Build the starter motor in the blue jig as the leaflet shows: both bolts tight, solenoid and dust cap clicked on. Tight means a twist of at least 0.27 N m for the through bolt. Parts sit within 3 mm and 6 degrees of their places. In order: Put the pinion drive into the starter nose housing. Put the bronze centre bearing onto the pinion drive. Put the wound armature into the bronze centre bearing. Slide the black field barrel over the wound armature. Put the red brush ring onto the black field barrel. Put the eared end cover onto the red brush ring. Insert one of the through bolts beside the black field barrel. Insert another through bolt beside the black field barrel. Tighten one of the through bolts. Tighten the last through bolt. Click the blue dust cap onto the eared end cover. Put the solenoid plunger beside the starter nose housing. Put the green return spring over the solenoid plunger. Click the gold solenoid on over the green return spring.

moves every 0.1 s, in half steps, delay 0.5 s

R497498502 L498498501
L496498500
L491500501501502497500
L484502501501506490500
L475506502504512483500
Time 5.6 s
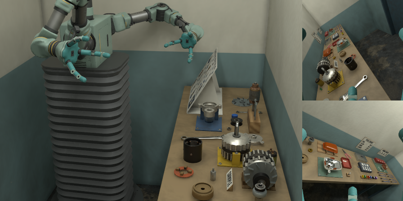C522 R444597592584507446447487416142t500418647i571541647m429541647e430537646 L534629748461507408408499539142t500582647i571459647m429459647e510602850

L465512501504518476500
L457518504506522470500e505496492
L451524505507526462500e505496492
L449528509508532457500e503494493
L445534514508536450500e503492493
L448540519509540444500e505492490
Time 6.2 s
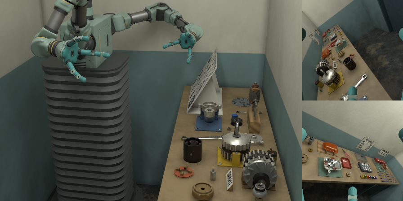C522 R444597592584508446447487416142t500418647i571541647m429541647e430537646 L531631748456512411411506544142t500582647i571459647m429459647e510601849

L451544524509544440500e505492490
L459548529509548437500e506488487
L469548532510552434500e506488487
L481548536510554431500e504484488
L495546539511556429500e504484488
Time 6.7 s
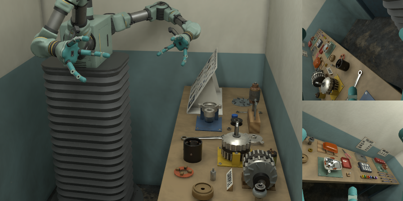C522 R444597592584508446447487416142t500418647i571541647m429541647e430537646 L520639750444534424431531565142t500582647i571459647m429459647e510600849

L509542540511556426500e504484488
L522536538511558426500e504484488
L536526537511556426500e502482489
R498498501 L547518532513556427500e504488488
L555508526514552429500e502484489
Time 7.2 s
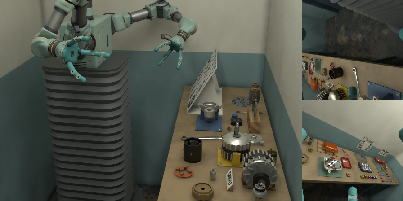C522 R444597592584508446447487416142t500418647i571541647m429541647e430537646 L514651758446568451483548586142t500582647i571459647m429459647e511597847

L560496519513550432500e502484489
L562486515512546435500e502488492
L560478509512544437500e502488492
L558472505512538442500e502490492
L553466501511534447500e500486493
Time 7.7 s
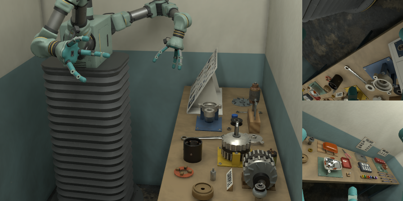C522 R444597592584508446447487416142t500418647i571541647m429541647e430537646 L521658766473593474540535585142t500582647i571459647m429459647e511594846

L548464500510530453500e500490493
L541464497509526459500e501494494
L533466495508520464500e503498493
L526472495506514472500
L518478498504510481500
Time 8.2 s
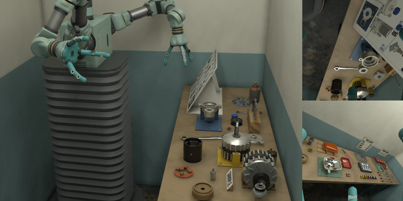C522 R444597592584508446447487416142t500418647i571541647m429541647e430537646 L538654768516598487576496564142t500582647i571459647m429459647e511591844

L509484499502506489500
L503492501501504494500
hold
hold
hold
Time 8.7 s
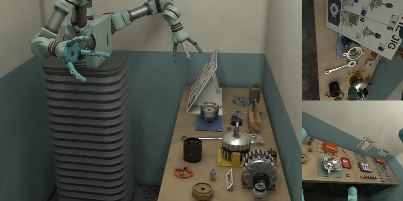C522 R444597591584508446447487416142t500418647i571541647m429541647e430537646 L546647767539591488581472551142t500582647i571459647m429459647e511589844

hold
hold
L495496503
hold
hold
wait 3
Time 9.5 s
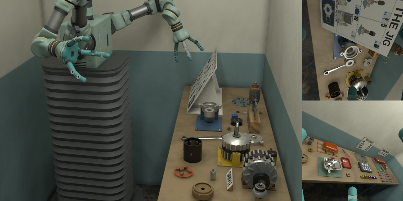C522 R444597591584508446447487416142t500418647i571541647m429541647e430537646 L547646767541591488582470550142t500582647i571459647m429459647e511589844

R497498502498500501500
R493502500498500504500
R490504499498500508500
R486508497499500513500
R485510495498502518500e531512497
R480514494495502522500e535516492
R477516494495502525500e538520489
R471518492495500529500e539522487
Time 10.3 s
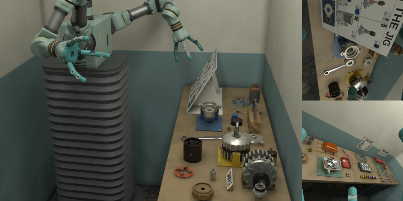C522 R444598591584508446447486416142t500418647i571541647m429541647e430537645 L546646767541591488581470550142t500582647i571459647m429459647e511588844

R467520490494500535500e543524489
R463520491495500539500e546526487
R459520491494500542500e551530486
R452516493494500547500e555536486
R448514493493500552500e557540485
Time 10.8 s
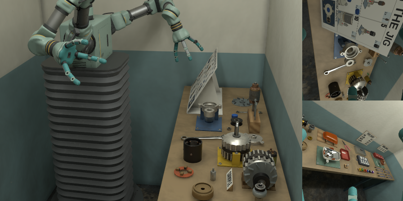C522 R440601590581520445450475417142t500418647i571541647m429541647e436540644 L546646767541591488581470550142t500582647i571459647m429459647e511588844

R445510495494498557500e560546485
R442506495494498561500e561550484
R438500497496496564500e560556482
R438492500496496567500e561560484
R437482503498496570500e560566482
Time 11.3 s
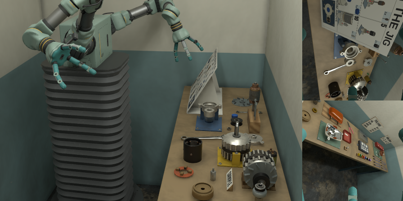C522 R431607587571542444461457419142t500418647i571541647m429541647e446547641 L546646767541591488581470550142t500582647i571459647m429459647e511588844

R437474505501496575500e561574484
R439462509503494579500e560580482
R445452512504494583500e558586484
R453440516506494587500e554592484
R464430518508496590500e552600485
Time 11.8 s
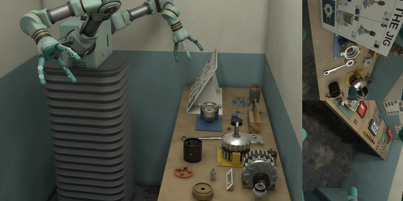C522 R417608586545569443489441420142t500418647i571541647m429541647e458558637 L546646767541591488581470550142t500582647i571459647m429459647e511588844

R475420524511498591500e546604487
R489410526512500592500e539606487
R506404532513504594500e532612487
R524398537512510595500e525618486
R545396544509516594500e515622486
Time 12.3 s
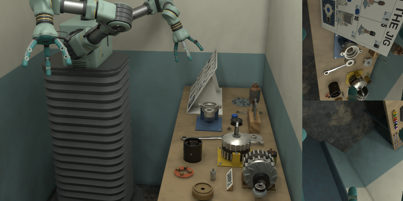C522 R404599588498584446528449419142t500418647i571541647m429541647e469576633 L546646767541591488581470550142t500582647i571459647m429459647e511588844

R567398552504522595500e502620484
R589404559499528594500e492624484
R612416566489532593500e479624483
R635432572479534592500e470618484
R658458579472532592500e459618484
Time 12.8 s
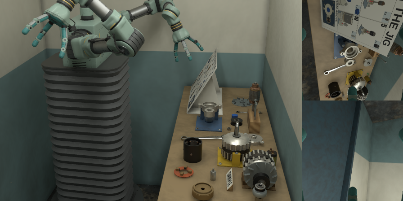C522 R403578595439565455550488414142t500418647i571541647m429541647e475600630 L546646767541591488581470550142t500582647i571459647m429459647e511588844

R678490583466530594500e447616484
R691524588459526595500e438610485
R693560596452522595500e429602486
R687594615448522593500e429588489
R670620645440528587500e431570490
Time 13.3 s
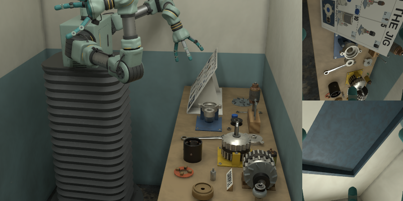C522 R426558609404503472528511405142t500418647i571541647m429541647e470627626 L546646767541591488581470550142t500582647i571459647m429459647e511588844

R643636684428536573500e447548492
R607638712417542549500e470522494
R570630722413544521500e494498494
R539618711414542492500e514478496
R519610691415536472500e529464498
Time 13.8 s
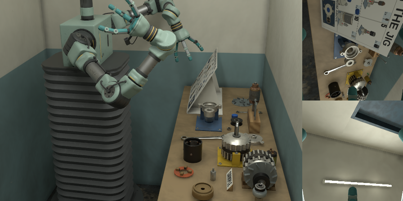C522 R469567632426433502507489401142t500418647i571541647m429541647e455648622 L546646767541591488582470550142t500582647i571459647m429459647e511588844

R508606667417530456500e538452499
R503606641420522447500e543444501
R501604616425516439500e542436499
R502604592428508437500e543432501
R506600568428504437500e542428502
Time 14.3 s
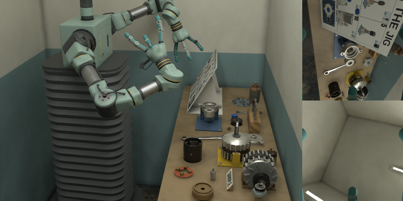C522 R490597679454437563486435425142t500418647i571541647m429541647e452649621 L546646767541591488581470550142t500582647i571459647m429459647e511588844

R509598544431500438500e538428504
R515592523432498439500e533426503
R523584506436496441500e533426507
R530576490439494442500e529424508
R538564478441492443500e524426508
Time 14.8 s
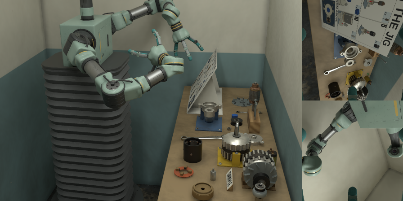C522 R491623707452503588447419474142t500418647i571541647m429541647e461636621 L546646767541591488581470550142t500582647i571459647m429459647e511588844

R543552467445492445500e520428509
R547540462449492447500e513434506
R548530457450492449500
R552516455454492451500
R551508453456492455500e504442507
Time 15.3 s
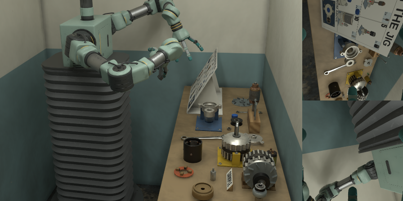C522 R496646710465563570416447506142t500418647i571541647m429541647e467620622 L546646767541591488582470550142t500582647i571459647m429459647e511588844

R551498453460492457500e502444506
R547490455463492457500e500446507
R545484459465492461500e500452507
R542482461468492466500e500458507
R537478464470492469500e501464509
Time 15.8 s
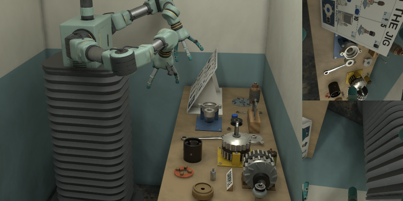C522 R507654701490591541402484513142t500418647i571541647m429541647e468609623 L546646767541591488581470550142t500582647i571459647m429459647e511588844

R534476468474492471500e496464505
R529476472478494474500
R525476476481494479500
R519478481484496482500
R516480485486496485500
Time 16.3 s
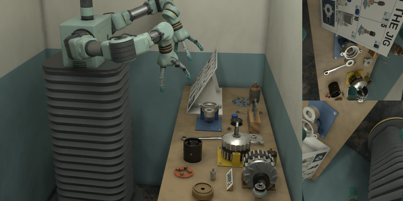C522 R520653689521597513402520505142t500418647i571541647m429541647e468596624 L546646768541591488581470550142t500582647i571459647m429459647e511588844

R511484488490496488500
R509486492492498491500
hold
R501494497496500498500
hold
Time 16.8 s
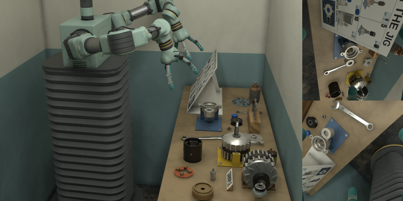C522 R527648683537593499407537496142t500418647i571541647m429541647e467590625 L546646768541591488581470550142t500582647i571459647m429459647e511588844

hold
hold
hold
hold
R495496503
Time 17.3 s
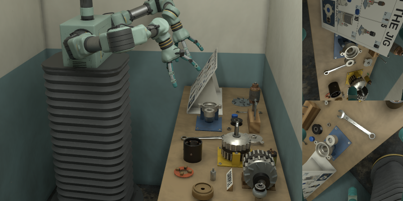C522 R529646681542591495409542493142t500418647i571541647m429541647e467589625 L546646768541591488581470550142t500582647i571459647m429459647e511588844

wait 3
R497496499
B504496503
B513488510
B523479518
B532471524
R507506489503500501500 B539464529
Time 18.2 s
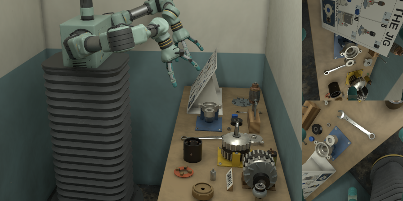C522 R529646681542591495409542493142t500418647i571541647m429541647e467589625 L546646768541591488581470550142t500582647i571459647m429459647e511588844

B544459534
B547457537
B548457537
B546458535
B542462532
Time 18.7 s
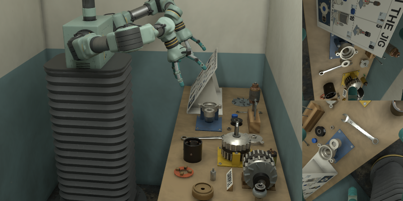C522 R541645677542591497410542487142t500418647i571541647m429541647e485589615 L553646764541590490579470554142t500582647i571459647m429459647e515588836

B536467527
B528474521
R491494505 B519483515
B509492507
hold
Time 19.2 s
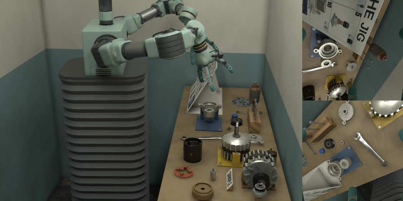C522 R570646667542591504412542476142t500418647i571541647m429541647e522589599 L571646755542591496571470564142t500582647i571459647m429459647e522588823

hold
hold
hold
hold
hold
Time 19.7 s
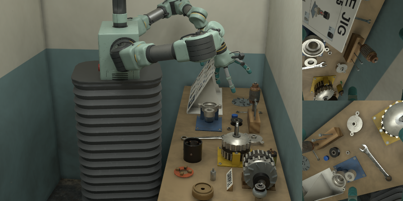C522 R584646664542591506414542471142t500418647i571541647m429541647e536588595 L580646752542591499567470568142t500582647i571459647m429459647e525588819

hold
hold
hold
hold
hold
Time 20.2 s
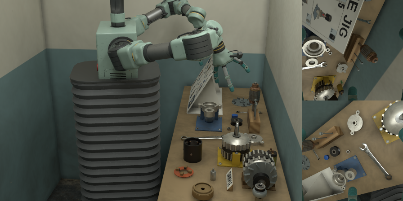C522 R583646665542591506414542471142t500418647i571541647m429541647e536589595 L579646753542591498567470568142t500582647i571459647m429459647e526588818

R500508468499500503500t500502500i498499500m502499500 L484498529503500501500
R499518437497500503500t500511500i491495500m509495500 L466498560507498502500
R499526405495502504500t500512500i490494500m510494500 L449498592510498503500
R498530391492502503500t500510500i491495500m509495500 L439498606513498502500
R500534384491502503500t500507499i491495499m509495499 L437498613514496504500
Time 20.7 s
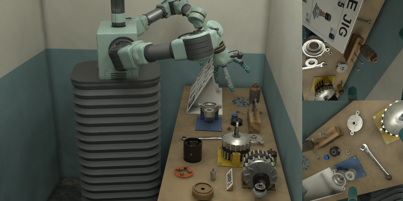C522 R583646665542591506414542471142t500418647i571541647m429541647e536589595 L579646753543590498567470568142t500582647i571459647m429459647e526588818

R501536381488502502500t500506500i491495500m509495500 L438498614516496503500
R503536380485502501500t500505500i491495500m509494500 L445498604514496504500
R503534380485502499500t500506500i490494500m510494500 L452500588510498503500
R501534381482504498500t500507500i490494500m510494500 L469500557
R501534381482504498500t500508500i490494500m510495500e450516464 L484498527503500501500
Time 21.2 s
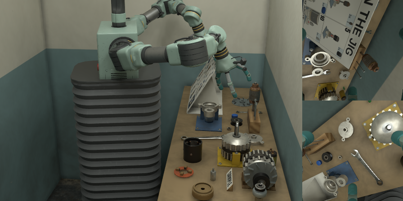C522 R583651648540592502413539470122t500431647i560534647m440535647e526594583 L570646769541591504567467567142t500582647i571459647m429459647e512589831

R501536381485502499500t500508500i490494500m510494500 L496498506e499492498
R503536379487502500500t500508500i490494500m510494500
R501536379489502504500t500508500i490494500m510494500
R501534379491502505500t500508500i495497500m505497500
R501534381494502508500t500511500i495497500m505497500
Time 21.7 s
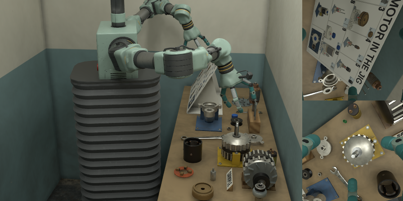C522 R584658624540592493412536468096t500439647i547527647m453527647e516599574 L560646788539591511566463565142t500582647i571459647m429459647e498593840

R501534381498502511500t500512500i496498500m504498500
R504534382501502516500t500508500i499499500m501500500
R503534380505500520500t500510498i484491495m516491495
R504536382508500523500t500503500i499499500m501499500
R504536382510500524500t500512497i486492495m514492495
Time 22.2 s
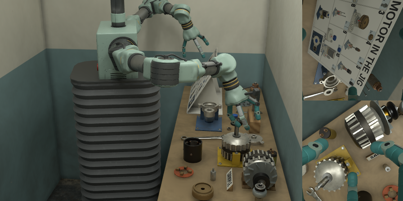C522 R585667597538591484411531466067t500452647i533519647m467519647e505603567 L560646789539591512566463565142t500582647i571459647m429459647e497592840

R505538391511500526500t500500501i506504502m494504502
R504540401510500524500
R503544427509500520500
R499542454507500514500m496502501
R499528479t500499500
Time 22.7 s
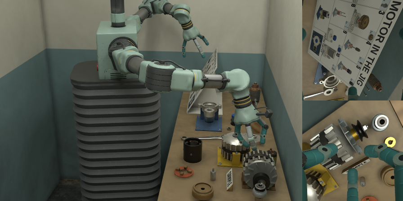C522 R586677568524596486407518467044t500466646i524514645m476514645e504607566 L560646789539591512566463565142t500582647i571459647m429459647e497592840

R497512492501500504500
hold
hold
hold
hold
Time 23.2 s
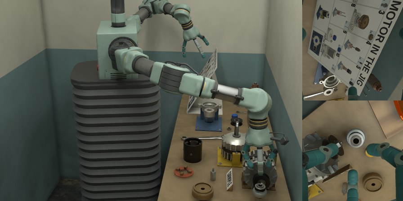C522 R587687550507600494405505468051t500467647i529517647m471517647e516612573 L560646789539591512566463565142t500582647i571459647m429459647e497592840

hold
hold
R499522498
R502548495
R502564495
R501562497
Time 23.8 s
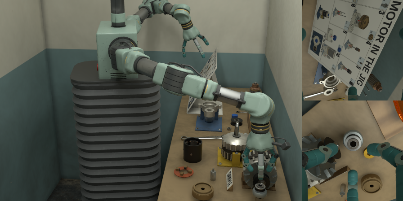C522 R587688550506600494405504468051t500466647i529517647m471517647e517612573 L560646789539591512566463565142t500582647i571459647m429459647e497592840

R500550500
R498536501
R496518501
R497506503
hold
hold
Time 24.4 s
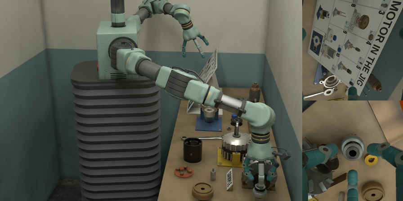C522 R588698549506600495405504468051t500466647i529517647m471517647e520618576 L560646789539591512566463565142t500582647i571459647m429459647e497592840

hold
hold
R496496501
hold
R496494501
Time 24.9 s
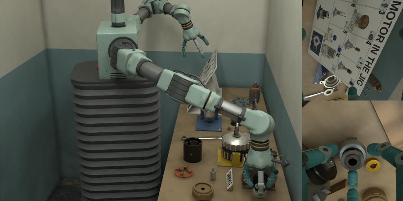C522 R588703549506600494405504468051t500466647i529517647m471517647e522621577 L560646789539591512566463565142t500582647i571459647m429459647e497592840

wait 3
Rt500504500i496498500m504498500
R497496503t500505500i495497500m505497500
Rt500505500
Rt500505500i495497500m505497500
Rt500505500i495497500m505497500
Rt500505500m505497500
Rt500505500i495497500m500500499
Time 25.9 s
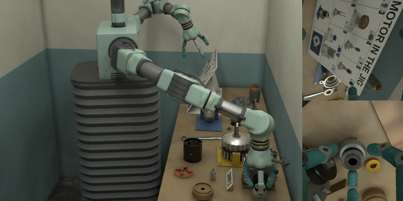C522 R588703549506600494405504468050t500467647i529517647m471517647e521621577 L560646789539591512566463565142t500582647i571459647m429459647e497592840

Rt500501500i498499499m502499499
Rt500510496i486492493m513492494
Rt500519491i475485485m525486487
Rt500523488i471483481m529484482
Rt500518492i476486486m524487487
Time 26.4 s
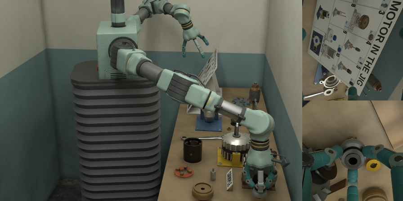C522 R588703549506600494405504468034t500475647i522513647m478512647e521621577 L560646789539591512566463565142t500582647i571459647m429459647e497592840

Rt500517492m524486486
hold
hold
hold
R496490501
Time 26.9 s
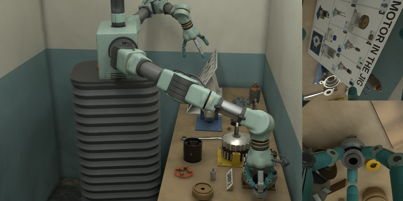C522 R587703549506600494405504468030t500478646i520512646m479512646e521621577 L560646789539591512566463565142t500582647i571459647m429459647e497592840

R496482501
R496470501
R499460503m520491489
R497452503t500518491i476484485m522490488
R496448501
R496460501t500520489i473482482m525489485
Rt500523488i471481479m528487482
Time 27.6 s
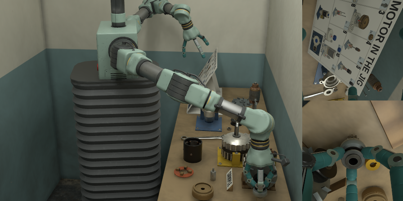C522 R587701549506600494405504468028t500478646i519512646m481509645e521620576 L560646789539591512566463565142t500582647i571459647m429459647e497592840

Rt500524487i469480478m529486481
hold
Ri470479478
R497488503
R497460503
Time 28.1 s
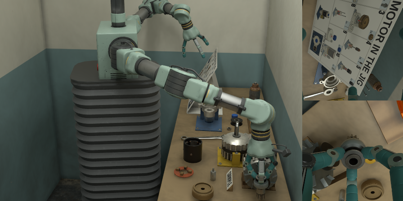C522 R587693549507600494405504468027t500478645i520512646m482509645e519616575 L560646789539591512566463565142t500582647i571459647m429459647e497592840

R497426503e495458498 Le504502499
R496392506
R494374513
R490368527
R484376546i470479478m529487482
R479396573
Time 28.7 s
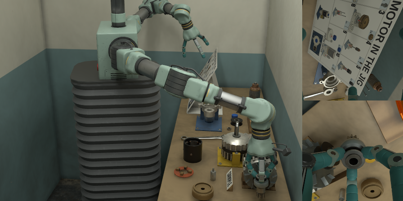C522 R588692549506600494405504468027t500479645i520512646m482509645e519615575 L560646789539591512566463565142t500582647i571459647m429459647e497592840

R472420596498498501500
R468446617498494501500
R464466624501490502500
R466480630501486502500
R466488630501484504500
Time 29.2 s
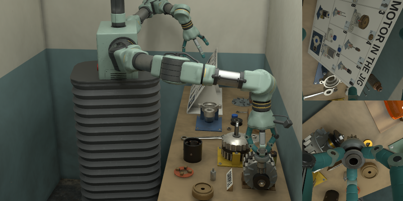C522 R587667552507600494405505468027t500479645i520512646m482509645e514601572 L560646789539591512566463565142t500582647i571459647m429459647e497592840

R469494631501482502500
R469498631503482503500
R471502631503482503500e530484519
R473502632501480504500i470478477m528488482
R475502631501478502500
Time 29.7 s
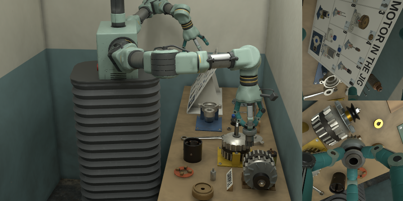C522 R579655579507600494407504462027t500479645i520511646m483509645e506595569 L560646789539591512566463565142t500582647i571459647m429459647e497592840

R476504633501478502500
R477506630501478504500
R480506632501478504500
R483506630501478504500
R486506632501478502500
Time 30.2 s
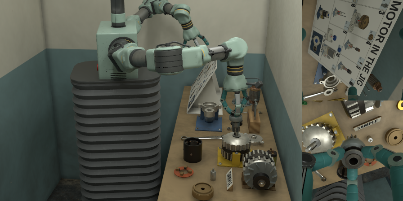C522 R573656608505600495414502449027t500479645i521511646m483509645e512592573 L560646789539591512566463565142t500582647i571459647m429459647e497592840

R488508631501480502500t501523487m527487483
R490508632501480502500
R494508631501482502500
R497506632501482502500
R499506632501484502500
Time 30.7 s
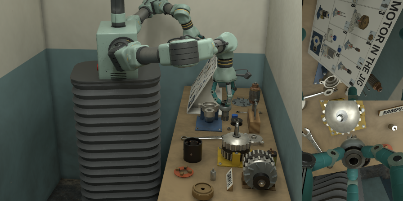C522 R569658638504600496424500435027t500479645i521511646m483510645e527590585 L560646789539591512566463565142t500582647i571459647m429459647e497592840

R499508632501484502500e561500616
R501508631501488502500t501524487i469479477m526487484
R502508630500492500500
R504508630502496499500
R506510629
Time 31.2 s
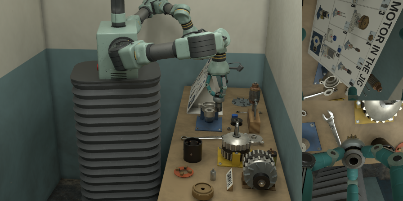C522 R568660667503600496434499425027t500478645i521511646m483510645e544590607 L560646789539591512566463565142t500582647i571459647m429459647e497592840

R506510629
R507514625
R505516613
R505518594t501524487m525487485
R503526564
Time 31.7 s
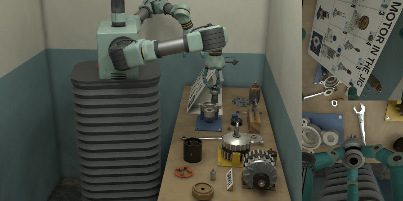C522 R569663694502600496440498420027t500478645i521511646m483510645e553590629 L560646789539591512566463565142t500582647i571459647m429459647e497592840

R500530538
R499522515
hold
hold
Rt501524487i469479477m525488485
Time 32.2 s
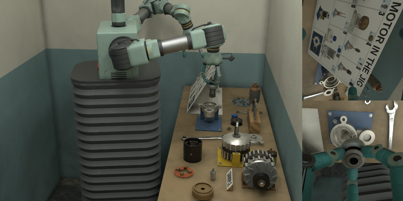C522 R571667723502600496440498420027t500478645i521511646m483509645e556595658 L560647789539591512566463565142t500582647i571459647m429459647e497592840

Rt501524487
Rt501524487m524488485
Rt501524487
R498498494t501524487
R500498494t501524487
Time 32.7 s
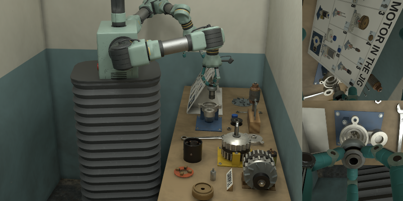C522 R571671727502600497440498420027t500479645i521511646m483509645e556598661 L560646789539591512566463565142t500582647i571459647m429459647e497592840

Rt501524487
R499496496t501524487m524488486
Rt501524487
Rt501524487
Rt501524487
R494502496t502524487i468479476m523488486
R487510494t502524487
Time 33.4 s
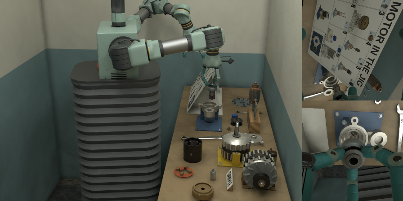C522 R571671726502600497440498420027t500479645i521511646m483509645e556598660 L560646789539591512566463565142t500582647i571459647m429459647e497592840

R483518493t502524487
R483520493t502524487
R485516494t502524487
Rt502524487m523489487
Rt502524487
Rt502524487
Rt502524487i468478475
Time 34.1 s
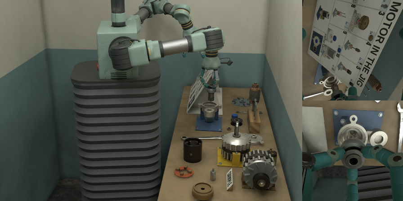C522 R569674725502600497440498420027t500479645i520511646m482509645e556600659 L560646789539591512566463565142t500582647i571459647m429459647e497592840

Rt502524487
R499502498501500502500t502524487
R499512498t502524487
R499524498503500501500t502524487
R497530499t502524487
R499540498t502524487
R497550497t502524487m522489487
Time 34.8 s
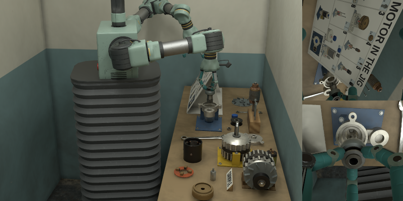C522 R568676725502600497440498420027t500479645i520511646m482509645e557601659 L560646789539591512566463565142t500582647i571459647m429459647e497592840

R497554497t502524487
R497550499t502524487
R497540499t502524487m522489488
R497530499t502524487
R497522497t502524487
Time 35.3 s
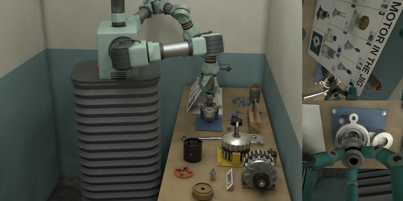C522 R569683725501600498440499420027t500479645i520511646m482509645e557607659 L560646789539591512566463565142t500582647i571459647m429459647e497592840

R497518497t502524487
R497512497t502524487
Rt502524487m522490488
Rt502524487
R497498499t502524487i469478476
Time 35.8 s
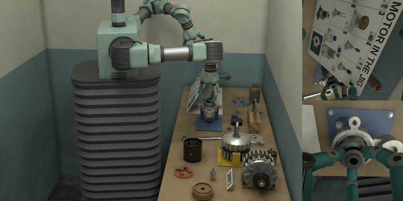C522 R569693725501600498440499420027t500479645i520511646m482509645e557612660 L560646789539591512566463565142t500582647i571459647m429459647e497592840

Rt502524487
Rt502524487
Rt501513494i483488490m512495495
Rt500499500i499500500m501500500
Rt500499500i501501500m499501500
Rt500498500i502501500m498501500
Rt500497500i502501500m497502500
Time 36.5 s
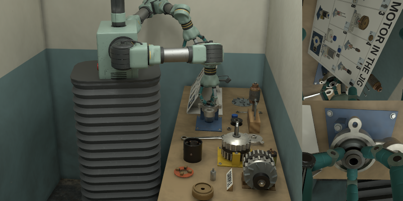C522 R569696725501600498440499420028t500478645i521512646m482510646e557614660 L560646789539591512566463565142t500582647i571459647m429459647e497592840

Rt500492500i506504500m491505500
R499488496t500491501i506504500m489507501
R499472496t500494501m491506501
R499450498i502501500m497503501
R497434499
R497438499m501500500
R497460497
hold
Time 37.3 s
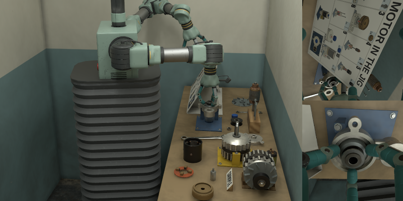C522 R569694725501600498440499420049t500467646i528516647m471516646e557613660 L560646789539591512566463565142t500582647i571459647m429459647e497592840

hold
hold
R499476479503498497500t500496500i504502500m496502500
R497456454508498491500t500487500i511506500m489506500
R496458415511498483500t500480500i518510500m482510500
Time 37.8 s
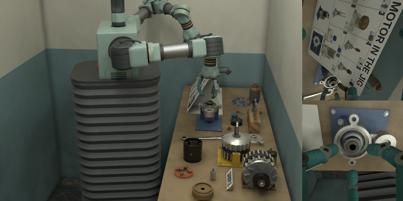C522 R568684725501600498440499420050t500467647i529516647m471517647e557606659 L560646789539591512566463565142t500582647i571459647m429459647e497592840

R495478386510498480500t500480500i517510500m483510500
R496498366509496478500
R495508362507496477500
R493512363505496477500
R492514365502496476500
R490514366499496477500
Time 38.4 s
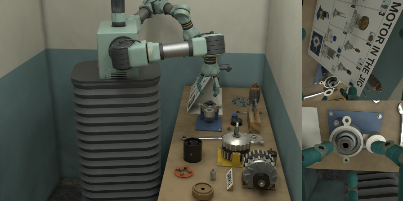C522 R569679716508600502441506420079t500452647i541523647m459524647e557602643 L560647789539591512566463565142t500582647i571459647m429459647e497592840

R488514367497498478500
R486514365494498481500
R486516365490498482500
R484516366487498487500
R480516367484498491500
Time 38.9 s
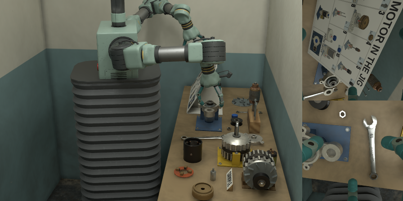C522 R569681686525596507446521418097t500443647i549528647m451528647e549602613 L560646789539591512566463565142t500582647i571459647m429459647e497592840

R478516368484498495500
R474516369483498500500
R472516370483500506500
R470516371482500510500e410516434
R467516372482500517500e407526439
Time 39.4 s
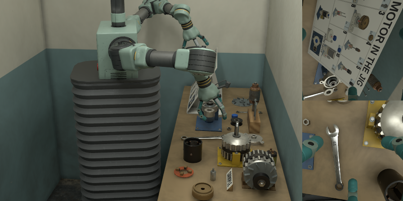C522 R566685656538592502451522416097t500443647i549528647m451528647e534603588 L560646789539591512566463565142t500582647i571459647m429459647e497592840

R465516373484500520500e407524445
R463516373485500524500e410528453
R461516374488500525500
R459516375490498527500
R457516375492498526500
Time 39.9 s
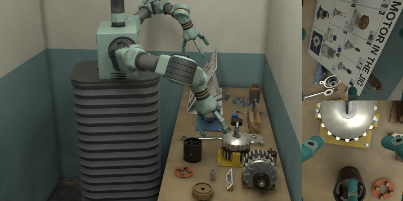C522 R561689627536593491451510413097t500443647i549528647m451528647e513606571 L560646789539591512566463565142t500582647i571459647m429459647e497592840

R455518376494498525500
R455520376496498527500
R455522382498500524500
R459526393501500521500
R468534420501500516500
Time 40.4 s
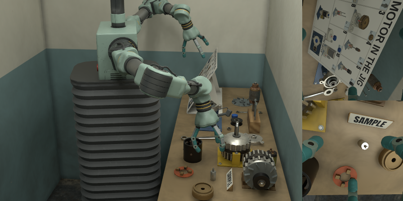C522 R553693601520596483451494413097t500443647i549528647m451528647e496611563 L560646789539591512566463565142t500582647i571459647m429459647e497592840

R479538446502498512500
R488528472
R497512491499500503500
R498500501
R499496503
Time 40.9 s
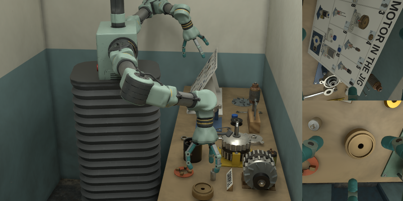C522 R543698574501598481454483413097t500443647i549528647m451528647e482614559 L560646789539591512566463565142t500582647i571459647m429459647e497592840

hold
hold
hold
R499496503
R500496506
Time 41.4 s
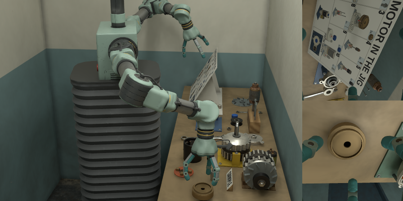C522 R541704567496598481455481412097t500443647i549528647m451528647e482615559 L560646789539591512566463565142t500582647i571459647m429459647e497592840

hold
hold
R498498501
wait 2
R496510499512498498500
R495524498524498496500
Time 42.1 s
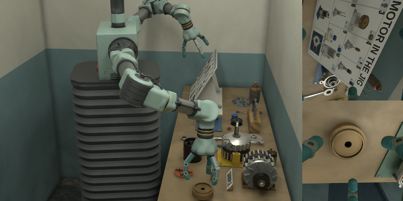C522 R541703567496598481455481412097t500443647i549528647m451528647e482615559 L560646789539591512566463565142t500582647i571459647m429459647e497592840

R494538496530500494500
R496542495527500493500
R497544497517500494500
R497542499
R498536501
R499528503
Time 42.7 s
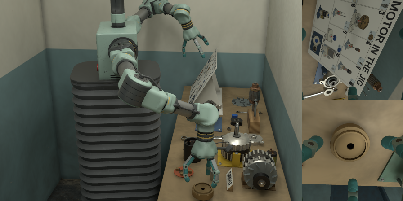C522 R541707567498600492456492411097t500443647i549528647m451528647e481616559 L560646789539591512566463565142t500582647i571459647m429459647e497592840

R499516503
hold
hold
hold
R498494501502502499500t500505500i497498500m503498500
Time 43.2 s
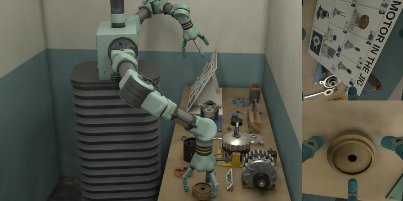C522 R541717567500600500456500410097t500443647i549528647m451528647e484617560 L560646789539591512566463565142t500582647i571459647m429459647e497592840

Rt500506500i496498500m504497500
Ri496498500
Ri496498500m504497500
Rt500502500i496498500m504498500
Rt500504500i496498500m504498500
Rt500504500i496497500m504498500
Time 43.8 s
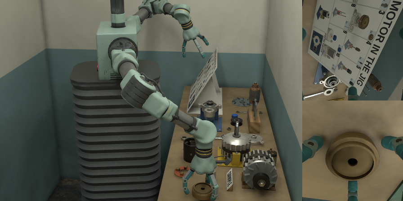C522 R540718567500600500456500410096t500444647i548528647m451528647e484617560 L560646789539591512566463565142t500582647i571459647m429459647e497592840

Rt500505500i496497500m504498500
Rt500505500i496497500m504498500
Rt500500499i499500500m504498500
Rt500505499i494496499m506496499
Rt500514497i482490496m517490496
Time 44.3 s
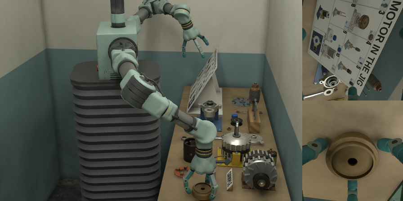C522 R541718567500600501455501411082t500451647i542524647m458524647e484617560 L560646789539591512566463565142t500582647i571459647m429459647e497592840

Rt500523495i472484491m527485491
R499494503t500524494i471484490m528484490
R499488503
R499480503t500522495m527483491
R498472501
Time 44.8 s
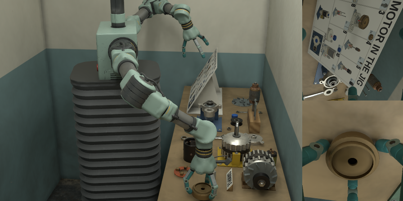C522 R540718567500600501455501411076t500453646i540523647m461523647e484617560 L560646789539591512566463565142t500582647i571459647m429459647e497592840

R498462501
R498454501
R499450503
R498462501
hold
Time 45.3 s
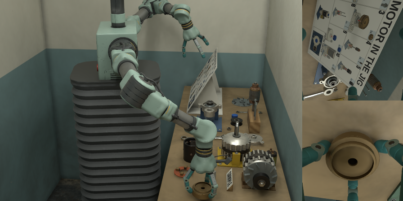C522 R541717567500600501455500411073t500455646i539522646m462522646e483617560 L560646789539591512566463565142t500582647i571459647m429459647e497592840

hold
hold
R501468516
R503442535
R510426566500498500500
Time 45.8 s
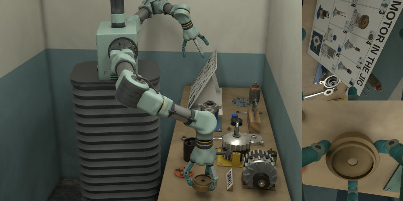C522 R541708567500600501455501411073t500455646i539522646m462522646e478616559 L560646789539591512566463565142t500582647i571459647m429459647e497592840

R513430593
R517438612500496500500
R520444620
R521450622500496500500
R519454623
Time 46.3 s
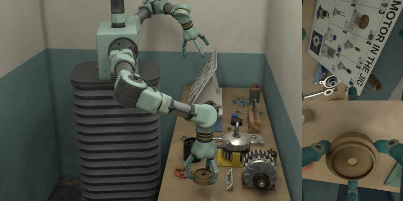C522 R541702570500600501455501411073t500455646i539522646m462522646e477616559 L560646789539591512566463565142t500582647i571459647m429459647e497592840

R519458624500496500500
R519460624
R519462624500496500500
R519464624
R520466626502496499500
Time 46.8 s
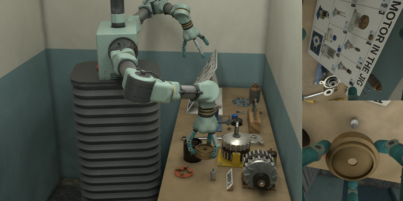C522 R546689598500600500458500409073t500455646i539522646m462522646e488613561 L560646789539591512566463565142t500582647i571459647m429459647e497592840

R520470626502496499500
R521472628502496499500
R521476628500496500500
R521480628500496500500e606486593
R521484628502496499500e597486598
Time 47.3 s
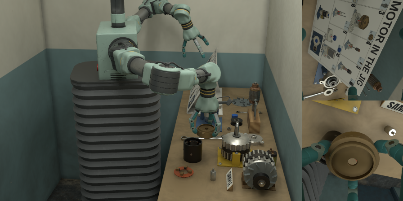C522 R551681625500600500460500408073t500455646i539522646m462522646e510608569 L560646789539591512566463565142t500582647i571459647m429459647e497592840

R520488626502496499500e589490605
R520490626502496499500e583498611
R523492628500496500500
R521494628
R521502628502496499500
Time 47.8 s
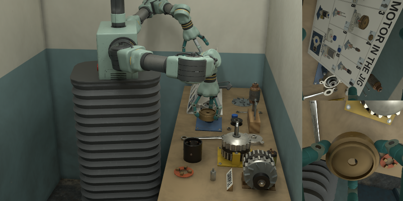C522 R556677654500600500463500407073t500455646i539522646m462522646e534605588 L560646789539591512566463565142t500582647i571459647m429459647e497592840

R520504626502496499500
R522506626502496499500
R519508624
R519510624502498499500
R521512622
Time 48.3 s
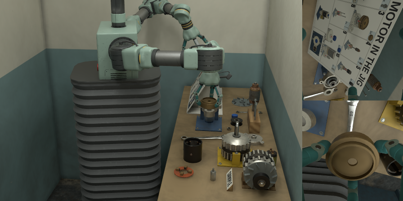C522 R561676683500600500465500406073t500455646i539522646m462522646e550605614 L560646789539591512566463565142t500582647i571459647m429459647e497592840

R518516608502496499500
R514522590
R508528561
R504532537
R501522515
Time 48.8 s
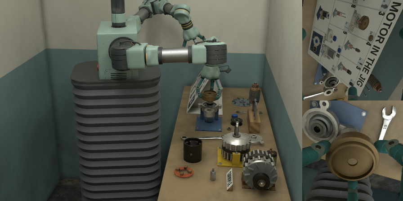C522 R566678709500600500467500406073t500455646i539522646m462522646e557607637 L560646789539591512566463565142t500582647i571459647m429459647e497592840

hold
R499498498
hold
hold
hold
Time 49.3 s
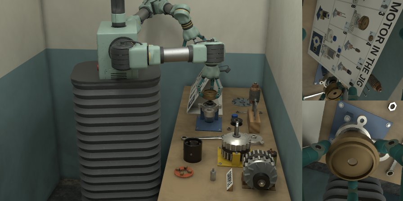C522 R569685725499600501469500405073t500455646i539522646m462522646e558613656 L560646789539591512566463565142t500582647i571459647m429459647e497592840

hold
R496498495
hold
R496496495
R499496496
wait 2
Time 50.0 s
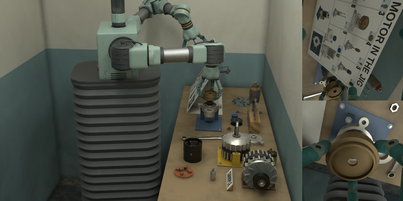C522 R569685725500600501469501405073t500455646i539522646m462522646e558613656 L560646789539591512566463565142t500582647i571459647m429459647e497592840

R497508497499500498500
R497518497
R497526497
R497526497
R497524497
R497520497
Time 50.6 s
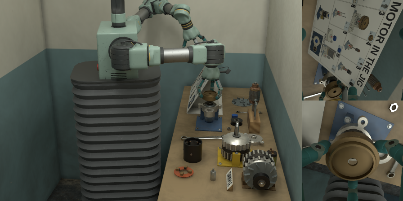C522 R569686725500600501468501405073t500455646i539522646m462522646e558613656 L560646789539591512566463565142t500582647i571459647m429459647e497592840

R497518499501500497500
R499514498
R497508499
R497502497500500500500
hold
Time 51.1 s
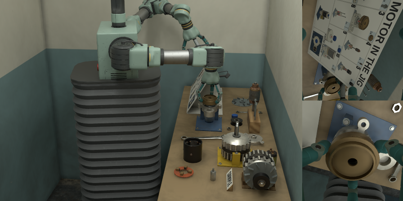C522 R569692725500600500469500405073t500455646i539522646m462522646e557617656 L560646789539591512566463565142t500582647i571459647m429459647e497592840

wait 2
R499498498t500511498i485491497m514491497
Rt500499500i500500501m501500500
Rt500498500i501501500m499501500
Rt500498500i502501500m498501500
Rt500497500i503502500m497502500
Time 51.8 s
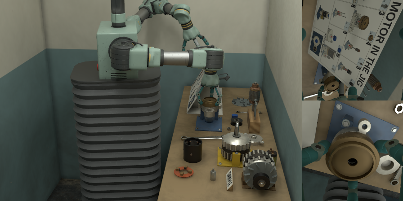C522 R569694725501600501469501405073t500455646i539522646m462522646e557619656 L560646789539591512566463565142t500582647i571459647m429459647e497592840

Rt500493500i507504500m493504500
Rt500493500m493504500
R497494497
R497480497
R497462499
R497440499
R497432499
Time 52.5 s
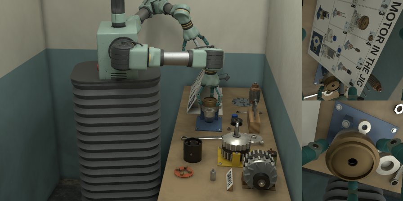C522 R569694725501600501469501405086t500448646i544526647m456525646e557619657 L560646789539591512566463565142t500582647i571459647m429459647e497592840

R497448497
R497472497
hold
hold
hold
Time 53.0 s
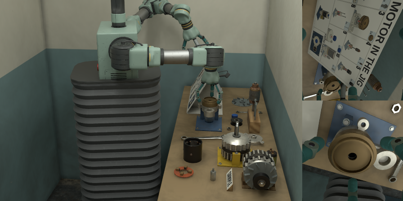C522 R569688725501600501469501405093t500445646i547527647m453527646e558613656 L560646789539591512566463565142t500582647i571459647m429459647e497592840

R523484499506514494500t500505501i496498500m504497501
R552468497512530485500t500511501i491495500m505497501
R580452494520550478500t500506500e502502468
R593446493526564476500t500504500i496498500m504498500e501506466
R599442493531576479500t500503500i497498500m504498500
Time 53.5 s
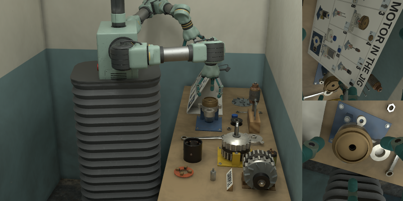C522 R569683725501600501469501405093t500445646i547527647m453527646e558611656 L560646789539591512566463565142t500582647i571459647m429459647e497592840

R602442495532584483500m504497500
R602440497532588489500t500505499i492496499m507496499
R603438498532588495500t500501500i499500500m502499500
R605440498532584502500
R604442496534580505500
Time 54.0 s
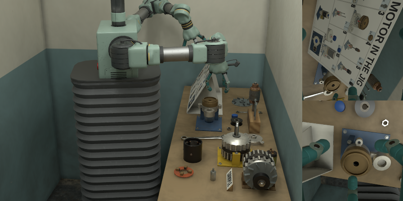C522 R586674725517598512437520425077t500454647i540523647m459524647e558610649 L560646789539591512566463565142t500582647i571459647m429459647e497591840

R598448496532570506500
R589458495528560503500i501500500
R566486496522544503500
R543510496517532500500
R518518496511518501500
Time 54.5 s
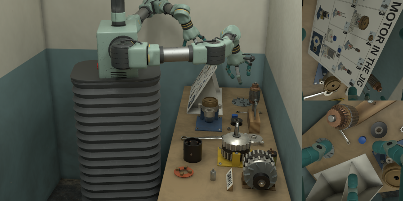C522 R610661725530593519407533486071t500456647i537522647m462522647e558610652 L560646789539591512566463565142t500582647i571459647m429459647e497591840

R505510496
hold
hold
hold
hold
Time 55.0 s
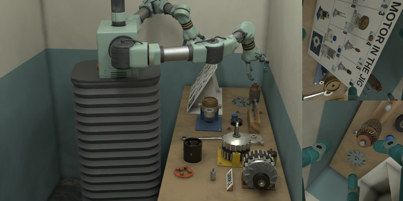C522 R625659725535591523407530523072t500456647i538522647m462522647e557612658 L560646789539591512566463565142t500582647i571459647m429459647e497591840

hold
R496496499
hold
R495496498
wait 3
R493526498
R490556497
R492584494
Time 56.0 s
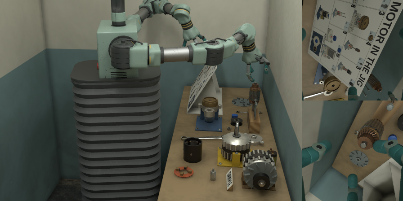C522 R625659725535591523407530524072t500456647i538522647m462522647e557612658 L560646789539591512566463565142t500582647i571459647m429459647e497591840

R496590495499500498500
R497582497
R497568497
R495550498
R495538498
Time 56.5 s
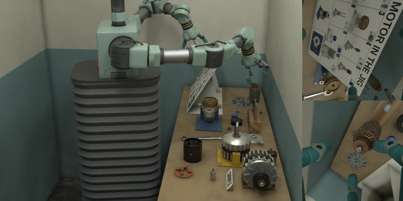C522 R624667725535591523407530524072t500456647i538522647m462522647e557617657 L560646789539591512566463565142t500582647i571459647m429459647e497591840

R496520499
hold
hold
R497498497
hold
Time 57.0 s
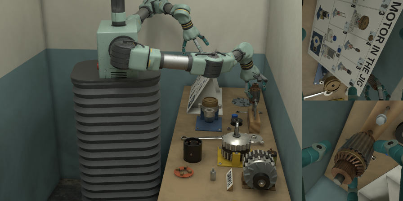C522 R624682724535591523408530524072t500456647i538522647m462522647e556627657 L560646789539591512566463565142t500582647i571459647m429459647e497591840

Rt500505500i496498500m504498500
Rm504497500
R499496496t500505500i496498500m504497500
R499496496501502502500t500506500i496497500m505497500
Rt500506500i496497500m505497500
Rt500506500i496497500m505497500
Rt500506500i495498500m505497500
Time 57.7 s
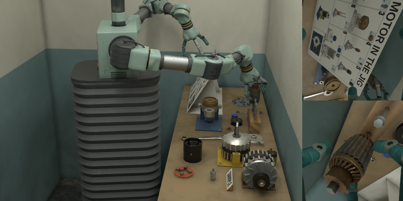C522 R624684724536591523408530523066t500459647i536521647m464521647e556628657 L560646789539591512566463565142t500582647i571459647m429459647e497591840

Rt500503500i498500500m505497500
Rt500507498i492495498m509495497
Rt500519493i477486490m524486489
Rt500530486i464479479m536479478
Rt500532484i461478476m538478475
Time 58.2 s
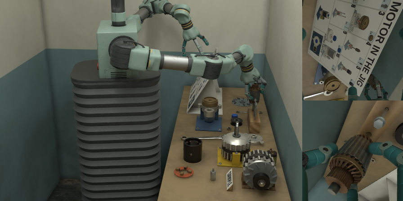C522 R624684724535591523408529524054t500466647i531518647m470517647e556627658 L560646789539591512566463565142t500582647i571459647m429459647e497591840

hold
hold
Rm537477475
Rt500530485
R497494499
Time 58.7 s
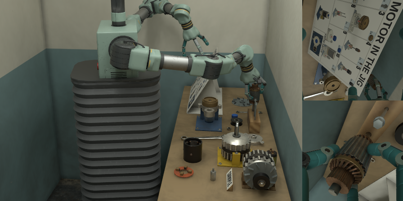C522 R624684724535591523407529524048t500469646i529517646m472517646e556627658 L560646789539591512566463565142t500582647i571459647m429459647e497591840

R497488499
R497478499
R497462499
R497448497
R495426498
R494414496
R497414497
R497428497
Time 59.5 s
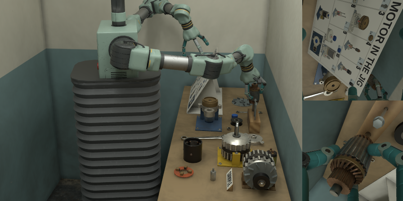C522 R624683724534591523407529524048t500470646i529517646m473517646e556626658 L560647789539591512566463565142t500582647i571459647m429459647e497591840

R497452497
Rm536475475
hold
hold
R486464496
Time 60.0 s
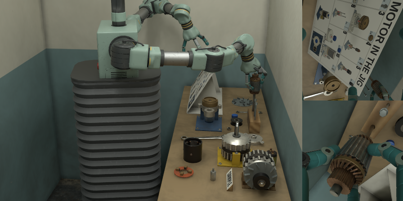C522 R624668724535591523408529524047t500470646i528516646m473518646e557616657 L560646789539591512566463565142t500582647i571459647m429459647e497591840

R472438497500500500500
R438424498499500503500i464480478m536474475e504464480
R404436499496500506500e499470466
R381450499496500508500e500474462
R375460499496500508500e498470465
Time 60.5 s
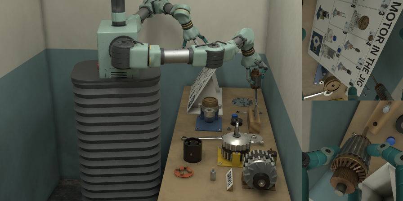C522 R624664724535591523408529524047t500470646i528516646m473517646e558614656 L560647789539591512566463565142t500582647i571459647m429459647e497591840

R373464499496500508500e498468475
R373466499494500508500e497468486
R372470497494500508500
R375470499494500508500
R387478498496500508500
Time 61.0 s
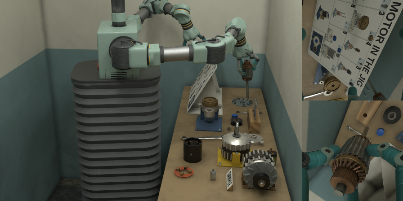C522 R610653724533592521407528524047t500470646i527516646m472517646e558608650 L560647789539591512566463565142t500582647i571459647m429459647e497592840

R403490500
R434508497498500505500
R461522498
R484522497
R493510498
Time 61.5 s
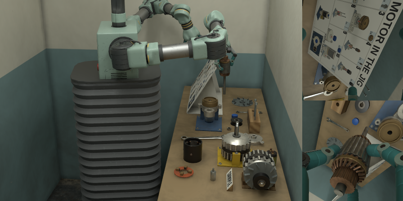C522 R580646724527595517406523523046t500470646i527516646m472517646e557600645 L560646789539591512566463565142t500582647i571459647m429459647e497592840

hold
hold
hold
R497506497501500502500
R497518497
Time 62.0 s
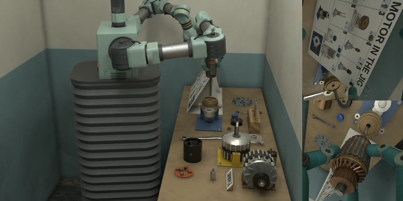C522 R569649724525596516405521523046t500470646i527516646m472517646e557602646 L560646789539591512566463565142t500582647i571459647m429459647e497592840

R499526496t500529486m536474474
R497526499
R497528499
R495532498
R497542497
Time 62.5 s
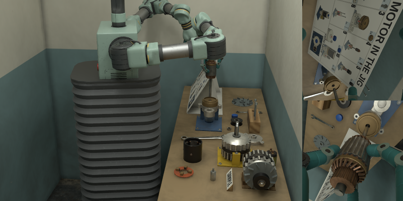C522 R569650724524596516405520523046t500470646i527516646m472517646e557604645 L560646789539591512566463565142t500582647i571459647m429459647e497592840

R497554497
R497566497
R497568497
R497560497
R497546497
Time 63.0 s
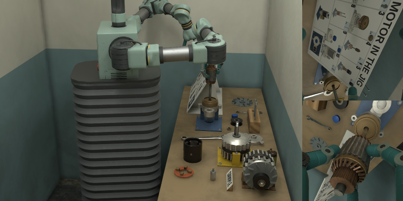C522 R569658724524596516405520523046t500470646i527516646m472516646e558609645 L560646789539591512566463565142t500582647i571459647m429459647e497592840

R497532499
R497522499
R497516499
R497512497
R497506497
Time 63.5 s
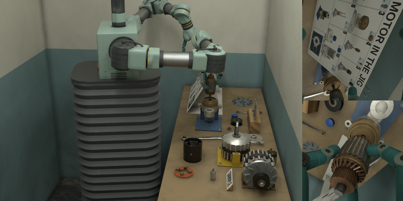C522 R569673724524596516405520523046t500470646i527516646m472516646e557620645 L560646789539591512566463565142t500582647i571459647m429459647e497592840

hold
hold
R497498497t500523490i472484485m529480483
Rt500508498i490494497m511492497
R497496497t500499500i501500500m499500500
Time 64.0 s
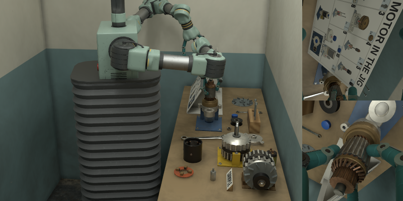C522 R569679724524596516405520523046t500470646i527516646m472516646e557623645 L560646789539591512566463565142t500582647i571459647m429459647e497592840

Rt500498500i502501500m499501500
Rt500497500i503502500m498501500
Rt500497500i503502500m497502500
Rt500490500i508504500m492504499
R497496499t500492500m493504499
R497480499t500494500m496502500
R497460499
R497432499
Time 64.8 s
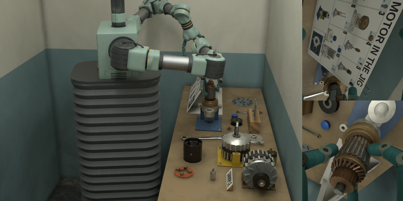C522 R569679724524596516405520523054t500466646i530518646m469518647e557623645 L560646789539591512566463565142t500582647i571459647m429459647e497592840

R497412499
R497402499
R497408497
R497438497
R497468497
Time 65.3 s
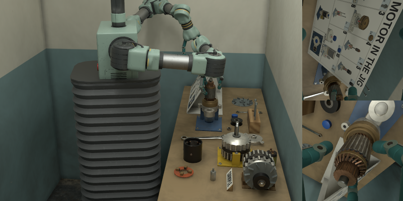C522 R569673724524596516405520523069t500458646i537521646m463521647e557619645 L560646789539591512566463565142t500582647i571459647m429459647e497592840

hold
hold
R499498498
L502496499
L523496507
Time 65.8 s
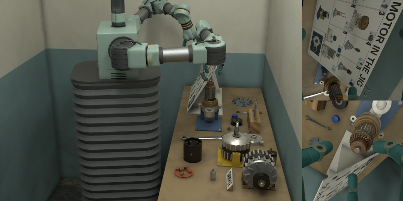C522 R569657724524596516405520523069t500458646i537521646m463521647e558608645 L560646789539591512566463565142t500582647i571459647m429459647e497592840

L549494515501500497500
L575494523
L592494528502500495500
L600494531
L599494529502500495500
L589494526e542496475
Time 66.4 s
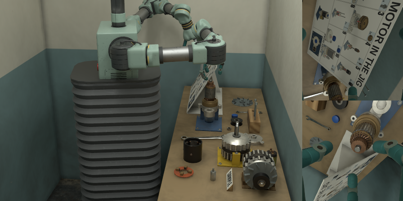C522 R569657724524596516405520523069t500458646i537521646m463521647e558608645 L563646790539591512566463565142t500582647i571459647m429459647e498592839

L575494523501500496500
L545494514
L519496506
hold
hold
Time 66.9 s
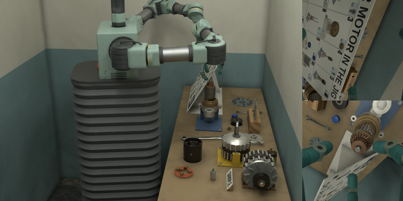C522 R569657724524596516405520523069t500458646i537521646m463521647e558608645 L581646796541590513566461565142t500582647i571459647m429459647e505592836

hold
hold
hold
L498496494
hold
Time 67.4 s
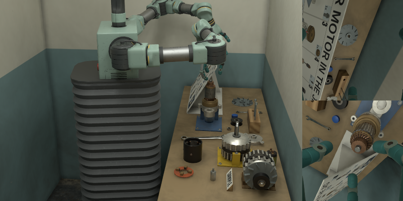C522 R569657724524596516405520523069t500458646i537521646m463521647e558608645 L592646800542590513565460565142t500582647i571459647m429459647e509592833

hold
hold
hold
L497496497 B494506500
B483516500
B471526500
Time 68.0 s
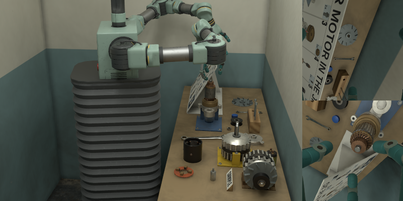C522 R569657724524596516405520523069t500458646i537521646m463521647e558608645 L592645799542590513565460565142t500582647i571459647m429459647e510592833

B464533500
B462535501
B466531501
R507502496 B476522500
B489510499
hold
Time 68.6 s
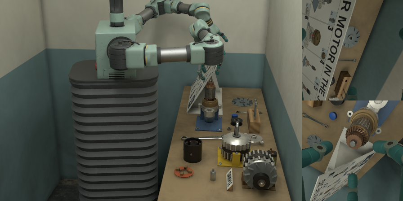C522 R564658728523596517405519523069t500458646i537521646m463521647e551608651 L587646803542590514565460564142t500582647i571459647m429459647e503591839

hold
hold
L488494508
hold
hold
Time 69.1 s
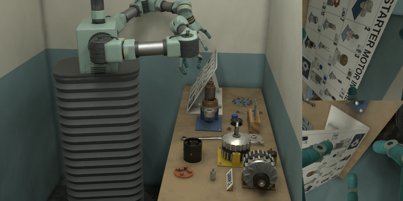C522 R546657744525596515405521523069t500458646i537521646m463521647e536608662 L569645819543590513565460565142t500582647i571459647m429459647e489591850

hold
hold
hold
hold
hold
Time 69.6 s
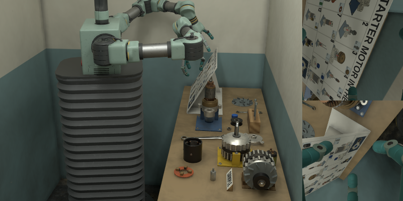C522 R547657742524596516405520523069t500458646i537521646m463521647e536608663 L570645817542590513565460565142t500582647i571459647m429459647e488591851

R498476482501500496500t500496501i503502501m497502500 L494496500
R503462454502500493500t500488501i510506501m490506500
R513472415503500490500t500486500i512507500m488507500 L499496496
R516500387502498489500
R518524369499498485500
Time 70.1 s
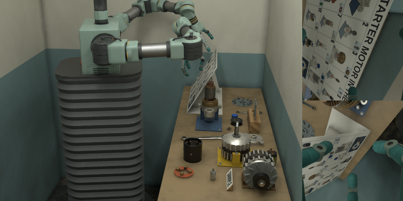C522 R548657742524596516405520523069t500458646i537521646m463521647e536608663 L571645817542590513565460565142t500582647i571459647m429459647e488591851

R515534366497498484500i502501500
R510536370493500486500
R507538373490500489500
R503540372486500490500
R498542370485502493500
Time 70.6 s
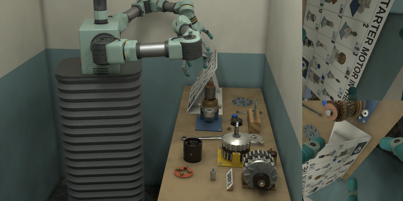C522 R550654731529594517406525523094t500445647i547527647m453527647e534606650 L570645817542590513565460565142t500582647i571459647m429459647e488591851

R491542370485502494500
R487542371487500498500
R481542371487500500500
R475542371489498504500
R469540373493498504500
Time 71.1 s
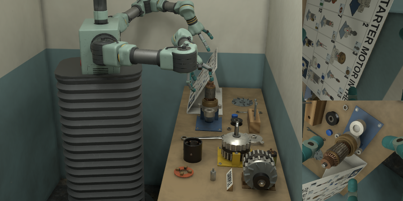C522 R553663698539591512409536520098t500443646i550529647m451528647e523611619 L571645817542590513565460565142t500582647i571459647m429459647e488591851

R465542374498498505500
R462542376502498506500
R458544379506496506500
R458544383510496505500
R460546395513496502500
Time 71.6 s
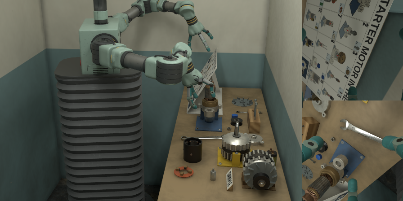C522 R550673670539592503409538516098t500443646i550529647m451528647e504615598 L571645817542590513565460565142t500582647i571459647m429459647e488591851

R468550420513496500500
R479550450511496501500
R490536476506498500500
hold
hold
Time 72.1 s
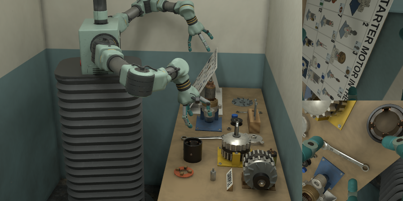C522 R541683643535593508407534515098t500443646i549529647m451528647e476618582 L571645817542590513565460565142t500582647i571459647m429459647e488592851

hold
hold
hold
hold
R499496503
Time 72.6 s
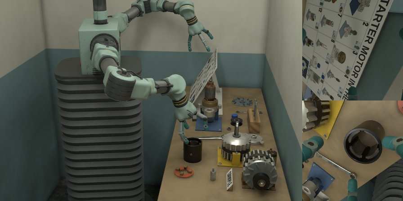C522 R538692634535593514407533515098t500443646i549529647m451528647e468618579 L571645817542590513565460565142t500582647i571459647m429459647e489592851

R499496504
hold
R499498503
hold
hold
R496516499501490502500
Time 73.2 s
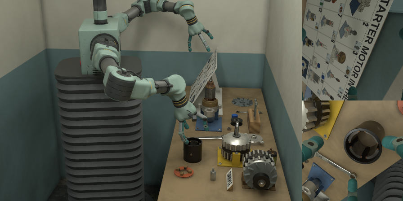C522 R538692634535593514407533515098t500443646i549529647m451528647e468618579 L571645817542590513565460565142t500582647i571459647m429459647e488591851

R496532499501482502500
R495550498501480502500
R497554499502484499500
R497552499e514510504
R496544501
R498532501
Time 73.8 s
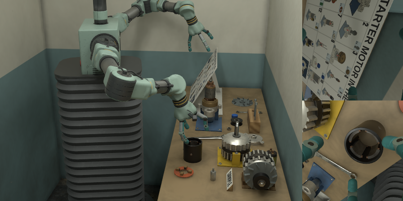C522 R538692634535593514407533514098t500443646i549529647m451528647e468618579 L571645817542590513565460565142t500582647i571459647m429459647e488591851

R498524501
R498514501
hold
hold
R498498501
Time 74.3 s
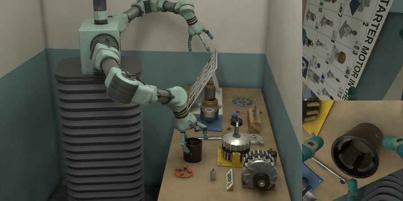C522 R538704634532593519405532504098t500443646i549529647m451528647e470621580 L571645817542590513565460565142t500582647i571459647m429459647e488592851

hold
Rt500505500i496498500m503498500
R498496501498498501500t500506500m504498500
Rt500505500i496497500m504498500
Rt500503500i496497500m504498500
R498498501499500498500t500504500i496497500m504497500
Rt500504500i495498500m504497500
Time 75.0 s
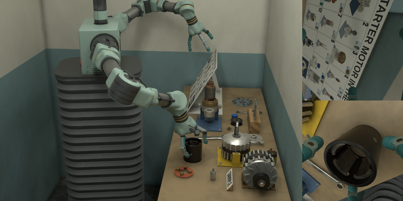C522 R538707634532593519405532505098t500443646i549529647m451528647e471622580 L571645817542590513565460565142t500582647i571459647m429459647e488592851

Rt500505500i495498500m504497500
Rt500499500i499500500m504498500
Rt500499500m505498500
Rt500506499i493496499m507496499
Rt500520497i476486495m523487494
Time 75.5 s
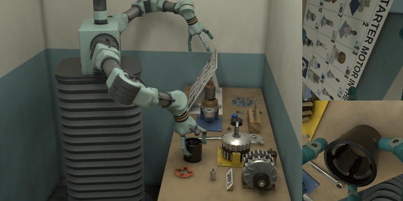C522 R538707634532593518405532504085t500450646i544525647m456525647e471622581 L571645817542590513565460565142t500582647i571459647m429459647e488592851

Rt500532492i462478486m537479485
Rt500535489i458476481m541477480
hold
R496496499i459477482
R496490499t500532490m541477481
R496484499
R498472501
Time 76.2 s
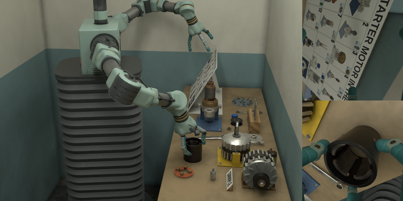C522 R538707634533593518405532504075t500454646i540523646m461522646e471622581 L571645817542590513565460565142t500582647i571459647m429459647e488592851

R501458502i458476481m541476480
R499448503
R496444501
R496456501
R498474501
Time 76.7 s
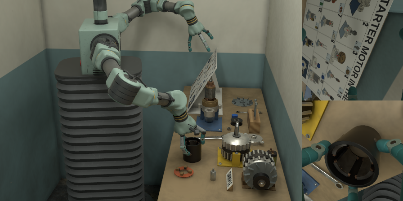C522 R537706634532593518405532504075t500456646i541524646m462523646e471622580 L571645817542590513565460565142t500582647i571459647m429459647e488592851

hold
Ri457477481
hold
R498490505
R504470524500504500500
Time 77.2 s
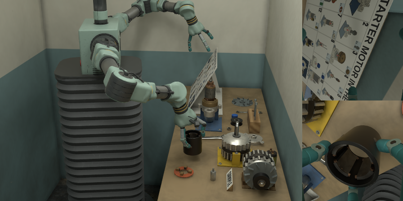C522 R537697634533593518405532504075t500456646i541524646m462523646e468619579 L571645817542590513565460565142t500582647i571459647m429459647e488591851

R512444549500508500500
R523420573500512500500
R527408586498516501500
R530402593498520501500i457478481e600482540
R528400594499522503500e607472548
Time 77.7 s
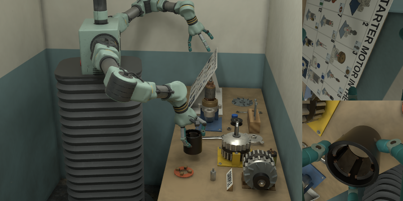C522 R538696635533593518405532504075t500456646i541524646m462523646e469619579 L571645817542590513565460565142t500582647i571459647m429459647e488592851

R528400594501524502500e611462559
R528402594501524502500m540476481e611458570
R529404596500524500500e609452579
R530410600500526500500
R531416603500526500500
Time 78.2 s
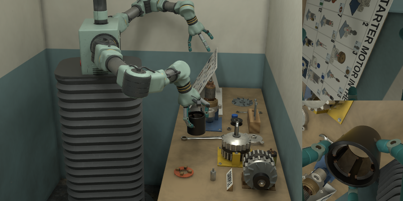C522 R544678653534593513407532516075t500456646i540524646m461523646e486616586 L571645817542590513565460565142t500582647i571459647m429459647e488591851

R535422608501526502500
R536430612501526502500
R538438616501526502500t500530491i457478481m541477481
R536446619500526500500
R537452620500524500500
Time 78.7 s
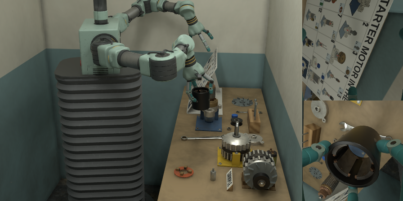C522 R551660672535594507411531532075t500456646i540524646m461523646e505608599 L571645817542590513565460565142t500582647i571459647m429459647e488592851

R537458620500522500500
R538464618501520502500
R535472608500518500500
R530484593500514500500
R518502564502510499500
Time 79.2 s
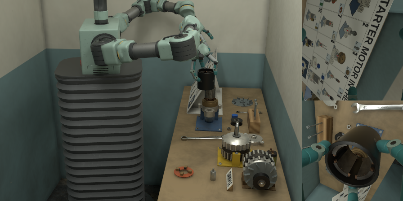C522 R561646700534594499419530551075t500456646i540525646m461523646e527596632 L571645817542590513565460565142t500582647i571459647m429459647e488591851

R510518537502506499500
R502518512502504499500i456479481m541478481
hold
hold
hold
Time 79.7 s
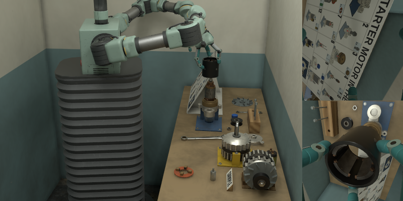C522 R568642723532594494426529561075t500456646i540525646m461523646e533592658 L571645817542590513565460565142t500582647i571459647m429459647e488591851

hold
hold
R497494499
R497500497
R496512495500498500500
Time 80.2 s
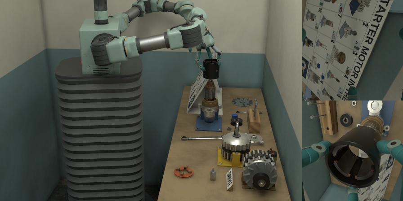C522 R569645725532594494427529563075t500457646i540525646m461524646e534594660 L571645817542590513565460565142t500582647i571459647m429459647e488591851

R496522493
R496526493
R496528495
R497532499
R497534499m542478481
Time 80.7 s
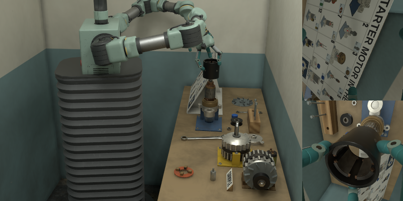C522 R569646725532594494427529562075t500457646i540525646m461524646e534594660 L571645817542590513565460565142t500582647i571459647m429459647e488591851

R496534499
R495532498
R497536497
R497544497
R497554497
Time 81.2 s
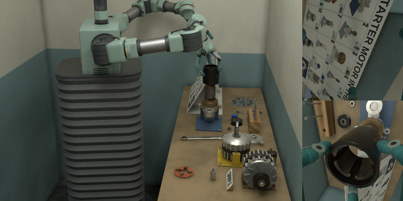C522 R569655725532594494427529562075t500457646i540525646m461524646e535600659 L571645817542590513565460565142t500582647i571459647m429459647e488591851

R495556498
R497548499
R497536499
R497526499
R495518498
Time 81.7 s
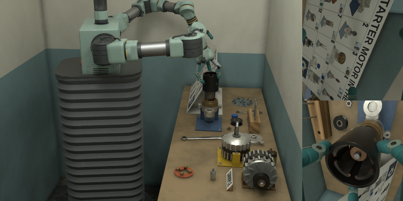C522 R569664725532595494427529562075t500457646i540525646m461524646e536605659 L571645817542590513565460565142t500582647i571459647m429459647e488591851

R495514498t500528492i456478480m542479481
R497508497
hold
R497496499
hold
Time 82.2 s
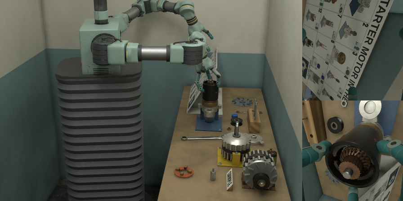C522 R569675725532595494427529562075t500457646i540525646m461524646e536614659 L571645817542590513565460565142t500582647i571459647m429459647e488591851

hold
hold
R497498497t500515497i476489494m523489494
Rt500499500i500500501m500500501
Rt500498500i501501500m499501500
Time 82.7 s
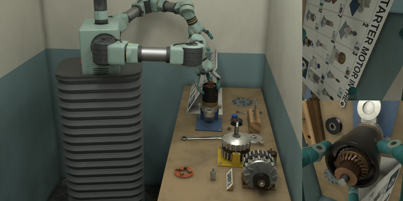C522 R569676725532594494427529562075t500457646i540525646m461524646e536615659 L571645817542590513565460565142t500582647i571459647m429459647e488591851

R497498499500500500500t500497500i502501500m498501500
Rt500497500i503501500m498501500
R497498499t500492500i507503500m494503500
Rt500490501i508503500m493503500
Rt500493501i504501500
hold
Rm499500500
Ri500499500
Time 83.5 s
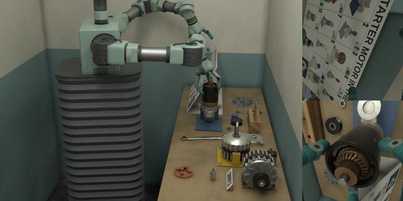C522 R569676725532594494427529562082t500453646i543527647m458526647e536615659 L571645817542590513565460565142t500582647i571459647m429459647e488591851

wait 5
R497492497
R497482497
R497468497
R497456499
R497446499
R497442499
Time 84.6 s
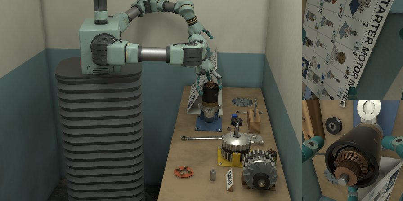C522 R569676725532594494427529562096t500444647i549528647m452528647e536615659 L571645817542590513565460565142t500582647i571459647m429459647e488591851

R497450499
hold
R497488497
hold
hold
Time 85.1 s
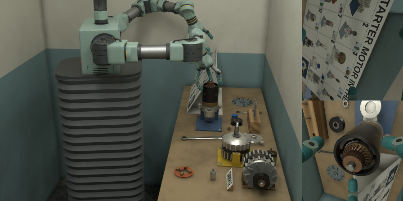C522 R569667725533594494427529562096t500444647i549528647m452528647e536608659 L571645817542590513565460565142t500582647i571459647m429459647e488591851

hold
hold
R498498494
hold
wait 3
R495472480504498499500t500508500i493496500m507496500
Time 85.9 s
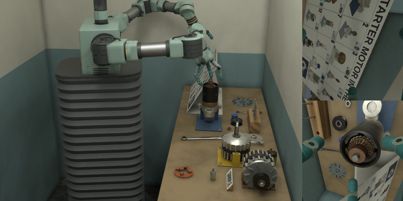C522 R569664725532594494427529562096t500444647i549528647m452528647e536606659 L571645817542590513565460565142t500582647i571459647m429459647e488591851

R493452460508496499500t500511500i490494500m510494500
R489450424510494499500t500510500i490494500m510494500
R483470394510494499500t500511500i490494500m510494500
R480488374509494497500t500511500i490494500m510494500
R478500368507494496500t500512500i489494500m511494500
R475508371502492493500t500513500i489494500m511494500
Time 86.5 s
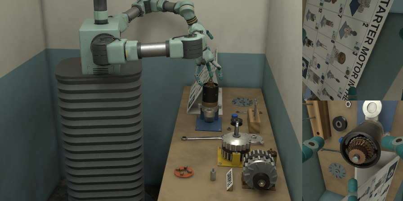C522 R569662723533594495427529562089t500448647i546527647m454527647e535604655 L571645817542590513565460565142t500582647i571459647m429459647e488591851

R471514372499494492500t500513500i489494500m511493500
R468518376495494491500t500511500i489494500m511494500
R466522376493496492500t500509497i489493496m511493496
R463528380489496493500t500503500i497498500m503498500
R459534381488496496500t500507497i492495496m508495496
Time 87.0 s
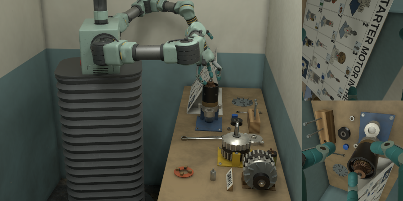C522 R566657702535594503424526560058t500464647i532519647m468519647e529605632 L571645817542590513565460565142t500582647i571459647m429459647e488591851

R455540387485496499500t500515493i482489490m518489490
R452544390484496503500t500503499i495497498m505497498
R448548393486496507500t500494503i506504504m494504504
R447552395487496511500
R444554399491496516500m492505504
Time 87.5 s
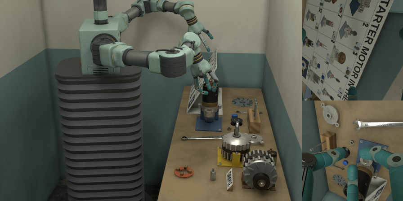C522 R559663671541591501424534555025t500479646i518510646m482510646e509610603 L571645817542590513565460565142t500582647i571459647m429459647e488592851

R443558401492496520500
R442560404495496523500
R440564406498494526500
R439566409502494529500
R440566413506494530500
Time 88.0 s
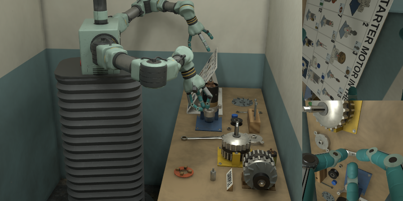C522 R548673647537593493420536549022t500480646i516510646m484509646e491614588 L571645817542590513565460565142t500582647i571459647m429459647e488592851

R444568418508496529500
R449566426509496526500
R463562447510496522500
R476554468508498516500
R488536485506500511500
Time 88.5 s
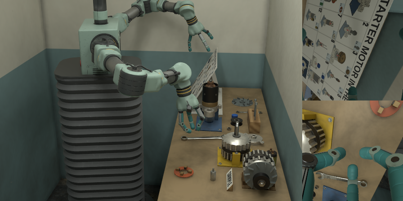C522 R535688626519598492413520545026t500479646i518511647m482511647e473616581 L571645817542590513565460565142t500582647i571459647m429459647e488592851

hold
hold
hold
hold
R498498501
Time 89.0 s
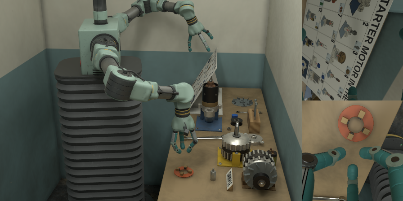C522 R526701613502600499410502543026t500479646i518511647m482511647e468618579 L571645817542590513565460565142t500582647i571459647m429459647e488592851

R504488499500514500500
R514470491500542500500
R520472489500562500500e513488502
R514500491500570500500e516498505
R506520498500556500500
R500520500500532500500
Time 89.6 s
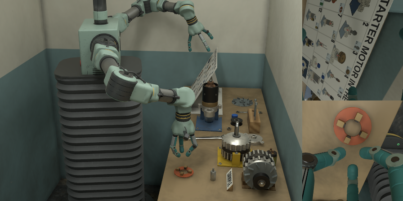C522 R526704612500600500411500545026t500479646i518511647m482511647e469619579 L571645817542590513565460565142t500582647i571459647m429459647e488592851

hold
hold
hold
hold
hold
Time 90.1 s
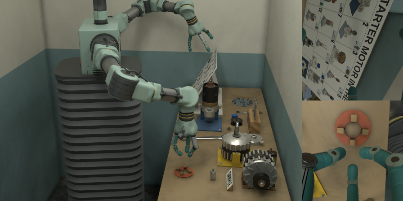C522 R529703611500600500437500578026t500479646i518511647m482511647e471618580 L571645817542590513565460565142t500582647i571459647m429459647e488592851

R499498503
R498498505
hold
hold
R498496501
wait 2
R498522501
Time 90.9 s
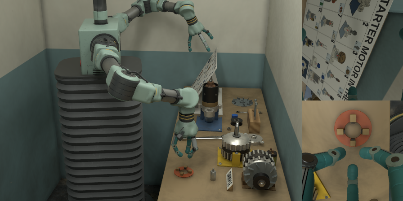C522 R529704611500600500437500578026t500479646i518511647m482511647e471618580 L571645817542590513565460565142t500582647i571459647m429459647e488592851

R500548500499502498500
R498562501
R498558501
R497546499
R497536499
R498520501
hold
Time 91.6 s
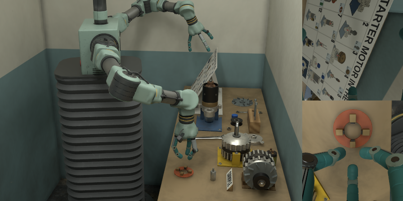C522 R529707611500600500438500578026t500479646i518511647m482511647e472619580 L571645817542590513565460565142t500582647i571459647m429459647e488592851

hold
hold
Rt500505500i495497500m504497500
R498498501499500503500
Rt500505500m505497500
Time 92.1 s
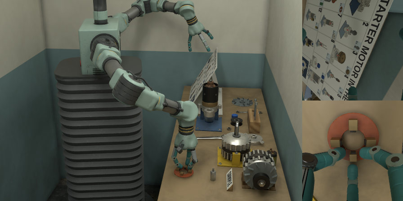C522 R529718611501600500438500578026t500479646i518511647m482511647e475623582 L571645817542590513565460565142t500582647i571459647m429459647e488592851

Rt500505500i495497500m505497500
Rt500505500i495497500m505498500
Rt500499500i498498500m501500500
Rt500506497i492495495m508495495
Rt500512493i485491490m516491490
Rt500515492i483490488m517490489
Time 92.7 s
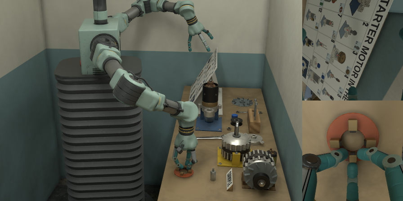C522 R529718611500600500438500578016t500484647i514508647m485508647e475623582 L571645817542590513565460565142t500582647i571459647m429459647e488592851

hold
hold
Ri485489490
R496488501
R496480501
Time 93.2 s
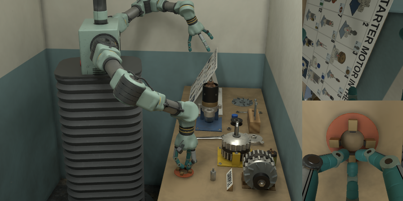C522 R529718611499600499438500578009t500486646i510507646m489506646e475624582 L571645817542590513565460565142t500582647i571459647m429459647e488592851

R498468501
R498460501
R499454503
R499454503
R500466500t500515493i484488489
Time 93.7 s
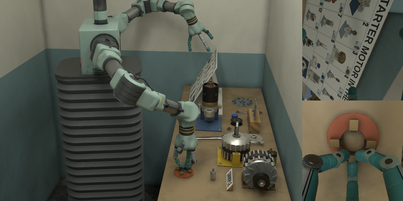C522 R529718611499600499438500578009t500487646i510507646m490505645e475623582 L571645817542590513565460565142t500582647i571459647m429459647e488592851

R498482501t500516492i483487488m516491490
hold
hold
hold
R507476527500498500500
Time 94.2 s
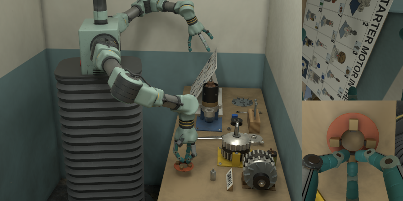C522 R529709611500600499438500578009t500487646i510507646m490505645e472620581 L571645817542590513565460565142t500582647i571459647m429459647e488592851

R517454556500496500500
R527432586500494500500
R531424597e568484525
R534418605498494501500
R534416607498494501500
R533416607498492501500t500516491i484486487
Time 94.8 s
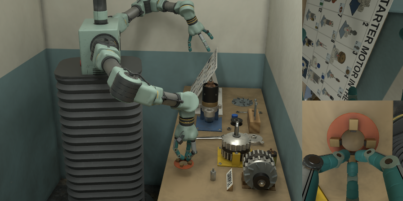C522 R529708612499600500438500578008t500487646i510507646m490505645e473620581 L571645817542590513565460565142t500582647i571459647m429459647e488592851

R532418605500492500500
R532418605500492500500
R534420607500492500500
R536424610498492501500m514491491
R536430612498492501500
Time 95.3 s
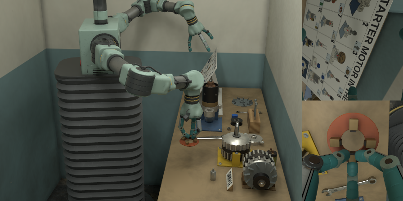C522 R537690635499600499434501575008t500487646i510507646m490505645e490616588 L571645817542590513565460565142t500582647i571459647m429459647e488591851

R537436614498492501500
R538442616500492500500
R539448620500492500500
R538454622500492500500
R540458624499492498500
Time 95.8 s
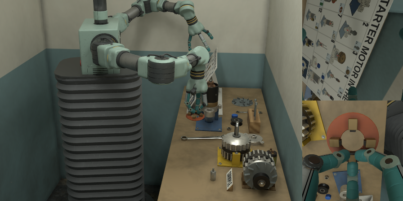C522 R544674656499600498430501571008t500487646i511506646m490505645e506610599 L571645817542590513565460565142t500582647i571459647m429459647e488591851

R540462624499492498500
R540468624500492500500
R538470624500494500500
R541474625500494500500
R540478624499494498500
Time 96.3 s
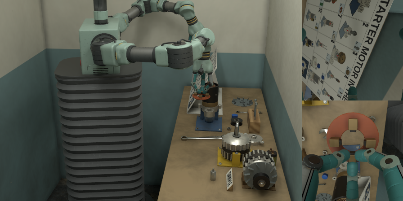C522 R553662683499600497426501567008t500487646i511506646m490505645e523603621 L571645817542590513565460565142t500582647i571459647m429459647e488591851

R536484612499494498500i484485487
R531492595
R521510567
R512522540499498498500t500517490m513491492
R505522515
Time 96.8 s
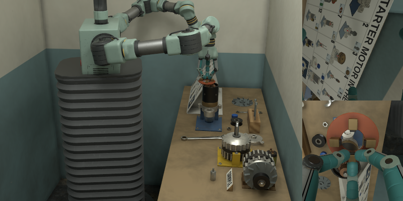C522 R564655714499600496422502562008t500487646i511506646m490505645e534597656 L571645817542590513565460565142t500582647i571459647m429459647e488591851

hold
R497502497502500499500
R495498498
hold
hold
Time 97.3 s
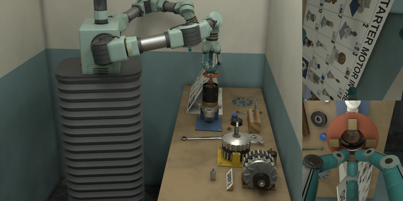C522 R570656732499600495420503560008t500487646i511506646m490505645e535598673 L571645817542590513565460565142t500582647i571459647m429459647e488591851

hold
hold
R498498494
hold
hold
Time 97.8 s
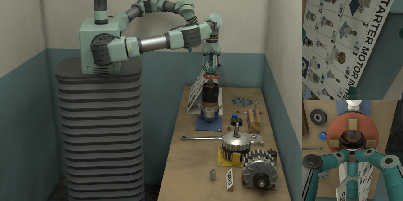C522 R570657732500600495420502560008t500487646i511506646m490505645e535598673 L571645817542590513565460565142t500582647i571459647m429459647e488591851

hold
R495508498500502500500
R495518498500504500500i484484487m512492493
R495526498
R497526497
R497526497
R497526497
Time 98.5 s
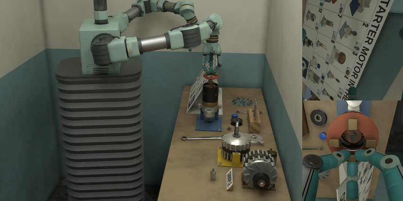C522 R570657732500600495420502560008t500487646i511506646m490505645e535599673 L571645817542590513565460565142t500582647i571459647m429459647e488591851

R497522497
R497520499
R497516499
R497514497
R497508497
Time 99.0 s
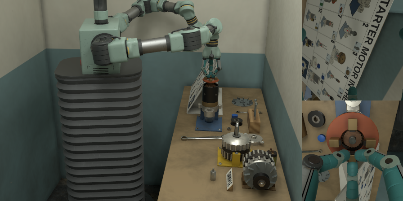C522 R570664732499600495421502562008t500487646i511506646m490505645e536603672 L571645817542590513565460565142t500582647i571459647m429459647e488591851

hold
hold
hold
hold
Rm511492494
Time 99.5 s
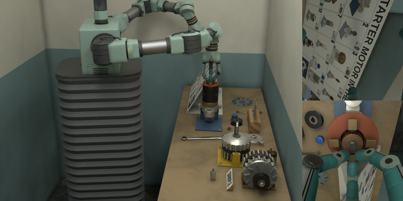C522 R570668732500600495421502561009t500487646i511506646m490505646e536606672 L571645817542590513565460565142t500582647i571459647m429459647e488591851

Rt500509495i491492494m506496497
Rt500501500i499500500m501500500
Rt500499500i501501500m499501500
R497498499t500498500i502501500m497501500
Rt500497500i503501500m496502500
Rt500496500i503501500
Ri503501500m497502500
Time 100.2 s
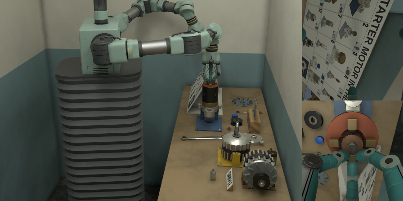C522 R570668732500600495421502562010t500486646i512506646m490505646e536606672 L571645817542590513565460565142t500582647i571459647m429459647e488591851

Rt500497500i503502500
hold
Ri501501500
hold
Ri499500500
R497488497
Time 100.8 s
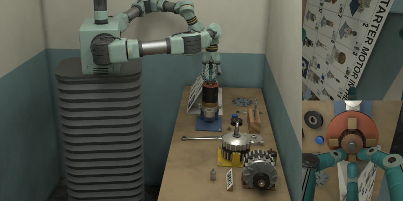C522 R570668732499600495421502561019t500481646i515508646m486508646e536606672 L571645817542590513565460565142t500582647i571459647m429459647e488591851

R497472497
R497450497t500501500i501500500m499501500
R497434497
R497440497t500500501i501501501m498501501
R497460499i501501501m498501501
Rt500499500
hold
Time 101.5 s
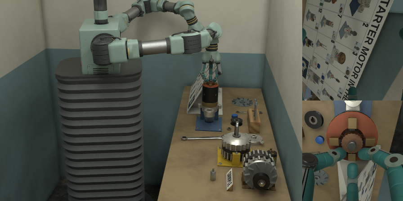C522 R570667732499600495421502561020t500480646i516509646m485508646e536605672 L571645817542590513565460565142t500582647i571459647m429459647e488591851

hold
hold
R494474483504500488500 L479498469498500501500
R490454463509500478500 L460498440496502499500
R485454427512500468500 L441496408494502500500
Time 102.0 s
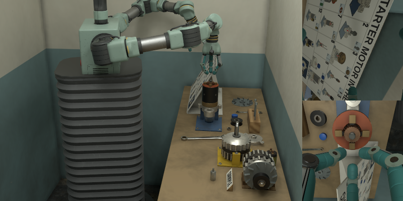C522 R570657732499600495421502562023t500480647i517510647m483510646e535598673 L571645817542590513565460565142t500582647i571459647m429459647e488591851

R481474396513500464500 L431496392490502501500
R481496377513500464500 L429498387488502502500
R480508374510500467500 L429500387488502502500
R481514376505500473500 L430500389488502502500e535490471
R481514377501500478500 L429500393488502502500e539488465
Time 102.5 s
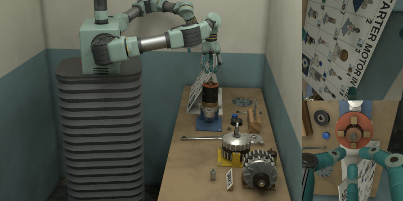C522 R569653729508600498422507562024t500480646i517510647m483510646e535595662 L567646811542590511565461565142t500582647i571459647m429459647e489591850

R481514377495500485500 L435500402490502501500e542490462
R483516377490500491500 L443500414492502501500e540490463
R483516377488502496500 L463498443
R485516376487502500500
R484514379485502501500 L494498496
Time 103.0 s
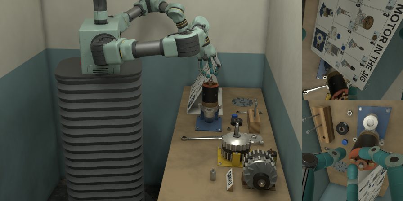C522 R567652705531595506425521563024t500480646i517510647m483510646e529598634 L553646789542591504566466567142t500582647i571459647m429459647e493590847

R484514379485502501500
R484514379489502498500
R484514381490502495500
R484514391494502494500
R485512408494502494500
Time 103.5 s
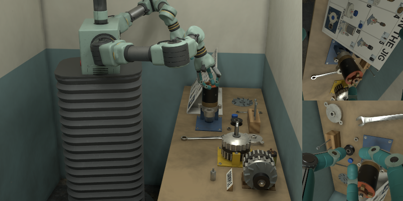C522 R564656674538593499427530561024t500480646i517510647m483510646e513601608 L543646772542591499567470568142t500582647i571459647m429459647e500587840

R490506440
L498498501
R499498496
hold
hold
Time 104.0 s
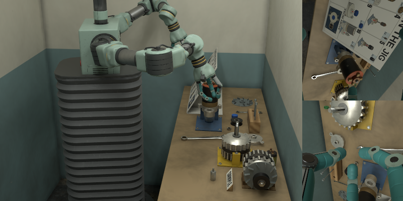C522 R561660648540591492429537560024t500480646i517510647m483510646e497604593 L543646772541591499567470568142t500582647i571459647m429459647e500587841

hold
hold
R497496503 L496496501
R498496505
L497498503
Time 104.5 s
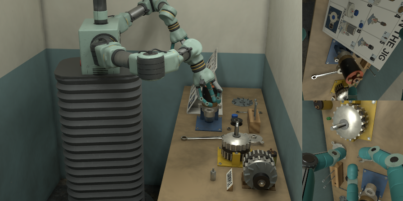C522 R560661643541591491429538559024t500480646i517510647m483510646e495605591 L543646772541591499567470568142t500582647i571459647m429459647e500587840

hold
hold
hold
B500500501
B502497508
B506491523
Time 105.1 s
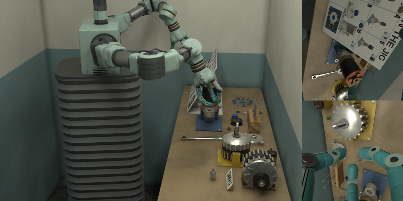C522 R560661643541591491429538560024t500480646i517510647m483510646e495605591 L543646772541591499567470568142t500582647i571459647m429459647e500587841

B511485540
B516480554
B519477563
B521475570
B521475571
B520476568
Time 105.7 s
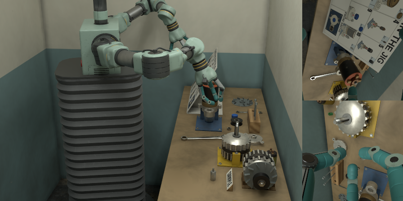C522 R567660649542590493426539555024t500480646i517510647m483510646e505605592 L541646777542591501563470572142t500582647i571459647m429459647e495587841

B517478561
B514482550
B510488535
B505494518
hold
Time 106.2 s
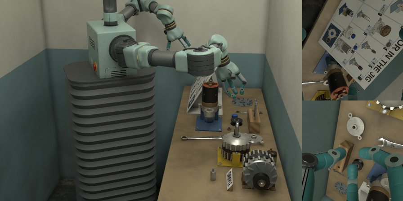C522 R591661669542591503415538537024t500480646i517510647m483510646e539605600 L538646788540591511545470584142t500582647i571459647m429459647e479587842

hold
hold
hold
hold
hold
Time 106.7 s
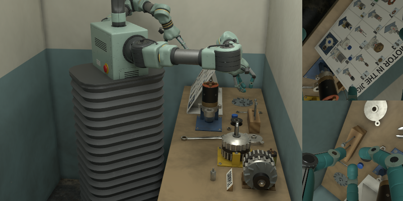C522 R603661685541591508411538525024t500480646i517510647m483510646e564605611 L534646795538591516534470589142t500582647i571459647m429459647e466587840

hold
hold
R496500498t500499500i501501500m499501500
R505526488499504506500t500491500i508505500m492505500
R516556475501508514500t500483500i515509500m485509500
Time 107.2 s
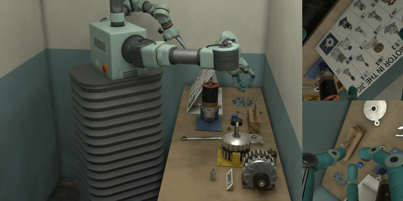C522 R602661684542591508411538526024t500480646i517510647m483510646e563605611 L534646795538591516534470589142t500582647i571459647m429459647e466587840

R525586462500512522500t500476500i521512500m479512500
R530602454501516528500t500474500i524514500m476514500
R532610453499520532500t500480500i519511500m481511500
R532610453499522534500
R530606458497520534500
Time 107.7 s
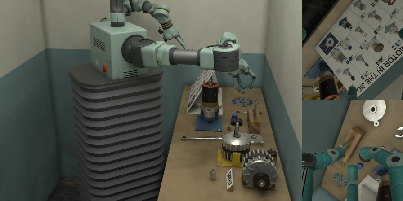C522 R603665683539592507411535527038t500472647i523514647m477514646e563607610 L533646795538591516534470589142t500582647i571459647m429459647e466587840

R525600464497518534500
R516586475496514528500
R507568487496510522500
R501540494
R498516500
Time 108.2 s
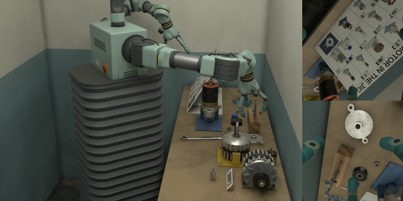C522 R609687673518598503409516539093t500445647i547527647m453527647e564615611 L534646795538591516534470589142t500582647i571459647m429459647e466587840

R498500500500500500500
hold
hold
hold
hold
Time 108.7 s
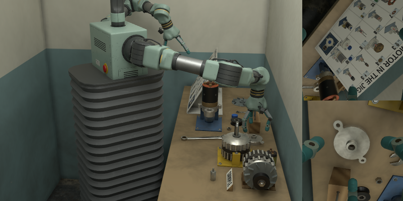C522 R612704669500600500412500547095t500444647i548528647m452528647e567623618 L534646795538591516534470589142t500582647i571459647m429459647e466587840

hold
hold
R498496502
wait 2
R500524504500496500500
R501552506500494500500e510526527
R501568506e509534531
R500564502e508532527
R498552500
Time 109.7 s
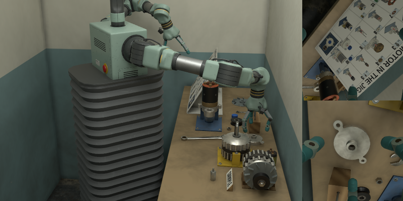C522 R612704669500600500411500546095t500444647i548528647m452528647e568623618 L534646795538591516534470589142t500582647i571459647m429459647e466587840

R496538500
R498520500
hold
hold
hold
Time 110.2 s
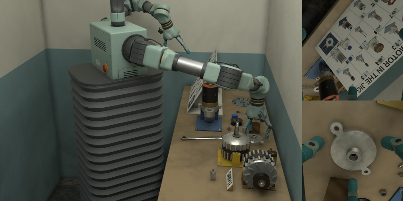C522 R613715670500600500410500544095t500444647i548528647m452528647e569627622 L534646795538591516534470589142t500582647i571459647m429459647e466587840

R496498500500498500500t500505500i497498500m503498500
Rt500506500m504497500
hold
R496496500t500504500i496498500m504498500
Rt500504500i496498500m504498500
Rt500504500m504498500
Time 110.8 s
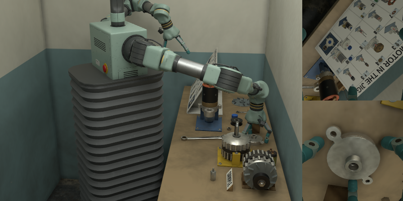C522 R613720670500600500410500544094t500445647i548528647m452528647e569630623 L534646795538591516534470589142t500582647i571459647m429459647e466587840

Rt500505500i496498500m504498500
Rt500505500i496497500m504498500
Rt500499500i496497500m504498500
Rt500501500i499499500m501499500
Rt500510498i488493498m512493498
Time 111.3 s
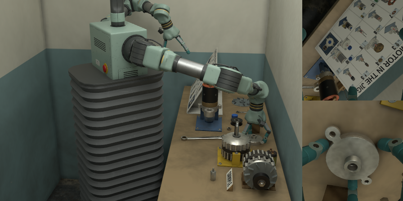C522 R613720670500600500410500543081t500453647i543525647m458524647e569630623 L534646795538591516534470589142t500582647i571459647m429459647e466587840

R498496500t500520496i477488494m522487494
R498488500t500525493i470483490m529483490
R498478500t500523494
R498466500
R496458500
R498452500
R498454500
R498466502
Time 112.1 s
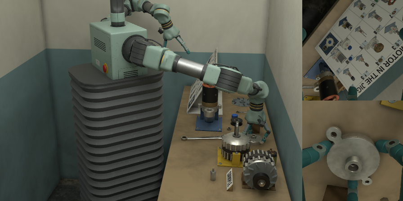C522 R613719670500600500410500543073t500457646i539523647m461522646e569630623 L534646795538591516534470589142t500582647i571459647m429459647e466587840

hold
R496492502500500502500
R498496500
hold
hold
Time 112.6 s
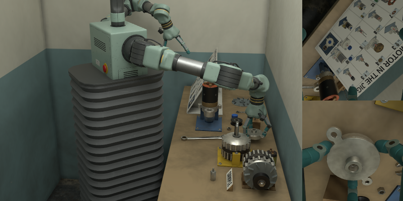C522 R613711670500600500410500543073t500457646i539523647m461522646e568625621 L534646795538591516534470589142t500582647i571459647m429459647e466587840

R493466505500496498500
R487434513500490498500
R475404528500482498500
R462396541500476500500
R455394554500472502500
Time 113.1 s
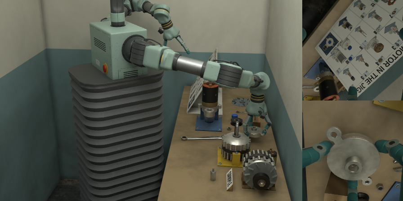C522 R613710670499600500410499543073t500457646i539523647m461522646e569625621 L534646795538591516534470589142t500582647i571459647m429459647e466587840

R450396560500470502500
R448400566500468500500
R446404567500466500500
R442406569500464500500m529484490
R439410571500464502500
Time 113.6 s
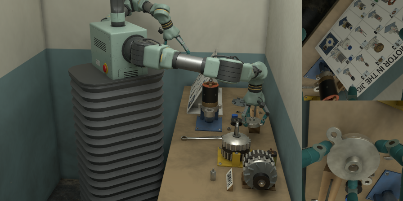C522 R608694675500600500406500533073t500457646i539523647m461522646e569616619 L534646795538591516534470589142t500582647i571459647m429459647e466587840

R437416575500464500500
R435422581500464500500
R432432584500464500500
R428440588500466502500e517458582
R426452590500468502500e514462586 L498498500
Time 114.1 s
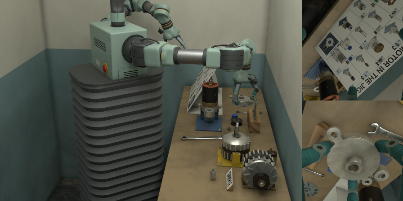C522 R598675688500600500401500511073t500457646i539523647m461522646e571608624 L534646795538591516534470589142t500582647i571459647m429459647e466587840

R426462592500472500500
R432476582500476500500
R441492571500482500500
R460510547500486500500
R476526526502490500500
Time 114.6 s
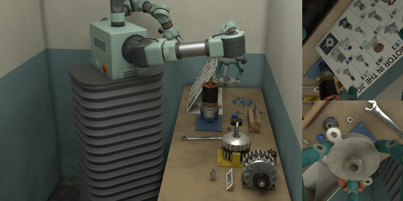C522 R583658708500600500402500480073t500457646i539523647m461523646e575596640 L534646795538591516534470589142t500582647i571459647m429459647e466587840

R489522509
hold
R498500498
hold
hold
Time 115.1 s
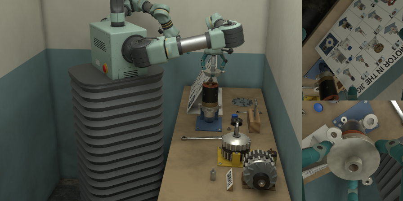C522 R570655724500600499406500465073t500457646i539523647m461523646e576594655 L534646796538591516534470589142t500582647i571459647m429459647e466587840

hold
hold
R498498496
hold
hold
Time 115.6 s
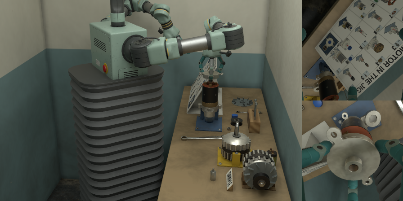C522 R569658725500600500407500464073t500457646i539523647m461523646e577596655 L534646796538591516534470589142t500582647i571459647m429459647e466587840

hold
R498510500498498500500
R496522500
R496532500
R498530500
R498526498
R498522498
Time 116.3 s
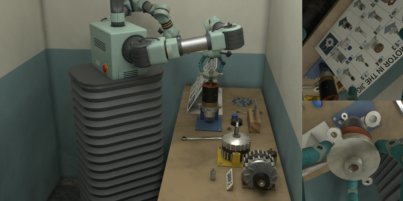C522 R569658725500600500407500464073t500457646i539523647m461523646e577596655 L534646795538591516534470589142t500582647i571459647m429459647e466587840

R498518498
R498516498
R498510498
hold
hold
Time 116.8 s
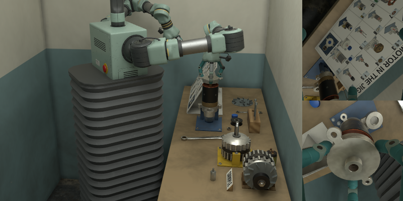C522 R569665725500600499407499463073t500457646i539523647m461523646e577600656 L534646796538591516534470589142t500582647i571459647m429459647e466587840

Rt500517496i477488494m522488494
Rt500506499i492496499m508496499
Rt500499500i501500500m499500500
Rt500498500i502501500m498501500
Rt500497500i503501500m498501500
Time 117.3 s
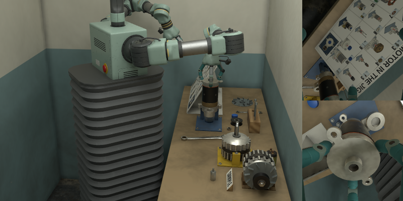C522 R569668725500600499407500463072t500457646i539523647m462522646e577602656 L534646795538591516534470589142t500582647i571459647m429459647e466587840

Rt500496500i503502500m497502500
Rt500490500i507504500m493504500
Rt500492500i505503500m494503500
R498496500
hold
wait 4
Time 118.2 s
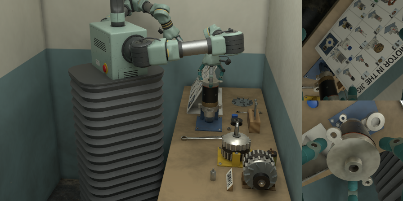C522 R569668725500600499407499463091t500447646i547527647m454527646e577602656 L534646796538591516534470589142t500582647i571459647m429459647e466587840

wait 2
R498496498
R498486498
R498476498
R498462498
R498452498
R498444498
R496446498
R498462498
R498480498
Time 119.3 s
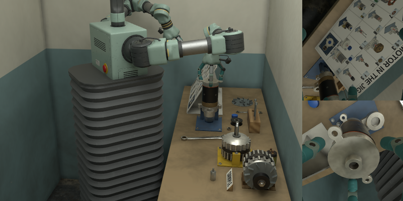C522 R569665725500600499407499463093t500446646i547527647m453527646e577600656 L534646796538591516534470589142t500582647i571459647m429459647e466587840

hold
hold
hold
R507474493503480494500t500509500i493496500m508496500
R522454484507460487500t500513500i490494500m511494500
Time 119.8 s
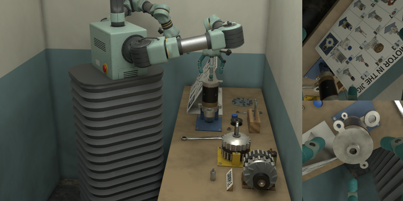C522 R569656725500600499407500463093t500446646i547527647m453527646e576594655 L533646796538591516534470589142t500582647i571459647m429459647e466587840

R549462468508434479500t500512500i490494500m511494500
R574490454506416476500t500512500i490494500m510494500
R587514448500406474500t500511500i490494500m510494500
R589524448496402476500t500512500i489494500m510494500
R584528453490402479500t500512500i489494500m510494500
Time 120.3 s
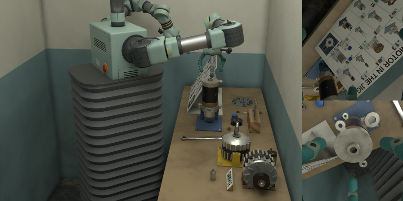C522 R571652724503600501411503454080t500453646i543525647m458524646e575591653 L534646796538591516534470589142t500582647i571459647m429459647e466587840

R582528455483400482500t500512500i489494500m510494500
R580526455481400488500t500510500i489494500m510494500
R580526455478400494500t500505500i495497500m504498500
R582528455478402500500t500503500i495497500m504498500
R582530455477404506500t500503499i495497498m504498498
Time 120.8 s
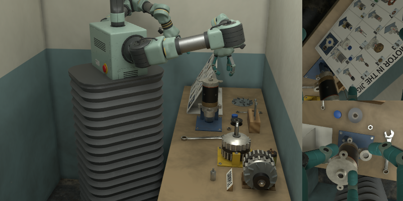C522 R587653715516598508456515411049t500469646i529517647m471517646e573590641 L534646795538591516534470589142t500582647i571459647m429459647e466587840

R582534457481410512500t500501500i498498500m502499500
R578538459484416517500t500505498i493496497m506496497
R559544469488432517500t500511495i486492492m514492493
R536548481493448513500t500499501i501501501m500500501
R515534491495470508500i505503503
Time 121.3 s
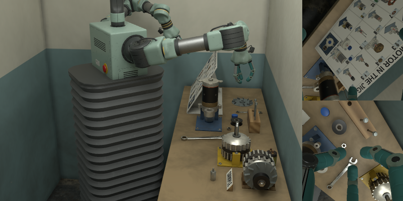C522 R606660705515599506530502405026t500480646i518511647m481511647e572591636 L534646795538591516534470589142t500582647i571459647m429459647e466587840

R502516496498486504500
Rt500497501
hold
hold
R498498500
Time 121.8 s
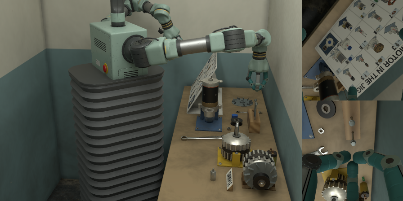C522 R620671698500600501576500435014t500484646i512507645m487508645e575597644 L534646795538591516534470589142t500582647i571459647m429459647e466587840

hold
R498500500
R496520498500498500500
R496544496500496500500
R496560496
R498558496
R498548498500498498500
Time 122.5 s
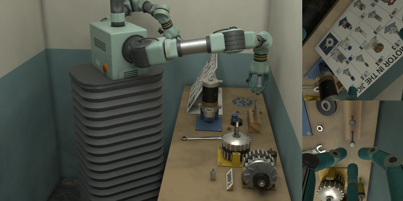C522 R620671698500600500577500436021t500481647i516509647m484509647e576597644 L534646795538591516534470589142t500582647i571459647m429459647e466587840

R496536498
R496520500
R496508500
hold
hold
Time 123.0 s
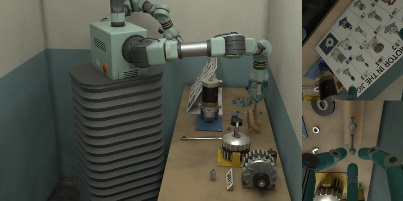C522 R620683697500600500578500438021t500481647i516509647m484509647e577604645 L534646795538591516534470589142t500582647i571459647m429459647e466587840

hold
hold
hold
R496496500
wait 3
Rt500505500i495497500m504498500
R498498498500498502500
Rt500505500i495497500m504497500
Rt500505500i495497500m504497500
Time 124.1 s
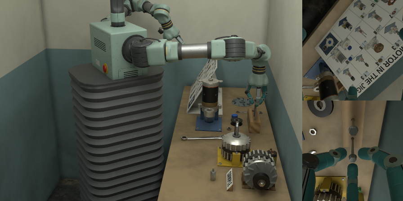C522 R620686698500600500579500438021t500481647i516509647m484509647e577605645 L534646795538591516534470589142t500582647i571459647m429459647e466587840

R496496498t500505500i495497500m504497500
Rt500505500i495497500m505498500
Rt500503498i495497497m504498497
Rt500506496i492495494m508495494
Rt500506496i491495493m509495494
R498498500t500507496i491495494m510495494
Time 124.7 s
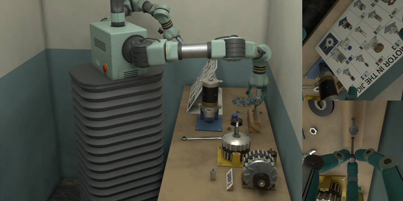C522 R620686697499600500579501439009t500488647i510506648m488506647e577605645 L534646795538591516534470589142t500582647i571459647m429459647e466587840

Rt500508496i490495494m510494494
R498496500i489494494m511493494
R498488500t500509495i488494493m512493493
R498478500t500510495i487493492m513492492
R496462500t500511494i486492491m514492491
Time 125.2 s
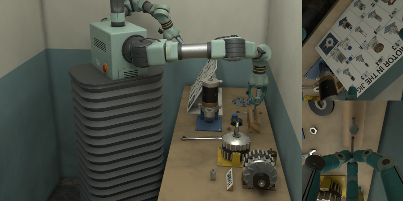C522 R620686697499600500579501439006t500489646i508505646m489506646e577605645 L534646795538591516534470589142t500582647i571459647m429459647e466587840

R496448500
R496428500
R498414498
R496412498
R496424498
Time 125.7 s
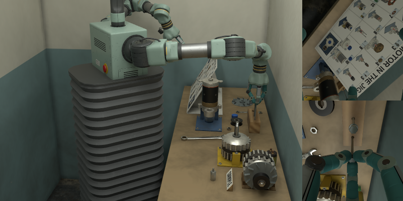C522 R620683697499600500579500439005t500489646i508505646m490506646e577604645 L534646795538591516534470589142t500582647i571459647m429459647e466587840

R496450500
hold
hold
hold
R481476510500510500500
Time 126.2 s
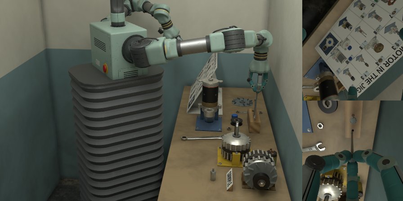C522 R620666697500600500579500439005t500490646i508505646m490506646e575594643 L534646795538591516534470589142t500582647i571459647m429459647e466587840

R462454523500522498500
R442428537500536498500
R434418542500546498500
R430412546498556500500
R428410546498560500500
R427410548498564500500
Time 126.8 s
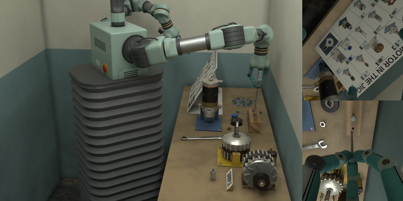C522 R619663698499600500578501438005t500490646i508505646m490506646e575593644 L534646795538591516534470589142t500582647i571459647m429459647e466587840

R428410546500566498500
R428412546500568498500
R428412546500566500500
R428412546500564500500
R430416546498558500500
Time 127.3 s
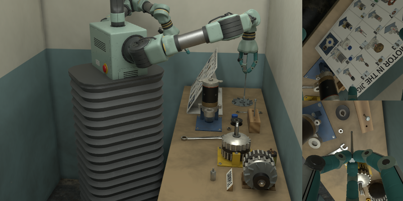C522 R604644708501600499548499412005t500490646i508505646m490506646e571580646 L534646795538591516534470589142t500582647i571459647m429459647e466587840

R436428542498548500500
R445444535500538500500i486493491
R460476525500528500500
R475504512500518500500
R490516505500510500500
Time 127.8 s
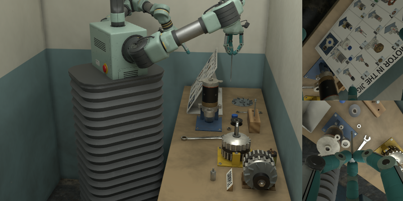C522 R589625718501600498499498400005t500490646i508505646m490506646e567568653 L534646795538591516534470589142t500582647i571459647m429459647e466587840

R496510500
hold
hold
hold
R502512496
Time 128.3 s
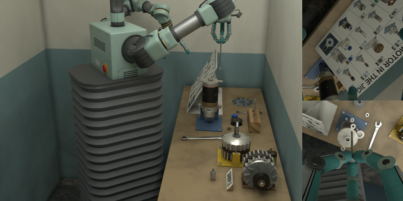C522 R579617725501600497475498403005t500490646i508505646m490506646e565565657 L533646796538591516534470589142t500582647i571459647m429459647e466587840

R507528495502500502500
R509540493
R507540493
R503534494e510518497
R500528496e508514501
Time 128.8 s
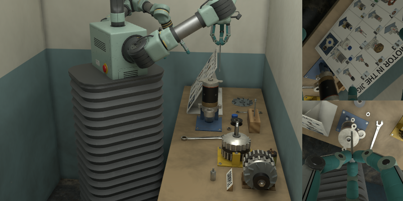C522 R579619725501600497474498404005t500490646i508505646m490506646e565565657 L534646796538591516534470589142t500582647i571459647m429459647e466587840

Re504508502
hold
hold
hold
R498498498
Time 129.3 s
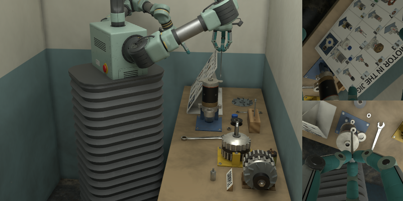C522 R581627724500600498473498404005t500490646i508505646m490506646e568570656 L534646795538591516534470589142t500582647i571459647m429459647e466587840

hold
hold
hold
R498500498
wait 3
R499498494i486494492m514491491
R499498492
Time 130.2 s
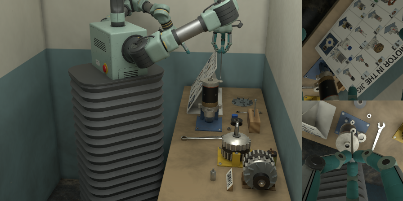C522 R581629724500600498473498404005t500490646i508505646m490506646e568571655 L534646796538591516534470589142t500582647i571459647m429459647e466587840

R499498490
hold
R499500494
R498502498
R498504498
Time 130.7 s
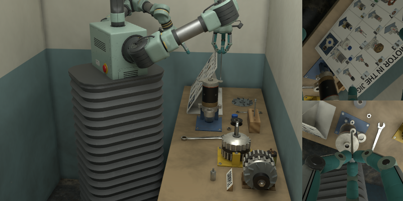C522 R581629723500600498474498404005t500490646i508505646m490505646e568571655 L534646796538591516534470589142t500582647i571459647m429459647e466587840

R498504498
R496504498
R496504498
hold
R498500498
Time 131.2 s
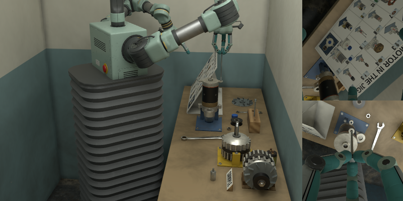C522 R581630723500600498473498404005t500490646i508505646m490505646e568572654 L534646795538591516534470589142t500582647i571459647m429459647e466587840

hold
hold
R498516500
R498536500
R498560500
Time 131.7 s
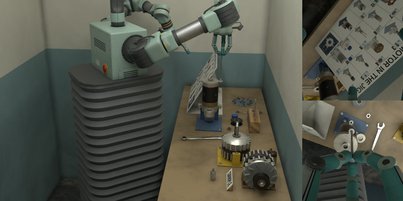C522 R581631723500600498473498404005t500490646i508505646m490505646e569572654 L534646795538591516534470589142t500582647i571459647m429459647e466587840

R500574498
R500580498
R498576498
R498564498
R498550498
R498530500
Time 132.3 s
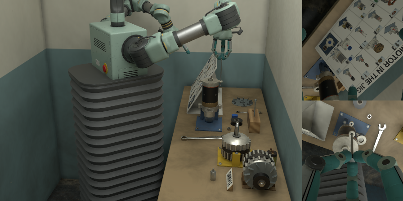C522 R581638723500600498474498404005t500490646i508505646m490505646e570575654 L534646796538591516534470589142t500582647i571459647m429459647e466587840

hold
hold
hold
hold
R498498498
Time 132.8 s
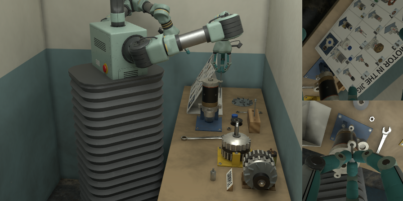C522 R581654723500600498473498404005t500490646i508505646m490505646e574586654 L534646795538591516534470589142t500582647i571459647m429459647e466587840

R498504498
R498512498
R498520498t499511494i487493492m515492491
R498524498
R498522498
R498518498
R498512498
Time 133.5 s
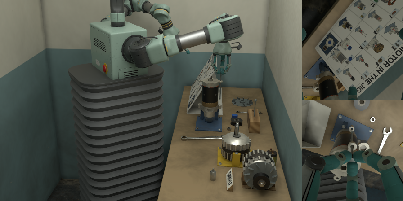C522 R581655723500600498474498404005t500490646i508505646m490505646e574586654 L534646796538591516534470589142t500582647i571459647m429459647e466587840

hold
hold
R496498498500500498500
hold
hold
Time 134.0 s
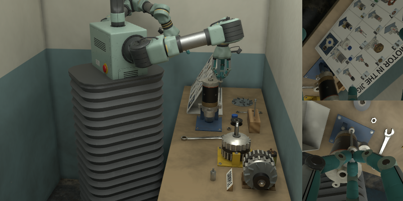C522 R581660723500600498474498404005t500490646i508505646m490506646e575590655 L534646796538591516534470589142t500582647i571459647m429459647e466587840

hold
R500500500
hold
R498502500
R498502500
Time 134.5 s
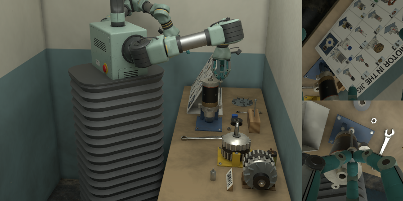C522 R581661723501600498473498404005t500490646i508505646m490506646e575590654 L534646795538591516534470589142t500582647i571459647m429459647e466587840

R498504500
R498506498
R498506498
R498506498
R498506498
hold
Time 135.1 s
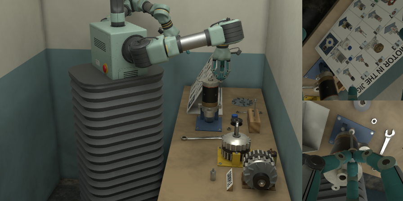C522 R581662723501600498474498404005t500490646i508505646m490506646e575590655 L534646796538591516534470589142t500582647i571459647m429459647e466587840

hold
R498502498t499510494
R498498498t499510495i487493493
R498496496498500502500t499510495
Rt499511494
Rt499511494
Rt499511494
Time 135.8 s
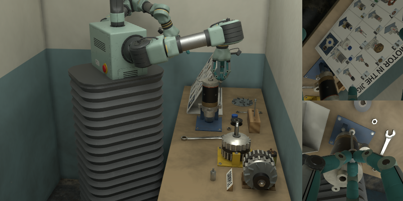C522 R581662723501600498473499404005t500490646i508505646m490506646e575591655 L533646796538591516534470589142t500582647i571459647m429459647e466587840

Rt499511495
Rt499511495i487493492
Rt499511495
Rt499511494
R498494500498500500500t499511494
R498490500t499511494
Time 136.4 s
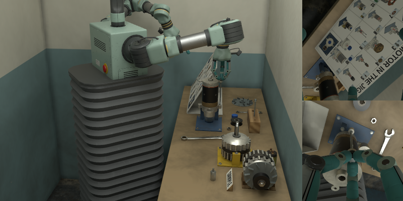C522 R581662723500600497474497404005t500490646i508505646m490506646e575590655 L534646795538591516534470589142t500582647i571459647m429459647e466587840

R496490500496500500500t499510494
Rt499510494
Rt499510494
Rt499511494
Rt499511495
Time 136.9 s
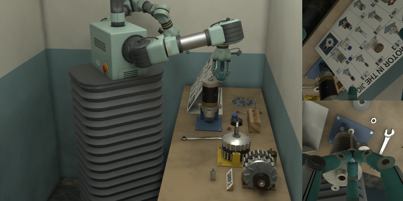C522 R581662723500600496474497404005t500490646i508505647m490506646e575590656 L534646795538591516534470589142t500582647i571459647m429459647e466587840

Rt499510495
R498498498t499510495
R498500498t499511494m515491491
Rt499511494
R498502498t499511494
R498504498t499511494
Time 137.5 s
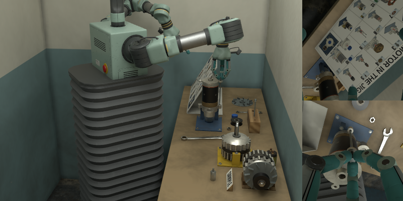C522 R581661723500600495473495404005t500490646i508505647m490506646e575589656 L534646796538591516534470589142t500582647i571459647m429459647e466587840

R498506498t499511494
R498506498t499511494
R498506498t499510494i487494492m514491491
Rt499510494
Rt499510494
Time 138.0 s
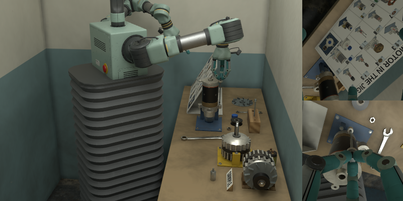C522 R581661723500600495474495404005t500490646i508505647m490506646e575589656 L534646796538591516534470589142t500582647i571459647m429459647e466587840

Rt499510494
Rt499510495
Rt499511495
R498504498t499511495
R498492498t499511495
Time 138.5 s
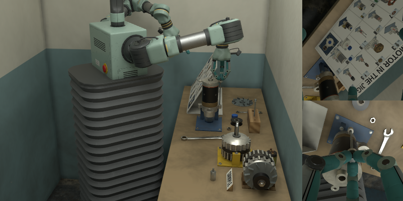C522 R581662723500600495474496404005t500490645i508505646m490505646e575590656 L533646796538591516534470589142t500582647i571459647m429459647e466587840

R498478498t499511495
R498460498t499511494
R498450498t499511494
R496460498t499511494
R496478498t499511494
Rt499511494
Rt499510494
Rt499510494
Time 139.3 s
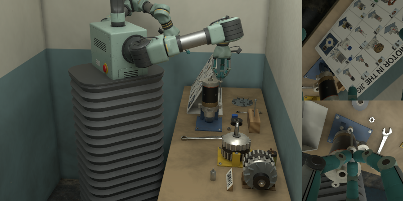C522 R581657723500600495474495404005t500490646i508505646m490505646e574587656 L534646796538591516534470589142t500582647i571459647m429459647e466587840

Rt499510494
R498506498502500498500t499511494
R498516498504500498500t499511494
R498524498t499511494
R498524498t499510494
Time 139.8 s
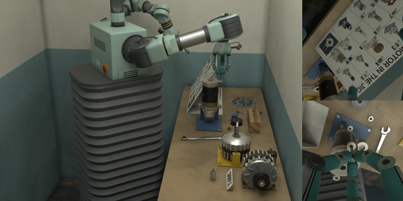C522 R581655723500600495473495404005t500490646i508505646m490505646e574585656 L534646796538591516534470589142t500582647i571459647m429459647e466587840

R498520498502500500500t499510495
R498516498t499510495
Rt499511495
Rt499511494m514492491
Rt499511494
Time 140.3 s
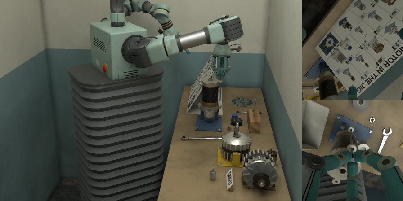C522 R581658723501600497473497404005t500490646i508505646m490505646e575588655 L534646795538591516534470589142t500582647i571459647m429459647e466587840

R498498498t499511494
Rt499510494
Rt499510494
R498498498498500502500t499510494
Rt499510495
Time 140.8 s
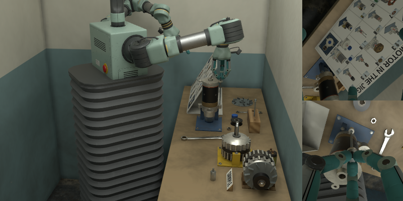C522 R581661723501600498474498404005t500490646i508505646m490506646e575590655 L534646795538591516534470589142t500582647i571459647m429459647e466587840

R498498500496500502500t499510495
R498498500498500502500t499510495
Rt499511495
Rt499511495
Rt498511494
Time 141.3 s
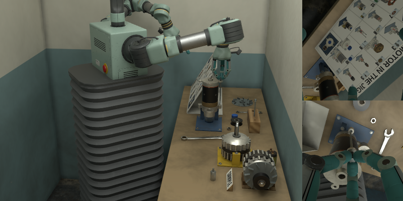C522 R581661723500600497474497404005t500490645i508505646m490506646e575590655 L534646795538591516534470589142t500582647i571459647m429459647e466587840

Rt498511494
R498498498502500498500t498511494
R496496498502500496500t498510494
R496496498502500496500t498510494
Rt498510494
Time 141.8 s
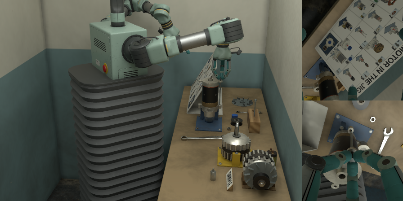C522 R581661723499600496474496404005t500490646i508505646m490506646e575590656 L534646796538591516534470589142t500582647i571459647m429459647e466587840

Rt498510495
Rt498510495
R498498498t498510495
Rt498511494
R498500498t498511494m515492491
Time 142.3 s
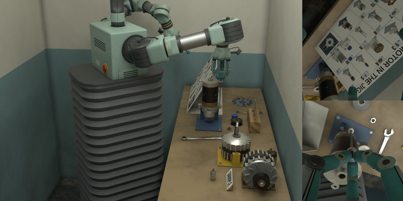C522 R581661723501600497474497404005t500490646i508505646m490506646e575589655 L534646795538591516534470589142t500582647i571459647m429459647e466587840

R498502498498500500500t498510494
R498502498t498510495
R498502498t498510495
R498504498t498510495i488493493
R498506498t498510495
R498506498t498511495
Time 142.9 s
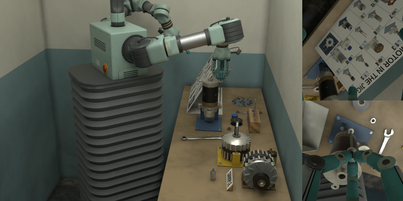C522 R581661723501600497473497404005t500490646i508505646m490506646e575590655 L534646795538591516534470589142t500582647i571459647m429459647e466587840

R498504500t498511494m515491490
Rt498511494i487494493
R496500498t498511494m513491492
Rt498511494
Rt499511494i487494492
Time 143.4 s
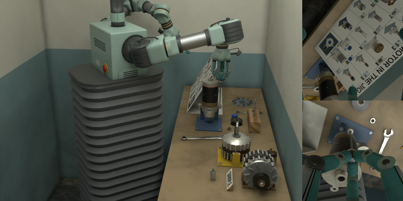C522 R581663723501600496474496404005t500489646i509504646m491506646e575590656 L534646796538591516534470589142t500582647i571459647m429459647e466587840

Rt499511494
R496500498500506500500t499511494
R496500498500542498500t499511494
R496500498502584496500t499511494
R496500498502614496500t499511494
R498500498502624496500t499511494
R498500498500626496500t499511494
R498500498500626496500t499511494m512490492
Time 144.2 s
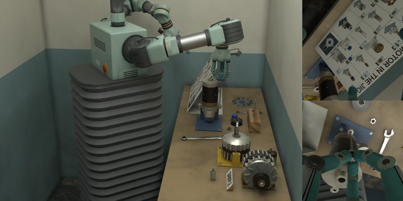C522 R581663723501600496471497404005t500489646i509505646m491506645e576591656 L534646796538591516534470589142t500582647i571459647m429459647e466587840

R498500498500628496500t499511494
R498500498502628496500t499511494
R498502498501628494500t499511494
R498502498501626494500t499511494
R498502498501626494500t499511494
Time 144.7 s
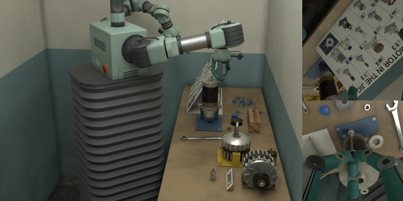C522 R581663723501600496413499450005t500489646i509504646m491506645e576594655 L534646795538591516534470589142t500582647i571459647m429459647e466587840

R500502498502628496500t499512494
R500500496502628496500
R500502496500628496500
R500502496500626496500e502520502
R500502498500620496500t499511494m509492494
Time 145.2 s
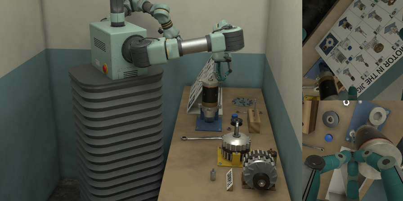C522 R581663723501600496414503551005t500489646i508504646m491506645e577600655 L533646796538591516534470589142t500582647i571459647m429459647e466587840

R500502498500584496500
R500502496500544498500
Rt499512493i487493492
hold
hold
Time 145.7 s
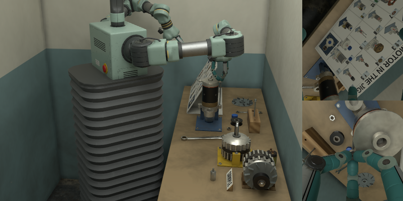C522 R581663723500600496493504600003t500490646i508505646m493504644e578604655 L533646796538591516534470589142t500582647i571459647m429459647e466588840

Rt499506497i493496496m505496497
Rt500500501i499500500m501500500
R498502496t500498500i501501500m499500500
Rt500497500i502501500m499501500
Rt500496499i503502499m498501499
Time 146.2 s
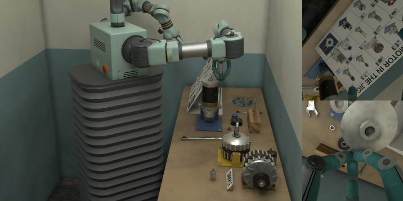C522 R581663723500600496521503598005t500489646i509505646m491505645e578605655 L533646796538591516534470589142t500582647i571459647m429459647e466588840

Rt500495500i505503500m496502500
Ri506504500m495503501
Ri506504501m495503501
Rt500499500i506503501m498501501
Ri505503502
R498490500
R498476500
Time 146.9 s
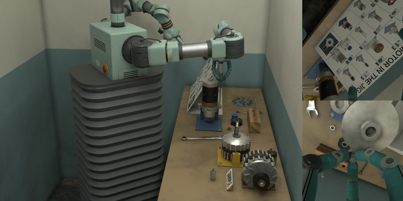C522 R581663723500600496521504598012t500485646i512507646m488507645e578606654 L534646796538591516534470589142t500582647i571459647m429459647e466588840

R498458500
R498442498i498499500
R498444498
hold
hold
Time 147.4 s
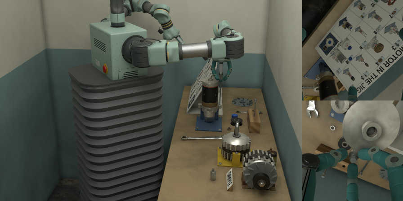C522 R581663723500600496521504598021t500482646i518510647m484509646e578605654 L534646795538591516534470589142t500582647i571459647m429459647e466588840

R498496500
hold
hold
hold
R500476496507466489500t500499500m499501500
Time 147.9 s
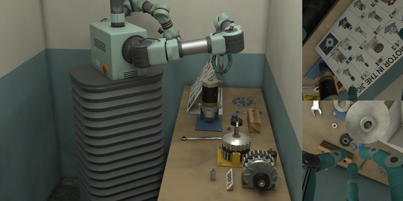C522 R581654723500600496521504598020t500482646i517510647m485509646e577599655 L533646795538591516534470589142t500582647i571459647m429459647e466588840

R505458492512430479500
R517460485513404471500t500499500
R530480481507398468500
R540500479499396466500
R542508482493396463500
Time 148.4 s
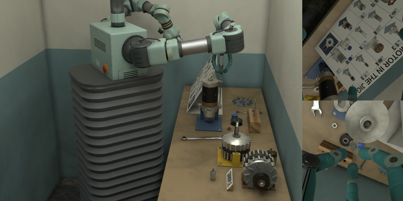C522 R581653723502600497517503599020t500482646i516510647m485509646e577599654 L534646796538591516534470589142t500582647i571459647m429459647e466588840

R540514483487398465500
R535514485483398464500
R533516485477398466500
R533514485473400465500
R533516485469400467500
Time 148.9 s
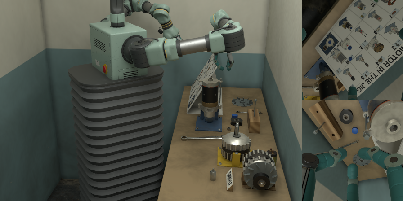C522 R588649720521597510450502587022t500481646i516510647m484510646e575595645 L533646795538591516534470589142t500582647i571459647m429459647e466588840

R533516485464402471500e495486490
R533516487460402474500
R533514487458402476500
R533516487456402480500
R533514487455400484500
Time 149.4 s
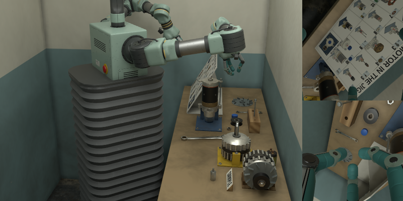C522 R597653717536592518407533516022t500481646i516510647m484510646e573594636 L534646795538591516534470589142t500582647i571459647m429459647e466588840

R535514487455400490500
R535514487454400494500
R535514487456400498500
R535516487458400502500
R537518487459398506500
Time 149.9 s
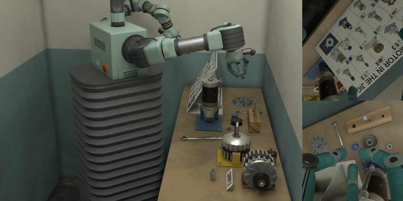C522 R605656715538591518427541446022t500481646i516510647m484510646e572591635 L534646795538591516534470589142t500582647i571459647m429459647e466587840

R539518487463398511500
R539522487467400515500
R537526487472402520500
R531534491476404524500
R523542492482408526500
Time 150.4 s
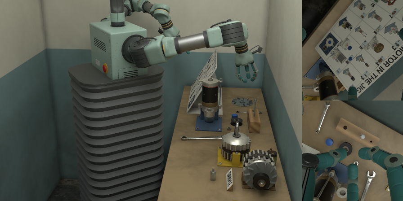C522 R614661711526596511498512401022t500481646i516510647m484510646e573588641 L534646795538591516534470589142t500582647i571459647m429459647e466587840

R510534497488432521500
R502518498495462512500
hold
hold
hold
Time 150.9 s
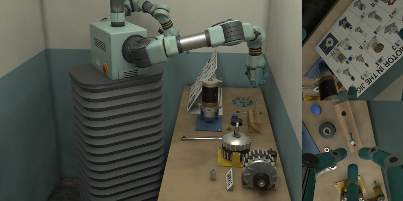C522 R621667709508600503560498420022t500481646i516510647m484510646e575590650 L534646795538591516534470589142t500582647i571459647m429459647e466587840

hold
hold
R498524498
R496548498
R496564496498498500500
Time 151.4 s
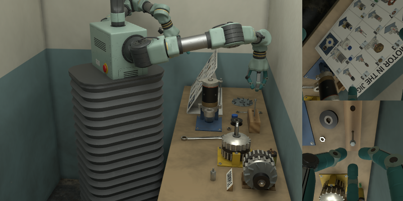C522 R622671709500600500577500436022t500481646i516510647m484510646e576594657 L534646795538591516534470589142t500582647i571459647m429459647e466587840

R496558498
R498548498
R498536500
R498520500
R496506500
hold
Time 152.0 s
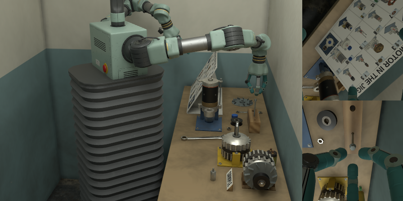C522 R622679708500600500577500437022t500481646i516510647m484510646e577600658 L534646795538591516534470589142t500582647i571459647m429459647e466587840

R496498498
hold
Rt500504500i496498500m503498500
R498496498502500500500i495497500
Rt500505500m503498500
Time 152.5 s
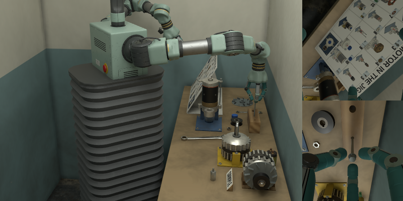C522 R622686708500600499578500437022t500481646i516510647m484510646e578603658 L534646795538591516534470589142t500582647i571459647m429459647e466587840

R496496498502500498500t500505500i495497499m504498500
R496498498t500504500i495497499m504498500
Rt500505500i495497500m504498500
Rt500503500i501500500m502499500
Rt500504498i495497497m505497497
Rt500508495i489494492m511493493
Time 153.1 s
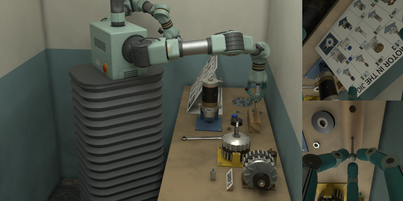C522 R622686708500600500578500437013t500486646i512507647m486508646e578603657 L534646795538591516534470589142t500582647i571459647m429459647e466587840

Rt500511493i485491490m515491490
Rm514492491
hold
R496494500m513492492
R498488500
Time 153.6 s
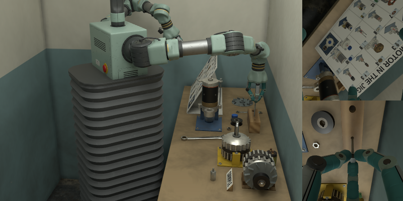C522 R622686708501600500578500437007t500490647i509506646m489507647e578603657 L534646795538591516534470589142t500582647i571459647m429459647e466587840

R498478498
R498464498
R496448498
R496428500
R496414500
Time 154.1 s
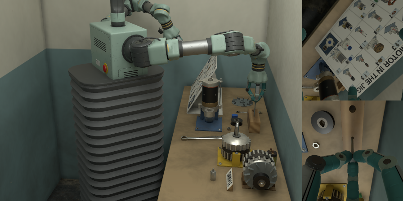C522 R622686708500600500578500437005t500490646i509505646m490506646e578603657 L534646795538591516534470589142t500582647i571459647m429459647e466587840

R496412500
R496424498
R496450498
hold
hold
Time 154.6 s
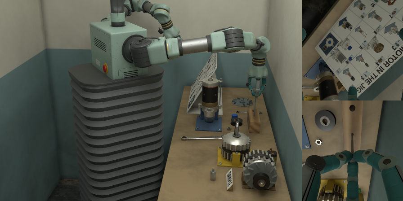C522 R622678708501600500578500437005t500490646i509505645m490506646e577598656 L534646795538591516534470589142t500582647i571459647m429459647e466587840

hold
R476472498500492500500
R452444494500484500500
R430414492500474500500
R419402489500468500500i486493492
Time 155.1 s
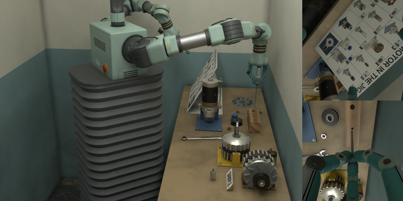C522 R622664708501600501578500437005t500490646i509505645m490506646e575590655 L534646795538591516534470589142t500582647i571459647m429459647e466587840

R413396490500462500500e467428465
R413396490498458500500
R410398492498454500500
R410400498498454500500
R405404510500452500500
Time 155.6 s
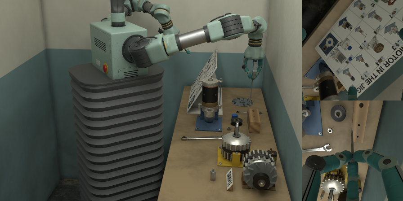C522 R612652707501600501585500448005t500490646i508505645m490506646e572581648 L534646795538591516534470589142t500582647i571459647m429459647e466587840

R402412521500452500500
R398424539500452500500
R397436555498454500500
R397450571498456500500
R401460577500460500500
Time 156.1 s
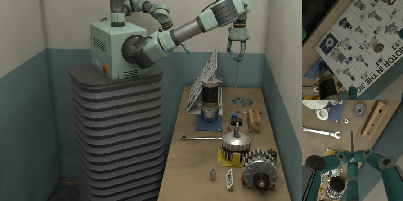C522 R595632706502600500597499476005t500490646i508505646m490506646e565569642 L534646795538591516534470589142t500582647i571459647m429459647e466587840

R411474574500466500500
R424488564500472500500
R446510543500480500500
R468524525502486500500
R485524509
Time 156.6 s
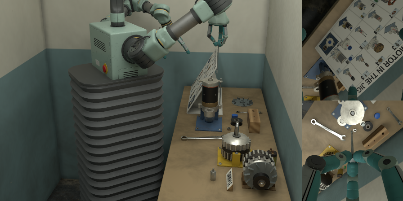C522 R570616719502600500599498515005t500490646i508505646m490506646e558556649 L534646795538591516534470589142t500582647i571459647m429459647e466587840

hold
hold
hold
hold
R492514495e504504502
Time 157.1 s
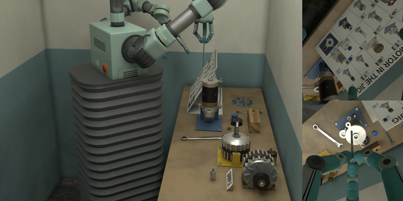C522 R559617729502600501595498530005t500490646i508505646m490506646e558555657 L533646796538591516534470589142t500582647i571459647m429459647e466587840

R489530493
R487542493
R489542493
R492536495
R494526497
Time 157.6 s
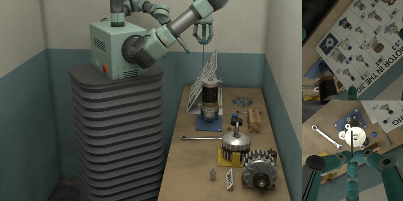C522 R559619729502600501595497530005t500490646i508505646m490506646e558556657 L533646796538591516534470589142t500582647i571459647m429459647e466587840

R496516498
hold
hold
hold
R497498494
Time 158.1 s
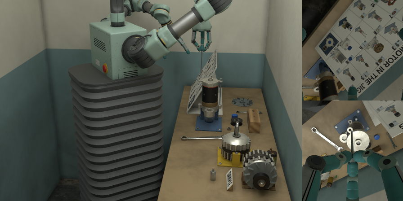C522 R557628728502600501595498530005t500490646i508505646m490506646e561559657 L534646796538591516534470589142t500582647i571459647m429459647e466587840

R497498492
R495500491
hold
R496500496
R498502496
R498504496
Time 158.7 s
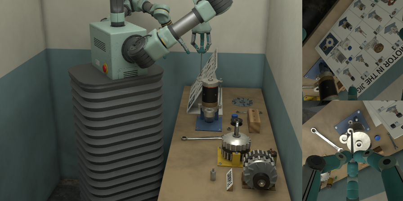C522 R557629727502600501595498530005t500490646i508505646m490506646e562560657 L534646796538591516534470589142t500582647i571459647m429459647e466587840

R498504498
R498504498
R498504498m514493492
R498504498
hold
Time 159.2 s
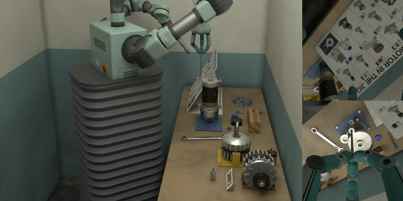C522 R556630727502600501595498530005t500490646i508505646m490506646e562560656 L534646796538591516534470589142t500582647i571459647m429459647e466587840

hold
hold
R498514498
R496534498
R496558498
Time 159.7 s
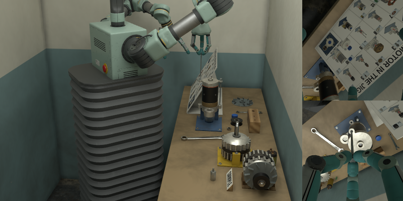C522 R556631727502600501595498530005t500490646i508505646m490506646e562561657 L534646796538591516534470589142t500582647i571459647m429459647e466587840

R498572500
R498578500
R498576500
R496566498498500498500
R496552498
R496530498
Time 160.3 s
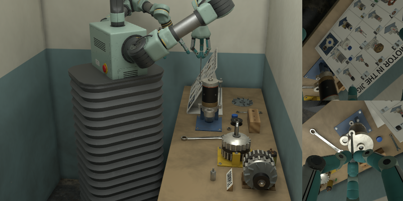C522 R556638727502600501595498530005t500490646i508505646m490506646e565565658 L533646796538591516534470589142t500582647i571459647m429459647e466587840

hold
hold
hold
R498508498502500500500
R498518498504500500500e504510500
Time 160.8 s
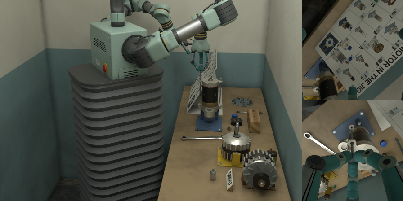C522 R556653727503600500595497530005t500490646i508505646m490506646e569573661 L534646796538591516534470589142t500582647i571459647m429459647e466587840

R498526498
R498524498
R498520498502500498500
R498516498
R498510498
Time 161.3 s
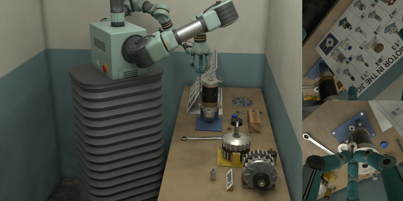C522 R556655727503600501595497530005t500490646i508505646m490506646e569573661 L533646796538591516534470589142t500582647i571459647m429459647e466587840

hold
hold
hold
hold
R500496496498500500500
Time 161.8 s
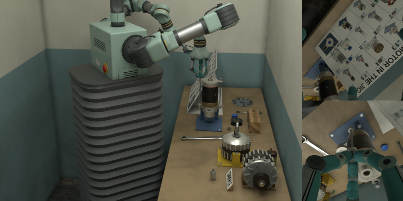C522 R556661727504600502595496530005t500490646i508505646m490506646e571576662 L534646796538591516534470589142t500582647i571459647m429459647e466587840

hold
hold
R498498498
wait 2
R496500500
R496502500
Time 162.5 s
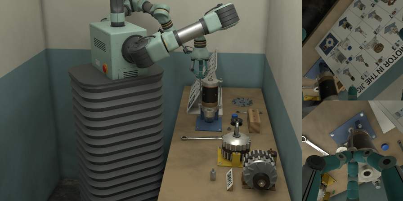C522 R556661727504600501595496530005t500490646i508505646m490506646e571576662 L534646796538591516534470589142t500582647i571459647m429459647e466587840

R496504500
hold
R498504498
R498504498
R498506498
R498506498
Rt500508496
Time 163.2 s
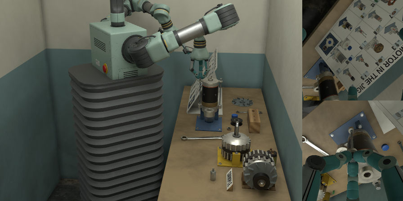C522 R556662727504600502595496530005t500490646i508505646m490506646e571577663 L534646796538591516534470589142t500582647i571459647m429459647e466587840

hold
hold
R496502496502542500500
R496502496504584502500
R496502496504616502500i485494491
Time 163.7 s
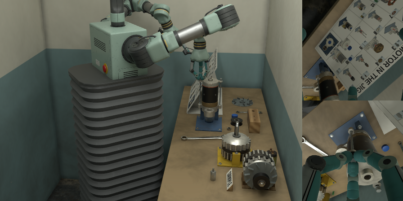C522 R556663727504600502595496530005t500491645i509505646m490507646e571577663 L534646796538591516534470589142t500582647i571459647m429459647e466587840

R496502496504622502500
R496502496504624502500
R496502496506626503500
R496502496506626503500i484494490m512491492
R496502496506626503500
R496502496506626503500
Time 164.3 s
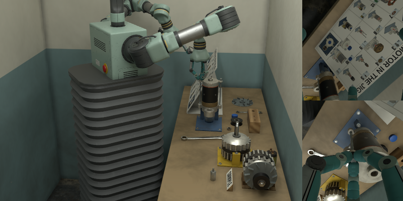C522 R556663727504600502598496482005t500491645i509505646m491507646e572580663 L534646796538591516534470589142t500582647i571459647m429459647e466587840

R494500495506626503500
R494502495506626503500e506518499
R494502495506624505500t501508496i483496491m510492494
R494502495506624505500
R492502495506626505500t501509495m507494496
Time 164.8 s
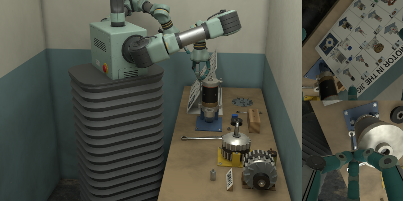C522 R556663727504600502551499414005t500491645i510505646m491507645e573583662 L534646796538591516534470589142t500582647i571459647m429459647e466587840

R494502495504626502500
R492502495504626502500
R494502497504626502500t501510494i482496490m507496496
R494502497506626503500
R494502497506624503500t501511494i483496491
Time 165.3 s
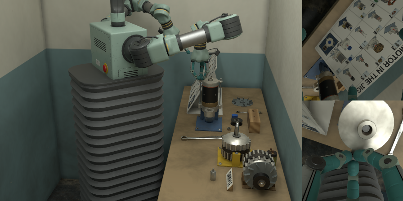C522 R557663727504600502452504413003t500490646i510504646m494505644e575588661 L534646796538591516534470589142t500582647i571459647m429459647e466587840

R494502497506624503500t501511494i488496493
R494502497506624503500
R494502497506618505500
R496502498504584502500t501511494i489495494m510495495
hold
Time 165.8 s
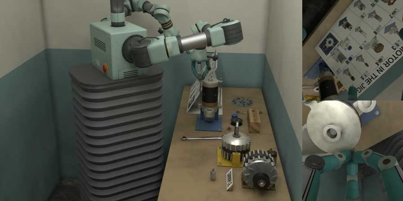C522 R556663727505600502401505490002t500489646i506504644m492504644e576594660 L534646795538591516534470589142t500582647i571459647m429459647e466587840

R496502498500514500500t501511494i491493494m512495494
hold
hold
Rt501509496i493494496m510497496
Rt500503499i497498499m503499499
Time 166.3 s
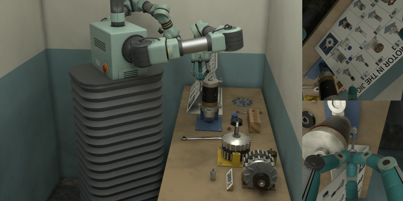C522 R556663727504600502424502565004t500489646i505505644m489504645e577599660 L534646795538591516534470589142t500582647i571459647m429459647e466587840

Rt500499500i500500499m499500500
Rt500498500i501501500m498501500
Rt500497499i502501499m498502499
Ri502501500m498502500
Rt500498500i502501500
Rt500498500
R498498498500492500500t500498501m500499500
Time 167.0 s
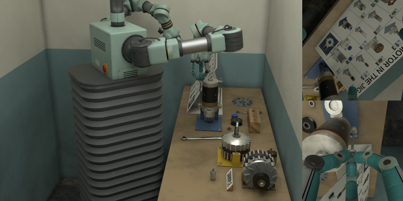C522 R556663727505600502426502567008t500487646i507506644m487505646e577600660 L533646796538591516534470589142t500582647i571459647m429459647e466587840

R498498498500454500500t500498501
R498496498500410502500t500498501
R500496498498380502500m501500500e497472492
R500496498498370500500
R500496500500366500500
R498496500500366500500i502501500m500501500
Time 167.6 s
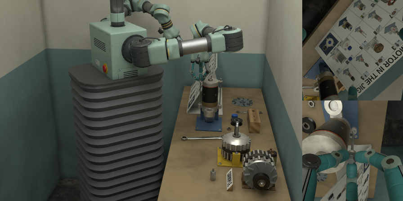C522 R556664727504600502425502566012t500485645i509507644m486506646e577600660 L534646796538591516534470589142t500582647i571459647m429459647e466587840

R498496498498366500500i503501501m499502500
R498496498498366500500i504501501
R500496498498364500500i504501502m499502501
R500496498500366498500
R500496498500366498500i502500501
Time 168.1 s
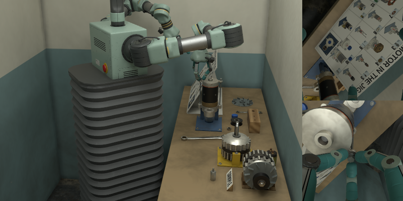C522 R556663727501600503402501479013t500483646i510508644m486506646e576594659 L534646796538591516534470589142t500582647i571459647m429459647e466587840

R498498498500366498500t500499500
R498496500500364498500
R498498498500366498500
R498496498500366498500
R498498498498366498500
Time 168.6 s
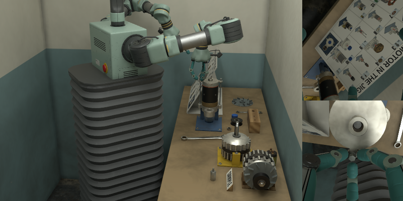C522 R556663727498600502458501409017t500483646i514509646m485508646e575590659 L534646796538591516534470589142t500582647i571459647m429459647e466587840

R498496498500366498500
R500496498500366498500
R498498498500366500500
R498498498500364500500
R498498498502364500500e493486505
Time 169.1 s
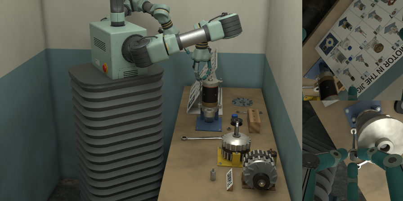C522 R556663727499600500564501424018t500482646i515508646m485508647e574584661 L534646796538591516534470589142t500582647i571459647m429459647e466587840

R498498498502366500500
R498500498502366500500
R500500498502374500500
R498500498500412500500
R498498498500456500500
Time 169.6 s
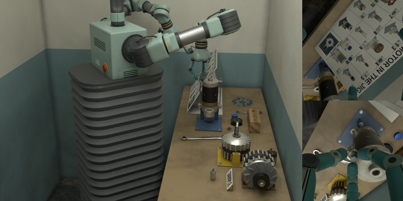C522 R556663727500600499600500506018t500482646i515508646m485508647e573582662 L534646796538591516534470589142t500582647i571459647m429459647e466587840

hold
hold
hold
R500498498500500498500t500503500i497498500m504498500
Rt500504500i496498500
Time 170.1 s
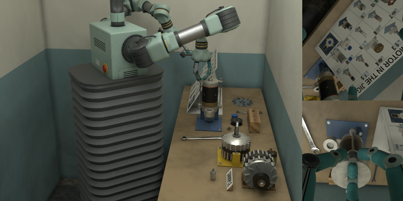C522 R556663727499600500550500586018t500482646i515508646m485508647e572579662 L534646796538591516534470589142t500582647i571459647m429459647e466587840

R500498498t500504500i496498500m504498500
Rt500504500i496498500m504498500
Rt500504500i497498500m503498500
R498498498500508500500t500502499i496498498m504498498
R498498498500546500500t500505497i490495494m509495494
R498498498500588500500t500509494i485492490m515492490
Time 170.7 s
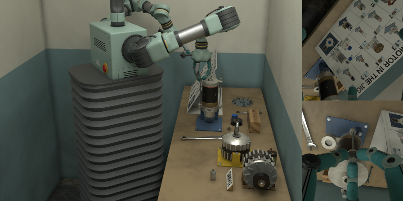C522 R557663727500600500548500588012t500485646i512507647m488507647e572579663 L534646796538591516534470589142t500582647i571459647m429459647e466587840

R498498498500620500500m514492491
R498496498502630500500i487493492
R498496498502632500500t500509495i485492491m514492491e504510496
R498496498502632500500t500510494i485492490m515492490
R498496498500634502500
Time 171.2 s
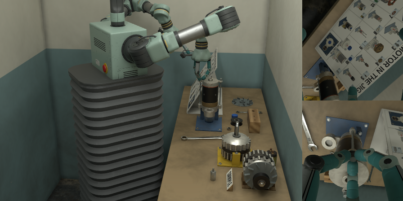C522 R557663727500600500555500584007t500488646i510506647m490506647e572579663 L534646796538591516534470589142t500582647i571459647m429459647e466587840

R498496498500634500500
R498496498502634500500
R498496498502632500500
R498496498502632500500
R498496498500632500500
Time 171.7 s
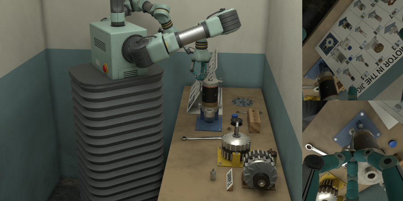C522 R557663727500600500600500493005t500489645i510505646m491505645e573582662 L534646796538591516534470589142t500582647i571459647m429459647e466587840

R498496498500634500500
R500496498502634500500
R500496498502634500500
R500496498502632500500e504516498
R500496498500632502500
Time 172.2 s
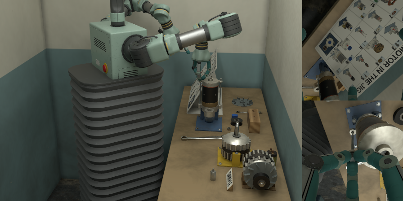C522 R557663727500600501555500417005t500489645i509505645m491504645e574585661 L534646796538591516534470589142t500582647i571459647m429459647e466587840

R500496498500634502500
R500496498500634500500
R498494498502634500500
R498494498502632500500
R498496496502632500500
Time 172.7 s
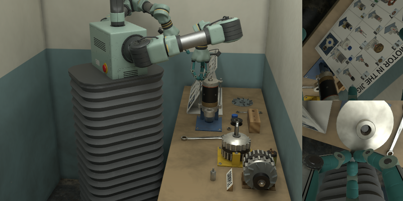C522 R557663727500600501449501414005t500489645i509505645m491505645e576590660 L533646796538591516534470589142t500582647i571459647m429459647e466587840

R498496498500632500500
R498494498500634500500
R498494498500634502500
R500494496500634502500
R498496496500632500500e504524498
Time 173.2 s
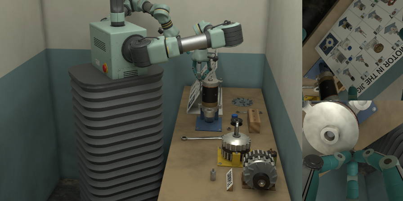C522 R557663727500600501400500499005t500489644i509505645m491505645e577596660 L534646796538591516534470589142t500582647i571459647m429459647e466587840

R498494496500626500500
R498494498500588500500
hold
Rt500508497i488492493m512493493
Rt500509495i486491491m514492491
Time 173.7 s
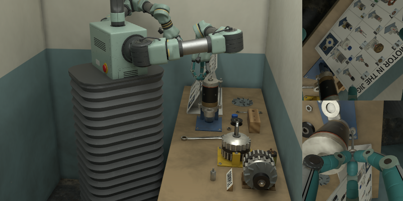C522 R557663727500600500447500585005t500490644i509505645m491505645e578603660 L534646796538591516534470589142t500582647i571459647m429459647e466587840

Rt500510495
Rt500508495i488493492m512493492
Rt500506497i490494494m510494494
R498494496
R498492496
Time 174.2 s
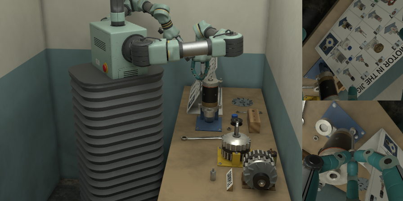C522 R557663727500600500493500600005t500489645i510505646m491505645e578605660 L534646796538591516534470589142t500582647i571459647m429459647e466587840

hold
Rt500508496i488493493m512494493
Rt500509495i487492491m513493491
Rt500510494i485491490m515491490
hold
Rt500505498i492495496m508495496
Rt500500501i500500501m500500501
Rt500498500i501501500m499501500
Rt500497499i502501499m498501499
Rt500497500i502501499m498501499
R498498498500502500500t500498500
Ri502501500m498501500
Rt500498500i502501500m497501500
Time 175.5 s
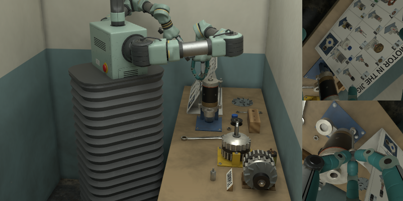C522 R557663727500600500492500600008t500489646i511506647m490506647e578604660 L534646796538591516534470589142t500582647i571459647m429459647e466587840

R498498498500474500500t500497501
R498496498500428500500m498501501
R498496498500388500500i501501501
R498496498500368500500t500499501
R498496498500362500500
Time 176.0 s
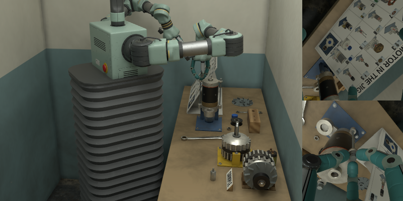C522 R557662727500600500493500600014t500486645i513508646m487507646e578604660 L534646796538591516534470589142t500582647i571459647m429459647e466587840

R498496500500360500500
R498496500500360500500
R498496500502362500500
R498498498502362500500
R498498498500362500500
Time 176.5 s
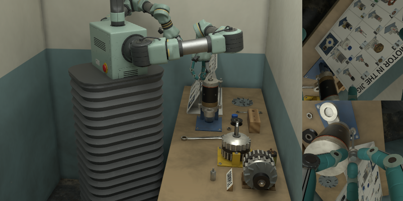C522 R557662727500600500426500567019t500483646i515509647m485508647e577599660 L534646796538591516534470589142t500582647i571459647m429459647e466587840

R498498498500360498500
R498496498500360498500
R498498498500360500500
R498496498500362500500
R498498498500362500500
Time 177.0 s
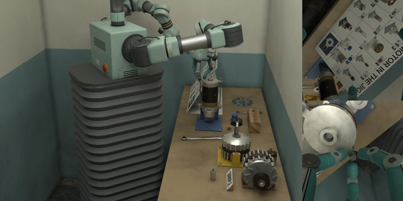C522 R557662727499600500405499467019t500483647i515509647m485508647e576593660 L534646796538591516534470589142t500582647i571459647m429459647e466587840

R498498498500362500500
R498498498500360500500
R498498498500360500500
R498498498500360500500
R498498498500360500500e491478507
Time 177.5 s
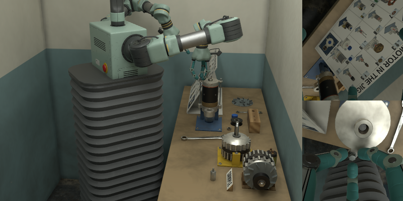C522 R557662727499600500483499401019t500483647i515509647m485508647e575588661 L534646796538591516534470589142t500582647i571459647m429459647e466587840

R498498498500362500500
R498498498500362500500
R498498498500362500500
R498498498500360500500
R498498498500360500500
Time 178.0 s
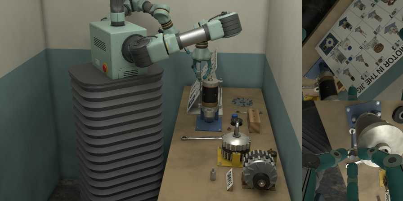C522 R557662727500600499578500438019t500483647i515509647m485508647e574584662 L534646796538591516534470589142t500582647i571459647m429459647e466587840

R498500498500360500500
R498500498500386500500
R498500498500432500500
hold
hold
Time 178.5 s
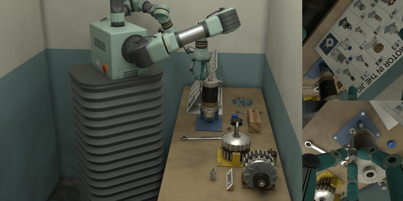C522 R557662727500600499596500528019t500483647i515509647m485508647e572581662 L534646796538591516534470589142t500582647i571459647m429459647e466587840

hold
hold
hold
hold
R498500498
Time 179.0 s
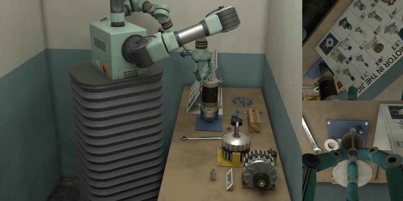C522 R557663727500600500561500579019t500483647i515509647m485508647e572579663 L534646796538591516534470589142t500582647i571459647m429459647e466587840

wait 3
R498498500t500504500i496498500m504498500
R498498500502500500500t500505500i495497500m505497500
Rt500505500i495497500
Rt500501500i498499499m502499499
Rt500505498i494496497m506497497
R498498498500506500500t500509495i488493493m512493493
R498498498500544500500t500514493i482490489m518490489
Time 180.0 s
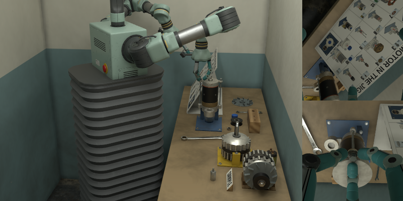C522 R557663727500600500562500579017t500483647i515509647m486508647e572579663 L534646796538591516534470589142t500582647i571459647m429459647e466587840

R498498498500586500500t500513493
R498496498500618500500i484491489
R498496498502628500500m515490490
R498496498502630502500i483492489e504512498
R498496498502630502500m514490490
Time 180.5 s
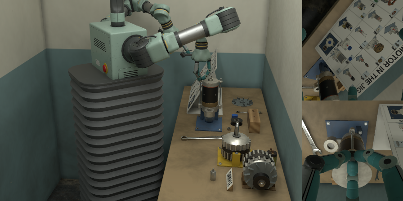C522 R557663727500600500567500574005t500489646i509505646m491505646e572580662 L534646796538591516534470589142t500582647i571459647m429459647e466587840

R498496498500630502500
R498496500500630500500
R498496500500630500500
R498496500502630500500
R498496498502630500500
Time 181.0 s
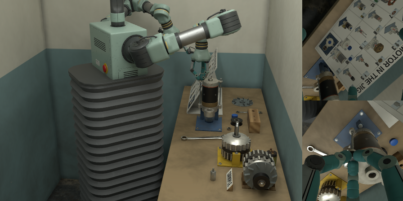C522 R557663727500600501599500489004t500489646i509504646m492505646e573582662 L534646796538591516534470589142t500582647i571459647m429459647e466587840

R498496498500630500500
R498496498500632500500
R500496500500632500500
R500496498502630500500
R500496498502630500500
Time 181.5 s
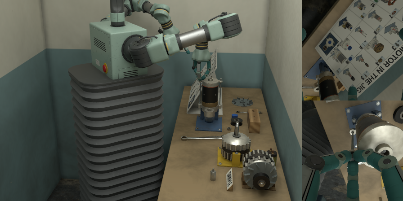C522 R557663727500600501545501411004t500489646i509505646m492505646e574586661 L534646795538591516534470589142t500582647i571459647m429459647e466587840

R500496498502630502500e504520496
R500496498500630502500
R500496498500630502500i483493490m514489490
R498496498500630500500
R498496498500632500500
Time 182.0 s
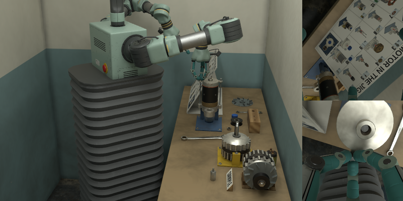C522 R557663727500600501449501414004t500489646i509505646m492505646e576591660 L533646796538591516534470589142t500582647i571459647m429459647e466587840

R498496498500632500500
R500496498500630500500
R498496498500630500500
R498496498502630500500
R498496498502630500500
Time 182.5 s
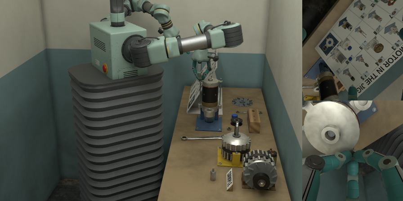C522 R557663727500600501400500497004t500490646i509505646m491505646e577596660 L534646796538591516534470589142t500582647i571459647m429459647e466587840

R500496498502630502500
R498496498500624502500e502522504
R498496498500586500500
R498496498500544500500
hold
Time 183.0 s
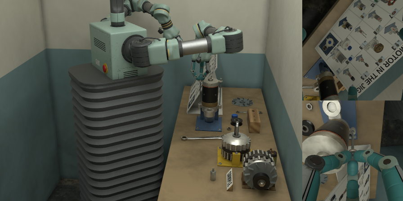C522 R557663727500600500435500576004t500490646i509505646m491505646e577601660 L534646796538591516534470589142t500582647i571459647m429459647e466587840

hold
hold
hold
hold
R498494498
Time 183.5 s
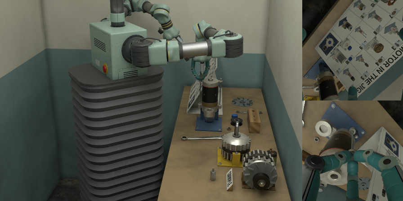C522 R557663727500600500498500600004t500490646i509505646m491505646e578606660 L534646796538591516534470589142t500582647i571459647m429459647e466587840

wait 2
Rt500506497i491496495m508494495
Rt500501500i499500500m501500500
Rt500498500i501501500m499501500
Rt500497500i502501500m498501500
Rt500496499i503502499m497501499
hold
Rt500498500i503502500m497501500
Rt500499501m497501501
R498498498500474500500t500499501m498501501
R498496498500430500500t500499501m498501501
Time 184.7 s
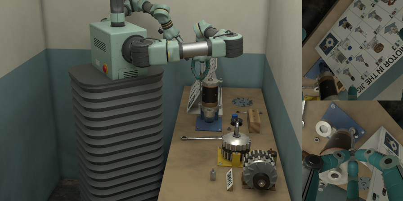C522 R557663727500600500498500600010t500486646i511507646m489507646e578605660 L534646796538591516534470589142t500582647i571459647m429459647e466587840

R498496498500392498500t500499500i501500500
R498496498500372498500
R498496498500366500500
R498496498500364500500
R498496498500366500500
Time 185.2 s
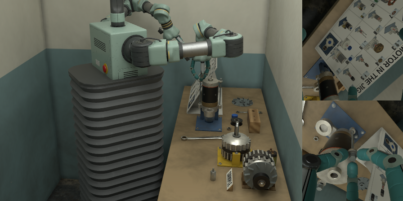C522 R557663727500600500490500599016t500484646i514508646m486508646e578605660 L534646796538591516534470589142t500582647i571459647m429459647e466587840

R498498498500366500500
R498496498500366500500
R498496500500364500500
R498496498500364498500
R498498498500364498500
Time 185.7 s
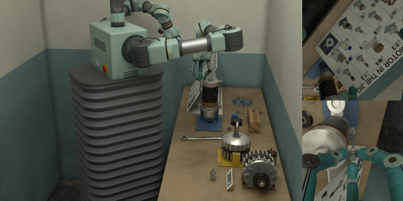C522 R557662727500600500407499538018t500483646i515508646m485508647e577598660 L534646796538591516534470589142t500582647i571459647m429459647e466587840

R498498498500366500500
R498498498500366500500
R500496498500366500500
R498498498500364500500
R498498498500364500500
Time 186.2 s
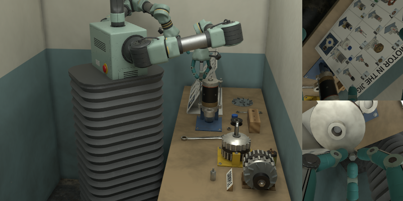C522 R557662727500600500420500439018t500483646i515508646m485508647e576592660 L534646796538591516534470589142t500582647i571459647m429459647e466587840

R498498500500364500500
R498498498500366500500e493476505
R498498498500366500500
R498498498500364500500
R498498498500364500500
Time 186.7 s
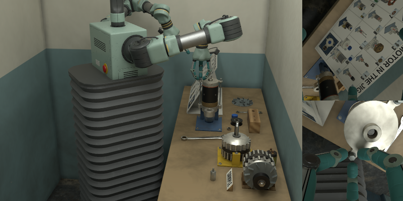C522 R557662727500600499501499400018t500483646i515508646m485508647e575588661 L534646796538591516534470589142t500582647i571459647m429459647e466587840

R498498498500364500500
R498498498500366500500
R498498498500366500500
R498498498500366500500
R498498498500364500500
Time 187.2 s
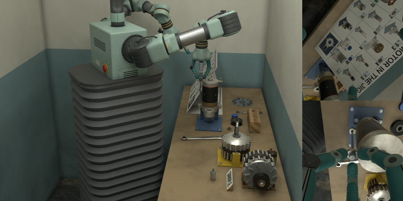C522 R557662727500600499591500460018t500483646i515508646m485508647e573583662 L534646796538591516534470589142t500582647i571459647m429459647e466587840

R498500498500364500500
R498500498500390500500
R498500500500434500500
hold
R498498498
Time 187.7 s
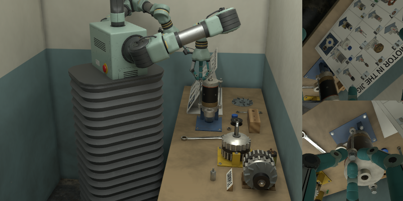C522 R557662727500600500587500549018t500483646i515508646m485508647e572580662 L534646796538591516534470589142t500582647i571459647m429459647e466587840

hold
R498498498500500500500
R498498498
hold
Rt500505500i496498500m505498500
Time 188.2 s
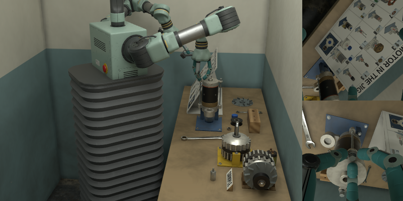C522 R557663727500600500544500590018t500483646i515508646m485508647e572579663 L534646796538591516534470589142t500582647i571459647m429459647e466587840

hold
Rm505497499
Rt500504500i496498500m504498499
Rt500503499i497498499m504497498
Rt500508496i491494494m510494494
R498498498500524500500t500512493i485491490m516491490
R498498498500568500500t500513492i484491489m516490489
R498498498500608500500t500512493
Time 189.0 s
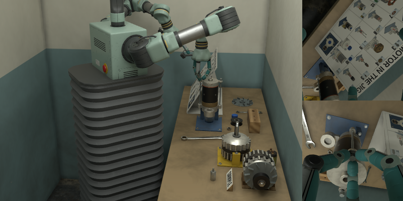C522 R557663727500600500544500590009t500488647i511506647m490506647e572579663 L534646796538591516534470589142t500582647i571459647m429459647e466587840

R498498498502630500500
R498502496502636500500t500506497i492496496m510495494e504514498
R498504496502636500500m509495495
R498504498500636502500t500505498i491495495m510494494
R498504498500636502500t500504498i493496496m508495495
R498504498500636502500t500499501i499499500m503499499
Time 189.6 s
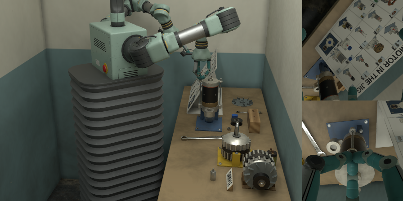C522 R557662727500600500584500555000t500493643i507504643m494503644e572580662 L533646796538591516534470589142t500582647i571459647m429459647e466587840

R498504498500634500500
R498504498500634500500
R498504498500636500500
R498504498500636500500
R498504498500636500500
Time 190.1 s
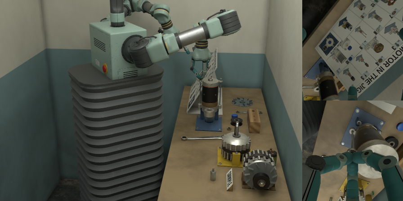C522 R557662727500600500590500456000t500493644i507504644m494504644e573583661 L534646795538591516534470589142t500582647i571459647m429459647e466587840

R498504498500636500500
R498504498502636500500
R500504498502636500500
R500504498500636500500
R500504498500636500500
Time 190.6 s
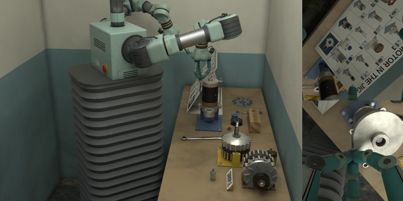C522 R557662727500600500508500400000t500492644i507504644m494504644e575587661 L533646796538591516534470589142t500582647i571459647m429459647e466587840

R500504498500636500500e506524501
R500504498500636500500
R500504498500636500500
R500504498500636500500
R500504496500636500500
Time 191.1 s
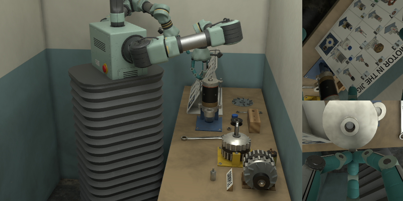C522 R557662727500600500424500435000t500492645i507504644m494505645e576592660 L533646796538591516534470589142t500582647i571459647m429459647e466587840

R500504496502636500500
R500504496502636502500
R500504496500634502500t500502500i497499499m503497499
R500504496500636502500
R498504496500610500500
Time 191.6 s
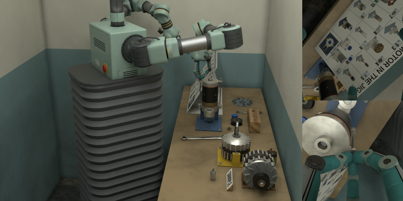C522 R557662727501600500409501542001t500491645i508504644m494505645e577598660 L533646796538591516534470589142t500582647i571459647m429459647e466587840

R498504498500568500500t500502499i496498498m504496498
Rt500504498i494497497m506495496
hold
R498504496t500505497i492496496m508494495
hold
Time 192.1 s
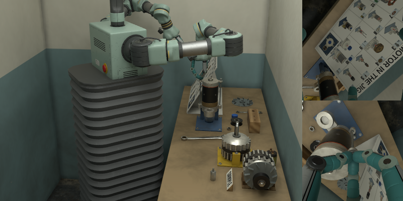C522 R557662727500600500479500598000t500492645i508504644m494505645e578604660 L533646796538591516534470589142t500582647i571459647m429459647e466587840

Ri493497496m507495495
Rt500499500i499500499m501499499
Rt500492502i505504502m493503501
Rt500490502i508505502m491504502
Rt500490502i508506503m490505502
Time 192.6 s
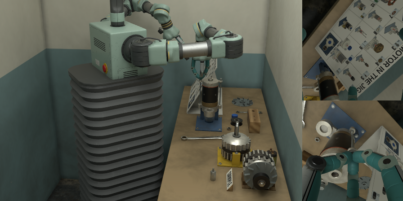C522 R557662727500600500499500600000t500492644i508503644m494504645e578606660 L533646796538591516534470589142t500582647i571459647m429459647e466587840

Rt500495501i506504502m493503502
Rt500499501i502502501m497501501
Rt500501500m500500501
R498496498500474500500i499500500m501500500
R498496498500432500500i499499500e498474500
R498496498500392500500
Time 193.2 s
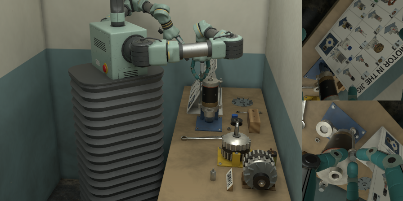C522 R557663727500600500499500600020t500482647i515509647m485509646e578607660 L534646796538591516534470589142t500582647i571459647m429459647e466587840

R498496500500372498500
R498496498500366498500
R498496498500366500500
R498496498500366500500
R498498498500366500500
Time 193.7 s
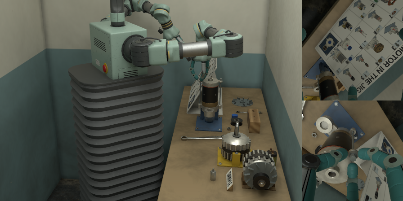C522 R557663727500600500475500597019t500482647i515509647m485509647e578605660 L534646796538591516534470589142t500582647i571459647m429459647e466587840

R498496500500366500500
R498498500500366500500
R498496500500366500500
R498498498500366500500
R498496498500366498500
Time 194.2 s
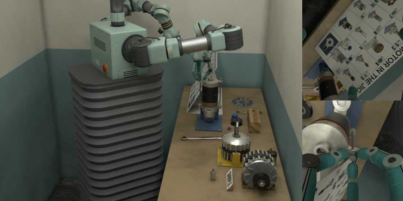C522 R557663727500600500402500519019t500482647i515509647m485509647e577597660 L534646796538591516534470589142t500582647i571459647m429459647e466587840

R498498496500366498500
R498498498500366500500
R498498498500366500500
R498498498500366500500
R498498498502366500500
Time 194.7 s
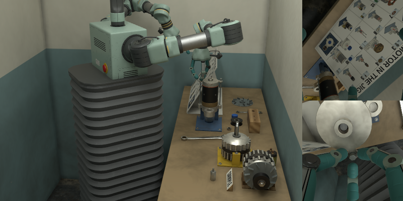C522 R557662727500600500433500426019t500482647i515509647m485509647e576591660 L534646796538591516534470589142t500582647i571459647m429459647e466587840

R498498498500366500500
R498498498500366500500
R498498498500364500500
R498498498500364500500
R500498500500366500500
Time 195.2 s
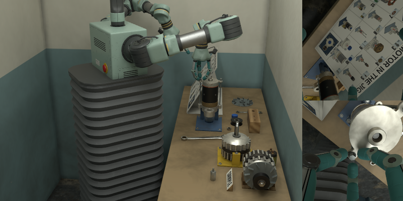C522 R557663727500600500529500404019t500482647i515509647m485509647e575587661 L534646796538591516534470589142t500582647i571459647m429459647e466587840

R498498500500366500500
R498498498500366500500
R498498498500366500500
R498498498500366500500e493484507
R498500498500366500500
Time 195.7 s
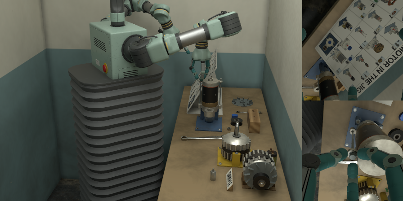C522 R557662727500600500597500476019t500482647i515509647m485509647e573583661 L534646796538591516534470589142t500582647i571459647m429459647e466587840

R498500498500390500500
R498498498500434500500
R498498498
R498498498500494500500
hold
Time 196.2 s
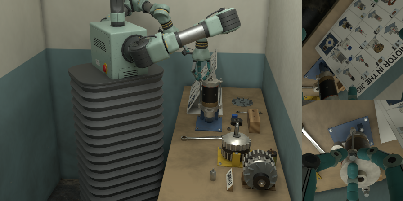C522 R557663727500600500571501571019t500482647i515509647m485509647e572580663 L534646796538591516534470589142t500582647i571459647m429459647e466587840

hold
Rt500505500i495497500m505497500
hold
R498498498502500498500t500505500i495497500m505497500
Rt500502500i497498499m503498499
Rt500505497i492496495m507496495
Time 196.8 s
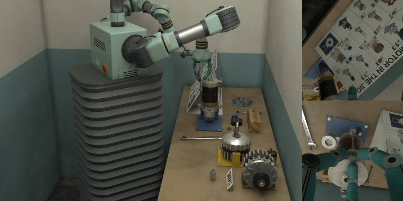C522 R557663727500600500547501588019t500482647i515509647m485509647e572579663 L534646796538591516534470589142t500582647i571459647m429459647e466587840

R498498498500508500500t500509495i487493492m512493492
R498498498500546500500t500509495
R498498498500590500500i488493493
R498500498500622500500t500506497i491494495m508496496
R498502496500632502500t500501500i498498499m502499500
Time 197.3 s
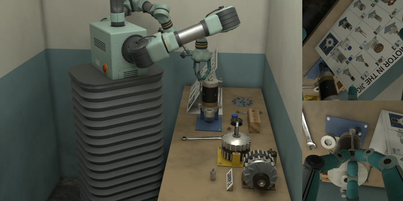C522 R557663727500600500547499588008t500488647i510506647m490506646e572579662 L534646796538591516534470589142t500582647i571459647m429459647e466587840

R498504496500636502500i497499499m503499499
R498504496502636502500
R498504498502636500500
R498504498500636500500e506516499
R498504498500636500500
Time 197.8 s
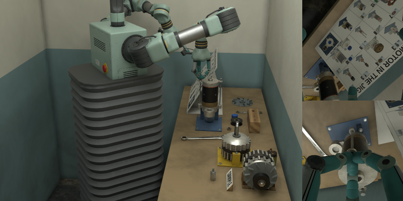C522 R557662727501600500590499543000t500492644i506504644m493504644e572581662 L533646796538591516534470589142t500582647i571459647m429459647e466587840

R498504498500636502500
R498504498502634500500
R498504498502634500500
R498504498500636500500
R498504498500636502500
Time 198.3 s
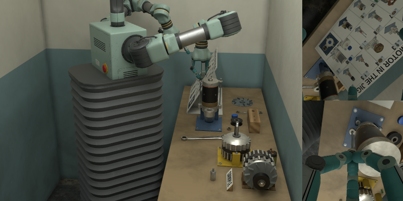C522 R557662727500600500583500444000t500491645i507504645m493504644e574584661 L533646795538591516534470589142t500582647i571459647m429459647e466587840

R498504498500636502500
R498504498502636500500
R498504498500636500500
R498504498500636500500
R498504498500636500500
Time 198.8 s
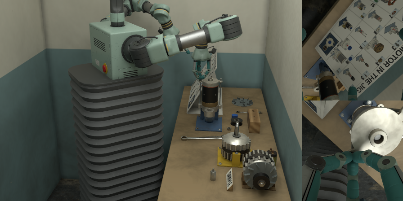C522 R557662727500600500495500400000t500492645i507504645m493504644e575588661 L533646795538591516534470589142t500582647i571459647m429459647e466587840

R500504498502636500500e504522500
R500504498502636500500
R500504498502634500500m503496498
R500504498500634502500i496499498
R500504498500636502500m502496499
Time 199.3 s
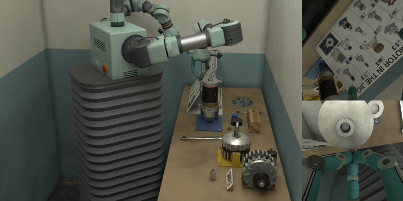C522 R557662727500600500417500445000t500491645i507504645m493504644e576593660 L533646795538591516534470589142t500582647i571459647m429459647e466587840

R500504498500636502500m503497499
R500504498500636500500
R500504498500636500500m503496498
R500504496500628500500t500503499i494498498m504495498
R500504496500590500500t500504498i493498497m504495497
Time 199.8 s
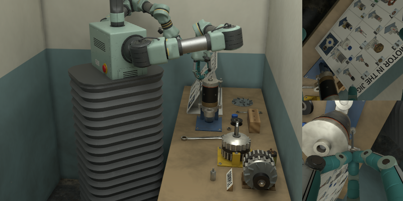C522 R556662727500600500414500552000t500491645i507503645m494505644e577599660 L533646796538591516534470589142t500582647i571459647m429459647e466587840

R498504496500546500500t500502499i495499498m502497498
Rm502497498
Rt500502499i494499498m503496498
Rt500503498i493498497m505495497
Rt500504498
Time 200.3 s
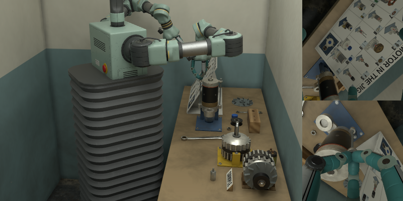C522 R557662727500600500487500599000t500491645i507502644m495505644e578605660 L533646796538591516534470589142t500582647i571459647m429459647e466587840

Rt500501499i496500498m502497498
Rt500495501i503504501m496501501
Rt500491502i507506502m491503502
Ri508507502m490504502
Ri508506502m491504502
R498498498500494500500i504503501m496502501
R498496498500462500500i501500500m499500500
R498494498500426500500i499499500m501499500
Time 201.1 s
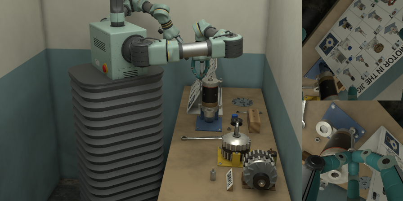C522 R557662727500600500499500600003t500489645i508503644m493506644e578606660 L533646796538591516534470589142t500582647i571459647m429459647e466587840

R498494498500402500500
R498496498500392500500
R498496500500390500500
R498498500500390500500
R498500498500390500500
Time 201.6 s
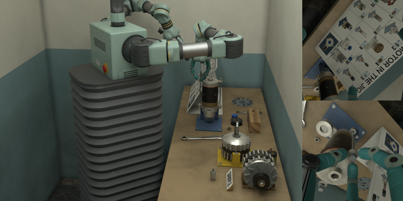C522 R557663727500600500487500599020t500483646i516509647m484509647e578605660 L534646796538591516534470589142t500582647i571459647m429459647e466587840

R498500498500396500500
R498500498500428500500
R498498498500464500500
hold
hold
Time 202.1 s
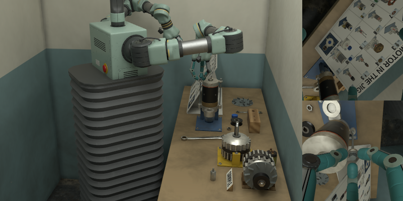C522 R557663727500600500424500564019t500483646i515509647m485509647e577601660 L534646796538591516534470589142t500582647i571459647m429459647e466587840

hold
hold
hold
R498500498
hold
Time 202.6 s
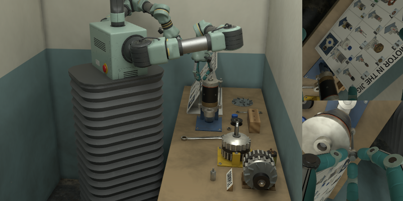C522 R557663727500600500402500521019t500483646i515509647m485509647e577598660 L534646796538591516534470589142t500582647i571459647m429459647e466587840

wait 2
R498498500t500504500i497498500m504498500
R498498500502500498500i496498500
Rt500505500i496498500m504498500
Rt500505500i496497500m505498500
Rt500505500i496497500m504498500
Rt500503500i495497500m505497500
Rt500507496i490494494m510494494
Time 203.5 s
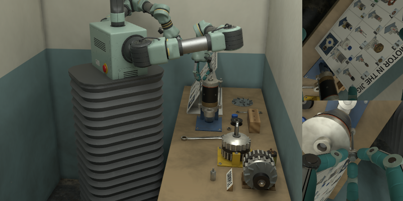C522 R557663727500600500402500521014t500485646i513508647m487507647e577598660 L534646796538591516534470589142t500582647i571459647m429459647e466587840

Rt500523485i472484476m528484476
Rt500535471i460477454m540477454
Rt500537468i458476449m542476449
R500504498t500531473i461478454m538478454
Rt500531472i461478453m538478453
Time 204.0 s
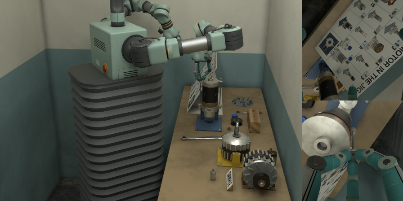C522 R557663727501600501402500521006t500489647i510506648m490506648e577598660 L534646796538591516534470589142t500582647i571459647m429459647e466587840

R500508498
R500514498
R500518498
R500522498500502500500
R500524498498514502500
R500524498498528502500
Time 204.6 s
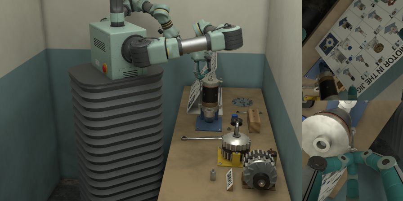C522 R556662727500600501402500521000t500495643i507504644m494503644e577598660 L533646796538591516534470589142t500582647i571459647m429459647e466587840

R500524498498538502500
R500524498500542500500
R500522498500544500500
R500522496500544500500
R500524496500544502500
R500524496500544502500
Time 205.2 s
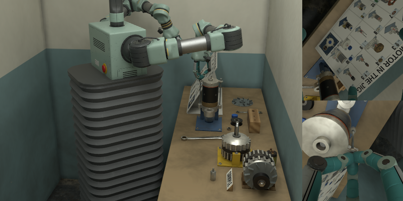C522 R556662727501600501405500531000t500495643i507503644m494503644e577599660 L533646795539591516534470589142t500582647i571459647m429459647e467587840

R500524496498546502500
R500524496498546502500
R498524496498546502500
R498524496500542500500
R498524496500530500500
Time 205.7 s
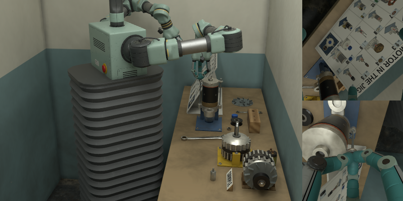C522 R556662727501600501419500559000t500494643i508503644m495504644e577601660 L533646796538591516534470589142t500582647i571459647m429459647e466587840

hold
hold
hold
R498508496m536476454
R498492496t500524482i466484468m529480469
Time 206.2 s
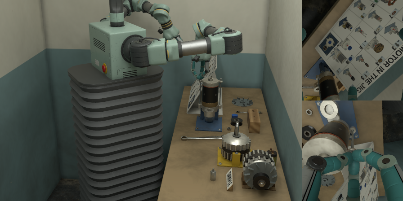C522 R557662727501600500440500580000t500494644i509502645m496505644e578603660 L533646796538591516534470589142t500582647i571459647m429459647e466587840

R498480496t500505496i486496491m509492492e498482500
R498472496500502500500t500491502i504506501m492502501e498478498
R498472496t500488503i507508502m489503502e498482498
Ri508507503e498490502
Rt500495502i505504502
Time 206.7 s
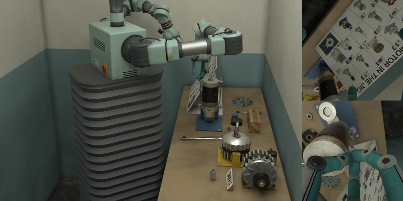C522 R557662727500600500445500584000t500494644i509501645m496506644e578603660 L534646796538591516534470589142t500582647i571459647m429459647e466587840

Ri502501501
hold
hold
hold
R496490498500456500500
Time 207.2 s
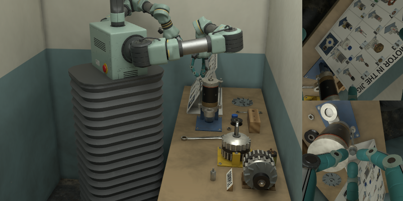C522 R557659727500600500446500584018t500483646i514509646m486508646e577600660 L533646795538591516534470589142t500582647i571459647m429459647e466587840

R498484498500412500500
R500482498500378500500
R502484498500370500500
R506490499500366500500
R512492497500366500500
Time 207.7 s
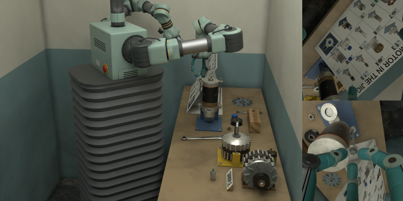C522 R557659727500600500441500581019t500482647i515509647m485508646e577599660 L534646796538591516534470589142t500582647i571459647m429459647e466587840

R521494494500366500500
R527496492500366500500
R533498491500364500500
R535500491500364500500
R539502489500364498500
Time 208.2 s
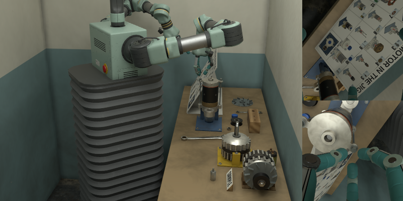C522 R558656727500600500400500496019t500482647i515509647m485508646e576592659 L534646796538591516534470589142t500582647i571459647m429459647e466587840

R541504490500366498500
R543504490500366500500
R543506492500364500500
R541506492500364500500
R539508491500364500500
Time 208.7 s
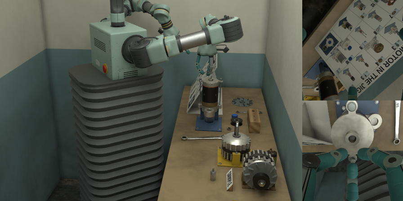C522 R565656726500600500452499412019t500482647i515509647m485508646e575588657 L534646796538591516534470589142t500582647i571459647m429459647e466587840

R535506491500364500500
R531508493502364500500
R525508492502364500500
R521508494502364498500
R512508495500366498500
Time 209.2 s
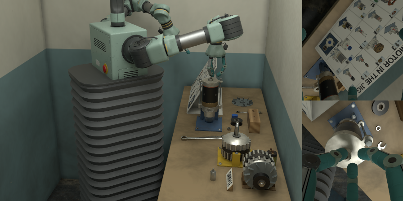C522 R575658724500600499551500414019t500482647i515509647m485508646e574586655 L534646796538591516534470589142t500582647i571459647m429459647e466587840

R506508497500366498500
R500512498500370500500
R498514500500380500500
R498510500500418500500
R498504498500458498500
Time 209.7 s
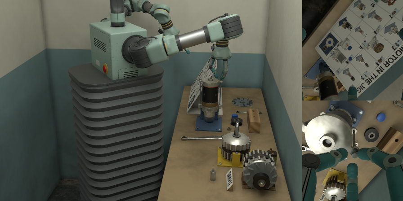C522 R581660723500600500600500500019t500482647i515509647m485508646e574585654 L534646795538591516534470589142t500582647i571459647m429459647e466587840

hold
hold
hold
Rt500505500i495497500m504498501
hold
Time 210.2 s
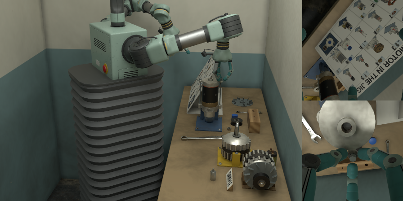C522 R581663723500600500572500569019t500482647i515509647m485508646e574585655 L534646796538591516534470589142t500582647i571459647m429459647e466587840

R498496500498500502500t500506500i495497500m504498500
Rt500501499i498499499m502499499
Rt500504498i494496497m505497497
R498498498500508500500t500507496i490494494m509495495
R498498498502546500500t500506497i492495495m507496496
R498498498502590500500t500506497i491495495m508496496
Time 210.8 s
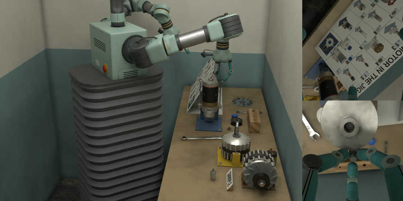C522 R581663723500600500571500570012t500487647i512507647m487507647e574585655 L534646796538591516534470589142t500582647i571459647m429459647e466587840

R498498498500622500500t500508496i490494494m509495495
R498496498500632500500t500509496i488494493m510494494e503508506
R498496498500636500500t500510495i486494492m510492493
R498496498500636500500t500511494i484494491m511490492
R498496498500636500500i483493490m512490491
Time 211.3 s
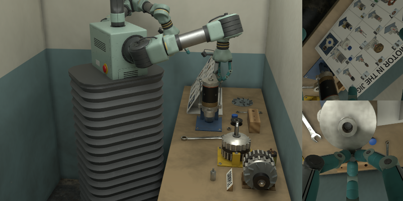C522 R581663723499600500581501558007t500488646i510506646m490506645e574586655 L534646796538591516534470589142t500582647i571459647m429459647e466587840

R498496498500634500500i484494490m512490491
R498496498500634500500
R498496498500636500500
R498496498500636500500
R498496498500636500500
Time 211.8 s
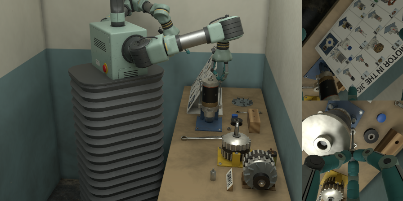C522 R581663723499600500593501462005t500489646i510504646m492506645e575588654 L534646796538591516534470589142t500582647i571459647m429459647e466587840

R498496498500636500500
R498496498500636500500t500512493i485495491m512489491
R498496498500634500500
R498496498500634500500
R498496498500636500500
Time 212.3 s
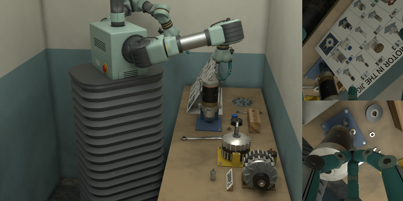C522 R581663723499600500525500403005t500489646i509504645m492505645e575590653 L534646796538591516534470589142t500582647i571459647m429459647e466587840

R498496498500636500500
R498496498500636500500
R498496498500636500500e503516506
R498496498500636500500
R498496498500636500500
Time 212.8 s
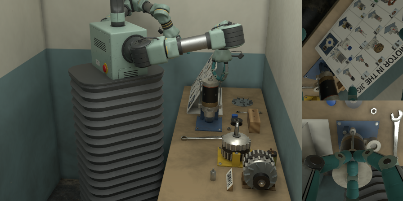C522 R581663723500600500423500437005t500489645i509505645m491505645e576595653 L534646796538591516534470589142t500582647i571459647m429459647e466587840

R498496498500634500500
R498496498500634500500
R498496498500636500500
R498496498500636500500t500511494i485494491m512488490
R498496498500636500500
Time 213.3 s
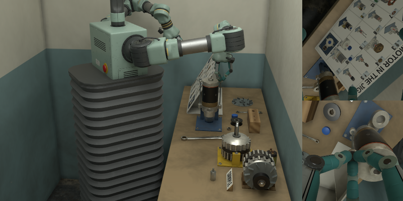C522 R581663723500600500406500535005t500490645i509505646m491505645e577599652 L534646796538591516534470589142t500582647i571459647m429459647e466587840

R498494498500628500500
R498494498502588500500
R498494498502544500500
Rt500509495i487496493m510491493
Rt500508496i489496494m509493494
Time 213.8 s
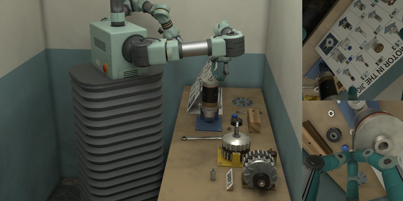C522 R581663723500600499483501599005t500490645i509505646m491505645e578605653 L534646796538591516534470589142t500582647i571459647m429459647e466587840

Rt500507497i490497495m508493495
R498496498
Rt500507496
Rt500504498i495498497m505497497
Rt500500499i500499500m501500500
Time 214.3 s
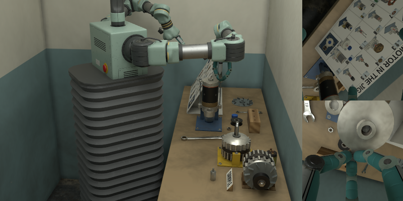C522 R581663723500600500532500595005t500490645i509505646m490504645e578608652 L534646796538591516534470589142t500582647i571459647m429459647e466587840

Rt500498500i501500500m499501500
R498496498t500497500i502501500m497501500
Rt500497500i502502499
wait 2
Rt500499501i502501501m499502501
R498498498500476500500t500498501i503501501m498502501
R498496498500432500500m498503501
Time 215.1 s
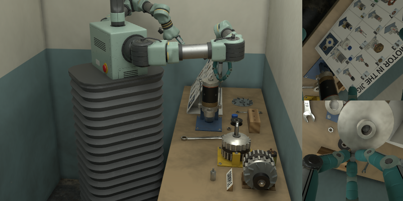C522 R581663723500600500532500595011t500486646i511507646m488505645e578607652 L534646796538591516534470589142t500582647i571459647m429459647e466587840

R498496498500392500500
R498496498500372498500t500499500
R498496500500368498500
R496496500500366498500
R498496500500366500500
R496498498498366500500
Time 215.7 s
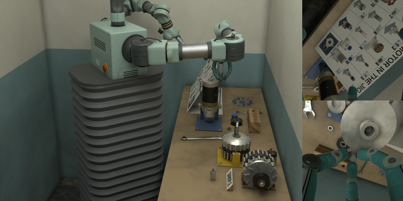C522 R581663723500600500517500599017t500484647i514509646m486507646e578607652 L534646795538591516534470589142t500582647i571459647m429459647e466587840

R498496498500366500500
R498496498500366498500
R498496498500366500500
R498498498500366500500
R498498500500366500500
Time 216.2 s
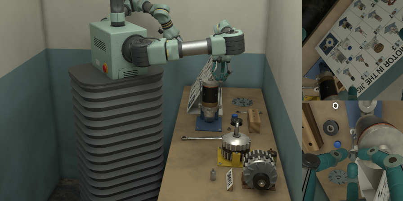C522 R581662723500600500420500560019t500483647i515509647m485508646e577600652 L534646795538591516534470589142t500582647i571459647m429459647e466587840

R498498498500366500500
R498496498500366498500
R498496498500366500500
R498498498500366500500
R498498500500366500500
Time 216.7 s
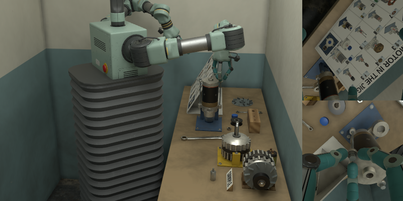C522 R581662723500600500408500462019t500483647i515509647m485508646e576595653 L534646795538591516534470589142t500582647i571459647m429459647e466587840

R498498500500366500500
R498498500500366500500
R498498498500366500500
R498498498500366500500
R496498498500366500500
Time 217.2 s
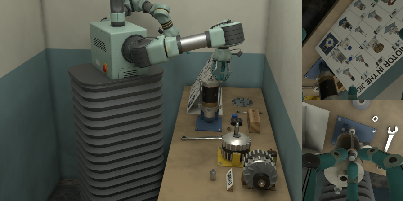C522 R581662723500600500475500403019t500483647i515509647m485508646e576592653 L534646795538591516534470589142t500582647i571459647m429459647e466587840

R498498498500366500500
R498498498500366500500
R498498498500366500500
R498498500500366500500
R498500500500364500500
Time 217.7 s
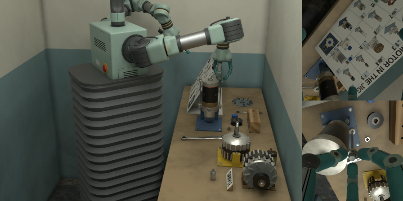C522 R581663723500600500577500436019t500483647i515509647m485508646e575588654 L534646796538591516534470589142t500582647i571459647m429459647e466587840

R498500500500390500500
R498498498500434500500
hold
hold
hold
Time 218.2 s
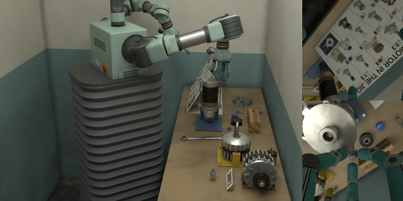C522 R581663723500600499594500533019t500483647i515509647m485508646e574585655 L534646795538591516534470589142t500582647i571459647m429459647e466587840

Rt500504500i497498500m503498500
Rt500505500i496497500m504498500
R496498498502500500500t500505500m504498500
Rt500505500i496497500m504498500
Rt500504499i495497498m504497498
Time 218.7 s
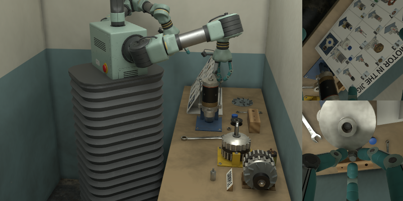C522 R581663723500600500574500567019t500483647i515509647m485508646e574585655 L534646795538591516534470589142t500582647i571459647m429459647e466587840

R498498498500508500500t500507496i490495494m509495494
R498498498500546500500t500509495i487493492m513493492
R498498498500590500500t500509495
R498496498500622500500e502506504
R498496498500632500500i487493492
R498496498500634500500t500510494i486492491m513493492
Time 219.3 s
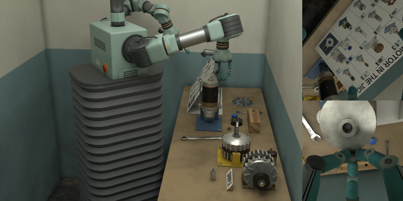C522 R581663723500600500574500567009t500489647i511506647m489506647e574585655 L534646795538591516534470589142t500582647i571459647m429459647e466587840

R498496498502636500500t500511494i484491490m515492491
R500496498502636500500
R500496498502636500500t500511494i484491490
R498496498500636500500
R498496498500636500500
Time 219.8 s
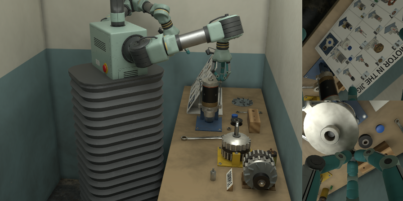C522 R581663723500600500600500509006t500490646i510506646m491505645e574586655 L534646796538591516534470589142t500582647i571459647m429459647e466587840

R498496498500636500500
R498496498502634500500
R498496498502634500500
R498496496500636500500
R498496498500636502500
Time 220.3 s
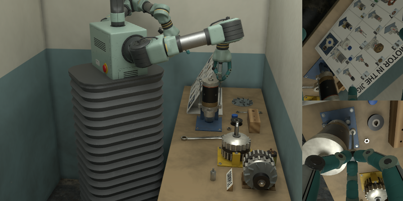C522 R581663723500600500550500413005t500490646i509505646m491505645e575590654 L534646796538591516534470589142t500582647i571459647m429459647e466587840

R498496498500636502500
R498496498502636500500
R498496498500636500500t500512493i487490490m516494490
R498496498500634500500e502512500
R498496498500634500500
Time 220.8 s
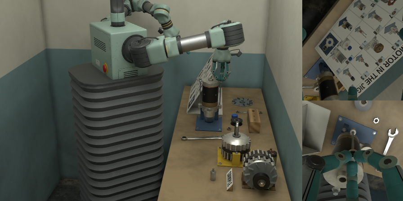C522 R581663723500600501460501408005t500490646i509505646m490504646e576593653 L534646796538591516534470589142t500582647i571459647m429459647e466587840

R498496498500636500500
R498496496500636500500
R498494498502636500500
R498494498502636500500
R498496498502636500500
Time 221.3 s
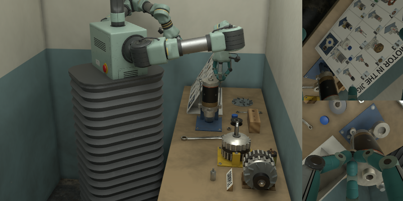C522 R581663723500600500401500488005t500490645i509505645m490505645e577597652 L534646796538591516534470589142t500582647i571459647m429459647e466587840

R496496498500634502500
R496496498500634502500
R498494498500628502500
R498494498500590500500
hold
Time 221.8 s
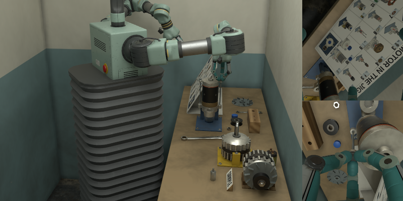C522 R581663723501600500448500586005t500490645i510505645m491505645e577603652 L534646796538591516534470589142t500582647i571459647m429459647e466587840

hold
hold
Rt500511494i484491490m514491491
hold
R496502498500500500500t500508496i488495493m507493495
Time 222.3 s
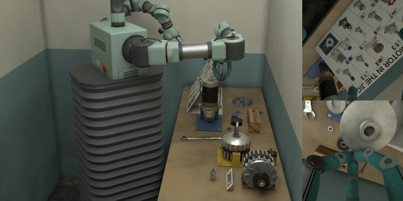C522 R581663723500600500534500594005t500490645i510505646m491506645e578607652 L534646796538591516534470589142t500582647i571459647m429459647e466587840

Rt500502499i494498497m504497498
Rt500498501i501500500m501500500
Rt500497501i502501500m499501500
Rt500496501i503501500m497502500
Rt500496500i503502500
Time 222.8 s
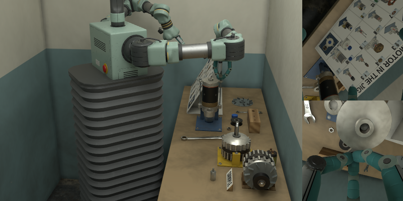C522 R581662723500600500536500593000t500494643i508503644m494505644e578607653 L533646796538591516534470589142t500582647i571459647m429459647e466587840

hold
Rt500498500m498501500
Rm498501500
R498498498500476500500
R498496498500432500500
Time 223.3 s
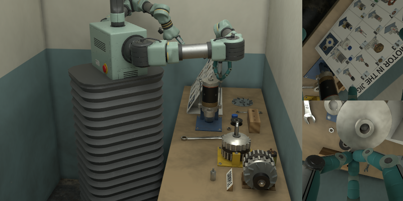C522 R581662723500600500536500593003t500490644i510504644m494506643e578607652 L534646795538591516534470589142t500582647i571459647m429459647e466587840

R498496498500392500500
R498496498500370500500m501499500
R498496500500366500500i499499500
R498496500500364500500
R498496500500364500500
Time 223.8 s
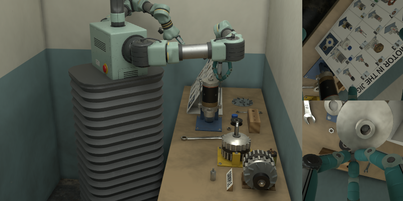C522 R581663723500600500529500596009t500488644i512505644m490508643e578606652 L534646795538591516534470589142t500582647i571459647m429459647e466587840

R498496498500364500500
R498496498500366500500
R498496498500366500500
R498498498500366498500
R496498498500364500500
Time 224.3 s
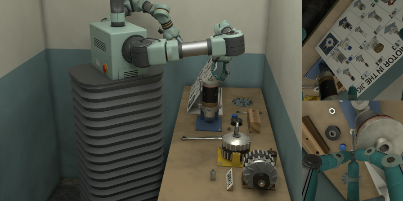C522 R581663723500600500436500577008t500488644i512505644m490507644e577601652 L534646795538591516534470589142t500582647i571459647m429459647e466587840

R496498498500364500500
R498496498500364500500
R498496498500364500500
R498498500500364500500
R498498500500366500500
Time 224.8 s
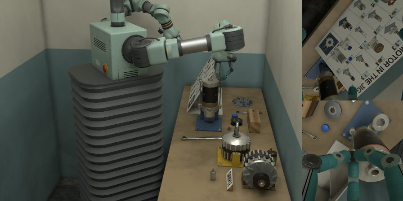C522 R581663723500600500401500485008t500488644i512504644m491507644e576596653 L534646796538591516534470589142t500582647i571459647m429459647e466587840

R498498498500366500500
R498498498500366500500
R498498498500364500500
R498498500502364500500
R498498498502364500500t500501500
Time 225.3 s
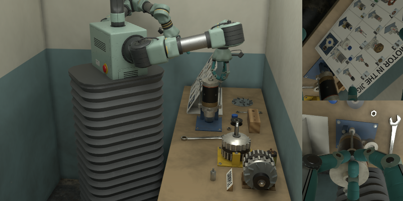C522 R581662723500600499464499407008t500488644i511504644m491507644e575591654 L534646795538591516534470589142t500582647i571459647m429459647e466587840

R498498498500364500500
R498498498500364498500t500498501i501502501m498501501
R498498498500366500500i502502501
R498498498500366500500t500497501
R498498498500366500500
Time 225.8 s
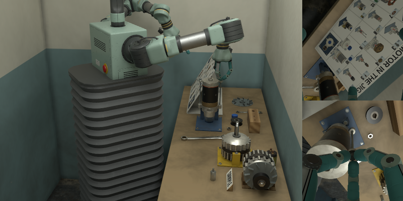C522 R581663723500600499553500415008t500488644i511504644m491507644e575589654 L534646796538591516534470589142t500582647i571459647m429459647e466587840

R498500498500364500500m498500501
R498500498500388500500t500498501i501502501m497501502
R498498500500434500500m496501502
R498498500t500498501i502502501
R498498500500494500500
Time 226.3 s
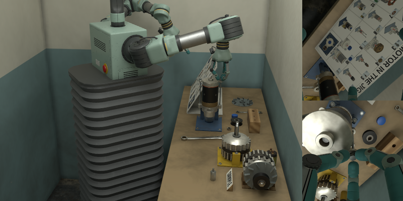C522 R581663723500600500599500513012t500486645i513506645m489508644e574586654 L534646796538591516534470589142t500582647i571459647m429459647e466587840

hold
hold
hold
Rt500505500i496498500m504498500
R496496498500500498500
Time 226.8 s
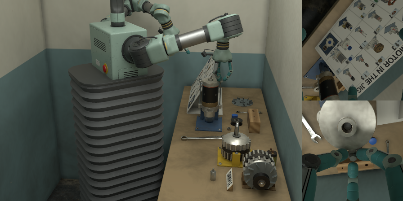C522 R581663723500600500575500567017t500483646i514508646m486509646e574585655 L534646796538591516534470589142t500582647i571459647m429459647e466587840

Rt500505500i496498500m504497500
Rt500504500i496498500m504497500
Rt500504499i495498498m504497498
R498498498500508500500t500508495i489494493m511494493
R500498498500546500500t500513492i484490488m517490488
R500498498500590500500i484490489e502504504
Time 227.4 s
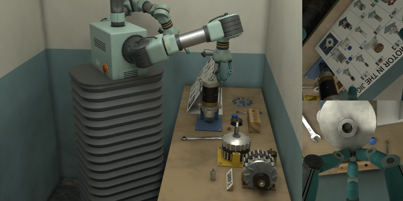C522 R581663723500600500574500567011t500487647i512507646m488507647e574585655 L534646796538591516534470589142t500582647i571459647m429459647e466587840

R498498498502622500500m515492490
R498498498502632500500i487494493m512493493
R496504498502636502500t500506497i491496495m508495495
R498504498500636502500i490495494m509494494
R498504498500636502500t500507496i489494493m510494493
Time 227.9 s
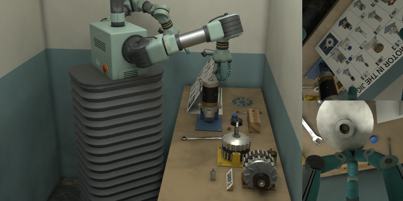C522 R581663723500600500588500548003t500490645i509504644m493505644e574585655 L534646796538591516534470589142t500582647i571459647m429459647e466587840

R498504498500636500500t500508495i488494492m511493492
R498504498502636500500
R498504498502636500500
R498504498502636500500
R498504498500636500500
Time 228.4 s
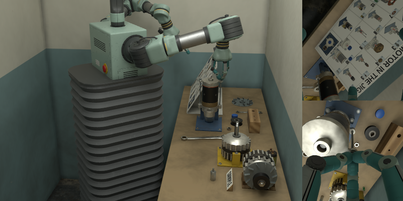C522 R581662723500600500586500450000t500493644i507503643m494504644e574587654 L534646795538591516534470589142t500582647i571459647m429459647e466587840

R498504498500636500500
R498504498500636502500
R498504498502636500500
R500504498502636500500
R500502498500634500500
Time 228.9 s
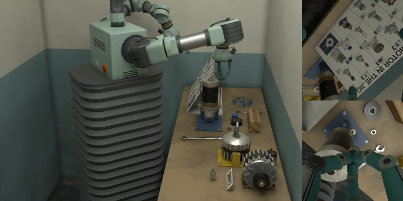C522 R581662723501600501500501400000t500493644i507503643m494504643e575591653 L533646795538591516534470589142t500582647i571459647m429459647e466587840

R500502498500634502500
R500502496500636502500e504518502
R498502496502636500500
R498502496502636500500
R498502496500636500500t500508496i488494493
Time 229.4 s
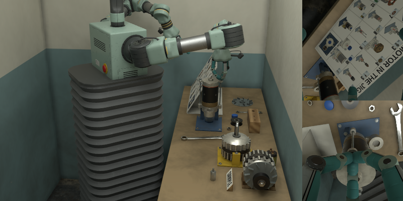C522 R581662723501600500414501449000t500493644i507503643m494504643e576595653 L533646795538591516534470589142t500582647i571459647m429459647e466587840

R498502496500636500500
R498502496500636500500
R498502496502636500500
R498502496502636502500
R498502496502636502500
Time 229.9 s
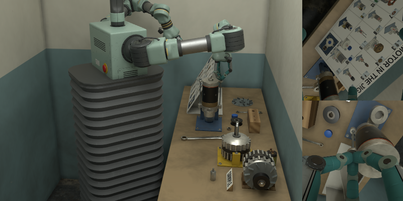C522 R581662723501600500412501548000t500493644i507503643m494504643e577599652 L534646796538591516534470589142t500582647i571459647m429459647e466587840

R498502496500628502500
R498502496500590500500
R498502496500546500500
hold
hold
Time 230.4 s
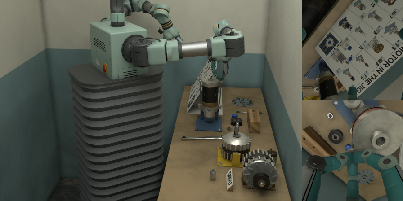C522 R581662723501600500486500599000t500493644i507503644m494504643e577603652 L533646796538591516534470589142t500582647i571459647m429459647e466587840

Rt500497502i501501502m498501502
Rt500499501i498500500m501499500
Rt500497501i501501501m499500501
R498504498t500494501i505503501m495502501
Rt500492501i508505502m492504502
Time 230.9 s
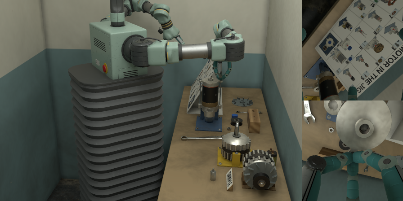C522 R581662723501600500536500593000t500493644i507503644m494504643e578607652 L533646796538591516534470589142t500582647i571459647m429459647e466587840

Rt500493501i508505503m492504502
Rt500496501i507504502
R496496498500492500500i502501501m498501501
R496496498500454500500
R498496498500410500500
R498496500500378500500
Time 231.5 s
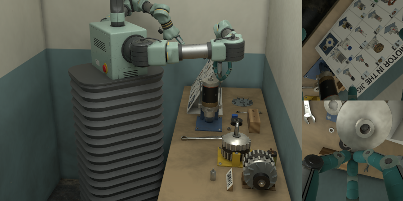C522 R581663723501600500536500593009t500487646i510506645m490506645e578607652 L534646796538591516534470589142t500582647i571459647m429459647e466587840

R498496498500368500500
R498496498500366500500
R498496498500366500500
R498496500500364498500
R498496500500364498500
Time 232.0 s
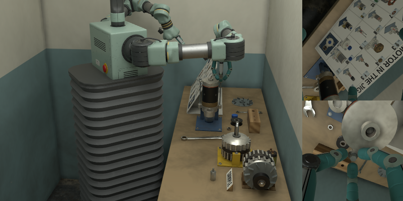C522 R581663723500600500513500599019t500483647i516509647m485509647e578606652 L534646795538591516534470589142t500582647i571459647m429459647e466587840

R496498498500364500500
R498496498500366500500
R498496498500366500500
R498496500500366498500
R498498500500364498500
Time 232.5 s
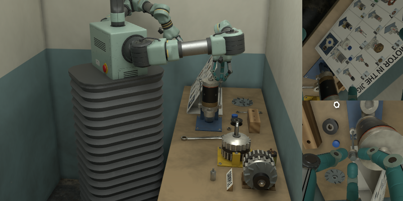C522 R581663723500600500416500554019t500483647i515509647m485509647e577599652 L534646795538591516534470589142t500582647i571459647m429459647e466587840

R498498500500364498500
R498498498500364500500
R498498498500366500500
R498498498500366500500
R498498498500366498500
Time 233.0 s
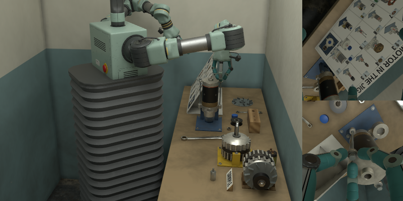C522 R581662723500600500406500465019t500483647i515509647m485509647e576595652 L534646795538591516534470589142t500582647i571459647m429459647e466587840

R498498498500364498500
R498496498500364500500
R498498498500364500500
R498498500500366500500
R498498500500366500500
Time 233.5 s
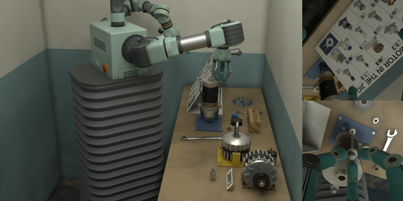C522 R581663723500600500493500400019t500483647i515509647m485509647e575591653 L534646795538591516534470589142t500582647i571459647m429459647e466587840

R498498500500364500500
R498498498500364500500
R496498498500364500500
R498498498500366500500
R498500498500372500500
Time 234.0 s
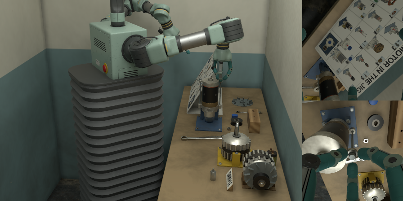C522 R581663723500600500576500435019t500483647i515509647m485509647e575588654 L534646796538591516534470589142t500582647i571459647m429459647e466587840

R498500498500410500500
hold
hold
hold
hold
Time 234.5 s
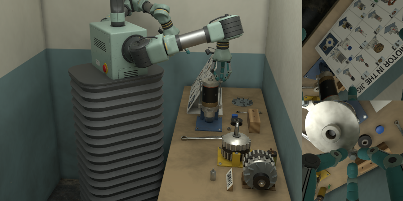C522 R581663723500600500591501542019t500483647i515509647m485509647e574585655 L534646795538591516534470589142t500582647i571459647m429459647e466587840

Rt500505500i495497500m505497500
R498498500502500498500
Rt500505500i495497500m505497500
Ri497499499m503498499
Rt500505497i492496495m508496495
R498498498500508500500t500510495i487493492m513493492
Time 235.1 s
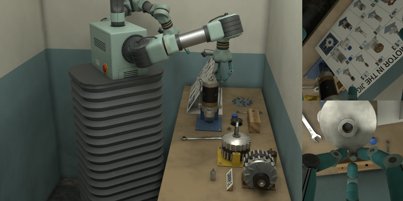C522 R581663723499600500575501567019t500483647i515509647m485509647e574585655 L534646796538591516534470589142t500582647i571459647m429459647e466587840

R498496498500546500500t500512493i485491490m516491490
R498496498500590500500
R498496498500622500500i485492491e502506504
R498498500502632502500t500511494i484492491
R496504498502636502500t500505498i491495495m509495495
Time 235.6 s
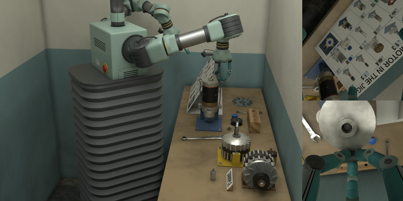C522 R581663723500600500575500566007t500489646i510506646m490505646e574585655 L534646796538591516534470589142t500582647i571459647m429459647e466587840

R496504498502636502500t500506497i490495494m510495494
R496504498500636502500t500498503i504503503m496503503
R498504498500634502500t500499500i498499499m502499499
R498504498500634502500t500505498i491495496m509495495
R498504498500636500500t500502498i494497497m506496497
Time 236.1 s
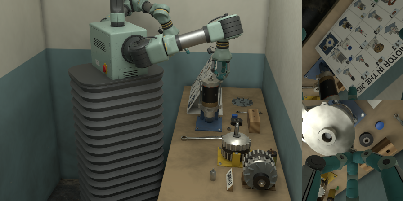C522 R581662723500600501599500488000t500493644i506503644m494503644e574586654 L533646795538591516534470589142t500582647i571459647m429459647e466587840

R498502498500636500500t500502499i496498498m504497498
R498504500500636500500
R498504500502636500500
R498504500502636500500
R498504498502634502500
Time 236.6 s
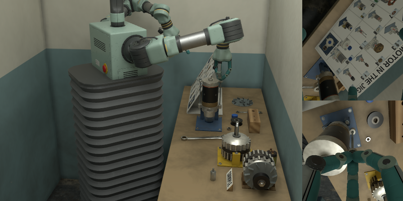C522 R581662723500600501540501408000t500492645i507503645m493504645e575589653 L533646795538591516534470589142t500582647i571459647m429459647e466587840

R498504498500634502500
R500504498500636502500
R500504500500636500500
R500504498500636500500e504518502
R500504498500636500500
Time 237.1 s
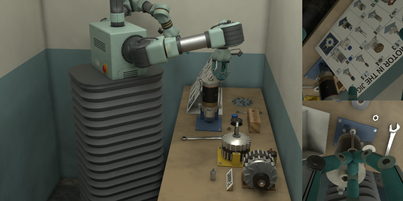C522 R581662723501600501442501419000t500492645i507503645m494504645e576593653 L533646795538591516534470589142t500582647i571459647m429459647e466587840

R500504498500636502500
R500504498502636502500
R500502496502636500500
R498502496500636500500
R498504498500636500500
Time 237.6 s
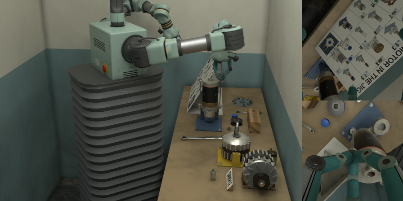C522 R581662723501600500400501509000t500492645i507503645m494504645e577597653 L533646796538591516534470589142t500582647i571459647m429459647e466587840

R498504498500636502500i494498497m505496497
R498504496500634502500t500503499i493497497m506496497
R498502496500628502500t500504498i492497496m507495496
R498504496500590500500t500505497i491496495m509495495
R498504496500546500500t500506497i490495494m510494494
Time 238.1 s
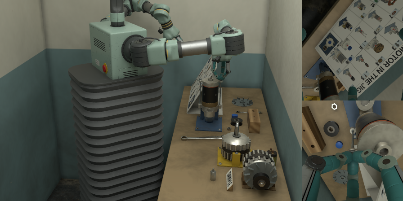C522 R581662723501600500458500591000t500492645i508503645m494504645e577602652 L534646796538591516534470589142t500582647i571459647m429459647e466587840

Rt500506497i489495494m510493493
Rt500507496i488494493m511493492
Rt500508496i487494492m512492492
hold
Rt500503498i492496495m508495495
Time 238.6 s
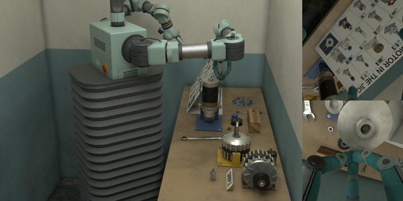C522 R581662723501600500536499593000t500492644i507503645m494504645e578607653 L533646796538591516534470589142t500582647i571459647m429459647e466587840

Rt500495501i501502499m498500499
Rt500490503i507505502m491504502
Rt500489503i508506502
Rt500491502i508505503m491504502
Rt500497501i505503502
Ri502501501m498501500
R498496500500494500500t500501500
R498494500500462500500i499500500
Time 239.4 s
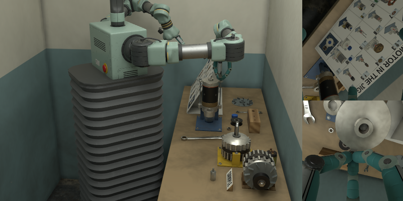C522 R581663723500600500537500593008t500487646i510505645m490506645e578608652 L534646796538591516534470589142t500582647i571459647m429459647e466587840

R498494500500426500500
R498494500500400500500
R498496498500392500500m501500500
R498496498500390500500
R496498498500388500500
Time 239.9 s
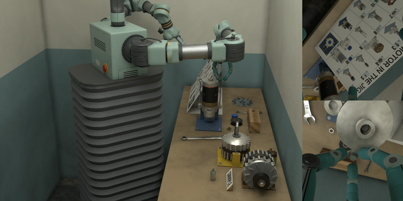C522 R581663723500600500534500594020t500482647i516509647m484509646e578607652 L534646795538591516534470589142t500582647i571459647m429459647e466587840

R498500498500388500500
R496500500500394500500
R498500500500428498500
R498498500500464498500
R498498498
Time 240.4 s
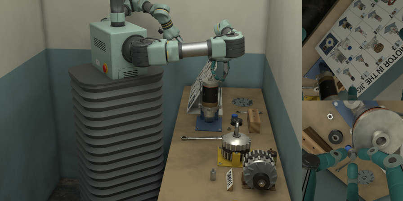C522 R581662723500600500468500595019t500482647i515509647m485509646e577603652 L534646795538591516534470589142t500582647i571459647m429459647e466587840

R498498498
hold
R498498498500496500500t500505500i496497500m503498500
R498498498500472500500i495497500m504498500
R498500498500450500500t500505500i495497500m504498500
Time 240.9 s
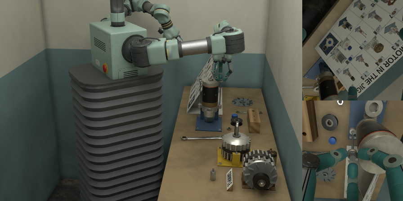C522 R581663723500600500417500555019t500482647i515509647m485509646e577600652 L534646796538591516534470589142t500582647i571459647m429459647e466587840

R498500498500454500500t500505500i495497499m504497500
Rt500505500i495497500m504497500
Rt500505500i499499500m500499500
Rt500515491i481489487m519489487
Rt500529478i465479466m535480467
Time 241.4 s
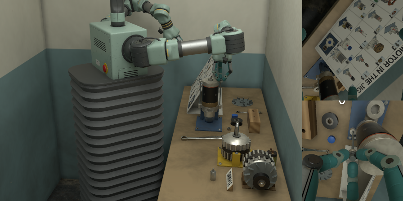C522 R581663723500600500409500542011t500487647i511507647m488507646e577600652 L534646795538591516534470589142t500582647i571459647m429459647e466587840

Rt500538465i458475446m543476448
Rt500534470i460476451m539477454
R500504498
Rm539478454
hold
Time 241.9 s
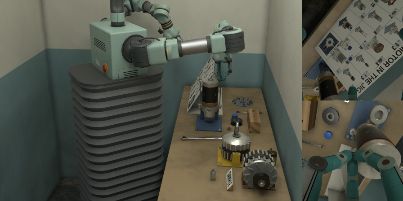C522 R581663723500600500405500532001t500492646i507505646m492504645e577599652 L534646795538591516534470589142t500582647i571459647m429459647e466587840

R500508498
R500514498
R500518498
R500522498498502500500
R500524498498514502500
R500524498498528502500
R500524498500540502500
R500524498500544500500
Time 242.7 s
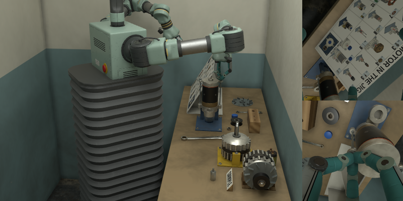C522 R581662723500600500405500532000t500495644i506504645m493504644e577599652 L533646795538591516534470589142t500582647i571459647m429459647e466587840

R500524498498544500500
R500524498498544500500
R500524498498544502500
R500524496500546502500
R500524496500546502500
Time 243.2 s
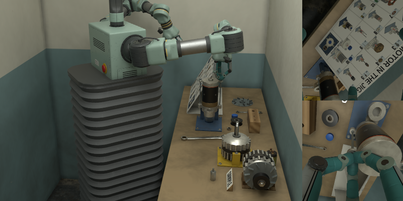C522 R581662723500600500412500547000t500495643i506503645m493504644e577600653 L533646795539591516534470589142t500582647i571459647m429459647e467587840

R500524496500546500500
R498524496498544500500
R498524496498542500500
R498524496498530502500
R498524496500518502500
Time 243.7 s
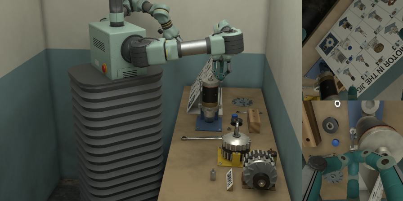C522 R581662723500600500431500573000t500494644i508502645m495505644e577602653 L533646795538591516534470589142t500582647i571459647m429459647e467587840

hold
hold
hold
R498508496t500529476i460481457m534477460
R498492496t500515489i474489479m520485481
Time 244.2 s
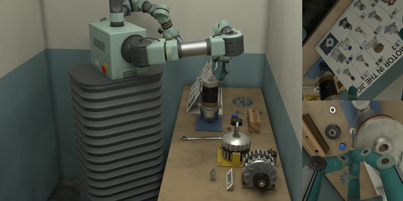C522 R581662723500600500453500588000t500494644i509501645m495506644e577603653 L533646795538591516534470589142t500582647i571459647m429459647e467587840

R498482496t500496500i497502497m499497498e498482502
R498474496t500488503i507507501m490502502
R498474496i509507502m488504503
Ri507506503m491504503
Ri503503502
Rm499500500
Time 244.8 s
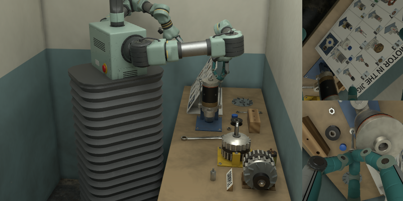C522 R581662723499600499455500589000t500494643i508502645m495506644e577602653 L534646796538591516534470589142t500582647i571459647m429459647e466587840

hold
hold
hold
R504470502t500492500i507504499m493505500
R517450512t500487500i511506499m489507500
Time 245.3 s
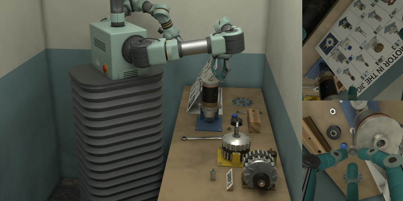C522 R581659723500600500456500590019t500483647i515509647m485509646e577600653 L533646795539591516534470589142t500582647i571459647m429459647e466587840

R544462530503498494500
R566498546507498489500
R580530553512496479500
R580546551519494472500
R567568542517490471500
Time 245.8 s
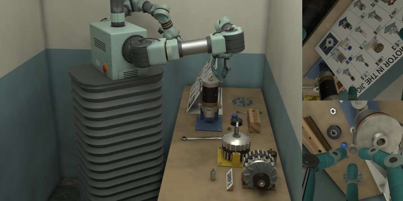C522 R583655723500600500456500590031t500476647i520512646m480512646e577597653 L534646795538591516534470589142t500582647i571459647m429459647e466587840

R551588533512490479500
R534606521500488496500
R521614514491490511500
R511614507484490525500
R504612504481492528500
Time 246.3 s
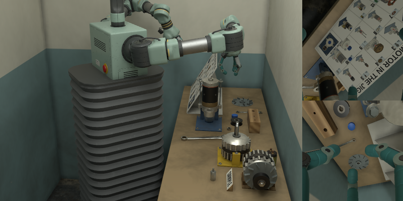C522 R599661735514599509452499588045t500470647i526515646m474515646e578602660 L534646796538591516534470589142t500582647i571459647m429459647e466587840

R500608502486494521500
R498600500493498509500
R498586498
R498568496
R498540498
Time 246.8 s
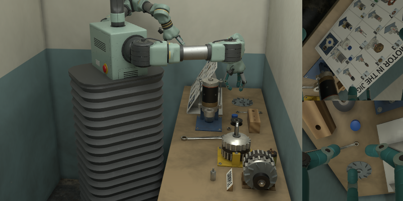C522 R604686738505600503446500584045t500470647i526515646m474515646e578616670 L534646796538591516534470589142t500582647i571459647m429459647e466587840

R498516498
hold
hold
hold
R500522498
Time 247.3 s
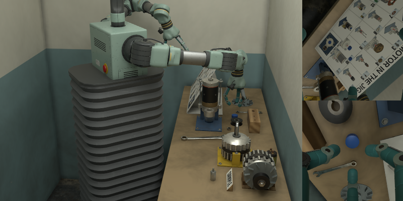C522 R604704738500600500445500583045t500470647i526515646m474515646e576628676 L534646795538591516534470589142t500582647i571459647m429459647e466587840

R500546498500500502500
R500562498
R500558498
R498546498
R496536496
hold
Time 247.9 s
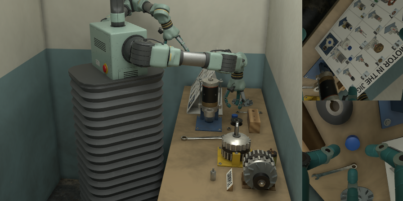C522 R604709738500600500445500583045t500470647i526515646m474515646e575630676 L533646796538591516534470589142t500582647i571459647m429459647e466587840

R498508498
hold
hold
hold
Rt500504500i497498500m503498500
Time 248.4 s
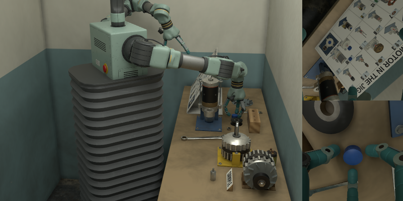C522 R604719738499600500445500583045t500470647i526515646m474515646e573637679 L534646796538591516534470589142t500582647i571459647m429459647e466587840

R496494498502500498500t500505500m504498500
Rt500505500i497498500
R498494498t500505500i497498500m504498500
Rt500505500i497498500m504498500
Rt500505500i497498500m504498500
Rt500505500i496498500m504498500
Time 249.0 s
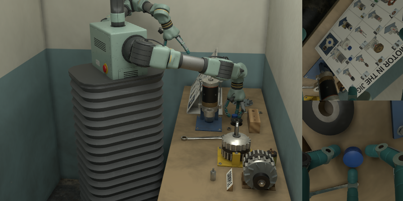C522 R605719738500600500445500583042t500471647i525515646m475515646e573637679 L534646796538591516534470589142t500582647i571459647m429459647e466587840

Rt500501500m501499500
Rt500510495i488493494m512492494
Rt500520489i476486485m525485484
Rt500528483i467481476m534481475
Rt500526484i468481477
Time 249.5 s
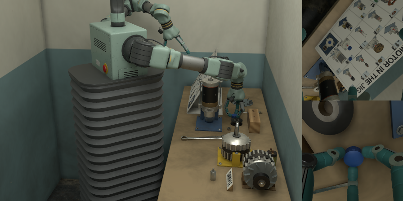C522 R605719738500600501445500583029t500479647i521512647m480512647e573637678 L534646796538591516534470589142t500582647i571459647m429459647e466587840

R498490498m532482477
R498480498t500525485
R498466498t500525486
R496458498
R496454498
R498456498
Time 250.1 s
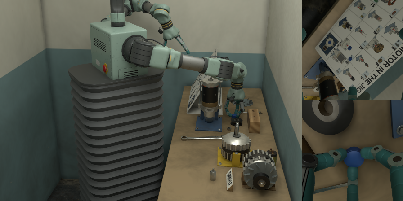C522 R605719738500600501445500583025t500482645i519511646m482511645e573637678 L534646796538591516534470589142t500582647i571459647m429459647e466587840

R498468498
hold
hold
hold
R498462498
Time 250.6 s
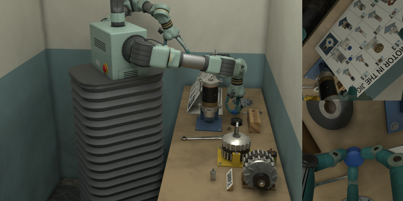C522 R605712738500600501445500583025t500482645i519511646m482511645e575632676 L534646796538591516534470589142t500582647i571459647m429459647e466587840

R498426498500498500500
R498388498500496500500
R494374497500494502500
R492364497500492502500
R488364495500490500500
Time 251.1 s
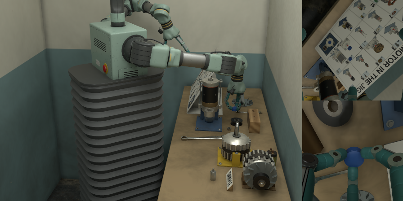C522 R604709738500600501445500583025t500482645i519511646m482511645e575631676 L534646796538591516534470589142t500582647i571459647m429459647e466587840

R481364490500490500500
R471368487500490500500
R457372482500490502500
R446378477500490502500
R430386472500490502500
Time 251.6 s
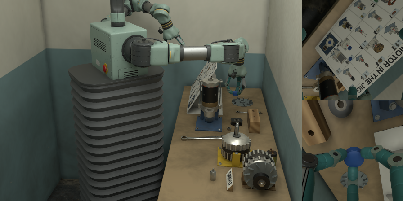C522 R604681738500600501441499581025t500482645i519511646m482511645e577613672 L534646796538591516534470589142t500582647i571459647m429459647e466587840

R417400466500492502500
R401430461498492502500
R391464456498492502500
R397502459
R415528464500494502500
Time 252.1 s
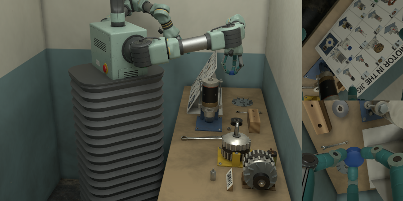C522 R594653734500600501435499576025t500482645i519511646m482511645e576595665 L534646796538591516534470589142t500582647i571459647m429459647e466587840

R444546477
R469546487
R488532495500498500500t500524486i467481476m532483477
hold
hold
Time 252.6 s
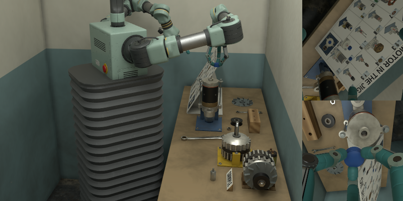C522 R573647726499600500431499572025t500482645i519511646m482511645e576591655 L533646795538591516534470589142t500582647i571459647m429459647e466587840

R496498498
hold
R498500500
R500506504490500503500
R501514508479500506500
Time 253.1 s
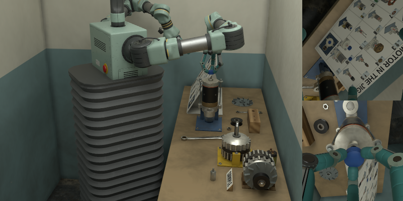C522 R569653724499600500430499571025t500482645i519511646m482511645e576596654 L534646796538591516534470589142t500582647i571459647m429459647e466587840

R503516512471500509500
R503516512469500509500
R501516510475500508500
R499516506484500505500
R498510500492500501500
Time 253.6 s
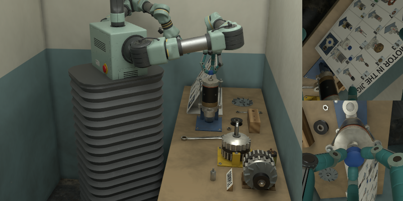C522 R569654724498600497430501571025t500482645i519511646m482511645e576596655 L534646795538591516534470589142t500582647i571459647m429459647e466587840

hold
hold
R498498498
hold
hold
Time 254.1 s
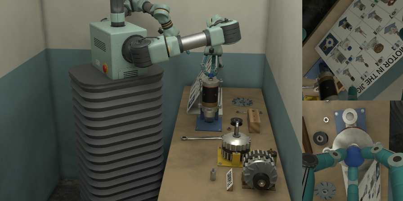C522 R570659727492597478429510570025t500482645i519511646m482511645e576594669 L534646796538591516534470589142t500582647i571459647m429459647e466587840

R500500498
R500504498
R498504496
R497502492
R497498490
R497498490
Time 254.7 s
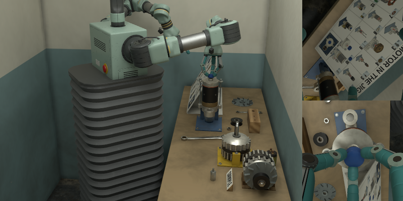C522 R570659727492597478429511570025t500482645i519511646m482511645e576594669 L534646796538591516534470589142t500582647i571459647m429459647e466587840

R497498492506502499500
R497500492514502495500
R497500490523500494500
R497502490525500494500
R497502492525500494500
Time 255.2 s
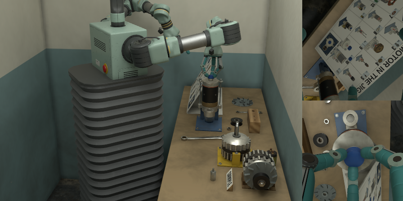C522 R570660725492597478429511570025t500482645i519511646m482511645e576594668 L534646796538591516534470589142t500582647i571459647m429459647e466587840

R497504492523500494500
R496504496516500495500
R498502498510500497500
hold
Rt500523487i467481475
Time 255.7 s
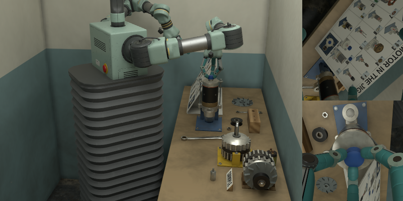C522 R570660725496600492430503571025t500482645i519511646m482511645e577598659 L534646796538591516534470589142t500582647i571459647m429459647e466587840

hold
hold
R498502498502500500500
R498506498
R498508498
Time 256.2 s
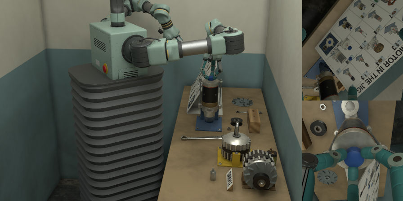C522 R570661725498600500430499571025t500482645i519511645m482511645e577601654 L534646796538591516534470589142t500582647i571459647m429459647e466587840

R498508498
R498512498
R498516498
R498518498
R498520498
R498524498
R500526498
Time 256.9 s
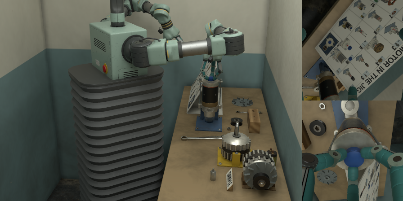C522 R570662724498600501430498571025t500482645i519511645m482511645e577602654 L533646795538591516534470589142t500582647i571459647m429459647e466587840

R498526498t500525485i469482478m530482478
R498528498
R498528496
R498528496
hold
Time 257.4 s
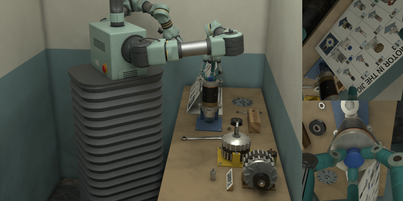C522 R570663725499600502430498571024t500482645i519511645m483511644e577603654 L533646795538591516534470589142t500582647i571459647m429459647e466587840

hold
R498530498
R498532498
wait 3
R498522496
R498512496
R498504496
R498500498
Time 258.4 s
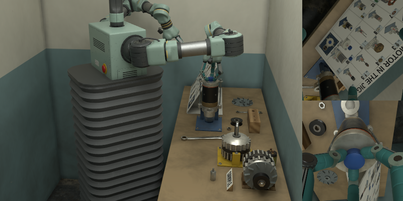C522 R570664725499600502430498572024t500482644i520510644m484511644e578603654 L533646795539591516534470589142t500582647i571459647m429459647e467588840

R498496498
R496494498
hold
R498494498
hold
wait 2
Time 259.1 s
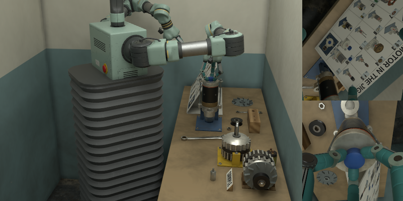C522 R570663725498600501430498571024t500482644i520510645m484511644e577603654 L534646796538591516534470589142t500582647i571459647m429459647e466587840

R498496496t500513494i482490491m516490491
R498498496t500499500i499500500m501500500
Rt500499500i501501500m499501500
R498496498t500498500i502501500m498501500
R498484498t500497500i503501500m498501500
R498464498t500496500m498501500
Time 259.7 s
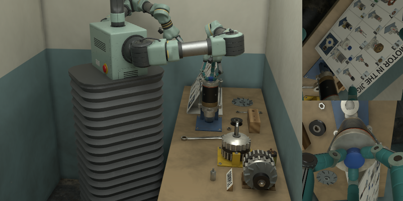C522 R570663725498600501430498571024t500482644i520510645m483511644e577602654 L534646796538591516534470589142t500582647i571459647m429459647e466587840

R498442500i502501500
R498434500t500496500m498501500
R496450498t500496501i501501500m496501501
R496474498t500496501m496501501
Rt500497501i501502501m496501501
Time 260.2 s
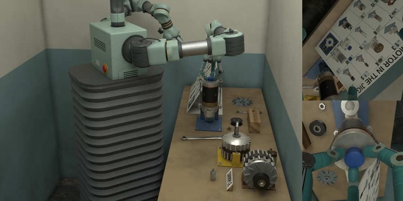C522 R570662724498600501430498572032t500478645i523512646m480513645e577602654 L534646796538591516534470589142t500582647i571459647m429459647e466587840

Rt500498501
hold
Rt500499500 B500500499
B500500491
B500500477
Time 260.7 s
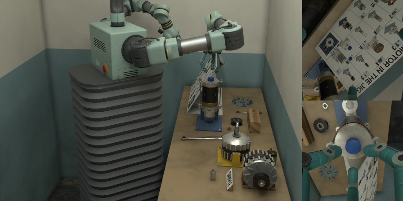C522 R570652724498600501430498571040t500472646i525514646m476514646e576595654 L533646796538591516534470589142t500582647i571459647m429459647e466587840

B500500461
B500500447
B501500437
B501500431
B501500429
B500500432
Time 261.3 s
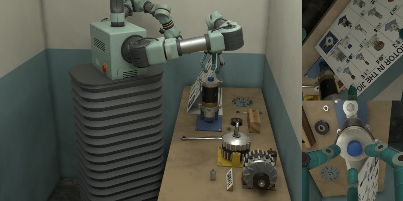C522 R570652720498600501433498574043t500470646i526515647m475515646e573595646 L537646792539591514537470588142t500582647i571459647m429459647e475587839

B500500439
B500500451
B500500465
B500500482
hold
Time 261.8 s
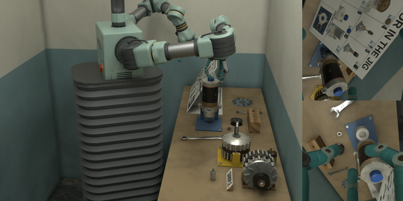C522 R571652691499600502453498588043t500470646i526515647m475515646e556596619 L557646769541591504557470576142t500582647i571459647m429459647e507587830

hold
hold
hold
hold
R497500492499498498500i499499500
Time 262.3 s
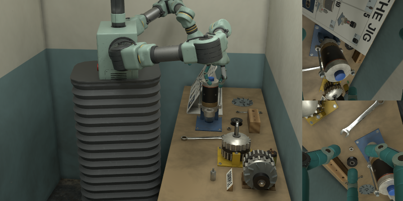C522 R568652675499600502465498594043t500470646i526515647m475515646e546596608 L564646755541591499567470568142t500582647i571459647m429459647e521587823

R500510470501492489500t500502500i496498499m503498500
R506524443501484478500t500511497i485491494m514492495
R510538412499474466500t500502499i496498498m503498499
R511546395495466461500t500512496i485491494m514492494
R513548388491460461500t500496502i507504503m494503503
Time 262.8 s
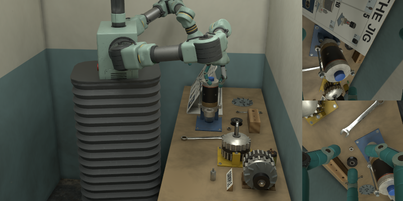C522 R568652676499600502465498594043t500470646i526515647m475515646e546596608 L564646755541591499567470568142t500582647i571459647m429459647e521587823

R513550388484458465500
R511550389478456472500m491505504
R504550389473454477500
R494550390470452485500
R482550390470452493500
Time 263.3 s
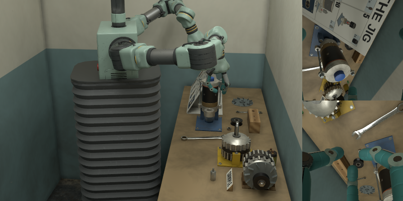C522 R571659660519598502450508586020t500479644i514508643m485509643e535600591 L564646755541591499567470568142t500582647i571459647m429459647e521587823

R470550392470452500500e424514452
R462550395472452505500
R456550397477452506500
R453550398481452506500
R449552399487454505500
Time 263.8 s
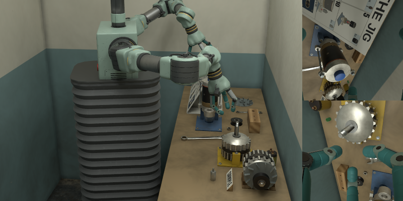C522 R573671635537593496427532560037t500473647i523513646m477513647e518606575 L564646755541591499567470568142t500582647i571459647m429459647e521587823

R448552402490456501500
R448554408494460496500
R451552419497466492500
R464552443501474491500
R478550465504480492500
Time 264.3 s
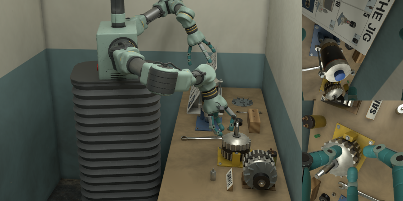C522 R566682614536593492411537527038t500473647i523513646m477513647e501610565 L564646755541591499567470568142t500582647i571459647m429459647e521588823

R490534484
hold
R499500503499498498500
hold
hold
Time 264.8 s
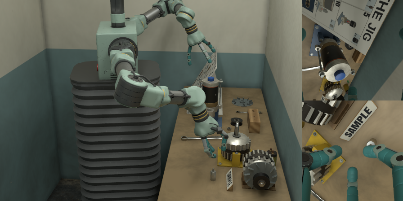C522 R555695593540591501409540497038t500473647i523514646m477513647e475616559 L564646755542591499567470568142t500582647i571459647m429459647e521588823

R492516501
R487536500
R487552500
R492554501
R496550501499502498500
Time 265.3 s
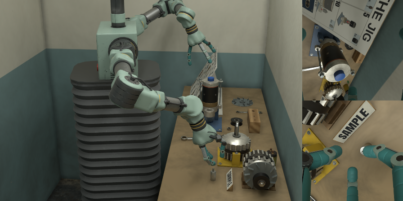C522 R555699592542591503410542494038t500473647i523514646m477513647e474616559 L564646755541591499567470568142t500582647i571459647m429459647e521588823

R497542503
R499532503
R499524503
hold
R496504501
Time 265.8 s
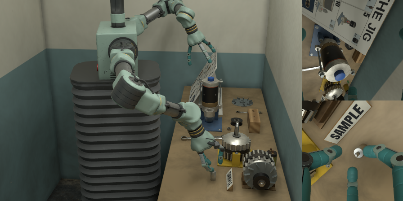C522 R553708592542591503410542494038t500473647i523514646m477513647e478617559 L564646755541591499567470568142t500582647i571459647m429459647e521588823

hold
hold
hold
hold
hold
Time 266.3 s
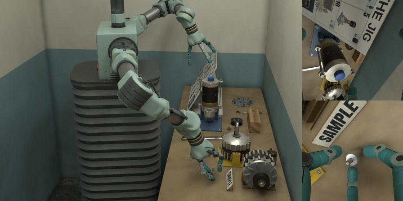C522 R553715592543590503410543495038t500473647i523514646m477513647e481618560 L564646755541591499567470568142t500582647i571459647m429459647e521588823

R501496502
hold
hold
R499496503
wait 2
Rt500505500i497498500m505498500
R499498503499498503500
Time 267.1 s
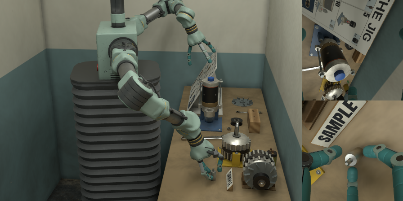C522 R553715592543590503410543495038t500473647i523514646m477513647e481618560 L564646755541591499567470568142t500582647i571459647m429459647e521588823

Rt500505500i496498500m505497500
Rt500505500i496498500m505497500
Rt500505500i496498500m505497500
Rt500505500i496498500m505497500
Rt500503500i496498500m505497500
Rt500499500i501500500m503498500
Rt500506497i493495497m508495496
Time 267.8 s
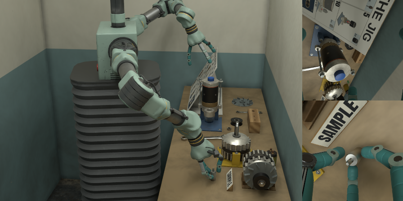C522 R553715592542591503409542494027t500479647i519511646m482511647e482618560 L564646755541591499567470568142t500582647i571459647m429459647e521588823

Rt500513494i485491492m515492491
hold
Rm513493492
R498488501i485492492
R496478501m513493492
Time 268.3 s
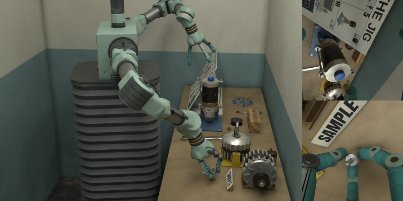C522 R553715592542591503409542494020t500481647i518510647m486508647e482618560 L564646755541591499567470568142t500582647i571459647m429459647e521588823

R498466501t500511495i484491491m514492492
R497460503i484490491m515492491
R499454503t500512494i483489490m516492490
R499454503t500513493i481488489m518491489
R498466501t500514493i480488488m519490488
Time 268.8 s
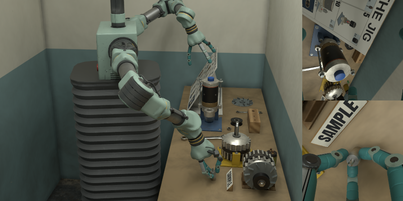C522 R553714592542591503409542493017t500484646i516510646m487507646e481618560 L564646755541591499567470568142t500582647i571459647m429459647e521588823

hold
hold
hold
R503466514
R508436531500498500500
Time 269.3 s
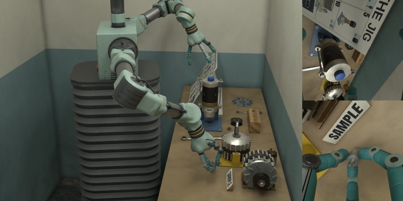C522 R553705592542591503409542494017t500485646i516510646m487507646e476617559 L564646755541591499567470568142t500582647i571459647m429459647e521588823

R521418562500496500500
R530422589499494503500
R537430610499492504500
R542436617499492504500
R539442622499492504500i480488487m519491488
R536446623499492503500
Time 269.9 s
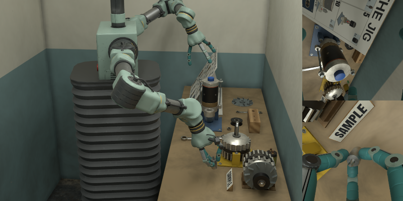C522 R554701594542591503409542493017t500485646i516510646m487507646e475616559 L564646755541591499567470568142t500582647i571459647m429459647e521588823

R532452626499492503500
R529456628499492504500e631472568
R525462631499492504500
R522466632498490505500
R514476635498490505500
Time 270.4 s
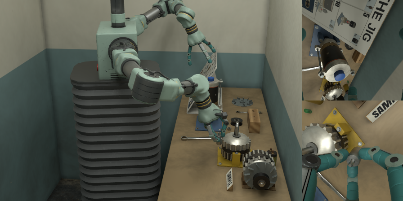C522 R563685619539592505409539488017t500485646i516510646m487507646e500613565 L564646755541591499567470568142t500582647i571459647m429459647e521588823

R508482637499490504500
R502490637499492504500e603488615
R498496636499492503500
R493502635499492503500
R489508637499492503500
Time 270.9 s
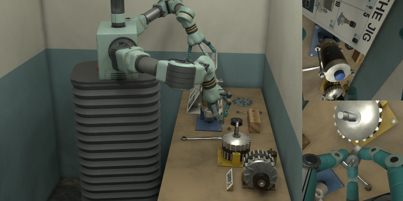C522 R569677645536593506408536482016t500485646i516510646m487507646e522608578 L564646755541591499567470568142t500582647i571459647m429459647e521587823

R485514636499492504500m519492488
R481518631499492503500
R482522616501494502500
R485526598501496502500
R489534567501498502500
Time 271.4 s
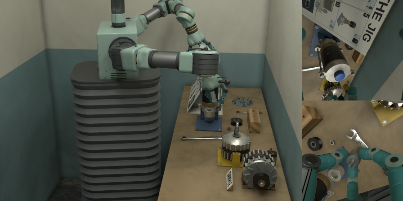C522 R570676678532595507409532475016t500485646i516510646m487507646e548606609 L564646755541591499567470568142t500582647i571459647m429459647e521587823

R492536539500498500500
R494526515
hold
hold
hold
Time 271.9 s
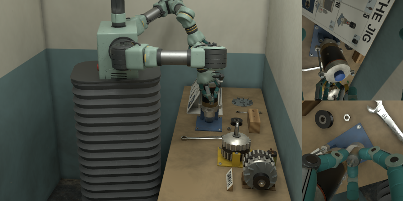C522 R567681705529595507409530470016t500485646i516510646m488507646e556611634 L564646756541591499567470568142t500582647i571459647m429459647e521587823

hold
hold
hold
R497498497
R496498495
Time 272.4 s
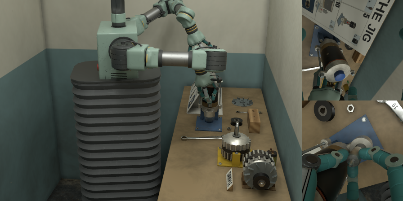C522 R566686709529595507410530470017t500485646i516510646m488508646e557614637 L564646755541591499567470568142t500582647i571459647m429459647e521587823

Rt501513494i479488487m519493489
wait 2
R497508497
R497518497
R499524496498500501500
R499522496
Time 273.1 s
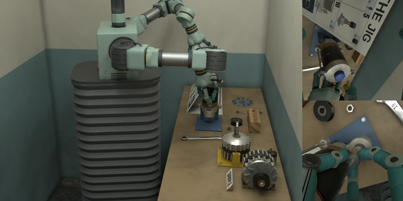C522 R566686708529595507410530470017t500485646i516510646m488508646e557614636 L564646755541591499567470568142t500582647i571459647m429459647e521587823

R497518499
R497516499
R497514499
R499512496
hold
hold
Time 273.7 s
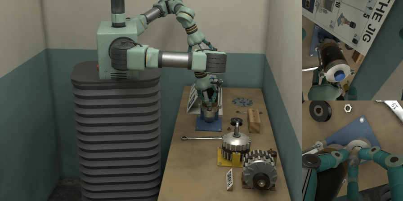C522 R566690708529596506409529469017t500485646i516510646m488508646e557617637 L564646756541591499567470568142t500582647i571459647m429459647e521587823

hold
Rt501506497i489494494m510496495
Rt500501500i499500500m501500500
Rt500498500i501501500m499501500
Rt500497500i502501500m498501500
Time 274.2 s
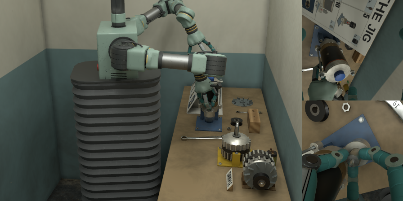C522 R566693708529595507410530469016t500485646i516510646m488508646e557619637 L564646756541591499567470568142t500582647i571459647m429459647e521587823

Rt500497500i503502500m497502500
Rt500493500i506503500m493505500
Ri505502500m492505500
Rt500495500i502501500m494503500
Rm497501500
hold
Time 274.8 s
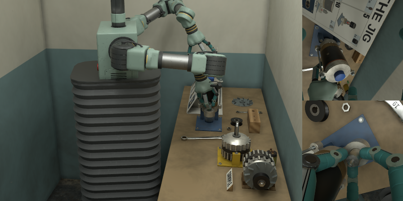C522 R566693708529596506409529469022t500482646i518511646m485509646e557619637 L564646756541591499567470568142t500582647i571459647m429459647e521587823

Rt500499500
hold
hold
hold
R497492499
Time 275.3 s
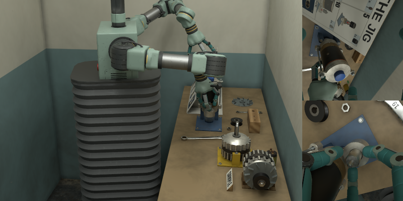C522 R566693708529596506409529469036t500474646i522513646m477513646e557619637 L564646756541591499567470568142t500582647i571459647m429459647e521587823

R497480499
R497466499
R497452499
R497444499
R497440499e499454496 Le502500499
R499450498
R499468498
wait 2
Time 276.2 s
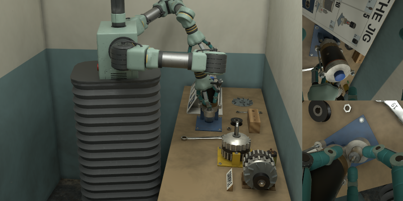C522 R566688708529596506409529469036t500474646i522513646m477513646e557614636 L564646756541591499567470568142t500582647i571459647m429459647e521587823

hold
R524492477t500504500i497498500m503498500
R550486455t500502499i497498499m503498499
R578480431t500507497i491494496m510494496
R591478420501500497500t500501500i499499500m502499500
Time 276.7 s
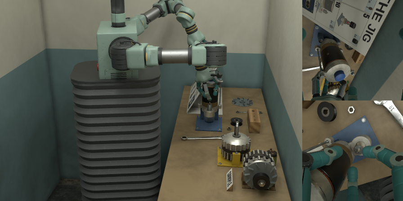C522 R566680708529596506409529469036t500474646i522513646m477513646e557609636 L564646756541591499567470568142t500582647i571459647m429459647e521587823

R596476415506506492500t500506498i493496497m507496497
R597478414508514487500t500498502i503502502m497502502
R594484409511522483500t500501500i497499499m503498499
R588494405511528483500t500506498i491495496m509495496
R577508398512532485500t500499501i503502502m497502502
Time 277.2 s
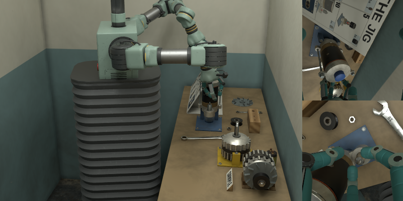C522 R575678700529596506409529469024t500479645i517510644m483510645e554607626 L564646756541591499567470568142t500582647i571459647m429459647e521587823

R567520393509534489500
R558534390505536496500
R551542388501536504500
R542550388497534510500
R539554390496530512500
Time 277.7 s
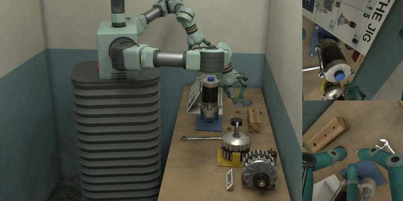C522 R597675681539592508410540484013t500483644i512507643m488507643e548610609 L564646755541591499567470568142t500582647i571459647m429459647e521587823

R535556391495524510500
R533560392495518510500
R528562395
R523562406
R515560432
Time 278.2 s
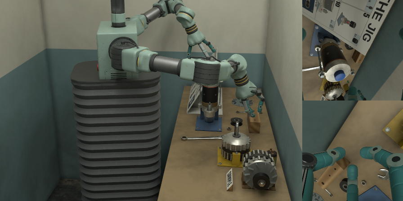C522 R610684656539592499408539510027t500479646i519511647m481511647e544617601 L564646755541591499567470568142t500582647i571459647m429459647e521587823

R509554459
R504536482
hold
hold
hold
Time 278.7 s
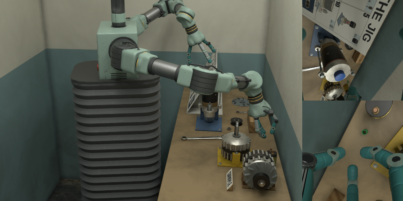C522 R616697634533594493408534518028t500479646i519511647m481511647e541623598 L564646755541591499567470568142t500582647i571459647m429459647e521587823

hold
hold
hold
R497496503
hold
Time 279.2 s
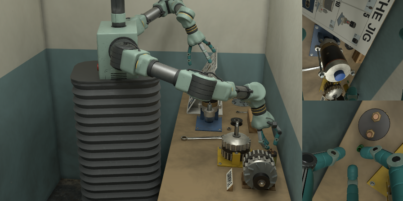C522 R618705629534594493408534518028t500479646i519511647m481511647e540627598 L564646755541591499567470568142t500582647i571459647m429459647e521587823

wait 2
R499522503500502500500e507510515
R499546503
R499562503
R498558501
R497548499
R498536501
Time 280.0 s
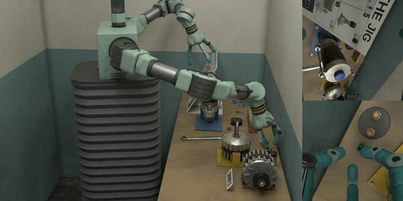C522 R618705629534594493408534518028t500479646i519511647m481511647e540627599 L564646755541591499567470568142t500582647i571459647m429459647e521587823

R498520501
hold
hold
hold
R497494499t500504500i496498500m504498500
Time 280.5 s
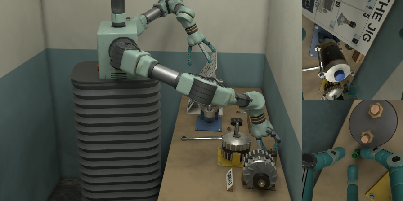C522 R618717629533594493408534519028t500479646i519511647m481511647e541634602 L564646755541591499567470568142t500582647i571459647m429459647e521587823

R497494497t500505500i496497500m505497500
Ri495497500
R497496499502500499500t500505500i495497500m505497500
Rt500505500i495497500m505497500
Rt500505500i495497500m505497500
Rt500505500i495497499m505497499
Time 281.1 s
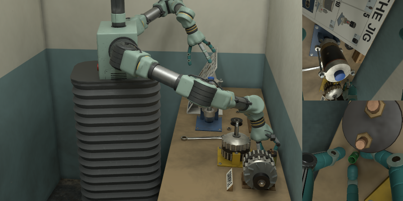C522 R618719630534594493408534519027t500479646i519511647m481511647e541635603 L564646755541591499567470568142t500582647i571459647m429459647e521587823

Rt500502499i496498498m504498498
Rt500505497i492496495m508495495
hold
Ri493496496
Rm507497496
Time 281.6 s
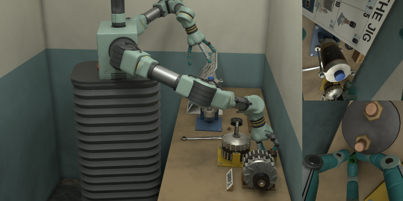C522 R618719629534594494408534519011t500487647i512507647m488507648e541635602 L564646755541591499567470568142t500582647i571459647m429459647e521587823

hold
hold
hold
hold
R496488501
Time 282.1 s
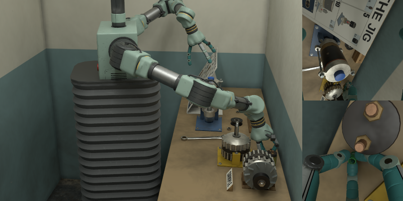C522 R618719629534594494408534519009t500488646i511506646m489506647e541635602 L564646755541591499567470568142t500582647i571459647m429459647e521587823

R496478501
R497466499
R497460499
R498456501
R498456501
R496468501
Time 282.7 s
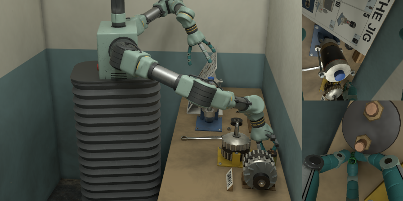C522 R618718629534594494408534519009t500488646i511506646m489506647e541634602 L564646755541591499567470568142t500582647i571459647m429459647e521587823

hold
hold
hold
R492468509500498500500
R486438520499494503500
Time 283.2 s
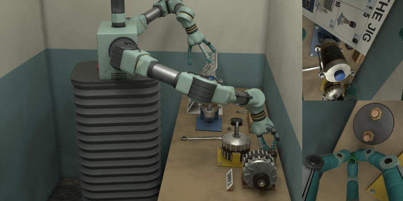C522 R618710629534594494408534519009t500488646i511506646m489506647e541629599 L564646755541591499567470568142t500582647i571459647m429459647e521587823

R472414541499488503500
R455412562499486504500
R444418578499484504500
R440422586500482506500
R438430591500480506500
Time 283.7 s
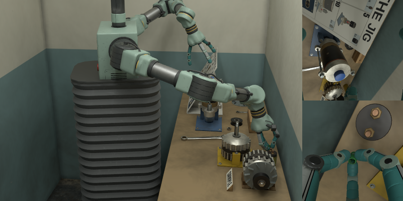C522 R618705630534594494408534518009t500488646i511506646m489506647e540627598 L564646755541591499567470568142t500582647i571459647m429459647e521587823

R439434593500480506500
R435440594500478506500
R434444597500478506500
R432452599500478506500e525460542
R431458602498478507500e528464550
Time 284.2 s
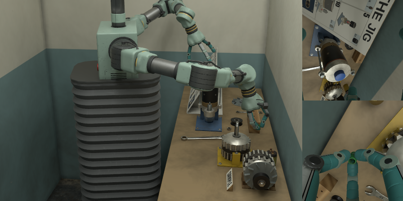C522 R606687647531595498405531506009t500488646i511506646m489506647e541616597 L564646755541591499567470568142t500582647i571459647m429459647e521587823

R431468602498478507500
R430476604498478507500
R430484604498478507500
R428492605498480507500
R428502605499480504500
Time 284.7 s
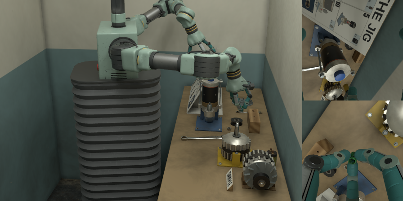C522 R592676669527596502404527490009t500488646i511506646m489506647e546607605 L564646755541591499567470568142t500582647i571459647m429459647e521587823

R429508602499482504500i493498497m506496497
R438516591499486504500
R447522575499488504500
R464530548
R479534526501494502500
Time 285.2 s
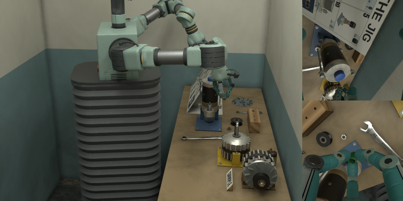C522 R576673692522598504406522474009t500488646i511506646m489506647e553604621 L564646755541591499567470568142t500582647i571459647m429459647e520588823

R490526508
hold
hold
hold
hold
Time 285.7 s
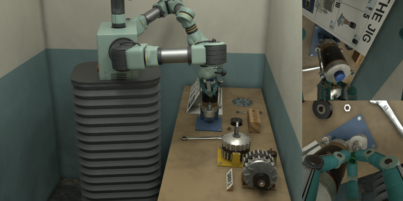C522 R566678707519598505408519466009t500488646i511507647m489506647e556607634 L564646756541591499567470568142t500582647i571459647m429459647e520588823

Ri494496496m508497496
hold
R499498496499500498500
hold
R499498496
hold
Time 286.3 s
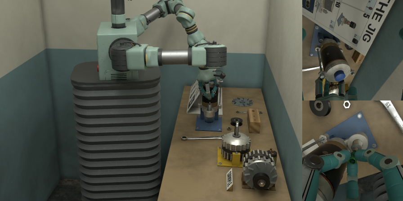C522 R566680708518598506408519465009t500488646i511507647m489506647e557609635 L564646756541591499567470568142t500582647i571459647m429459647e520588823

hold
R499510498504500501500
R499520496507500502500
R499526496
R499524496
R497522499
R497518499
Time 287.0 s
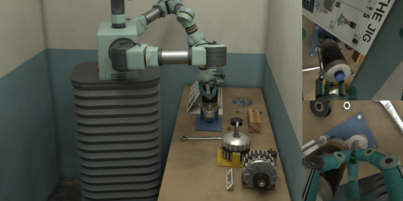C522 R566680707519598505409520465009t500488646i511506646m489506647e557610635 L564646756541591499567470568142t500582647i571459647m429459647e520588823

R497510499
hold
hold
Rt500503498i495498498m505497498
Rt500501499i498499499m502499499
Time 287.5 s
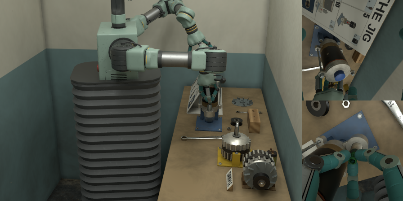C522 R566686707518598508408520465009t500488646i511506646m489506647e556615634 L564646755541591499567470568142t500582647i571459647m429459647e520588823

Rt500499500i501500500m499500500
Rt500498500i502501500m498501500
Rt500497500i503502500m497502500
Rt500496500i504503500m496503500
R497496499t500495500i504503500m495503500
hold
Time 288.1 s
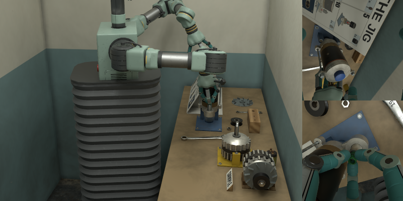C522 R566687707518598508408520465010t500487646i512506646m489506647e556615634 L564646756541591499567470568142t500582647i571459647m429459647e520588823

Rt500497500
Ri501501500
hold
hold
hold
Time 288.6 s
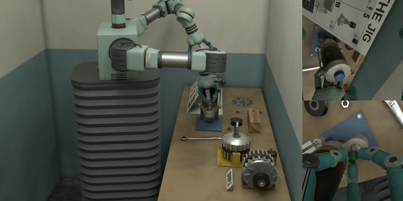C522 R566687707518598508408520465021t500482646i516509646m484509647e556615634 L564646755541591499567470568142t500582647i571459647m429459647e520588823

hold
R499494498
R499480498
R499464498
R497444497
R497434499
R497448499
R497472499
hold
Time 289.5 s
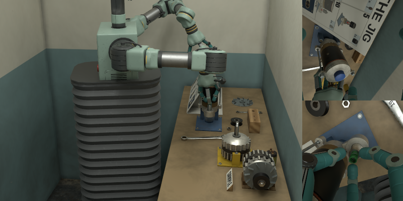C522 R566685707518598508408520465024t500480646i517510646m483510647e556613634 L564646755541591499567470568142t500582647i571459647m429459647e520588823

hold
hold
R519490476t500491501i508505501m492505500
R543482452t500483501i515509501m485509500
R568474426t500484500i514508500m486508500
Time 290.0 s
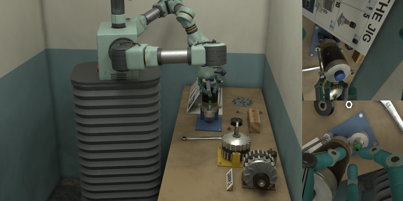C522 R566676707518598508408520465024t500480646i517510646m483510647e556607633 L564646756541591499567470568142t500582647i571459647m429459647e520588823

R579472414502502499500
R583470408504512492500
R583468408505526484500i502501500
R580470407509542476500
R577476404514556472500
R571486400519564475500
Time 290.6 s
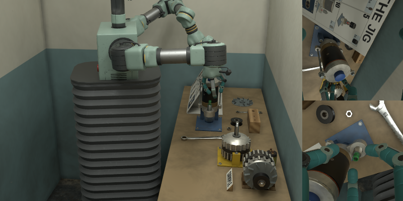C522 R574673699518598508408520465055t500464647i530518647m470518647e553605623 L564646756541591499567470568142t500582647i571459647m429459647e520588823

R565496393522570478500
R557508388521574488500
R552518385520576495500
R544526386514576504500
R538532388505574509500
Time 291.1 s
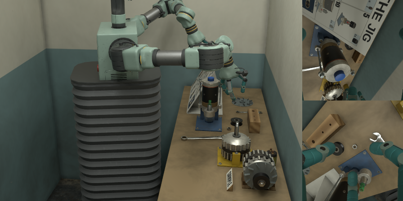C522 R592668681532595508406532488059t500462646i533519647m468519647e548604610 L564646755541591499567470568142t500582647i571459647m429459647e520588823

R533536387498570511500
R530542389491564511500e508506512
R528544389490548508500
R526546390491530503500
R521550394494514500500
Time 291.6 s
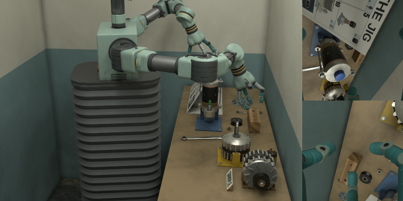C522 R606670656542591500418538544059t500462646i533519647m467519647e541611598 L564646755541591499567470568142t500582647i571459647m429459647e520588823

R518552403
R512552430
R506548456
R502534482
R500514494
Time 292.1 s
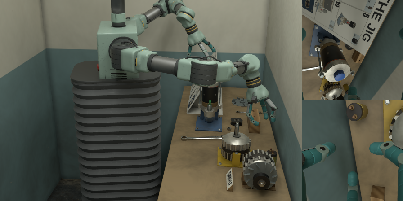C522 R613681628531593479443535574059t500462646i533519647m467519647e540615596 L564646755541591499567470568142t500582647i571459647m429459647e521587823

hold
hold
hold
hold
hold
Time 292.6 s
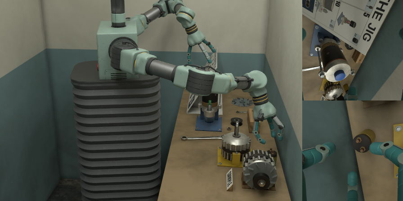C522 R616691615530593478444536574059t500462646i533519647m467519647e538621594 L564646755541591499567470568142t500582647i571459647m429459647e521587823

R497496503
hold
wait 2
R499520498499506503500
R501544496499512503500
R501566496499512503500
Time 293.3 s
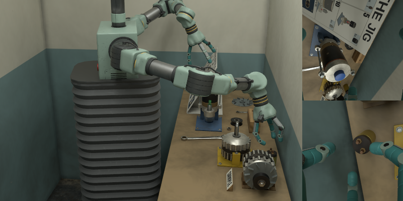C522 R616692616531593478444536574059t500462646i533519647m467519647e538621594 L564646755541591499567470568142t500582647i571459647m429459647e521587823

R499568498
R498562501
R498552501
R497538499
R496530499
R496516501
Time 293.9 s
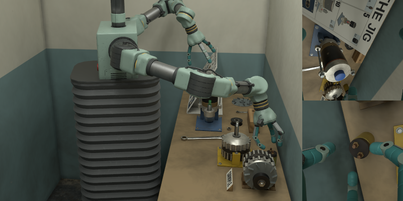C522 R616700615528593476447536577059t500462646i533519647m467519647e540627597 L564646755541591499567470568142t500582647i571459647m429459647e521587823

hold
hold
R498496501
hold
Rt500504500i496498500m504498500
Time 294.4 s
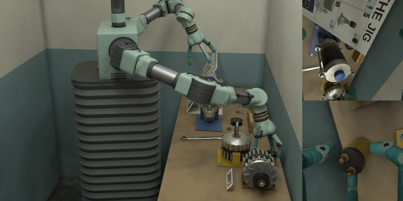C522 R616711615528593476448536577059t500462646i533519647m467519647e540632599 L564646755541591499567470568142t500582647i571459647m429459647e521587823

Ri496497500m505497500
R497496499499500498500t500504500i496497500
Rt500504500i496497500m505497500
Rt500504500i496498500m505497500
R498498501t500504500i496498500m505497500
Rt500504500i496498500m505497500
Rt500504500i499500500m501500500
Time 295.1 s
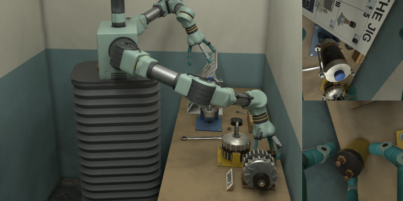C522 R616711615528593476448536577052t500465646i530517647m471517647e540633599 L564646755541591499567470568142t500582647i571459647m429459647e521587823

Rt500507498i489494496m511494496
Rt500523490i471483484m529483483
Rt500535480i457476467m543475466
Rt500537477i455475462m545474460
Rm545476461
hold
R496496501t500534479
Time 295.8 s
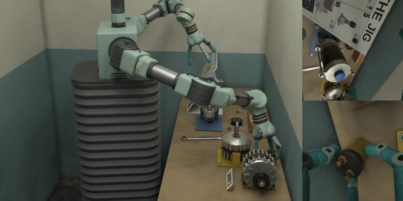C522 R616711615529593476448537577041t500471647i525514647m476514647e540633599 L564646755541591499567470568142t500582647i571459647m429459647e521587823

R496490501i455476463m544475461
R498482501
R498470501
R498460501
R496450501
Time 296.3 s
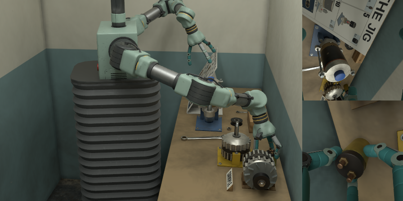C522 R616711615529593476448537577037t500474645i524513646m477513646e540633599 L564646755541591499567470568142t500582647i571459647m429459647e521587823

R496446499
R497458499
Rt500533480i455477462
hold
R499494503
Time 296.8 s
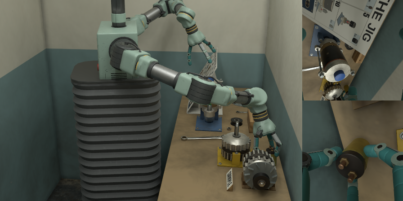C522 R616707615529593476448536577037t500475644i524513646m477514646e539629598 L564646755541591499567470568142t500582647i571459647m429459647e521587823

hold
hold
Rt500533481m545475460
R496478506
R493450517
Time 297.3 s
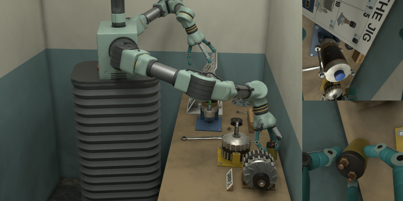C522 R616701614529593476448536577037t500475644i524514646m477513646e539627597 L564646755541591499567470568142t500582647i571459647m429459647e521587823

R489424537
R483414567
R476416591500496500500
R473422606501486502500
R470428610501472502500
R467432608501456504500
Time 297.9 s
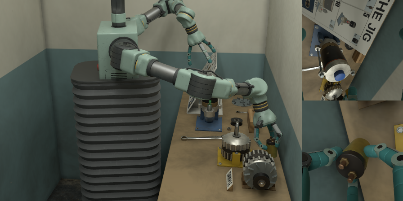C522 R616695617529593476448537577037t500475644i524514646m477513646e539623596 L564646755541591499567470568142t500582647i571459647m429459647e521587823

R463436608503442503500i454477462m546476460
R460438606503434503500
R456444606503428503500
R452450607501426504500e512468521
R447458605501426504500
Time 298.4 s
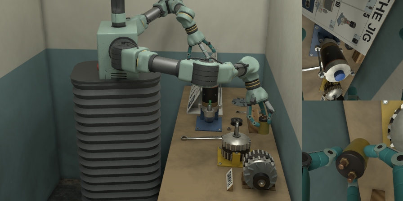C522 R611679639531593480437536569037t500475644i524514646m477513646e543614600 L564646755541591499567470568142t500582647i571459647m429459647e521587823

R441464605499426504500
R436468602499426504500
R429474602499428504500
R422482600499436504500t500532482i454478461m546476459
R418490600499444504500
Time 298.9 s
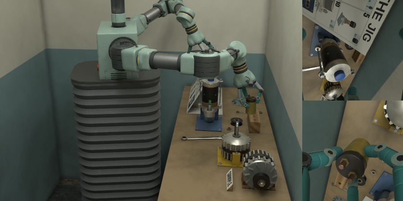C522 R601668664534594500409533526037t500475644i524514646m477514646e545606603 L564646755541591499567470568142t500582647i571459647m429459647e521587823

R415496599501460502500
R412502595501478502500m545476460
R416508588
R424514574
R443522555
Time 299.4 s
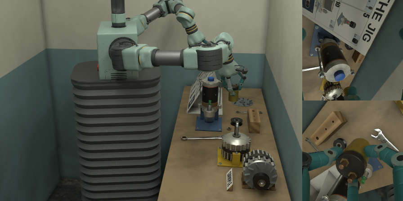C522 R585663687527595515407530477037t500475644i524514646m477514646e548603611 L564646755541591499567470568142t500582647i571459647m429459647e521587823

R461530534
R480528515
R491516503
hold
Rt500531483i453478461m546476460
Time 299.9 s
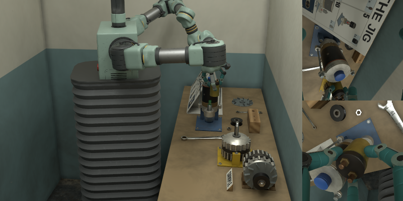C522 R568666706524595518410529468037t500475644i524514646m477514646e554605625 L564646756541591499567470568142t500582647i571459647m429459647e521587823

R497496499
hold
R497496499
hold
R497496497
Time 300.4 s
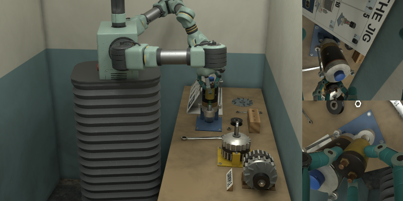C522 R566671708524595518410529468037t500475644i524514646m477514646e555607628 L564646755541591499567470568142t500582647i571459647m429459647e521587823

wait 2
R499508496499496498500
R499520496499494498500
R498528494499494498500
R499528496t500530484i453478460m546477459
R499528496
R497532499
R497532499
R497530499
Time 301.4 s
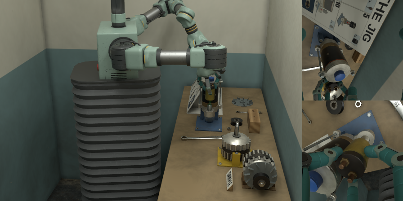C522 R566673708524595518411529466037t500475644i524514646m477514646e555610627 L564646756541591499567470568142t500582647i571459647m429459647e521587823

R497524499
R497518499
R497514499
R497510499
R497508499
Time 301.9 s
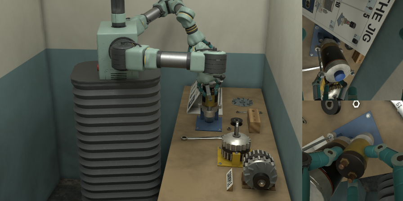C522 R566681707525595518411530465037t500475644i524514646m477514646e555615627 L564646755541591499567470568142t500582647i571459647m429459647e521587823

R497508497
R497510497
R497514497t500529485m547478459
R499518496i454479462
R499522496
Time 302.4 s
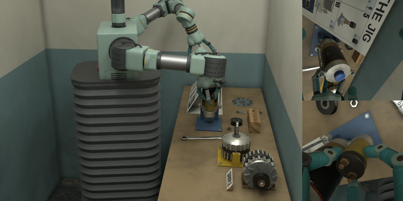C522 R566686707524595519411530465037t500475644i524514646m477514646e555618627 L564646755541591499567470568142t500582647i571459647m429459647e521587823

R499526496
R497530497t500534479i457475464m544474462
R497534497
R499536496
R499536496
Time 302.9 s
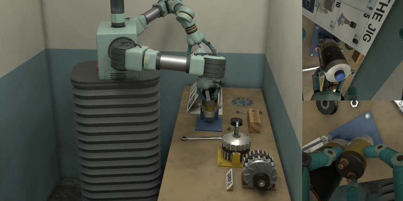C522 R566686708525595519411531465037t500475644i524514645m477514646e555619627 L564646755542591499567470568142t500582647i571459647m429459647e521587823

hold
hold
R499524498
R499512496
R499504498
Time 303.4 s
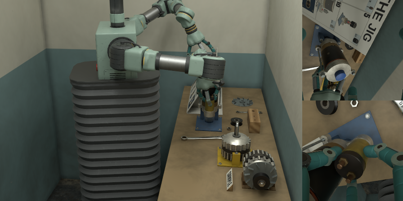C522 R566687707526595519412531465037t500474644i524513645m476512645e555619627 L564646755542591499567470568142t500582647i571459647m429459647e521587823

R499498496
R499494496
R499492496
R499490498
hold
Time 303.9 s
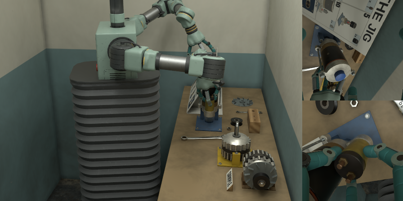C522 R566687707525595519411530465037t500474644i524513645m476512646e555619627 L564646755541591499567470568142t500582647i571459647m429459647e521588823

hold
R499496496t500527486i464480476m537480474
R499498496t500510496i486492494m514492494
Rt500499500i501500500m499500500
Rt500498500i502501500m499501500
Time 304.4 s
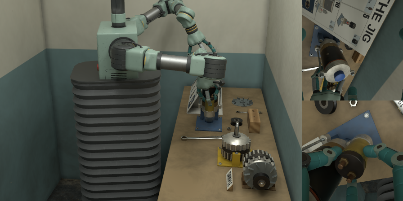C522 R566686708524595518411529465037t500474644i524513645m476512646e555618628 L564646756541591499567470568142t500582647i571459647m429459647e521587823

Rt500497500i502501500m498501500
R499498498t500497500i503501500m498501500
R499486498t500493501i505503500m494504500
R497470499t500495502i505503501m494505500
R497450499t500496502m496504500e501462497
R497434499i502502501m499501500
R497426499t500499500
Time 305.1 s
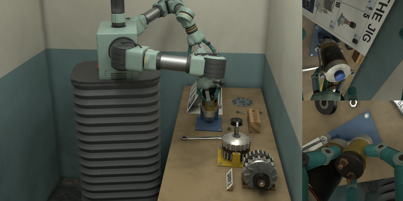C522 R566686707525595518411530465044t500471644i526514646m473514647e555619627 L564646756541591499567470568142t500582647i571459647m429459647e521587823

R496430499
R497452497m501500500
R497474499
hold
hold
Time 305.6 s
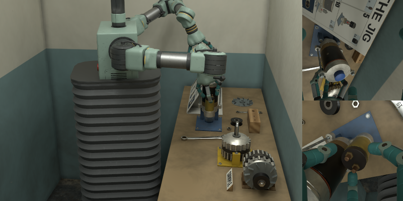C522 R566678707525595519411530465057t500464647i531517647m468519647e555610627 L564646755541591499567470568142t500582647i571459647m429459647e521587823

hold
R493472485499500498500t500491500i507505500m493504500
R487444473500500494500t500488500i510506500m490506500
R482414460499502490500m491505500
R476402453500502487500
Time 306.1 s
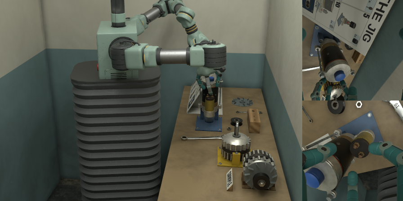C522 R566670707525595518411530465057t500464646i531518647m468518647e555606627 L564646755541591499567470568142t500582647i571459647m429459647e521587823

R475398451499502485500
R476402453500500487500
R480416460499500490500
R485432469
R491458480499500496500
R495480491
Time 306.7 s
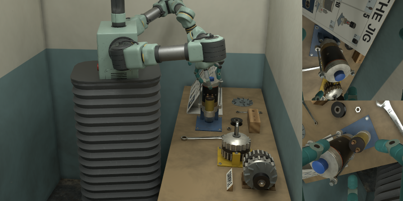C522 R564655701531593518413535466079t500452646i541524647m459524647e551594619 L564646755541591499567470568142t500582647i571459647m429459647e521587823

hold
hold
hold
hold
L476476510
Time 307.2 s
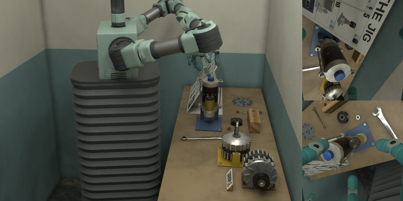C522 R561640694536591518415540466079t500452646i541524647m459524647e546586614 L564646755541591499567470568142t500582647i571459647m429459647e521587823

L453456522
L433438533
L427434535
L434440531
L447450524
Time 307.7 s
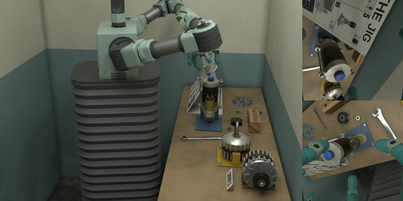C522 R561640693537591517415540466079t500452646i541524647m459524647e546585614 L564646756541591499567470568142t500582647i571459647m429459647e520587824

L468470513
hold
hold
L497496499
L497496499
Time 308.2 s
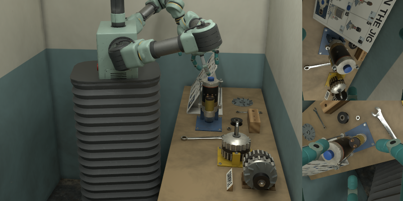C522 R560640694537591517415541466079t500452646i541524647m459524647e546585614 L550633763542591499567470568142t500582647i571459647m429459647e508582831

hold
hold
hold
hold
hold
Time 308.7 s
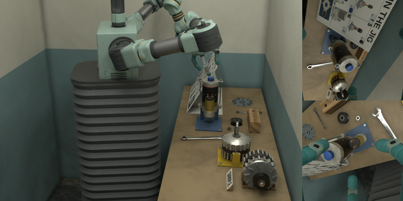C522 R561640693537591517415540466079t500452646i541524647m459524647e546586614 L548631764541591499567470568142t500582647i571459647m429459647e506581832

hold
hold
hold
hold
hold
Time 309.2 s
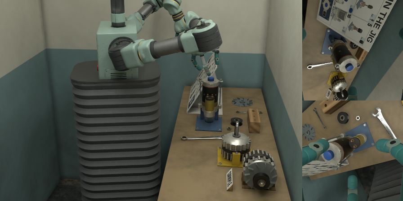C522 R561640693537591517415540466079t500452646i541524647m459524647e546585614 L548631764541591499567470568142t500582647i571459647m429459647e506581832

hold
hold
hold
hold
hold
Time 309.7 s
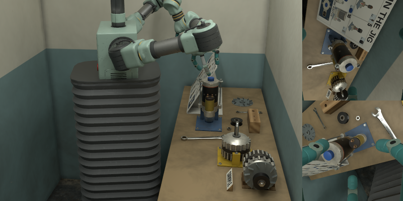C522 R561640693537591517415540466079t500452646i541524647m459524647e546585614 L548631764541591499567470568142t500582647i571459647m429459647e506581832

done
